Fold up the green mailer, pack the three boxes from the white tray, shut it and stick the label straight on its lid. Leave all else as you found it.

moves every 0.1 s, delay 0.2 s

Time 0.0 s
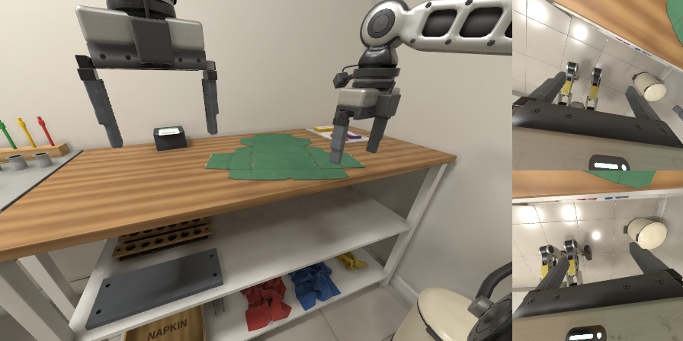C527 R551541340500600500587500549110e598498287 L470523313500600500587500549110e443484248 E470526

hold
R500499500 L500499500
R500495500e500495500 L500495500e500495500
R500490500e500490500 L500490500e500490500
R500486500e500485500 L500486500e500485500
R500483500e500482500 L500482500e500482500
R500478500e500479500 L500478500e501480500
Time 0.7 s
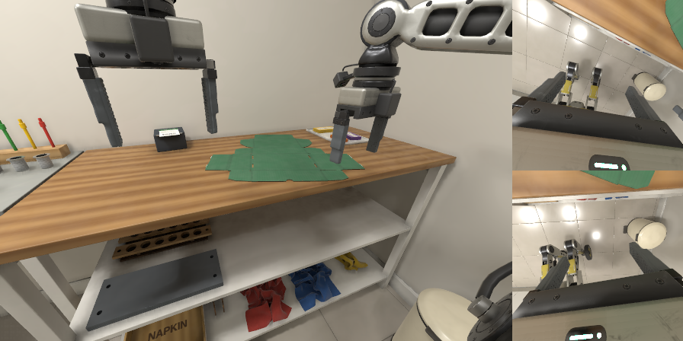C527 R551541340500600500587500549110e598498287 L470523313500600500587500549110e443484248 E470526

R500474500e499477500 L500475500e502480501
R500475500e499478500 L500476500e501480501
R500479500e500479500 L500479500e500480500
R500481500e500480500 L500480500e500480500
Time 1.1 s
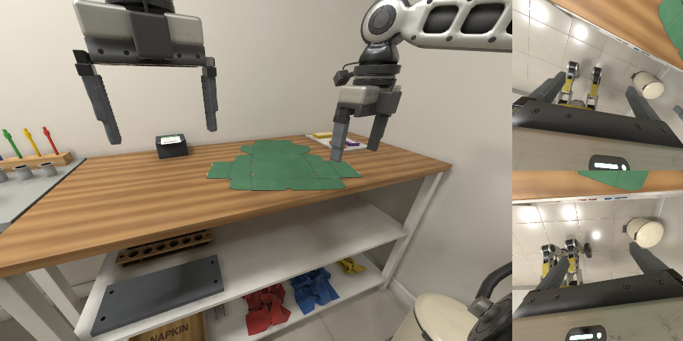C527 R551539340500600500587500549110e597498287 L469521313500600500587500549110e443484248 E470526

R500480500e500480500 L500479500e500480500
R500480500e500480500 L500481500e500480500
R500480500e500480500 L500481500e500480500
R500481500e500480500 L500480500e500480500
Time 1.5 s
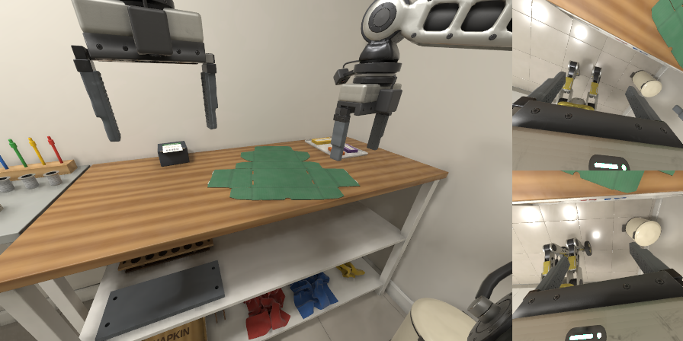C527 R551539340500600500587500549110e597497287 L470521313501600500587500549110e443484248 E470526

R500481500e501480500 L500481500e500480500
R500480500e500480500 L500480500e500480500
R500480500e500480500 L500480500e500480500
R500481500e500481500 L500481500e499480500
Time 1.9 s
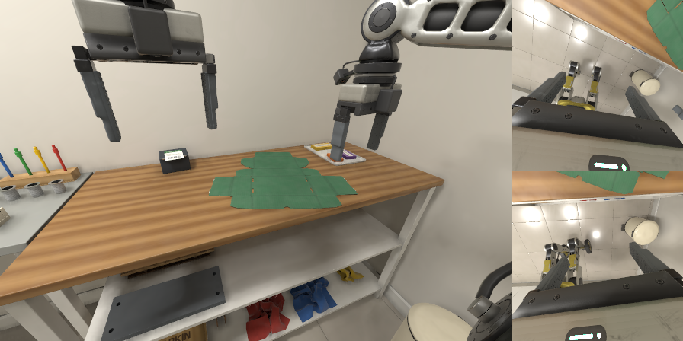C527 R551539340500600500587500549110e597497287 L470521313500600500587500549110e443484249 E470526

R500480500e500480500 L500480500e500480500
R500479500e500480500 L500479500e500480500
R500480500e500480500 L500481500e500480500
R500481500e500481500 L500481500e500480500
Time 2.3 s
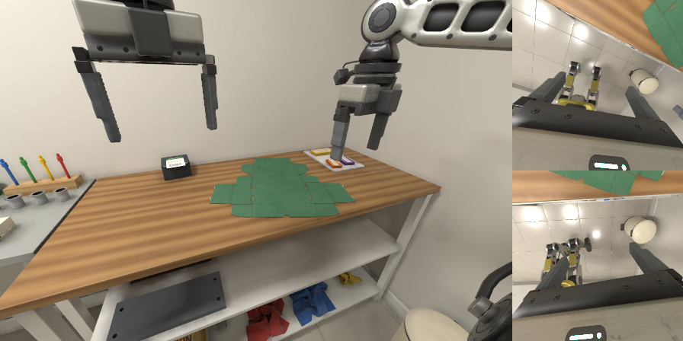C527 R551539340500600500587500549110e597497287 L470521313501600500587500549110e443484248 E470526

R500481500e500481500 L500480500e500480500
R500481500e500481500 L500481500e500480500
R500481500e500480500 L500481500e500480500
R500480500e500480500 L500480500e500480500
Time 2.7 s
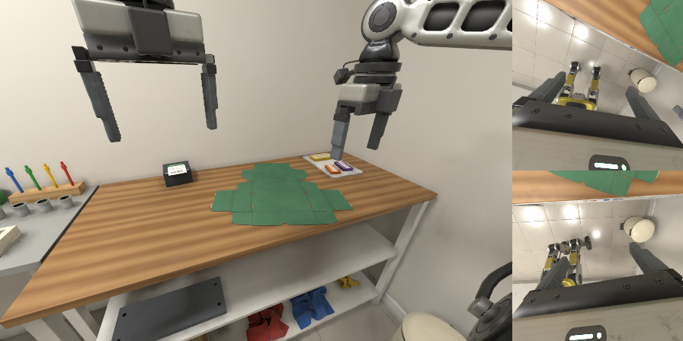C527 R551539340500600500587500549110e597497287 L470521313500600500587500549110e443484248 E470526

R500480500e500480500 L500480500e500480500
R500480500e500480500 L500480500e500480500
R500482500e501481500 L500482500e499480500
R500486500e502482501 L500486500e498479499
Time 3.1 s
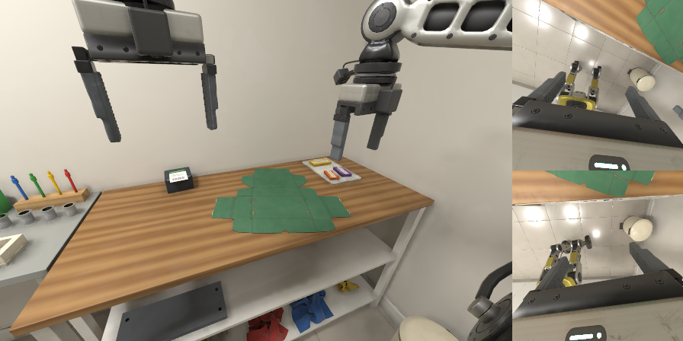C527 R551539340500600500587500549110e597497287 L470521313500600500587500549110e443484248 E470526

R500491500e502487501 L500491500e498485499
R500496500 L500495500e499493500
hold
hold
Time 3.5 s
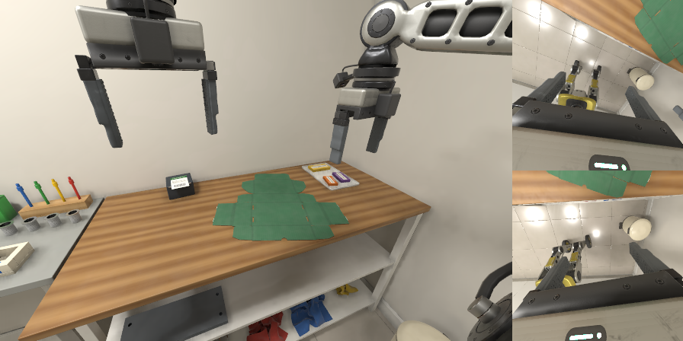C527 R551541340500600500587500549110e598498287 L470523313500600500587500549110e443484248 E470526

hold
hold
L501500500
L502501501501498498500
L504502503501496495500
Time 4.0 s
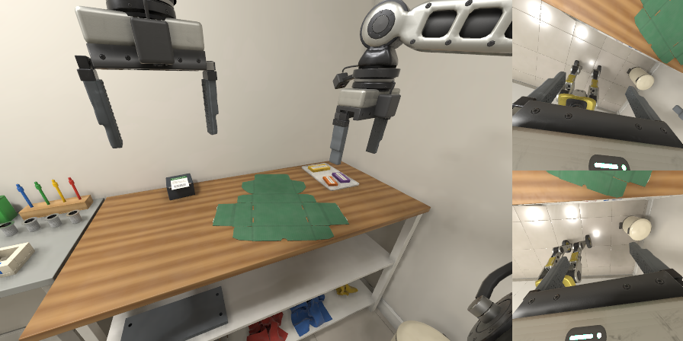C527 R551541340500600500587500549110e598498287 L470523313500600500587500549110e443484248 E470526

L507502504501494492500
L510503506502491490500
L512503507502488487500
L515502508502486483500
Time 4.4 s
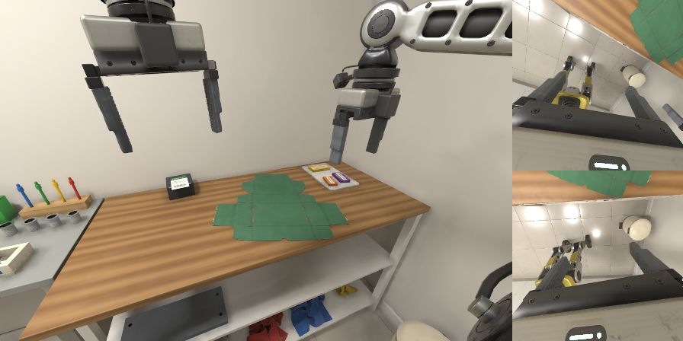C527 R551541340500600500587500549110e598498287 L472524315509600502583492556110e441484248 E470526

L517501509501483480500e485501497
L519498510499479477500e484501496
L519494512497476474500e480503496
L518490514495473471500e477504496
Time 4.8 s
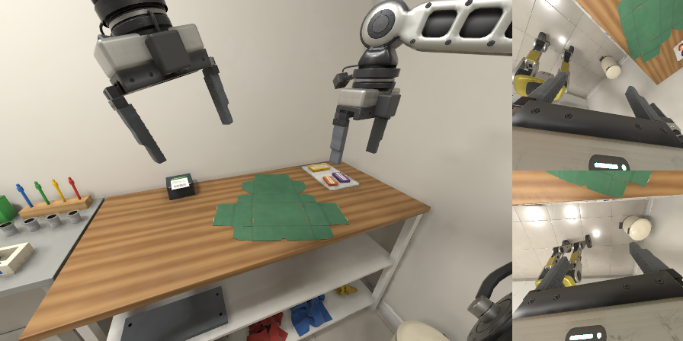C527 R551541340500600500587500549110e598498287 L479525318534594508562471573110e435484248 E470526

L516486515492470468500e476505495
L512482516488468465500
L506478518484467462500
L498475521480465460500
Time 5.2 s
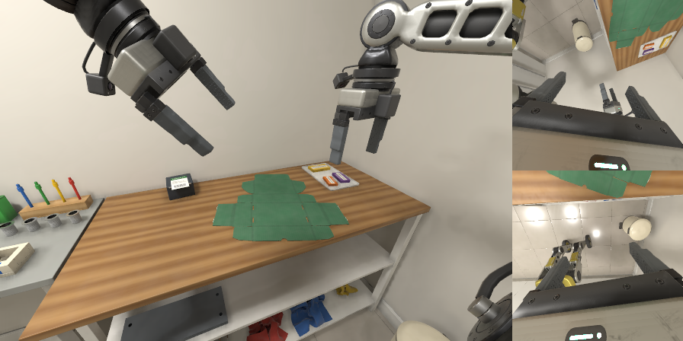C527 R551541340500600500587500549110e598498287 L487520324566572521510464593110e426486246 E470526

L489475523476464458500
L479478525473464455500
L468483526470464453500
L458490525467464452500
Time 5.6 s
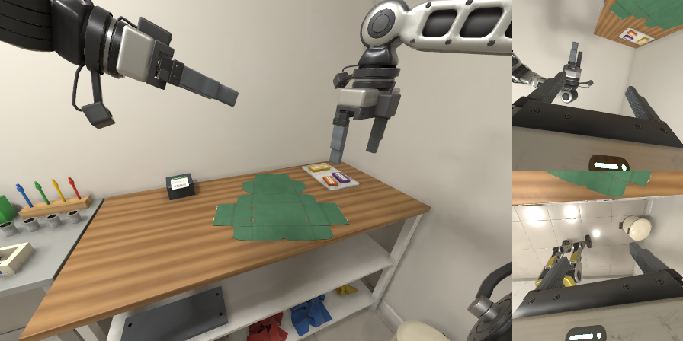C527 R551541340500600500587500549110e598498287 L484509334582536544450509586110e414490243 E470526

L450498523465465450500
L443510519465465449500
L438522513465465450500
L436533506466465451500
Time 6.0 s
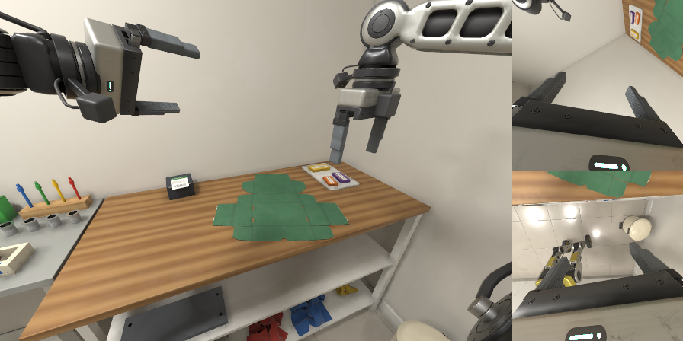C527 R551541340500600500587500549110e598498287 L465507344565511575452583530110e402496238 E470526

L437542497467465452500e478517483
L439551488467464454500
L445556479469464457500
L452561469470464460500
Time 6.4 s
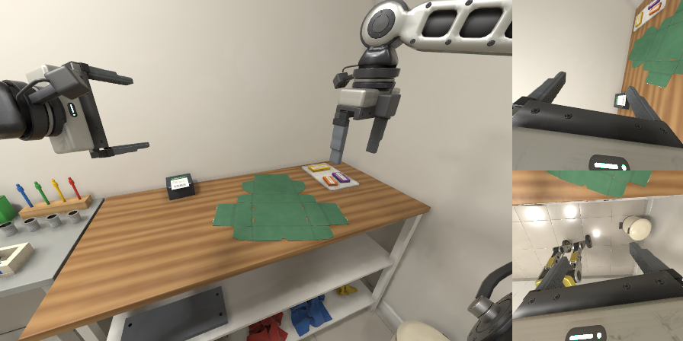C527 R551541340500600500587500549110e598498287 L438523345529521593523593472110e391504231 E470526

L459561461472464463500
L466559454473465467500
L474555449474467472500
L481551446475468476500
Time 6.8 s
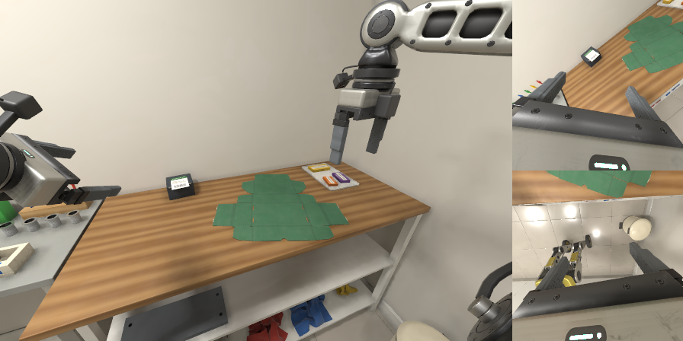C527 R551541340500600500587500549110e598498287 L418549331501554584584545470110e384511222 E470526

L486545444476470480500
L491539445477472483500e494510486
L495532447479475486500e495511488
L497526451481478490500e496509490
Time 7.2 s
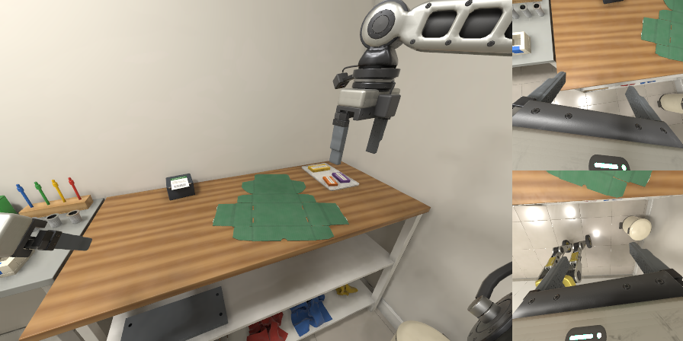C527 R551541340500600500587500549110e598498287 L410570307491582556600507506110e380516214 E470526

L499520456484481492500e497507490
L500515462486484494500e497506491
L501511468488487496500
L501508476491491497500
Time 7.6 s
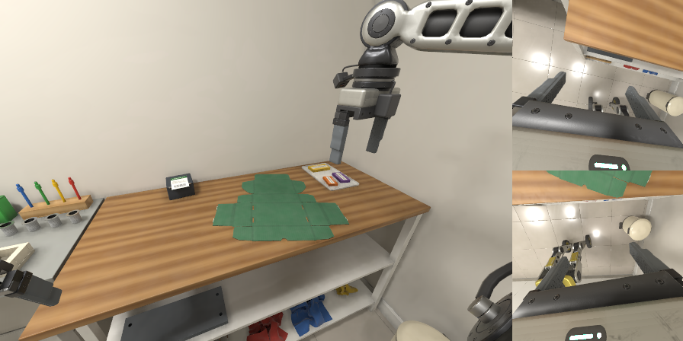C527 R551541340500600500587500549110e598498287 L409581286491595529593498537110e378520208 E470526

L501505483493494498500
L500503490496496499500
hold
hold
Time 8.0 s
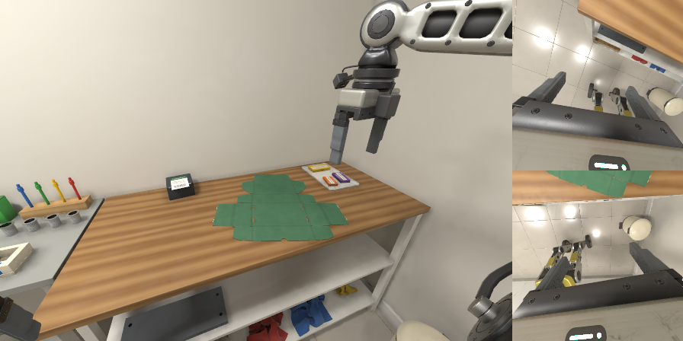C527 R551541340500600500587500549110e598498287 L409584276492598516587500549110e377522206 E470526

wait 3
R501500500
R504502501500502501500
R509506503500504502500
R513510504501506503500
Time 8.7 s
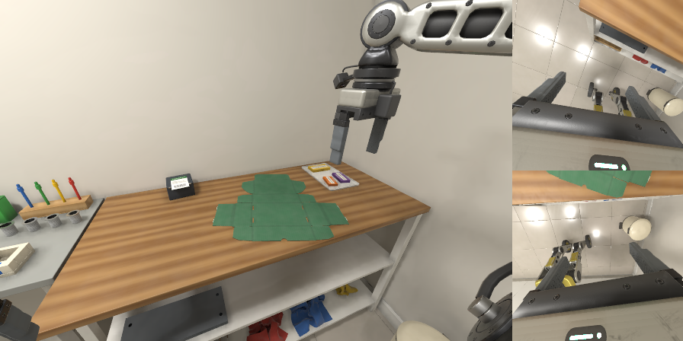C527 R551541340500600500587500549110e598498287 L409584276492598515587500549110e377522206 E470526

R515514505501507503500
R516518506501508504500e516525500
R515523507500509504500e517532502
R512528507499509505500e515536505
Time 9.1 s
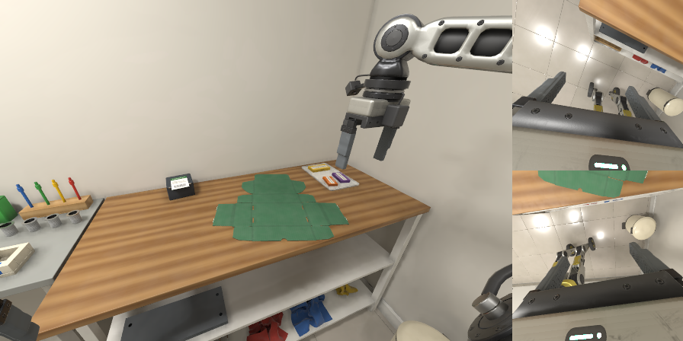C527 R557546342495600501591504541110e603504286 L409584276492598516587500549110e377522206 E470526

R507532508499509505500e513538506
R499535509500508505500e509541510
R489536509500506505500e504545515
R479536510500503505500e498545520 L500500500
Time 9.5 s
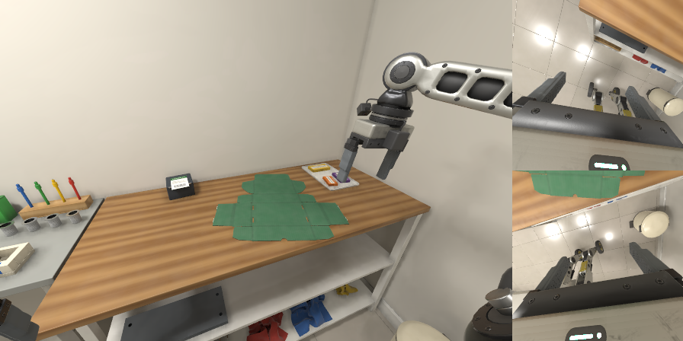C527 R561559346488599502595511528110e609519288 L409584276492598516587500549110e377522206 E470526

R469533510500501504500e491542524
R460529510502500503500e484539528
R452523510503498502500e478533530
R445516509505496501500e472525532
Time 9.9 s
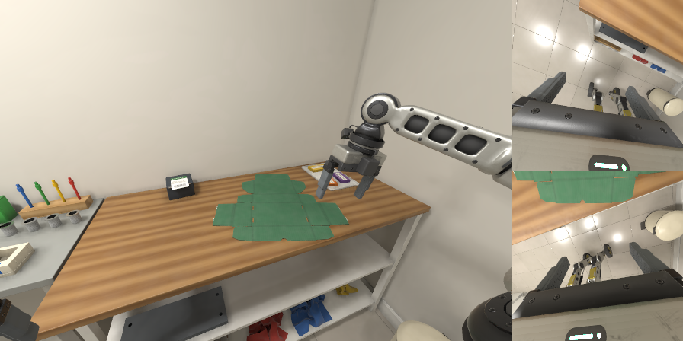C527 R551574350481598503595518524110e609538296 L409584276491598516587500549110e377522206 E470526

R442508507508495500500e468518532
R441502504509494500500e466512530
R442496502510493500500e464505528
R446492500511493499500e464500525
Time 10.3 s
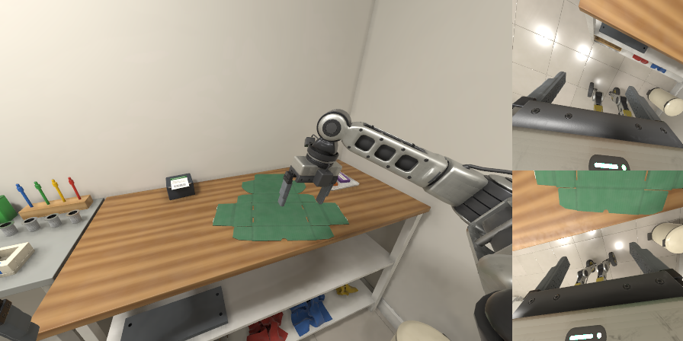C527 R527580354480597510594516531110e597550310 L409584276491598515587500549110e377522206 E470526

R451490498511494499500e467496521
R456488497511494499500e468492518
R462487496511495499500e474489514
R469488495510496500500e478490510
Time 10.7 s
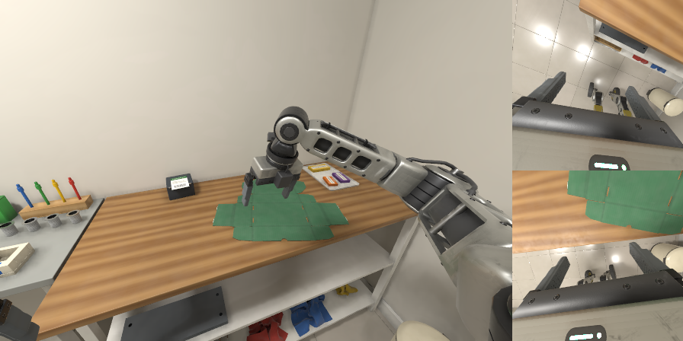C527 R504576354480595524590508542110e581551321 L409584276491598515587500549110e377522206 E470526

R476490496508496500500e483492507
R484494497505497500500e486494505
R491496498503499500500e492497503
Re497498501
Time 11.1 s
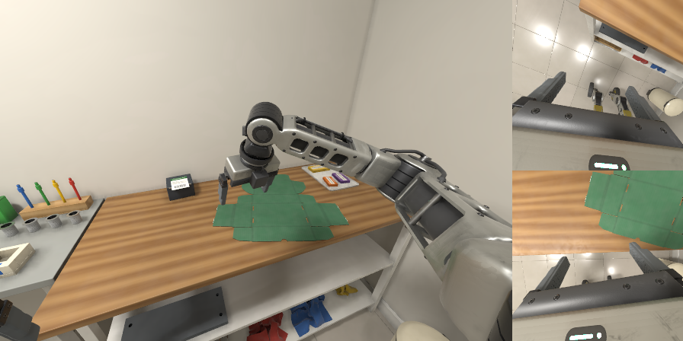C527 R491572352479591535587501549110e571547327 L409585276491598515587500549110e377522206 E470526

hold
hold
hold
E501501
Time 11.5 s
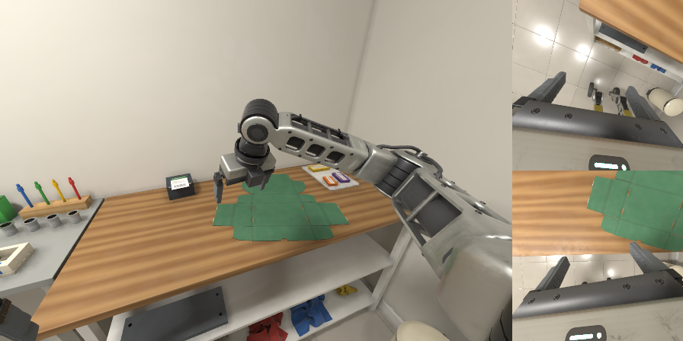C527 R489571352479591537587500549110e569545327 L409584276491598516587500549110e377522206 E470526

E511516
E527541
E543566
E548574
E539559
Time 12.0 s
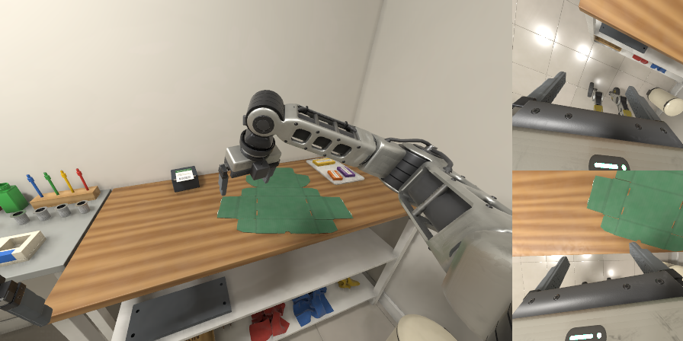C530 R495569352481591538589500545110e573544324 L411583279492598516589500546110e376520211 E472530

hold
hold
hold
hold
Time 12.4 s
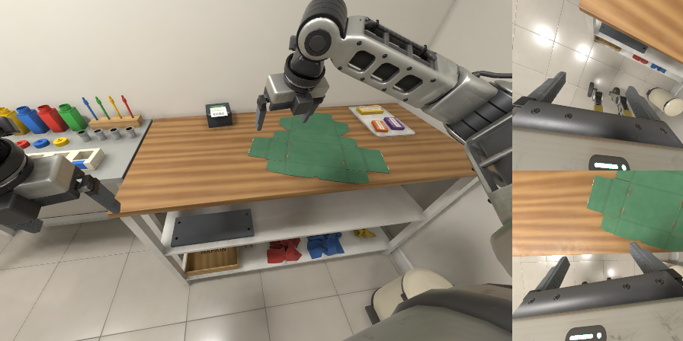C545 R516563352487591540596500530110e588538312 L421577295495598517595500530110e375514233 E482545

hold
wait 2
B500500498
B500500492
B500500485
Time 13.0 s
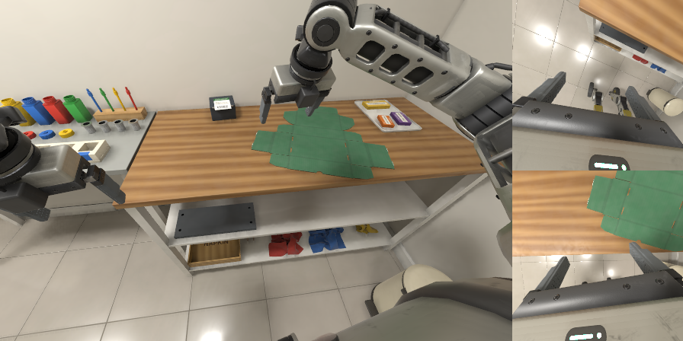C546 R517563352488591540596500529110e589538311 L422576296495598517596500529110e375514234 E483546

B500500477
L501500500 B500500470
R501500500 B500500462
B500500456
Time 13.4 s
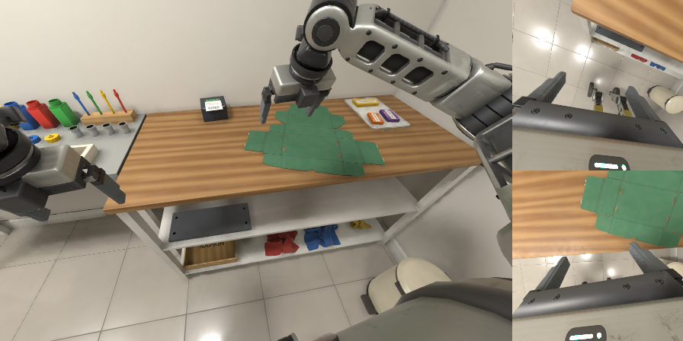C546 R517563352488591540596500529110e588538312 L422576296495598517596500529110e375514233 E483546

B500500449
B500500444
B500500438
R501500500 B500500433
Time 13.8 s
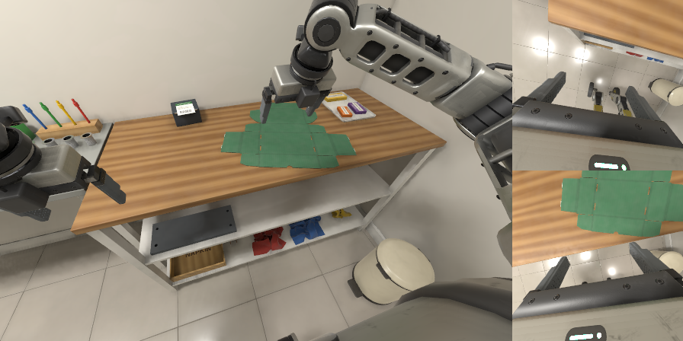C546 R518563352488591540596500529110e587538313 L422576296495598517596500529110e375514232 E483546

L501500501 B500500429
B500500425
B500500422
B500500420
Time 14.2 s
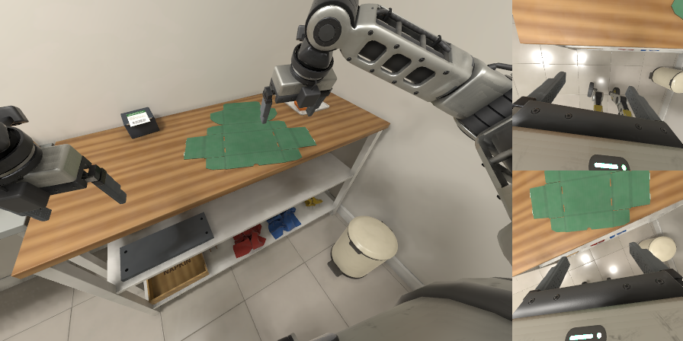C546 R518563352488591540596500529110e587538313 L422576296495598517596500529110e375514231 E483546

B500500419
B500500418
B500500417
B500500417
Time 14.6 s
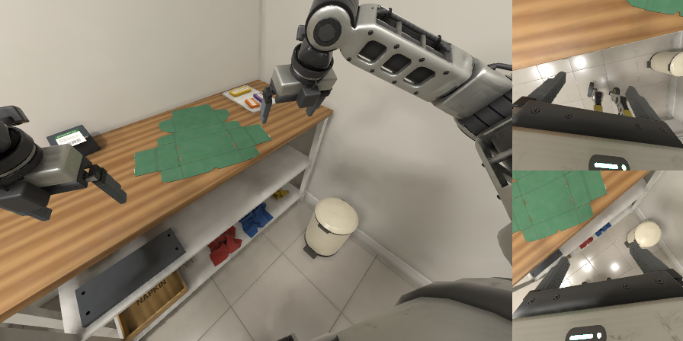C546 R518563352488591540596500529110e587538313 L422576296495598517596500529110e375514231 E483546

B500500419
B500500421
R500500500 B500500424
B500500427
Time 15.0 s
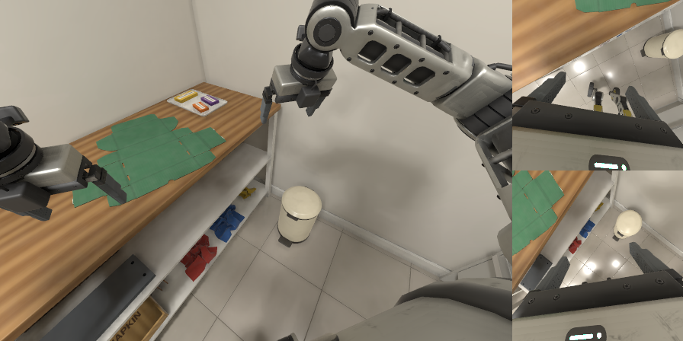C546 R518563352488591540596500529110e587538313 L422576296495598517596500529110e375514231 E483546

B500500431
B500500435
B500500440
B500500446
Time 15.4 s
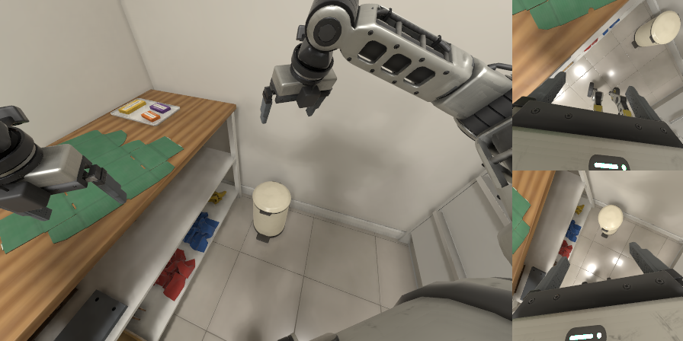C546 R518563352488591540596500529110e587538313 L422576296495598517596500529110e375514232 E483546

R499500500 L499500499 B500500452
B500500459
B500500466
B500500473
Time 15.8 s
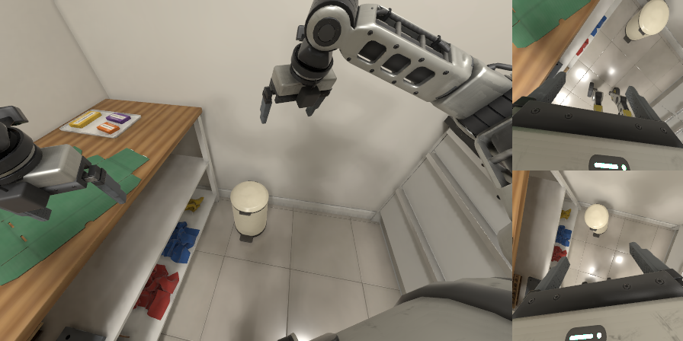C546 R518563352488591540596500529110e588538312 L422576296495598517596500529110e375514233 E483546

B500500480
R499500500 B500500487
L499500499
R499500500 B506500499
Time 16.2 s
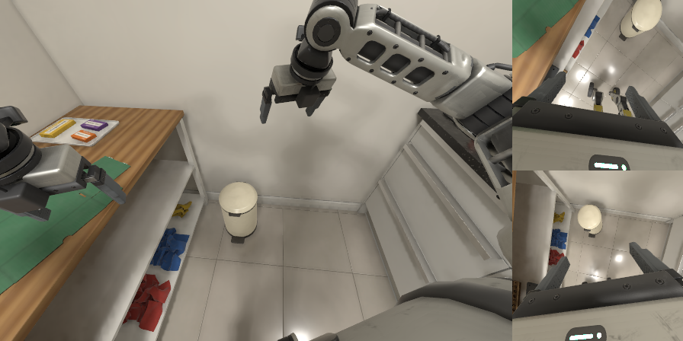C546 R518563352488591540596500529110e589538311 L422576296495598517596500529110e375514234 E483546

B516500500
B528500500
L500501503499500500500 B539500499
B548500499
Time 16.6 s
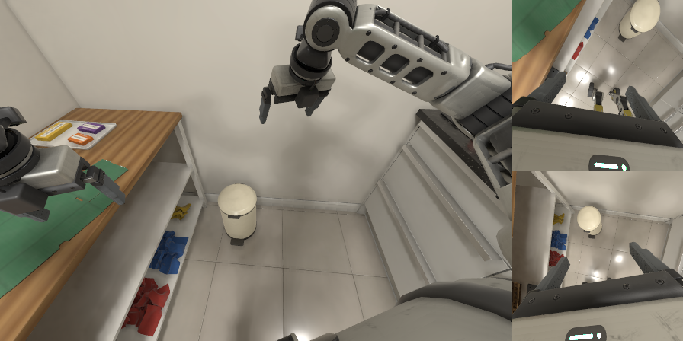C546 R517563352488590541596500529110e589538310 L422576296495598517596500529110e376514233 E483546

B555500499
B561500499
B564500498
B565500498
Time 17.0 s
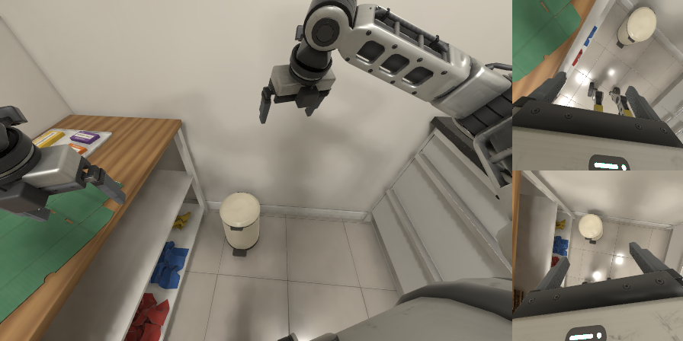C546 R517563352488591541596500529110e590538308 L422576296495598517596500529110e376514232 E483546

B564500499
B561500499
B556500499
B549500499
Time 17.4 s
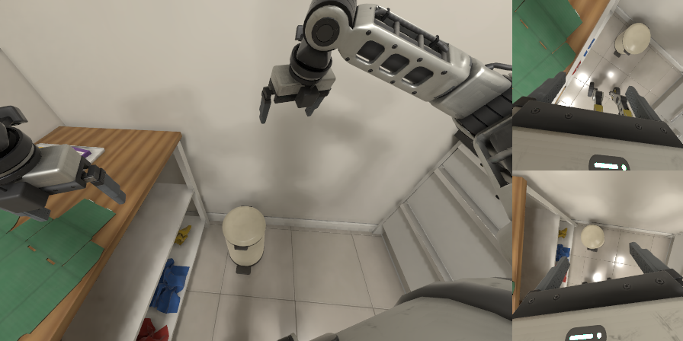C546 R517563352488591540596500529110e590538307 L422576296495599516596500529110e376514231 E483546

B541500499
B531500499
B519500500
B508500500
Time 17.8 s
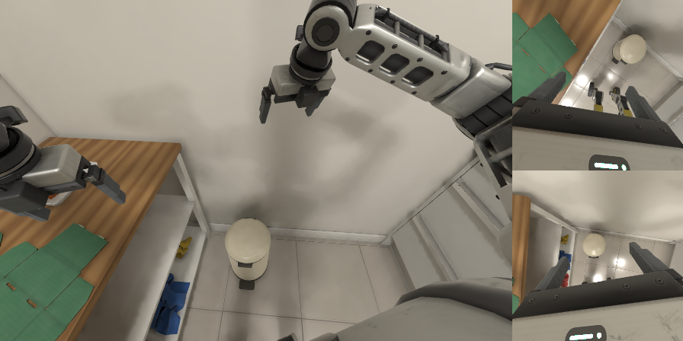C546 R517563352488591540596500529110e590538309 L422576296495599516596500529110e376514233 E483546

B501500503
B500500510
B502500518
B504500525
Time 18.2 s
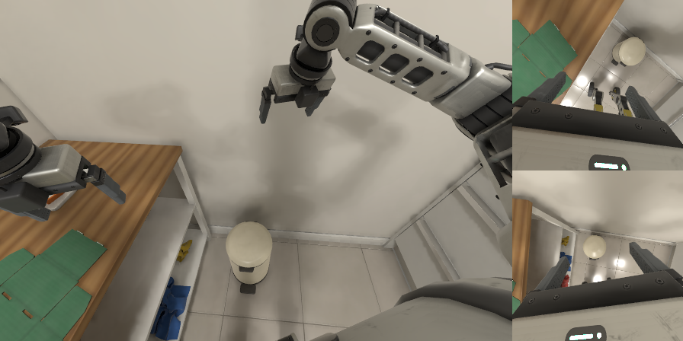C546 R517563352488591540596500529110e589538311 L422576296495599516596500529110e375514235 E483546

R499500501 L499500500 B505500532
R499500500 L499500499 B505500539
B506500545
B507500551
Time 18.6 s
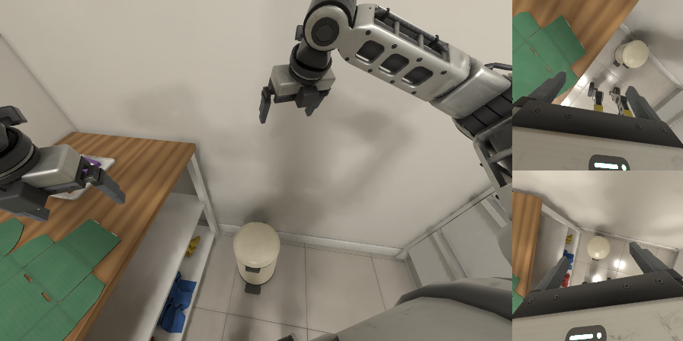C546 R517563352488591540596500529110e590538309 L422576296495598517596500529110e376514236 E483546

B508500557
R499500500 B508501563
R499500500500499500500 B508501568
L499500499 B509501572
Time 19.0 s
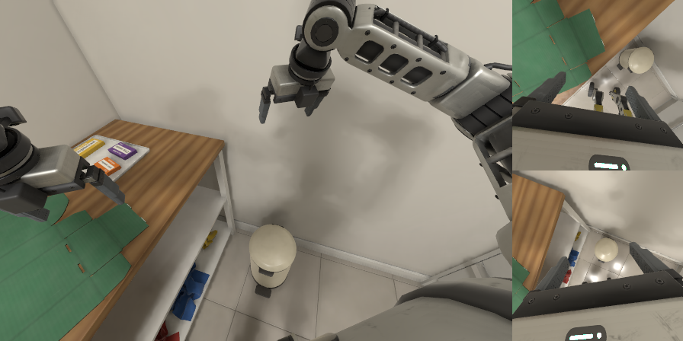C546 R517563352488591540596500529110e591538308 L422576295495598517596500529110e376514237 E483546

B510500575
R500500500 B510500578
B510501580
L500500500500499500500 B510501582
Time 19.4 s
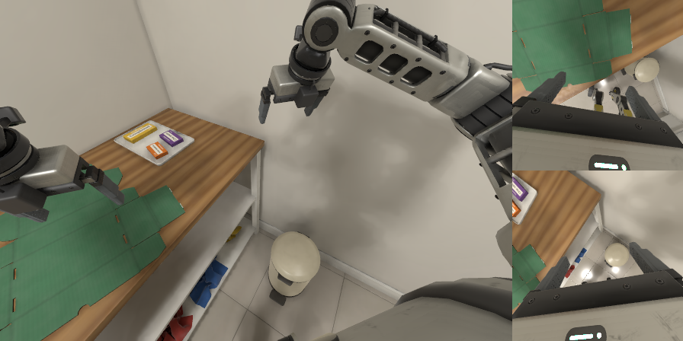C546 R517563352487591540596500529110e592538308 L422576295495598517596500529110e376514237 E483546

B510501583
L500500500 B511501583
B511501582
B510501581
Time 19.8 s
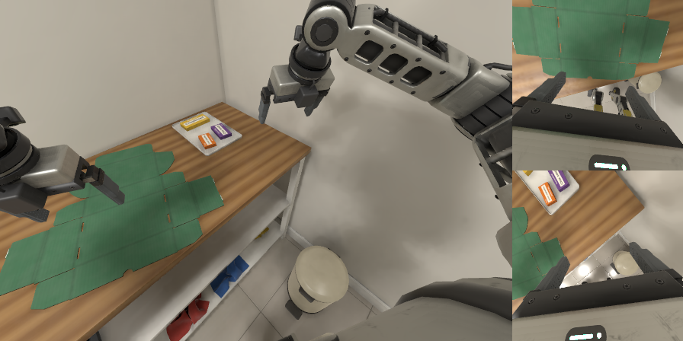C546 R517563352487591540596500529110e592538308 L422576295495598517596500529110e376514238 E483546

B510501579
B510500577
B509500574
B509501570
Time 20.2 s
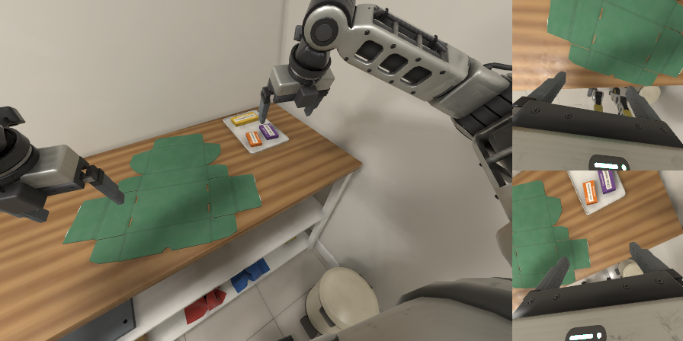C546 R517563352487591540596500529110e592538308 L422576295495598517596500530110e376514237 E483546

B508501565
B508500560
B507500555
B506500549
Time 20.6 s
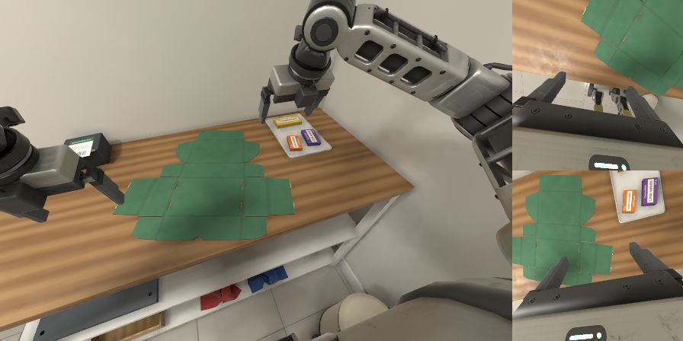C546 R517563352488591540596500529110e591538308 L422576295495599517596500529110e376514237 E483546

B505500542
L501500500 B505500536
R501500500 B504500529
R501500500 L501500501500501500500 B503500522
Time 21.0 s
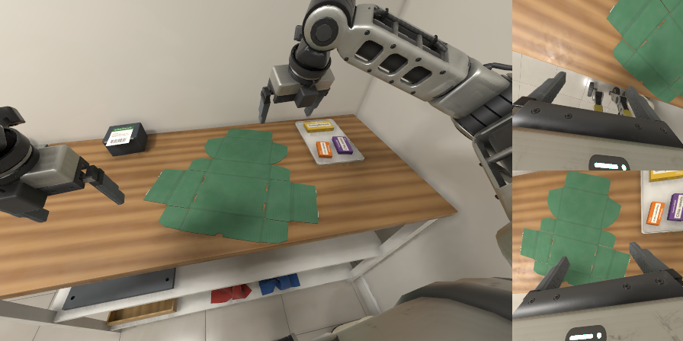C546 R517563352487591540596500529110e590538310 L422576295495598517596500530110e376514236 E483546

B502500514
R502500500500501500500 B501500507
R502500500
hold
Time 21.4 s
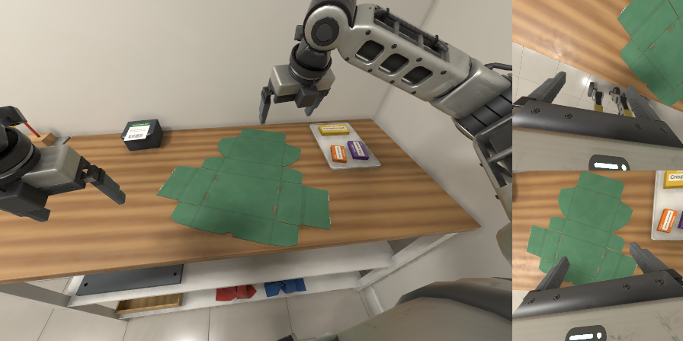C546 R517563352487591540596500529110e589538311 L422576296495598517596500529110e376514235 E483546

L500500500
hold
hold
R504511489497503500460 L503510511498505500460
R509523477494506500460 L506519522497510500460
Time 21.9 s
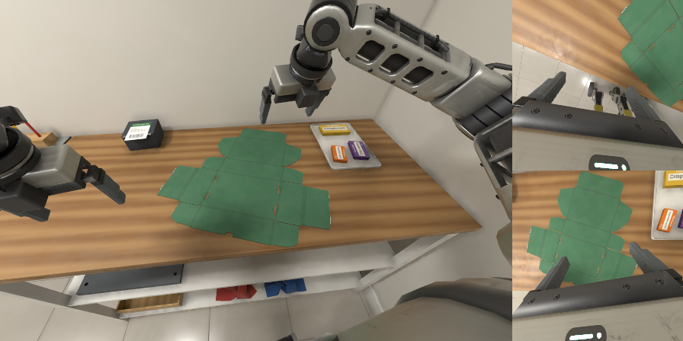C546 R517563352488591540596500529110e589538311 L422576296495598517596500529110e375514234 E483546

R512531471492508499460 L508526529496514500460
R513533467490510499460 L508528531496515500460
R513534465490510499460 L508529532496516500460
R514535465490510499466 L508529533495516500463
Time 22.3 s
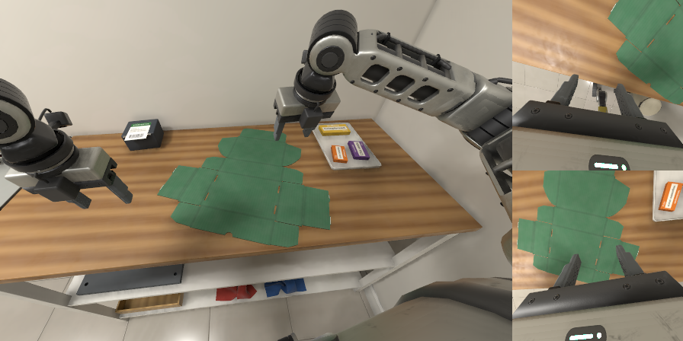C546 R521573342492594533598502519049e592541308 L425585305497599512599501513053e378515244 E483546

R514535465490510500500 L508529533495516500500
R513535465490510500500 L508530533496516500500e523515534
R513534465490510499500 L508531532496515500500
R513534465490509499500 L508533529497514500500
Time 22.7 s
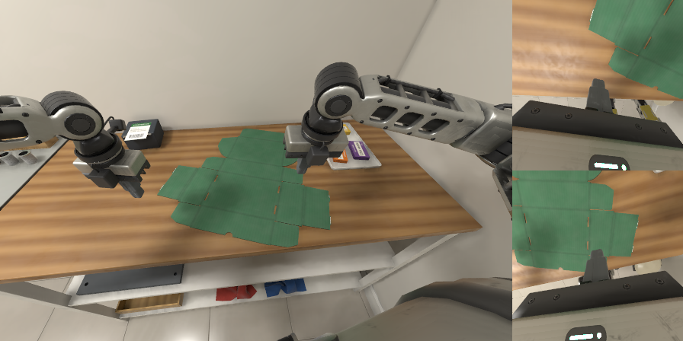C546 R527588327496598519600503503000e598546303 L428598320500600505599501489000e386522259 E483546

R512535466490509499500e513505487 L507537521498510500500
R511537469491509499500 L506539511499506500500
R507540478494506500500 L504535504
R502542487496503500500 L502526501
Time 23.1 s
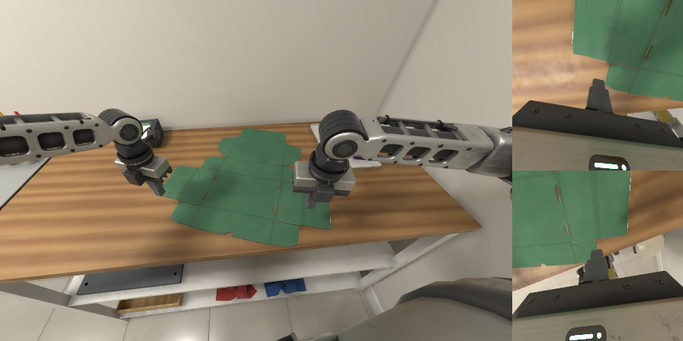C546 R532604312500600505599501489000e603550297 L432613330500600500596500471000e396531272 E483546

R499536495498502500500 L501514500
R497527499
R498514500
hold
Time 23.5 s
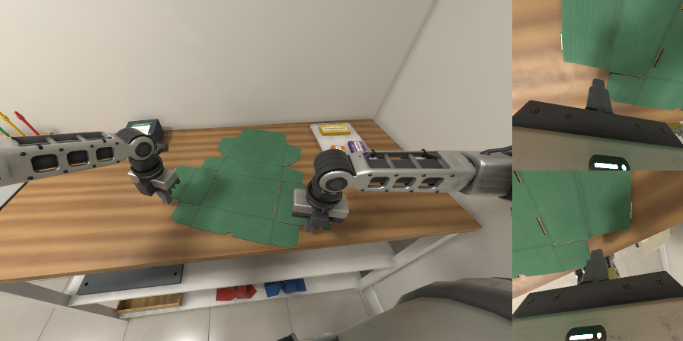C546 R533620307500600500599500483000e604555295 L433623331500600500595500470000e399538274 E483546

R500500500
hold
R500501500 L500501500
R499508501 L502508499
R499515501 L503515499
R499514501 L503515499e505504503
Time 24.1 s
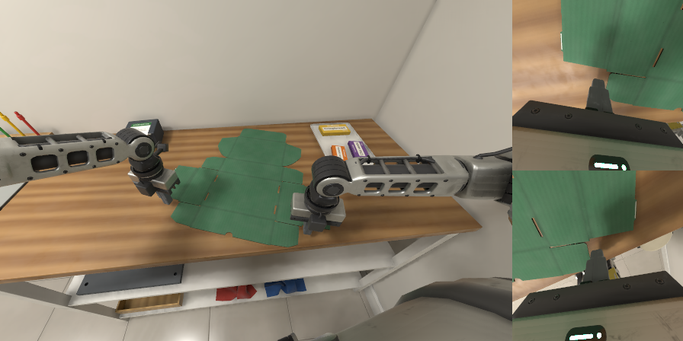C546 R533623307500600500599500484000e603557295 L433623331500600500595500470000e399538274 E483546

R500510500 L501511499e504502503
R500506500 L500505500e502503502
hold
hold
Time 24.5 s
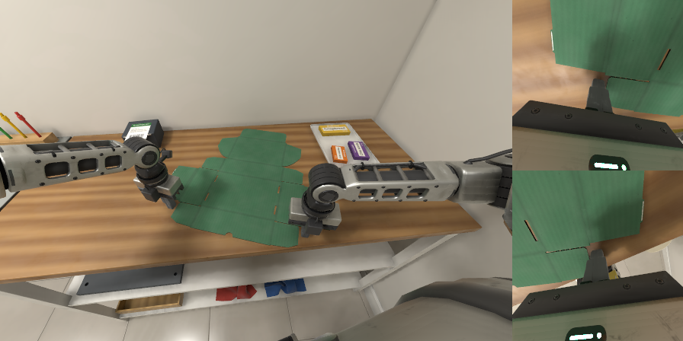C546 R533628307500600500599500484000e602559295 L434628331500600500595500470000e401540275 E483546

hold
R499503500 L501503500
R497502501 L503502499
R494501501500499500500 L505501498
R492501502 L507501497500499500500
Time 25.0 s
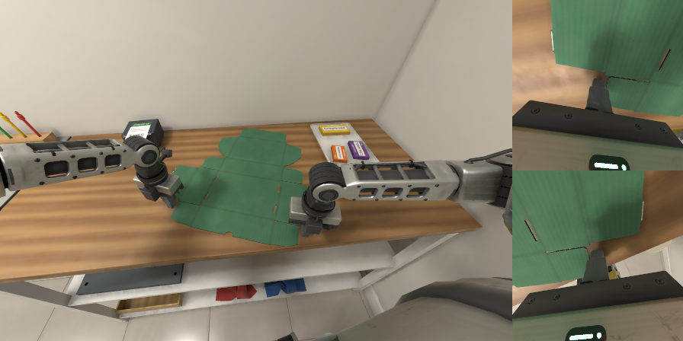C546 R533627307500600500599500484000e602559295 L434628331500600500595500470000e401540276 E483546

R494501504500498501500 L504501495500498500500
R496500507500496501500 L501501492500496500500
R497500513501493501500 L498501486499493499500
R496500517501490501500 L497501480499490499500
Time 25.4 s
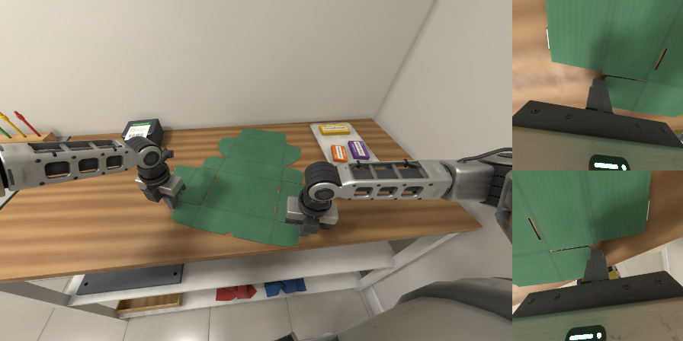C546 R531627308500600500599499485000e601560296 L435627329499600501596501472000e401539275 E483546

R495500523501488501500 L496501476500488499500
R494500526500486501500 L497501475500487499500
R493500528501485501500e490496510 L499501475499486499500
R492500528501485501500 L500501476499486499500
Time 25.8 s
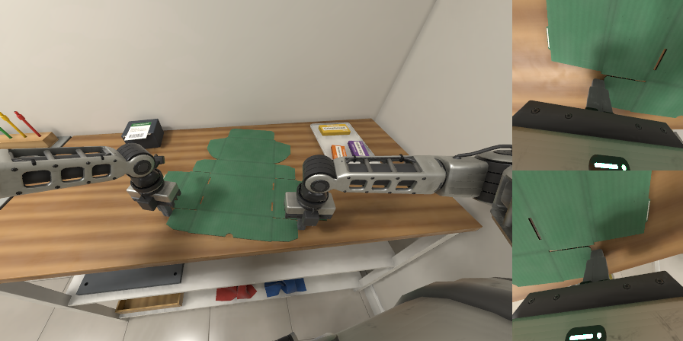C546 R531627313501600499600499499000e599559298 L433627322499600501599501486000e396538271 E483546

R490500526501487502500 L501501478499487499500
R490500521500488502500 L501501480499489499500e493496493
R491500517500491502500 L502501485500492499500
R492500512500494501500 L503501490500495499500
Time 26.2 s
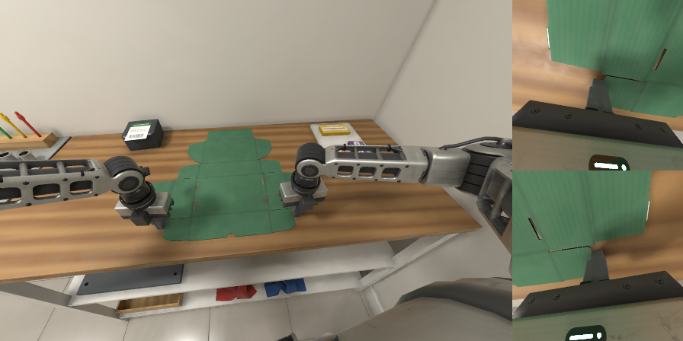C546 R529628324501600500598499519000e595559302 L432628312499600500600501506000e390536266 E483546

R493501506
R494501502502499502500 L504501498500500499500
R495498501507499503500 L504498500505500500500
R495495501512499505500 L504495501511500501500
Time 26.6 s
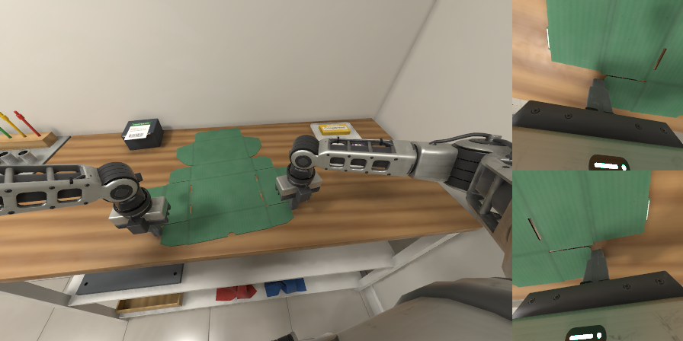C546 R527627329502600499596499528000e593559304 L431627308499600501599501515000e389534264 E483546

R494491499514499506500 L504491502515501501500
R493488498514499508500 L507487502517501499500
R490486497510499513500 L510485503515501493500
R487484497504499517500 L513484503511501486500
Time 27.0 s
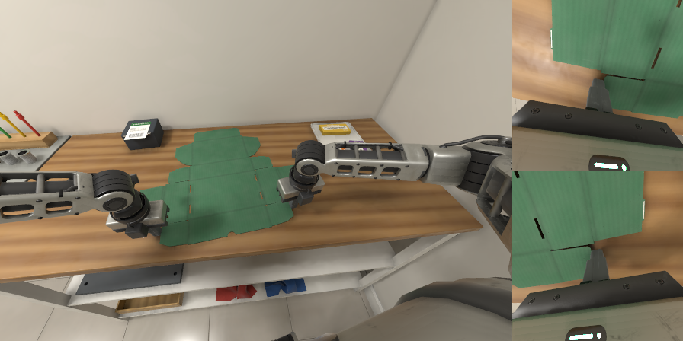C546 R527625329498599515596498528000e596558301 L431626308496599514599502516000e386533261 E483546

R483483496499499519500 L517483504507501483500e487498479
R480484495496499518500e511490492 L520484504505501482500e491497485
R475485494496497516500 L525485506503503484500
R471488493497496512500 L529488507502504487500
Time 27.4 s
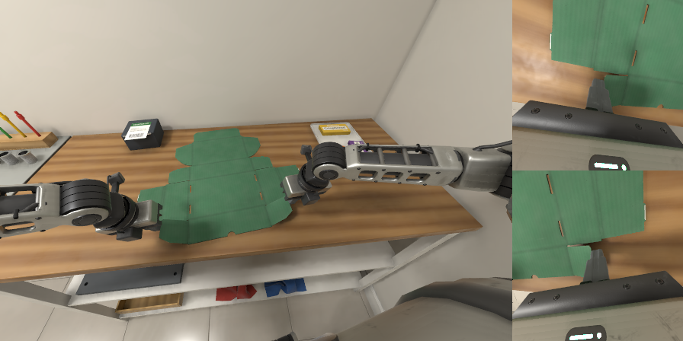C546 R524618329479595523595515528000e604554296 L434619309509595530598485516000e380532253 E483546

R470491493498498507500 L530490507502502493500
R468495491 L532494506
R470503492 L531503506
R474511494 L526511507
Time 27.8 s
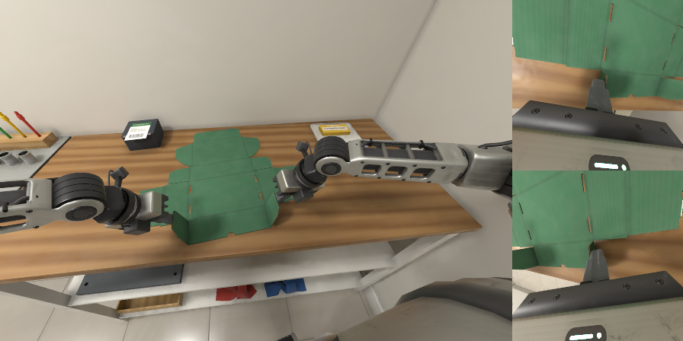C546 R513614326462591518590532530000e603555296 L446614311527591533594468512000e380533253 E483546

R478517495 L522516506
R481520495 L519519505e514512517
R486520496 L514520503e512512513
R491518497 L509518502e508511508
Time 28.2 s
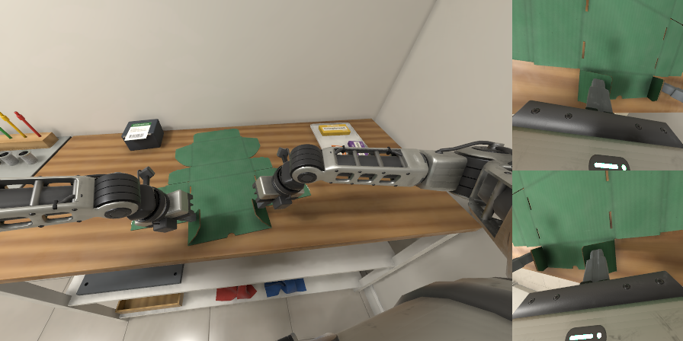C546 R501617323461590518590533530000e593562302 L458617314527590533594467512000e387537262 E483546

R495513499 L505513501
hold
R500491500501501498500 L500491500499499502500
R501478500501501495500 L499477500499499505500
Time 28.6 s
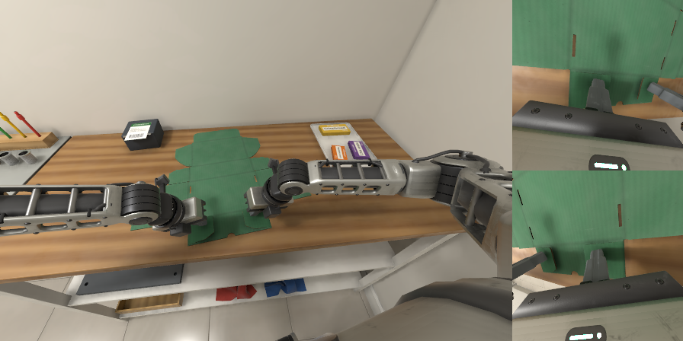C546 R496624322461590518590533530000e589566303 L462625315527590533594468512000e391541266 E483546

R503466502502502494500e494484512 L497466500499499506500
R505464504501502493500 L494464500498498507500
R508468513499502490500 L487467508495497508500
R510474524498503489500 L480474517493497509500
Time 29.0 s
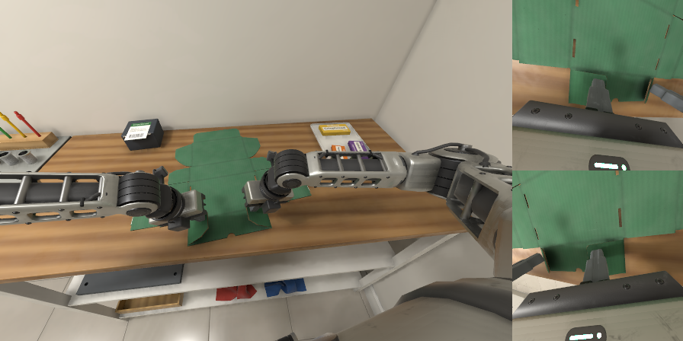C546 R497616322467592520592527529000e587563305 L462616314521592532595473513000e391535267 E483546

R511486536498503489500 L474486527493498509500e510484508
R511497543498502491500 L471498533494498508500e512492510
R511503546498501492500 L469503537495498507500
R511504543499501493500 L472503535496499506500
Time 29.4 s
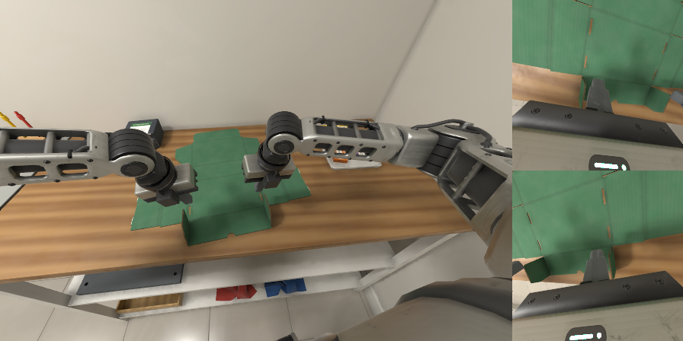C546 R501605332482596519596513525000e582556311 L454605321508597525597487519000e394526269 E483546

R507502527500501495500 L483502521
hold
L499500500
R500500500
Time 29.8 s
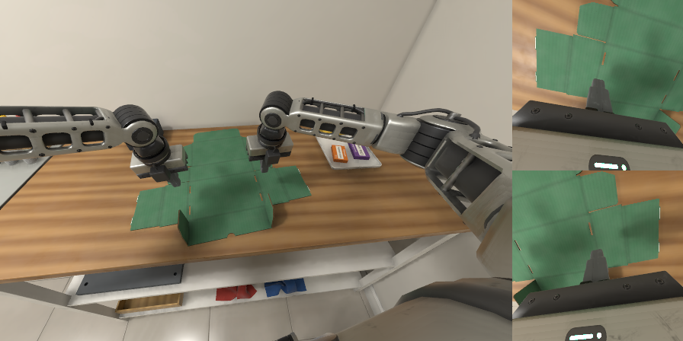C546 R505606349492598517597504523000e577554314 L443606335500598519598496521000e399527273 E483546

R501501504 L497501502500499501500
R506506518499500498500 L486506513498500502500
R512511534498499496500 L474512525497501503500
R515518540498498497500 L468518529497502502500
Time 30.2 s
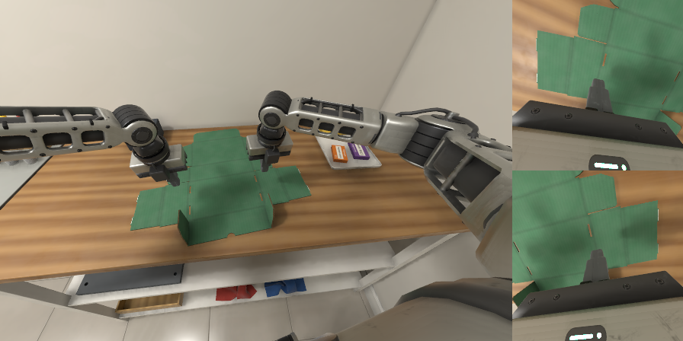C546 R505606349493598517597503523000e577554314 L442606335499598519598497521000e399527273 E483546

R517522538498498498500 L468523526498502501500
R519524535498497499500 L469524524499503501500
R518523533498497499500e486501503 L471523522499503501500
R514519527498498499500 L475519519499502500500
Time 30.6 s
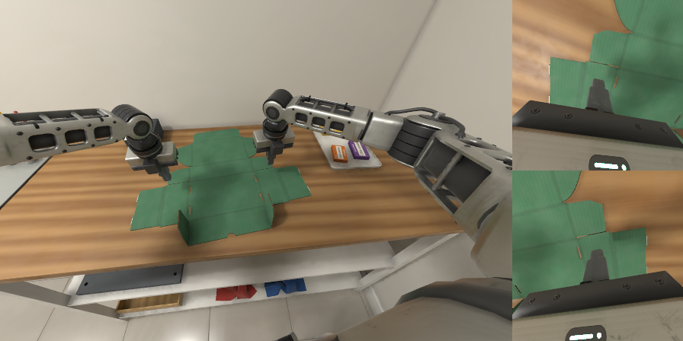C546 R512613365497599514597500525000e572555315 L430613346497599515598500519000e403535276 E483546

R510513520499498499500 L481514514500502500500
R506507510 L490507507
R502502503
hold
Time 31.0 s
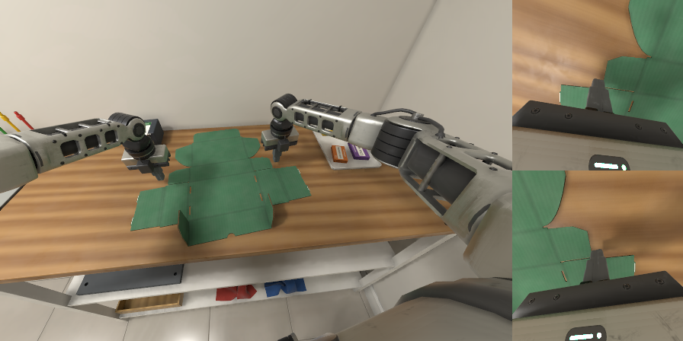C546 R518622377498599510596499529000e566556316 L419622354497599513599501515000e409544280 E483546

L499500500
R500501500 L499502500
R499508500 L501508501
R498515500 L503514502
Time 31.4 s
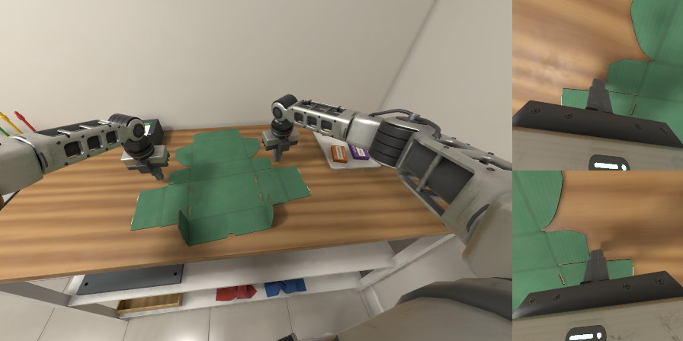C546 R518622377498599510596499529000e565556317 L418622355497599514599501515000e410545280 E483546

R498514500 L503513502
R498508500 L502508501
R495503499 L505503501
R492501498 L508501501
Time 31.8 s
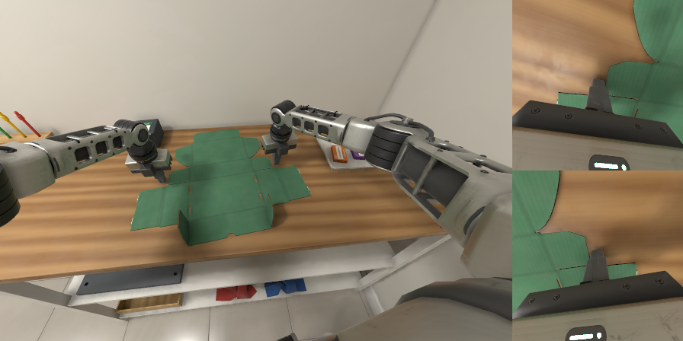C546 R518627377498599510596499529000e563558316 L419627355497599514599501515000e412548281 E483546

R492501498 L507501501
R494501499501500501500 L504501501
R495498500506500502500 L503498502506500501500e490490498
R495495500511500504500 L503495503512501502500
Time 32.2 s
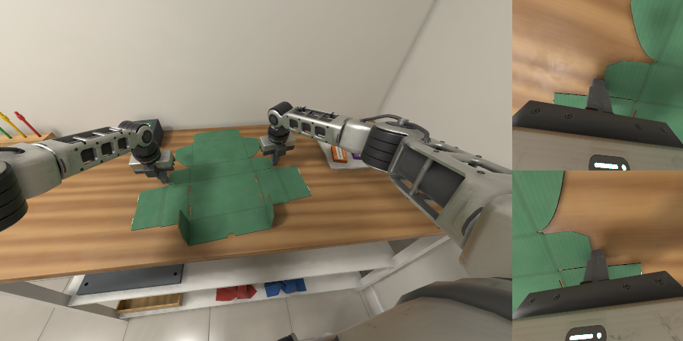C546 R517627377499599511596498529000e562559317 L421628356496599514599501515000e414548281 E483546

R494491499514499506500 L505491502515501502500
R493488498514499508500 L507488501516501500500
R491486498510498512500 L510486502514502493500
R487484498504498517500 L513485502511503486500
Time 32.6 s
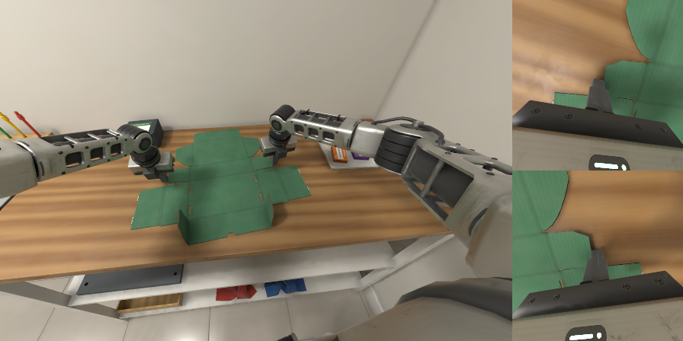C546 R516626377495597524596497528000e570559315 L421626356493596527599503516000e407543278 E483546

R483484496499498518500 L517484503507503483500
R479484495497497518500 L520485504504503483500
R474486494496496516500 L525487506503505485500
R470490493497495512500e496500502 L531490507503505488500
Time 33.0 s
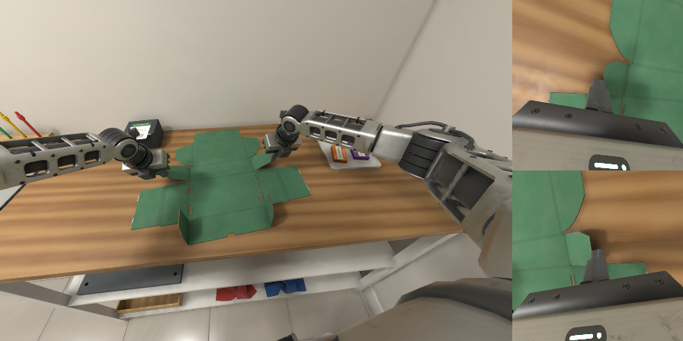C546 R513619377477592532595514529000e579559311 L423619357507590542598486513000e397540272 E483546

R465496491497496507500 L536496507501504492500
R467495492 L534495507e513496511
R470502490 L531500505
R473510493 L527509505
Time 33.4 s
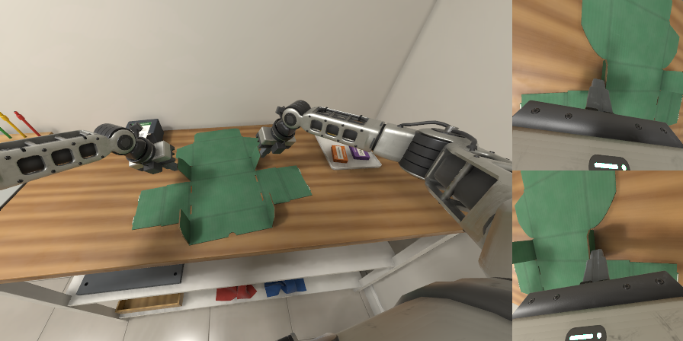C546 R502614374460587527589531533000e578559311 L435614359524586544595469507000e397542271 E483546

R477516495 L522517505
R481519496 L519520504
R486520497 L514520503
R491518498 L509518502
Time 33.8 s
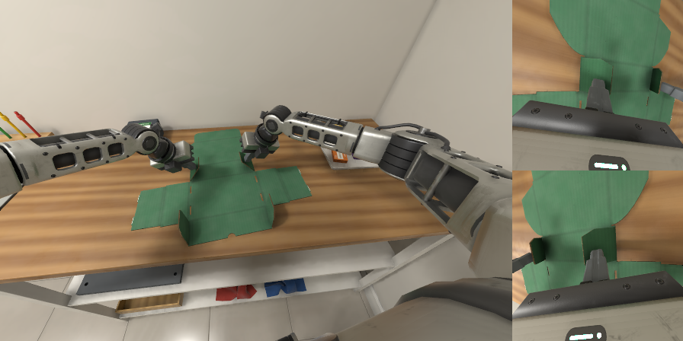C546 R490617371459587526589532533000e570562313 L447617362525586544595469507000e404543277 E483546

R495513499 L505513501
R498506499
R500492499501501497500 L500491500499499502500
R501478499501502495500 L499477500499498505500e500477505
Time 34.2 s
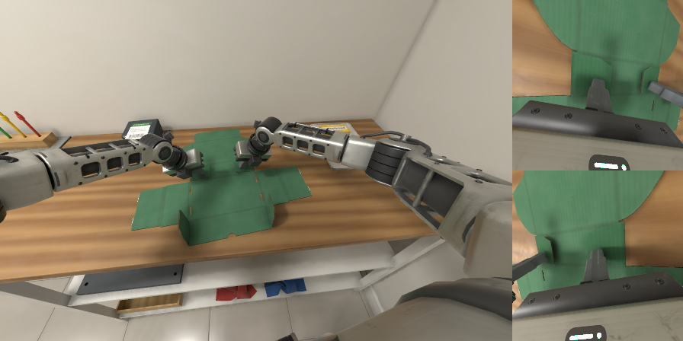C546 R485624371459587527589532533000e565565313 L451624363525586545595469507000e409548279 E483546

R503466501501502494500 L497465500499497506500
R505463501501503493540 L495463498498497507500
R504466497500503491540 L492466499498500510500
R503473491497503489540e491479508 L490471501498504512500
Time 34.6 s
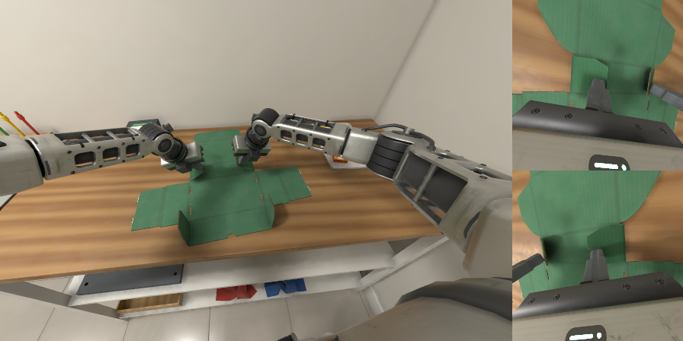C546 R486616370465589529591526531000e565561315 L451616363519588544596475510000e408540280 E483546

R500486482492503489540 L490482501497509512500
R498498475489502490540 L489493502497513511500
R496504472487501490520 L489498503497515511500
R496505472487501490500 L489498503497515510500
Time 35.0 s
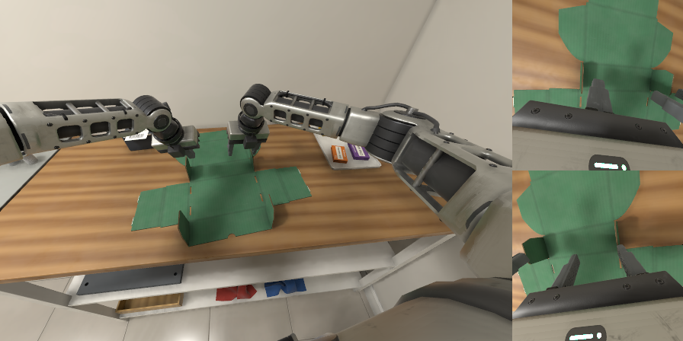C546 R487605366480595526596513526080e562554318 L447604363506591541599491505000e409532281 E483546

R494510470487501490500 L489497503498515510500
R493517468488501491500 L489498503498515511500
R491527471493501495500 L489498503497515511500
R491533476497500498500 L490498503497515510500
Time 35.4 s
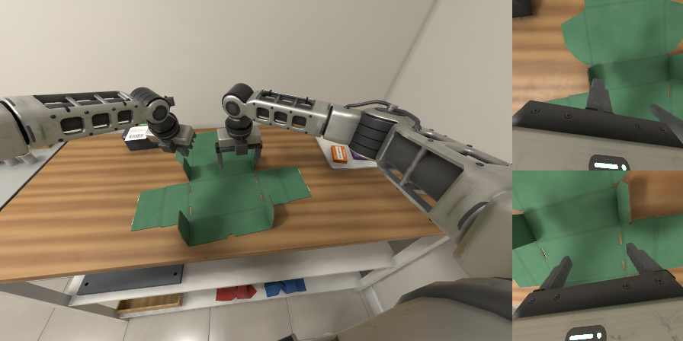C546 R485608354495600507597503523100e553553319 L442603364501593536598506482000e411532282 E483546

R492530482 L492499504498515510500e507498503
R493522488e496508497 L493500504499516509500e506497503
R496512494 L496500505500516509500
L498501505500516508500
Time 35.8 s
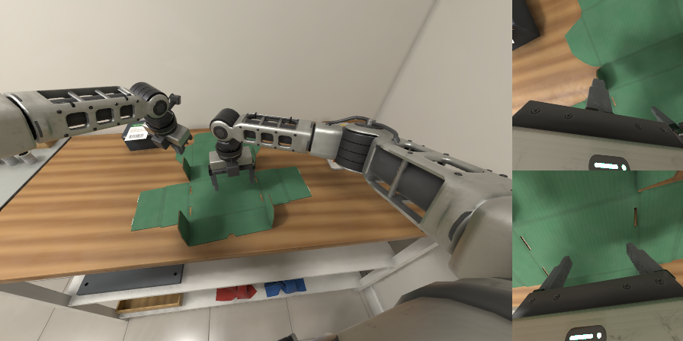C546 R481620343500600500598500522100e548560317 L438602365494594534589520460000e414531283 E483546

L499502505500517507500
L499501505500516507500
L500501504500510504500
hold
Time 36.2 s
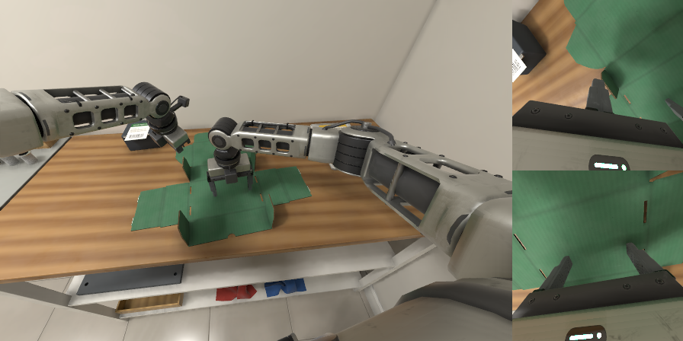C546 R480623341500600500598500522100e548560316 L437602367491593535573530439000e416531284 E483546

L500500500
hold
L500500500500501501500
L500500502500507504500
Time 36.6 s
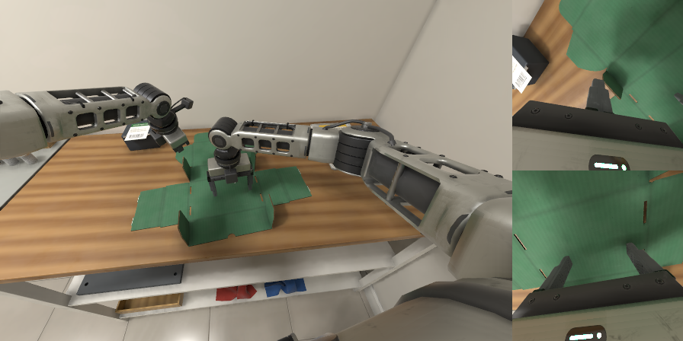C546 R480623341500600500597500522100e548560317 L437603368491593536566532433000e416532284 E483546

L500501505500513506500
L499502506500516507500
L499502506500517507500
L500502505500517507500
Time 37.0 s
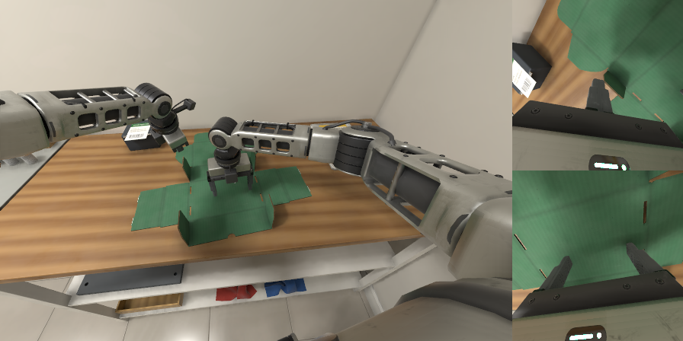C546 R480623341500600500597500522100e548560317 L437603369490592537557536426000e417533284 E483546

L500504506500517507500
L499514509500516507500
L499525511500513505500
L498530510500507503500
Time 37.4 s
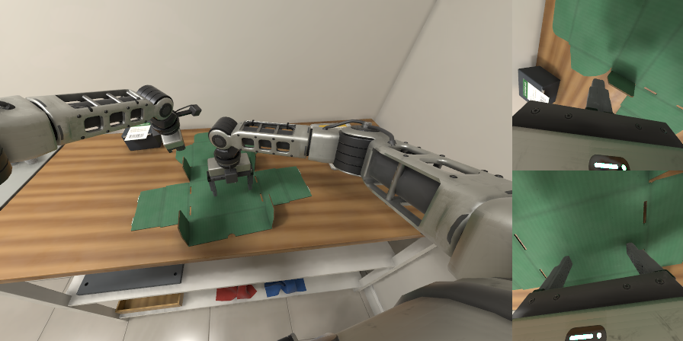C546 R480623341500600500598500522100e548560317 L437604372490591540532540415000e418535285 E483546

L498526507
L499515504
L500505502
hold
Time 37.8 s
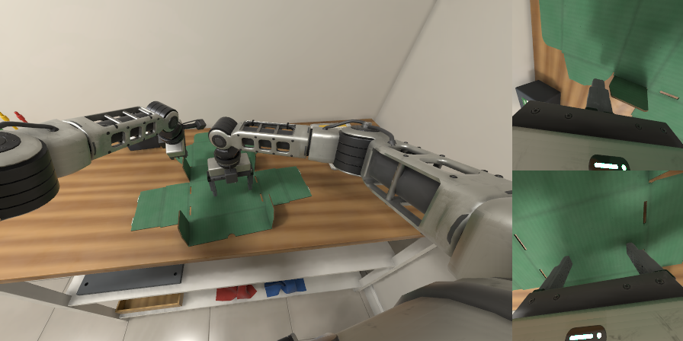C546 R480623341500600500598500522100e548560316 L436615376491591541520542411000e425544286 E483546

hold
R501507499 L501500498
R502514498 L502501497
R502516498 L502502497
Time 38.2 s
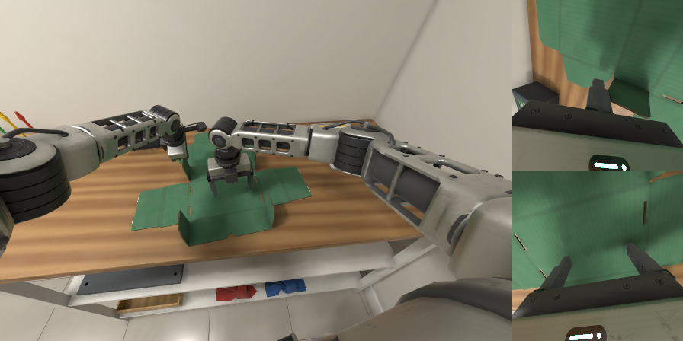C546 R480623341500600500598500522100e548560317 L436617376491591541520542411000e427546286 E483546

R501513499 L502502497e497495499
R500509499 L502501495
L502501494
L502501494
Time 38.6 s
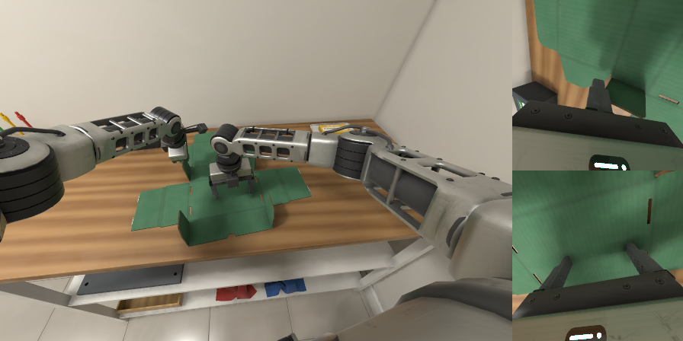C546 R481627341500600500598500522100e548563316 L437617375490591541520542412000e425544287 E483546

L502500493
L503497492
L503495491
L503492490
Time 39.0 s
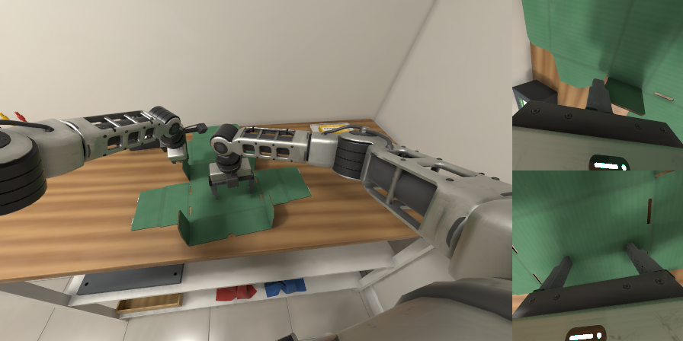C546 R481627341500600500598500522100e548563316 L437615373490590542520543412000e422541286 E483546

L503489487
L504488484
R501509500500501500500 L504488482
L505491481e487481493
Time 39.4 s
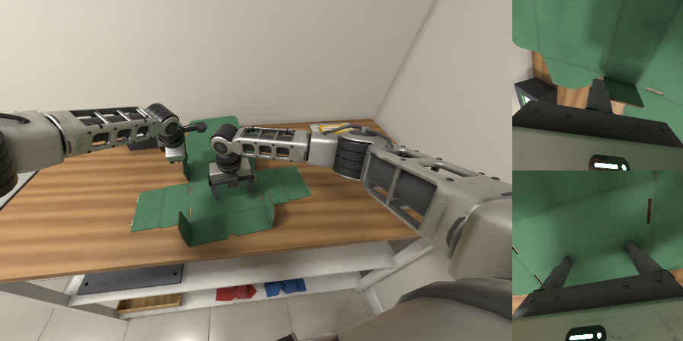C546 R481627341500600500597500523100e548562316 L438611369490590541520543412000e417536284 E483546

L505494479e487483492
L506497478
L506500477499500500500
L505504478
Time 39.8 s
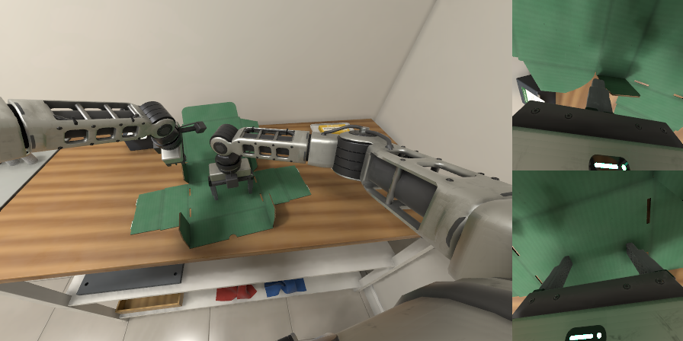C546 R481627341500600500597500523100e548563316 L440607361490590542520543412000e411529282 E483546

L505507479
L504510480497500499500
L504513483
L502516490
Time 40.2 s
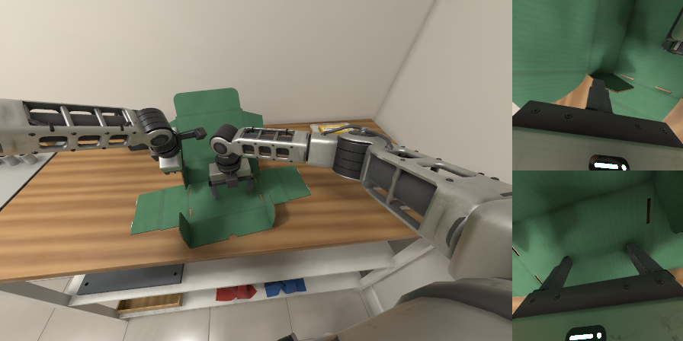C546 R481627341500600500597500523100e548563316 L442606353490590543520544412000e406526279 E483546

L500519495
L499520498
R501507499499501500460 L499520500497501500500
R502496493499501500460
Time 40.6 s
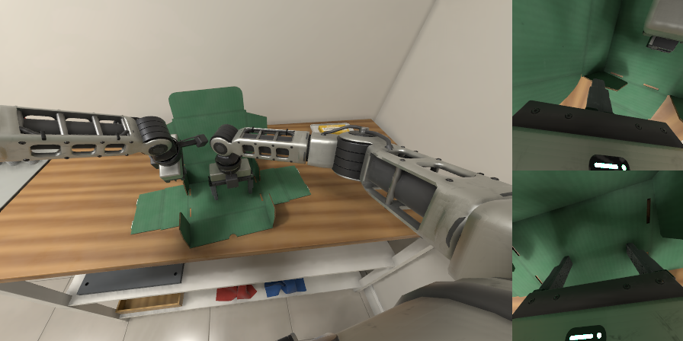C546 R480627342500600501597500523100e547563317 L443608348491590542520543412000e404526278 E483546

R503485484499501500460
R502482472499500500460
R502489459499500500460 L497518502
R502495453499500500480e511504498 L497518502499500500500
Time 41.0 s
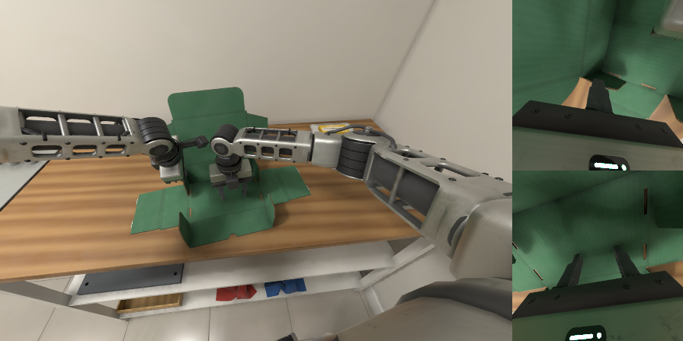C546 R481624338500600501598500522043e550562317 L443608347491591541520542411000e404526278 E483546

R501496453e505502499
R494499454
R485501457
R472504463
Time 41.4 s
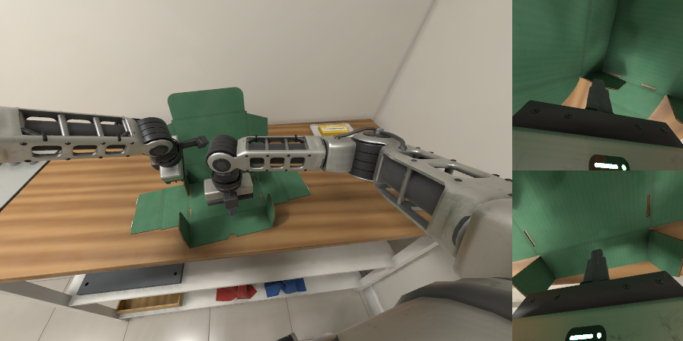C546 R482620318499600501598501522000e554563316 L443608348491591541520542411000e404526279 E483546

R464506470
R459508476
R458507483
R464506491500500500500
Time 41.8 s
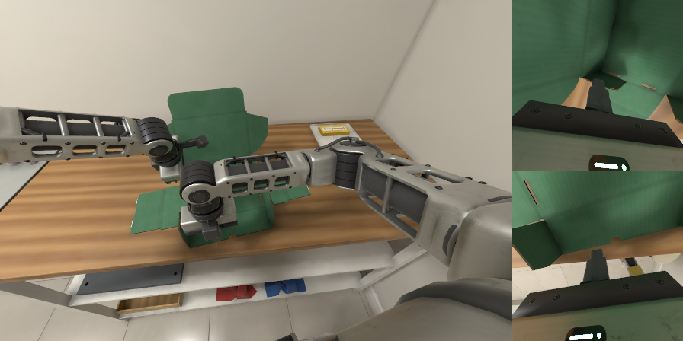C546 R472621300500600500598500522000e543567314 L444608347491591541520542411000e404526279 E483546

R472505497
R484503501
hold
hold
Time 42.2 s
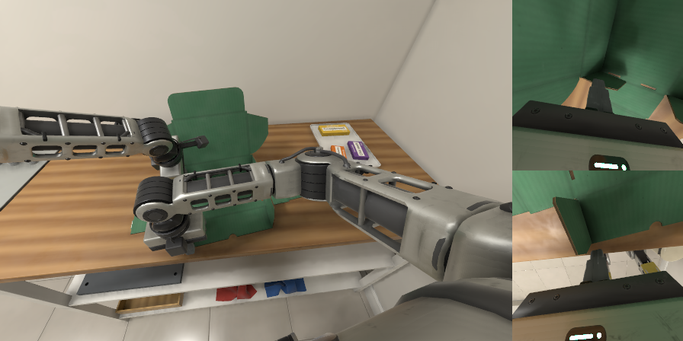C546 R456623295500600500598500522000e527569309 L444608347491591541520542411000e405526278 E483546

hold
hold
hold
R499503503
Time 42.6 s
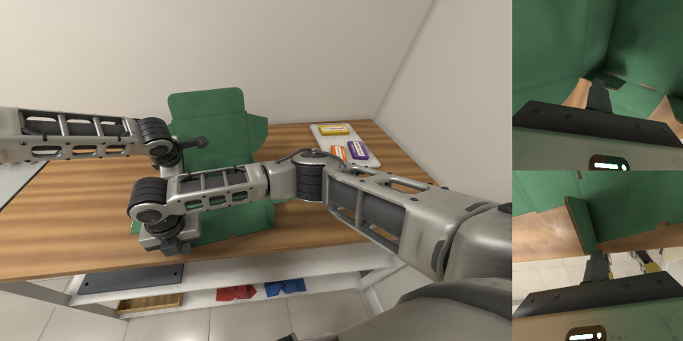C546 R455623295500600500598500522000e526569309 L444608347491591541520542411000e404526278 E483546

R499503504
hold
hold
hold
R500505504500498500500
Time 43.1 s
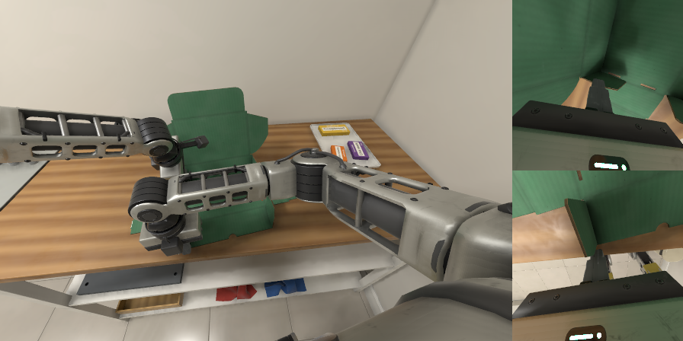C546 R455623295500600500598500522000e526569309 L444608347491591541520542411000e404526278 E483546

R501508505500497500500
R500506506
R498502508499499499500
R497498507
R498495505e499493503
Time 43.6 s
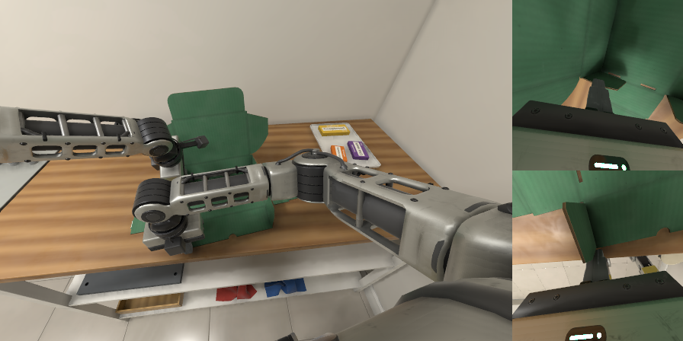C546 R455625296500600501597500525000e527569309 L444608347491591541520542411000e404526278 E483546

R499493504
R499492505
R499490506503500501500
R498489507506500502500
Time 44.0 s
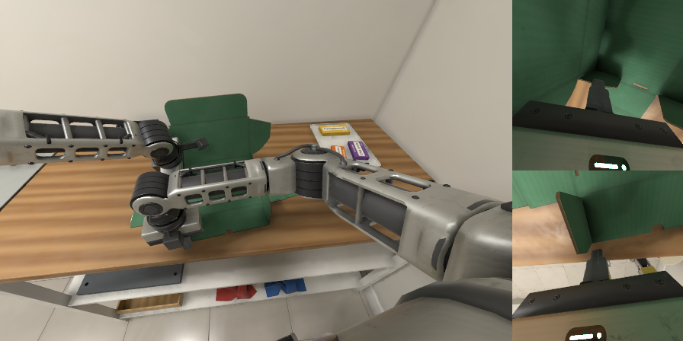C546 R455623298500600500597500525000e526567310 L443610347491591541520542411000e405527278 E483546

R497489509509500503500
R497490510512500503500
R497491511514500503500
R496491514515500504500
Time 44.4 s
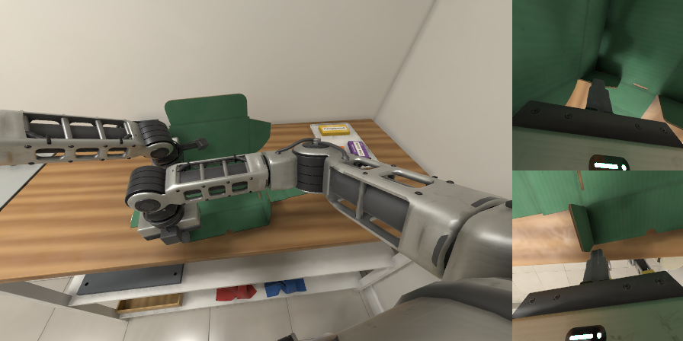C546 R454618301497600509597500525000e526564311 L443610347491591541520542411000e405527278 E483546

R496493516515500504500
R496494518516501504500
R495494519515501504500
R495493516513500504500
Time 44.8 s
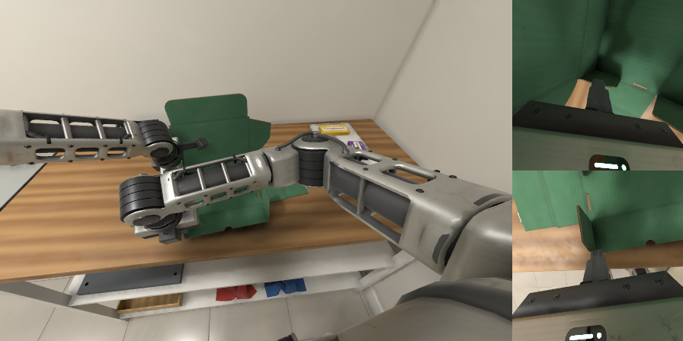C546 R453614305492595530597500526000e526562312 L443610348491591541520542411000e405527278 E483546

R496493515512500503500e497491502 L499511499
R496496515511500503500
R496498514508500502500
R497500513504500501500
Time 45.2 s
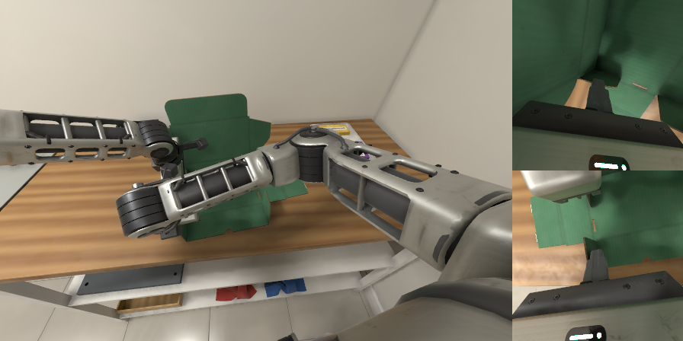C546 R451611312487586549597500525000e525559313 L443610348491591541520542411000e405527278 E483546

R498500508
R499501504
hold
hold
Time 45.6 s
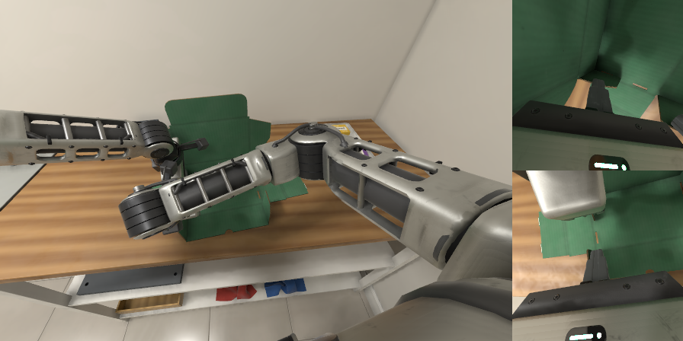C546 R450610317486582556597500525000e525558313 L443610348491591541520542411000e405527278 E483546

hold
hold
R500501500
R500501499
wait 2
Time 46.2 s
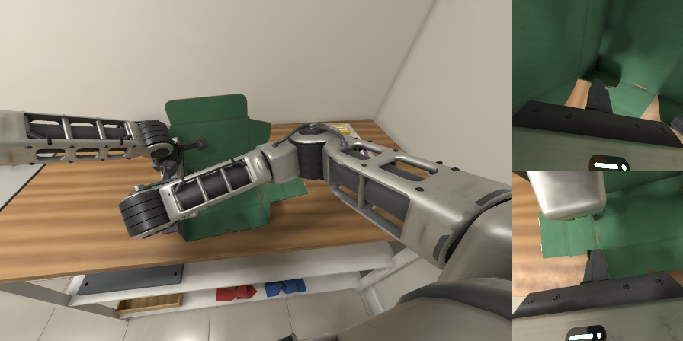C546 R450610317485582556597500525000e525558313 L443610348491591541520542411000e405527278 E483546

hold
R503502493493501498500
R506503485485502496500
R507504482482502495500
R507507482483502496500
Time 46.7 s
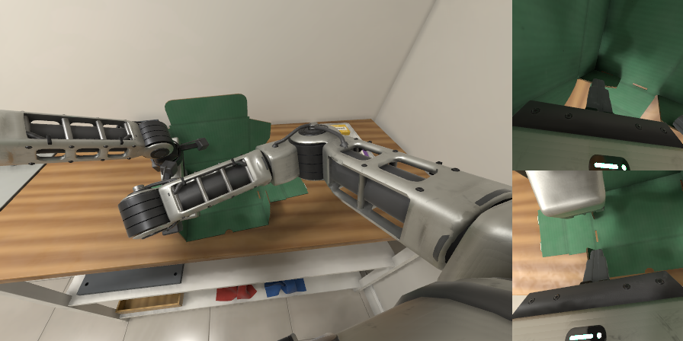C546 R451610315487584552597500524000e525558313 L443610348491591541520542411000e405527278 E483546

R506511480483501496500
R505513478482500496500e501509497
R503515477482500496500e499509496
R501517478483500496500
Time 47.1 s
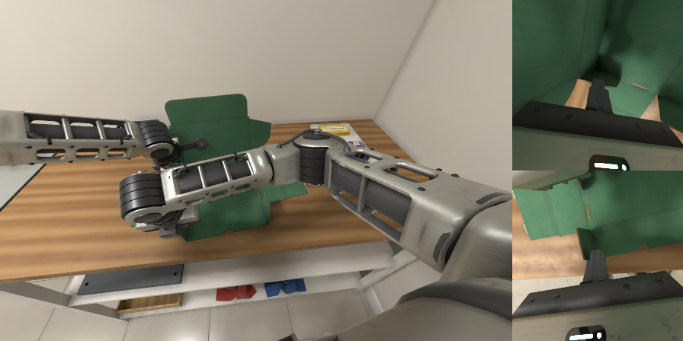C546 R454613307493595529598500522000e526562312 L443610348491591541520542411000e405527278 E483546

R496520485486500497500
R492521494490500498500
R494514499495500499500
R497505501498500499500
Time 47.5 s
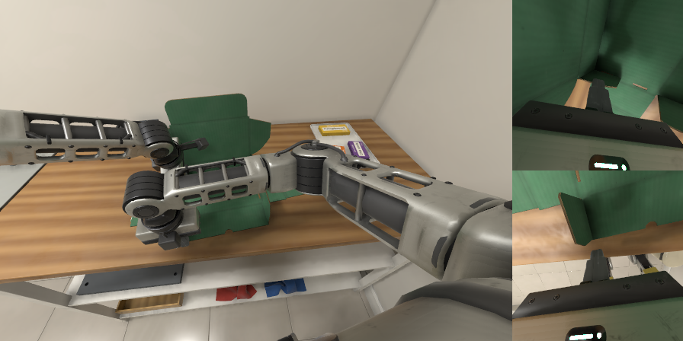C546 R454620298499600505598500522000e525566310 L443610348491591541520542411000e405527278 E483546

hold
hold
hold
hold
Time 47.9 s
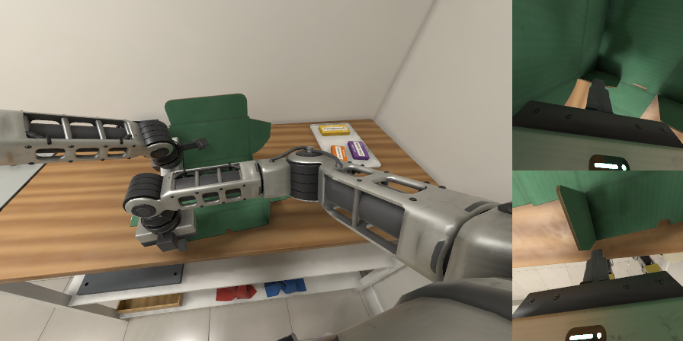C546 R452623297500600500598500522000e524568308 L443610348491591541520542411000e405527278 E483546

hold
R500500502
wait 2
R500501501
hold
R499503503
R498506507
R498506509
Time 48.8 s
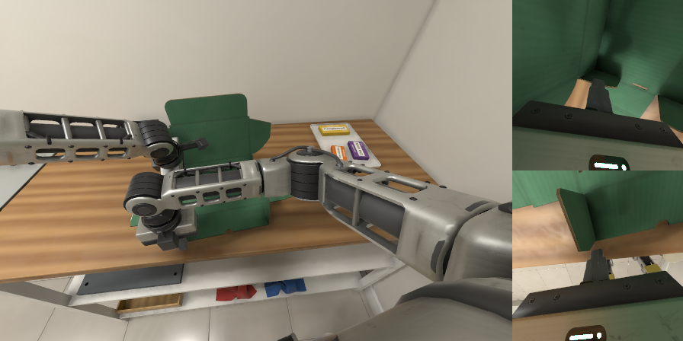C546 R453623297500600500598500522000e524567308 L443610348491591541520542411000e405527278 E483546

R498503509
R498499508
R498497506
R498494507
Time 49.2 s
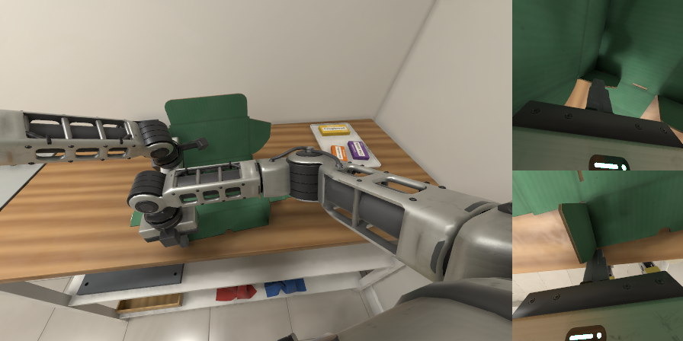C546 R452625300500600500598500522000e524568308 L443610348491591541520542411000e405527278 E483546

R498492508
R499490510503501501500
R499489511506501501500
R498489512509500502500
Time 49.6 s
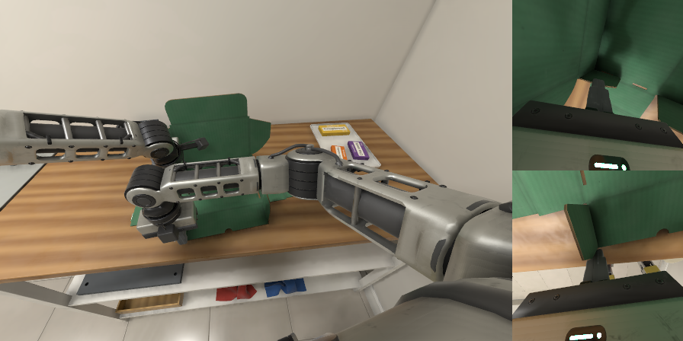C546 R451622301500600499597500522000e523566309 L443610348491591541520542412000e405527278 E483546

R497489513512500503500
R497489512514500503500
R497490514515500503500
R497492514516500504500e499490504
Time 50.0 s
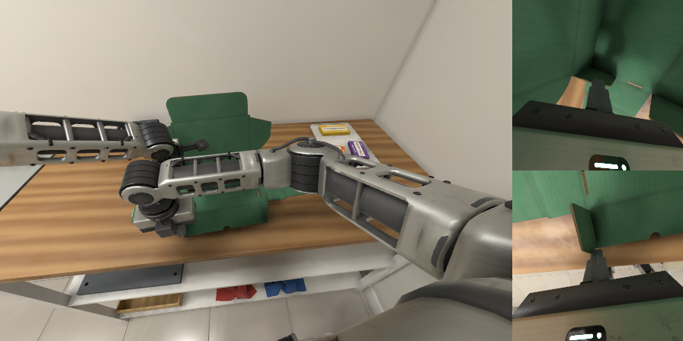C546 R451617305497599511598500522000e524564310 L443611348491591541520542411000e405528278 E483546

R497493514516500504500
R497493514515500503500
R496491515514500503500
R496492515513500503500
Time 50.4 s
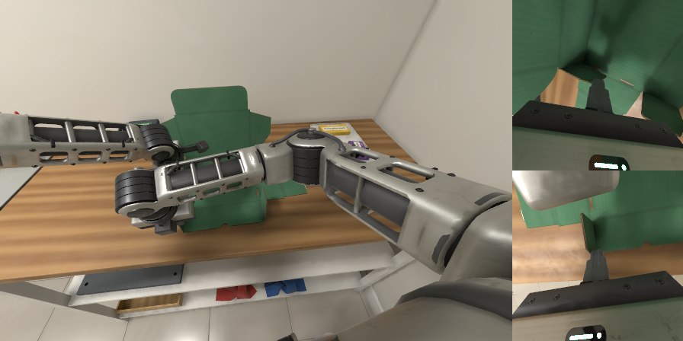C546 R450613311492594534598500522000e524560311 L443612347491591540520541411000e405528278 E483546

R497494515512500503500
R497497514509500502500
R497499513505500501500
R498500509503500501500
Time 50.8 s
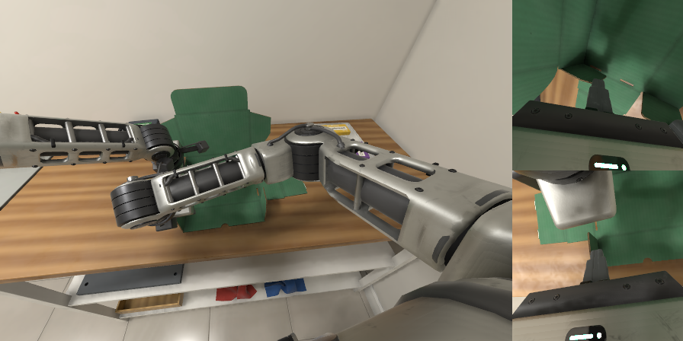C546 R448610317488585552598500522000e523557312 L443612347491591540520541411000e405528278 E483546

R499500505
hold
hold
hold
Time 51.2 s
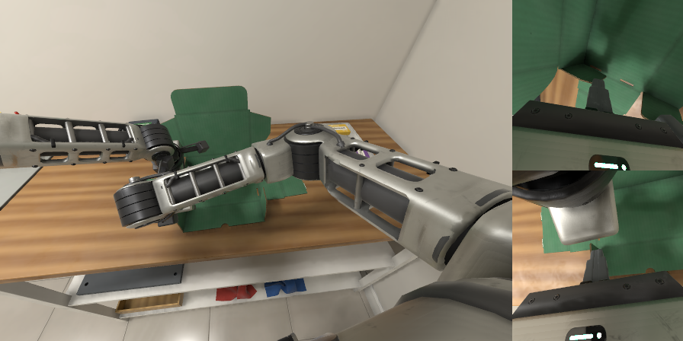C546 R447610321487582556598500522000e523557312 L443612347491591540520541411000e405528278 E483546

hold
hold
R500500498
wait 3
R512492506499501499500e511492507
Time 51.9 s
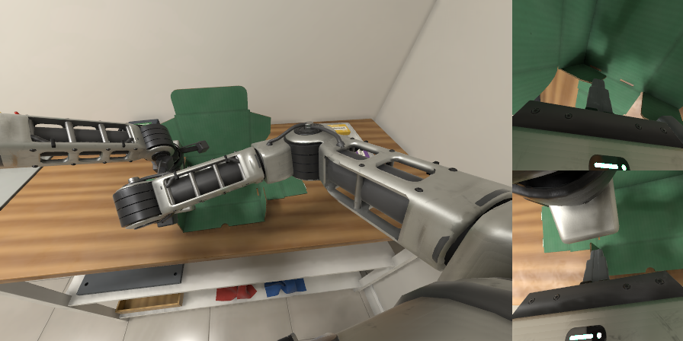C546 R447609321487582556598500522000e523557312 L443612347491591540520541411000e405528278 E483546

R525485514e524488513
R535486524498502500500e536490515
R540492530496503500500e542494513
R541494534496503499500e544492511
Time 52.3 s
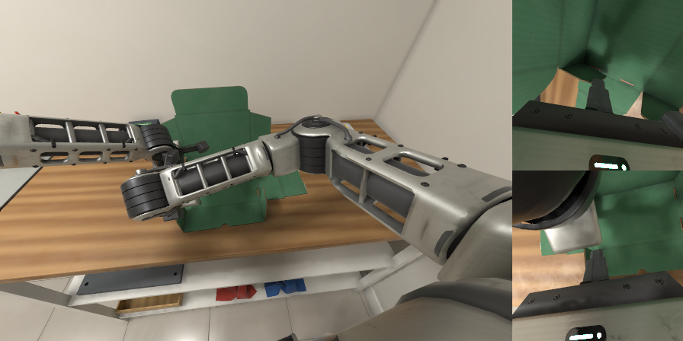C546 R453606323488582556598500521000e528555315 L443613347491591540520541411000e405528278 E483546

R541496535496503499500e544490508
R540497535496503499500
R539498536496502499500
R538500538496501499500
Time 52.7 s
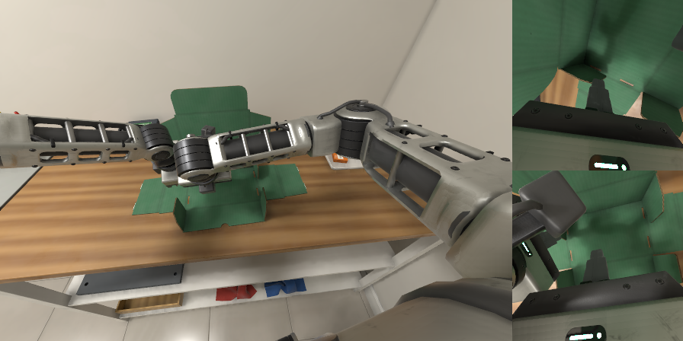C546 R470603337491585551599500517000e547551319 L443612347491591540520541411000e405528278 E483546

R537502540497501499500
R535503539497500499500
R532504536497500500500e522494497
R523510526498500500500
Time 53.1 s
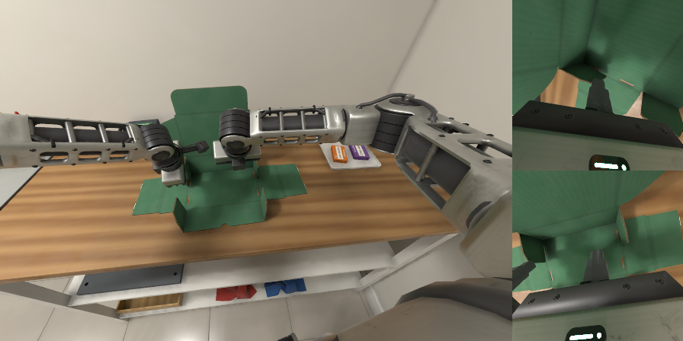C546 R487603354493588547599500515000e562549319 L443612347491591540520541411000e405528278 E483546

R512516515
R504514504
R501508498
R500506497
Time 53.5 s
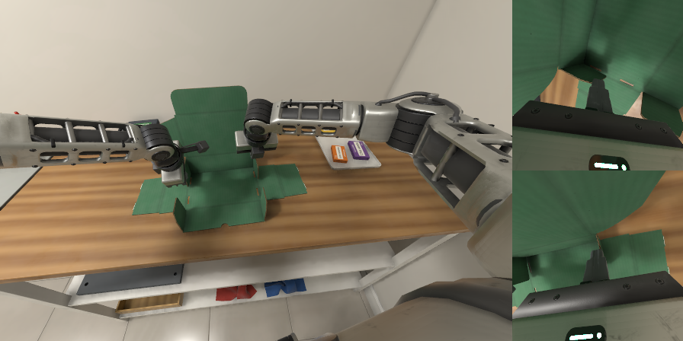C546 R498607365493590544599500515000e569549318 L443612347491591540520541411000e405528278 E483546

R500507497
hold
hold
hold
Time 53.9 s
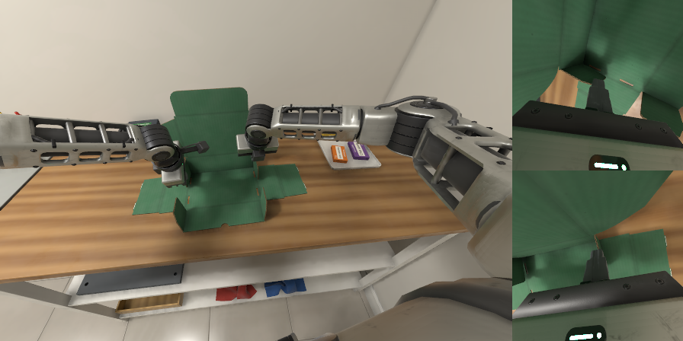C546 R498609365493589544599500515000e569550318 L443613347491591540520541411000e405529278 E483546

hold
R500505500 L498492505500504500500e499494499
L497485510500508500500e498491498
L496485516e501495500
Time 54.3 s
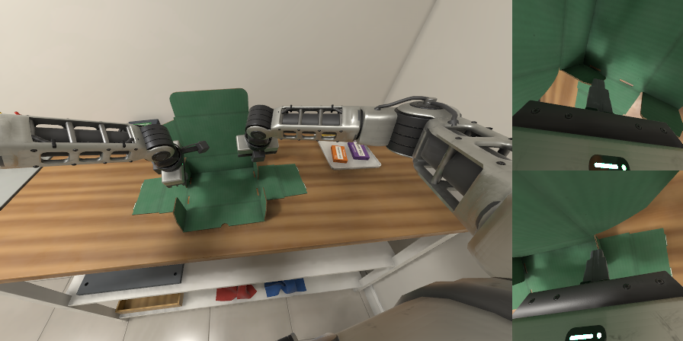C546 R498609364493589544599500515000e569550318 L443612347491591540519541411000e405529278 E483546

L497490520e506502504
R500505500499500500500 L497497521e509503505
L497503517
L498508510
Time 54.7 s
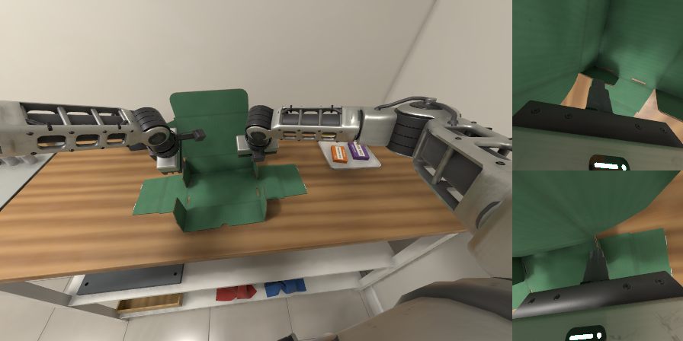C546 R498609364493590544599500515000e569550318 L442607355494591541513541410000e406527279 E483546

L500511504
L500513501
R500502499 L500514500
R497493495499500499500 L499514500
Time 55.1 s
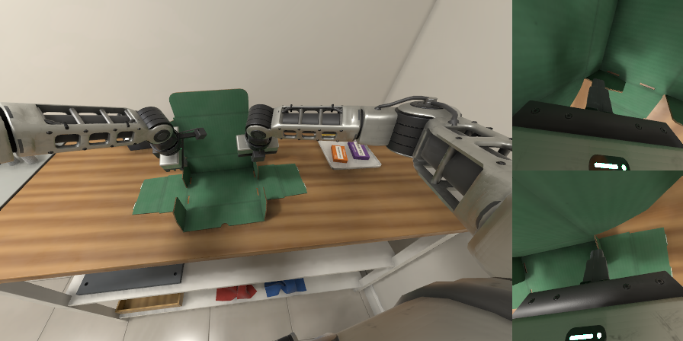C546 R498609364493590544599500515000e569550318 L441609358494591541513541410000e409529281 E483546

R491483489497500499500
R482484477494500499500
R475493464492500499500
R474500458491500499500e478499504
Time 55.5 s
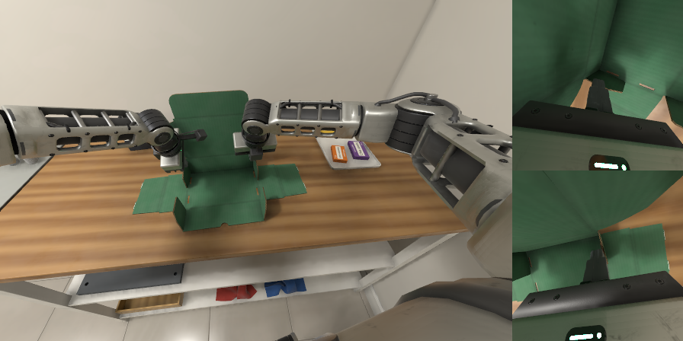C546 R495604360494591541599500515000e568548319 L441610358494591541513542410000e409530281 E483546

R475504457490500498500
R478508456490500498500
R480513455489500498500
R481515455489500499500
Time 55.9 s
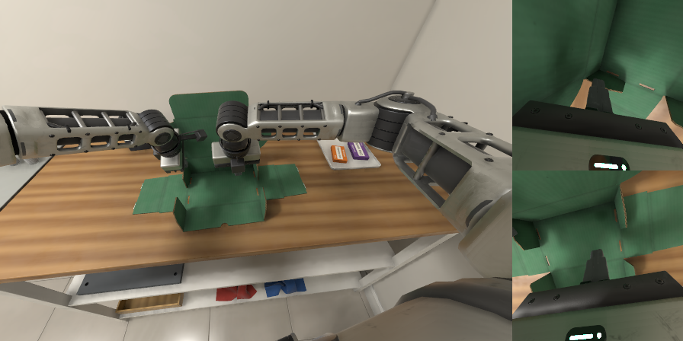C546 R484604342496596528599500515000e560548320 L441610358494591541513542410000e409530281 E483546

R481515456490500499500
R479517458491500498500
R475518461491500498500e471512495
R470520466492500499500e467513492
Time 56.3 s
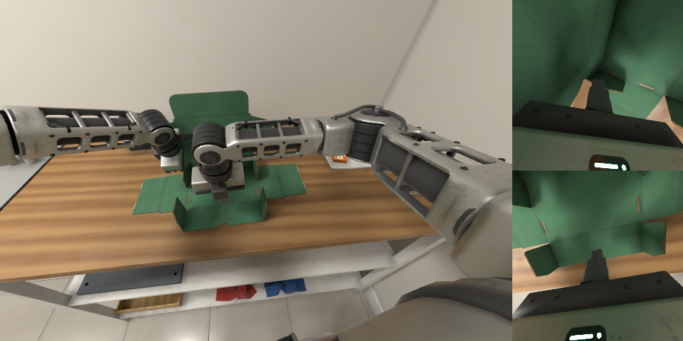C546 R476610321498599514599500515000e551554319 L441610358494591541513542410000e409530281 E483546

R466521471493500499500e464513489
R462520478494500499500e462511487
R461517485496500500500
R465512493
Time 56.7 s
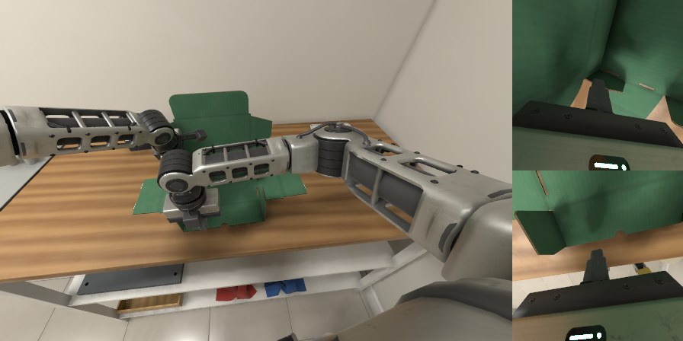C546 R463619307500600503599499515000e536560316 L441610358494591541513542410000e409530281 E483546

R473507499
R485504501
hold
hold
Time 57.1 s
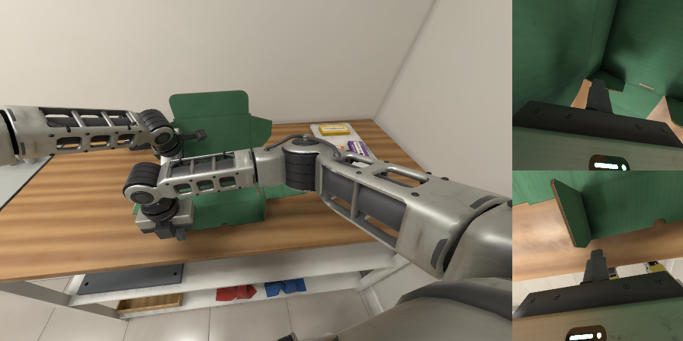C546 R449623303500600500599500515000e521562310 L441610358494591541513542410000e409530281 E483546

hold
hold
hold
R500501504
hold
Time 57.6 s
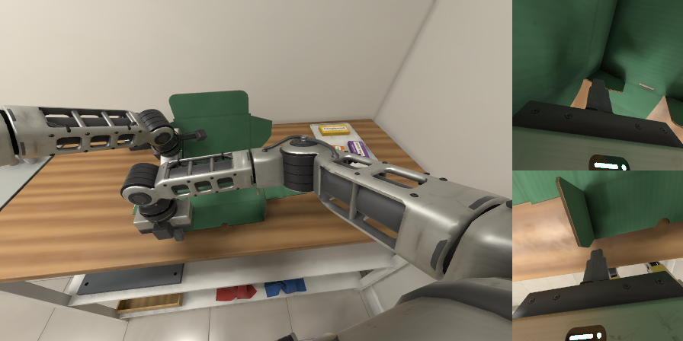C546 R449623303500600501599500515000e520562310 L441610358494591541513542410000e409530281 E483546

R499501503
hold
hold
R498504506
R497507511499501500500
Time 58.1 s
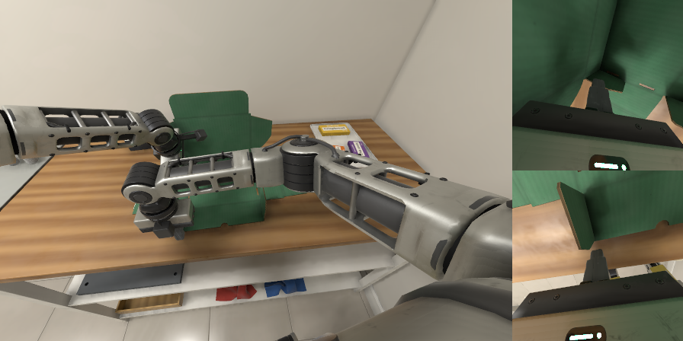C546 R449623304500600501599500515000e520562310 L441610358494591541513542410000e409530281 E483546

R498506511
R498502509
R498498507
R499495508
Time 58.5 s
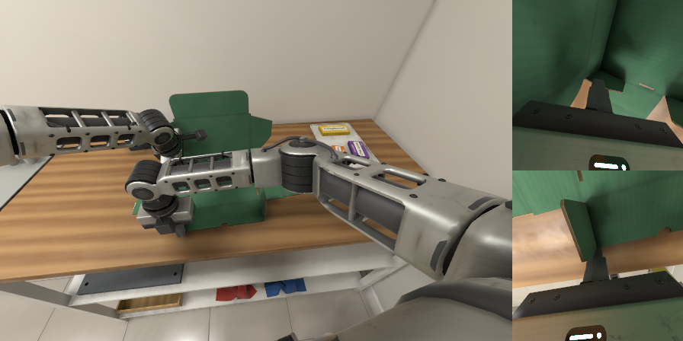C546 R448625307500600500599500514000e520562309 L441610358494591541513542410000e409530281 E483546

R500493508
R500492508502500500500
R499490510504500500500
R499490511506501500500
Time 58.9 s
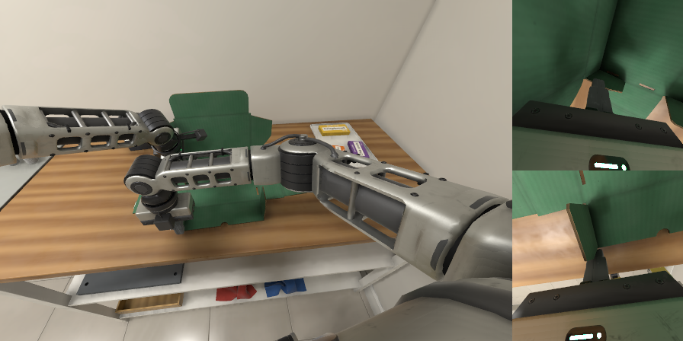C546 R448623308500600499599501514000e520561310 L441610359494591542513542410000e409530281 E483546

R499494510505501501500
hold
hold
R501501507
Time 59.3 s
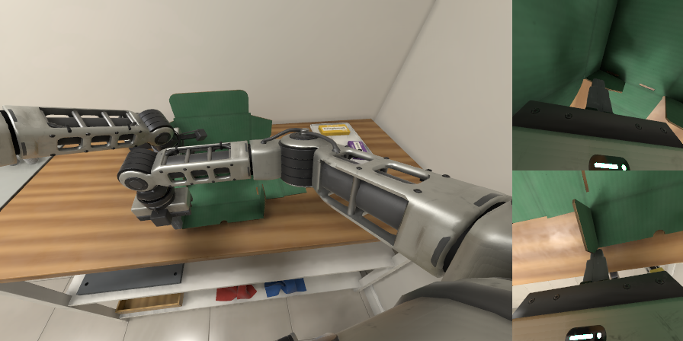C546 R447618310499600504599501515000e520559311 L441610359494590542513543411000e409530281 E483546

hold
R501502506
R501505502500501499500 L500514497
R501510497498501499500 L500515497
R501515495497500499500 L500516496
R501518497 L500517496
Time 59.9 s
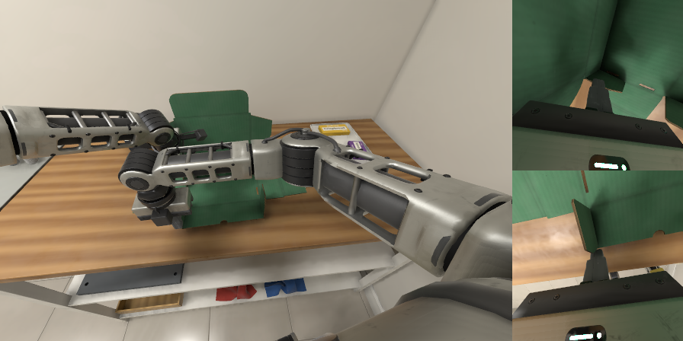C546 R448619309499600503599501514000e520560310 L441610359494590542513543411000e409530281 E483546

R500512502499500500500e500502499
R498504507
R498501508
R499501509
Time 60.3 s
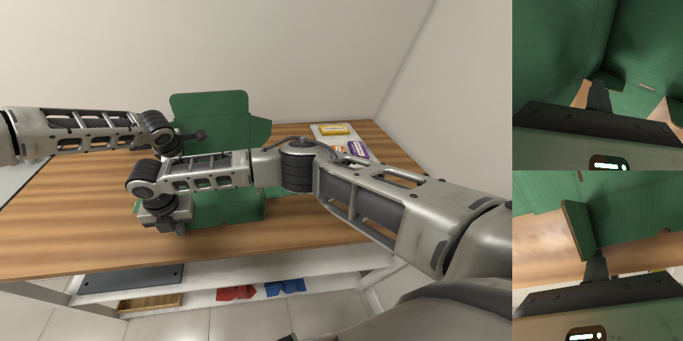C546 R448625308500600500599500514000e520562309 L441610359493590543513543411000e409530281 E483546

R499498510
R499495510
R499493512
R500492513
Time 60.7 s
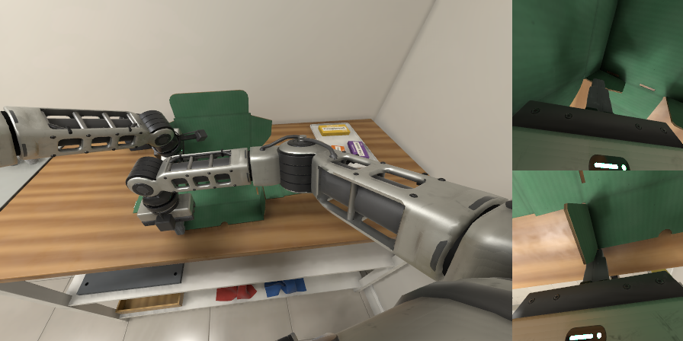C546 R447624309500600499599500515000e519562309 L441610359493590543513544411000e409530281 E483546

R500491515505501500500
R500491515507501500500
R500494514506501500500
R500499513504501500500
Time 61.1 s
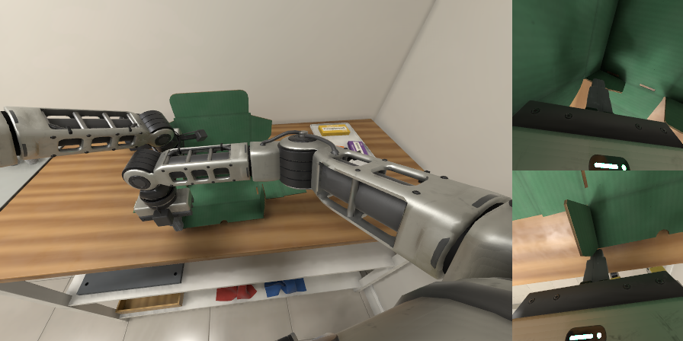C546 R447620310499600499599501515000e519560310 L441610359493590543513544411000e409530281 E483546

hold
R501503511
R501503511503501500500
R500499514506501500500
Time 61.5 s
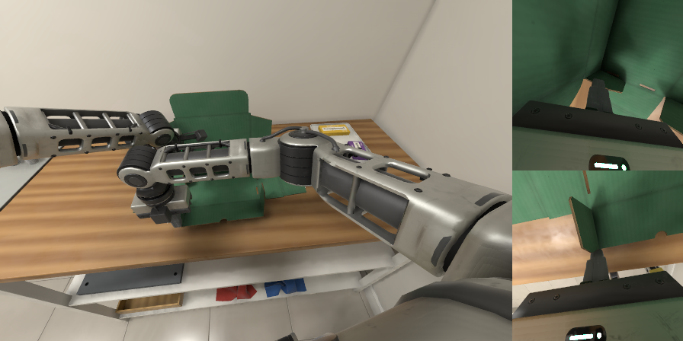C546 R447618311499600503599500515000e519559311 L441610360493590543513544411000e409530281 E483546

R499495518508501501500
R498493521511501501500
R499494524513502501500
R499497525515502502500
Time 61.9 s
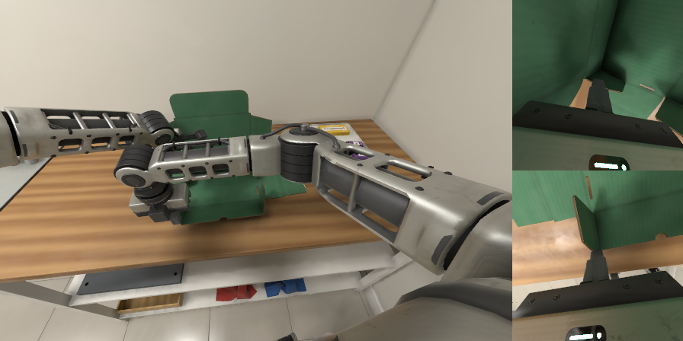C546 R446616312498600509599501515000e519557311 L441610360493590543513544411000e409531281 E483546

R500499525515501502500
R500502525515501501500 L500517495
R500504522513501501500e500494502
R502504509507501500500
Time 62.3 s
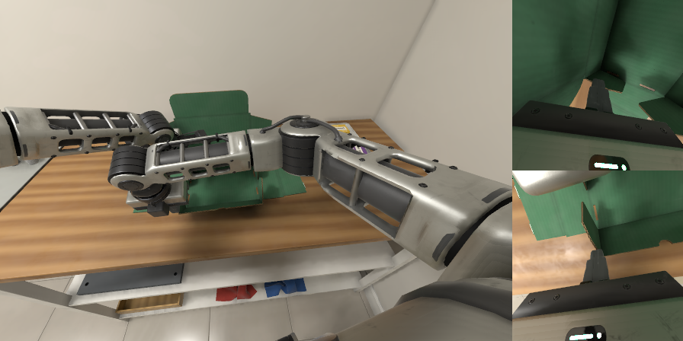C546 R445611319495596528599501515000e519554313 L441610360493590544513544411000e409531282 E483546

R504503495
R505503483501501499500
R505504477502500500500
R507512474503500501500
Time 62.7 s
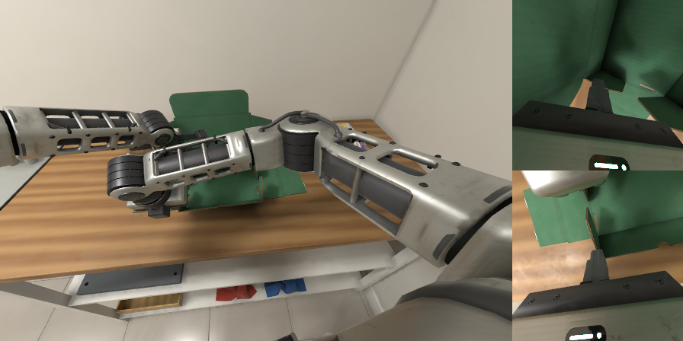C546 R446610318495593537599500514000e519552313 L441610359493590543513544411000e409530281 E483546

R510520474504500500500
R508527480504500500500
R503528487
R501519494501500500500e496507495
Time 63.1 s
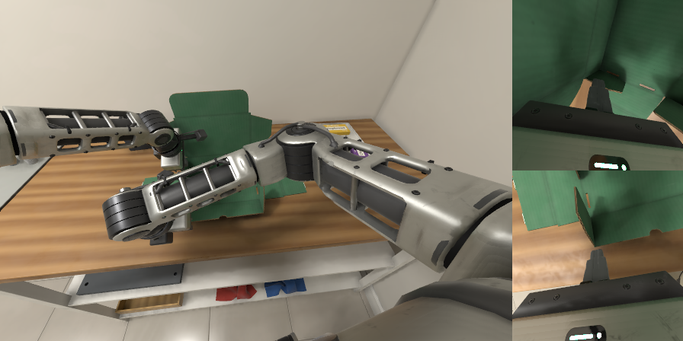C546 R449617307494591542599500514000e519556311 L441610359493590543513544411000e409530281 E483546

hold
hold
hold
R502502511501500500500
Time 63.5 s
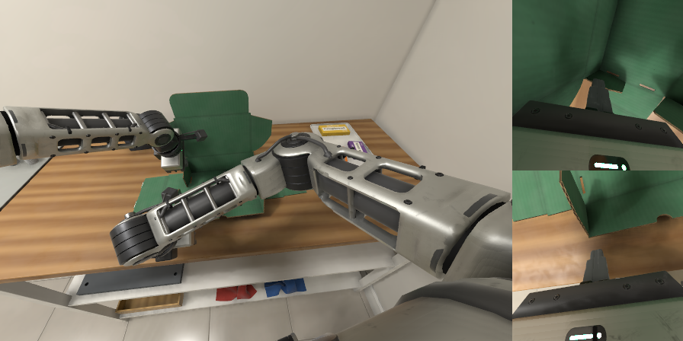C546 R450623304494590544599500514000e518560309 L441610359493590543513544411000e409530281 E483546

R503503520503499501500
R502501520504499501500
R499498514504500501500
R498495511
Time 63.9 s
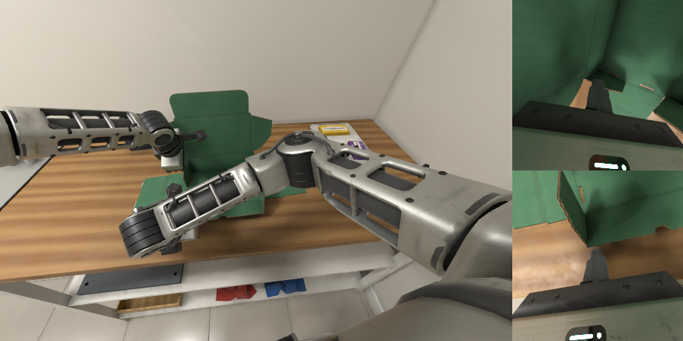C546 R451623310493588547599500515000e520560310 L441610359493590543513544411000e409530281 E483546

R498491510
R498489511
R498489513
R498490515
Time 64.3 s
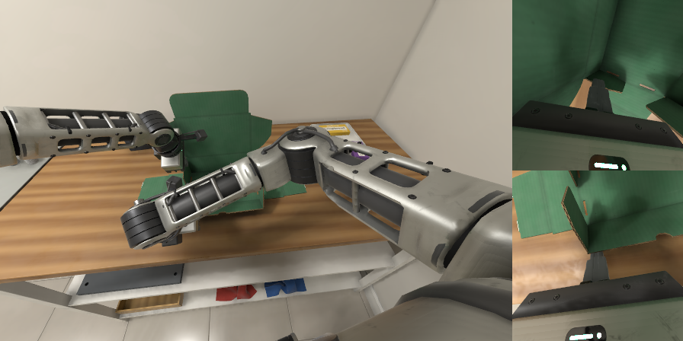C546 R450620313492587549599500515000e521558311 L441610359493590543513544411000e409530281 E483546

R497490516
R497492516e500490503
R497493516
R497495517501500500500
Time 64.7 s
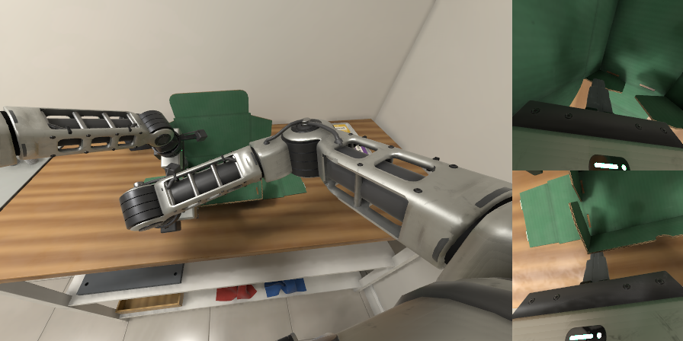C546 R450616319493587549599500514000e522555313 L441610359493590543513544411000e409530281 E483546

R497496518
R498498516
R498500514
R499501510
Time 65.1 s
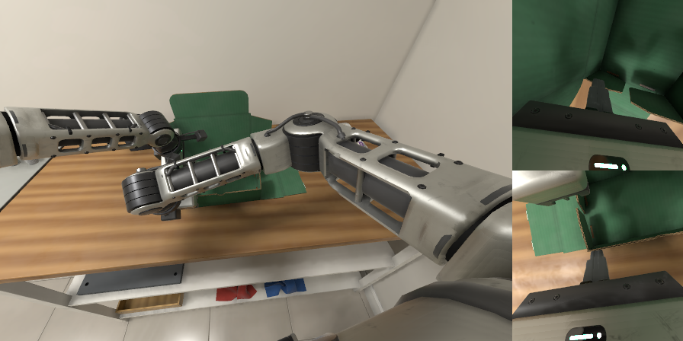C546 R449613325492587549599500515000e522553314 L441610359493590543513544411000e409530281 E483546

R499501506
hold
hold
L498514496494501499500
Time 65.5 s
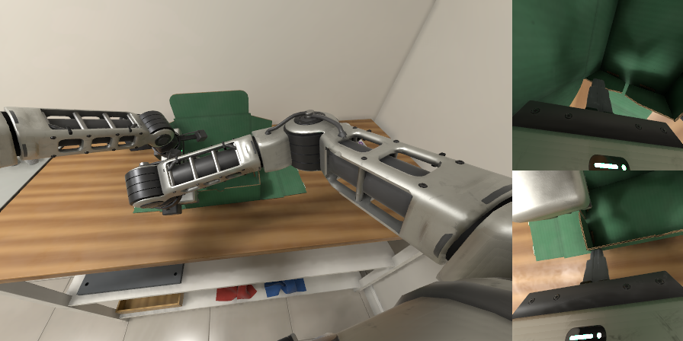C546 R449613327493587549599500515000e522552314 L441610359493590543513544411000e409530281 E483546

R499501503 L498512496492501499510
L498512494489500499500
L499514489485500499524
R500501504 L500515484483500498500
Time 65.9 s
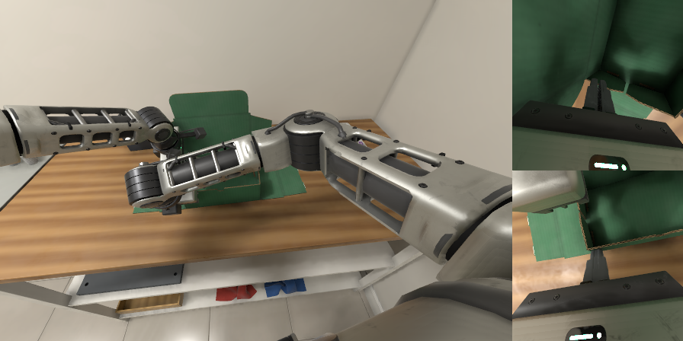C546 R448613327492587549599500515000e522552314 L441609360495592539513539409007e409531281 E483546

L501518481482500498521
L501509487483500498500
L502504486483500497519
L503504484484500497500
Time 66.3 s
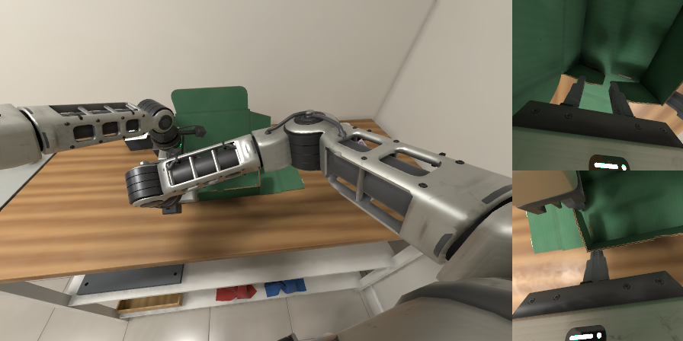C546 R449614327493587549599500515000e522552313 L441612355497598519514519403045e413534283 E483546

L507507481485500497519
L508506481
L505508486
L502510490497500500500
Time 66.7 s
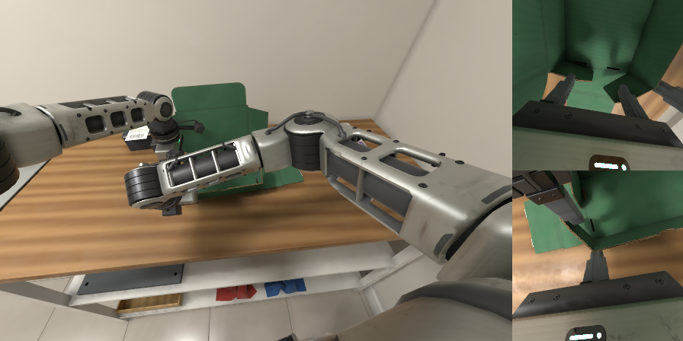C546 R449613327493587549599500514000e522552314 L441611351500600502514502401080e418536285 E483546

R501499498 L501513491498500500500
R506494488 L501513493
R513488478499501500500
R529491482497501499500e522495510
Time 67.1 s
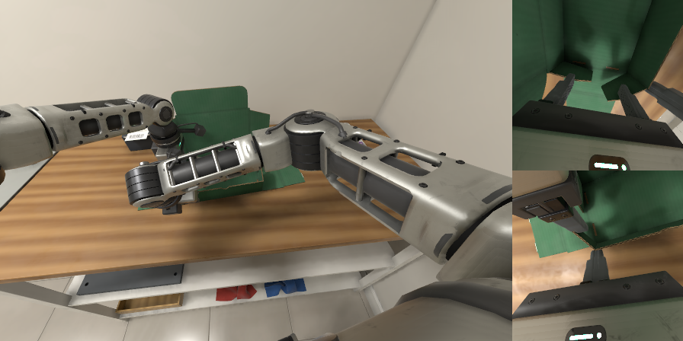C546 R449613326493587550599500514000e522552314 L442611350500600505514505401081e415536284 E483546

R544497493495500499500e539495514 L501512492e505504502
R552501501493500499500e549498513
R553502503492500499500e554497510
R553503504492500498500
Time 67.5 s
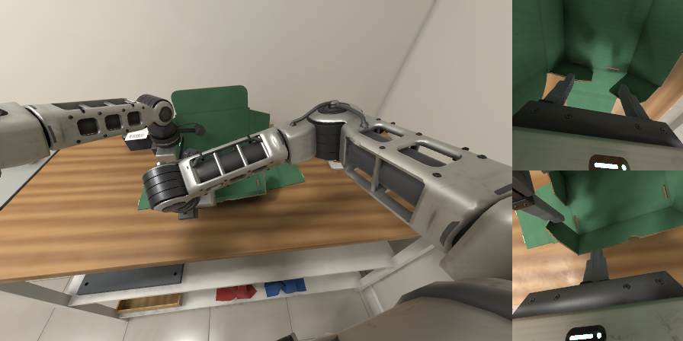C546 R464609320493589545599500514000e532550317 L442611350500600505514505401081e415535284 E483546

R553504506492500498500
R552505509491500498500
R550506512490500498500e553493493
R549506515489500498500e549490490
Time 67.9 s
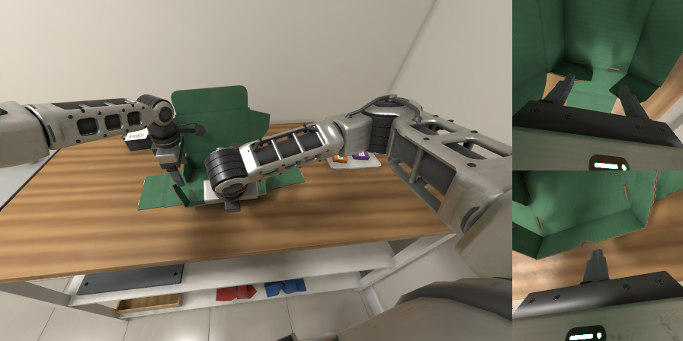C546 R487610322495594535599500514000e556549320 L442611350500600505514505401081e415534284 E483546

R548507518487500498500
R548507519487500498500
R547507520487500498500
R545507523488500498500
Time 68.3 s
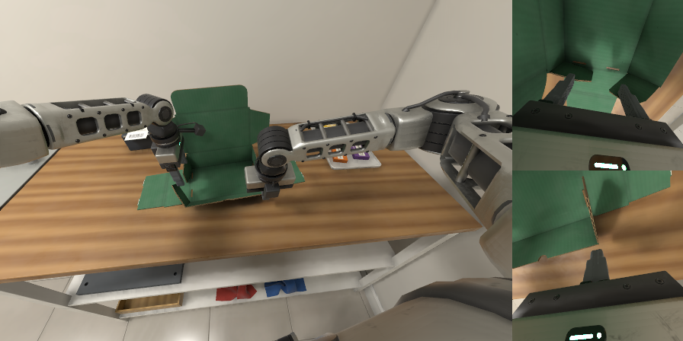C546 R508613329497598518599500514000e578546315 L442611350500600505514505401081e415534284 E483546

R542509527490499498500
R537511533494498498500
R532512539497497499500
R529512541499497499500e498500501
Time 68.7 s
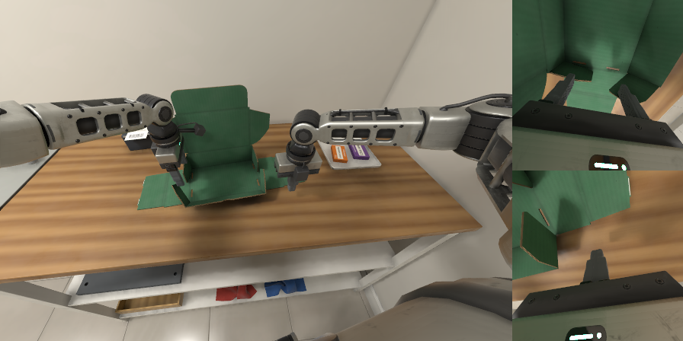C546 R528616339499600501599501515000e591545309 L442611350499600505514505401081e415534284 E483546

R526512541500497500500e494499504
R520510535501497500500e493502504
R515507526
R508504514
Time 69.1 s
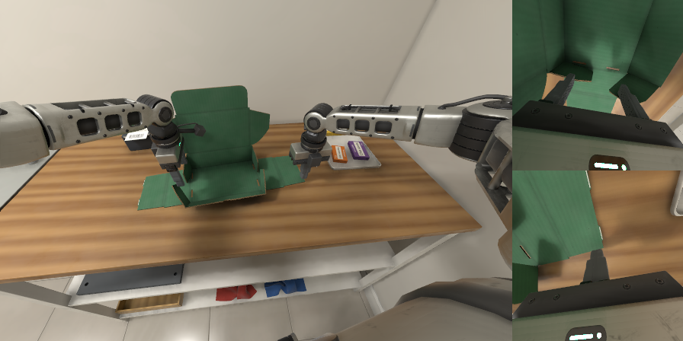C546 R540621357499600499598501519000e591545309 L442611350500600505514505401081e415534284 E483546

hold
R500501501500499499500
hold
R499500501500500500500
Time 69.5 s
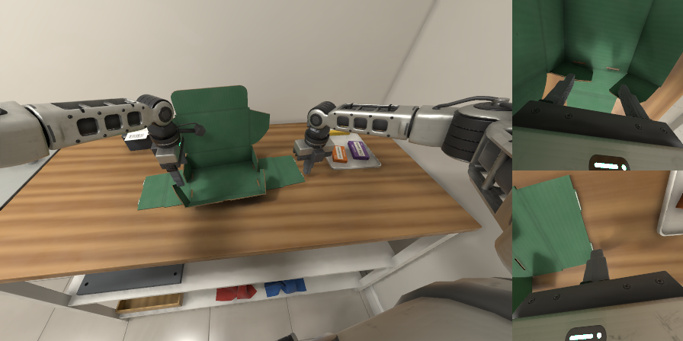C546 R543623362500600500598500520000e589546310 L442611350500600505514505401081e415534284 E483546

R499498499 L501512493494500500497
R502488491501502500500 L502511495493496499500
R502479482501503500500 L504510496493491499494
R492482471503502501500 L505510498493489499500
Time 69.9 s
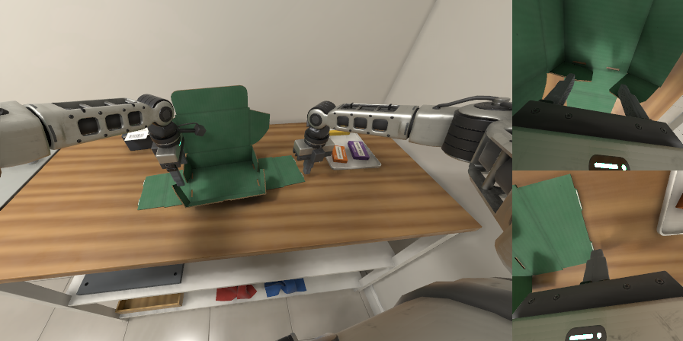C546 R543622361500600500598500520000e589546310 L442611350499600505515505401080e415535284 E483546

R480492462505500501500 L504510500493489499490
R474497458506499501500 L504510501493488499500
R473499458507499501500 L503510500493488499494
R470499460507499502500 L502511500495490499500
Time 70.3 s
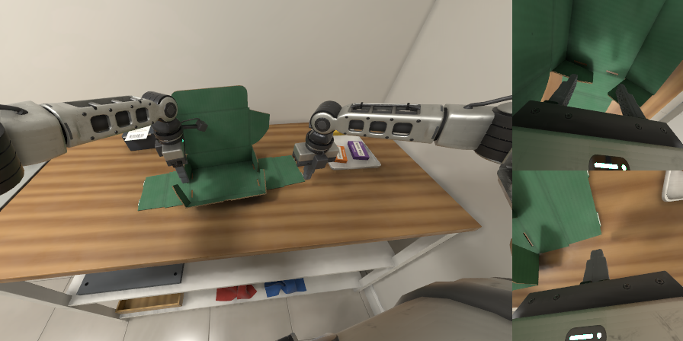C546 R538615347499600507598500518000e597543305 L443610351500600500531500405070e419536286 E483546

R467500463506499502500e491501507 L501511500496493499500
R461501469507499502500e480504514 L500511499496496499500
R456502475507499502500
R453503480507500501500
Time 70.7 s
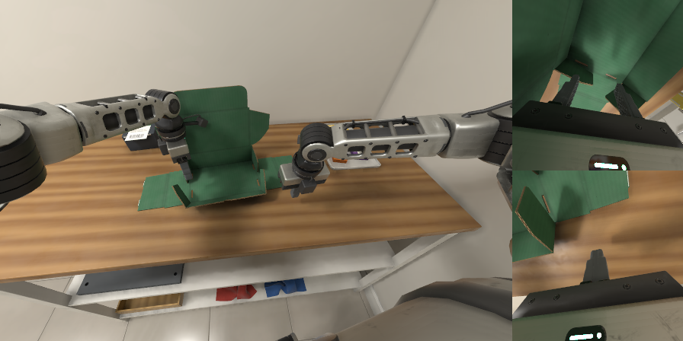C546 R525614330496598518598500520000e596544306 L445610352500600498543498410065e424538287 E483546

R451503485508500501500
R450504486508500502500
R450504488507500502500e448513514
R449504491507500502500e445511510
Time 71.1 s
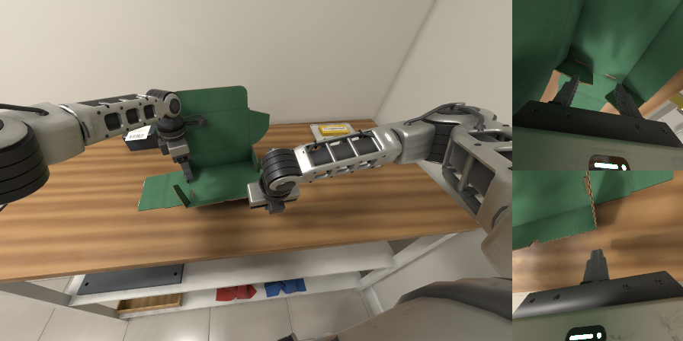C546 R504615321494595530598499521000e580550314 L445610352500600497543497410065e425538287 E483546

R448503494506500502500e445511505
R448504496506500501500e446510501
R448504499506500501500e448508497
R449504500505499501500e450506493
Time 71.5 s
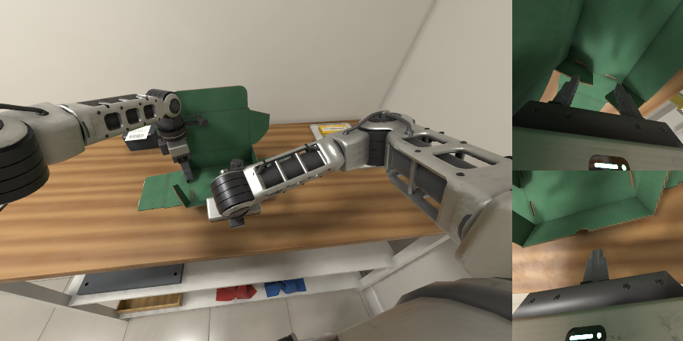C546 R482616317492591540598500520000e557555319 L445610352500600497543497410065e425538287 E483546

R451504500505499502500e454505490
R459503500504500502500e462503490
R469503501503500501500
R483502502
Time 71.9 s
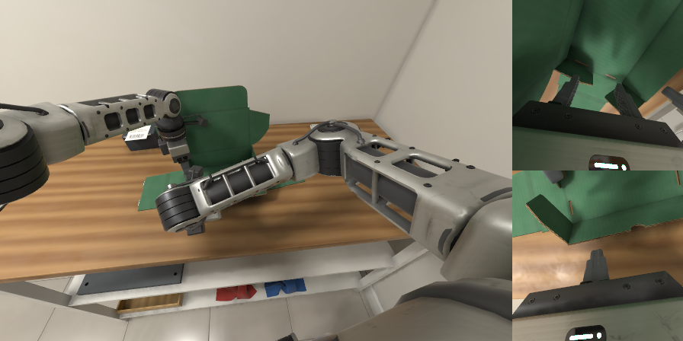C546 R460618316490588547598500520000e534558316 L445610352500600497543497410065e425538287 E483546

hold
hold
hold
R499500508 L499511497
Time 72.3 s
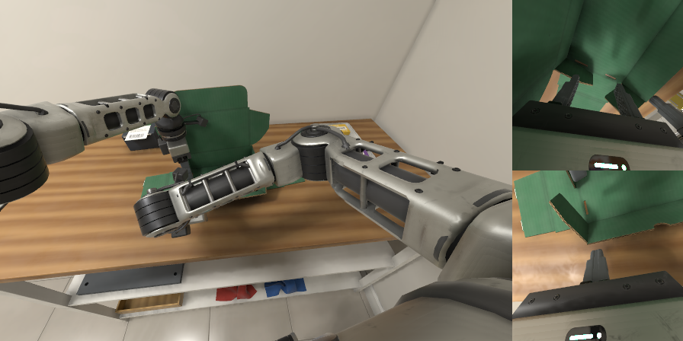C546 R454618316490587549598500520000e526559314 L445610352500600497543497410065e425538287 E483546

R498499514500499500500 L499511496497499499500
R497499515 L500511496
R497498512 L500511495
R497496512
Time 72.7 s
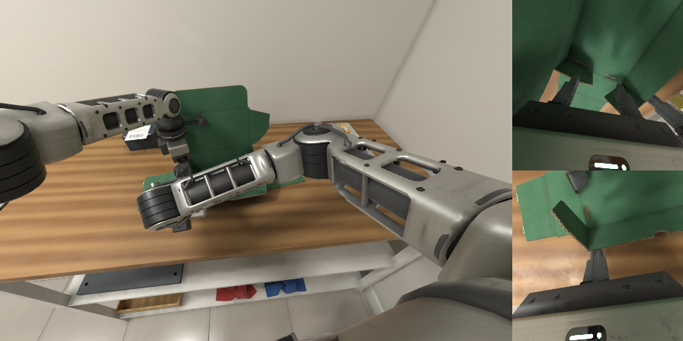C546 R454617320489587549598500521000e527558314 L445610352500600497544497410066e424538287 E483546

R497494512
R497494513 L499510495494500499500
R497495514 L499510495492500498500
R497496514 L499509495491499498500
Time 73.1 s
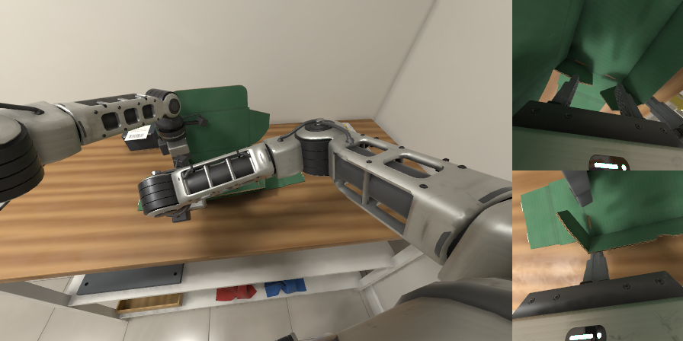C546 R453615324489587549598500521000e528557315 L445610352500600497544498410066e424537287 E483546

R497497514 L500509495491499498500
R496498514
R497500513 L499511494495501498500
R498501509e499495501 L497511494496507498500
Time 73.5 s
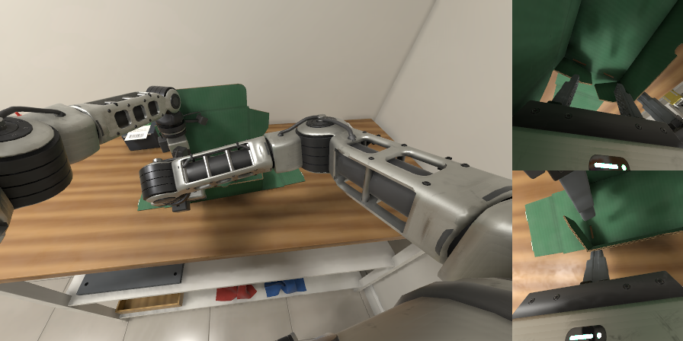C546 R452613329489587549598500521000e528555315 L445609352502600490544491411066e430540288 E483546

Re499496501 L496511493496514498500
R499501502 L495511493496517497500
L495511493496518497500
L495511494497519497500
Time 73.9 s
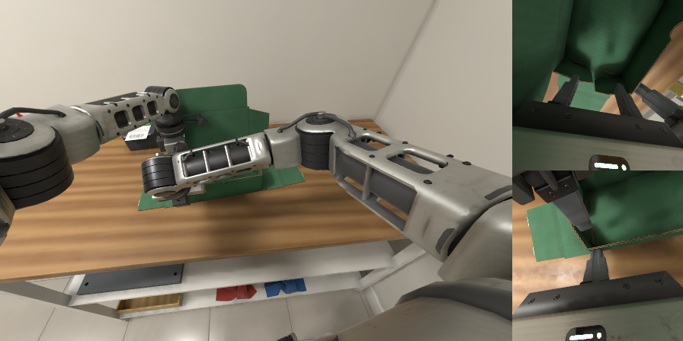C546 R451613332489587549598500521000e527554315 L444609352502599490531490406066e430540288 E483546

L495512494497518497500
L498512495496511498500
L500511495
hold
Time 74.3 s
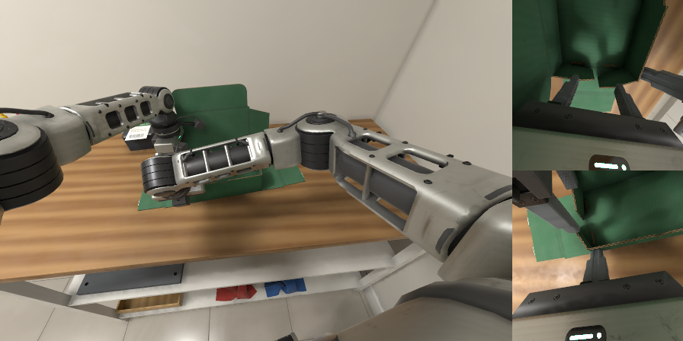C546 R451613332489587549598500521000e527554316 L441609351502599490507490401066e427540288 E483546

hold
L501514497500501500500e496501499
L501516498504501501500
L501518498506501502500
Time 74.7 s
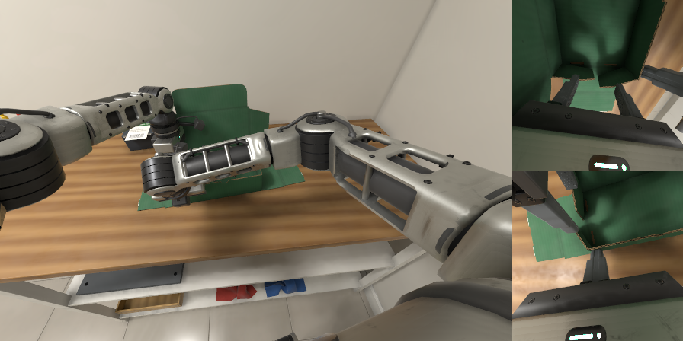C546 R451613332489587549598500521000e527554315 L441609351502599490506490401065e427540288 E483546

R500502501 L501519499505501502500
R501501495
R502500489 L501518497499501500500
R501500493
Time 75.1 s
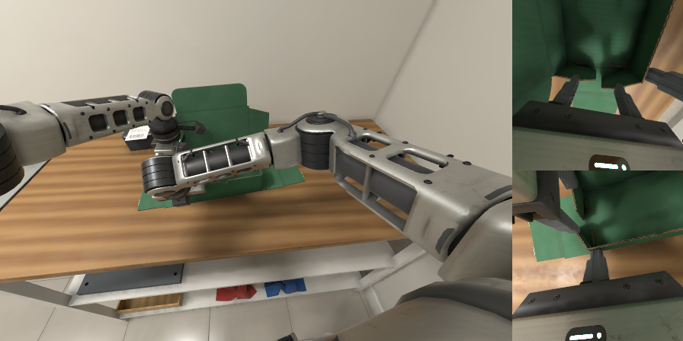C546 R451613332489586549598500521000e527554316 L441610352499600502506502400065e419536286 E483546

hold
hold
R514500495497500499500
R530498490495500499500
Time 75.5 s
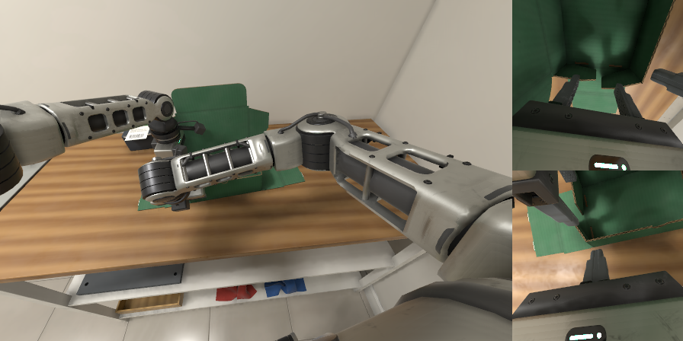C546 R452612329489586549598500521000e528554316 L441610352499600501506501400064e419536286 E483546

R542498492493500499500
R547499497493500498500e545495509
R550501503493500498500e548494506
R550502509493500498500e551493503
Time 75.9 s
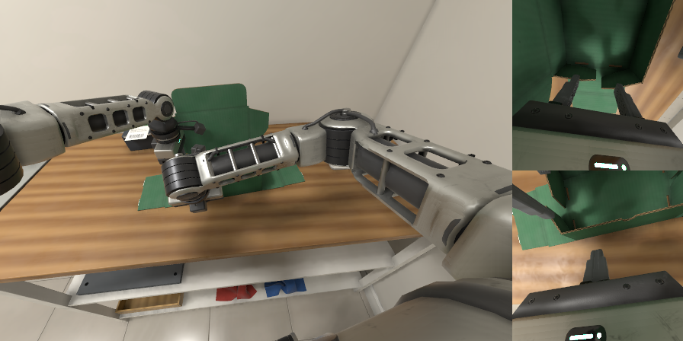C546 R466611325490590543598500522000e538554318 L441610352499600501506501400064e419536286 E483546

R550503512493500498500
R549503513493501498500
R548504514491501498500
R547505517490500497500
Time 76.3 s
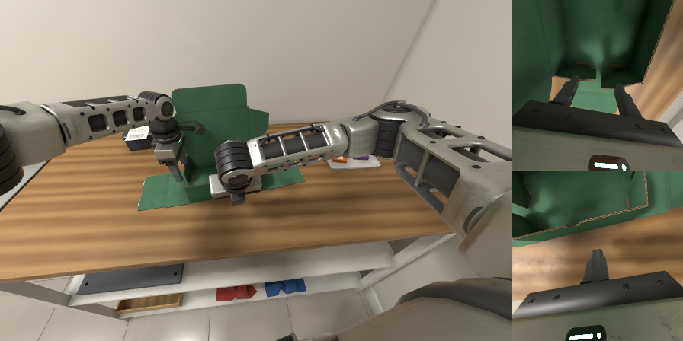C546 R488611328492594534598500522000e560552319 L441610352499600501506501400064e419536286 E483546

R546506521489500497500
R544506523488500497500e532490489
R544506524488500497500e526489490
R543506525488500497500
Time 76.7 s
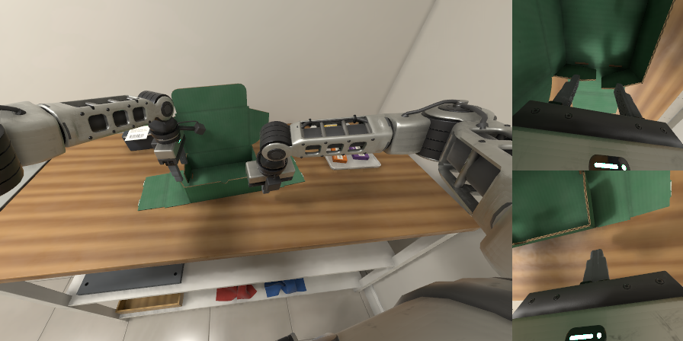C546 R508613335496598519598500521000e579549315 L441610352499600501506501400064e419536286 E483546

R541507529490499498500
R537509533492499498500
R530511538495498498500
R525512542498497499500
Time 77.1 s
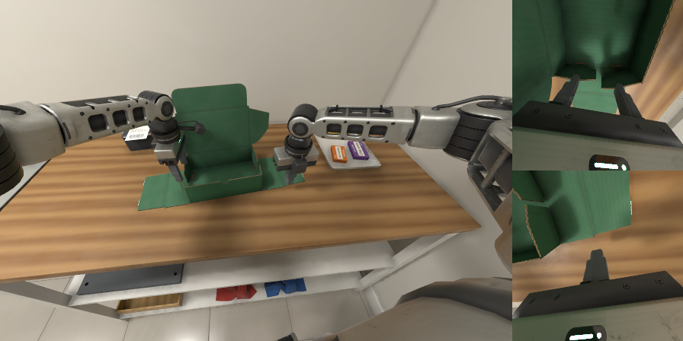C546 R527615347499600503598501522000e589546311 L441610352499600501506501400064e419536286 E483546

R522512544500497500500
R520512543500497499500
R516511536500497499500
R512508528
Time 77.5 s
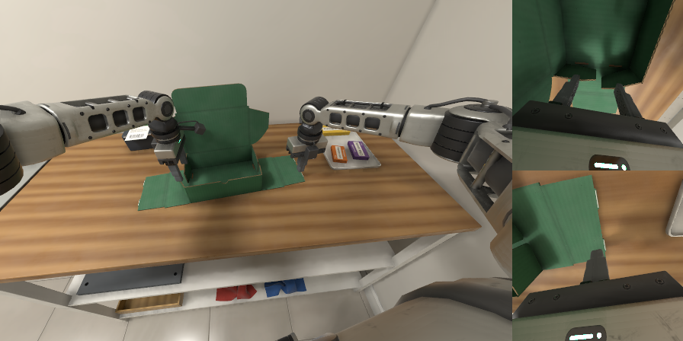C546 R538620364499600500597501525000e586548312 L441610352499600501506501400064e419536286 E483546

R506505516501499500500
hold
hold
hold
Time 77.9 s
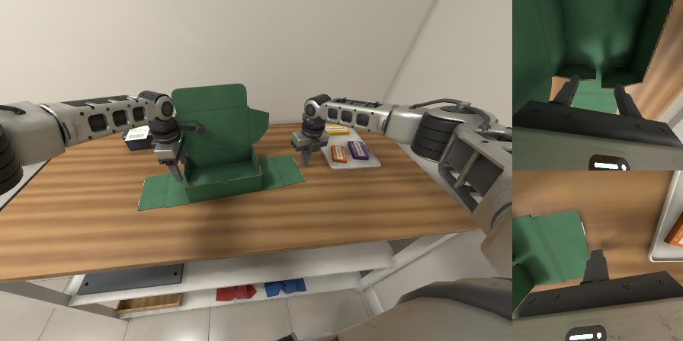C546 R543622373499600500596501528000e580550314 L441610352499600501506501400064e419536286 E483546

hold
hold
R499509504 L501517497498500499500
R497516505500499500500 L501516497497500499500
R496516504 L501516497496500499500
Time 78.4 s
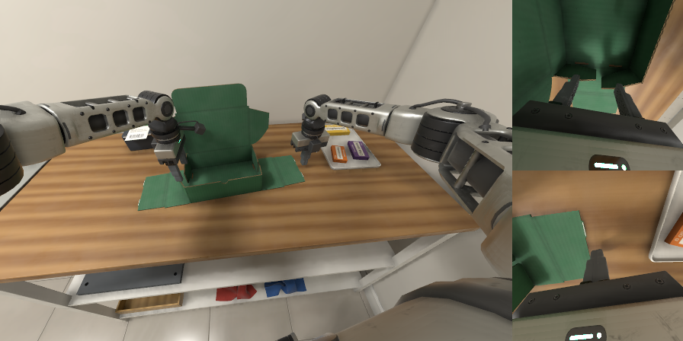C546 R543623373500600500596500528000e580550314 L441610352500600501506501400064e419536286 E483546

R497509502 L501515497
R495505500 L501515497497499500500
R492503499
R492502500 L501515498498500500500
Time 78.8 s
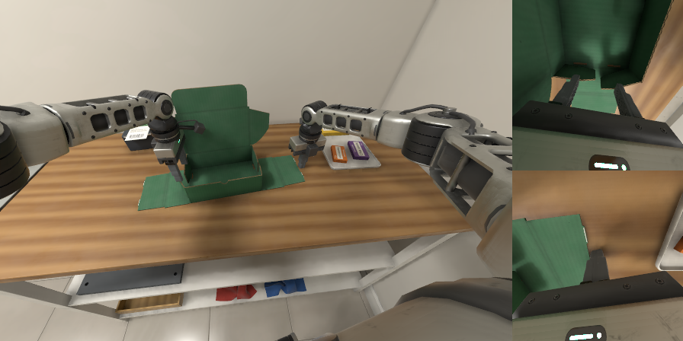C546 R542628374499600501596500529000e577552315 L441610351501600499506499400065e420537286 E483546

R495501501500500500500
R495499501505500501500e509494498
R495496502510499503500
R495494502514499507500
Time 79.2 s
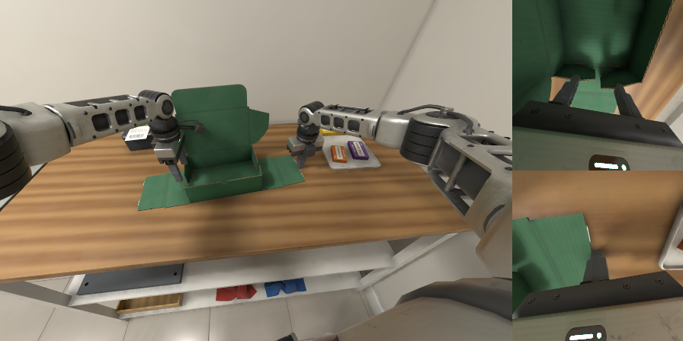C546 R540628374501600502596499528000e576553315 L441610351500600498506498400065e420537286 E483546

R494492501515499510500
R494490501513498513500
R493488501510496515500
R492487501506495517500
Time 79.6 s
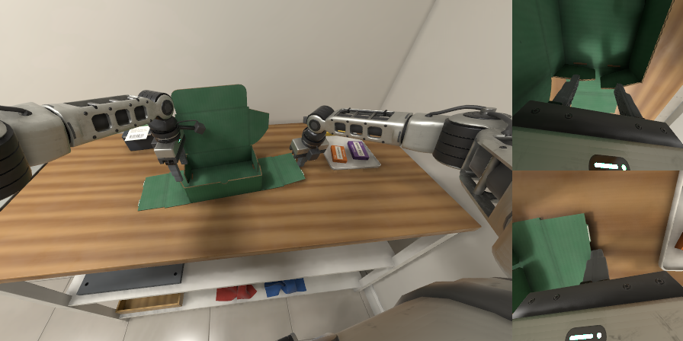C546 R540624374491597522596502529000e587550310 L441610351500600498506498400065e420537286 E483546

R490486500503494518500
R489483500499495519500
R488480499496496519500
R486478499494496518500
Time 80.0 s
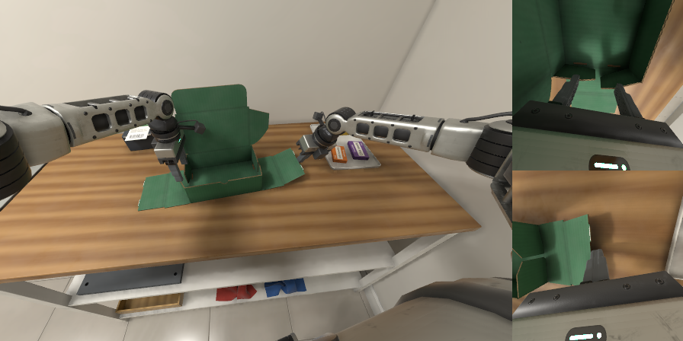C546 R538618374466590529591522536000e597550304 L441610351500600498506498400065e420537286 E483546

R483477498494496517500
R479477498496497514500
R477478498497497510510
R475481498498497506500e496496504
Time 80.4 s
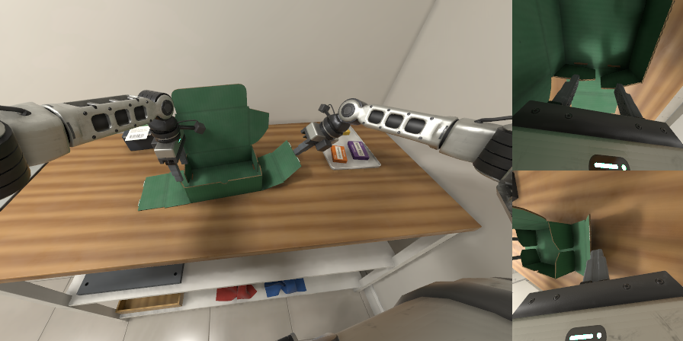C546 R532608373443580520580547538000e600550301 L441610352500600499507499400066e420537286 E483546

R474487499499498504536e493496507
R474497501
R477506503500500500530
R486508505500500500500
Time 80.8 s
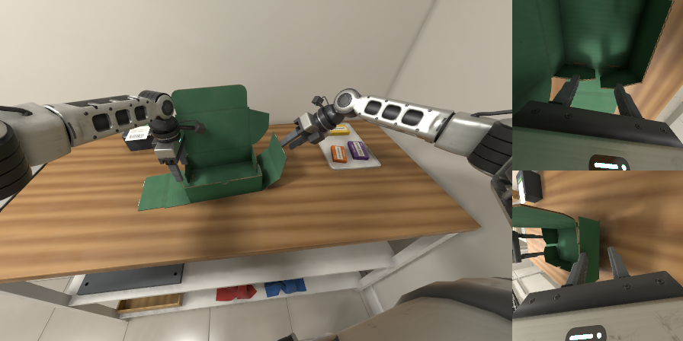C546 R522601372436575517574555539038e598549303 L441611351500600498507498400065e421537286 E483546

R494509505500500500527
R493511504499500501500
R486513503499499501510
R479514503500499502500
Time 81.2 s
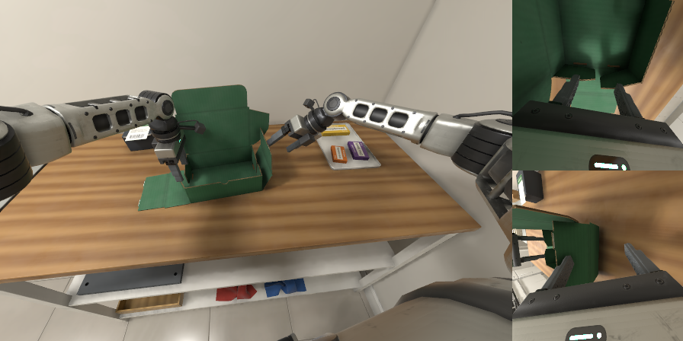C546 R517603373435575517574555540094e594551306 L441611351500600498506498400065e421537286 E483546

R476513500501499504500
R479515488502499504500
R483517478502499502487
R481514482502500499500
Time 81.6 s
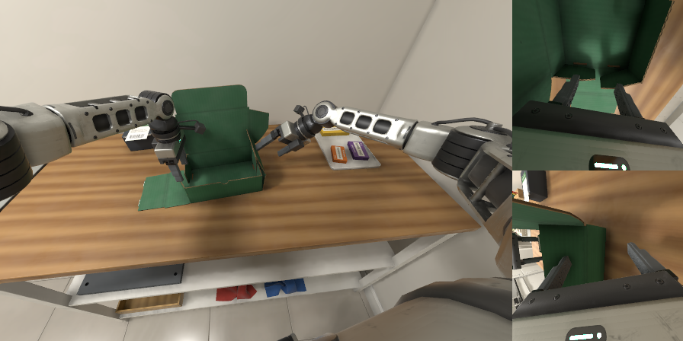C546 R509608372431571516570559541104e589555308 L441611351500600498506498400065e421537286 E483546

R478509491503501495483
R475503496504502492500e488488512
R478501501506504489488e486483514
R484499503508506488500e486487512
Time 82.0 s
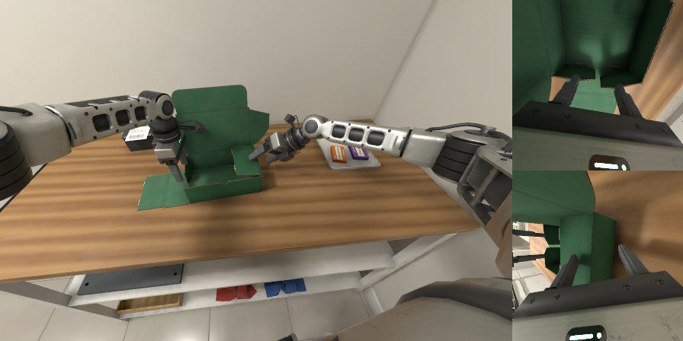C546 R500611366433571520572555542074e589557307 L441610352500600499506499400065e420537286 E483546

R491500504508506489500e490491508
R496501503506504494500
hold
R500502502500501499500
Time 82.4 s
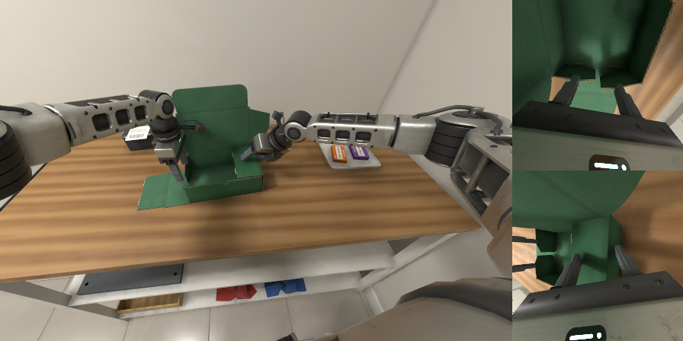C546 R495610366446577533582539542062e584551312 L441610352500600499506499400065e421537286 E483546

hold
hold
R499504502500502496494
R499505502501505493500
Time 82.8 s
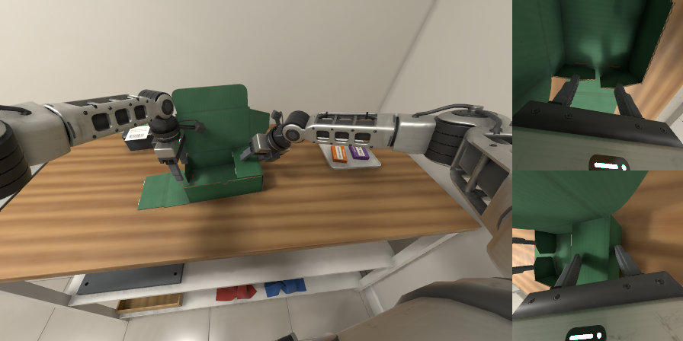C546 R495610366447578535583538541062e584550312 L441610352501600499506499400065e421537286 E483546

R500505502502506492500
R500505502502506491496
R500508503502507488500
R500510504502509485492
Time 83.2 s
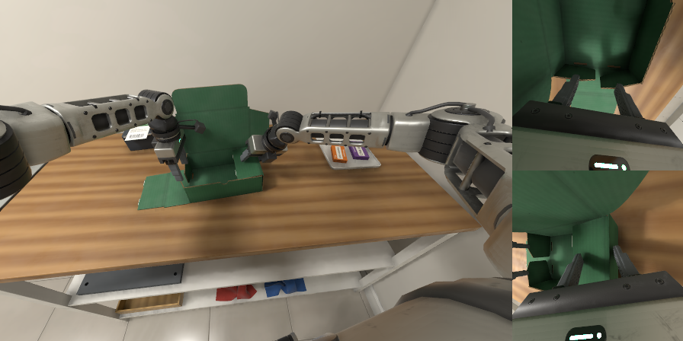C546 R495610366456581539588530536052e582550313 L441610352501600499506499400065e421537286 E483546

R501512505503509485500
R502515504503508486493
R504518504502507489500
R503520503500505492495
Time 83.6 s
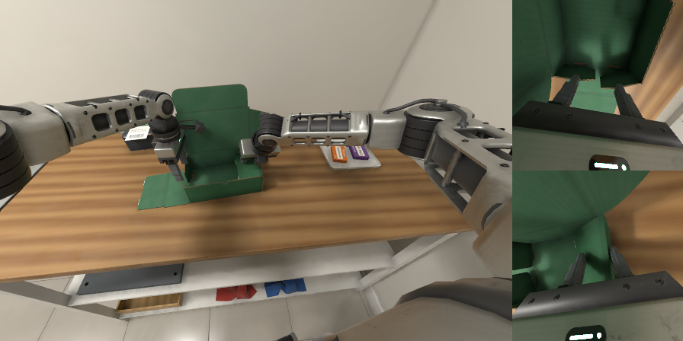C546 R495613367479586547596509526038e574550317 L441610352501600499506499400065e421537286 E483546

R503520503500502496497e491504501
R502517502
R502511502499500499500
R502505502499501499489
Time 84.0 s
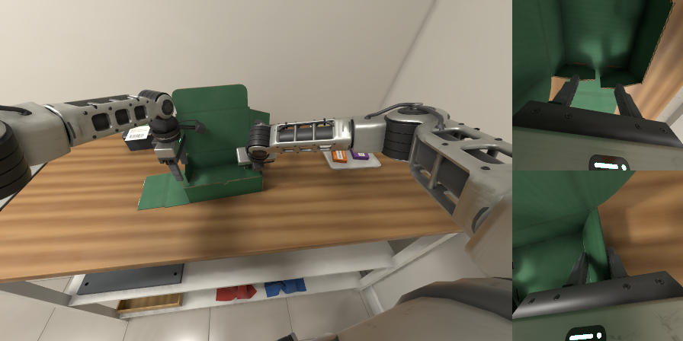C546 R496620368489586550598500521035e567552318 L441610352501600499506499400065e421537286 E483546

R502502502
R504501503500500500479
R505500503
R506501503500500498490
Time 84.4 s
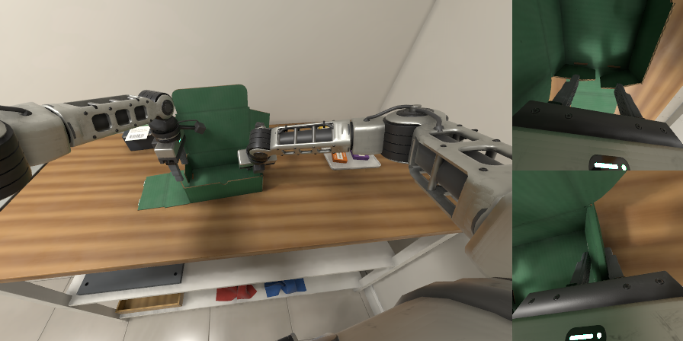C546 R497621368489586549598501520025e567553318 L441610352501600499506499400065e421537286 E483546

R505501503500500498490
R504501503500500498491
R503501503500500498492
hold
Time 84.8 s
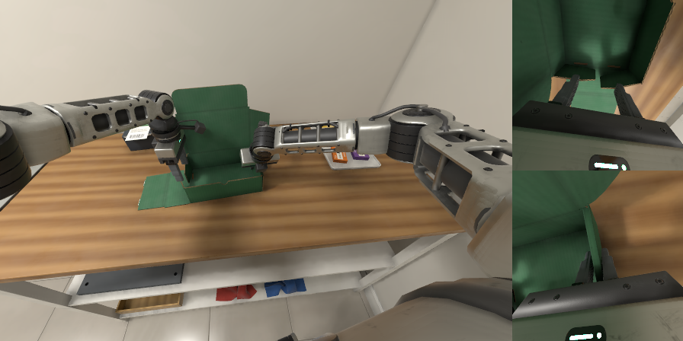C546 R498621368488586549598502520014e569552317 L441610352501600499506499400065e421537286 E483546

hold
R500503502
R500505502
R500509502
R500512502
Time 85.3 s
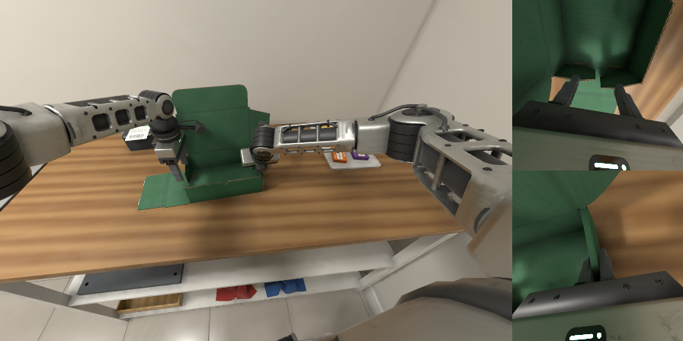C546 R499621368490587549598500520009e569552318 L441610352501600499506499400065e421537286 E483546

R500516502
R500518501
R500519501
R500520501
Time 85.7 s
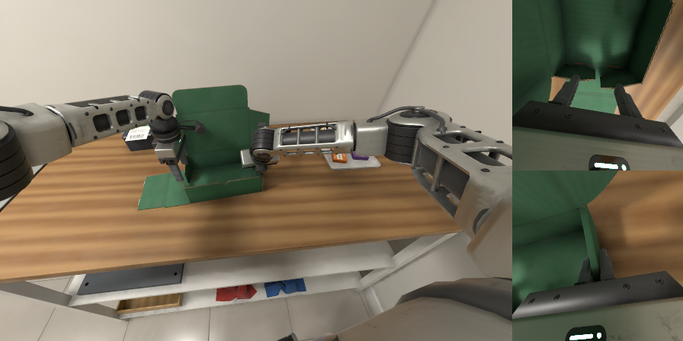C546 R499622369490586550598500520009e569553318 L441610352501600499506499400065e421537287 E483546

R500520501
R500520501
R500520501
R500519501
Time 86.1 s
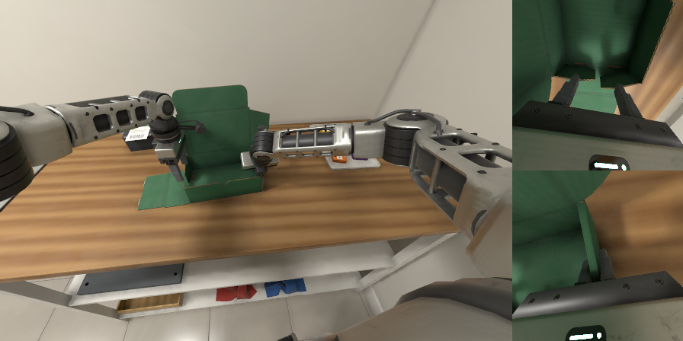C546 R499624369490586550598500520009e568554318 L441610352501600499506499400065e421538287 E483546

R500514501
R500509501
R500507501
hold
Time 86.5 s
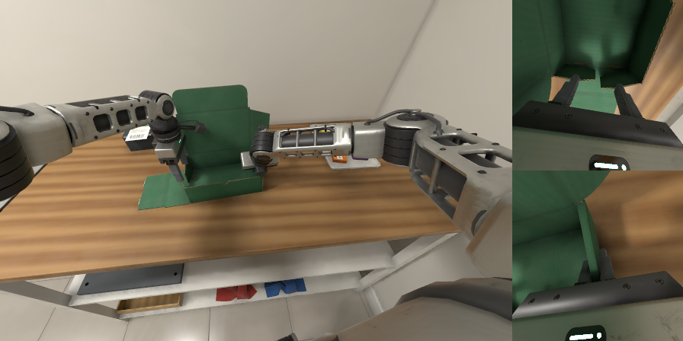C546 R499624369490587549598500520009e568554318 L441610352501600499506499400065e421537287 E483546

hold
R500504502500500500497 L499505498499501500500
R500502502 L499495498501501501494
R500501501 L498486497503496501500
R500501499 L497481496504491501494
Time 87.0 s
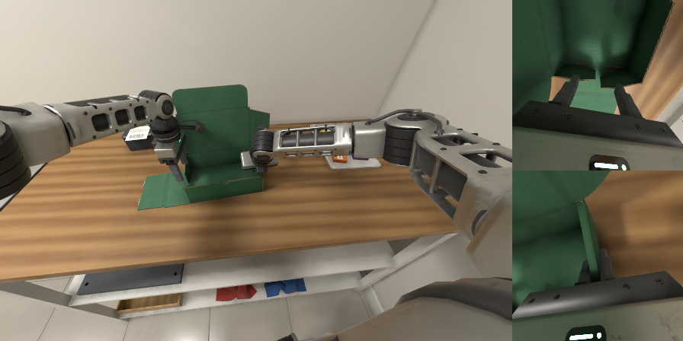C546 R499624368490587548598500520009e568554317 L441610351501600499506499400066e420537286 E483546

R501501492501499500500 L495487490504490501500
R501501485e507498499 L492496484503490500494e477485489
R502501480e508498498 L490500481502490500500
R503501477e509500497 L490501479502490500494
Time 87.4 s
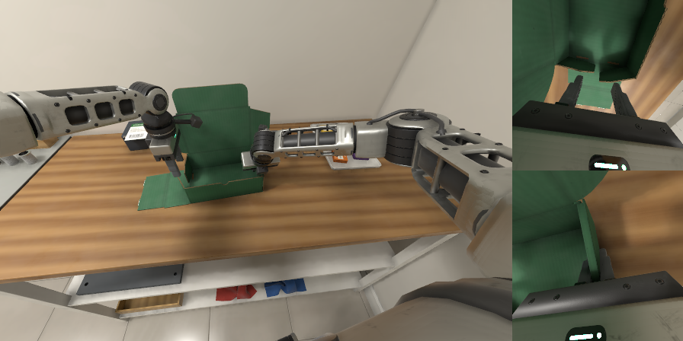C546 R500624366490587548598500520009e570554316 L440604348499600504515504401053e413531282 E483546

R503501478501499500500 L490504470501487499500
R502501481 L490509460500483499494
R501501487500499500500 L498517461500481499500
R500502493 L508524469500481498494
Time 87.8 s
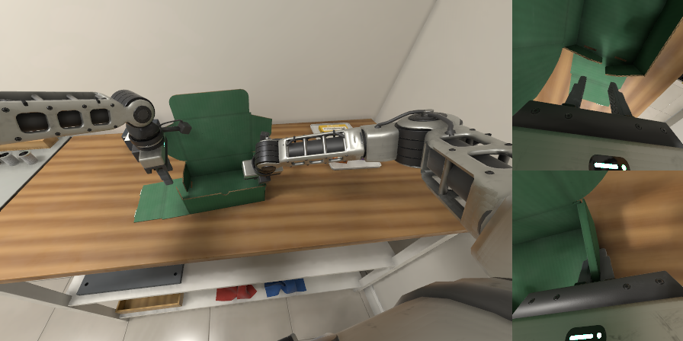C546 R501624357489587549598500521009e573554315 L436605338498600507532507406041e402526276 E483546

R501503498 L513522484500481498500e501503501
R501505499 L512515498500481499494
L514507508500482499500
L517503513500482498494
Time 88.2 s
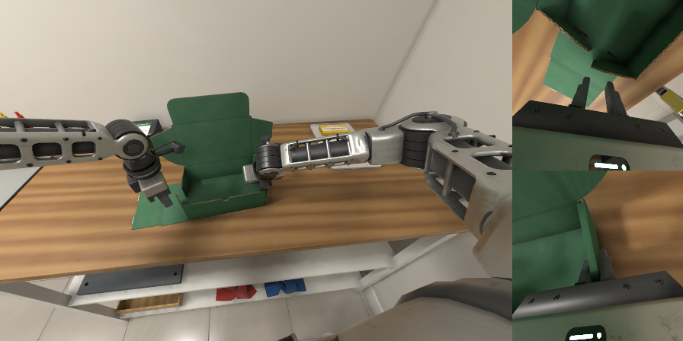C546 R501624354489587548598500522009e575554315 L437613325499600507558506419029e397526272 E483546

L521500513500482498500
L524500510500482499494
L527500504501482499500
L527500499501481499497
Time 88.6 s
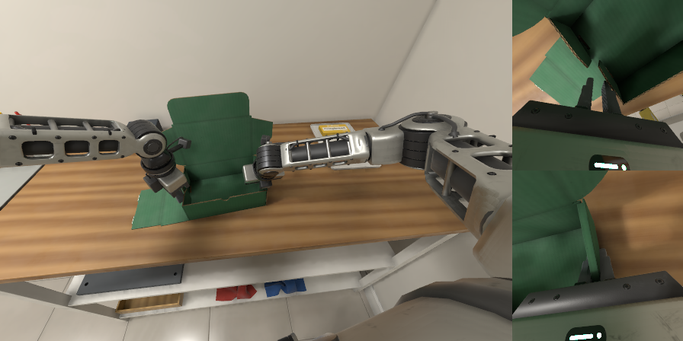C546 R501624354489587548598500522009e575554315 L445615329499600506578505438017e403528277 E483546

L523500495501481499500e513497507
L519501493500482498497e510496505
L514500492500484498500e506497503
L509499493500486499500e503496501
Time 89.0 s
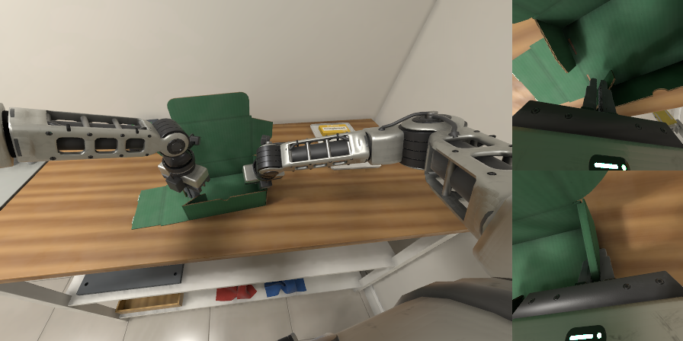C546 R501624354489587548598500522009e575554315 L456615329498600507592505462006e410528281 E483546

L500495500500488499500
L489488508500490499500
L477479510500490499500
L469474506499489499500
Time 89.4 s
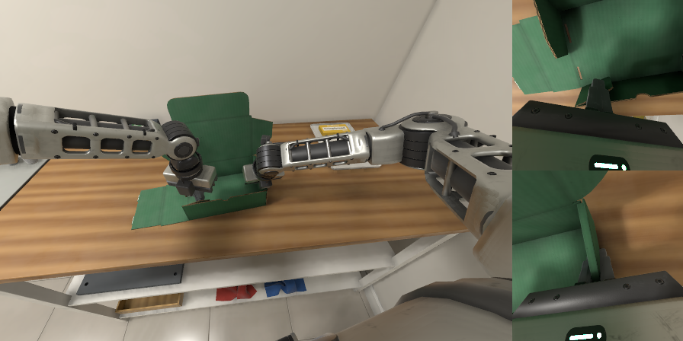C546 R501624354489587548598500522009e575554315 L459614327498600507598503483000e412526281 E483546

L459482501497490499500
L451494498496491499500e475497482
L448504496496492499500e476501482
L448509496497493499500e478505483
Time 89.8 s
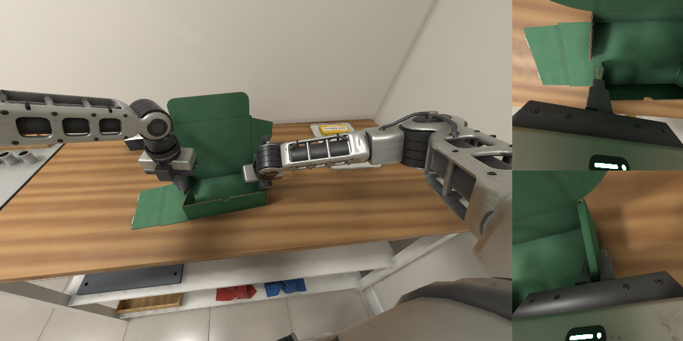C546 R501624354489587548598500522009e575554315 L446605330499600505600501498000e404522276 E483546

L451517496498494500500
L454525496499495500500
L457530496500497500500
L459530497500497500500
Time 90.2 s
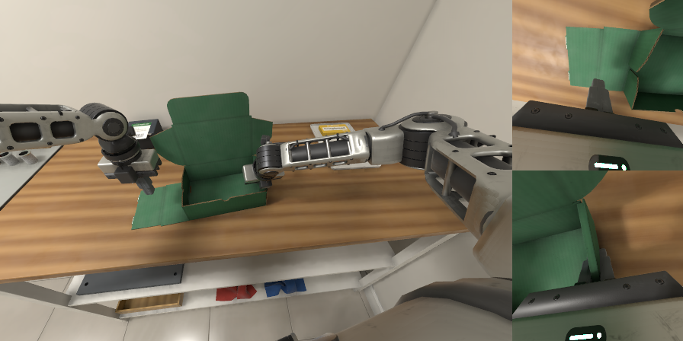C546 R501624354489587548598500522009e575554315 L424608328500600500600500509000e394525269 E483546

L466524498500497501500
L474517498
L486510499500499500500
hold
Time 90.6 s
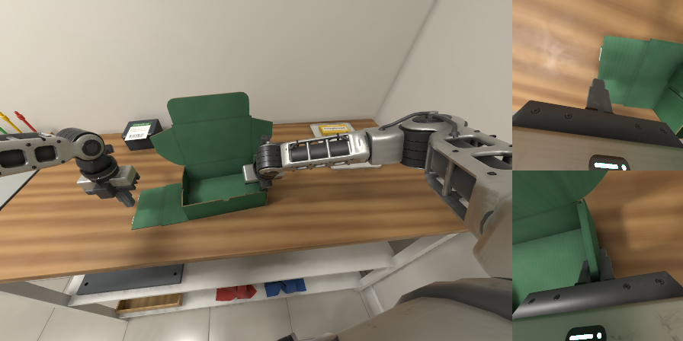C546 R501624354489587548598500522009e575554315 L406620327500600500599500514000e389533265 E483546

hold
hold
hold
hold
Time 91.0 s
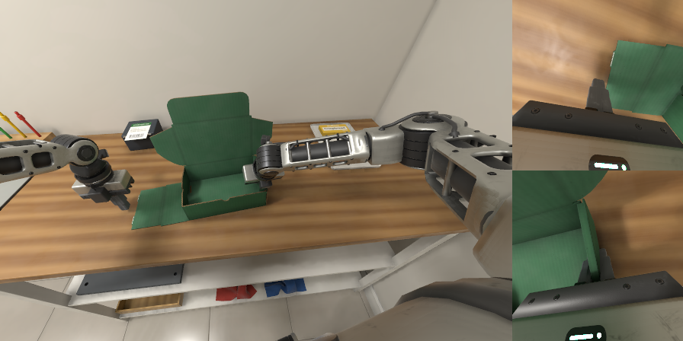C546 R501624354489587548598500522009e575554315 L403623326500600500599500515000e388535264 E483546

R500507500501500500496 L501508502e504502505
R500508501 L502515504
R501510502 L503514504
R501512503 L503509502
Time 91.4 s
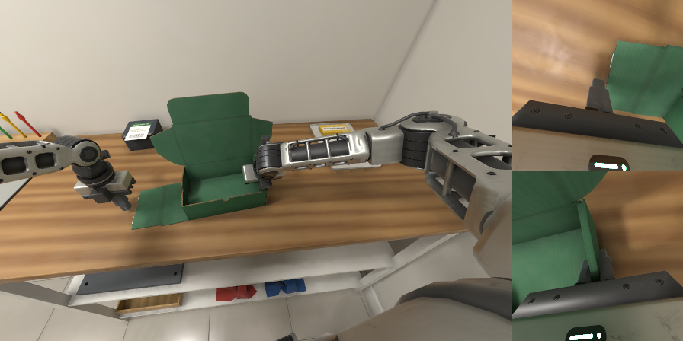C546 R501624354489587548598500522009e574554315 L403625327500600500599500515000e389535265 E483546

L505504502
L507502503
L507501504
L504500503501500500500
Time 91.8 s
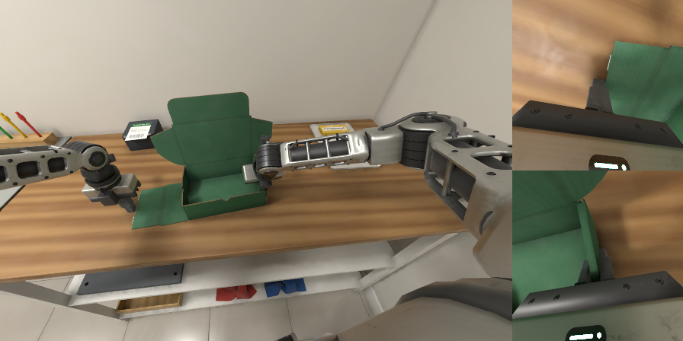C546 R501624354489587548598500522009e574554315 L405628328500600500599500515000e391537267 E483546

L504498503506500501500
L503496503511500502500
Re499504499 L504494504515501501500e483495480
L504492504517502498500
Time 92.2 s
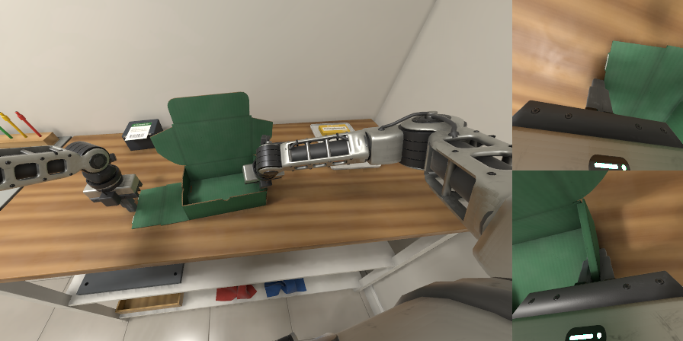C546 R501624354489587548598500522009e575554315 L405627328498600506599502516000e390536267 E483546

L506489504517503494500
L507487504516504490500
L508486504514505487500
L509486503511506485500
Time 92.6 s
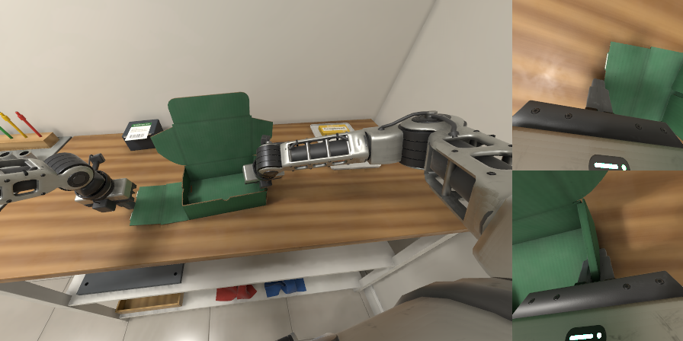C546 R501624354489587548598500522009e575554315 L406623329502596529599494513000e383534257 E483546

L510483503507505483500
L511481504504504481500
L513478505503504481500
L516477506502504482500
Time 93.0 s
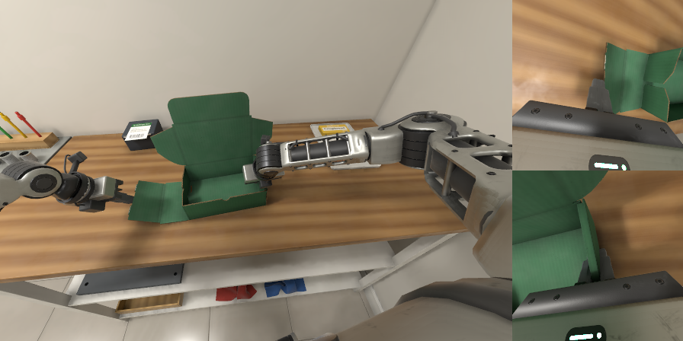C546 R501624354489587548598500522009e574554315 L408616329525588542596471505000e376536246 E483546

L520476507502504486500
L522477507502503490510
L524481509502503493500e502496506
L525487510501502496532
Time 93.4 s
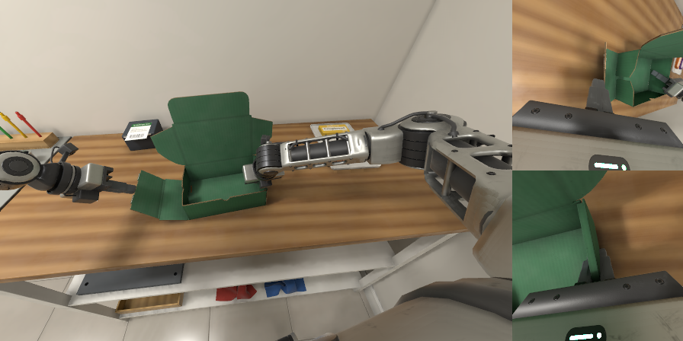C546 R501624354489587548598500522009e574554315 L415606331546578543587450499000e375539242 E483546

L524496512
L520505512499500499531
L510508510
L503507507500500500527
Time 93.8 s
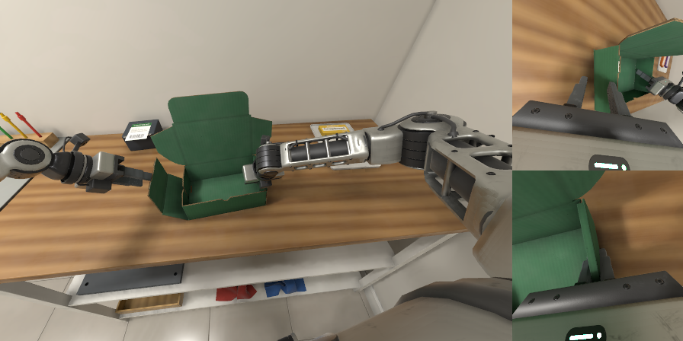C546 R501624354489587548598500522009e574554315 L425601335550575543584446496052e376538245 E483546

L505509507501501500500
L512513509501501499510
L518514511501501498500
L521512510502502497500
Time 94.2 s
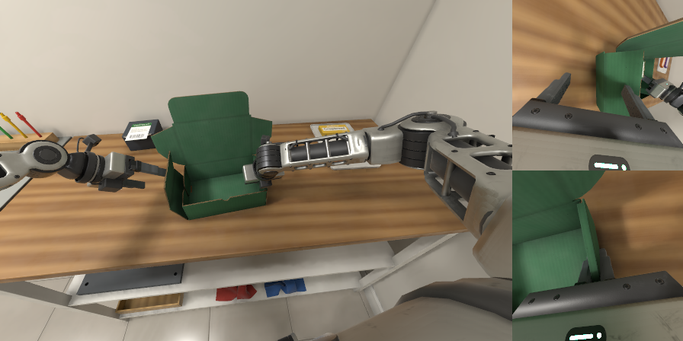C546 R501624354489587548598500522009e574554315 L428604338552574543583445495104e378540249 E483546

L524514499503501497500
L525516488502500499487e500501500
L524512492502500502500e503493507
L525506502501499504471e508486516
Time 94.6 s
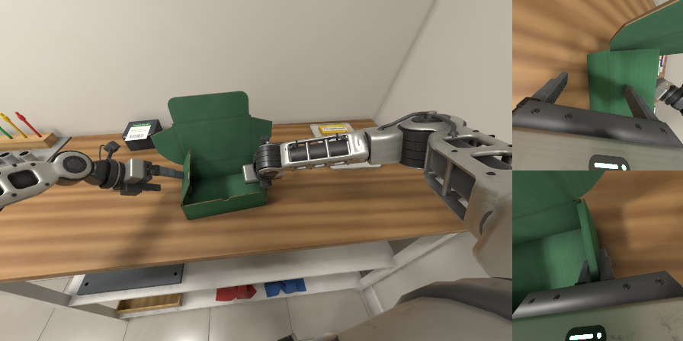C546 R501624354489587548597500522009e574554315 L437610338555570545581441492104e381545253 E483546

L524501509501497508500
L518498511501495512460e521462531
L510497510502494513485e519467524
L505499506502494512500e512484513
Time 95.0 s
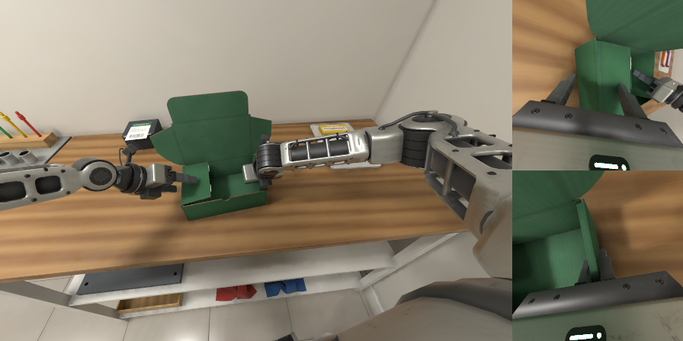C546 R501624354489587548597500523009e574554315 L447611339548573548585448494065e384538259 E483546

L502500505502496509500
L501500504501498504500
L500500503
hold
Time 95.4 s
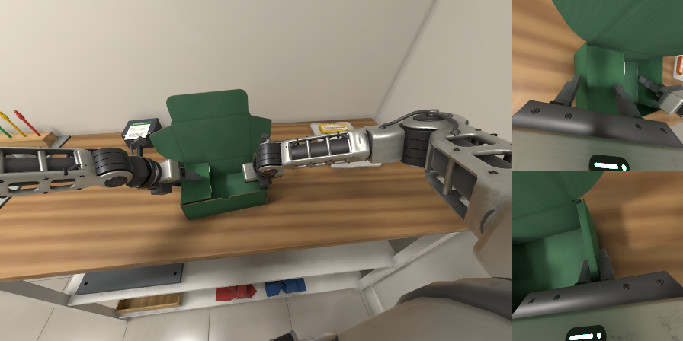C546 R501623354489587548597500523009e575554315 L450609341533578553592462498062e390529266 E483546

L499502502500499500494
L500504502499497504500
L500506503497493511490
L500506504496490515500
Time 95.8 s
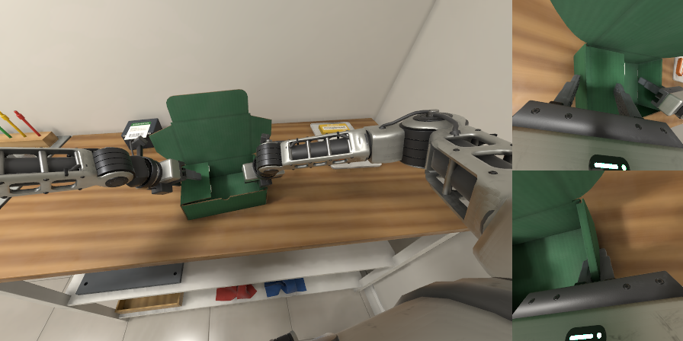C546 R501623354489587548597500523009e575554316 L450609341532578554593463499057e390529266 E483546

L499507504496490515491
L497509505497491515500
L498512504497492514494
L497517503497493512500e523503517
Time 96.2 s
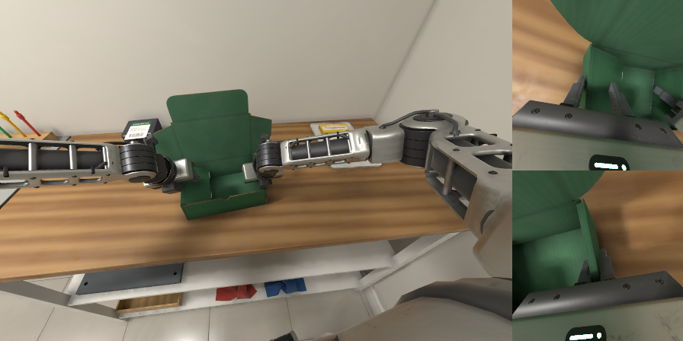C546 R501623354489587548597500523009e575554316 L449611341507585552598483514044e396529272 E483546

L497521502497495508496e517506512
L496521501498497504500e510508507
L497519500e504509503
L498512501e501507501
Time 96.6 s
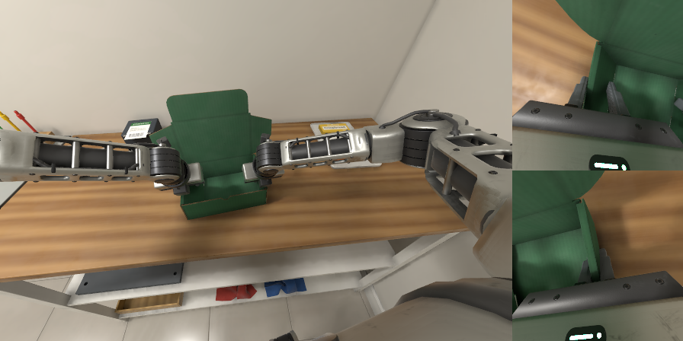C546 R501623354489587548597500523009e574553316 L448616342489586549597499523035e404530278 E483546

L499507501499500500489
L498502501
L498502500499500500490
L496501500499500500490
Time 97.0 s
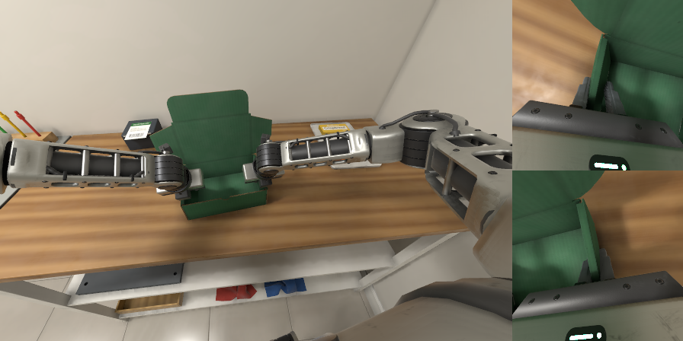C546 R501623355489587548597500522009e575554316 L447620342488586549597500524027e406533279 E483546

L494500500499500501490
L494500500499500502490
L495500500499500503490
L496500500499500502490
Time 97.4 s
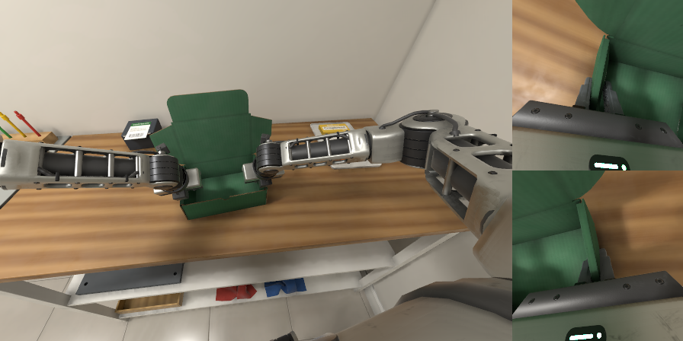C546 R501623354489587548597500523009e574554315 L446620342490586549597498523020e404533278 E483546

L497501501499500502492
L498501501499500502494
hold
L500501502499500501496
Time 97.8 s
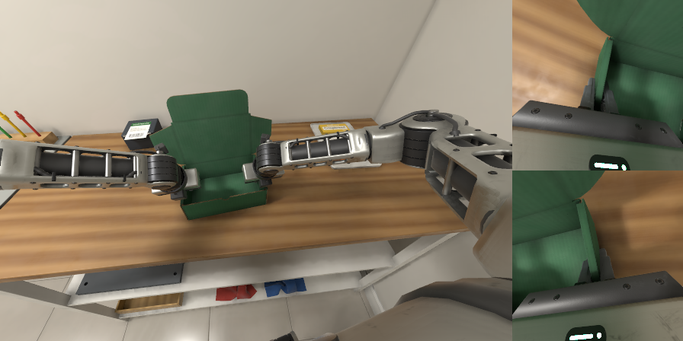C546 R501623354489587548597500523009e575554315 L445619341489586549597499523009e403532278 E483546

hold
L500502502
R501512502 L500504502499500500508
L500506501
L500510501
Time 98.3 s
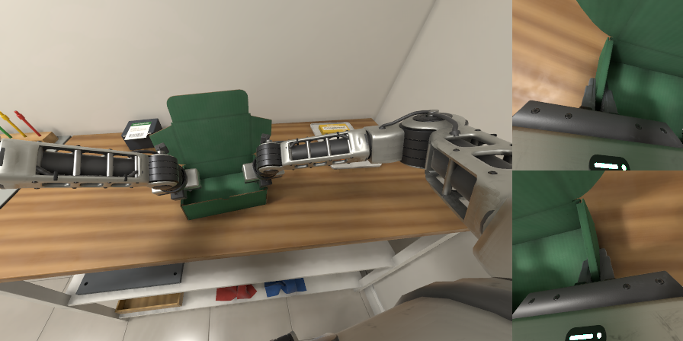C546 R501623355489587548597500523009e575554315 L445619341488586549597500523009e404532278 E483546

L500513501
L500514501500500500508
L500514501
L500514501
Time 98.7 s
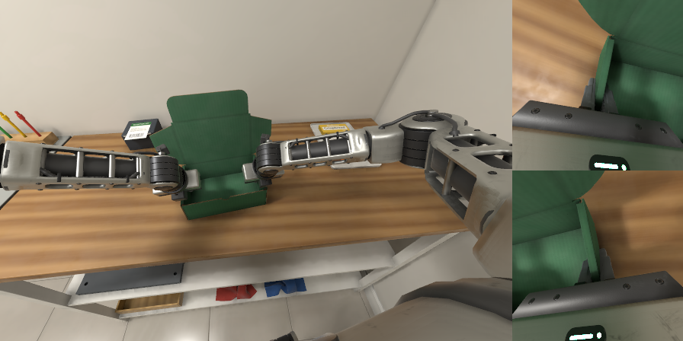C546 R501623355489587548597500523009e574554316 L445621342488586549597500523010e404533278 E483546

L500515501
L500516501
L500517501
L500517501500500500500
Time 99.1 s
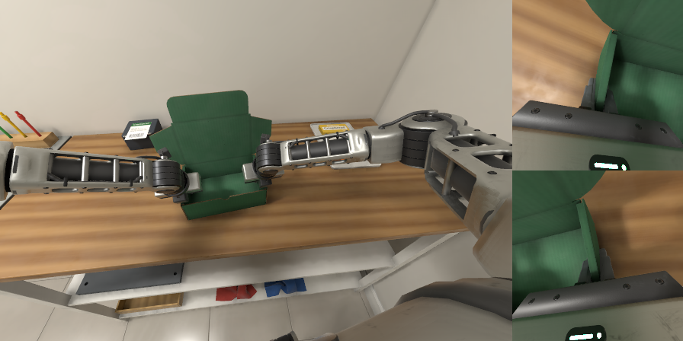C546 R501623355489587548597500523009e574554316 L445623342488586549597500523010e404535279 E483546

L500515501
L500510502
L500505502e500500500
L500504502e500500500
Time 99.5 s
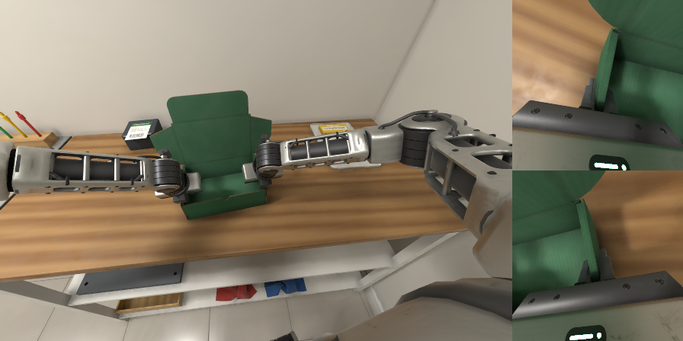C546 R501623355489587548597500523009e574554316 L445624342488587547597500523010e404536279 E483546

Le500501500
hold
hold
R501506503501500500521 L500501501501500500520
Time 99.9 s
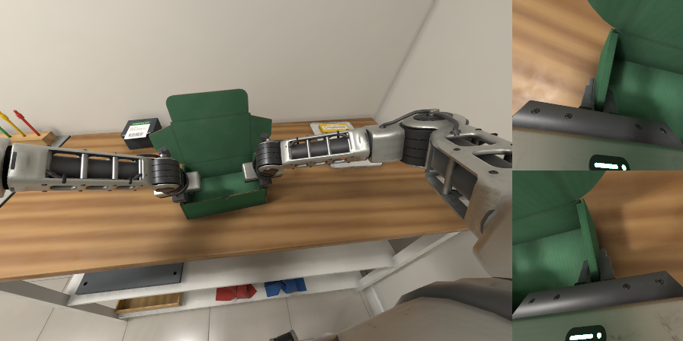C546 R501622355489587548597500523009e574553316 L445623341488587548597500523010e405534279 E483546

R501498503501499500500 L500495501
R500482503 L500481501
R500465503e506482502 L500465500e494477496
R502453500e508476502 L499454498500502500500e492468492
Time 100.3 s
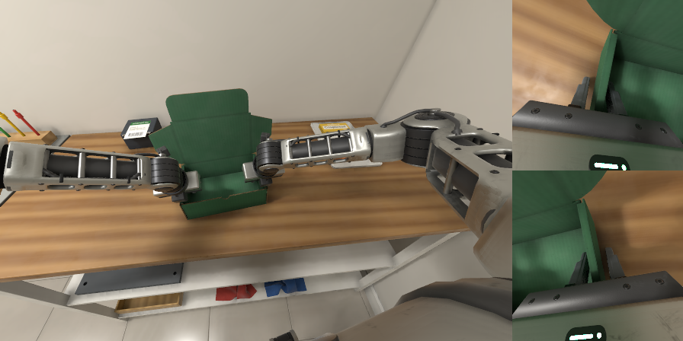C546 R501622354489587548597500523030e575553315 L445622341489587547597500523030e404533278 E483546

R506450499500500500540e512475500 L497451497499505500520e489467487
R514451497500500500540e518476496 L495454493496510500500e485470482
R521453495500500500520 L493459490494515500500e483475479
R527455494 L492466488494517500500e483480478
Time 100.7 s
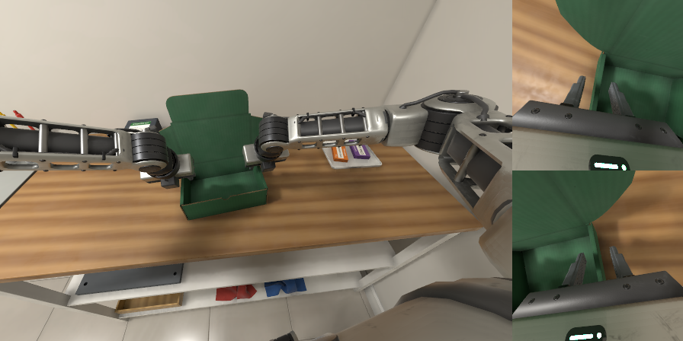C546 R502604354488587549597500524060e579544315 L444604340490587548598500520050e400521274 E483546

R530457493 L491471488494517500500
R531458493 L491473488494517500500
R531458493 L491473488494518500500
R531458493 L491474488493518501500
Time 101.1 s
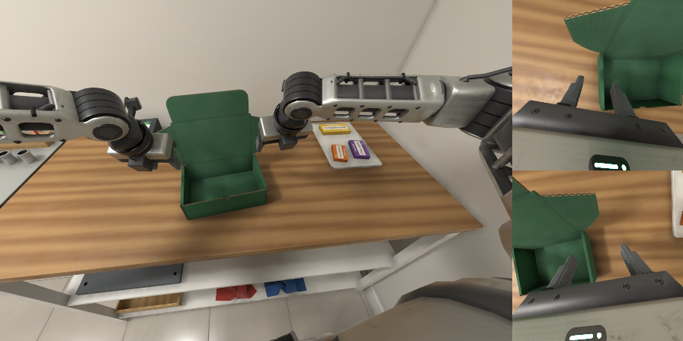C546 R513584352488587549597500524080e591535310 L441588335501591541600501496050e393512264 E483546

R529459493 L490473488493517501500
R525466495 L491473487493517500500
R518475496 L490474487494517500500
R510487498 L491475489494517500500
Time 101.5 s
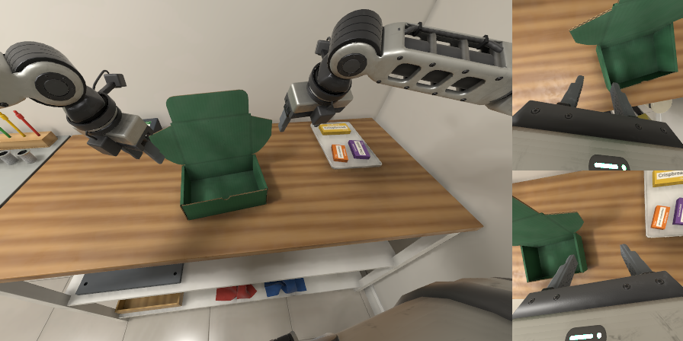C546 R527565348488587549597500524080e602529301 L437576330510595531595499470050e388510257 E483546

L492478490495515500500e499494494
L495487494497509500500
hold
hold
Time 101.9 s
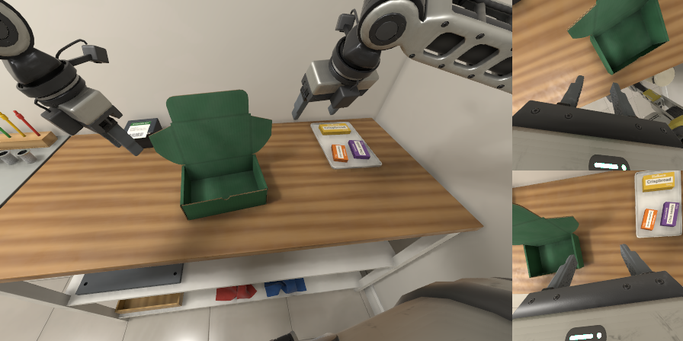C546 R532558347488587549597500524080e605528298 L433565325517597519585495448050e386508253 E483546

hold
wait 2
R500500499
L500501501
R500499499
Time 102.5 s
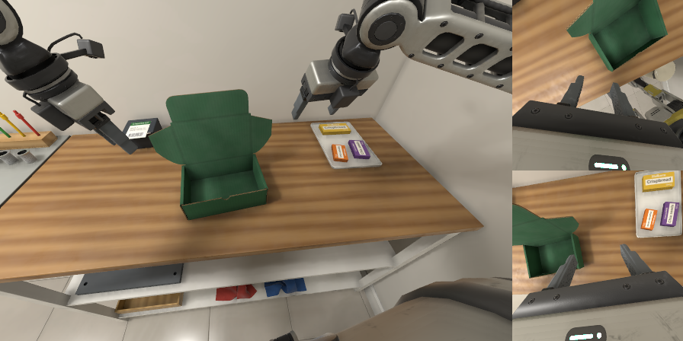C546 R532558347488587549597500523080e605528298 L432564324518597518584495446050e386508252 E483546

L500501500
hold
hold
R500502500 L500501500
R500506500e501502499 L500506500e500505501
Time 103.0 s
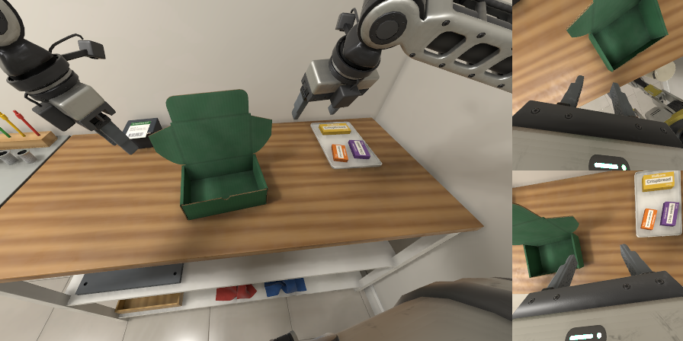C546 R532558347488587549597500523080e605528298 L432564324517597518584495446050e386508253 E483546

R500513500e501509499 L500513500e500512501
R500519500e501516499 L500519500e500518500
R501524500e501521499 L500523500e500522501
R500523500e501522499 L500523500e500522501
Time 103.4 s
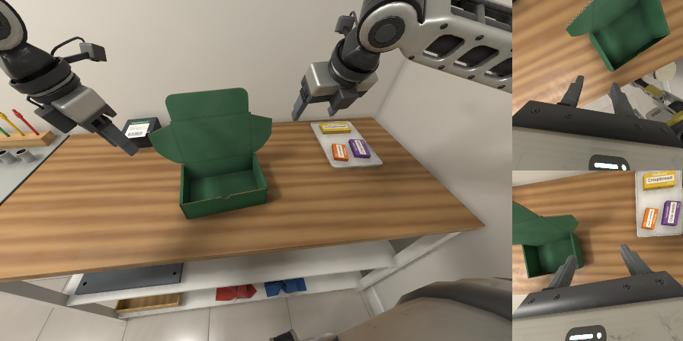C546 R532559347488587549597500524080e605528298 L432565324517597518584495446050e386508253 E483546

R500522500e500521500 L500522500e500521501
R500519500e500520500 L500519500e500519500
R500518500e500519500 L500519500e501519500
R500519500e500520500 L500519500e501520500
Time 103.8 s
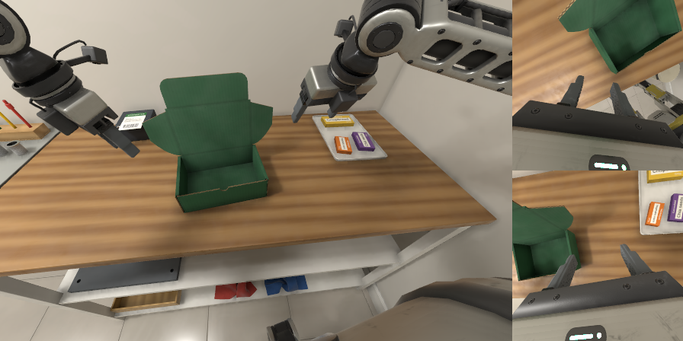C546 R532560347488587548597500524080e605528298 L432566324517597518584495446050e385509253 E483546

R500521500e500522500 L500521500e500522500
R500522500e500522500 L500522500e500522501
R500521500e500521500 L500521500e500520500
R500520500e500520500 L500520500e500520500
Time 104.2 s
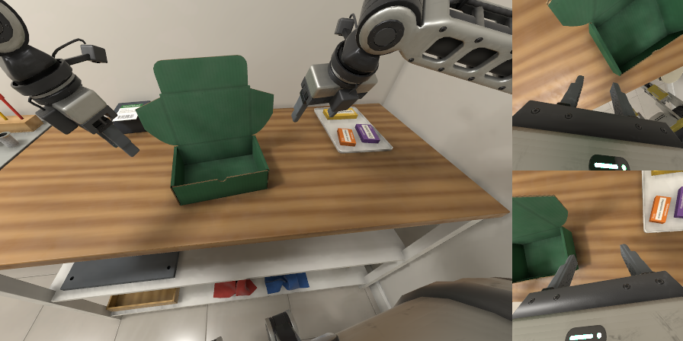C546 R532560347488587549597500524080e605528298 L432565324517597518584495446050e386509253 E483546

R500520500e500520500 L500520500e500520500
R500519500e500520500 L500519500e500520500
R500515500e499518500 L500514500e501518500
R500508500e499512500 L500507500e501511500
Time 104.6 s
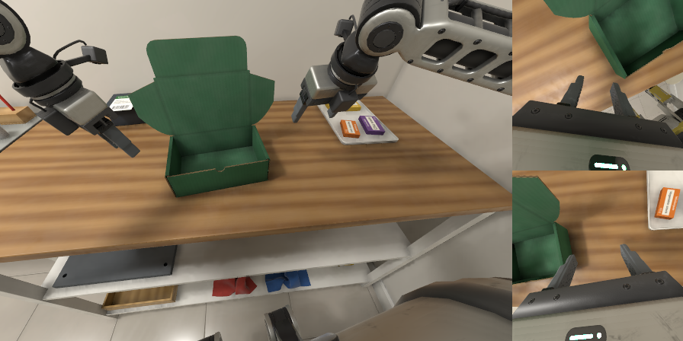C546 R532560347488587549597500524080e605528298 L432566324517597518584495446050e385509253 E483546

Le501503500
hold
hold
R515502509499502500491
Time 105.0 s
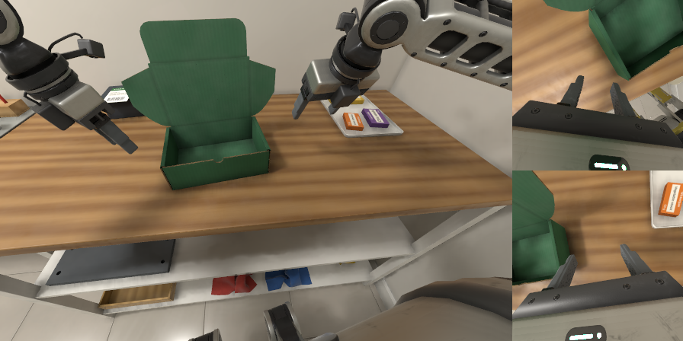C546 R532558347488587549597500524080e605527298 L432563324518597518584495446050e386508253 E483546

R531502518499505500500
R541502524499506500500
R544503527499507500500
R546503528498507500500 L500501500
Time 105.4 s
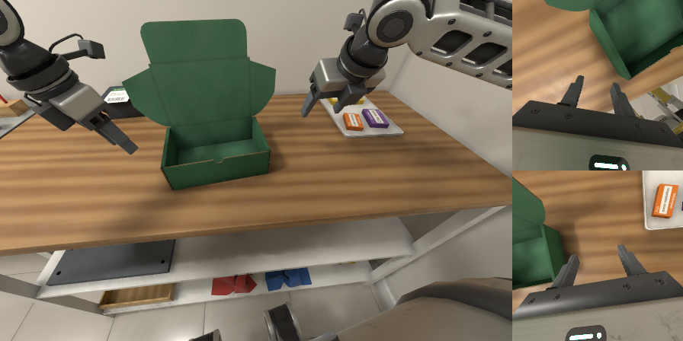C546 R538558350490587548598500520071e608528295 L432564324517597518584495446050e386508253 E483546

R546502528498507500500
R546502528499507500500
R546502528499507499500
R546502527499507499500e500498499
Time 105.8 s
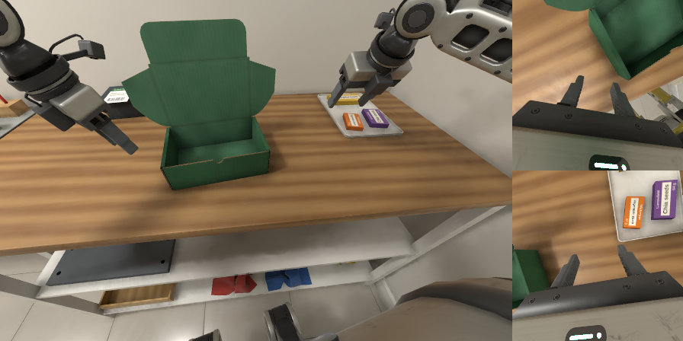C546 R558559362495588546599501510071e612530290 L432564324517597518584495446050e386508253 E483546

R546503527499508500500e499496501
R546502528499508500500
R545502528498507500500
R544503527498507499500
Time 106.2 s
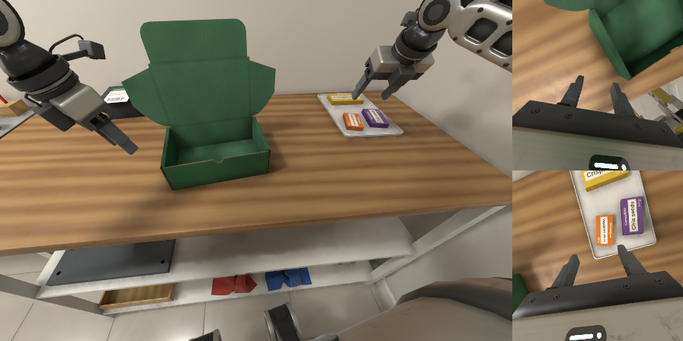C546 R579560374500589545600501499071e613530289 L432564324517597518584495446050e386508253 E483546

R541505525499506499500
R527514517500504500500
R512521508500502500500
R503515502
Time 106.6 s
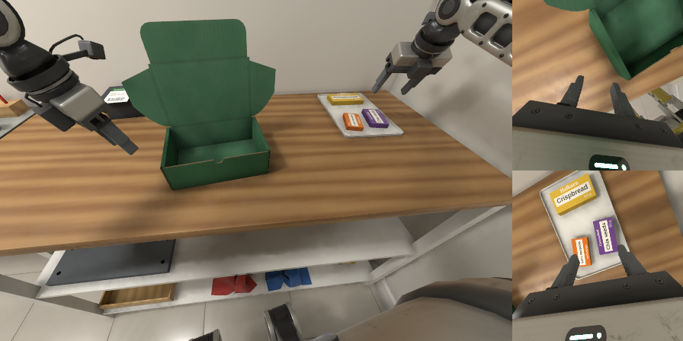C546 R598562386504591542599500489071e609529294 L432564324517597518584495446050e386508253 E483546

hold
R499500500
hold
R500503501500500500497
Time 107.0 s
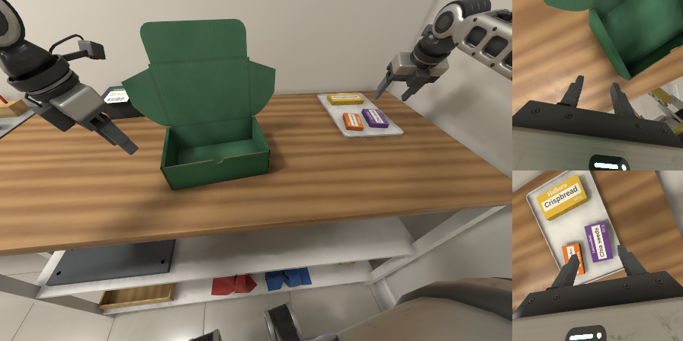C546 R601568388505591542599500487071e608531295 L432564324517597518584495446050e386508253 E483546

R500514505
R501528510500499500500
R502537513500498500500
R502538513
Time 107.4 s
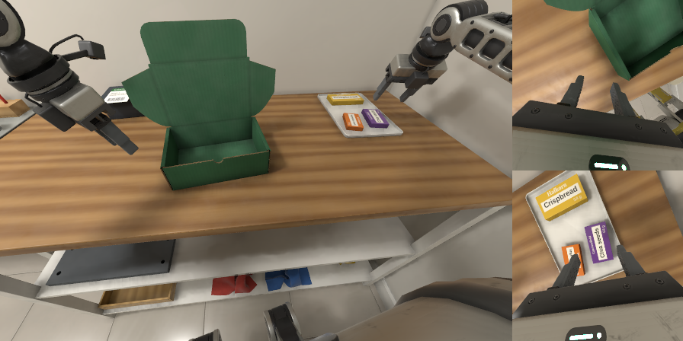C546 R601570389505591542599500487068e608532295 L432564324517597518584495446050e386508253 E483546

R501532510
R500524507
R500513503
hold
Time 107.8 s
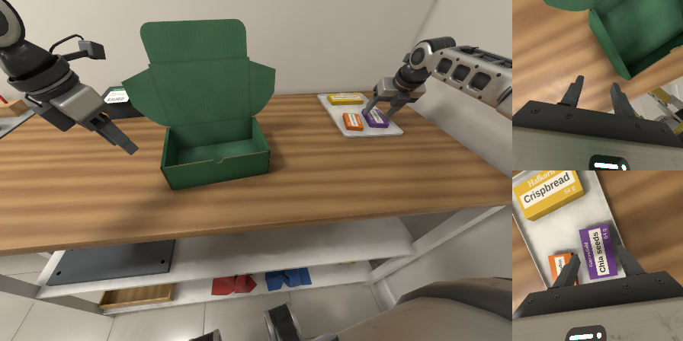C546 R602586394504591541599500489068e604536299 L432564324517597518584495446050e386508253 E483546

R501500500
R501500500500500500497
R500500500
R500500500500500500497
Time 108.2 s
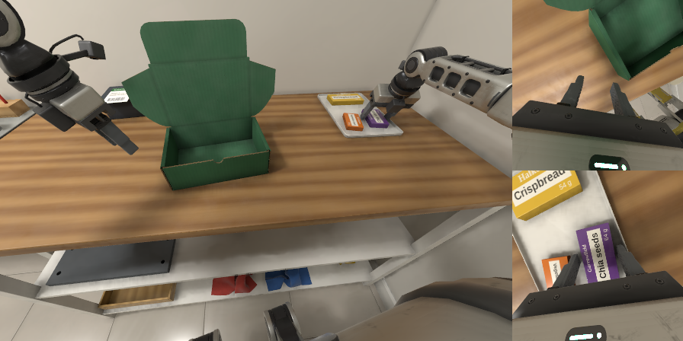C546 R602589395504591542599500489068e604537300 L432564324517597518584495446050e386508253 E483546

hold
R500500500500500500497
hold
R500500500500500500497
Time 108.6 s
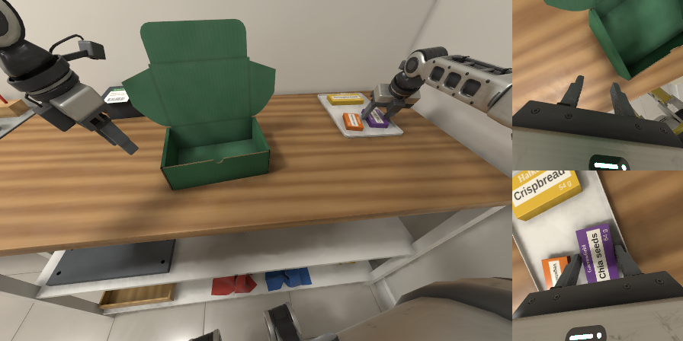C546 R602589395504591542599501489062e604538300 L432564324517597518584495446050e386508253 E483546

hold
R500500500500500500497
hold
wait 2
R500484499e502491499
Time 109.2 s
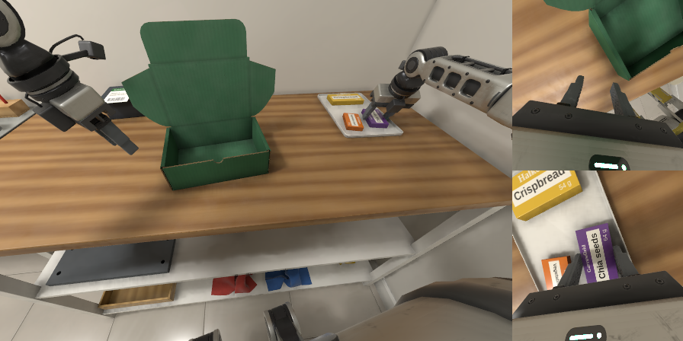C546 R602589395504591542599501489055e604538300 L432564324517597518584495446050e386508253 E483546

R500466498
R499454494
R496452489
R487456484500499500500
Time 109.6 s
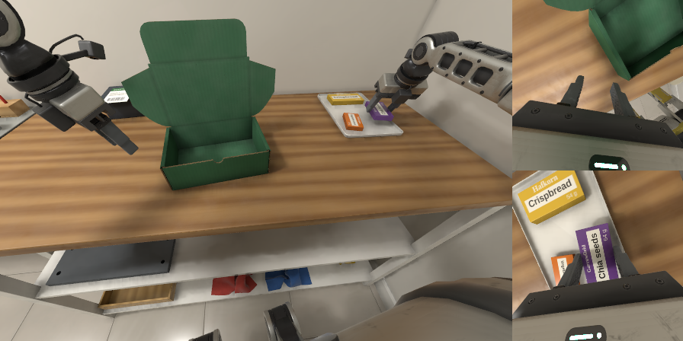C546 R602579394504591542599501489055e604534299 L432564324517597518584495446050e386508253 E483546

R477464478500498500500
R466479475500497500500
R459492473500496500500
R455499473500496500500
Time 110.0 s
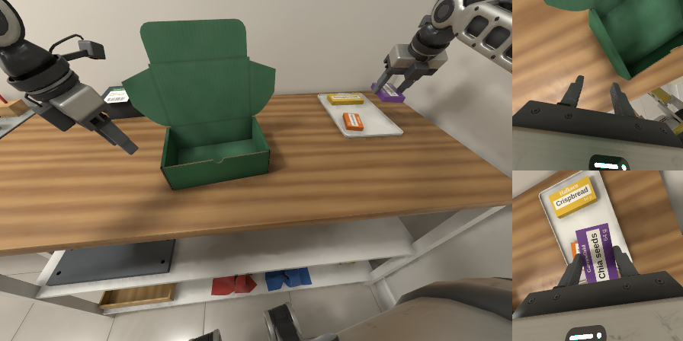C546 R595562386503591542600500491055e608530295 L432564324517597518584495446050e386508253 E483546

R454501472499496500500e504498494
R454501472499496500500
R454501472500496500500
R454502472500496501500
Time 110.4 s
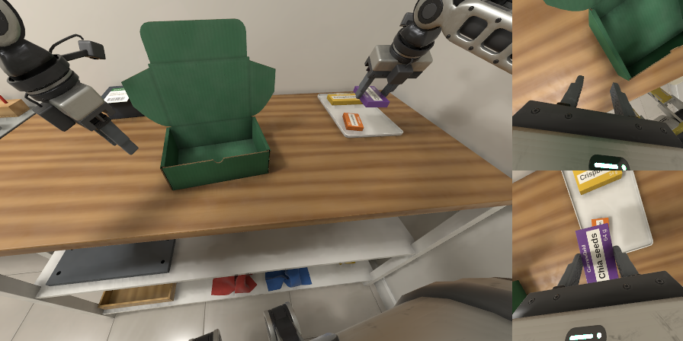C546 R576561374502591542600500497055e611530291 L432564324517597518584495446050e386508253 E483546

R454501472499496501500
R454500472499496500500
R454500472499496500500
R454500472500496501500e487494514
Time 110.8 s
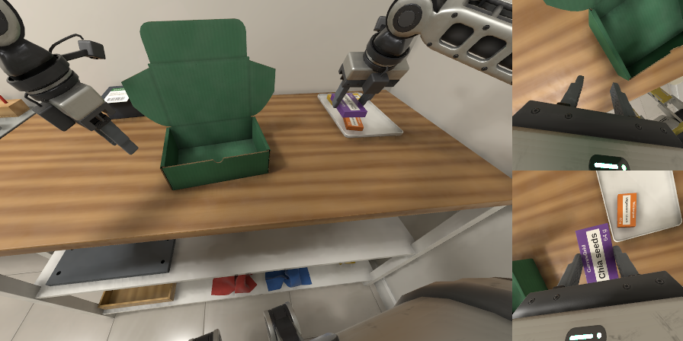C546 R556561362499591542600500503055e610529292 L432564324517597518584495446050e386508253 E483546

R454501473500496501500e484492516
R453501476500496500500
R452501479499496500500
R451502484499496500500
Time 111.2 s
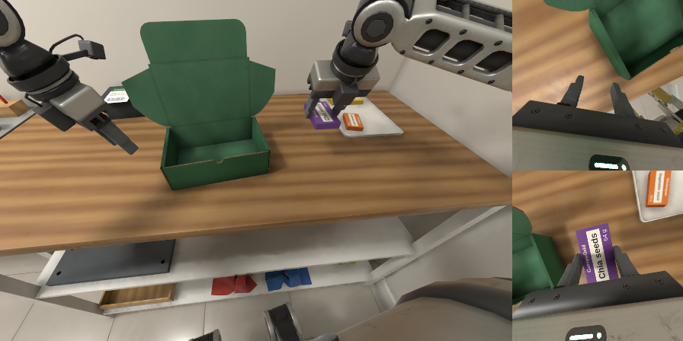C546 R535561350496590542600500508055e604527299 L432564324517597518584495446050e386508253 E483546

R449503488500496500500
R448504493500497500500e459494524
R448504496500497501500e455494521
R447504498500497501500e454496518
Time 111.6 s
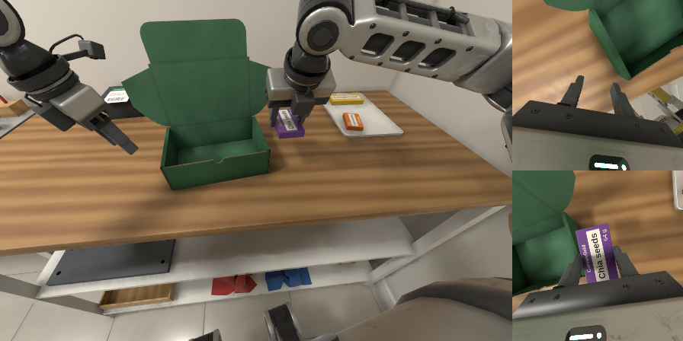C546 R513562344494591542599500514055e590525310 L432564324517597518584495446050e386508253 E483546

R448505498500497500500e452498515
R448505498500497500500e452498511
R448504497500497501500
R448503497500497501500
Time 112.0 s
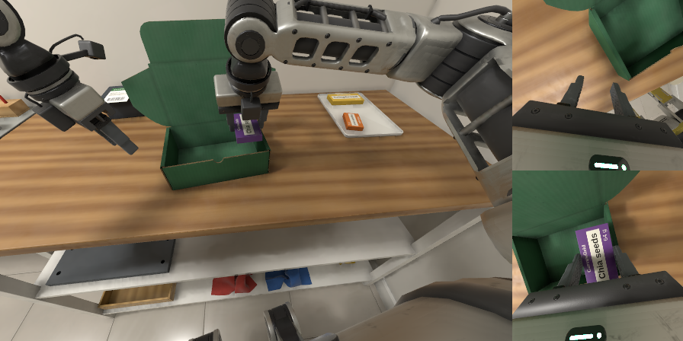C546 R491564343493591541598500518055e569523318 L432564324517597518584495446050e386508253 E483546

R450504498500497500500
R458504499501497500500
R469502499
R484501499
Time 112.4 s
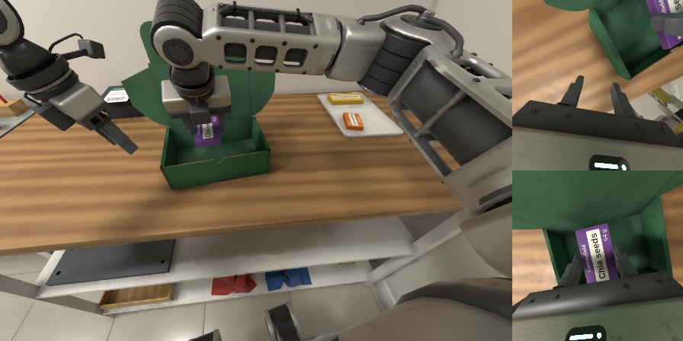C546 R468566342491591541598500522055e548523321 L433564324517597518584495446050e386508253 E483546

R495500500
hold
hold
R500500500500499500500
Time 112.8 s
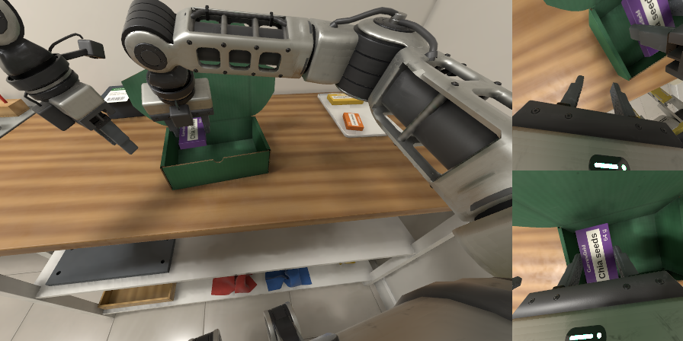C546 R462567342490591541597500523055e539524320 L432564324517597518584495446050e386508253 E483546

hold
R500508500
R500523500e501508501
R501536501
R501541501
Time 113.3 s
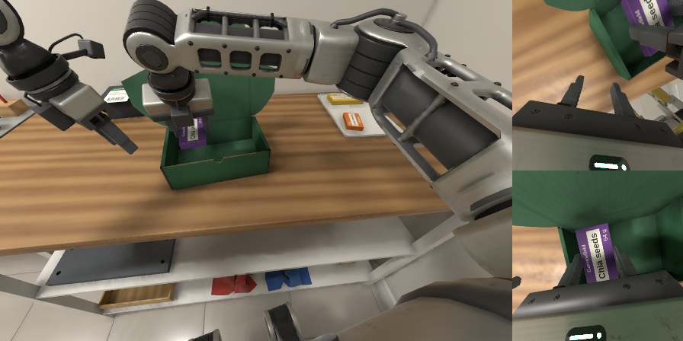C546 R462568342490591541597500524055e539524320 L432564324517597518584495446050e386508253 E483546

R500538500
R500530499
R500519499500500500512
hold
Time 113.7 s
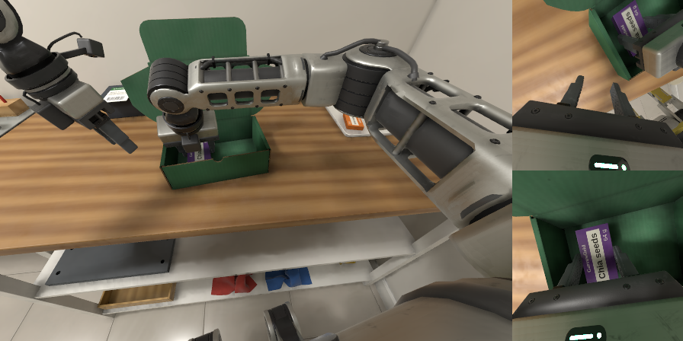C546 R462584342490591541597500524055e540532321 L432563324517597518584495446050e386508252 E483546

R500501500
hold
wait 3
R500483500
R501466500e503481500
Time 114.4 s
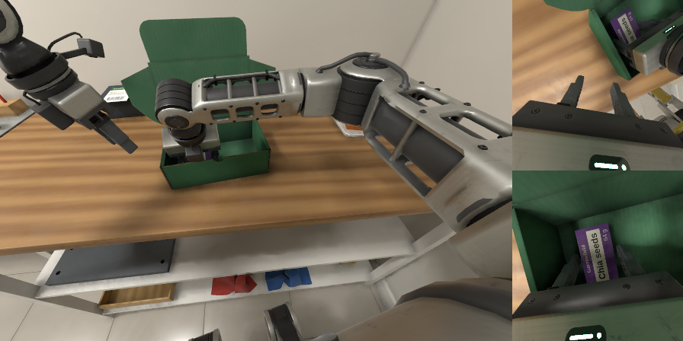C546 R462589342490591541597500524067e540535321 L432563324517597518584495446050e386508253 E483546

R506456500e507476500
R513455501e514477500
R528466502e527484501
R543479503e542491501
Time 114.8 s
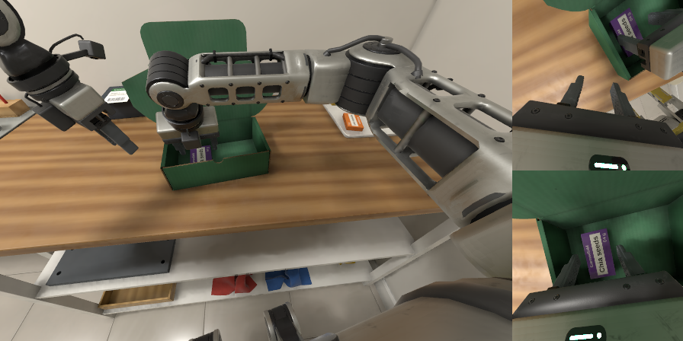C546 R463577342490591541597500524067e541529321 L433564324517597518584495446050e386508253 E483546

R551489504e549497499
R552495503e551499495
R552497503e552501491
R553497503e552501487
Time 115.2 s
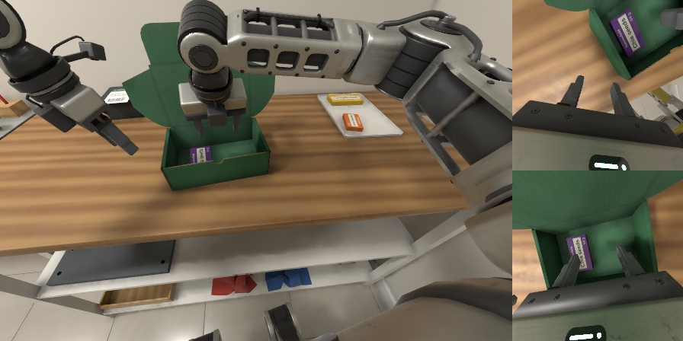C546 R480567343490591541597500524067e557524321 L432564324517597518584495446050e386508253 E483546

R553496503
R552497504
R552497506499501500500
R552497508499502500497
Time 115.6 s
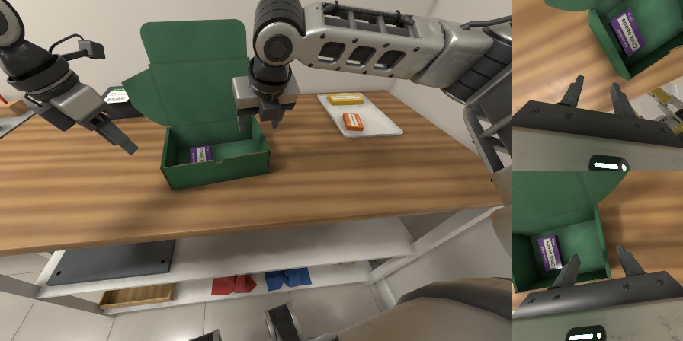C546 R503565344490591541597500524067e580525315 L432564324518597518584495446050e386508253 E483546

R551498513499503499500
R549498519498505499500
R546499525497508500500
R544499529496509500500
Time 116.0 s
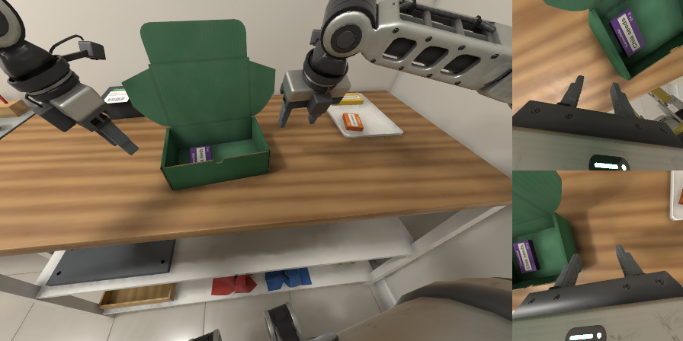C546 R526564348491591540598501521064e598528304 L432564324518597518584495446050e386508253 E483546

R543500531496509499500e508498492
R543500532496509499500
R543499532496510500500
R543499531496510500500
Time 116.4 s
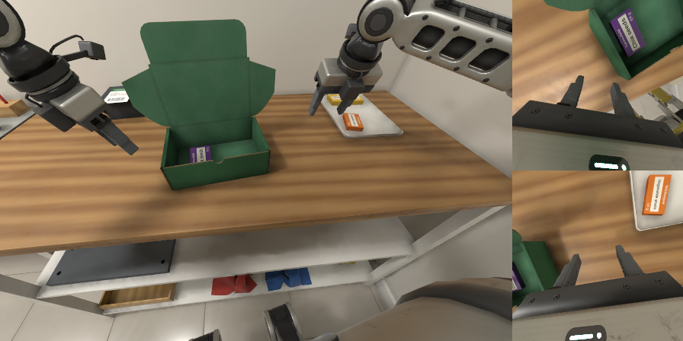C546 R546564360496593536600501509064e605529298 L432564324517597518584495446050e386508253 E483546

R542499531497509499500
R542500531497509499500
R542501531497509499500
R539503529497509499500
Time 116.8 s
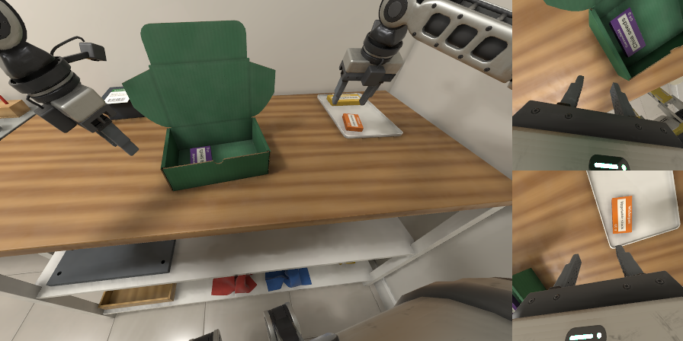C546 R565563373500595530600501495064e604529299 L432565324517597518584495446050e386508253 E483546

R525511519498506500500
R510519509
R502514503500501499500
R500505500
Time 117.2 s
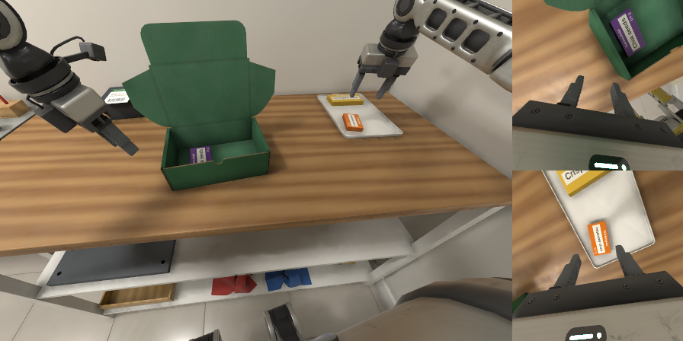C546 R580566384503597525599501483064e599529303 L432565324517597518584495446050e386508253 E483546

R499500500
hold
R500503501e500497499
R500514503
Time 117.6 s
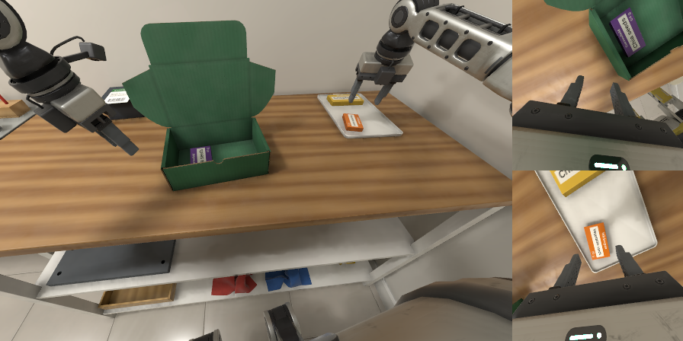C546 R581569385505597525598500482064e599530304 L432565324517597518584495446050e386508253 E483546

R501526505
R502536506
R502538506
R501532505
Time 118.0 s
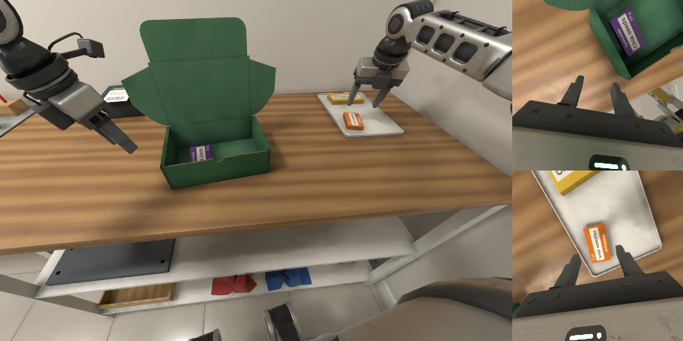C546 R581574386505597525598500482064e599530304 L433563324518597518584495446050e386508253 E483546

R501523504
R500512502
hold
hold
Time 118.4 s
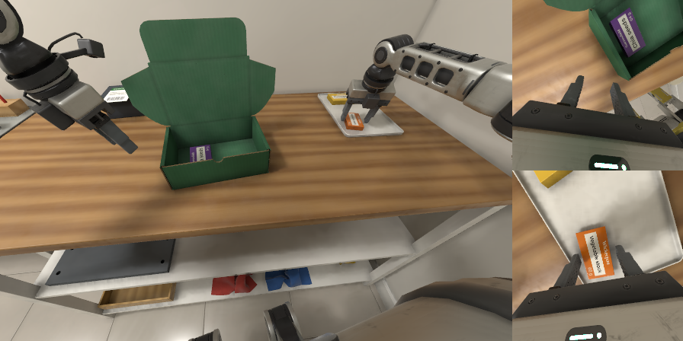C546 R582588388505597525598500482064e598535305 L432563324517597518584495446050e386508253 E483546

R500499500500501500497
hold
R500500500500500500497
hold
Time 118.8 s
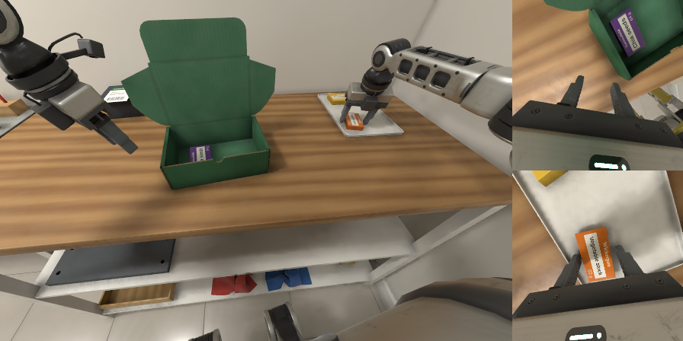C546 R582589389505597525598500482061e598536305 L432563324517597518584495446050e386508253 E483546

R500500500500500500497
hold
R500500500500500500497
hold
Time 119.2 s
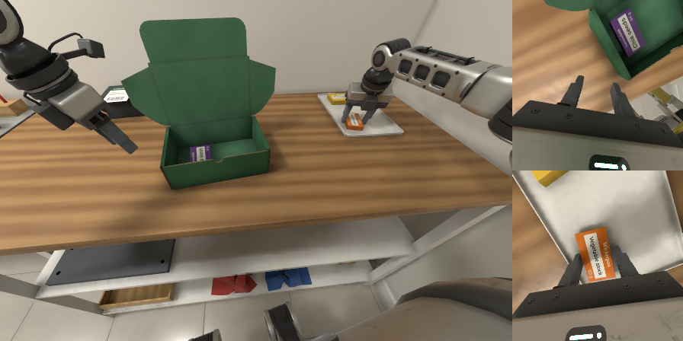C546 R582589389505597525598500482055e598536305 L432563324517597518584495446050e386508253 E483546

R500500500500500500497
hold
R500500500500500500497
hold
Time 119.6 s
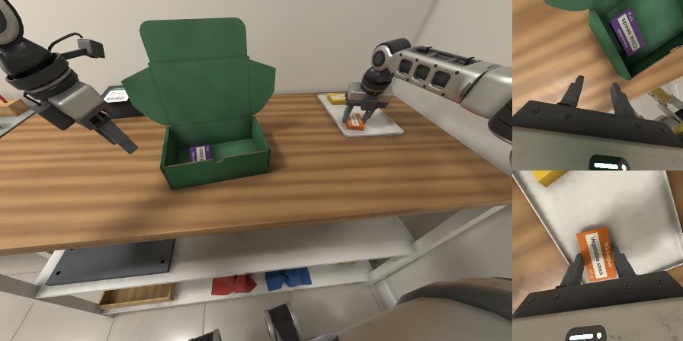C546 R582589389505597525598500482050e598536305 L432563324517597518584495446050e386508253 E483546

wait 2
R500483499
R500465498
R499453496e501482499
R497451493e501480498
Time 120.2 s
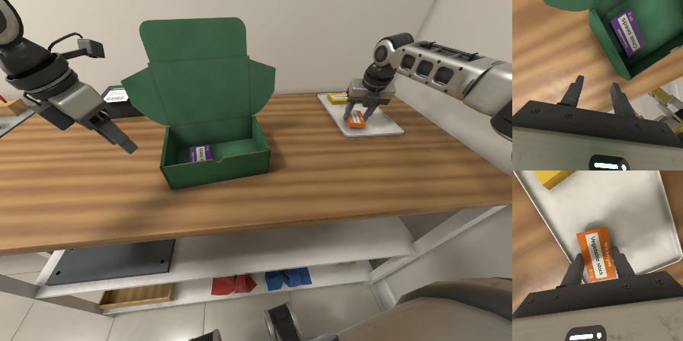C546 R582584388505597525598500482049e598535305 L432563324517597518584495446050e386508252 E483546

R487455486500498500500
R477464478500497500500
R467478472500495500500
R460492468500494500500
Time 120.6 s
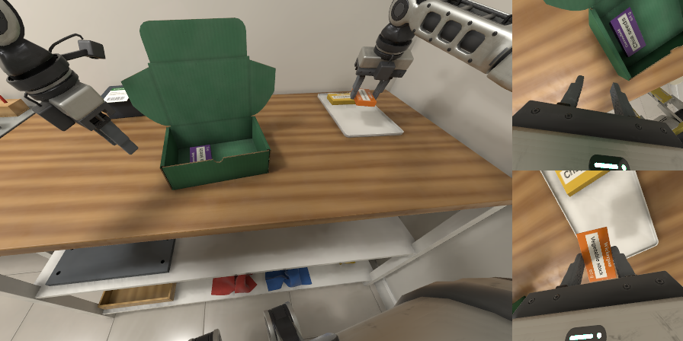C546 R578564384504597526599500484049e599528304 L432564324517597518584495446050e386508253 E483546

R457499467500494500500
R457501467499494500500
R456501467499494501500e499498501
R456502467499494501500e496495503
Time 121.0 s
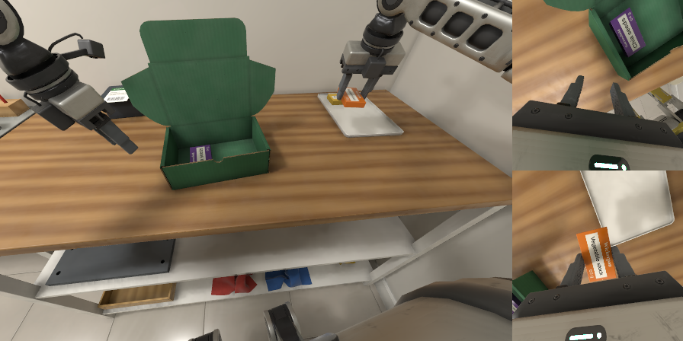C546 R561561370502596526600500492049e602527301 L432564324517597518584495446050e386508253 E483546

R456501467500494500500
R455501468500493500500
R455501470499494501500
R453501473499494501500
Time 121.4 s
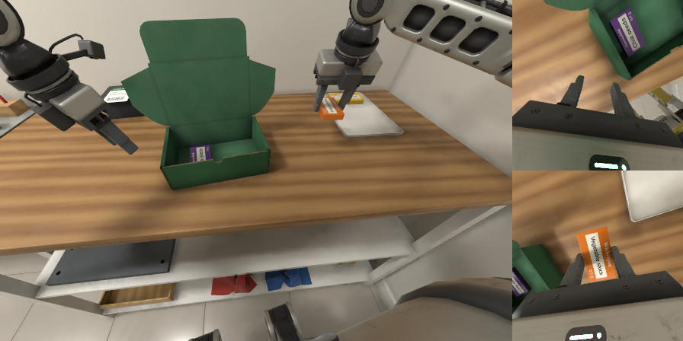C546 R542561356500596526600500501049e600526302 L432564324517597518584495446050e386508253 E483546

R451502479500494500500
R449504484500495500500
R447504490500496500500e460495521
R446504495500496500500e456493519
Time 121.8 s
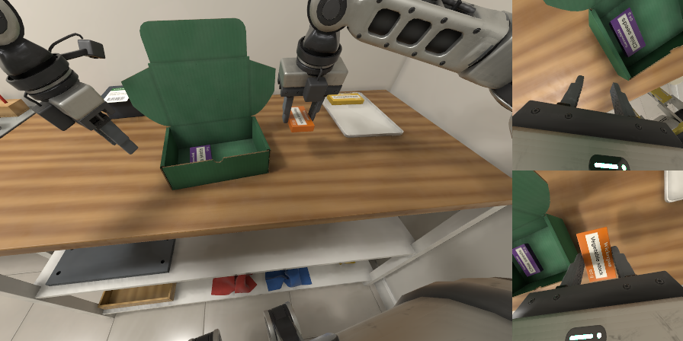C546 R521562345498597526600500510049e591525309 L432564324517597518584495446050e386508253 E483546

R446505497500496501500e454495516
R447505498500497501500e453498513
R447505498500497500500e452499510
R447505498500496500500e452498506
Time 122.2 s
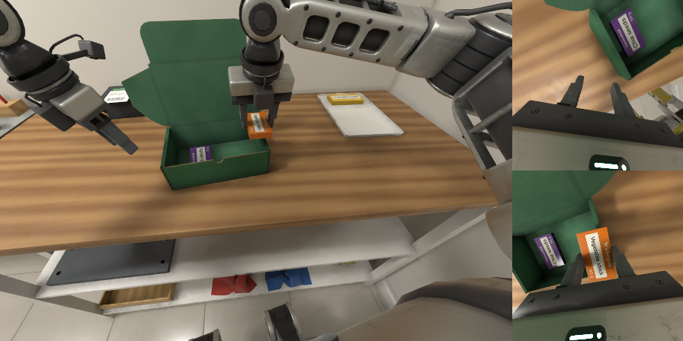C546 R497564343496597526599500516049e572523317 L432564324517597518584495446050e386508253 E483546

R447505498500496501500
R449505498500496501500
R457504498
R468503498500498500500
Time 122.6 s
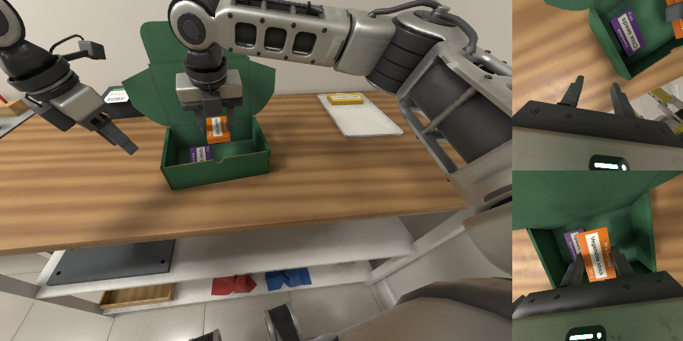C546 R474566342495597525598500521049e551522320 L432564324517597518584495446050e386508253 E483546

R483501499
R494500500
hold
hold
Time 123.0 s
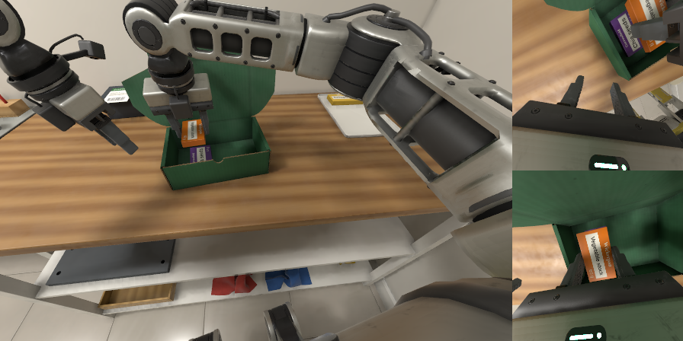C546 R462568342495597524597500523049e537523319 L433564324517597518584495446050e386508253 E483546

R500513500
R500527501
R501534501
R500533501e502513501
R500528500
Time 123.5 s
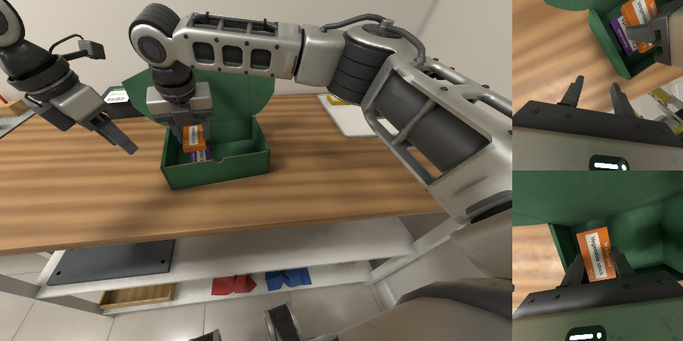C546 R462573342494597525597500523049e537526320 L432564324517597518584495446050e386508253 E483546

R500519500501500500512
R500510500
hold
hold
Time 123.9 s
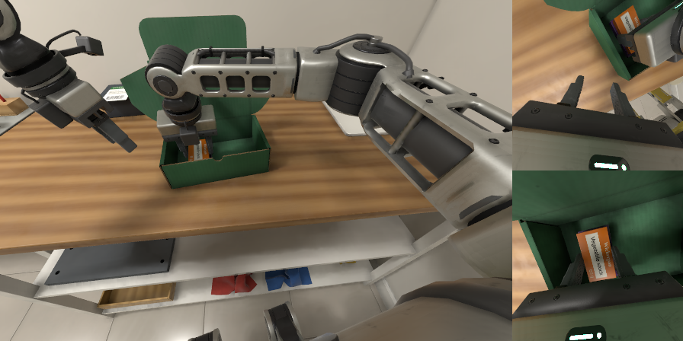C546 R462584342494597525597500523050e537530320 L433563324518597518584495446050e386507252 E483546

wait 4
R500499500
hold
hold
hold
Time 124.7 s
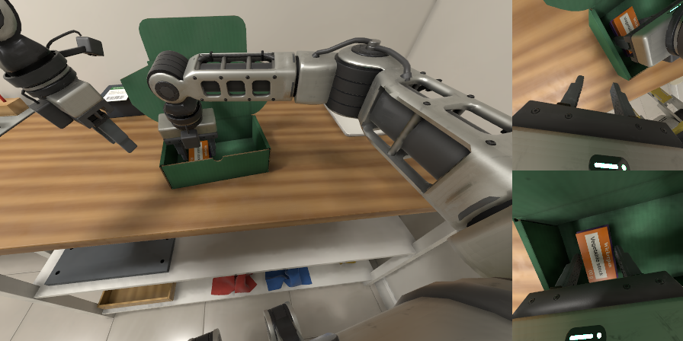C546 R462585342494597525597500523061e537531320 L432563324517597518584495446050e386507252 E483546

R500484500
R502468500
R510459501
R520461502
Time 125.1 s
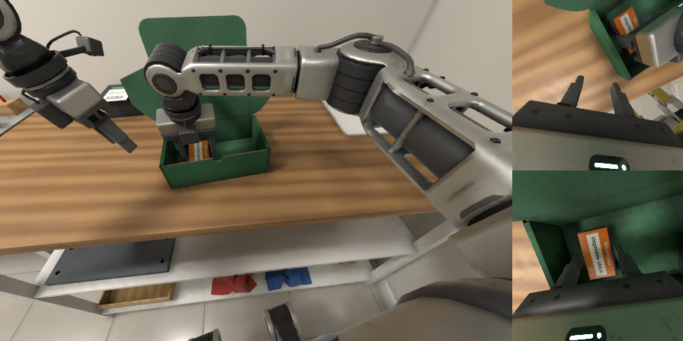C546 R462580342494596526597500523061e537529320 L432563324517597518584495446050e386507252 E483546

R534473502
R545487502e543494502
R550494503e550495499
R551496503
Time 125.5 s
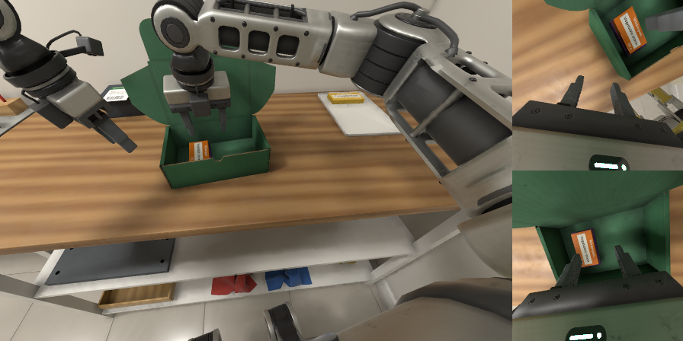C546 R473566343494596526597500523061e545523320 L432563324518597518584495446050e386507253 E483546

R551496503
R551496504499500500500
R551496503
R551496503
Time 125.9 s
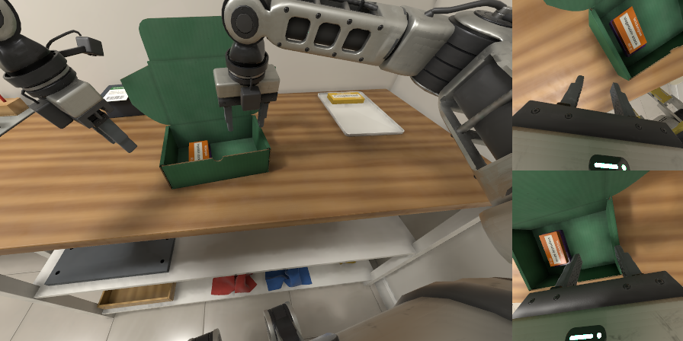C546 R496564344494596526597500523061e567522319 L432563324518597518584495446050e386507252 E483546

R550497506
R549497511502501499497e539502479
R547498520504503499500
R543499528505504500497
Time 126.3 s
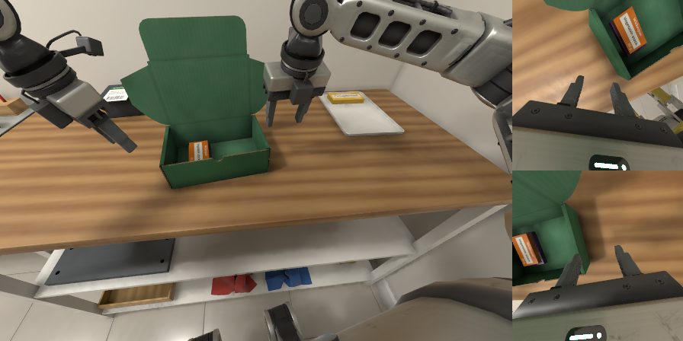C546 R518563346493597525597501523061e587525312 L432563324518597518584495446050e386507252 E483546

R538501536507506500500
R534501541508507500497
R532501542509507500500
R532501542509507500497
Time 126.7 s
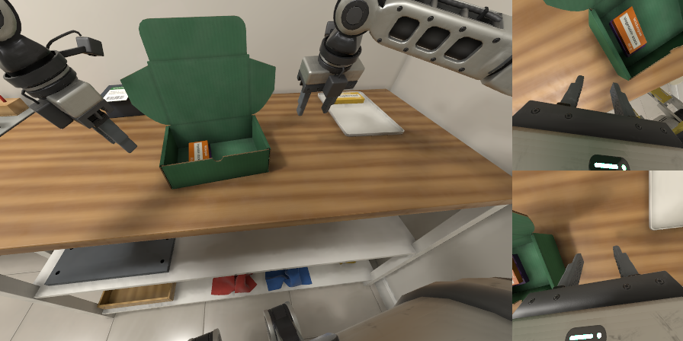C546 R536562359496594535599499516052e598526304 L432563324517597518584495446050e386507252 E483546

R532500543509507500500e503500497
R532500543509507500497
R532500543510507500500
R532501543510507500497
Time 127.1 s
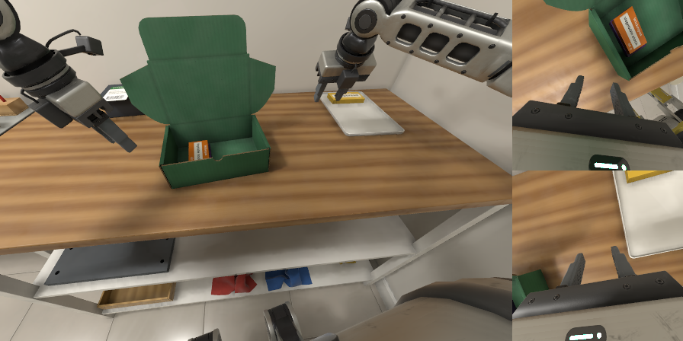C546 R550562378500589546600497505046e600527302 L432562324517597518584495446050e386507252 E483546

R532500542509506500500
R531500542509506501497
R531500543510507501500
R531501543510507500497
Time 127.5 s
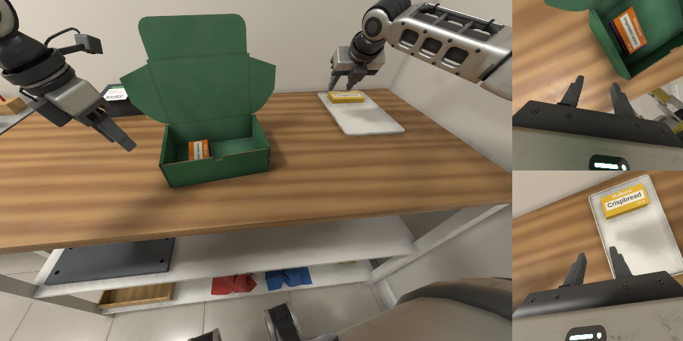C546 R565562396505582557600498495040e600529303 L432562324517597518584495446050e386507252 E483546

R530501542509507500500e483501512
R528503538508506500497e481501513
R518512525506504500500e487505509
R507520511503502500497
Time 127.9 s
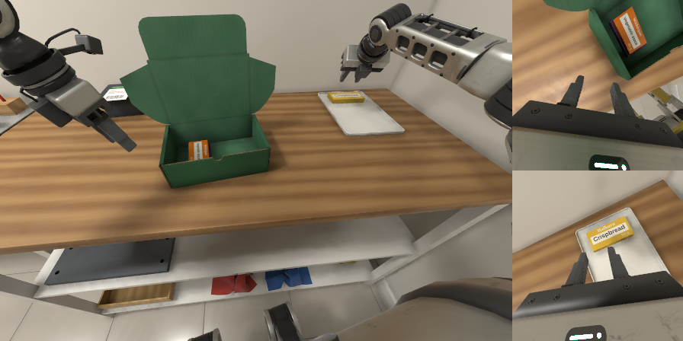C546 R579563414511574567599499485034e594531308 L433562324517597518584495446050e386507252 E483546

R500514503
R499505501
R499501500
hold
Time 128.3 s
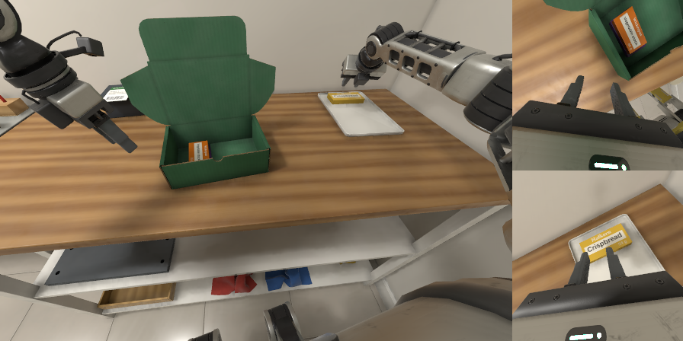C546 R582569419513571569598500482031e590533310 L432563324517597518584495446050e386507252 E483546

hold
hold
R501508508505500499500
R503517517509500499500
R503523521510500498500
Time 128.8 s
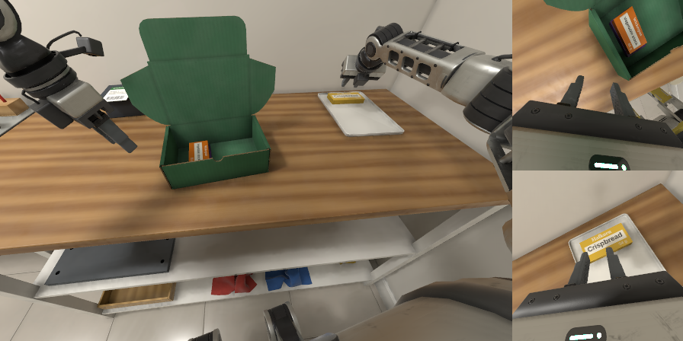C546 R582570419513570570598500482031e590534310 L432563324517597518584495446050e386507253 E483546

R503523520509500498500
R502520514506500499500
R502516509
R501509504
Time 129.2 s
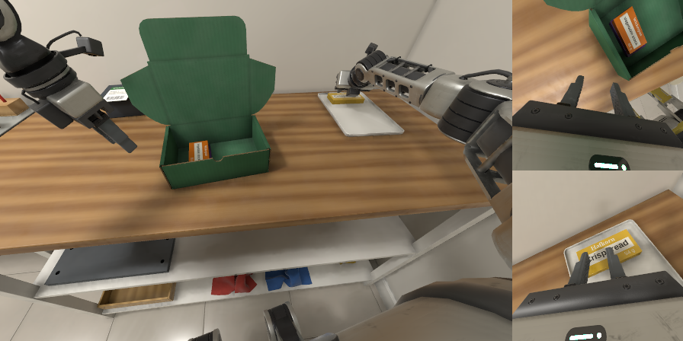C546 R584580428515560579598500482031e586540313 L432563324517597518584495446050e386507252 E483546

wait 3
R500501500
hold
R500502500
hold
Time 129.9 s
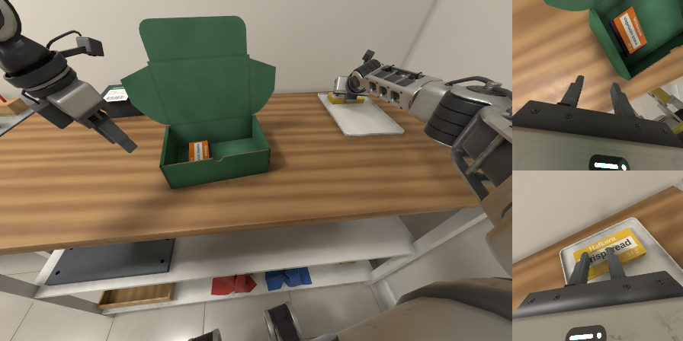C546 R584583429515559580598500482031e582542314 L432563324517597518584495446050e386507253 E483546

R500503497
R501503493
R502503488500499500500
R502503486
R502503484499499500500
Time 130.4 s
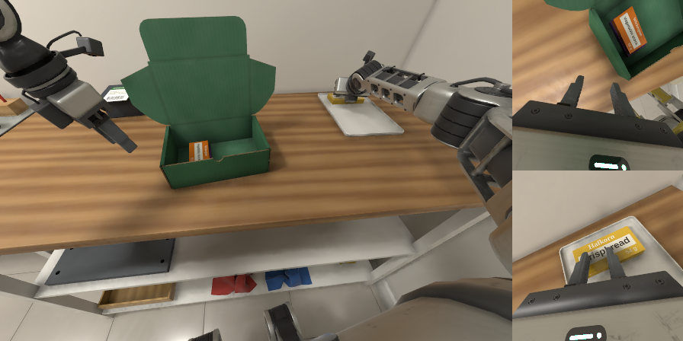C546 R584583427514558580598500482031e585542313 L433563324518597518584495446050e386507253 E483546

R502503485499498500500
R501503490
hold
hold
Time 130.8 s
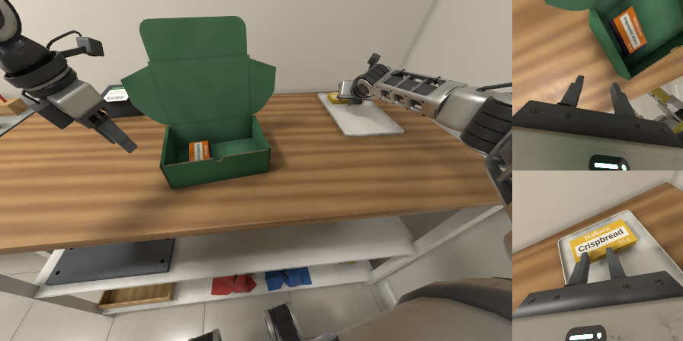C546 R585583421513558580599500484031e593542308 L432563324518597518584495446050e386507253 E483546

R500502500499500500500
hold
hold
R499499505499501500500
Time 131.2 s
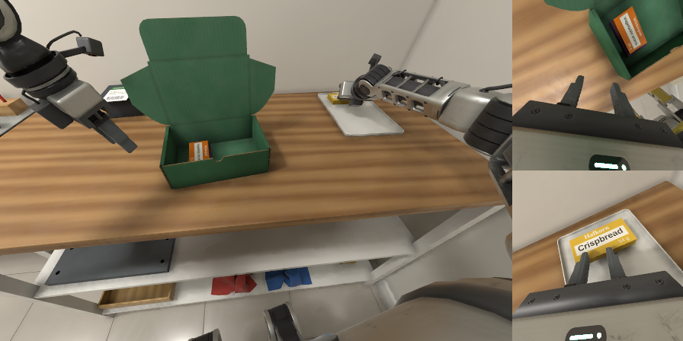C546 R585583421512558580599500484031e594542307 L432563324517597518584495446050e386507253 E483546

R498496511
R497496519499501499500
R497499522499502499500
R498503515
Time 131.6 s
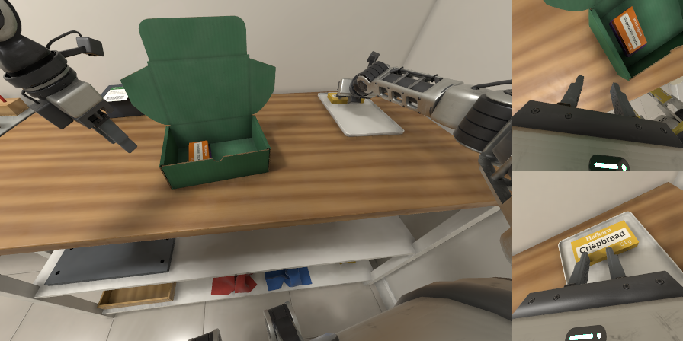C546 R585582424513559580599500483031e591542309 L432563324517597518584495446050e386507252 E483546

R500505506
R501506500
R500507499500500500500
R501507497
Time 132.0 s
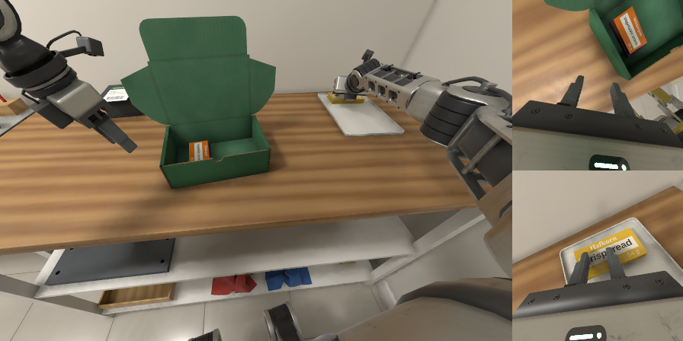C546 R584583430515559579598500482031e581543315 L432563324517597518584495446050e386507253 E483546

R501507494
R502507490
R502507488
R502507491
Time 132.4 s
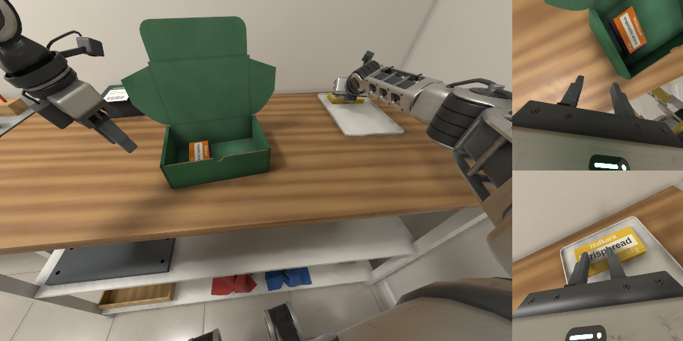C546 R584583428515558580598500482031e583543314 L433563324518597518584495446050e386507253 E483546

hold
hold
hold
R500500497
R501494493498499500540
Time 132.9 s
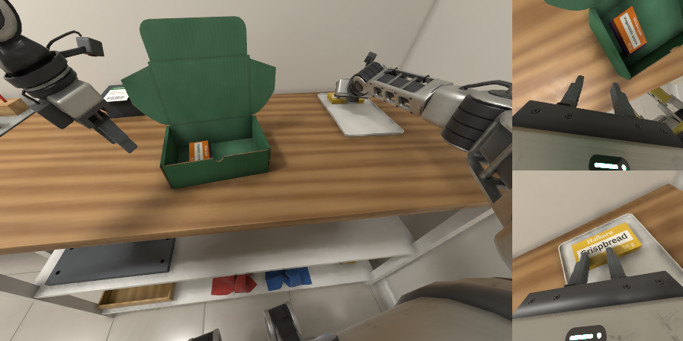C546 R584583426515558580598500482031e588542311 L433563324518597518584495446050e386507253 E483546

R504493482493496501540
R506494471488494501540
R507497465486493501532
R507499463485492501500e523488483
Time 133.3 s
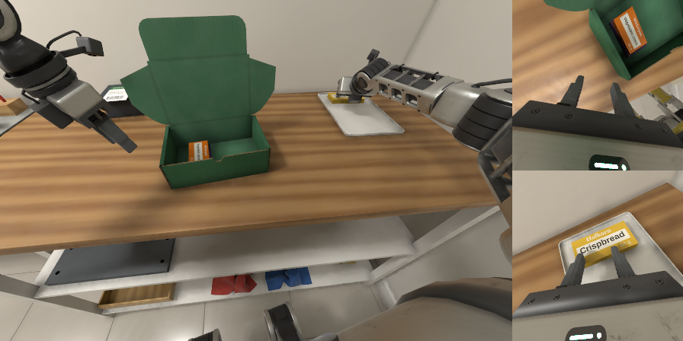C546 R585581421513562577599499484064e592541308 L432563324518597518584495446050e386507252 E483546

R508498463484492501500
R508498462484492500500
R508500461484492500500
R508504460484493501500
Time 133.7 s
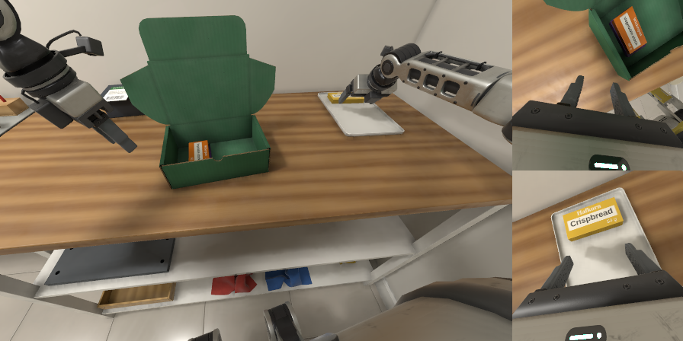C546 R588580406504578563600498495096e602536301 L432563324518597518584495446050e386507253 E483546

R506512460484495501500
R505518461485497500500
R504519468489499499500
R502516477492500499500
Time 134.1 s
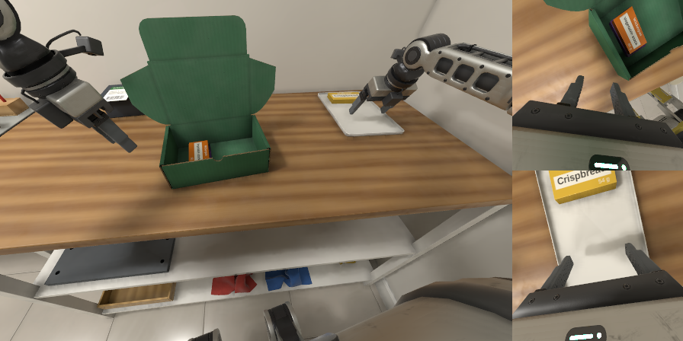C546 R591582389498590543600500506096e608535295 L432563324517597518584495446050e386507253 E483546

R501509488
hold
hold
hold
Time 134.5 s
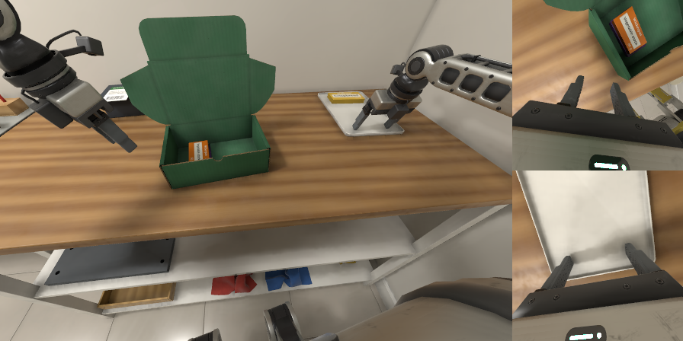C546 R592588379498595532600499507096e611536291 L432563324517597518584495446050e386507252 E483546

R500501493499500500500
R501501486498500500500
R502501484
R501501486499500500500
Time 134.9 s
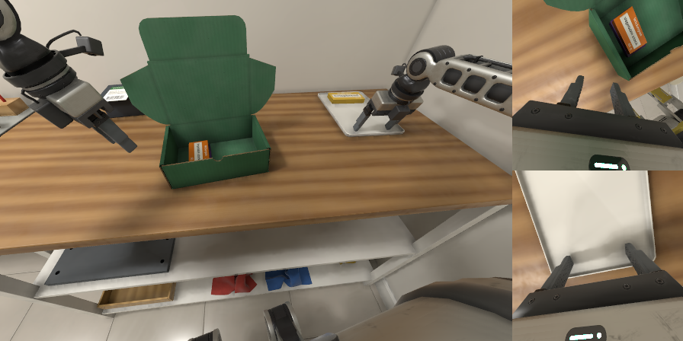C546 R592588377498595531600500507096e611536290 L433563324517597518584495446050e386507252 E483546

R501501483498500500500
R502501479
R502501474497500500500
R502501470497500499500
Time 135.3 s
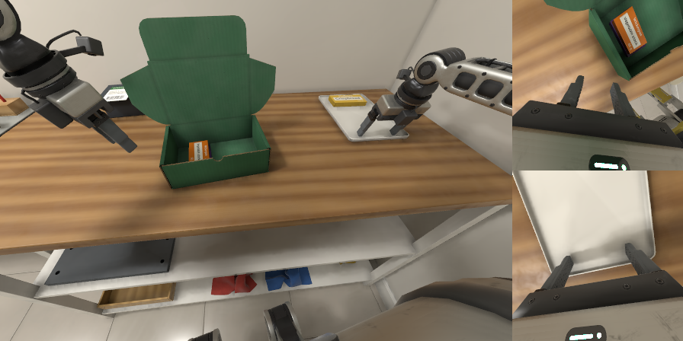C546 R593588369498596529600500507096e615535285 L432563324518597518584495446050e386507252 E483546

R502501467497500499500
R503501464496499500500
R503501463496499500500
R503501464496500500500
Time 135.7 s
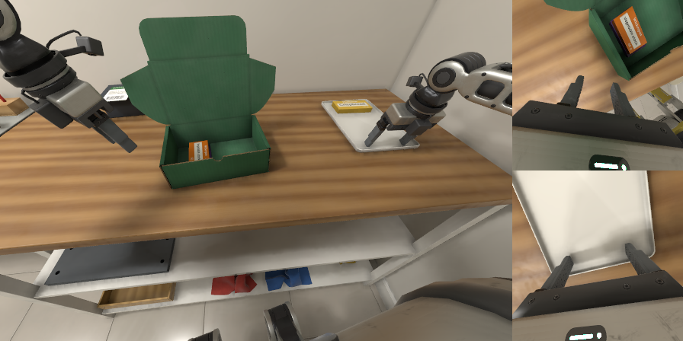C546 R594588356499597525600499507096e620534276 L432563324518597518584495446050e386507252 E483546

R503501465496500500500
R503501466497500500500e507499475
R502501469497500500500e506501476
R502501473497500500500
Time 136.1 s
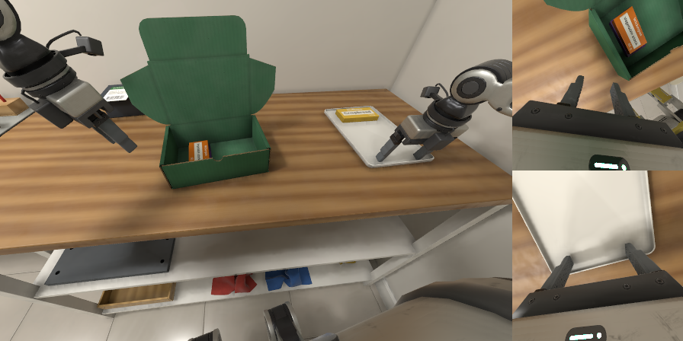C546 R595589340499598520600500507096e623533264 L432563324518597518584495446050e386507252 E483546

R502501480
R501501486498500500500
R500500493
hold
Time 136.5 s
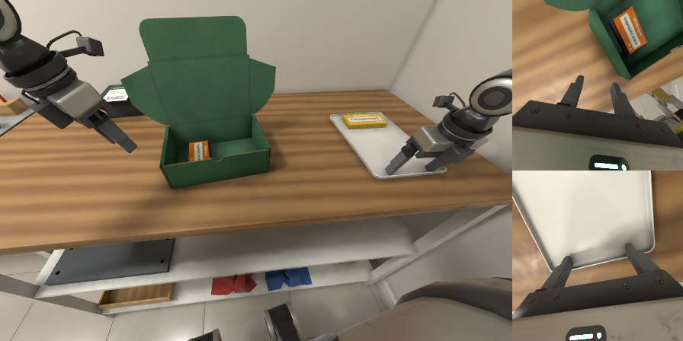C546 R596589330499598518600500507096e625533255 L433563324517597518584495446050e386507253 E483546

hold
R500485508502501500500
R499472516503503500497
R497473521503509499500
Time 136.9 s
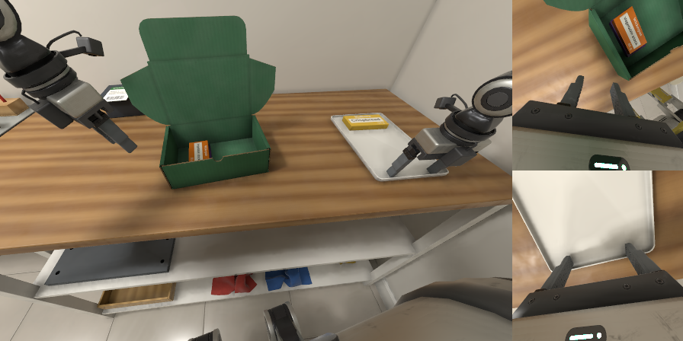C546 R596588329499599517600500507096e625533253 L432563324517597518584495446050e386507253 E483546

R496482523503515499497
R496489524502518499500
R496492523501518499497
R495493522501518498500
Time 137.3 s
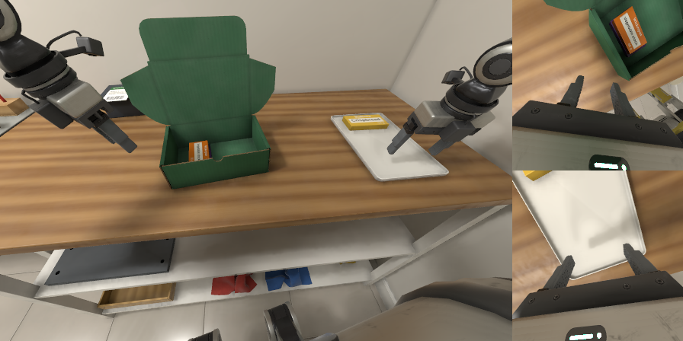C546 R594578338503598521600499491090e624533260 L432563324517597518584495446050e386507252 E483546

R496493521502518498497
R496493521502518499500
R496493521502518499497
R496493521502518499500
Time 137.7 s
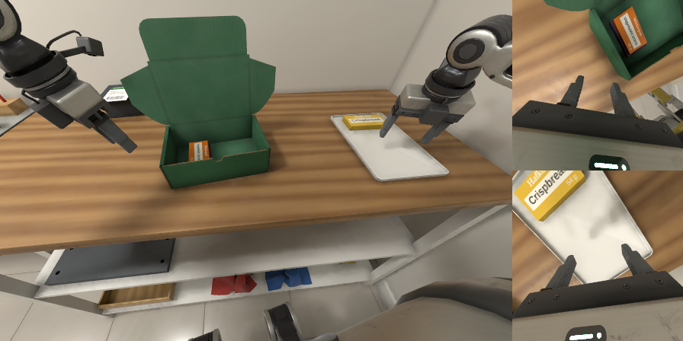C546 R593575348511597521593497464084e621533272 L432563324517597518584495446050e386507252 E483546

R496492521501518499497
R496492521501518498500
R495493521502518498500
R495493521502518499500
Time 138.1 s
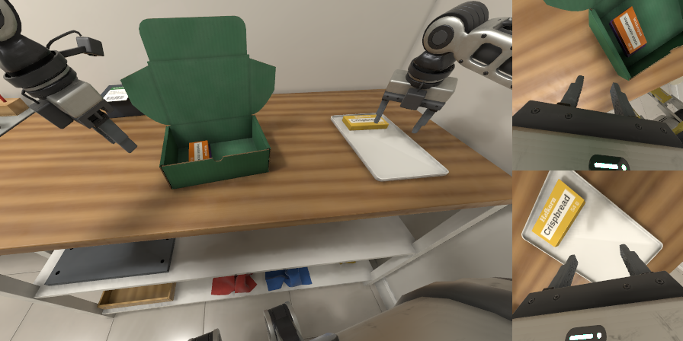C546 R591571357518597518579497439078e616533283 L432563324517597518584495446050e386507252 E483546

R496493521501518499500e482495522
R496493520501517499500e481493522
R496493520502517498497
R496493521502518498500
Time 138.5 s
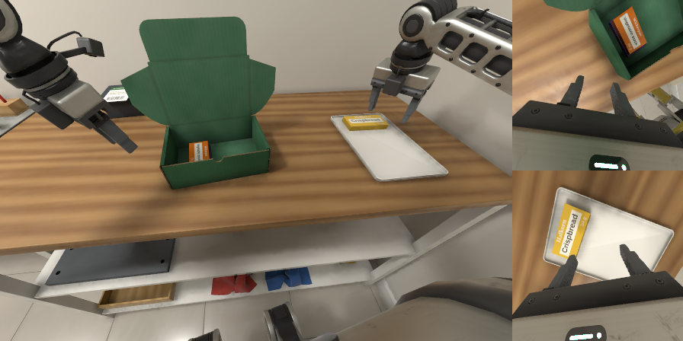C546 R589569366524596514560497420078e608533294 L433563324517597518584495446050e386508252 E483546

R495492521502518499500
R495492521502518499500
R496493520501518498500
R495494520501518498500
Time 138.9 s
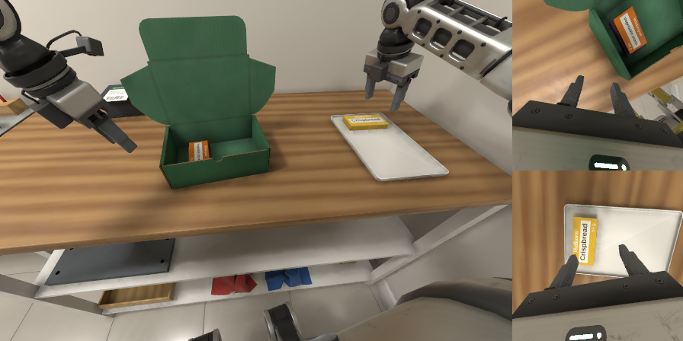C546 R587565375529595509536498407075e599530304 L432563324517597518584495446050e386507252 E483546

R495497519502516499500
R497508513502511499500
R499518507501506499500
R500514503
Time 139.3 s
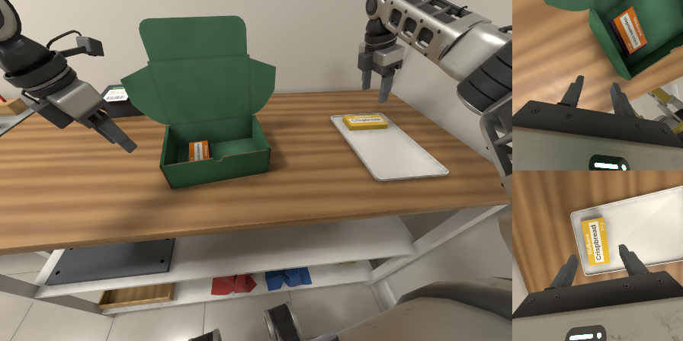C546 R585563383533594503511499401075e585528313 L433563324517597518584495446050e386507252 E483546

R500505500
hold
hold
R503514500
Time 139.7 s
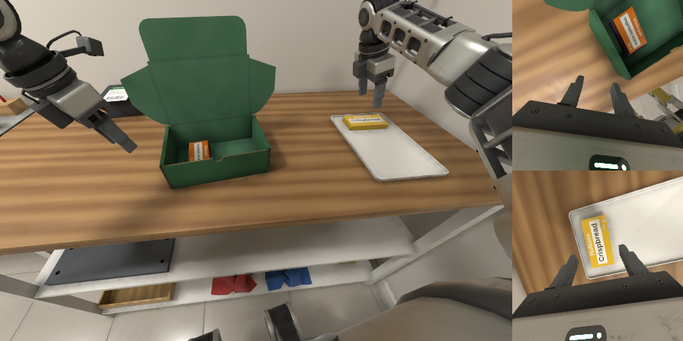C546 R585568384534594502508500400075e583530314 L433563324517597518584495446050e386507253 E483546

R507528499
R509536498
R508536499
R506531500e505510496
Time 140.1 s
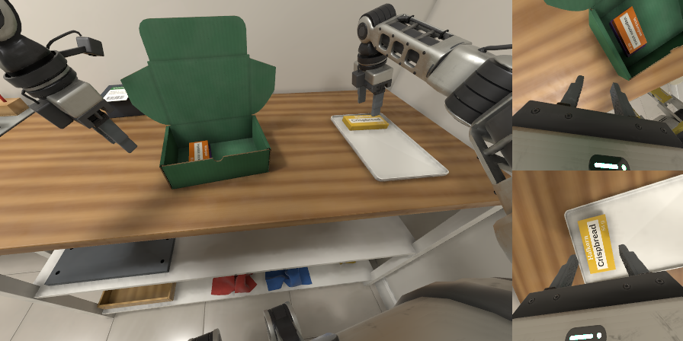C546 R587576384534594502508500400075e585533313 L432563324517597518584495446050e386507252 E483546

R505523500
R503511500
R501503500
R500500500
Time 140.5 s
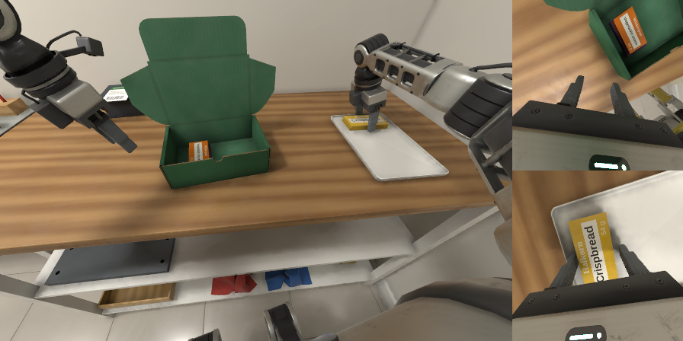C546 R590588384534594502508500400075e587538312 L432563324517597518584495446050e386507252 E483546

R500500500500500500497
hold
R500500500500500500497
hold
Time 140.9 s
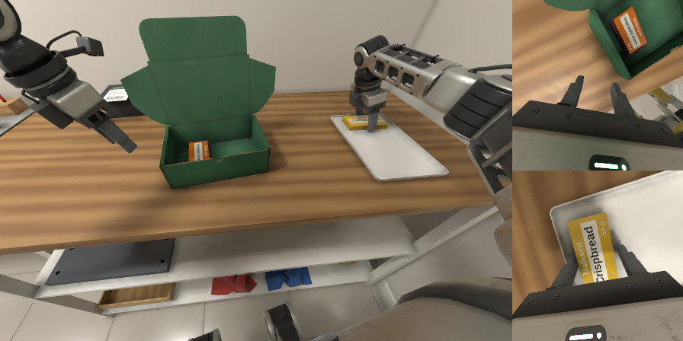C546 R590588384534594502508500400072e587538312 L432563324517597518584495446050e386507252 E483546

R500500500500500500497
hold
R500500500500500500497
hold
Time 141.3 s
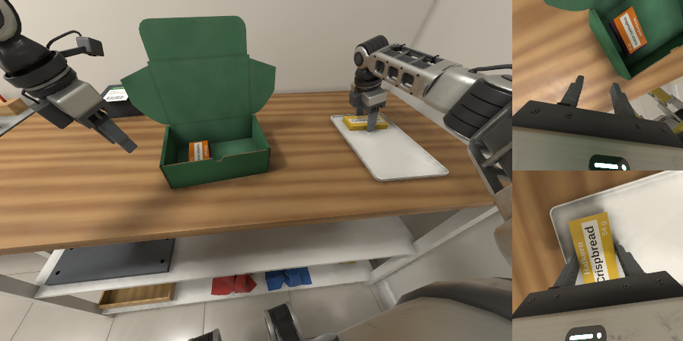C546 R590588384534594502508500400066e587538312 L432563324517597518584495446050e386507252 E483546

R500500500500500500497
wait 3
R499484500500500500497
R498466500
R495453499
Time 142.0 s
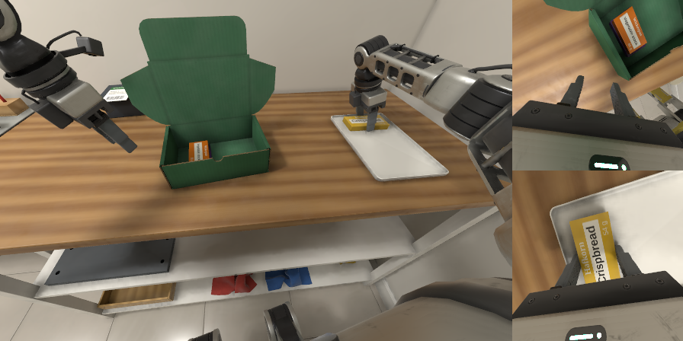C546 R590588384534594502508500400061e587538312 L432563324517597518584495446050e386507252 E483546

R490451498500499500500
R482455493500494500500
R474464486500489500500e508486495
R469479481500485500500e514492491
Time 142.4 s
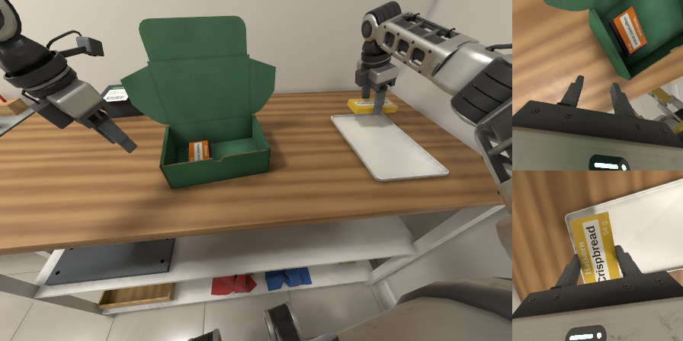C546 R587571383533594503509500400061e586531313 L432563324517597518584495446050e386507252 E483546

R467492479499483500500
R467499478499482500500
R467501478500482500500e510501494
R466501477500482500500e508496494
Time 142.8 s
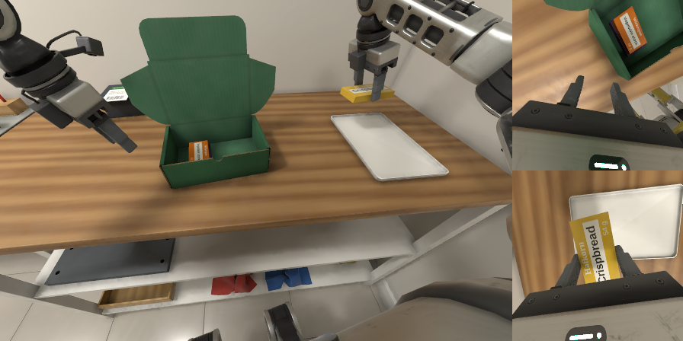C546 R574560376532594510529500404061e590528310 L432563324517597518584495446050e386507253 E483546

R466501477499482501500e505496496
R466501477499482501500e503500498
R466500478500481500500e501496499
R466500478500482500500e500492499
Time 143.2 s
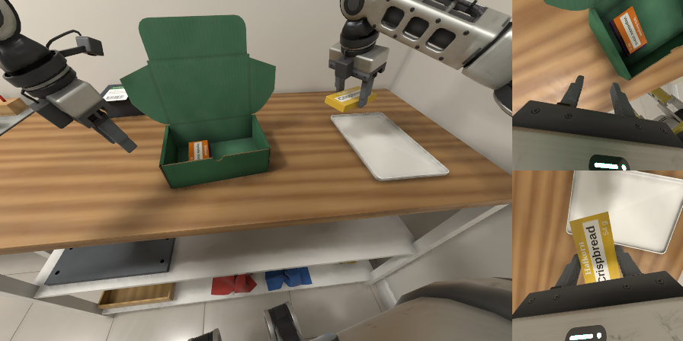C546 R560560366529594518554500416061e594527307 L432563324517597518584495446050e386507252 E483546

R466500477499482500500e496495502
R465500477499482500500e494498504
R465501478499482500500e492497505
R465501480499482501500
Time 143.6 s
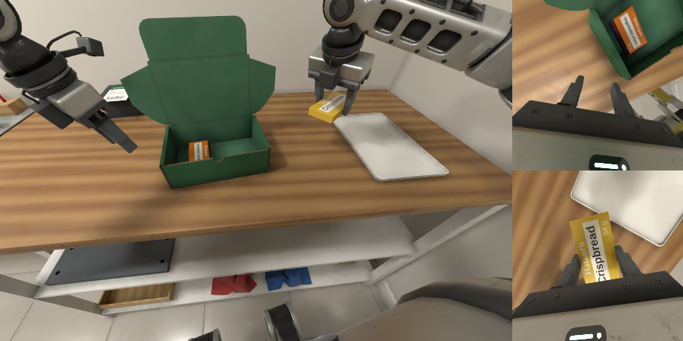C546 R545560357523594526575500434061e593525307 L432563324517597518584495446050e386507253 E483546

R464501483500482501500
R463502487500482500500
R461503491500482500500
R459504495500482500500
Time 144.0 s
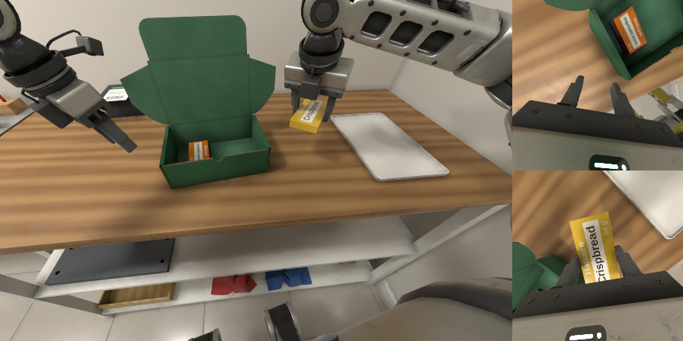C546 R529560348514594530590500457061e589524310 L432563324517597518584495446050e386507252 E483546

R458505498500482500500
R457506501500482501500
R457506503500481501500e472499509
R457506503500481500500e471498508
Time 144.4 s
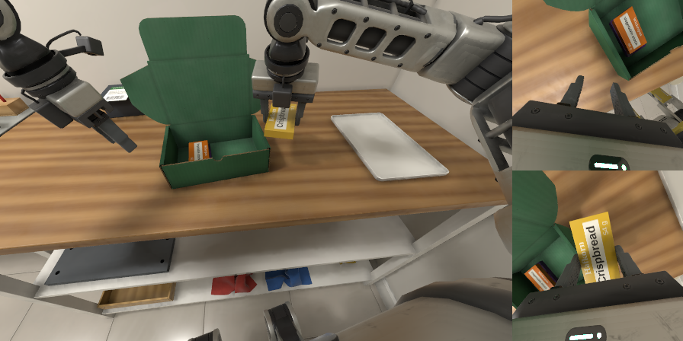C546 R512562345506594533599499484061e578524316 L432563324517597518584495446050e386507252 E483546

R458506503500482500500
R463505502500485500500
R470504502500488500500
R483502501500493501500
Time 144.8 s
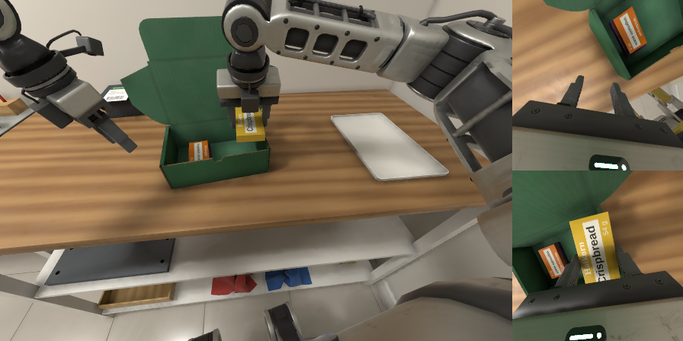C546 R493565347497594533599499512061e565525319 L433563324517597518584495446050e386507252 E483546

hold
R500499500
hold
R500503500
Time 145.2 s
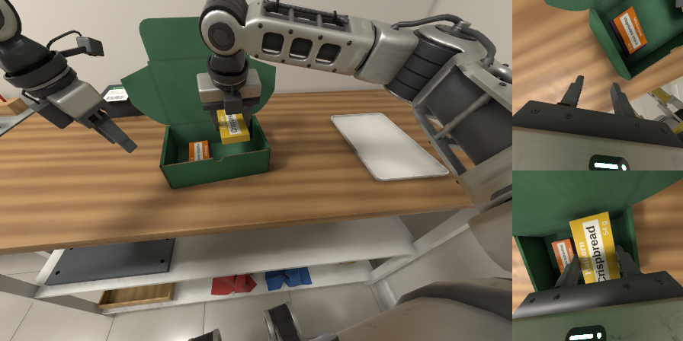C546 R485566347492594532597500523061e559526320 L433563324517597518584495446050e386507252 E483546

R500516500
R501531500
R501540500
R501541499e502518501
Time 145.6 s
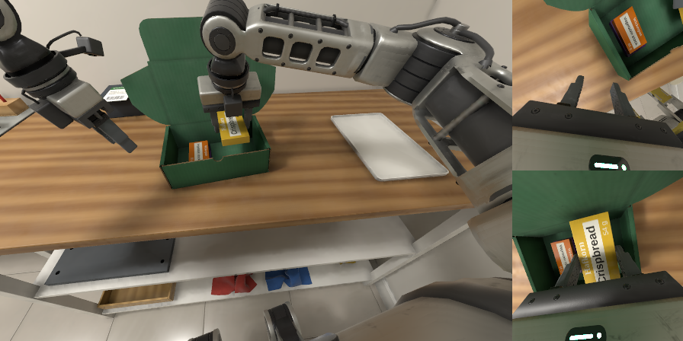C546 R484569347492594532597500523061e560527321 L432563324517597518584495446050e386507253 E483546

R500535499e501513500
R500525500500499500512
R500513500
R501504500
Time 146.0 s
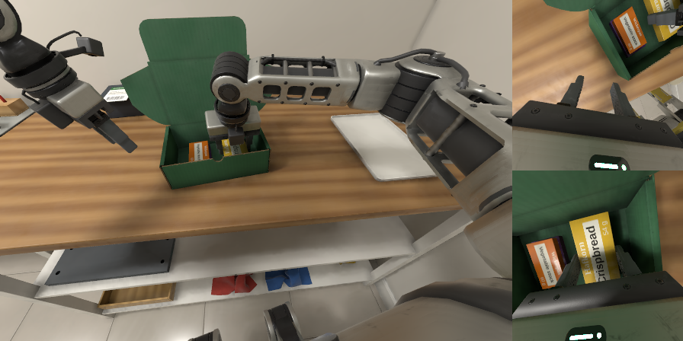C546 R485586347492594532597500523061e560535321 L432563324517597518584495446050e386507252 E483546

hold
hold
hold
R501485500
R502468500500501500517
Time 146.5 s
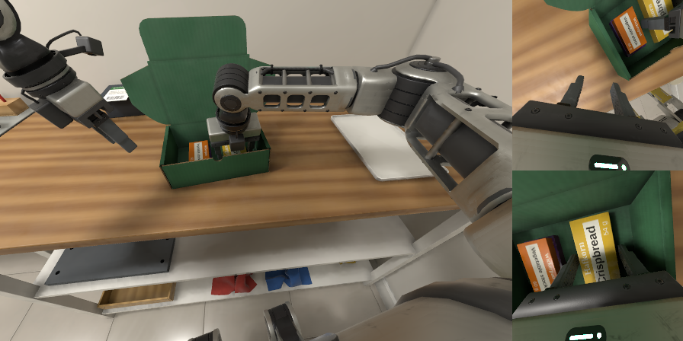C546 R484589347492594533597500524073e561536321 L432563324517597518584495446050e386507253 E483546

R505454499
R513454497
R529465496
R544480494e540491490
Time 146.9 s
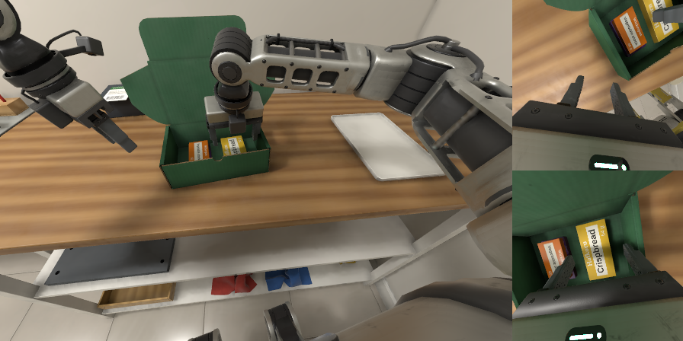C546 R486574347492594533597500523090e562531321 L433563324518597518584495446050e386507252 E483546

R551490493e548495485
R553496492
R553498492499500499500
R553499491
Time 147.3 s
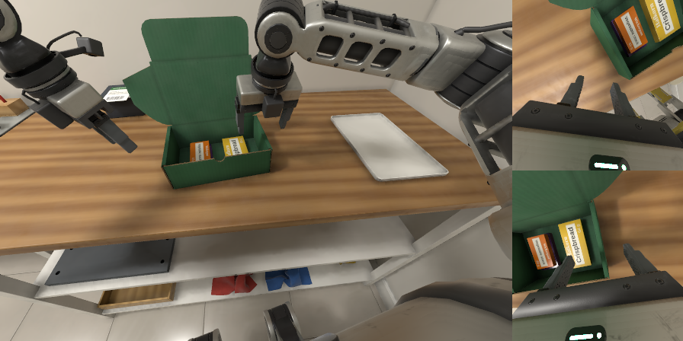C546 R505566344492594533597500523090e577526316 L432563324518597518584495446050e386507253 E483546

R553502489498501499500
R552505487497502499500
R551508484497502499500
R550510483496502499500
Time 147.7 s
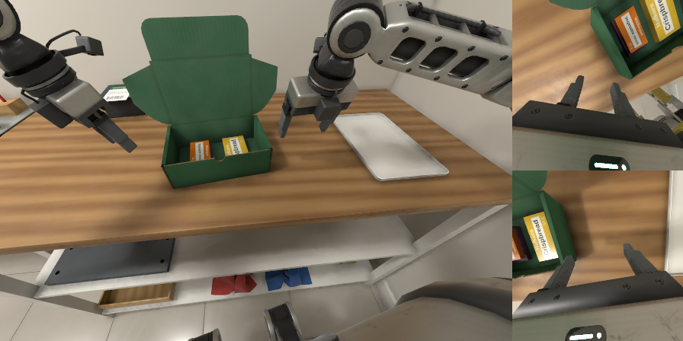C546 R529566339493595531597500522090e598529304 L432563324518597518584495446050e386507252 E483546

R550511482496503499500
R550511483496503499500
R550511482496503499500
R551510483496503499500
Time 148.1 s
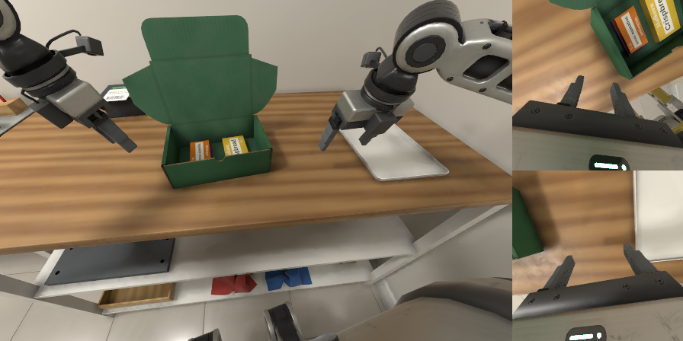C546 R551570332495596527598500519090e614532286 L432563324518597518584495446050e386507252 E483546

R551511482496502499500
R550511483496502499500e512504452
R550510482496503499500e508505455
R549511483496503499500e505503458
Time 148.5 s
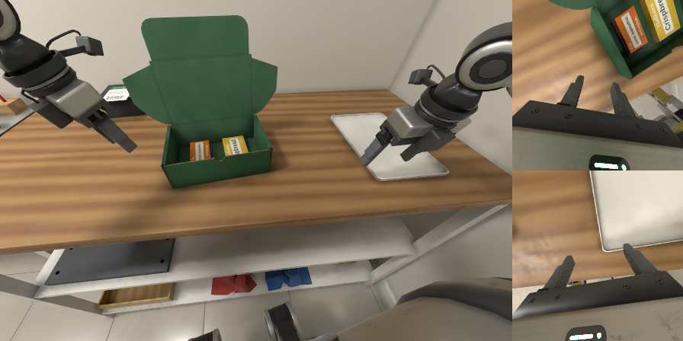C546 R573575324496598521599500516090e624533264 L432563324518597518584495446050e386507252 E483546

R544517488496502499500e501501467 Le499499500
R536524493497502499500e499501478
R520526501
R507524505
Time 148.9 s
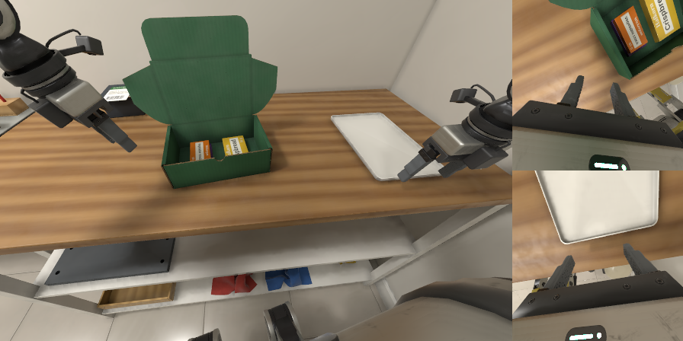C546 R593582318498599516599500512090e625535246 L432563324518597518584495446050e386508253 E483546

R500514505
hold
hold
hold
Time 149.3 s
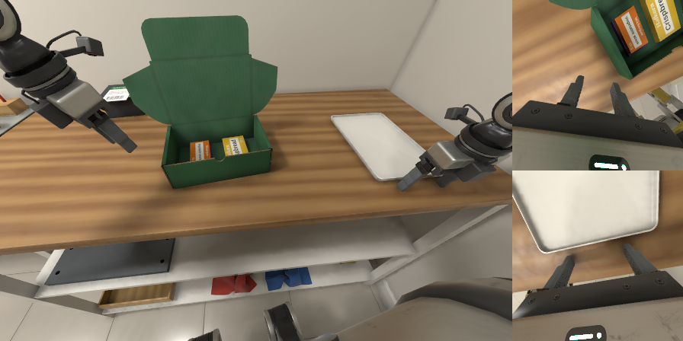C546 R596590319498599515599500511090e625534244 L432563324517597518584495446050e386508252 E483546

hold
R500499505
R500498510
R500499513
R499500514
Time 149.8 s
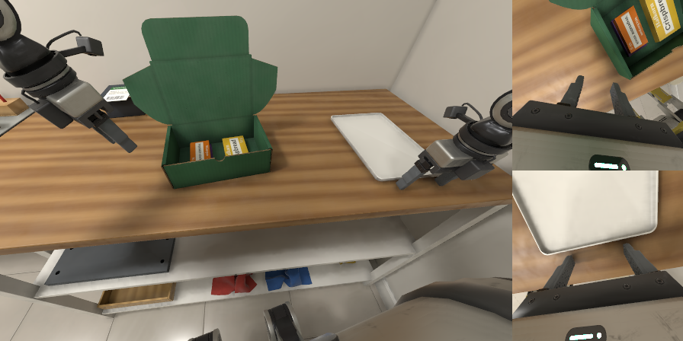C546 R596589320498599515599500511090e625534245 L432563324517597518584495446050e386508253 E483546

R498500519500501500500
R498500525
R498500531
R498500534501501500500
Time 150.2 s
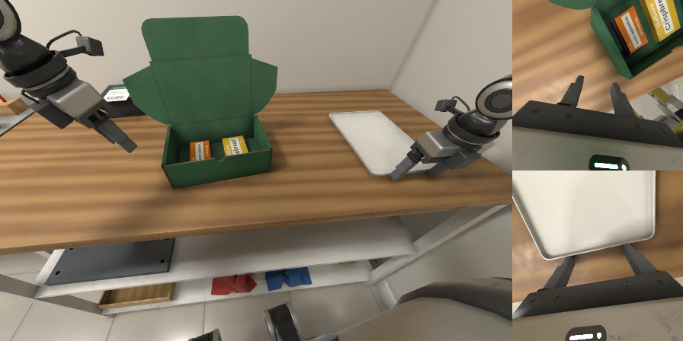C546 R596589328499599515599500510090e625534252 L432563324517597518584495446050e386508253 E483546

R497500536
R497500537500501500500
R497500537
R498500536
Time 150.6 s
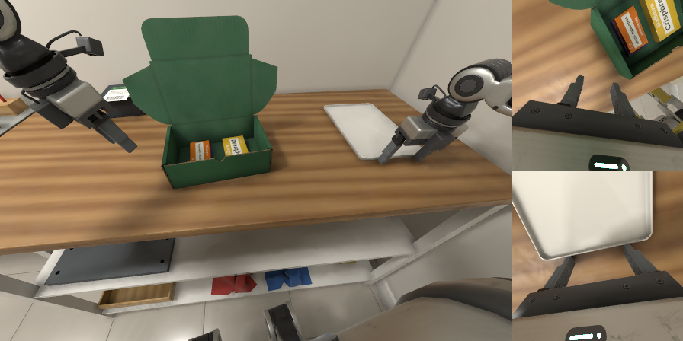C546 R595589343498599515600500509090e623534265 L432563324517597518584495446050e386508253 E483546

R498500534501501500500
R498500531
R498500526
R498500521500501499500
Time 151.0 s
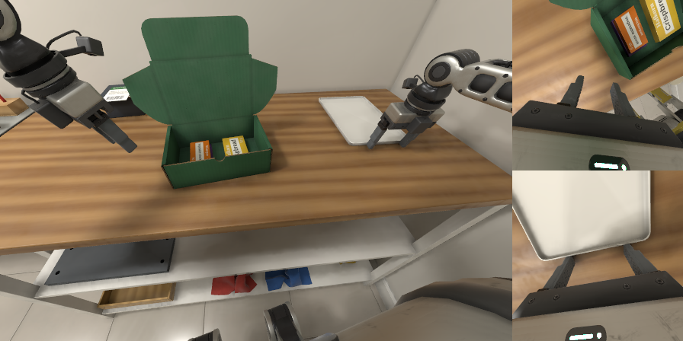C546 R594589358498599515600501508090e618534280 L432563324517597518584495446050e386508253 E483546

R499499515
R500499509
R500498501501500500500
R501494494
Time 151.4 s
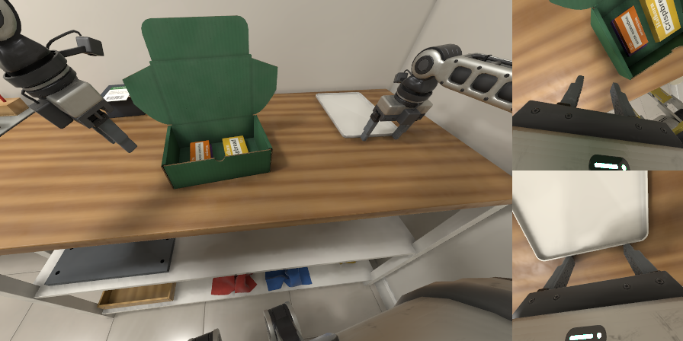C546 R593589366499599515600500507090e613535288 L432563324517597518584495446050e386508252 E483546

R501484490
R501477490
R501483494
R500494498
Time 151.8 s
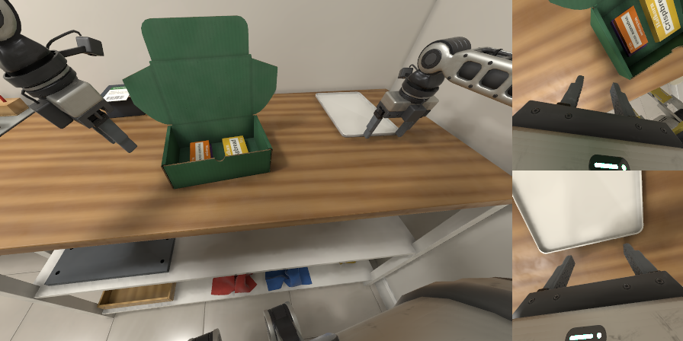C546 R593584364499599516600500507090e614534286 L432563324517597518584495446050e386508253 E483546

hold
hold
hold
R500497500e500493500 L500496500e501495500
R500491500e500487500 L500490500e501489500
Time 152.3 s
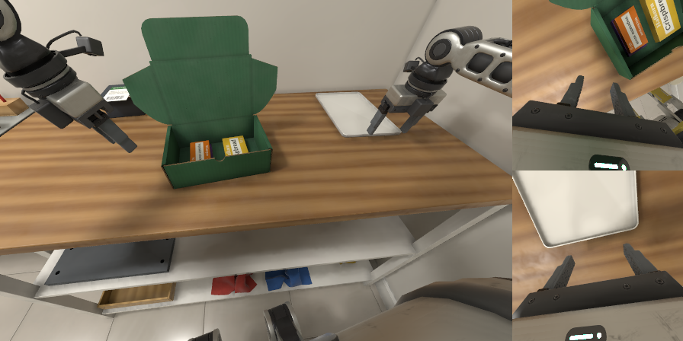C546 R593581363499599515600500507090e615534285 L432563324517597518584495446050e386508253 E483546

R500484500e500483500 L500484500e500483500
R500479500e500480500 L500479500e500479500
R500475500e500478501 L500475500e501477500
R500475500e500479501 L500475500e501478500
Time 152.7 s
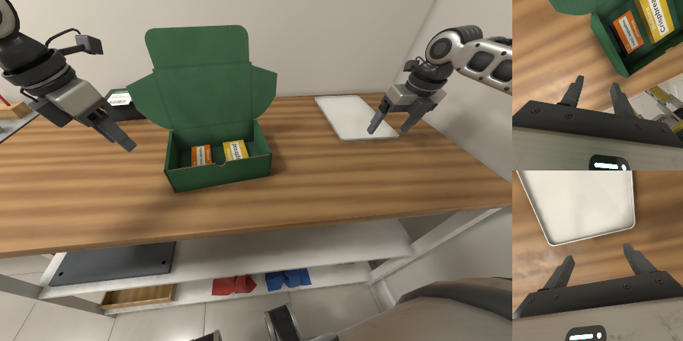C546 R593581363499599515600500507090e615534285 L433562324517597518584495446050e386508252 E483546

R500478500e500480500 L500478500e500480500
R500480500e500480500 L500480500e500481500
R500482500e500481500 L500482500e500482500
R500483500e500482500 L500483500e500482500
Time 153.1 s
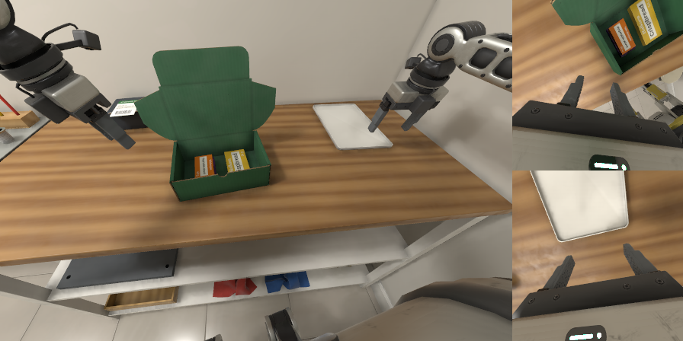C546 R593579363499599515600500507090e615533285 L432561324517597518584495446050e386508252 E483546

R500482500e500482500 L500482500e500481500
R500481500e500481500 L500481500e500481500
R500481500e500481500 L500481500e500481500
R500482500e500481500 L500483500e500482500
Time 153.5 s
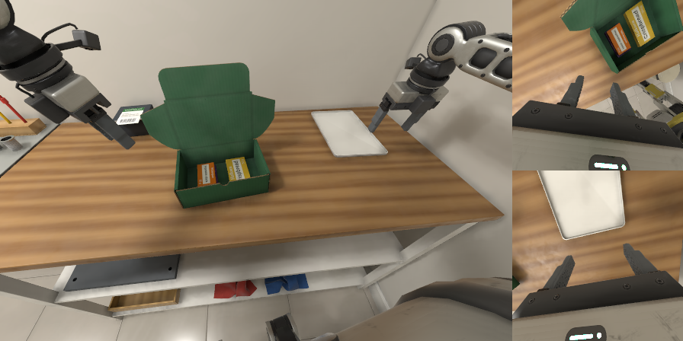C546 R593579363499599515600500507090e615533285 L432561324517597518584495446050e386508252 E483546

R500482500e500482500 L500483500e500482500
R500482500e500482500 L500482500e500482500
R500482500e500482500 L500481500e500482500
R500485500e500482500 L500485500e500483501
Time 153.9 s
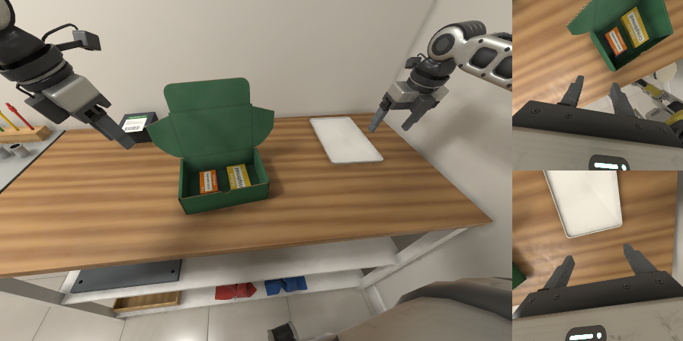C546 R593579363499599515600500507090e615533285 L432561324517597518584495446050e386507252 E483546

R500491500e500485500 L500491500e499486501
hold
hold
hold
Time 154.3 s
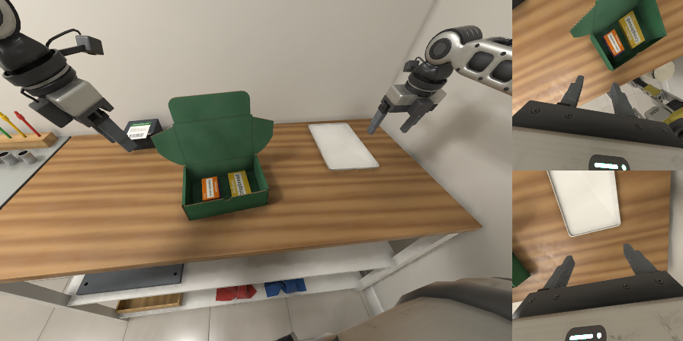C546 R593582363499599515600500507090e615533285 L433563324517597518584495446050e386508253 E483546

hold
hold
R484497498500494501493 L502510509497506499500
R468495496499487502500 L504520519495512497500
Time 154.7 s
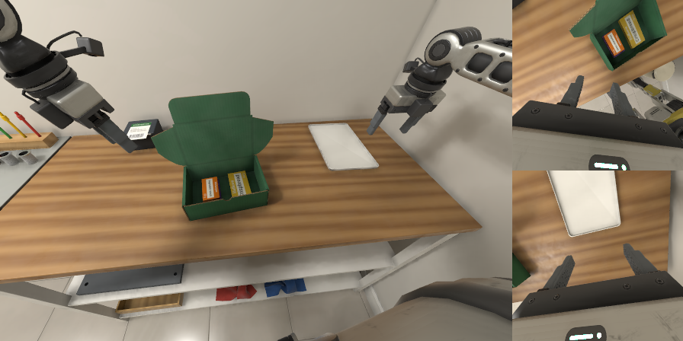C546 R593582363499599515600500507090e615533285 L432563324517597518584495446050e386507253 E483546

R459495495499483502493 L503522524495515495500
R457495495499482503500 L501516525498517495500
R457494494499482503493 L498508522502517496500
R458495494499482503500 L495503521506517496500
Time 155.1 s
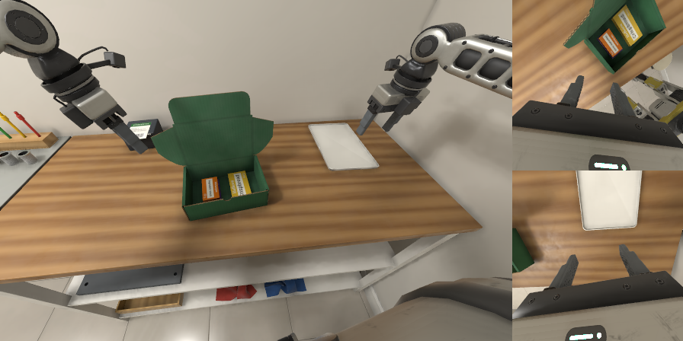C546 R580580361494599514596502527076e614533287 L434570332525597508572487432050e390513260 E483546

R458495493499482503493 L493501521507517496500
R457494493499482503500e488496514 L493501522507517497500
R457494494499482503493e486494516 L494500522507517497500
R458494494500483503500 L494500521507517497500
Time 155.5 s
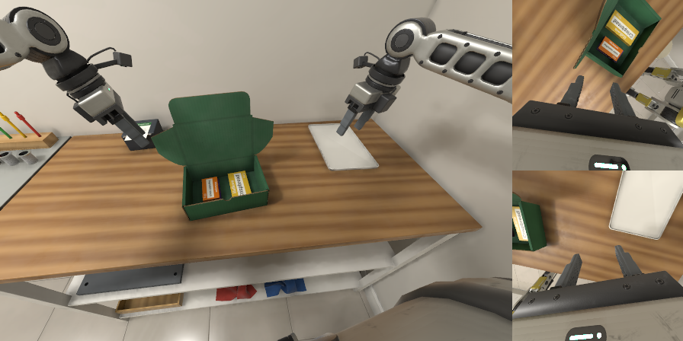C546 R561577358486599510585507552062e610533293 L431572342533594508552489415050e394519267 E483546

R458495494500483503495 L494500520506516497500
R458495494499482503500 L494500518506515497500
R458495494499482503500 L497501511504509498500
R459494494499482503500 L499500504
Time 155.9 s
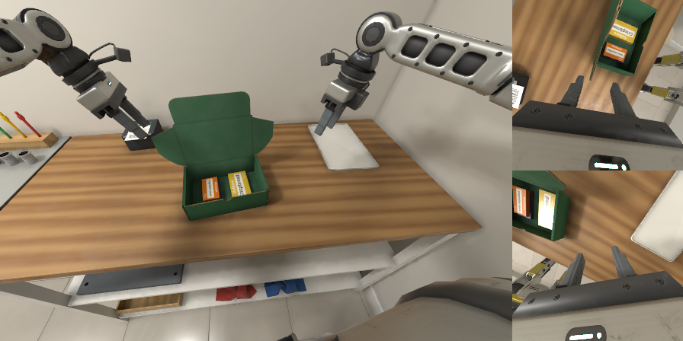C546 R542575356480598505568510572050e603531300 L429572351540591508529496404050e400524274 E483546

R462494495500482503500
R465495499501483503500e479495514 L499500500500500500500
R471497504501483504500
R477497508502483505500 L500500500
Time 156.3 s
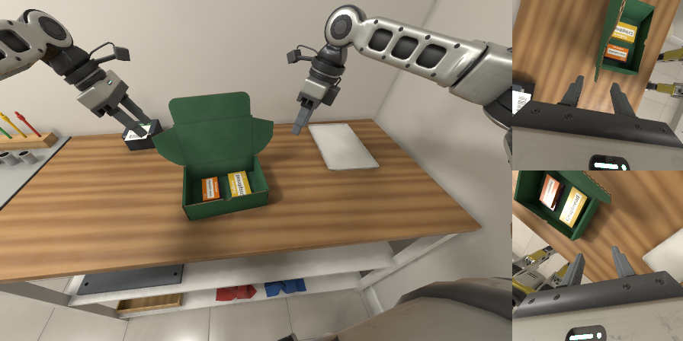C546 R525573354476597498545513588050e594531308 L428572353541591508523498403050e403525277 E483546

R484498512503483505500
R489500516503483505500
R493500519503483506500
R495500520504484507500
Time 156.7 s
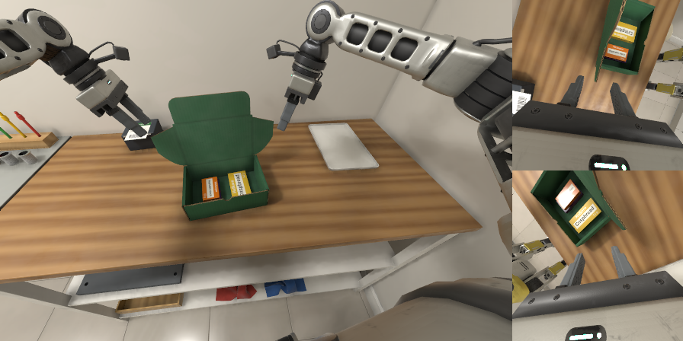C546 R516571358471595494520513597050e586530313 L428572353541591508523498403050e404525277 E483546

R496501521505484506500
R496501521505484506500
R496500521504484506500
R497500519504485506500
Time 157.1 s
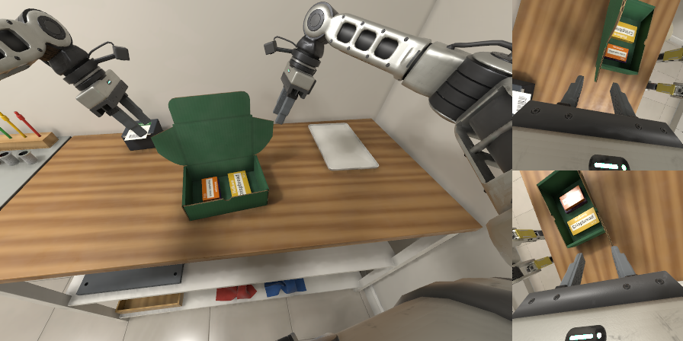C546 R514572367464593491494508600050e579532316 L428572353541591508523498403050e403525277 E483546

R498501512502491503500
R499500504501497501500
hold
hold
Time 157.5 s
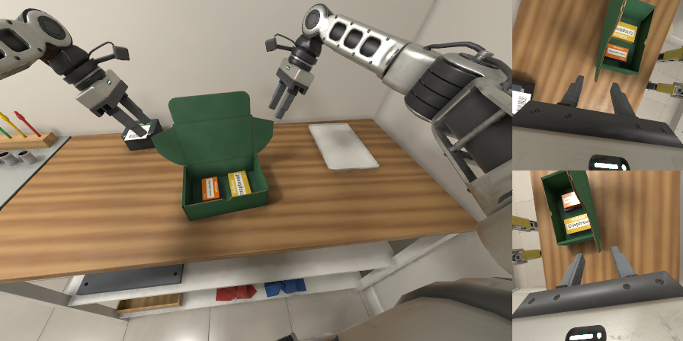C546 R512572373459591487477503597050e571533318 L428572353541591508523498403050e403525276 E483546

hold
hold
R495513499500500500493 L506512502500500500493
R490525498 L512525504e504508503
R488529497500500500497 L513529504
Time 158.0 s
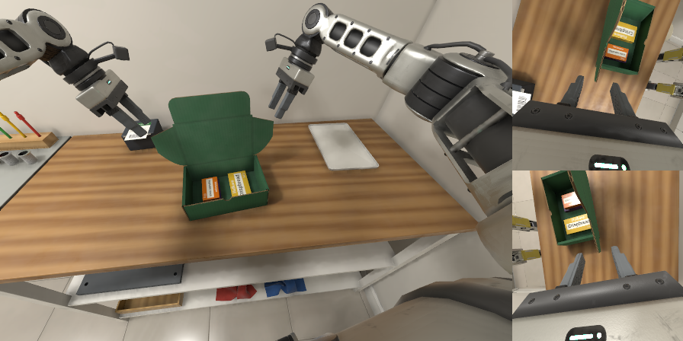C546 R512572373459591488477503597050e572533318 L428572353541591508523498403050e404525276 E483546

R489524497 L511524503
R493513497 L506513501
R498504499 L502504500
L500500500500500500497
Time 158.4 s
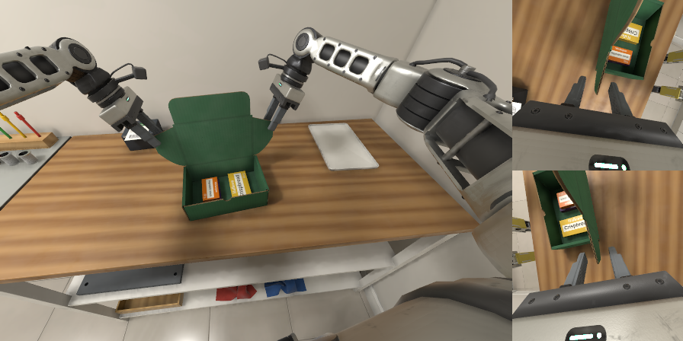C546 R508583372459591488477503597040e570538319 L433583354541591508523498403043e405530278 E483546

R500500500500501500493 L500500500500500500493
L500500500500500500493
R500500500500500500493 L499500500500500500493
L499500500500500500493
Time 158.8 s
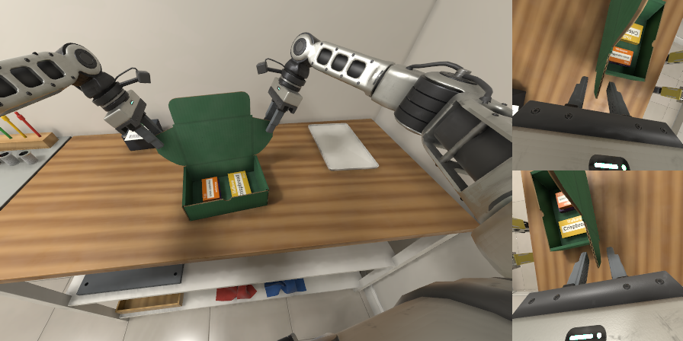C546 R507584372459590488477503597033e570539319 L434584354541591508523498403036e405530278 E483546

R500500500500500500493 L500500500500500500493
L501500500500500500493
R500500500500500500493 L500499500500500500493
L500499500500500500493
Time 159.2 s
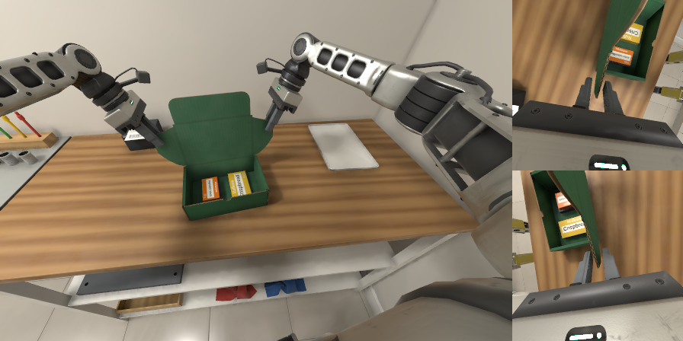C546 R507584372459591488477503597019e570539319 L434584354541591508523497403022e405530278 E483546

R500500500500500500495 L500500500500500500494
hold
R500499500500500500497 L500500500500500500497
hold
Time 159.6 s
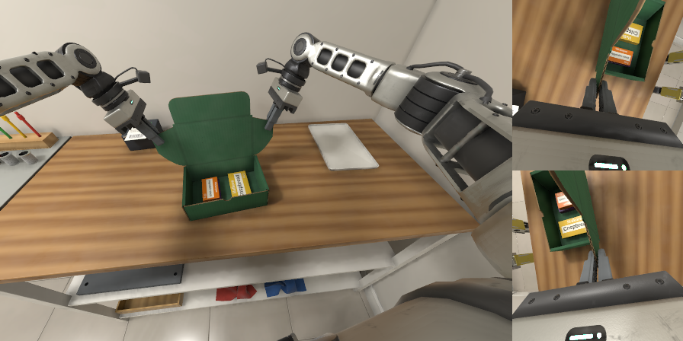C546 R507584372459591488478503597005e570539319 L434584354541591508523497403007e405530278 E483546

L500500500500500500497
hold
hold
R500500500500500500504 L500500500500500500504
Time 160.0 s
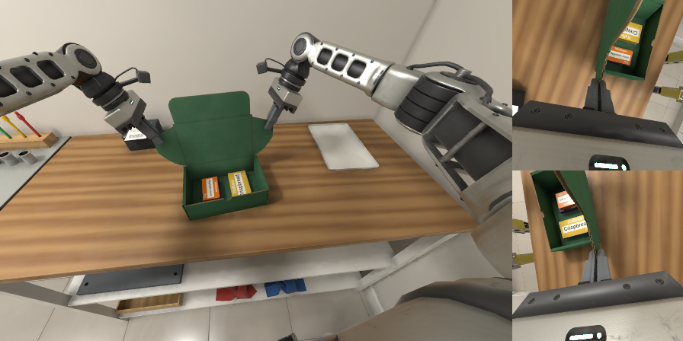C546 R507584372459591488478503597002e570539319 L434584354542591507523497403002e405530278 E483546

R500500500500501500500 L500500500500499500500
R500500497500506500500e509496498 L500500498501493501500
R501499495501512500500 L501500496501487501500
R501499493501515500500 L502500494501485501500
R501500493501515500500 L502500493501485500500
R500500493500515500500 L503500493501485500500e485491487
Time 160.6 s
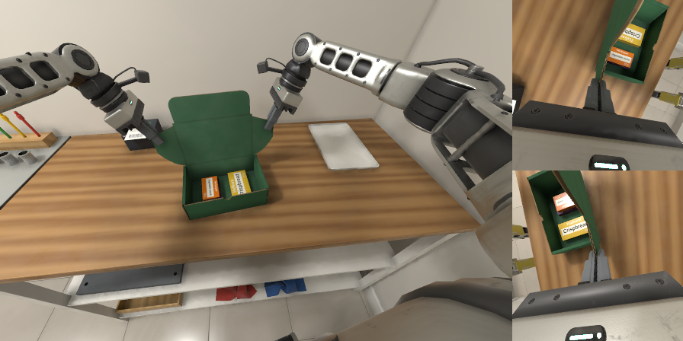C546 R508583371458591493487502599002e574538318 L434583353540591512533498406002e401529275 E483546

R500500493500516500500 L503500494501485500500e488490488
R500500494500516500500 L504500494501485500500e491490491
R500500494500516500500 L504500495501484500500
R499500494500516500500 L504500495500484500500
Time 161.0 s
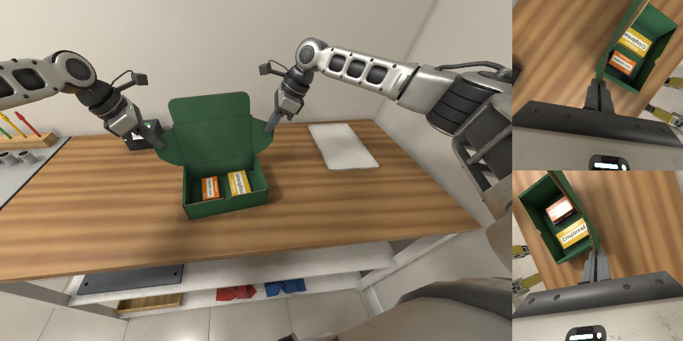C546 R508584368458591504510500600002e582538315 L435584350536591522553500415002e395526270 E483546

R498499494500516500500 L504500496500484500500
R498499495499515500500 L504500496500485500500
R498500495499515500500 L504499496500485500500
R498500494499516500500 L505499497500484500500e503486499
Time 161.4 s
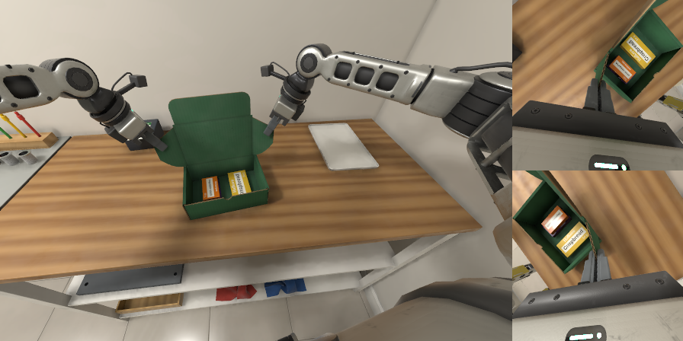C546 R507584365460590515533500594002e586537312 L437584348529591531572500430002e392522266 E483546

R498500494499516499500 L505500497500484500500
R497500495500515500500 L505500497500485500500
R496500495500515500500 L505500497501485500500
R496500495500516500500 L506500497501484500500
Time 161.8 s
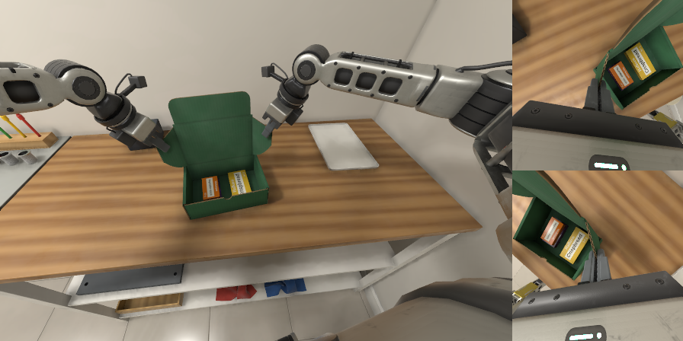C546 R506583363464590523554500584002e587536312 L439583347521591536586500449002e392517266 E483546

R496500494500516500500 L506500497501484500500
R496500494500515500500 L506500498501485500500
R496500495501515500500e494496503 L506500498501485500500e510489505
R496501495501515501500e493496504 L506500498502484500500e511488505
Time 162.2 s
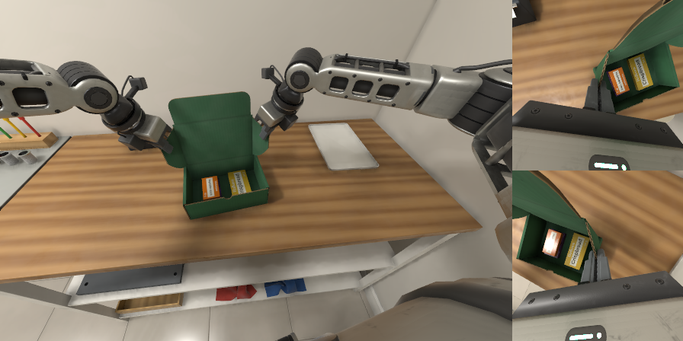C546 R504584360470590532572499569002e586536312 L441584345512590541595501470002e395513266 E483546

R496501495501515501500 L507501498502484500500e512490506
R496501494502515501500 L507501497503485500500
R495502494503515502500 L506501497504486500500
R495502493504515502500 L506502496505486500500
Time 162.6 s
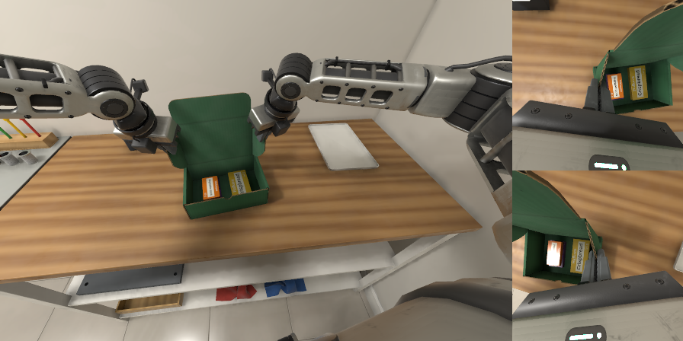C546 R503584358477589540586499551002e584535314 L444584344502589545600501493002e399508268 E483546

R496503493504514502500 L507502496506485500500
R496503494504514503500 L507503497506485500500
R496503494504514503500 L507503497506486499500e512497507
R497504493506512504500 L506504495507488500500e511497506
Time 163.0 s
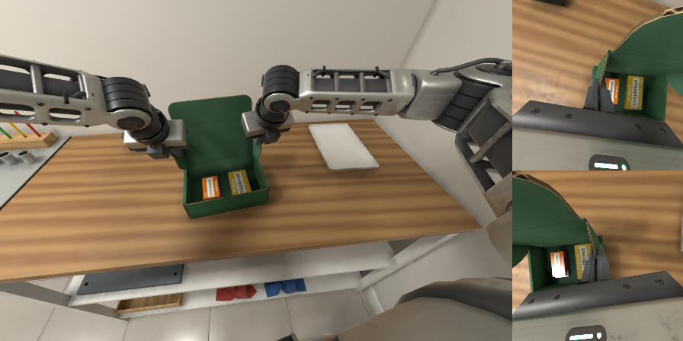C546 R501585356485585550595499531002e580536315 L447585343491586551599501515002e404506271 E483546

R498505492508509504500 L505505493509491501500e509500506
R500508491511505504500 L504508491512494502500e505504505
R502510490513503504500 L503509490514497503500
R503510489514501504500 L503510490514499503500e499517507
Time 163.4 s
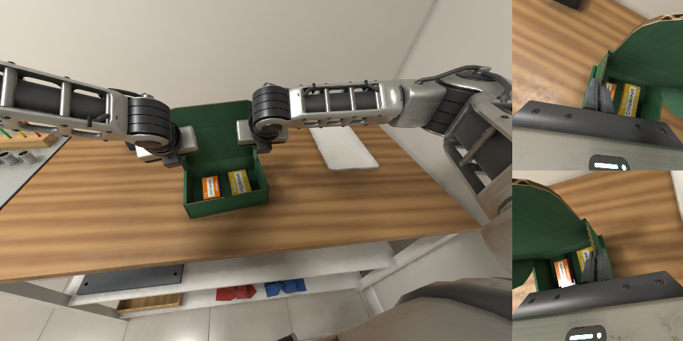C546 R499587353490579560599502513002e577538317 L449587341482580558595498532002e408506274 E483546

R503511490514501503500 L502511491514500503500e497525508
R502512491515500503500 L502512491515500503500e500528509
R502512492515499503500 L501512492515500504500e502529509
R503512493514499502500 L501512493514501504500e500533507
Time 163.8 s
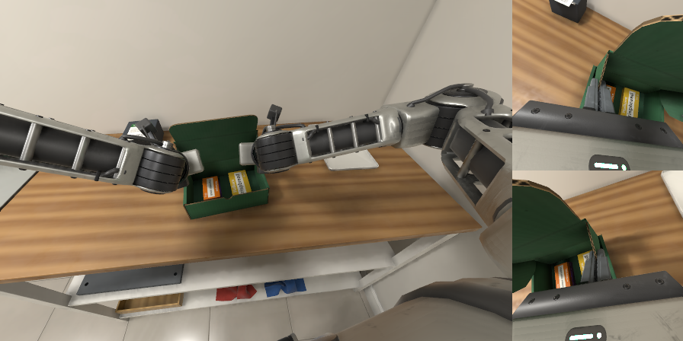C546 R500591348487564576599505512002e578544316 L451591336477564573594495533002e408513277 E483546

R503512493514498502500 L501512493514502505500e499538505
R502513494515498502500 L500513493514502505500e498538503
R502513495515498502500e497511499 L500513494514501505500e501538502
R502513496514499501500e493516498 L500513495514501505500e503538500
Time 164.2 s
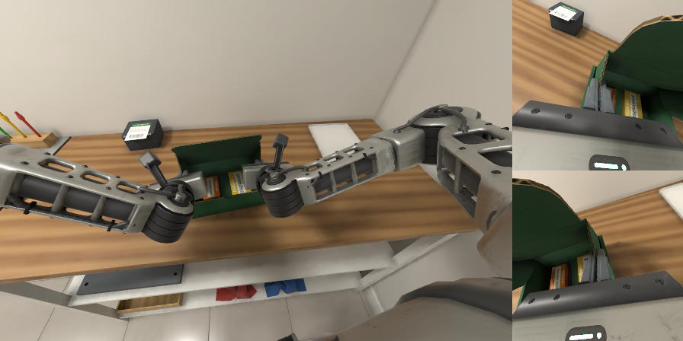C546 R501596345483544588599506516002e578552314 L451596333475544586595494530002e408527280 E483546

R502513496513499501500e493518497 L500513496513501505500e503535498
R501508497508499501500 L500509497508501503500e501522498
hold
R500500500 L500500500
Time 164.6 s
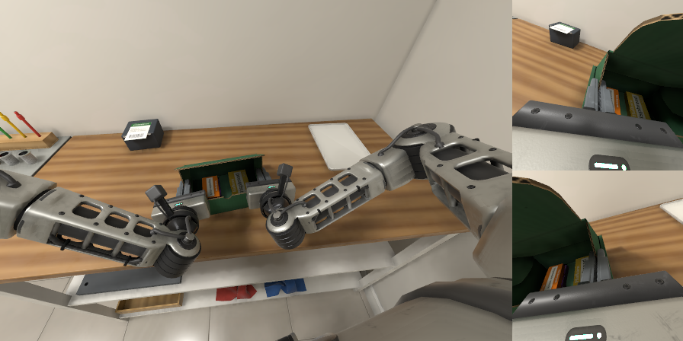C546 R502602343480523595598504519002e575559313 L451602331475523594596496527002e409543280 E483546

R500500500500500500500
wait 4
L501499500
hold
hold
R500500500500499500516
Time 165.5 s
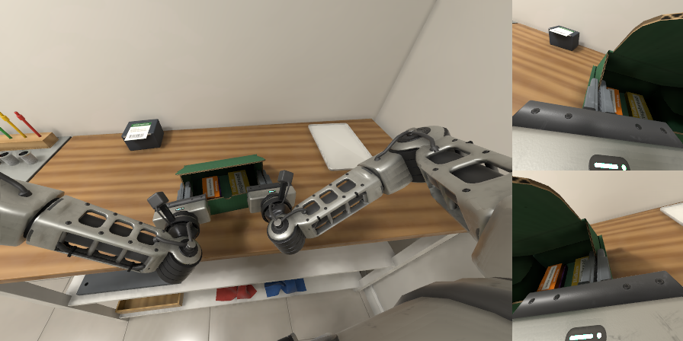C546 R502603343480521596598504520002e574560313 L451602330475521595596496526002e409545280 E483546

R501499498501499499500
R506496485501499499500 L500500500
R513494474e512508492
R529495482500499499500e531501486
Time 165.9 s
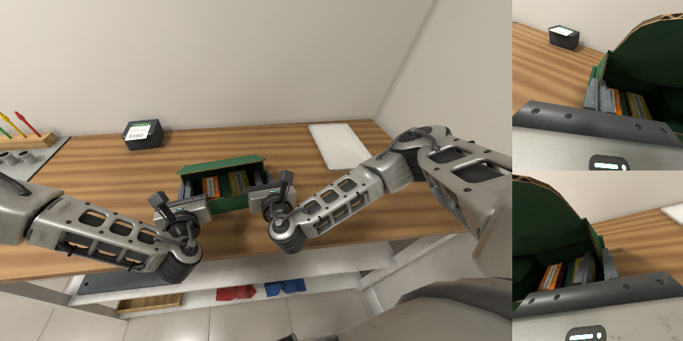C546 R503602342479521596598503521018e575559313 L451602330475522594596496526002e409545280 E483546

R541496498500498497493
R534495509498494493500
R519494513496489490496
R507493514495487489500
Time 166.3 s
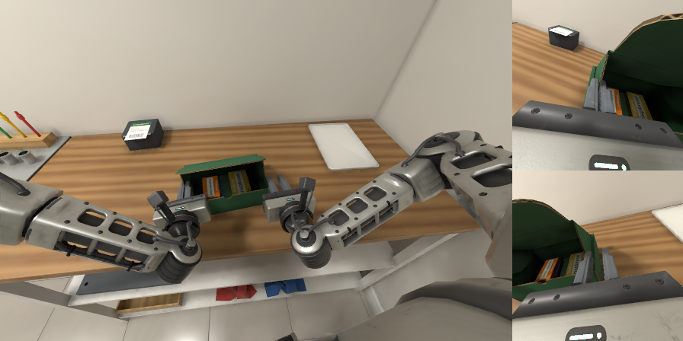C546 R514600336478522595597501523012e587558307 L451602330475521595596496526002e409545280 E483546

R501493513495487489497e524477485
R498493512494488488500e520482486
R498493512494488488500e516480489
R497492512494487489500e511478492
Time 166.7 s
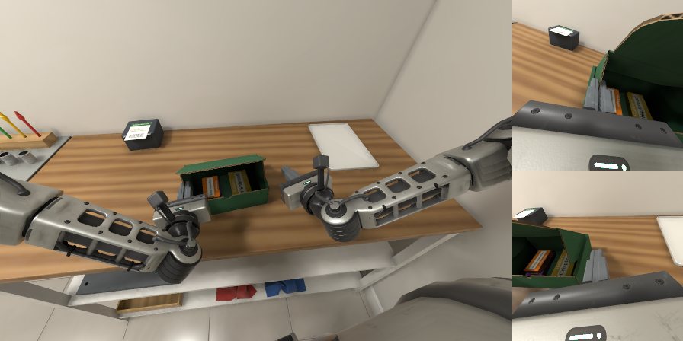C546 R519597341465532588591488540000e601546301 L451602330475521595596496526002e409545280 E483546

R498493511494487488500
R498493511494487488500
R498492511494487489500
R498493511494487489500e501486498
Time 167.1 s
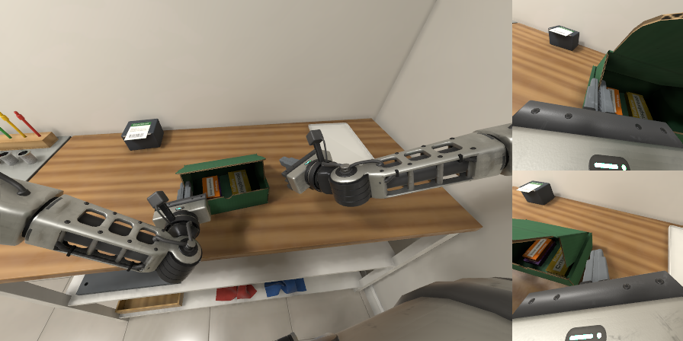C546 R518594346457547577578477558000e606537297 L451602330475521595596496526002e409545280 E483546

R499493511494487488500e499487500
R499493511494487488500e497484503
R499493510494487488500e492484506
R498493509494487488500e490484508
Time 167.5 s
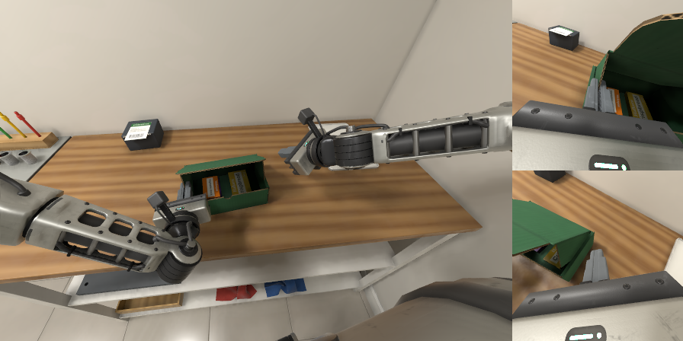C546 R517591351452561563561471574000e607530296 L451602330475521595596496526002e409545280 E483546

R496492507495487488500e489485509
R490491499495488487500e484487513
R482491489495488486500
R475491481495489486500
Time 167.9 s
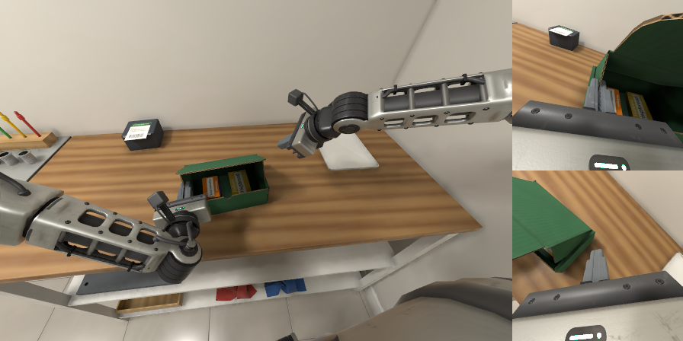C546 R516587356453574548540468586000e603523299 L451602330475521595596496526002e409545280 E483546

R472491478495490486500
R470491476495490485500
R470490476496490485500e458476516
R470490476496489486500e456477513
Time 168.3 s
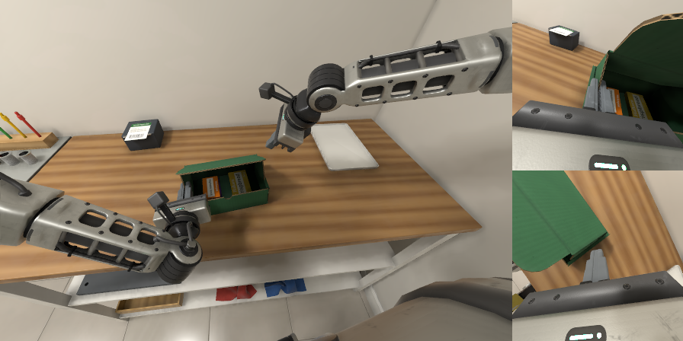C546 R507583349463586535518469594000e592516306 L451602330475521595596496526002e409545280 E483546

R471490477496490486500
R471490476496490486500
R471490477496490486500
R474490479496491487500
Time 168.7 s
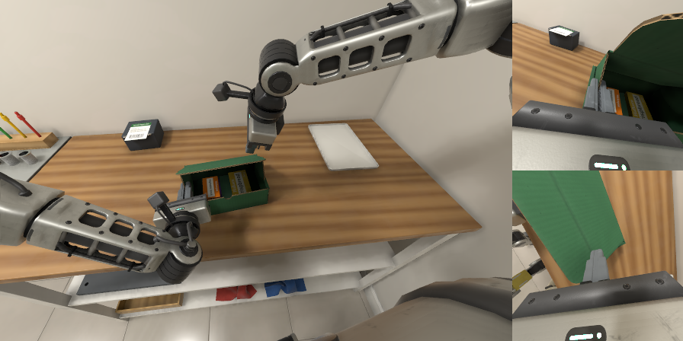C546 R493579338479595525497474596000e573507313 L451602330475521595596496526002e409545280 E483546

R479492483496492489500
R488495490498495494500
R496499497
hold
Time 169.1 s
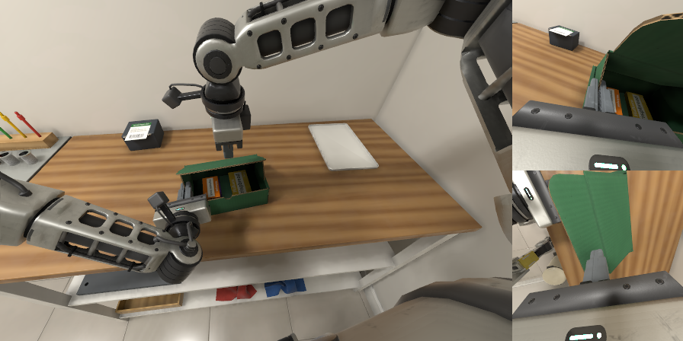C546 R482575329495598517479482596000e555502314 L451602330475521595596496526002e409545280 E483546

hold
hold
hold
R500506501500500500520e499499499
R500511502500499500540
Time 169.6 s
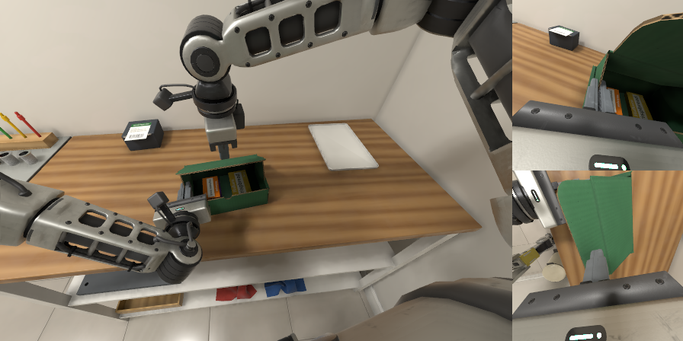C546 R481574329496598517477483596000e553502314 L451602330475521595596496526002e409545280 E483546

R500513503502499500535
R499514504503500501536
R499516507504500501500
R499519508504500501506
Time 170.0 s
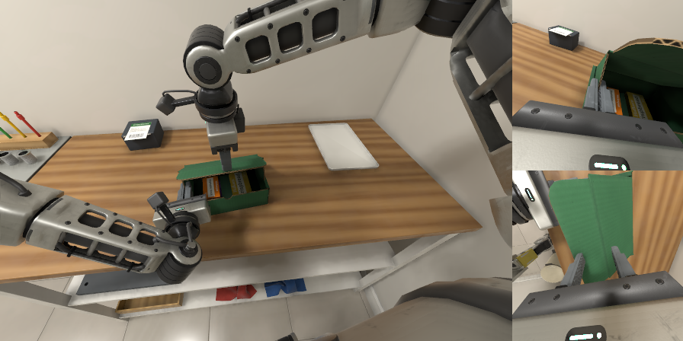C546 R481577329496598518476482595050e552503314 L451602330476521595597496526002e409545280 E483546

R498521509505500501500
R498522509504500501496
R499523510
R499524512
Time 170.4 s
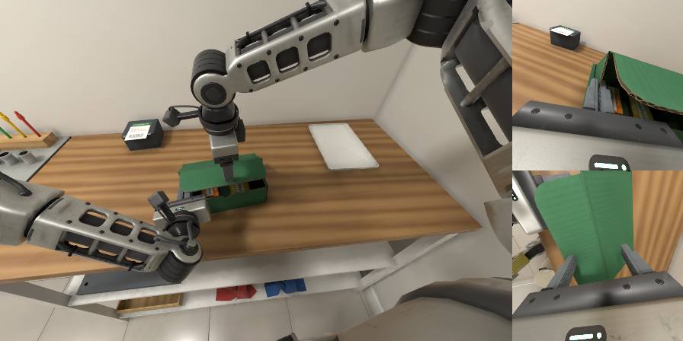C546 R480584332494597523476476594082e551505316 L451603331474521594596497527002e409545280 E483546

R498519508 L504498498497502497504
R499505503503501500503
R500496498e498493498
R501491495e501491497 L503498499500501499515
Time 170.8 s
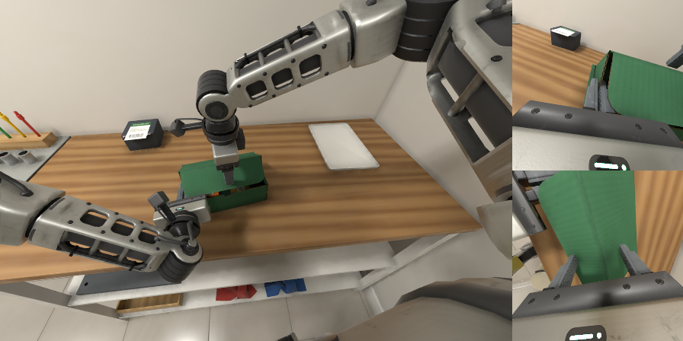C546 R480591335494597523476476594078e550509317 L451603331474521594596497527003e409545279 E483546

R501488495e504492497 L502498500500501500500
R501490496e503493497 L501499497500501502500e496505497
R500494498 L502497484e489514491
R500498499 L500495471e483520485
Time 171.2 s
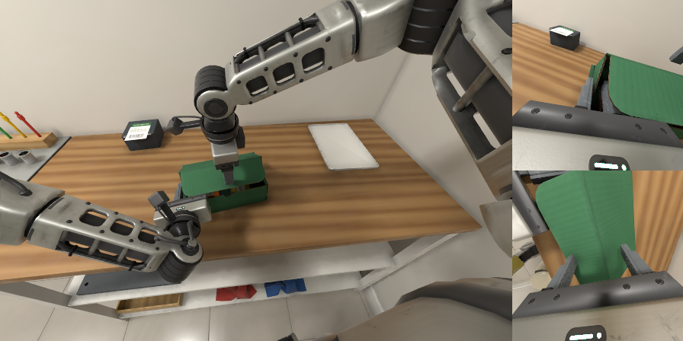C546 R480587334494597525477474594081e550507316 L451602331475522594596496527018e409545280 E483546

L482495471500501501500e468516473
L464497481498502501540e454505461
L463496499492503499540e454492458
L473494516487503497540e465479468
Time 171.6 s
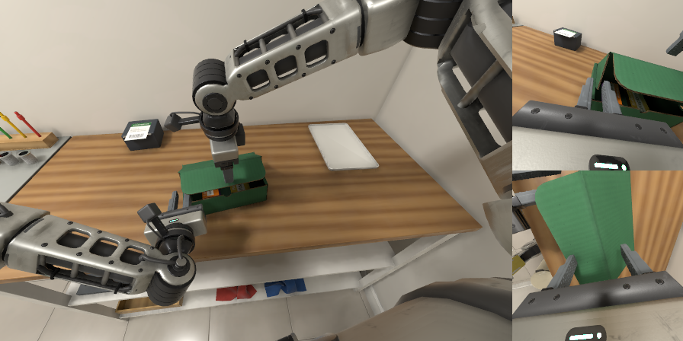C546 R480585333494597525477474594081e550505316 L449600321475521595597498526018e400551273 E483546

L483492526484503495534e481471483
L489493529483503494500e488466492
L491492529482503494500
L492492528482503494500
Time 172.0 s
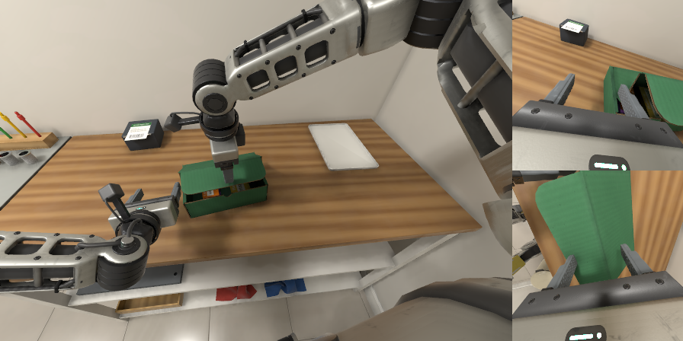C546 R480586333494597525477474594081e550506316 L437598326480538590598498522090e385544259 E483546

L492492528482503494500
L493492527482503494500
L498494527483503493500e512474512
L505497526483503493500
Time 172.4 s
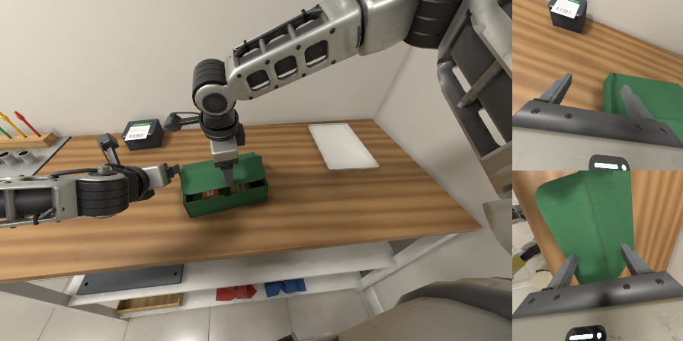C546 R480585333494597525477474594081e550505316 L433594338489562578598495518090e384530259 E483546

L517503526482502493500
L528508525482501492500
L535510524483501492500
L536511524483502492500
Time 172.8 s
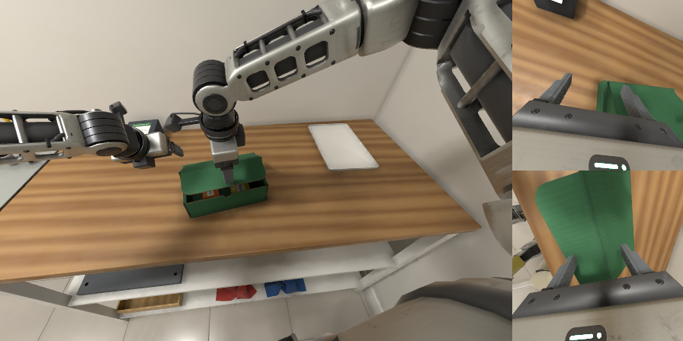C546 R480586333494597525477474594081e550506316 L435593350499580559598489516090e392522267 E483546

L535511523484502492500
L532510522485501492500
L527514518487501493500
L521519514490501495500
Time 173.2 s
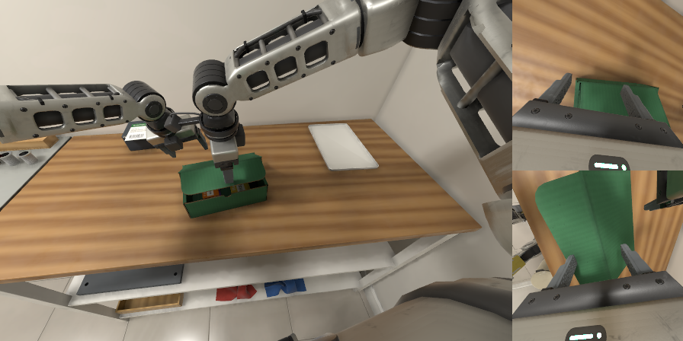C546 R480586333494597525477474594081e550506316 L451597361511592537597482518090e409528280 E483546

L515522512493501497500
L509525507496500498500
L502526502
L498517501
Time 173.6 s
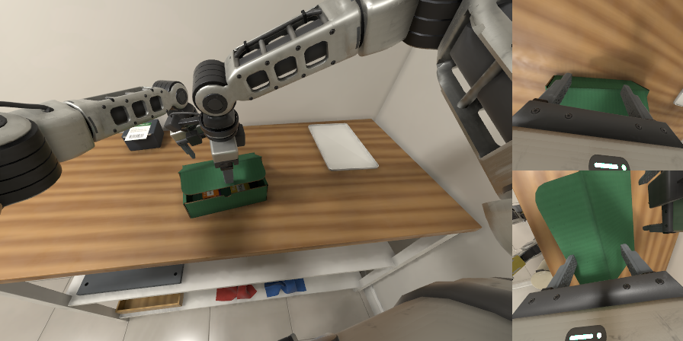C546 R480586333494597525477474594081e550506316 L461605367519596521595477519090e430540288 E483546

L498506501
hold
hold
hold
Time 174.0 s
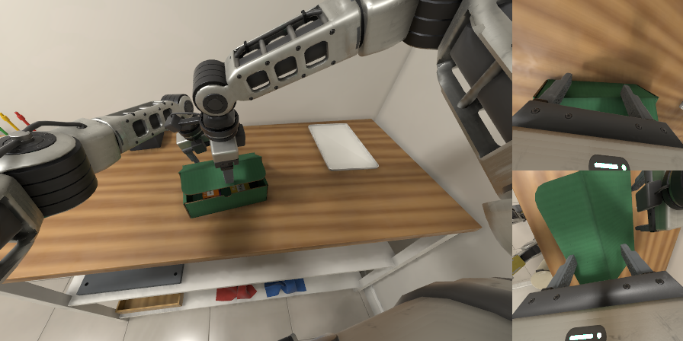C546 R480586333494597525477474594081e550506316 L462612368520596520595476520090e435545288 E483546

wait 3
R499502504500498500500 L498504499500498500500
R498504507500496500500 L496507497500497500500
R498507508 L497507496
R499510507501499501495 L499504496500499500500
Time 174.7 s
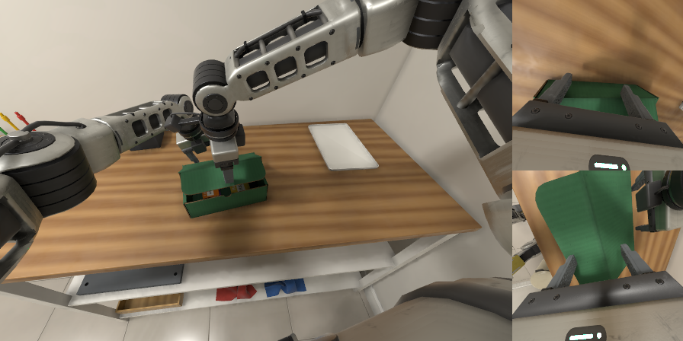C546 R480586333494597525476474594081e550506316 L461613368519596521595476521090e434545288 E483546

R498512507 L501502496
R498513508502501501494
R498511510505501501500
R498509510507500502493
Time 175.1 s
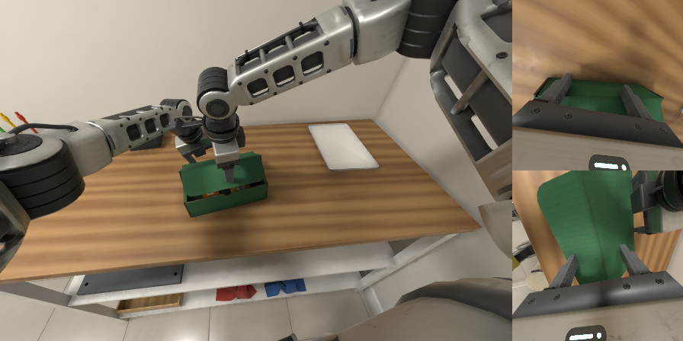C546 R479590336493597525473474593076e550509317 L460614367519596522594476523090e430545287 E483546

R498507509510500502500
R498505506512500503493
R500503504514500504500
R501504501515500504493e494494497
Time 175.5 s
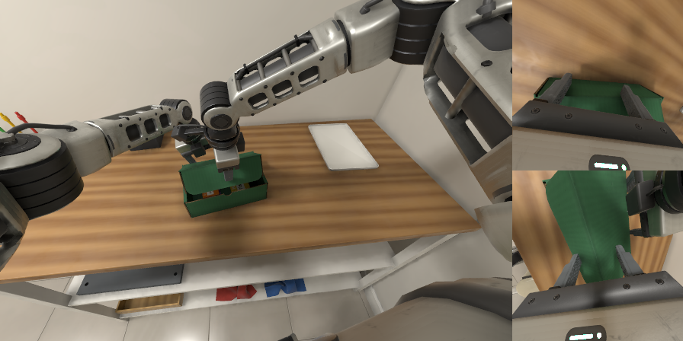C546 R479593339491594533475466590064e549510318 L460614367519596522594476523090e430545287 E483546

R502509497516501504500
R502512493516501504500
R502513492513500504500
R502513493510500504493e494518505
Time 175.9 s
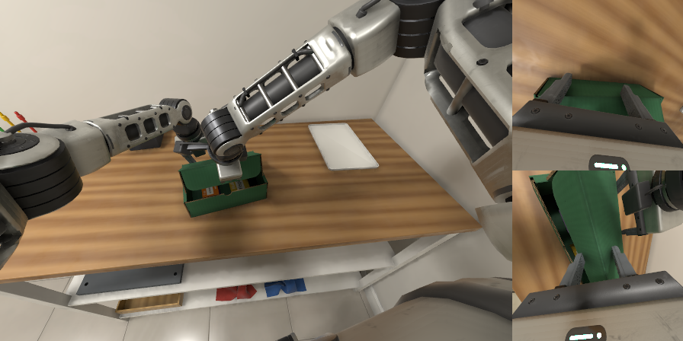C546 R479595339486584552477446581051e546508317 L460614367519596522594476523090e430545287 E483546

R501512494508500503500e495520505
R501511494507500502495e497520505
R501507496e498514503
R501503498
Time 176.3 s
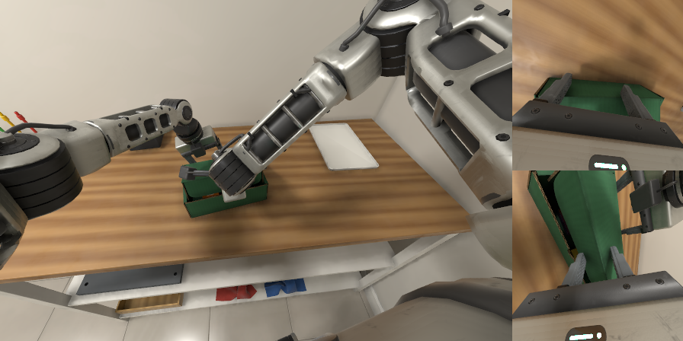C546 R480600336482573565480432571046e543515319 L461614366519596521594476523090e430545287 E483546

R500501500
hold
R500501499500500500504
R503499494497500499500
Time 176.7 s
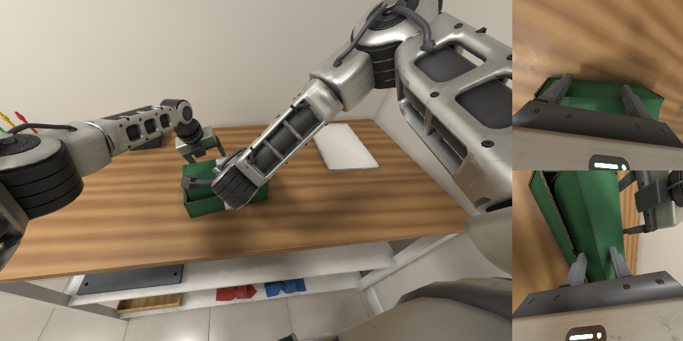C546 R480602335481571568481429568042e543518319 L461614366519596521594476523090e430545287 E483546

R505498488494499498507
R504500489489499497500
R503505492485500495500
R503509493482500495500
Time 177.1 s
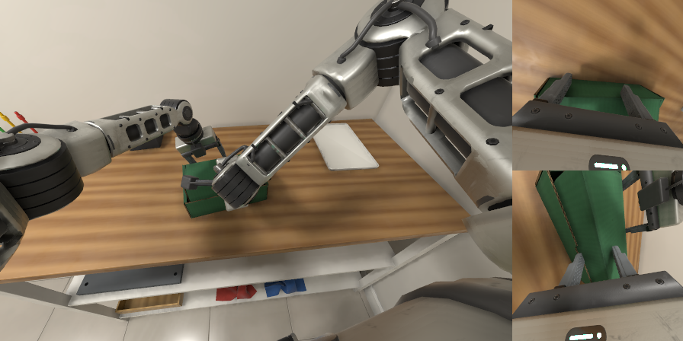C546 R481602332482574565479433571052e544517319 L461614366519596521594476523090e430545287 E483546

R502512494482500495500
R501514495486500496500
R501514496490500497500
R500514498e496505501
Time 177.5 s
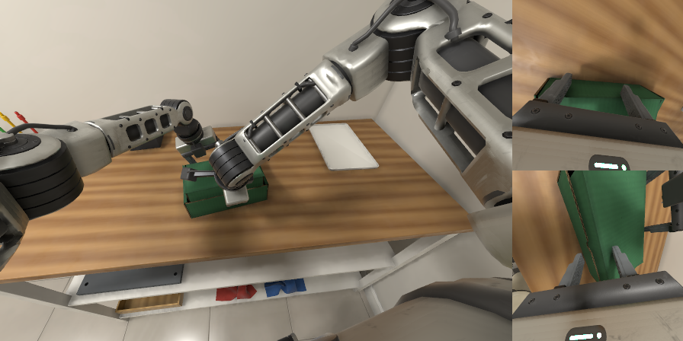C546 R482605329487589544475454585052e547516319 L461614366519596521595476523090e430545287 E483546

R500514499498500500500 L500500500
R500512500
R500509500
R500505500
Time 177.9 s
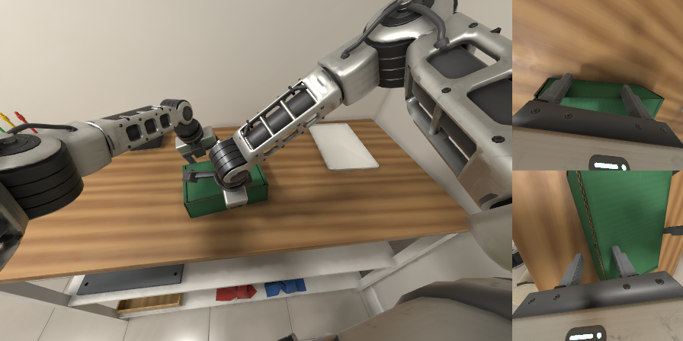C546 R482611328489593536474462589052e546519320 L461614366519596521595476523090e430545287 E483546

hold
hold
R501488500 L498489505506500502500e487485498
R502471501498502500493 L497475508513500504493
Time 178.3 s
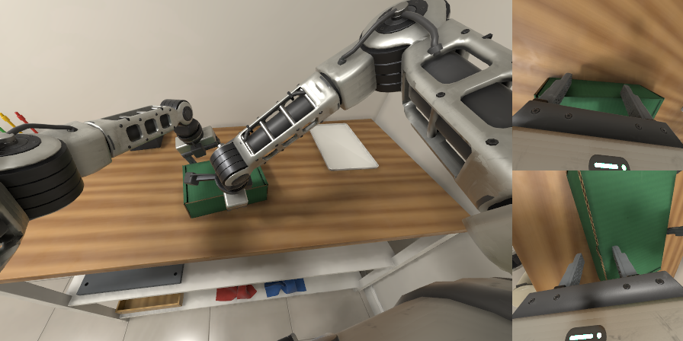C546 R482612329489592537474461589053e546520320 L461614366519596521594476523090e430545287 E483546

R507464506498508502500 L495461502514501505500
R513470510497515503493 L494455495511504507493
R515478513497518504500 L490460489506507510500
R516483513497518505493 L486469484502510512493
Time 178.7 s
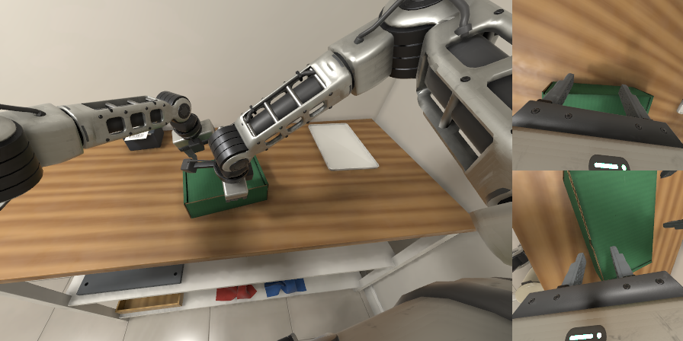C546 R484602329490593536479463591046e551514319 L460605368514593535596478519083e421535286 E483546

R516485512497518505500e519492496 L483475482500512513500e486474489
R516484512497518505500 L483477481499512513493e489474490
R516484513497518504500 L483478481498512513500
R516485513497518504500 L483478482498512513493
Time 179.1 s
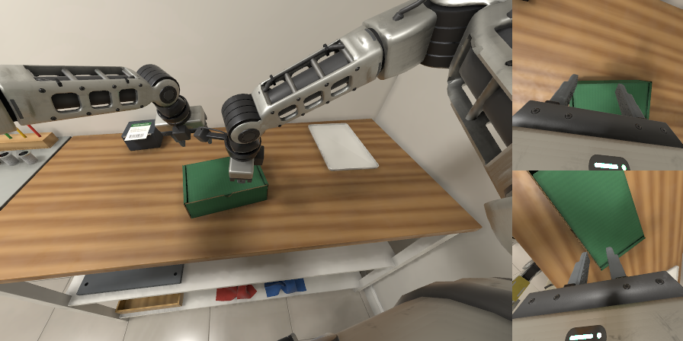C546 R491594334493594533507467594032e559511317 L454589361504592539600494504070e413522281 E483546

R515486512497517505500 L482478482499512513500
R515485512497517505497 L482478482499512514493
R516484512497518505497 L482479485499511514500
R516485512497518504500 L481481489499511513493
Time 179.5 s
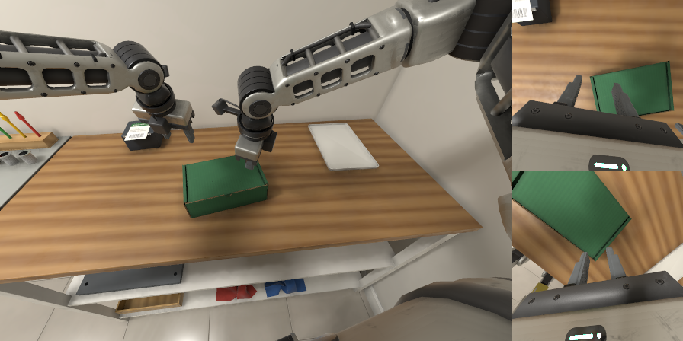C546 R497587340494595531534473590032e567509315 L446580353493592538598514486056e408512276 E483546

R516485512497518504500 L478484495500512513500e494486489
R515485513497518505500 L475488501501512513494
R515485512497518505500e511495494 L473491508502512513500
R515485512497518504500 L471495514503512513500
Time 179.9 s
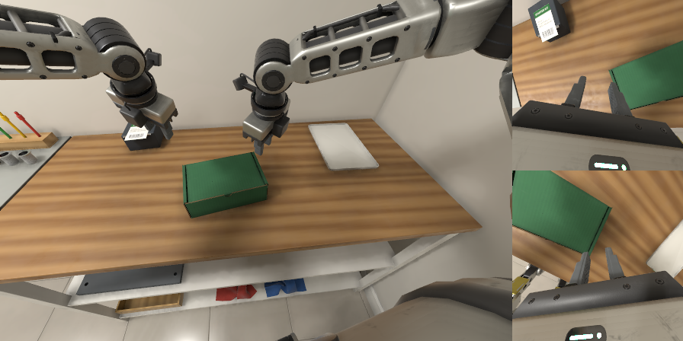C546 R504580345496596528559480578029e574508313 L437571348481590540589533469042e405505271 E483546

R515485512497518504500 L470496517504512512500
R515485512497517505500 L470497518504512512500
R516484513497517505500 L470497519504512513500
R515485512497518505500 L470498519504512513500
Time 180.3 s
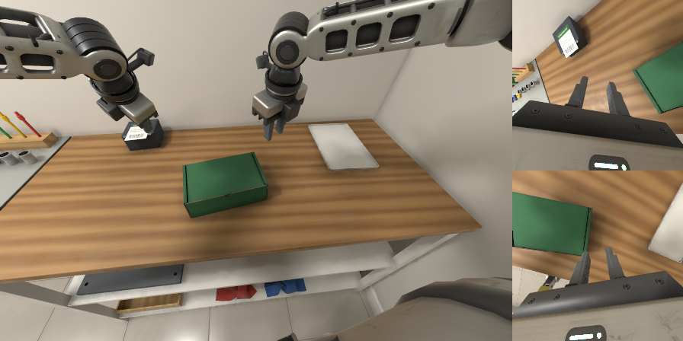C546 R511574350496597524580489559029e579507310 L425568354473583549574550455036e402505269 E483546

R515486512497518504500 L470497519504512512500e496503498
R514486511497516504500 L471497519504512512500e495504498
R509491507498510503500 L471496519504512512500e491512498
L470497519504512512500e489515497
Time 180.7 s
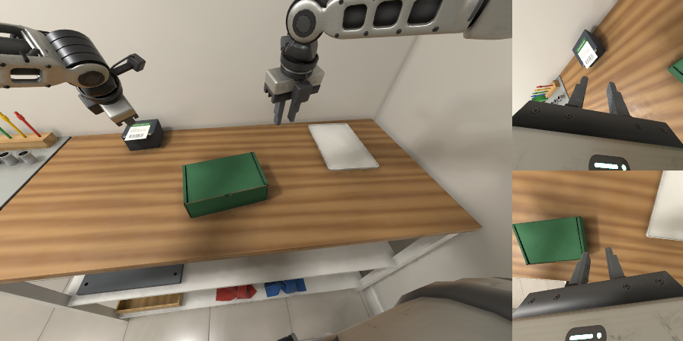C546 R518567356495598521593497536029e583506308 L412567362468574559554565447036e399507267 E483546

L470497519504512512500
L472496519504512512500
L474497517504511512500
L477497515503510510500e494513499
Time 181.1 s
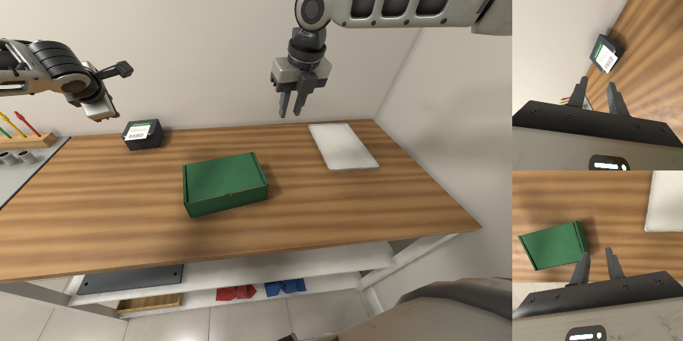C546 R520565357494598520596501528029e584506307 L399566371467564569530576443036e396512266 E483546

L486499508502506506500e494512499
hold
hold
hold
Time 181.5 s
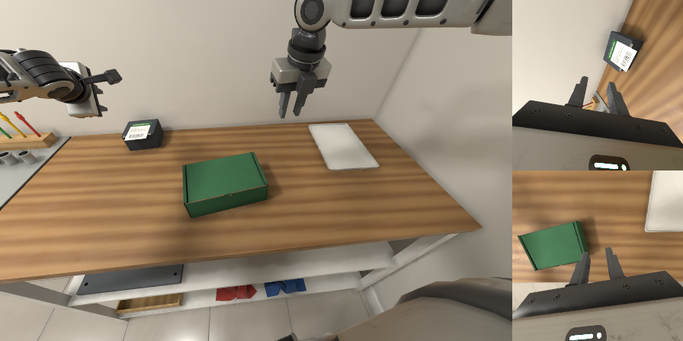C546 R520565357494598520596500528029e584506308 L390565377469557576511582444036e393517266 E483546

L500500501
hold
R500502500 L500502500
R500507500e499505499 L501507500e500507500
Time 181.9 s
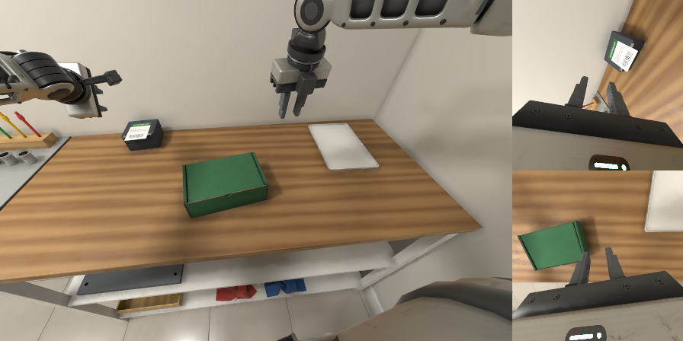C546 R520565357494598520596500528029e584506308 L390565377468556576511582444036e393517266 E483546

R500515500e499513499 L500515500e500516500
R500521500e499520500 L500522500e500521500
R500526500e500523501 L500526500e500523501
R500525500e500523501 L500525500e500523501
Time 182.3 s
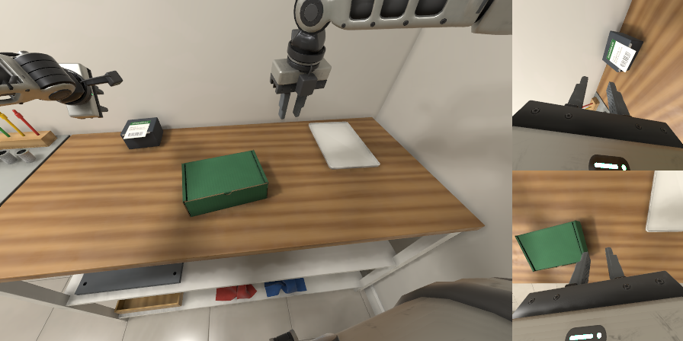C546 R520565357494598520596500528029e584506308 L390565377469556576511582444036e393517266 E483546

R500521500e500521500 L500522500e500522500
R500520500e500521500 L500520500e500521500
R500520500e500521500 L500520500e500521500
R500521500e500521500 L500521500e500521500
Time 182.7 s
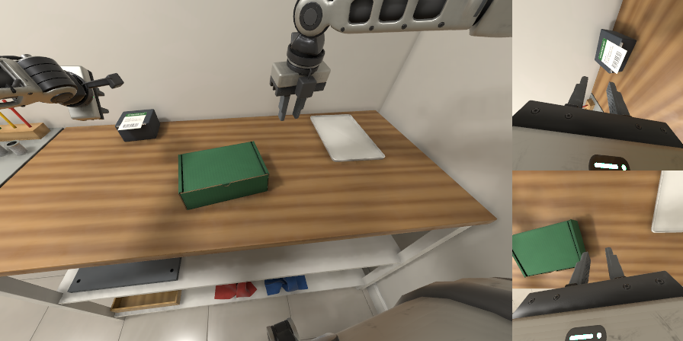C546 R520566357494598520596500528029e584506308 L390566377468556576511582444036e393518266 E483546

R500520500e500520500 L500521500e500521500
R500518500e500519500 L500518500e500519500
R500513500e499517499 L500513500e500516499
hold
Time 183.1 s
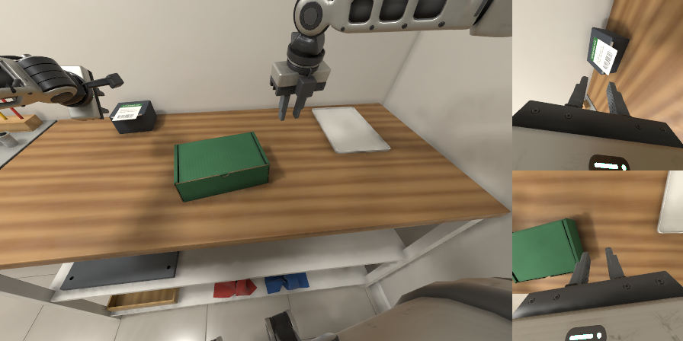C546 R520566357494598520596500528029e584506308 L390566377469556576511582444036e393518266 E483546

R500501500
hold
hold
hold
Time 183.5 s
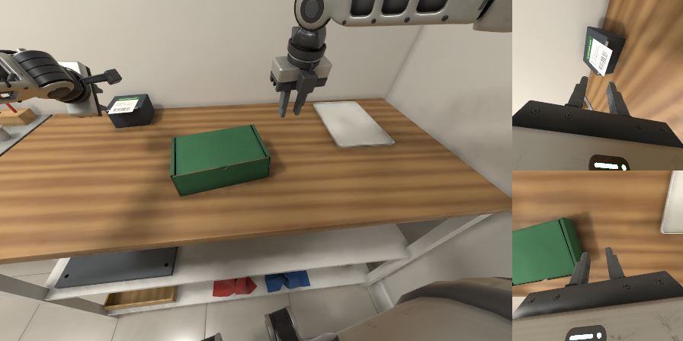C546 R520564357494598520596500528029e584505307 L390564377469556576511582444036e393517266 E483546

L499510504506500501500
L498518508513500503500
L498523510516500503500
L499521510516500503500
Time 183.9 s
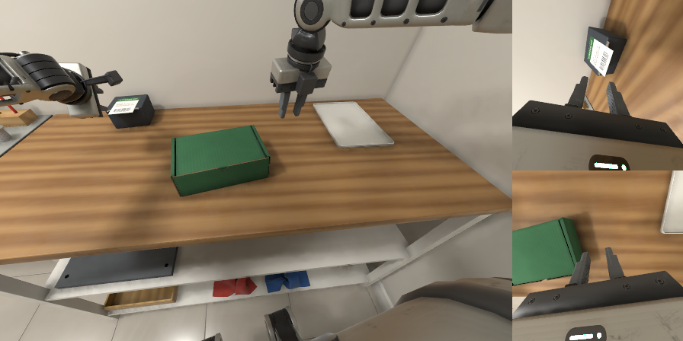C546 R520565357494598520596500528029e584506307 L389566378468553578510584447036e393518266 E483546

L498521513516500503500
L497520516515500503500
L497518520513500503500
L496514523512500503500
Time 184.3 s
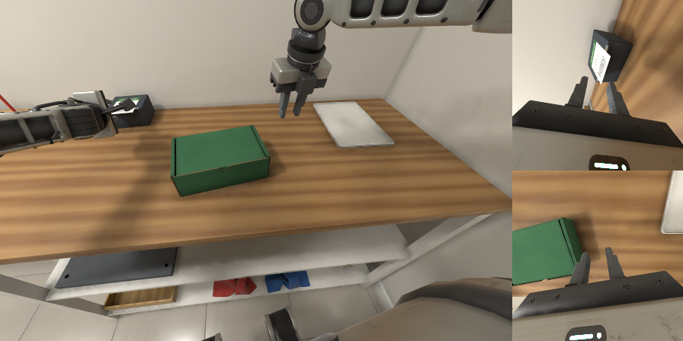C546 R520565357494598520596500528029e584506307 L389575383466532588507595468036e392533268 E483546

L496510522509500502500
L496505519505500501500
L498500511
hold
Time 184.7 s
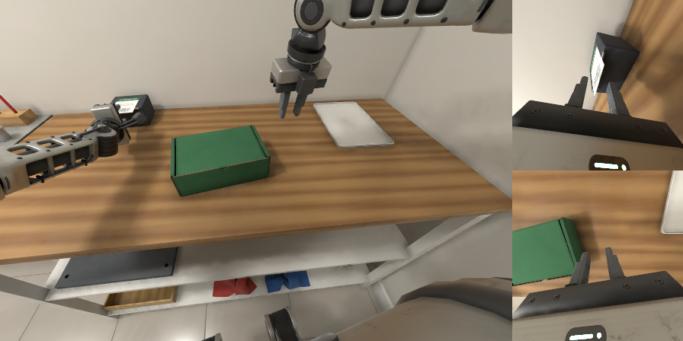C546 R520565357494598520596500528029e584506307 L387582392465516592503599484036e401548274 E483546

hold
L499500500500500500493
hold
hold
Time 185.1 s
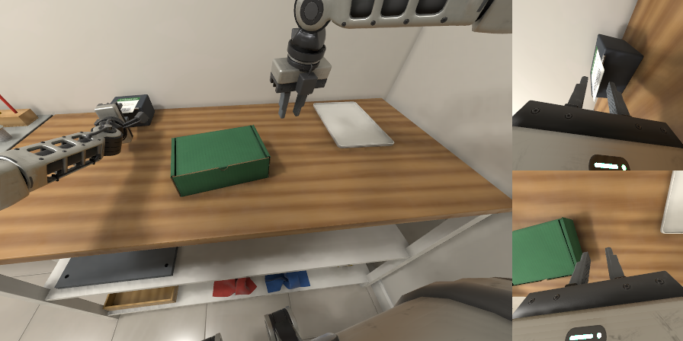C546 R520565357494598520596500528029e584506307 L387582395465514593503599486036e405550276 E483546

L501500500500500500493
hold
L500500500500500500493
hold
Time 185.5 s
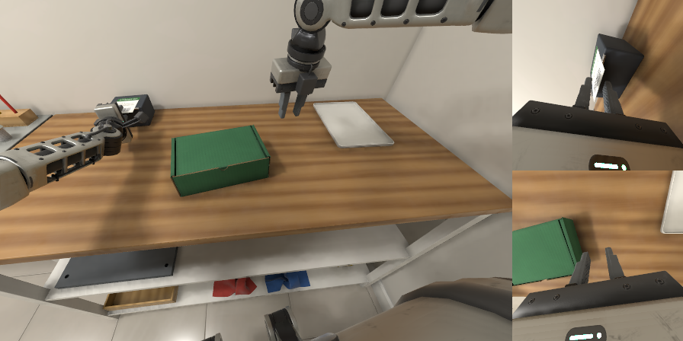C546 R520565357494598520596500528029e584506307 L386583395465514593503599486022e405550276 E483546

L500500500500500500494
hold
L500500500500500500497
hold
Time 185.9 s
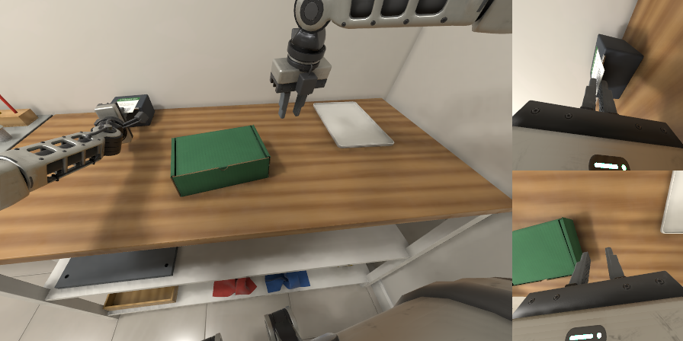C546 R520565357494598520596500528029e584506307 L387582395465514593503599486007e405550276 E483546

hold
hold
hold
hold
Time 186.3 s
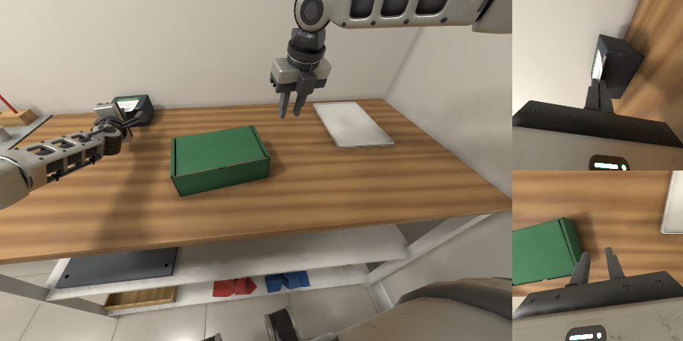C546 R520565357494598520596500528029e584506307 L386582395465514593503599487001e405550276 E483546

hold
hold
hold
hold
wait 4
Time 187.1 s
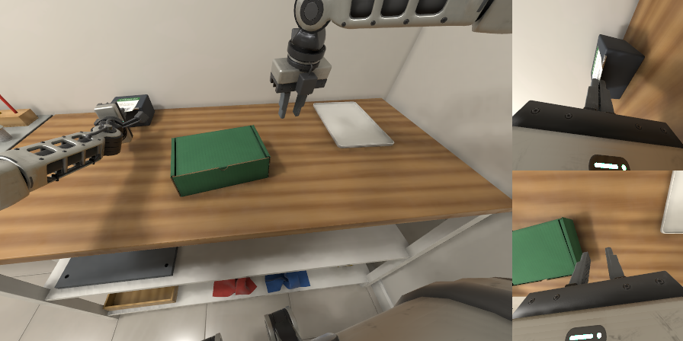C546 R520565357494598520596500528029e584506307 L387582395465514593503599487001e405550276 E483546

hold
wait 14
L500501500499500500497
hold
hold
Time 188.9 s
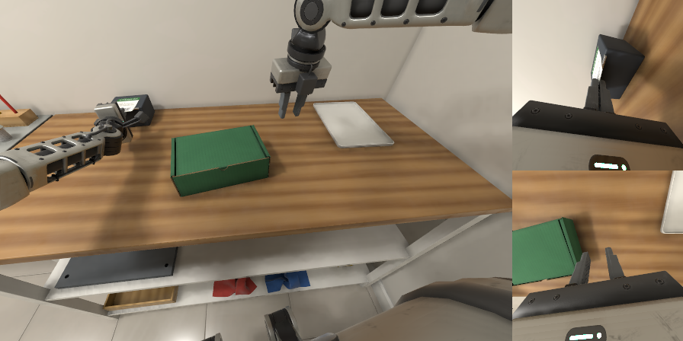C546 R520565357494598520596500528029e584506307 L386582395465514593503599487001e405550276 E483546

L500503500
hold
hold
L501500495
L502496489
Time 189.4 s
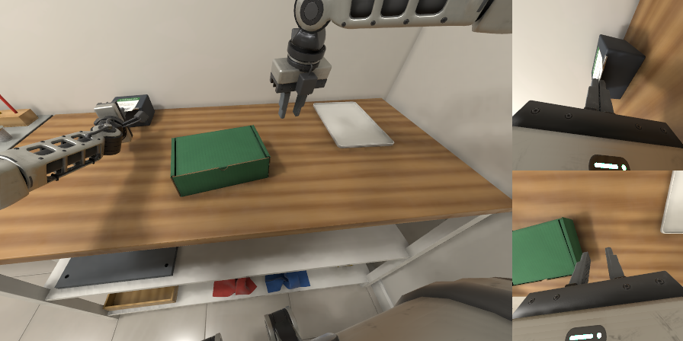C546 R520565357494598520596500528029e584506308 L386582395465513593503599487000e405550276 E483546

L504492483e479487488
L503489481e478486485
L504490479e478487484
L505488477e479487483
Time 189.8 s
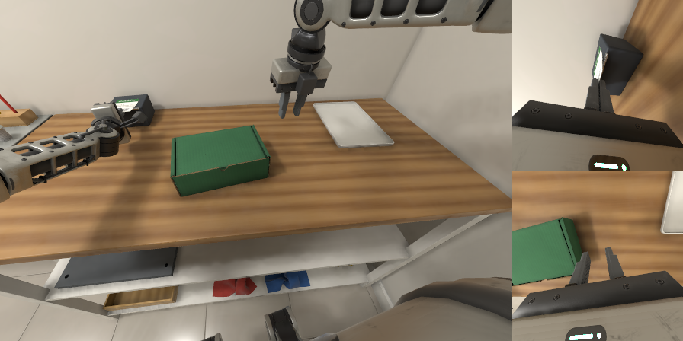C546 R520565357494598520596500528029e584506308 L387580391465514593503599486000e399547273 E483546

L505482476e480485482
L506478475e480484479
L508475474e482484480
L513475473e485484482
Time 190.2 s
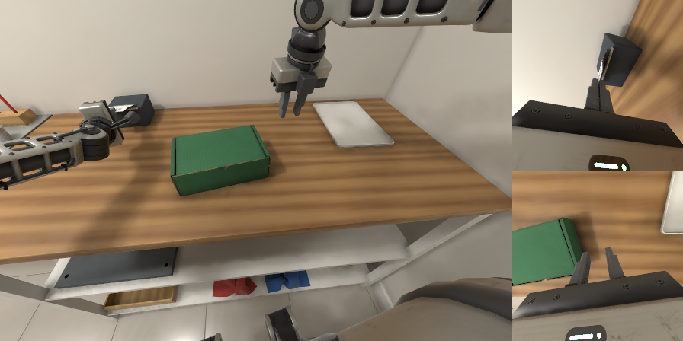C546 R520564357494598520596500528029e584505307 L389574381465514592503599486000e390540265 E483546

L525481475e491488489
L537490478501499501500e498495499
L545497481e505500508
L550500482500499500500e510501514
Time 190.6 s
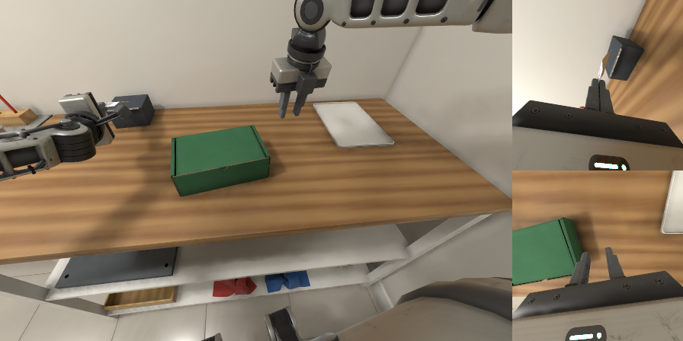C546 R520565357494598520596500528029e584506307 L396565369465515592503599485000e383534257 E483546

L551501482500498499500e514501519
L551502482
L551502483500499500500
L551501482500499500500
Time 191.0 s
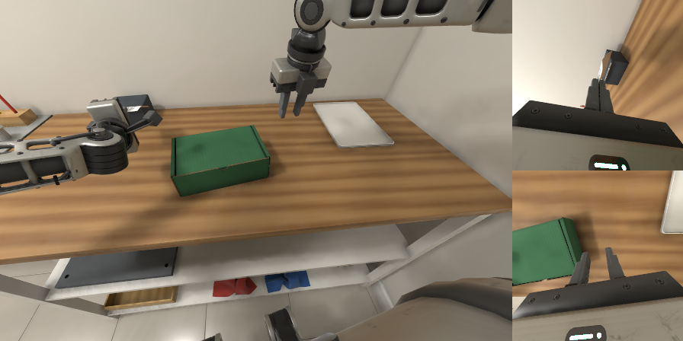C546 R520565357494598520596500528029e584506307 L416564360463514592503599486000e387534262 E483546

L550502482500498500500e529506526
L548502483e531505525
L544502484500499500500e531506522
L541502485500498500500
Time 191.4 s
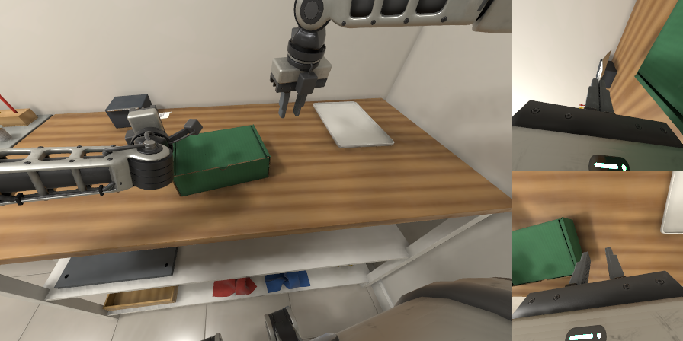C546 R520564357494598520596500528029e584505307 L439565352461514591504599486000e397537272 E483546

L538502486
L536501487
L532501488501499500500
L529501490
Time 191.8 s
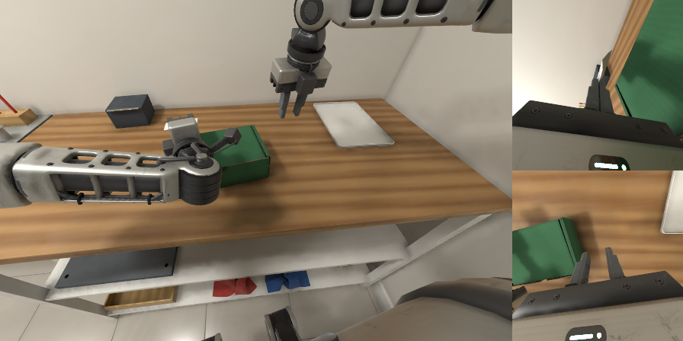C546 R520565357494598520596500528029e584505307 L457566345459514590504599486000e411540281 E483546

L526501491500499500500
L523500492e523501507
L521501493e522492507
L518501494e527463509
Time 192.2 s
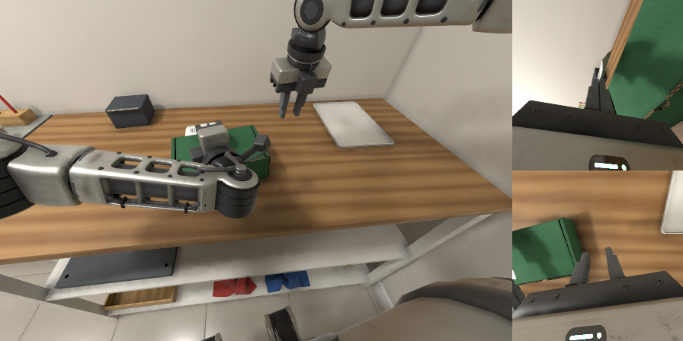C546 R520565357494598520596500528029e584505307 L470566340458514590504599487000e423543286 E483546

L509500496e521461505
Le508482502
Re500500500
R500500500 Le501498500
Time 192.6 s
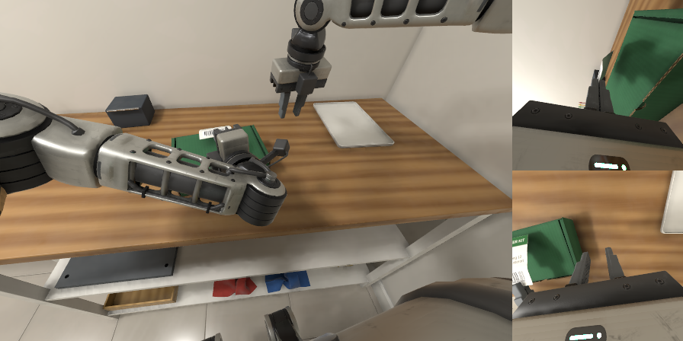C546 R520565357494598520596500528029e584505307 L477566337458513590504599487000e433533289 E483546

hold
hold
hold
hold
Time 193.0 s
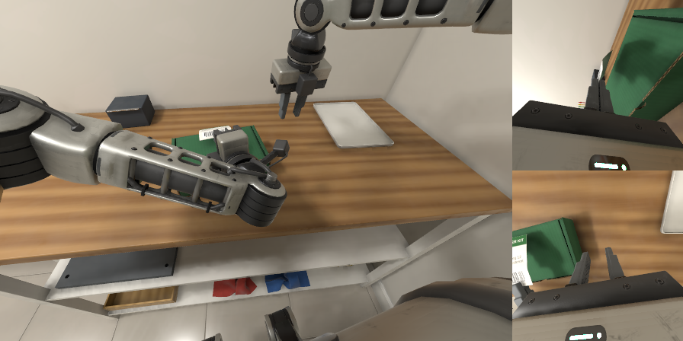C546 R520565357494598520596500528029e584506307 L477567337458514589504599487000e433532289 E483546

R487501501498500499500 L501508499
R472502502497500499500 L502516497
R461504503496500499500 L501519497
R457504502495500498500 L501518497
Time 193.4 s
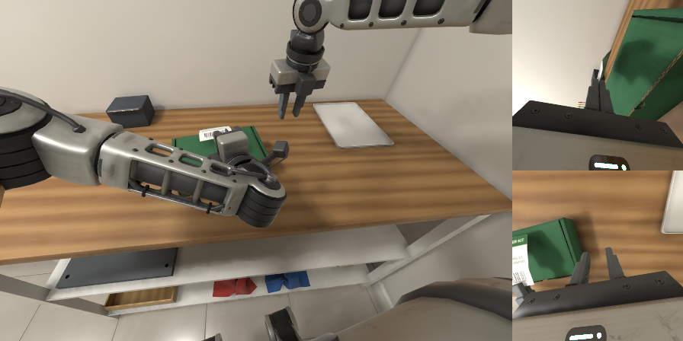C546 R518565358494598519596500528029e582506309 L477568337458514589504599487000e433533289 E483546

R455504502495500498500 L501518498
R455504503495500499500 L501516499
R456507501496500499500e452506505 L501510500
R456510498497500499500
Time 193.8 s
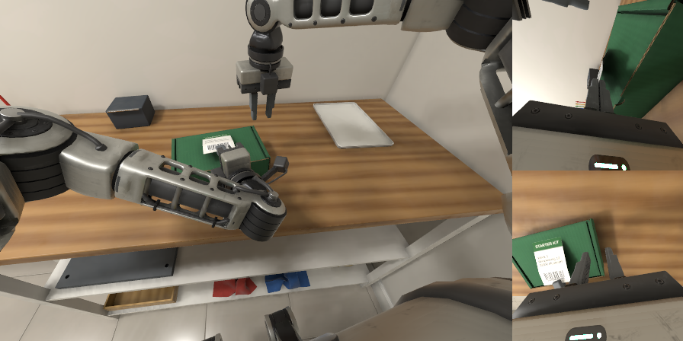C546 R500567359497599512596500528029e563506315 L478576336457514589504599487000e436538289 E483546

R459514494
R463517492
R471516493500500500500 L500500500
R479513494
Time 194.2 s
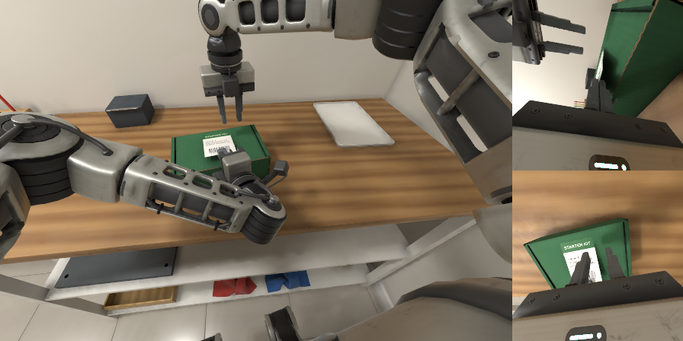C546 R481570358499600507596500528029e544509317 L478578336458514589504599487000e436540289 E483546

R490515497
R497518499e498506501
R500515500e500503501
R500509500
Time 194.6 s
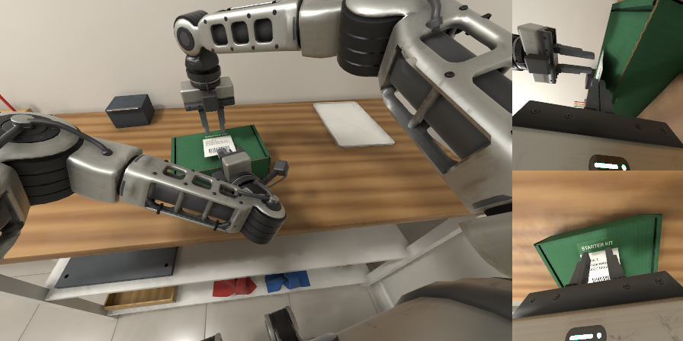C546 R472577355499600506596499528029e535514317 L478578336458514589504599487000e436540289 E483546

R500504500
hold
hold
hold
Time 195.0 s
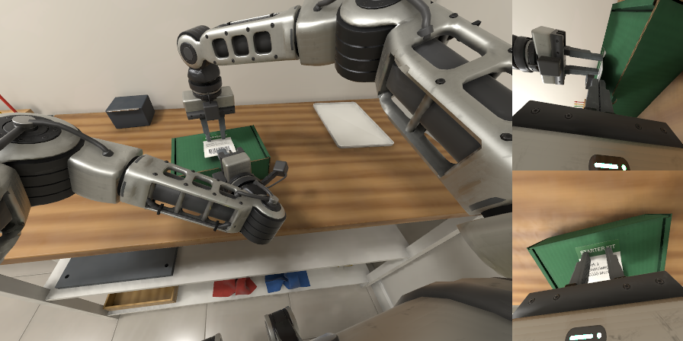C546 R471582356498600507596500528029e535516317 L478578336458514589504599487000e436540289 E483546

hold
hold
L501500499
hold
hold
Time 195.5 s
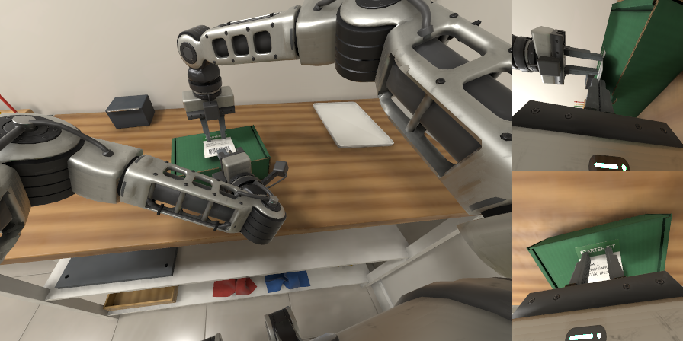C546 R471581356498600507596500528029e535515317 L478578336458514589504599486000e436540289 E483546

L501498499500500500512
L501496499e503493501
L504496494e511482502
Re500499500 L505498488e520471502
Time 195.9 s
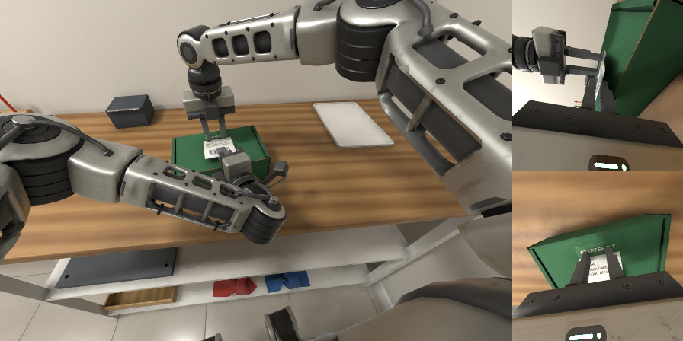C546 R471581355499600507596500528029e535515317 L478578336457514589504599486012e436540289 E483546

R501504501 L505499481e529463500
R501505501 L504499476499500499500e529464497
L489495482495502496500e498468496
R501504500 L471493490491504493500e462472494
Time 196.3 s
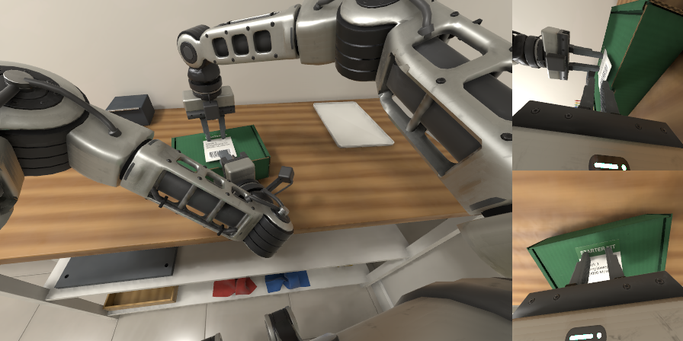C546 R471581356498600507596500528028e535515317 L480576329458514590504599487012e444528289 E483546

R502498497 L461491493488505491500e442472488
R503492492 L460490492488505490540e436472480
R505491482 L460489491488504489540
R507496476 L461490492489502489539
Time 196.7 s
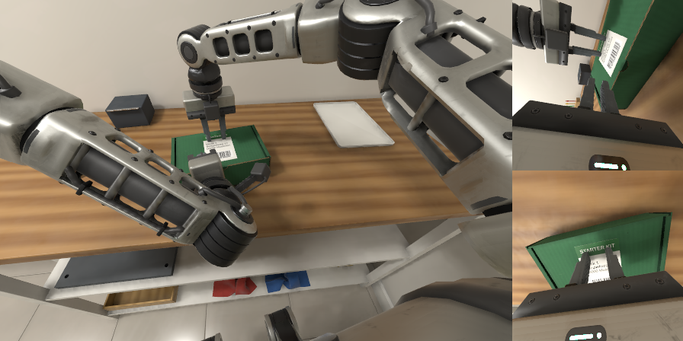C546 R472581354499600506596500528029e535515317 L468573324466530589513595472012e433515286 E483546

R506503482 L464491494490499489500
R503508492 L466491495490496488500
R501509498 L468491495490494488500e459493462
R500508500 L469492496491493488500e466495463
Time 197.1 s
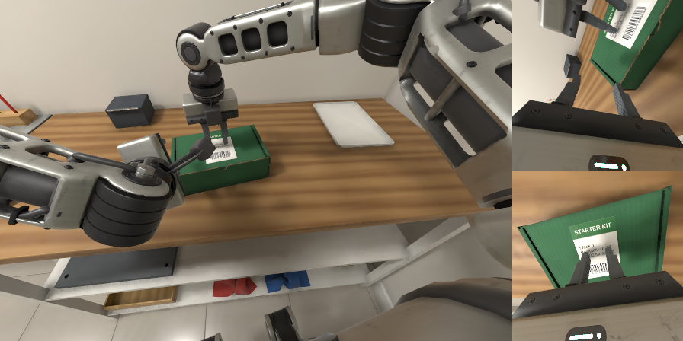C546 R474580347498600507596500528029e541511317 L451569321474550583529586457060e406506272 E483546

R500505500 L469492496492492488500e470498463
R500504500 L469493497491492488500
R501497498 L469493497491492488500
R502491495 L471492496491493488500
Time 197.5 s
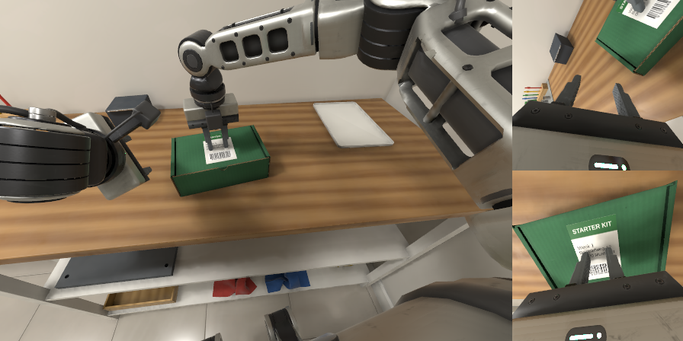C546 R474582347498600507596500528028e541512318 L438565319476565572548572451060e389505256 E483546

R505490484 L474492496492494489500
R508497474e513488497 L478494496494494491500
R506504481e508492498 L487496498497496495500
R502508492
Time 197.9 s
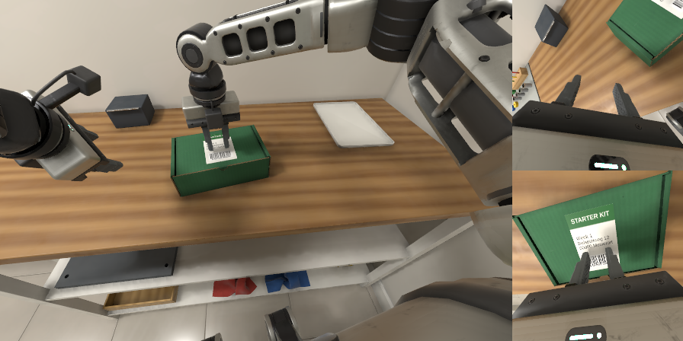C546 R476579341498600507596500528029e543510317 L426562317482577561565556448060e380507241 E483546

R501509498
R501509499
R500505500
R500503500
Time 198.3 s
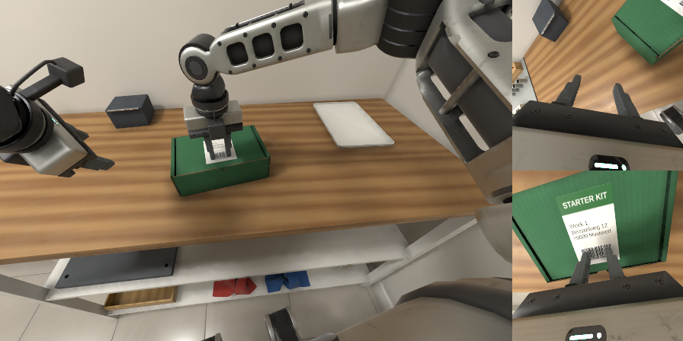C546 R477582337498600507596500528029e545508317 L424561317483579559567553449060e378508238 E483546

R501497498
R502487497500500500531
R504473498
R509466499
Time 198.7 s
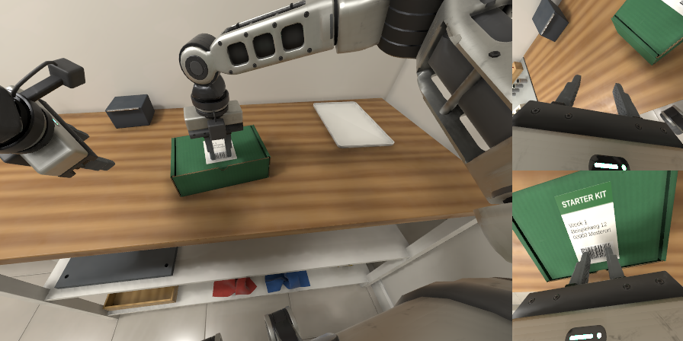C546 R477581337499600507596500528029e546508317 L424561317483579559567553449060e379508238 E483546

R525473503502500500500e527484493
R542483507503500501500e542487492
R550488508503500501500
R551490508503500501500
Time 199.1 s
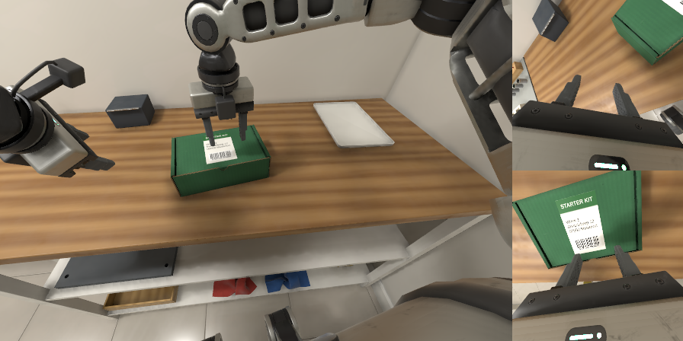C546 R485569338498600509596499528060e553502314 L424561317483579559567553449060e379508238 E483546

R550490508504500501500
R551490508504500501500e547502483
R551490508503500500500e545504481
R548490508503500500500e541508481
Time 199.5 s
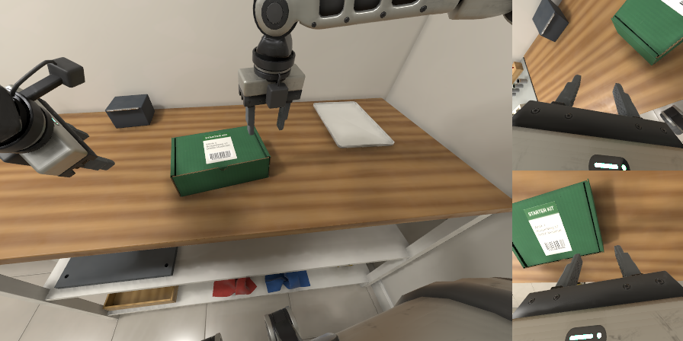C546 R507564341495599515596500528060e575501310 L424561317483579559567553449060e378508238 E483546

R540493507503500501500e533508482
R530495505
R516497503501500500500
R505499501
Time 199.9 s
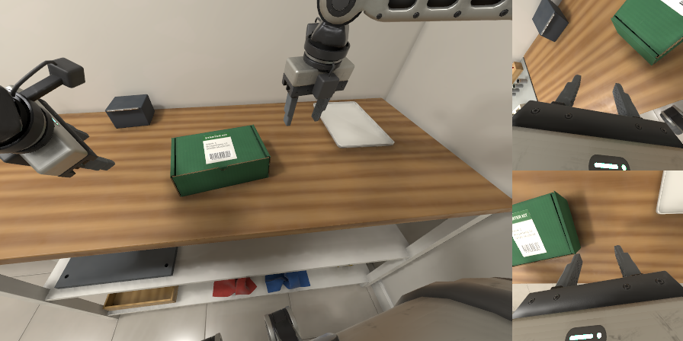C546 R526560344494598519596501528060e593504301 L424561317483579559567553449060e378508238 E483546

hold
hold
hold
hold
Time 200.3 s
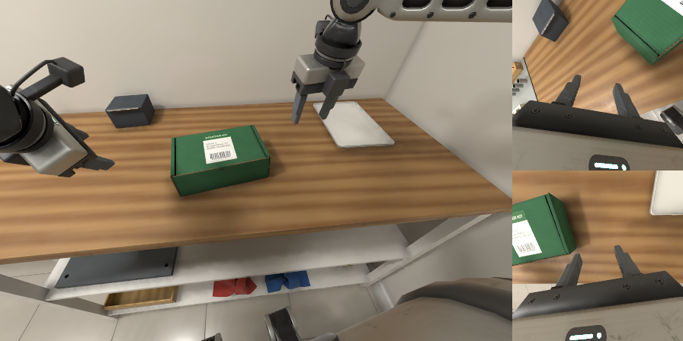C546 R529560344494598520596500528060e596505299 L424561317483579559567553449060e379508238 E483546

hold
hold
hold
hold
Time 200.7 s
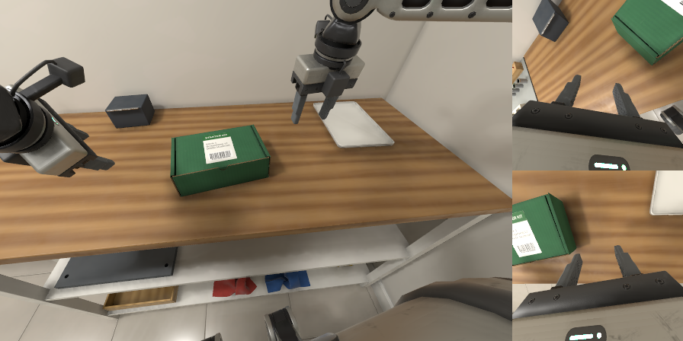C546 R529560344494598520596500528060e596505299 L424561317483579559567553449060e378508238 E483546

hold
hold
hold
hold
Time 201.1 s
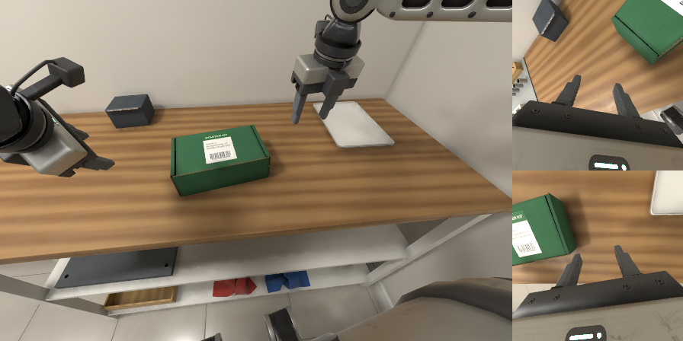C546 R529560344494598520596500528060e596505299 L424561317483579559567553449060e379508238 E483546

done
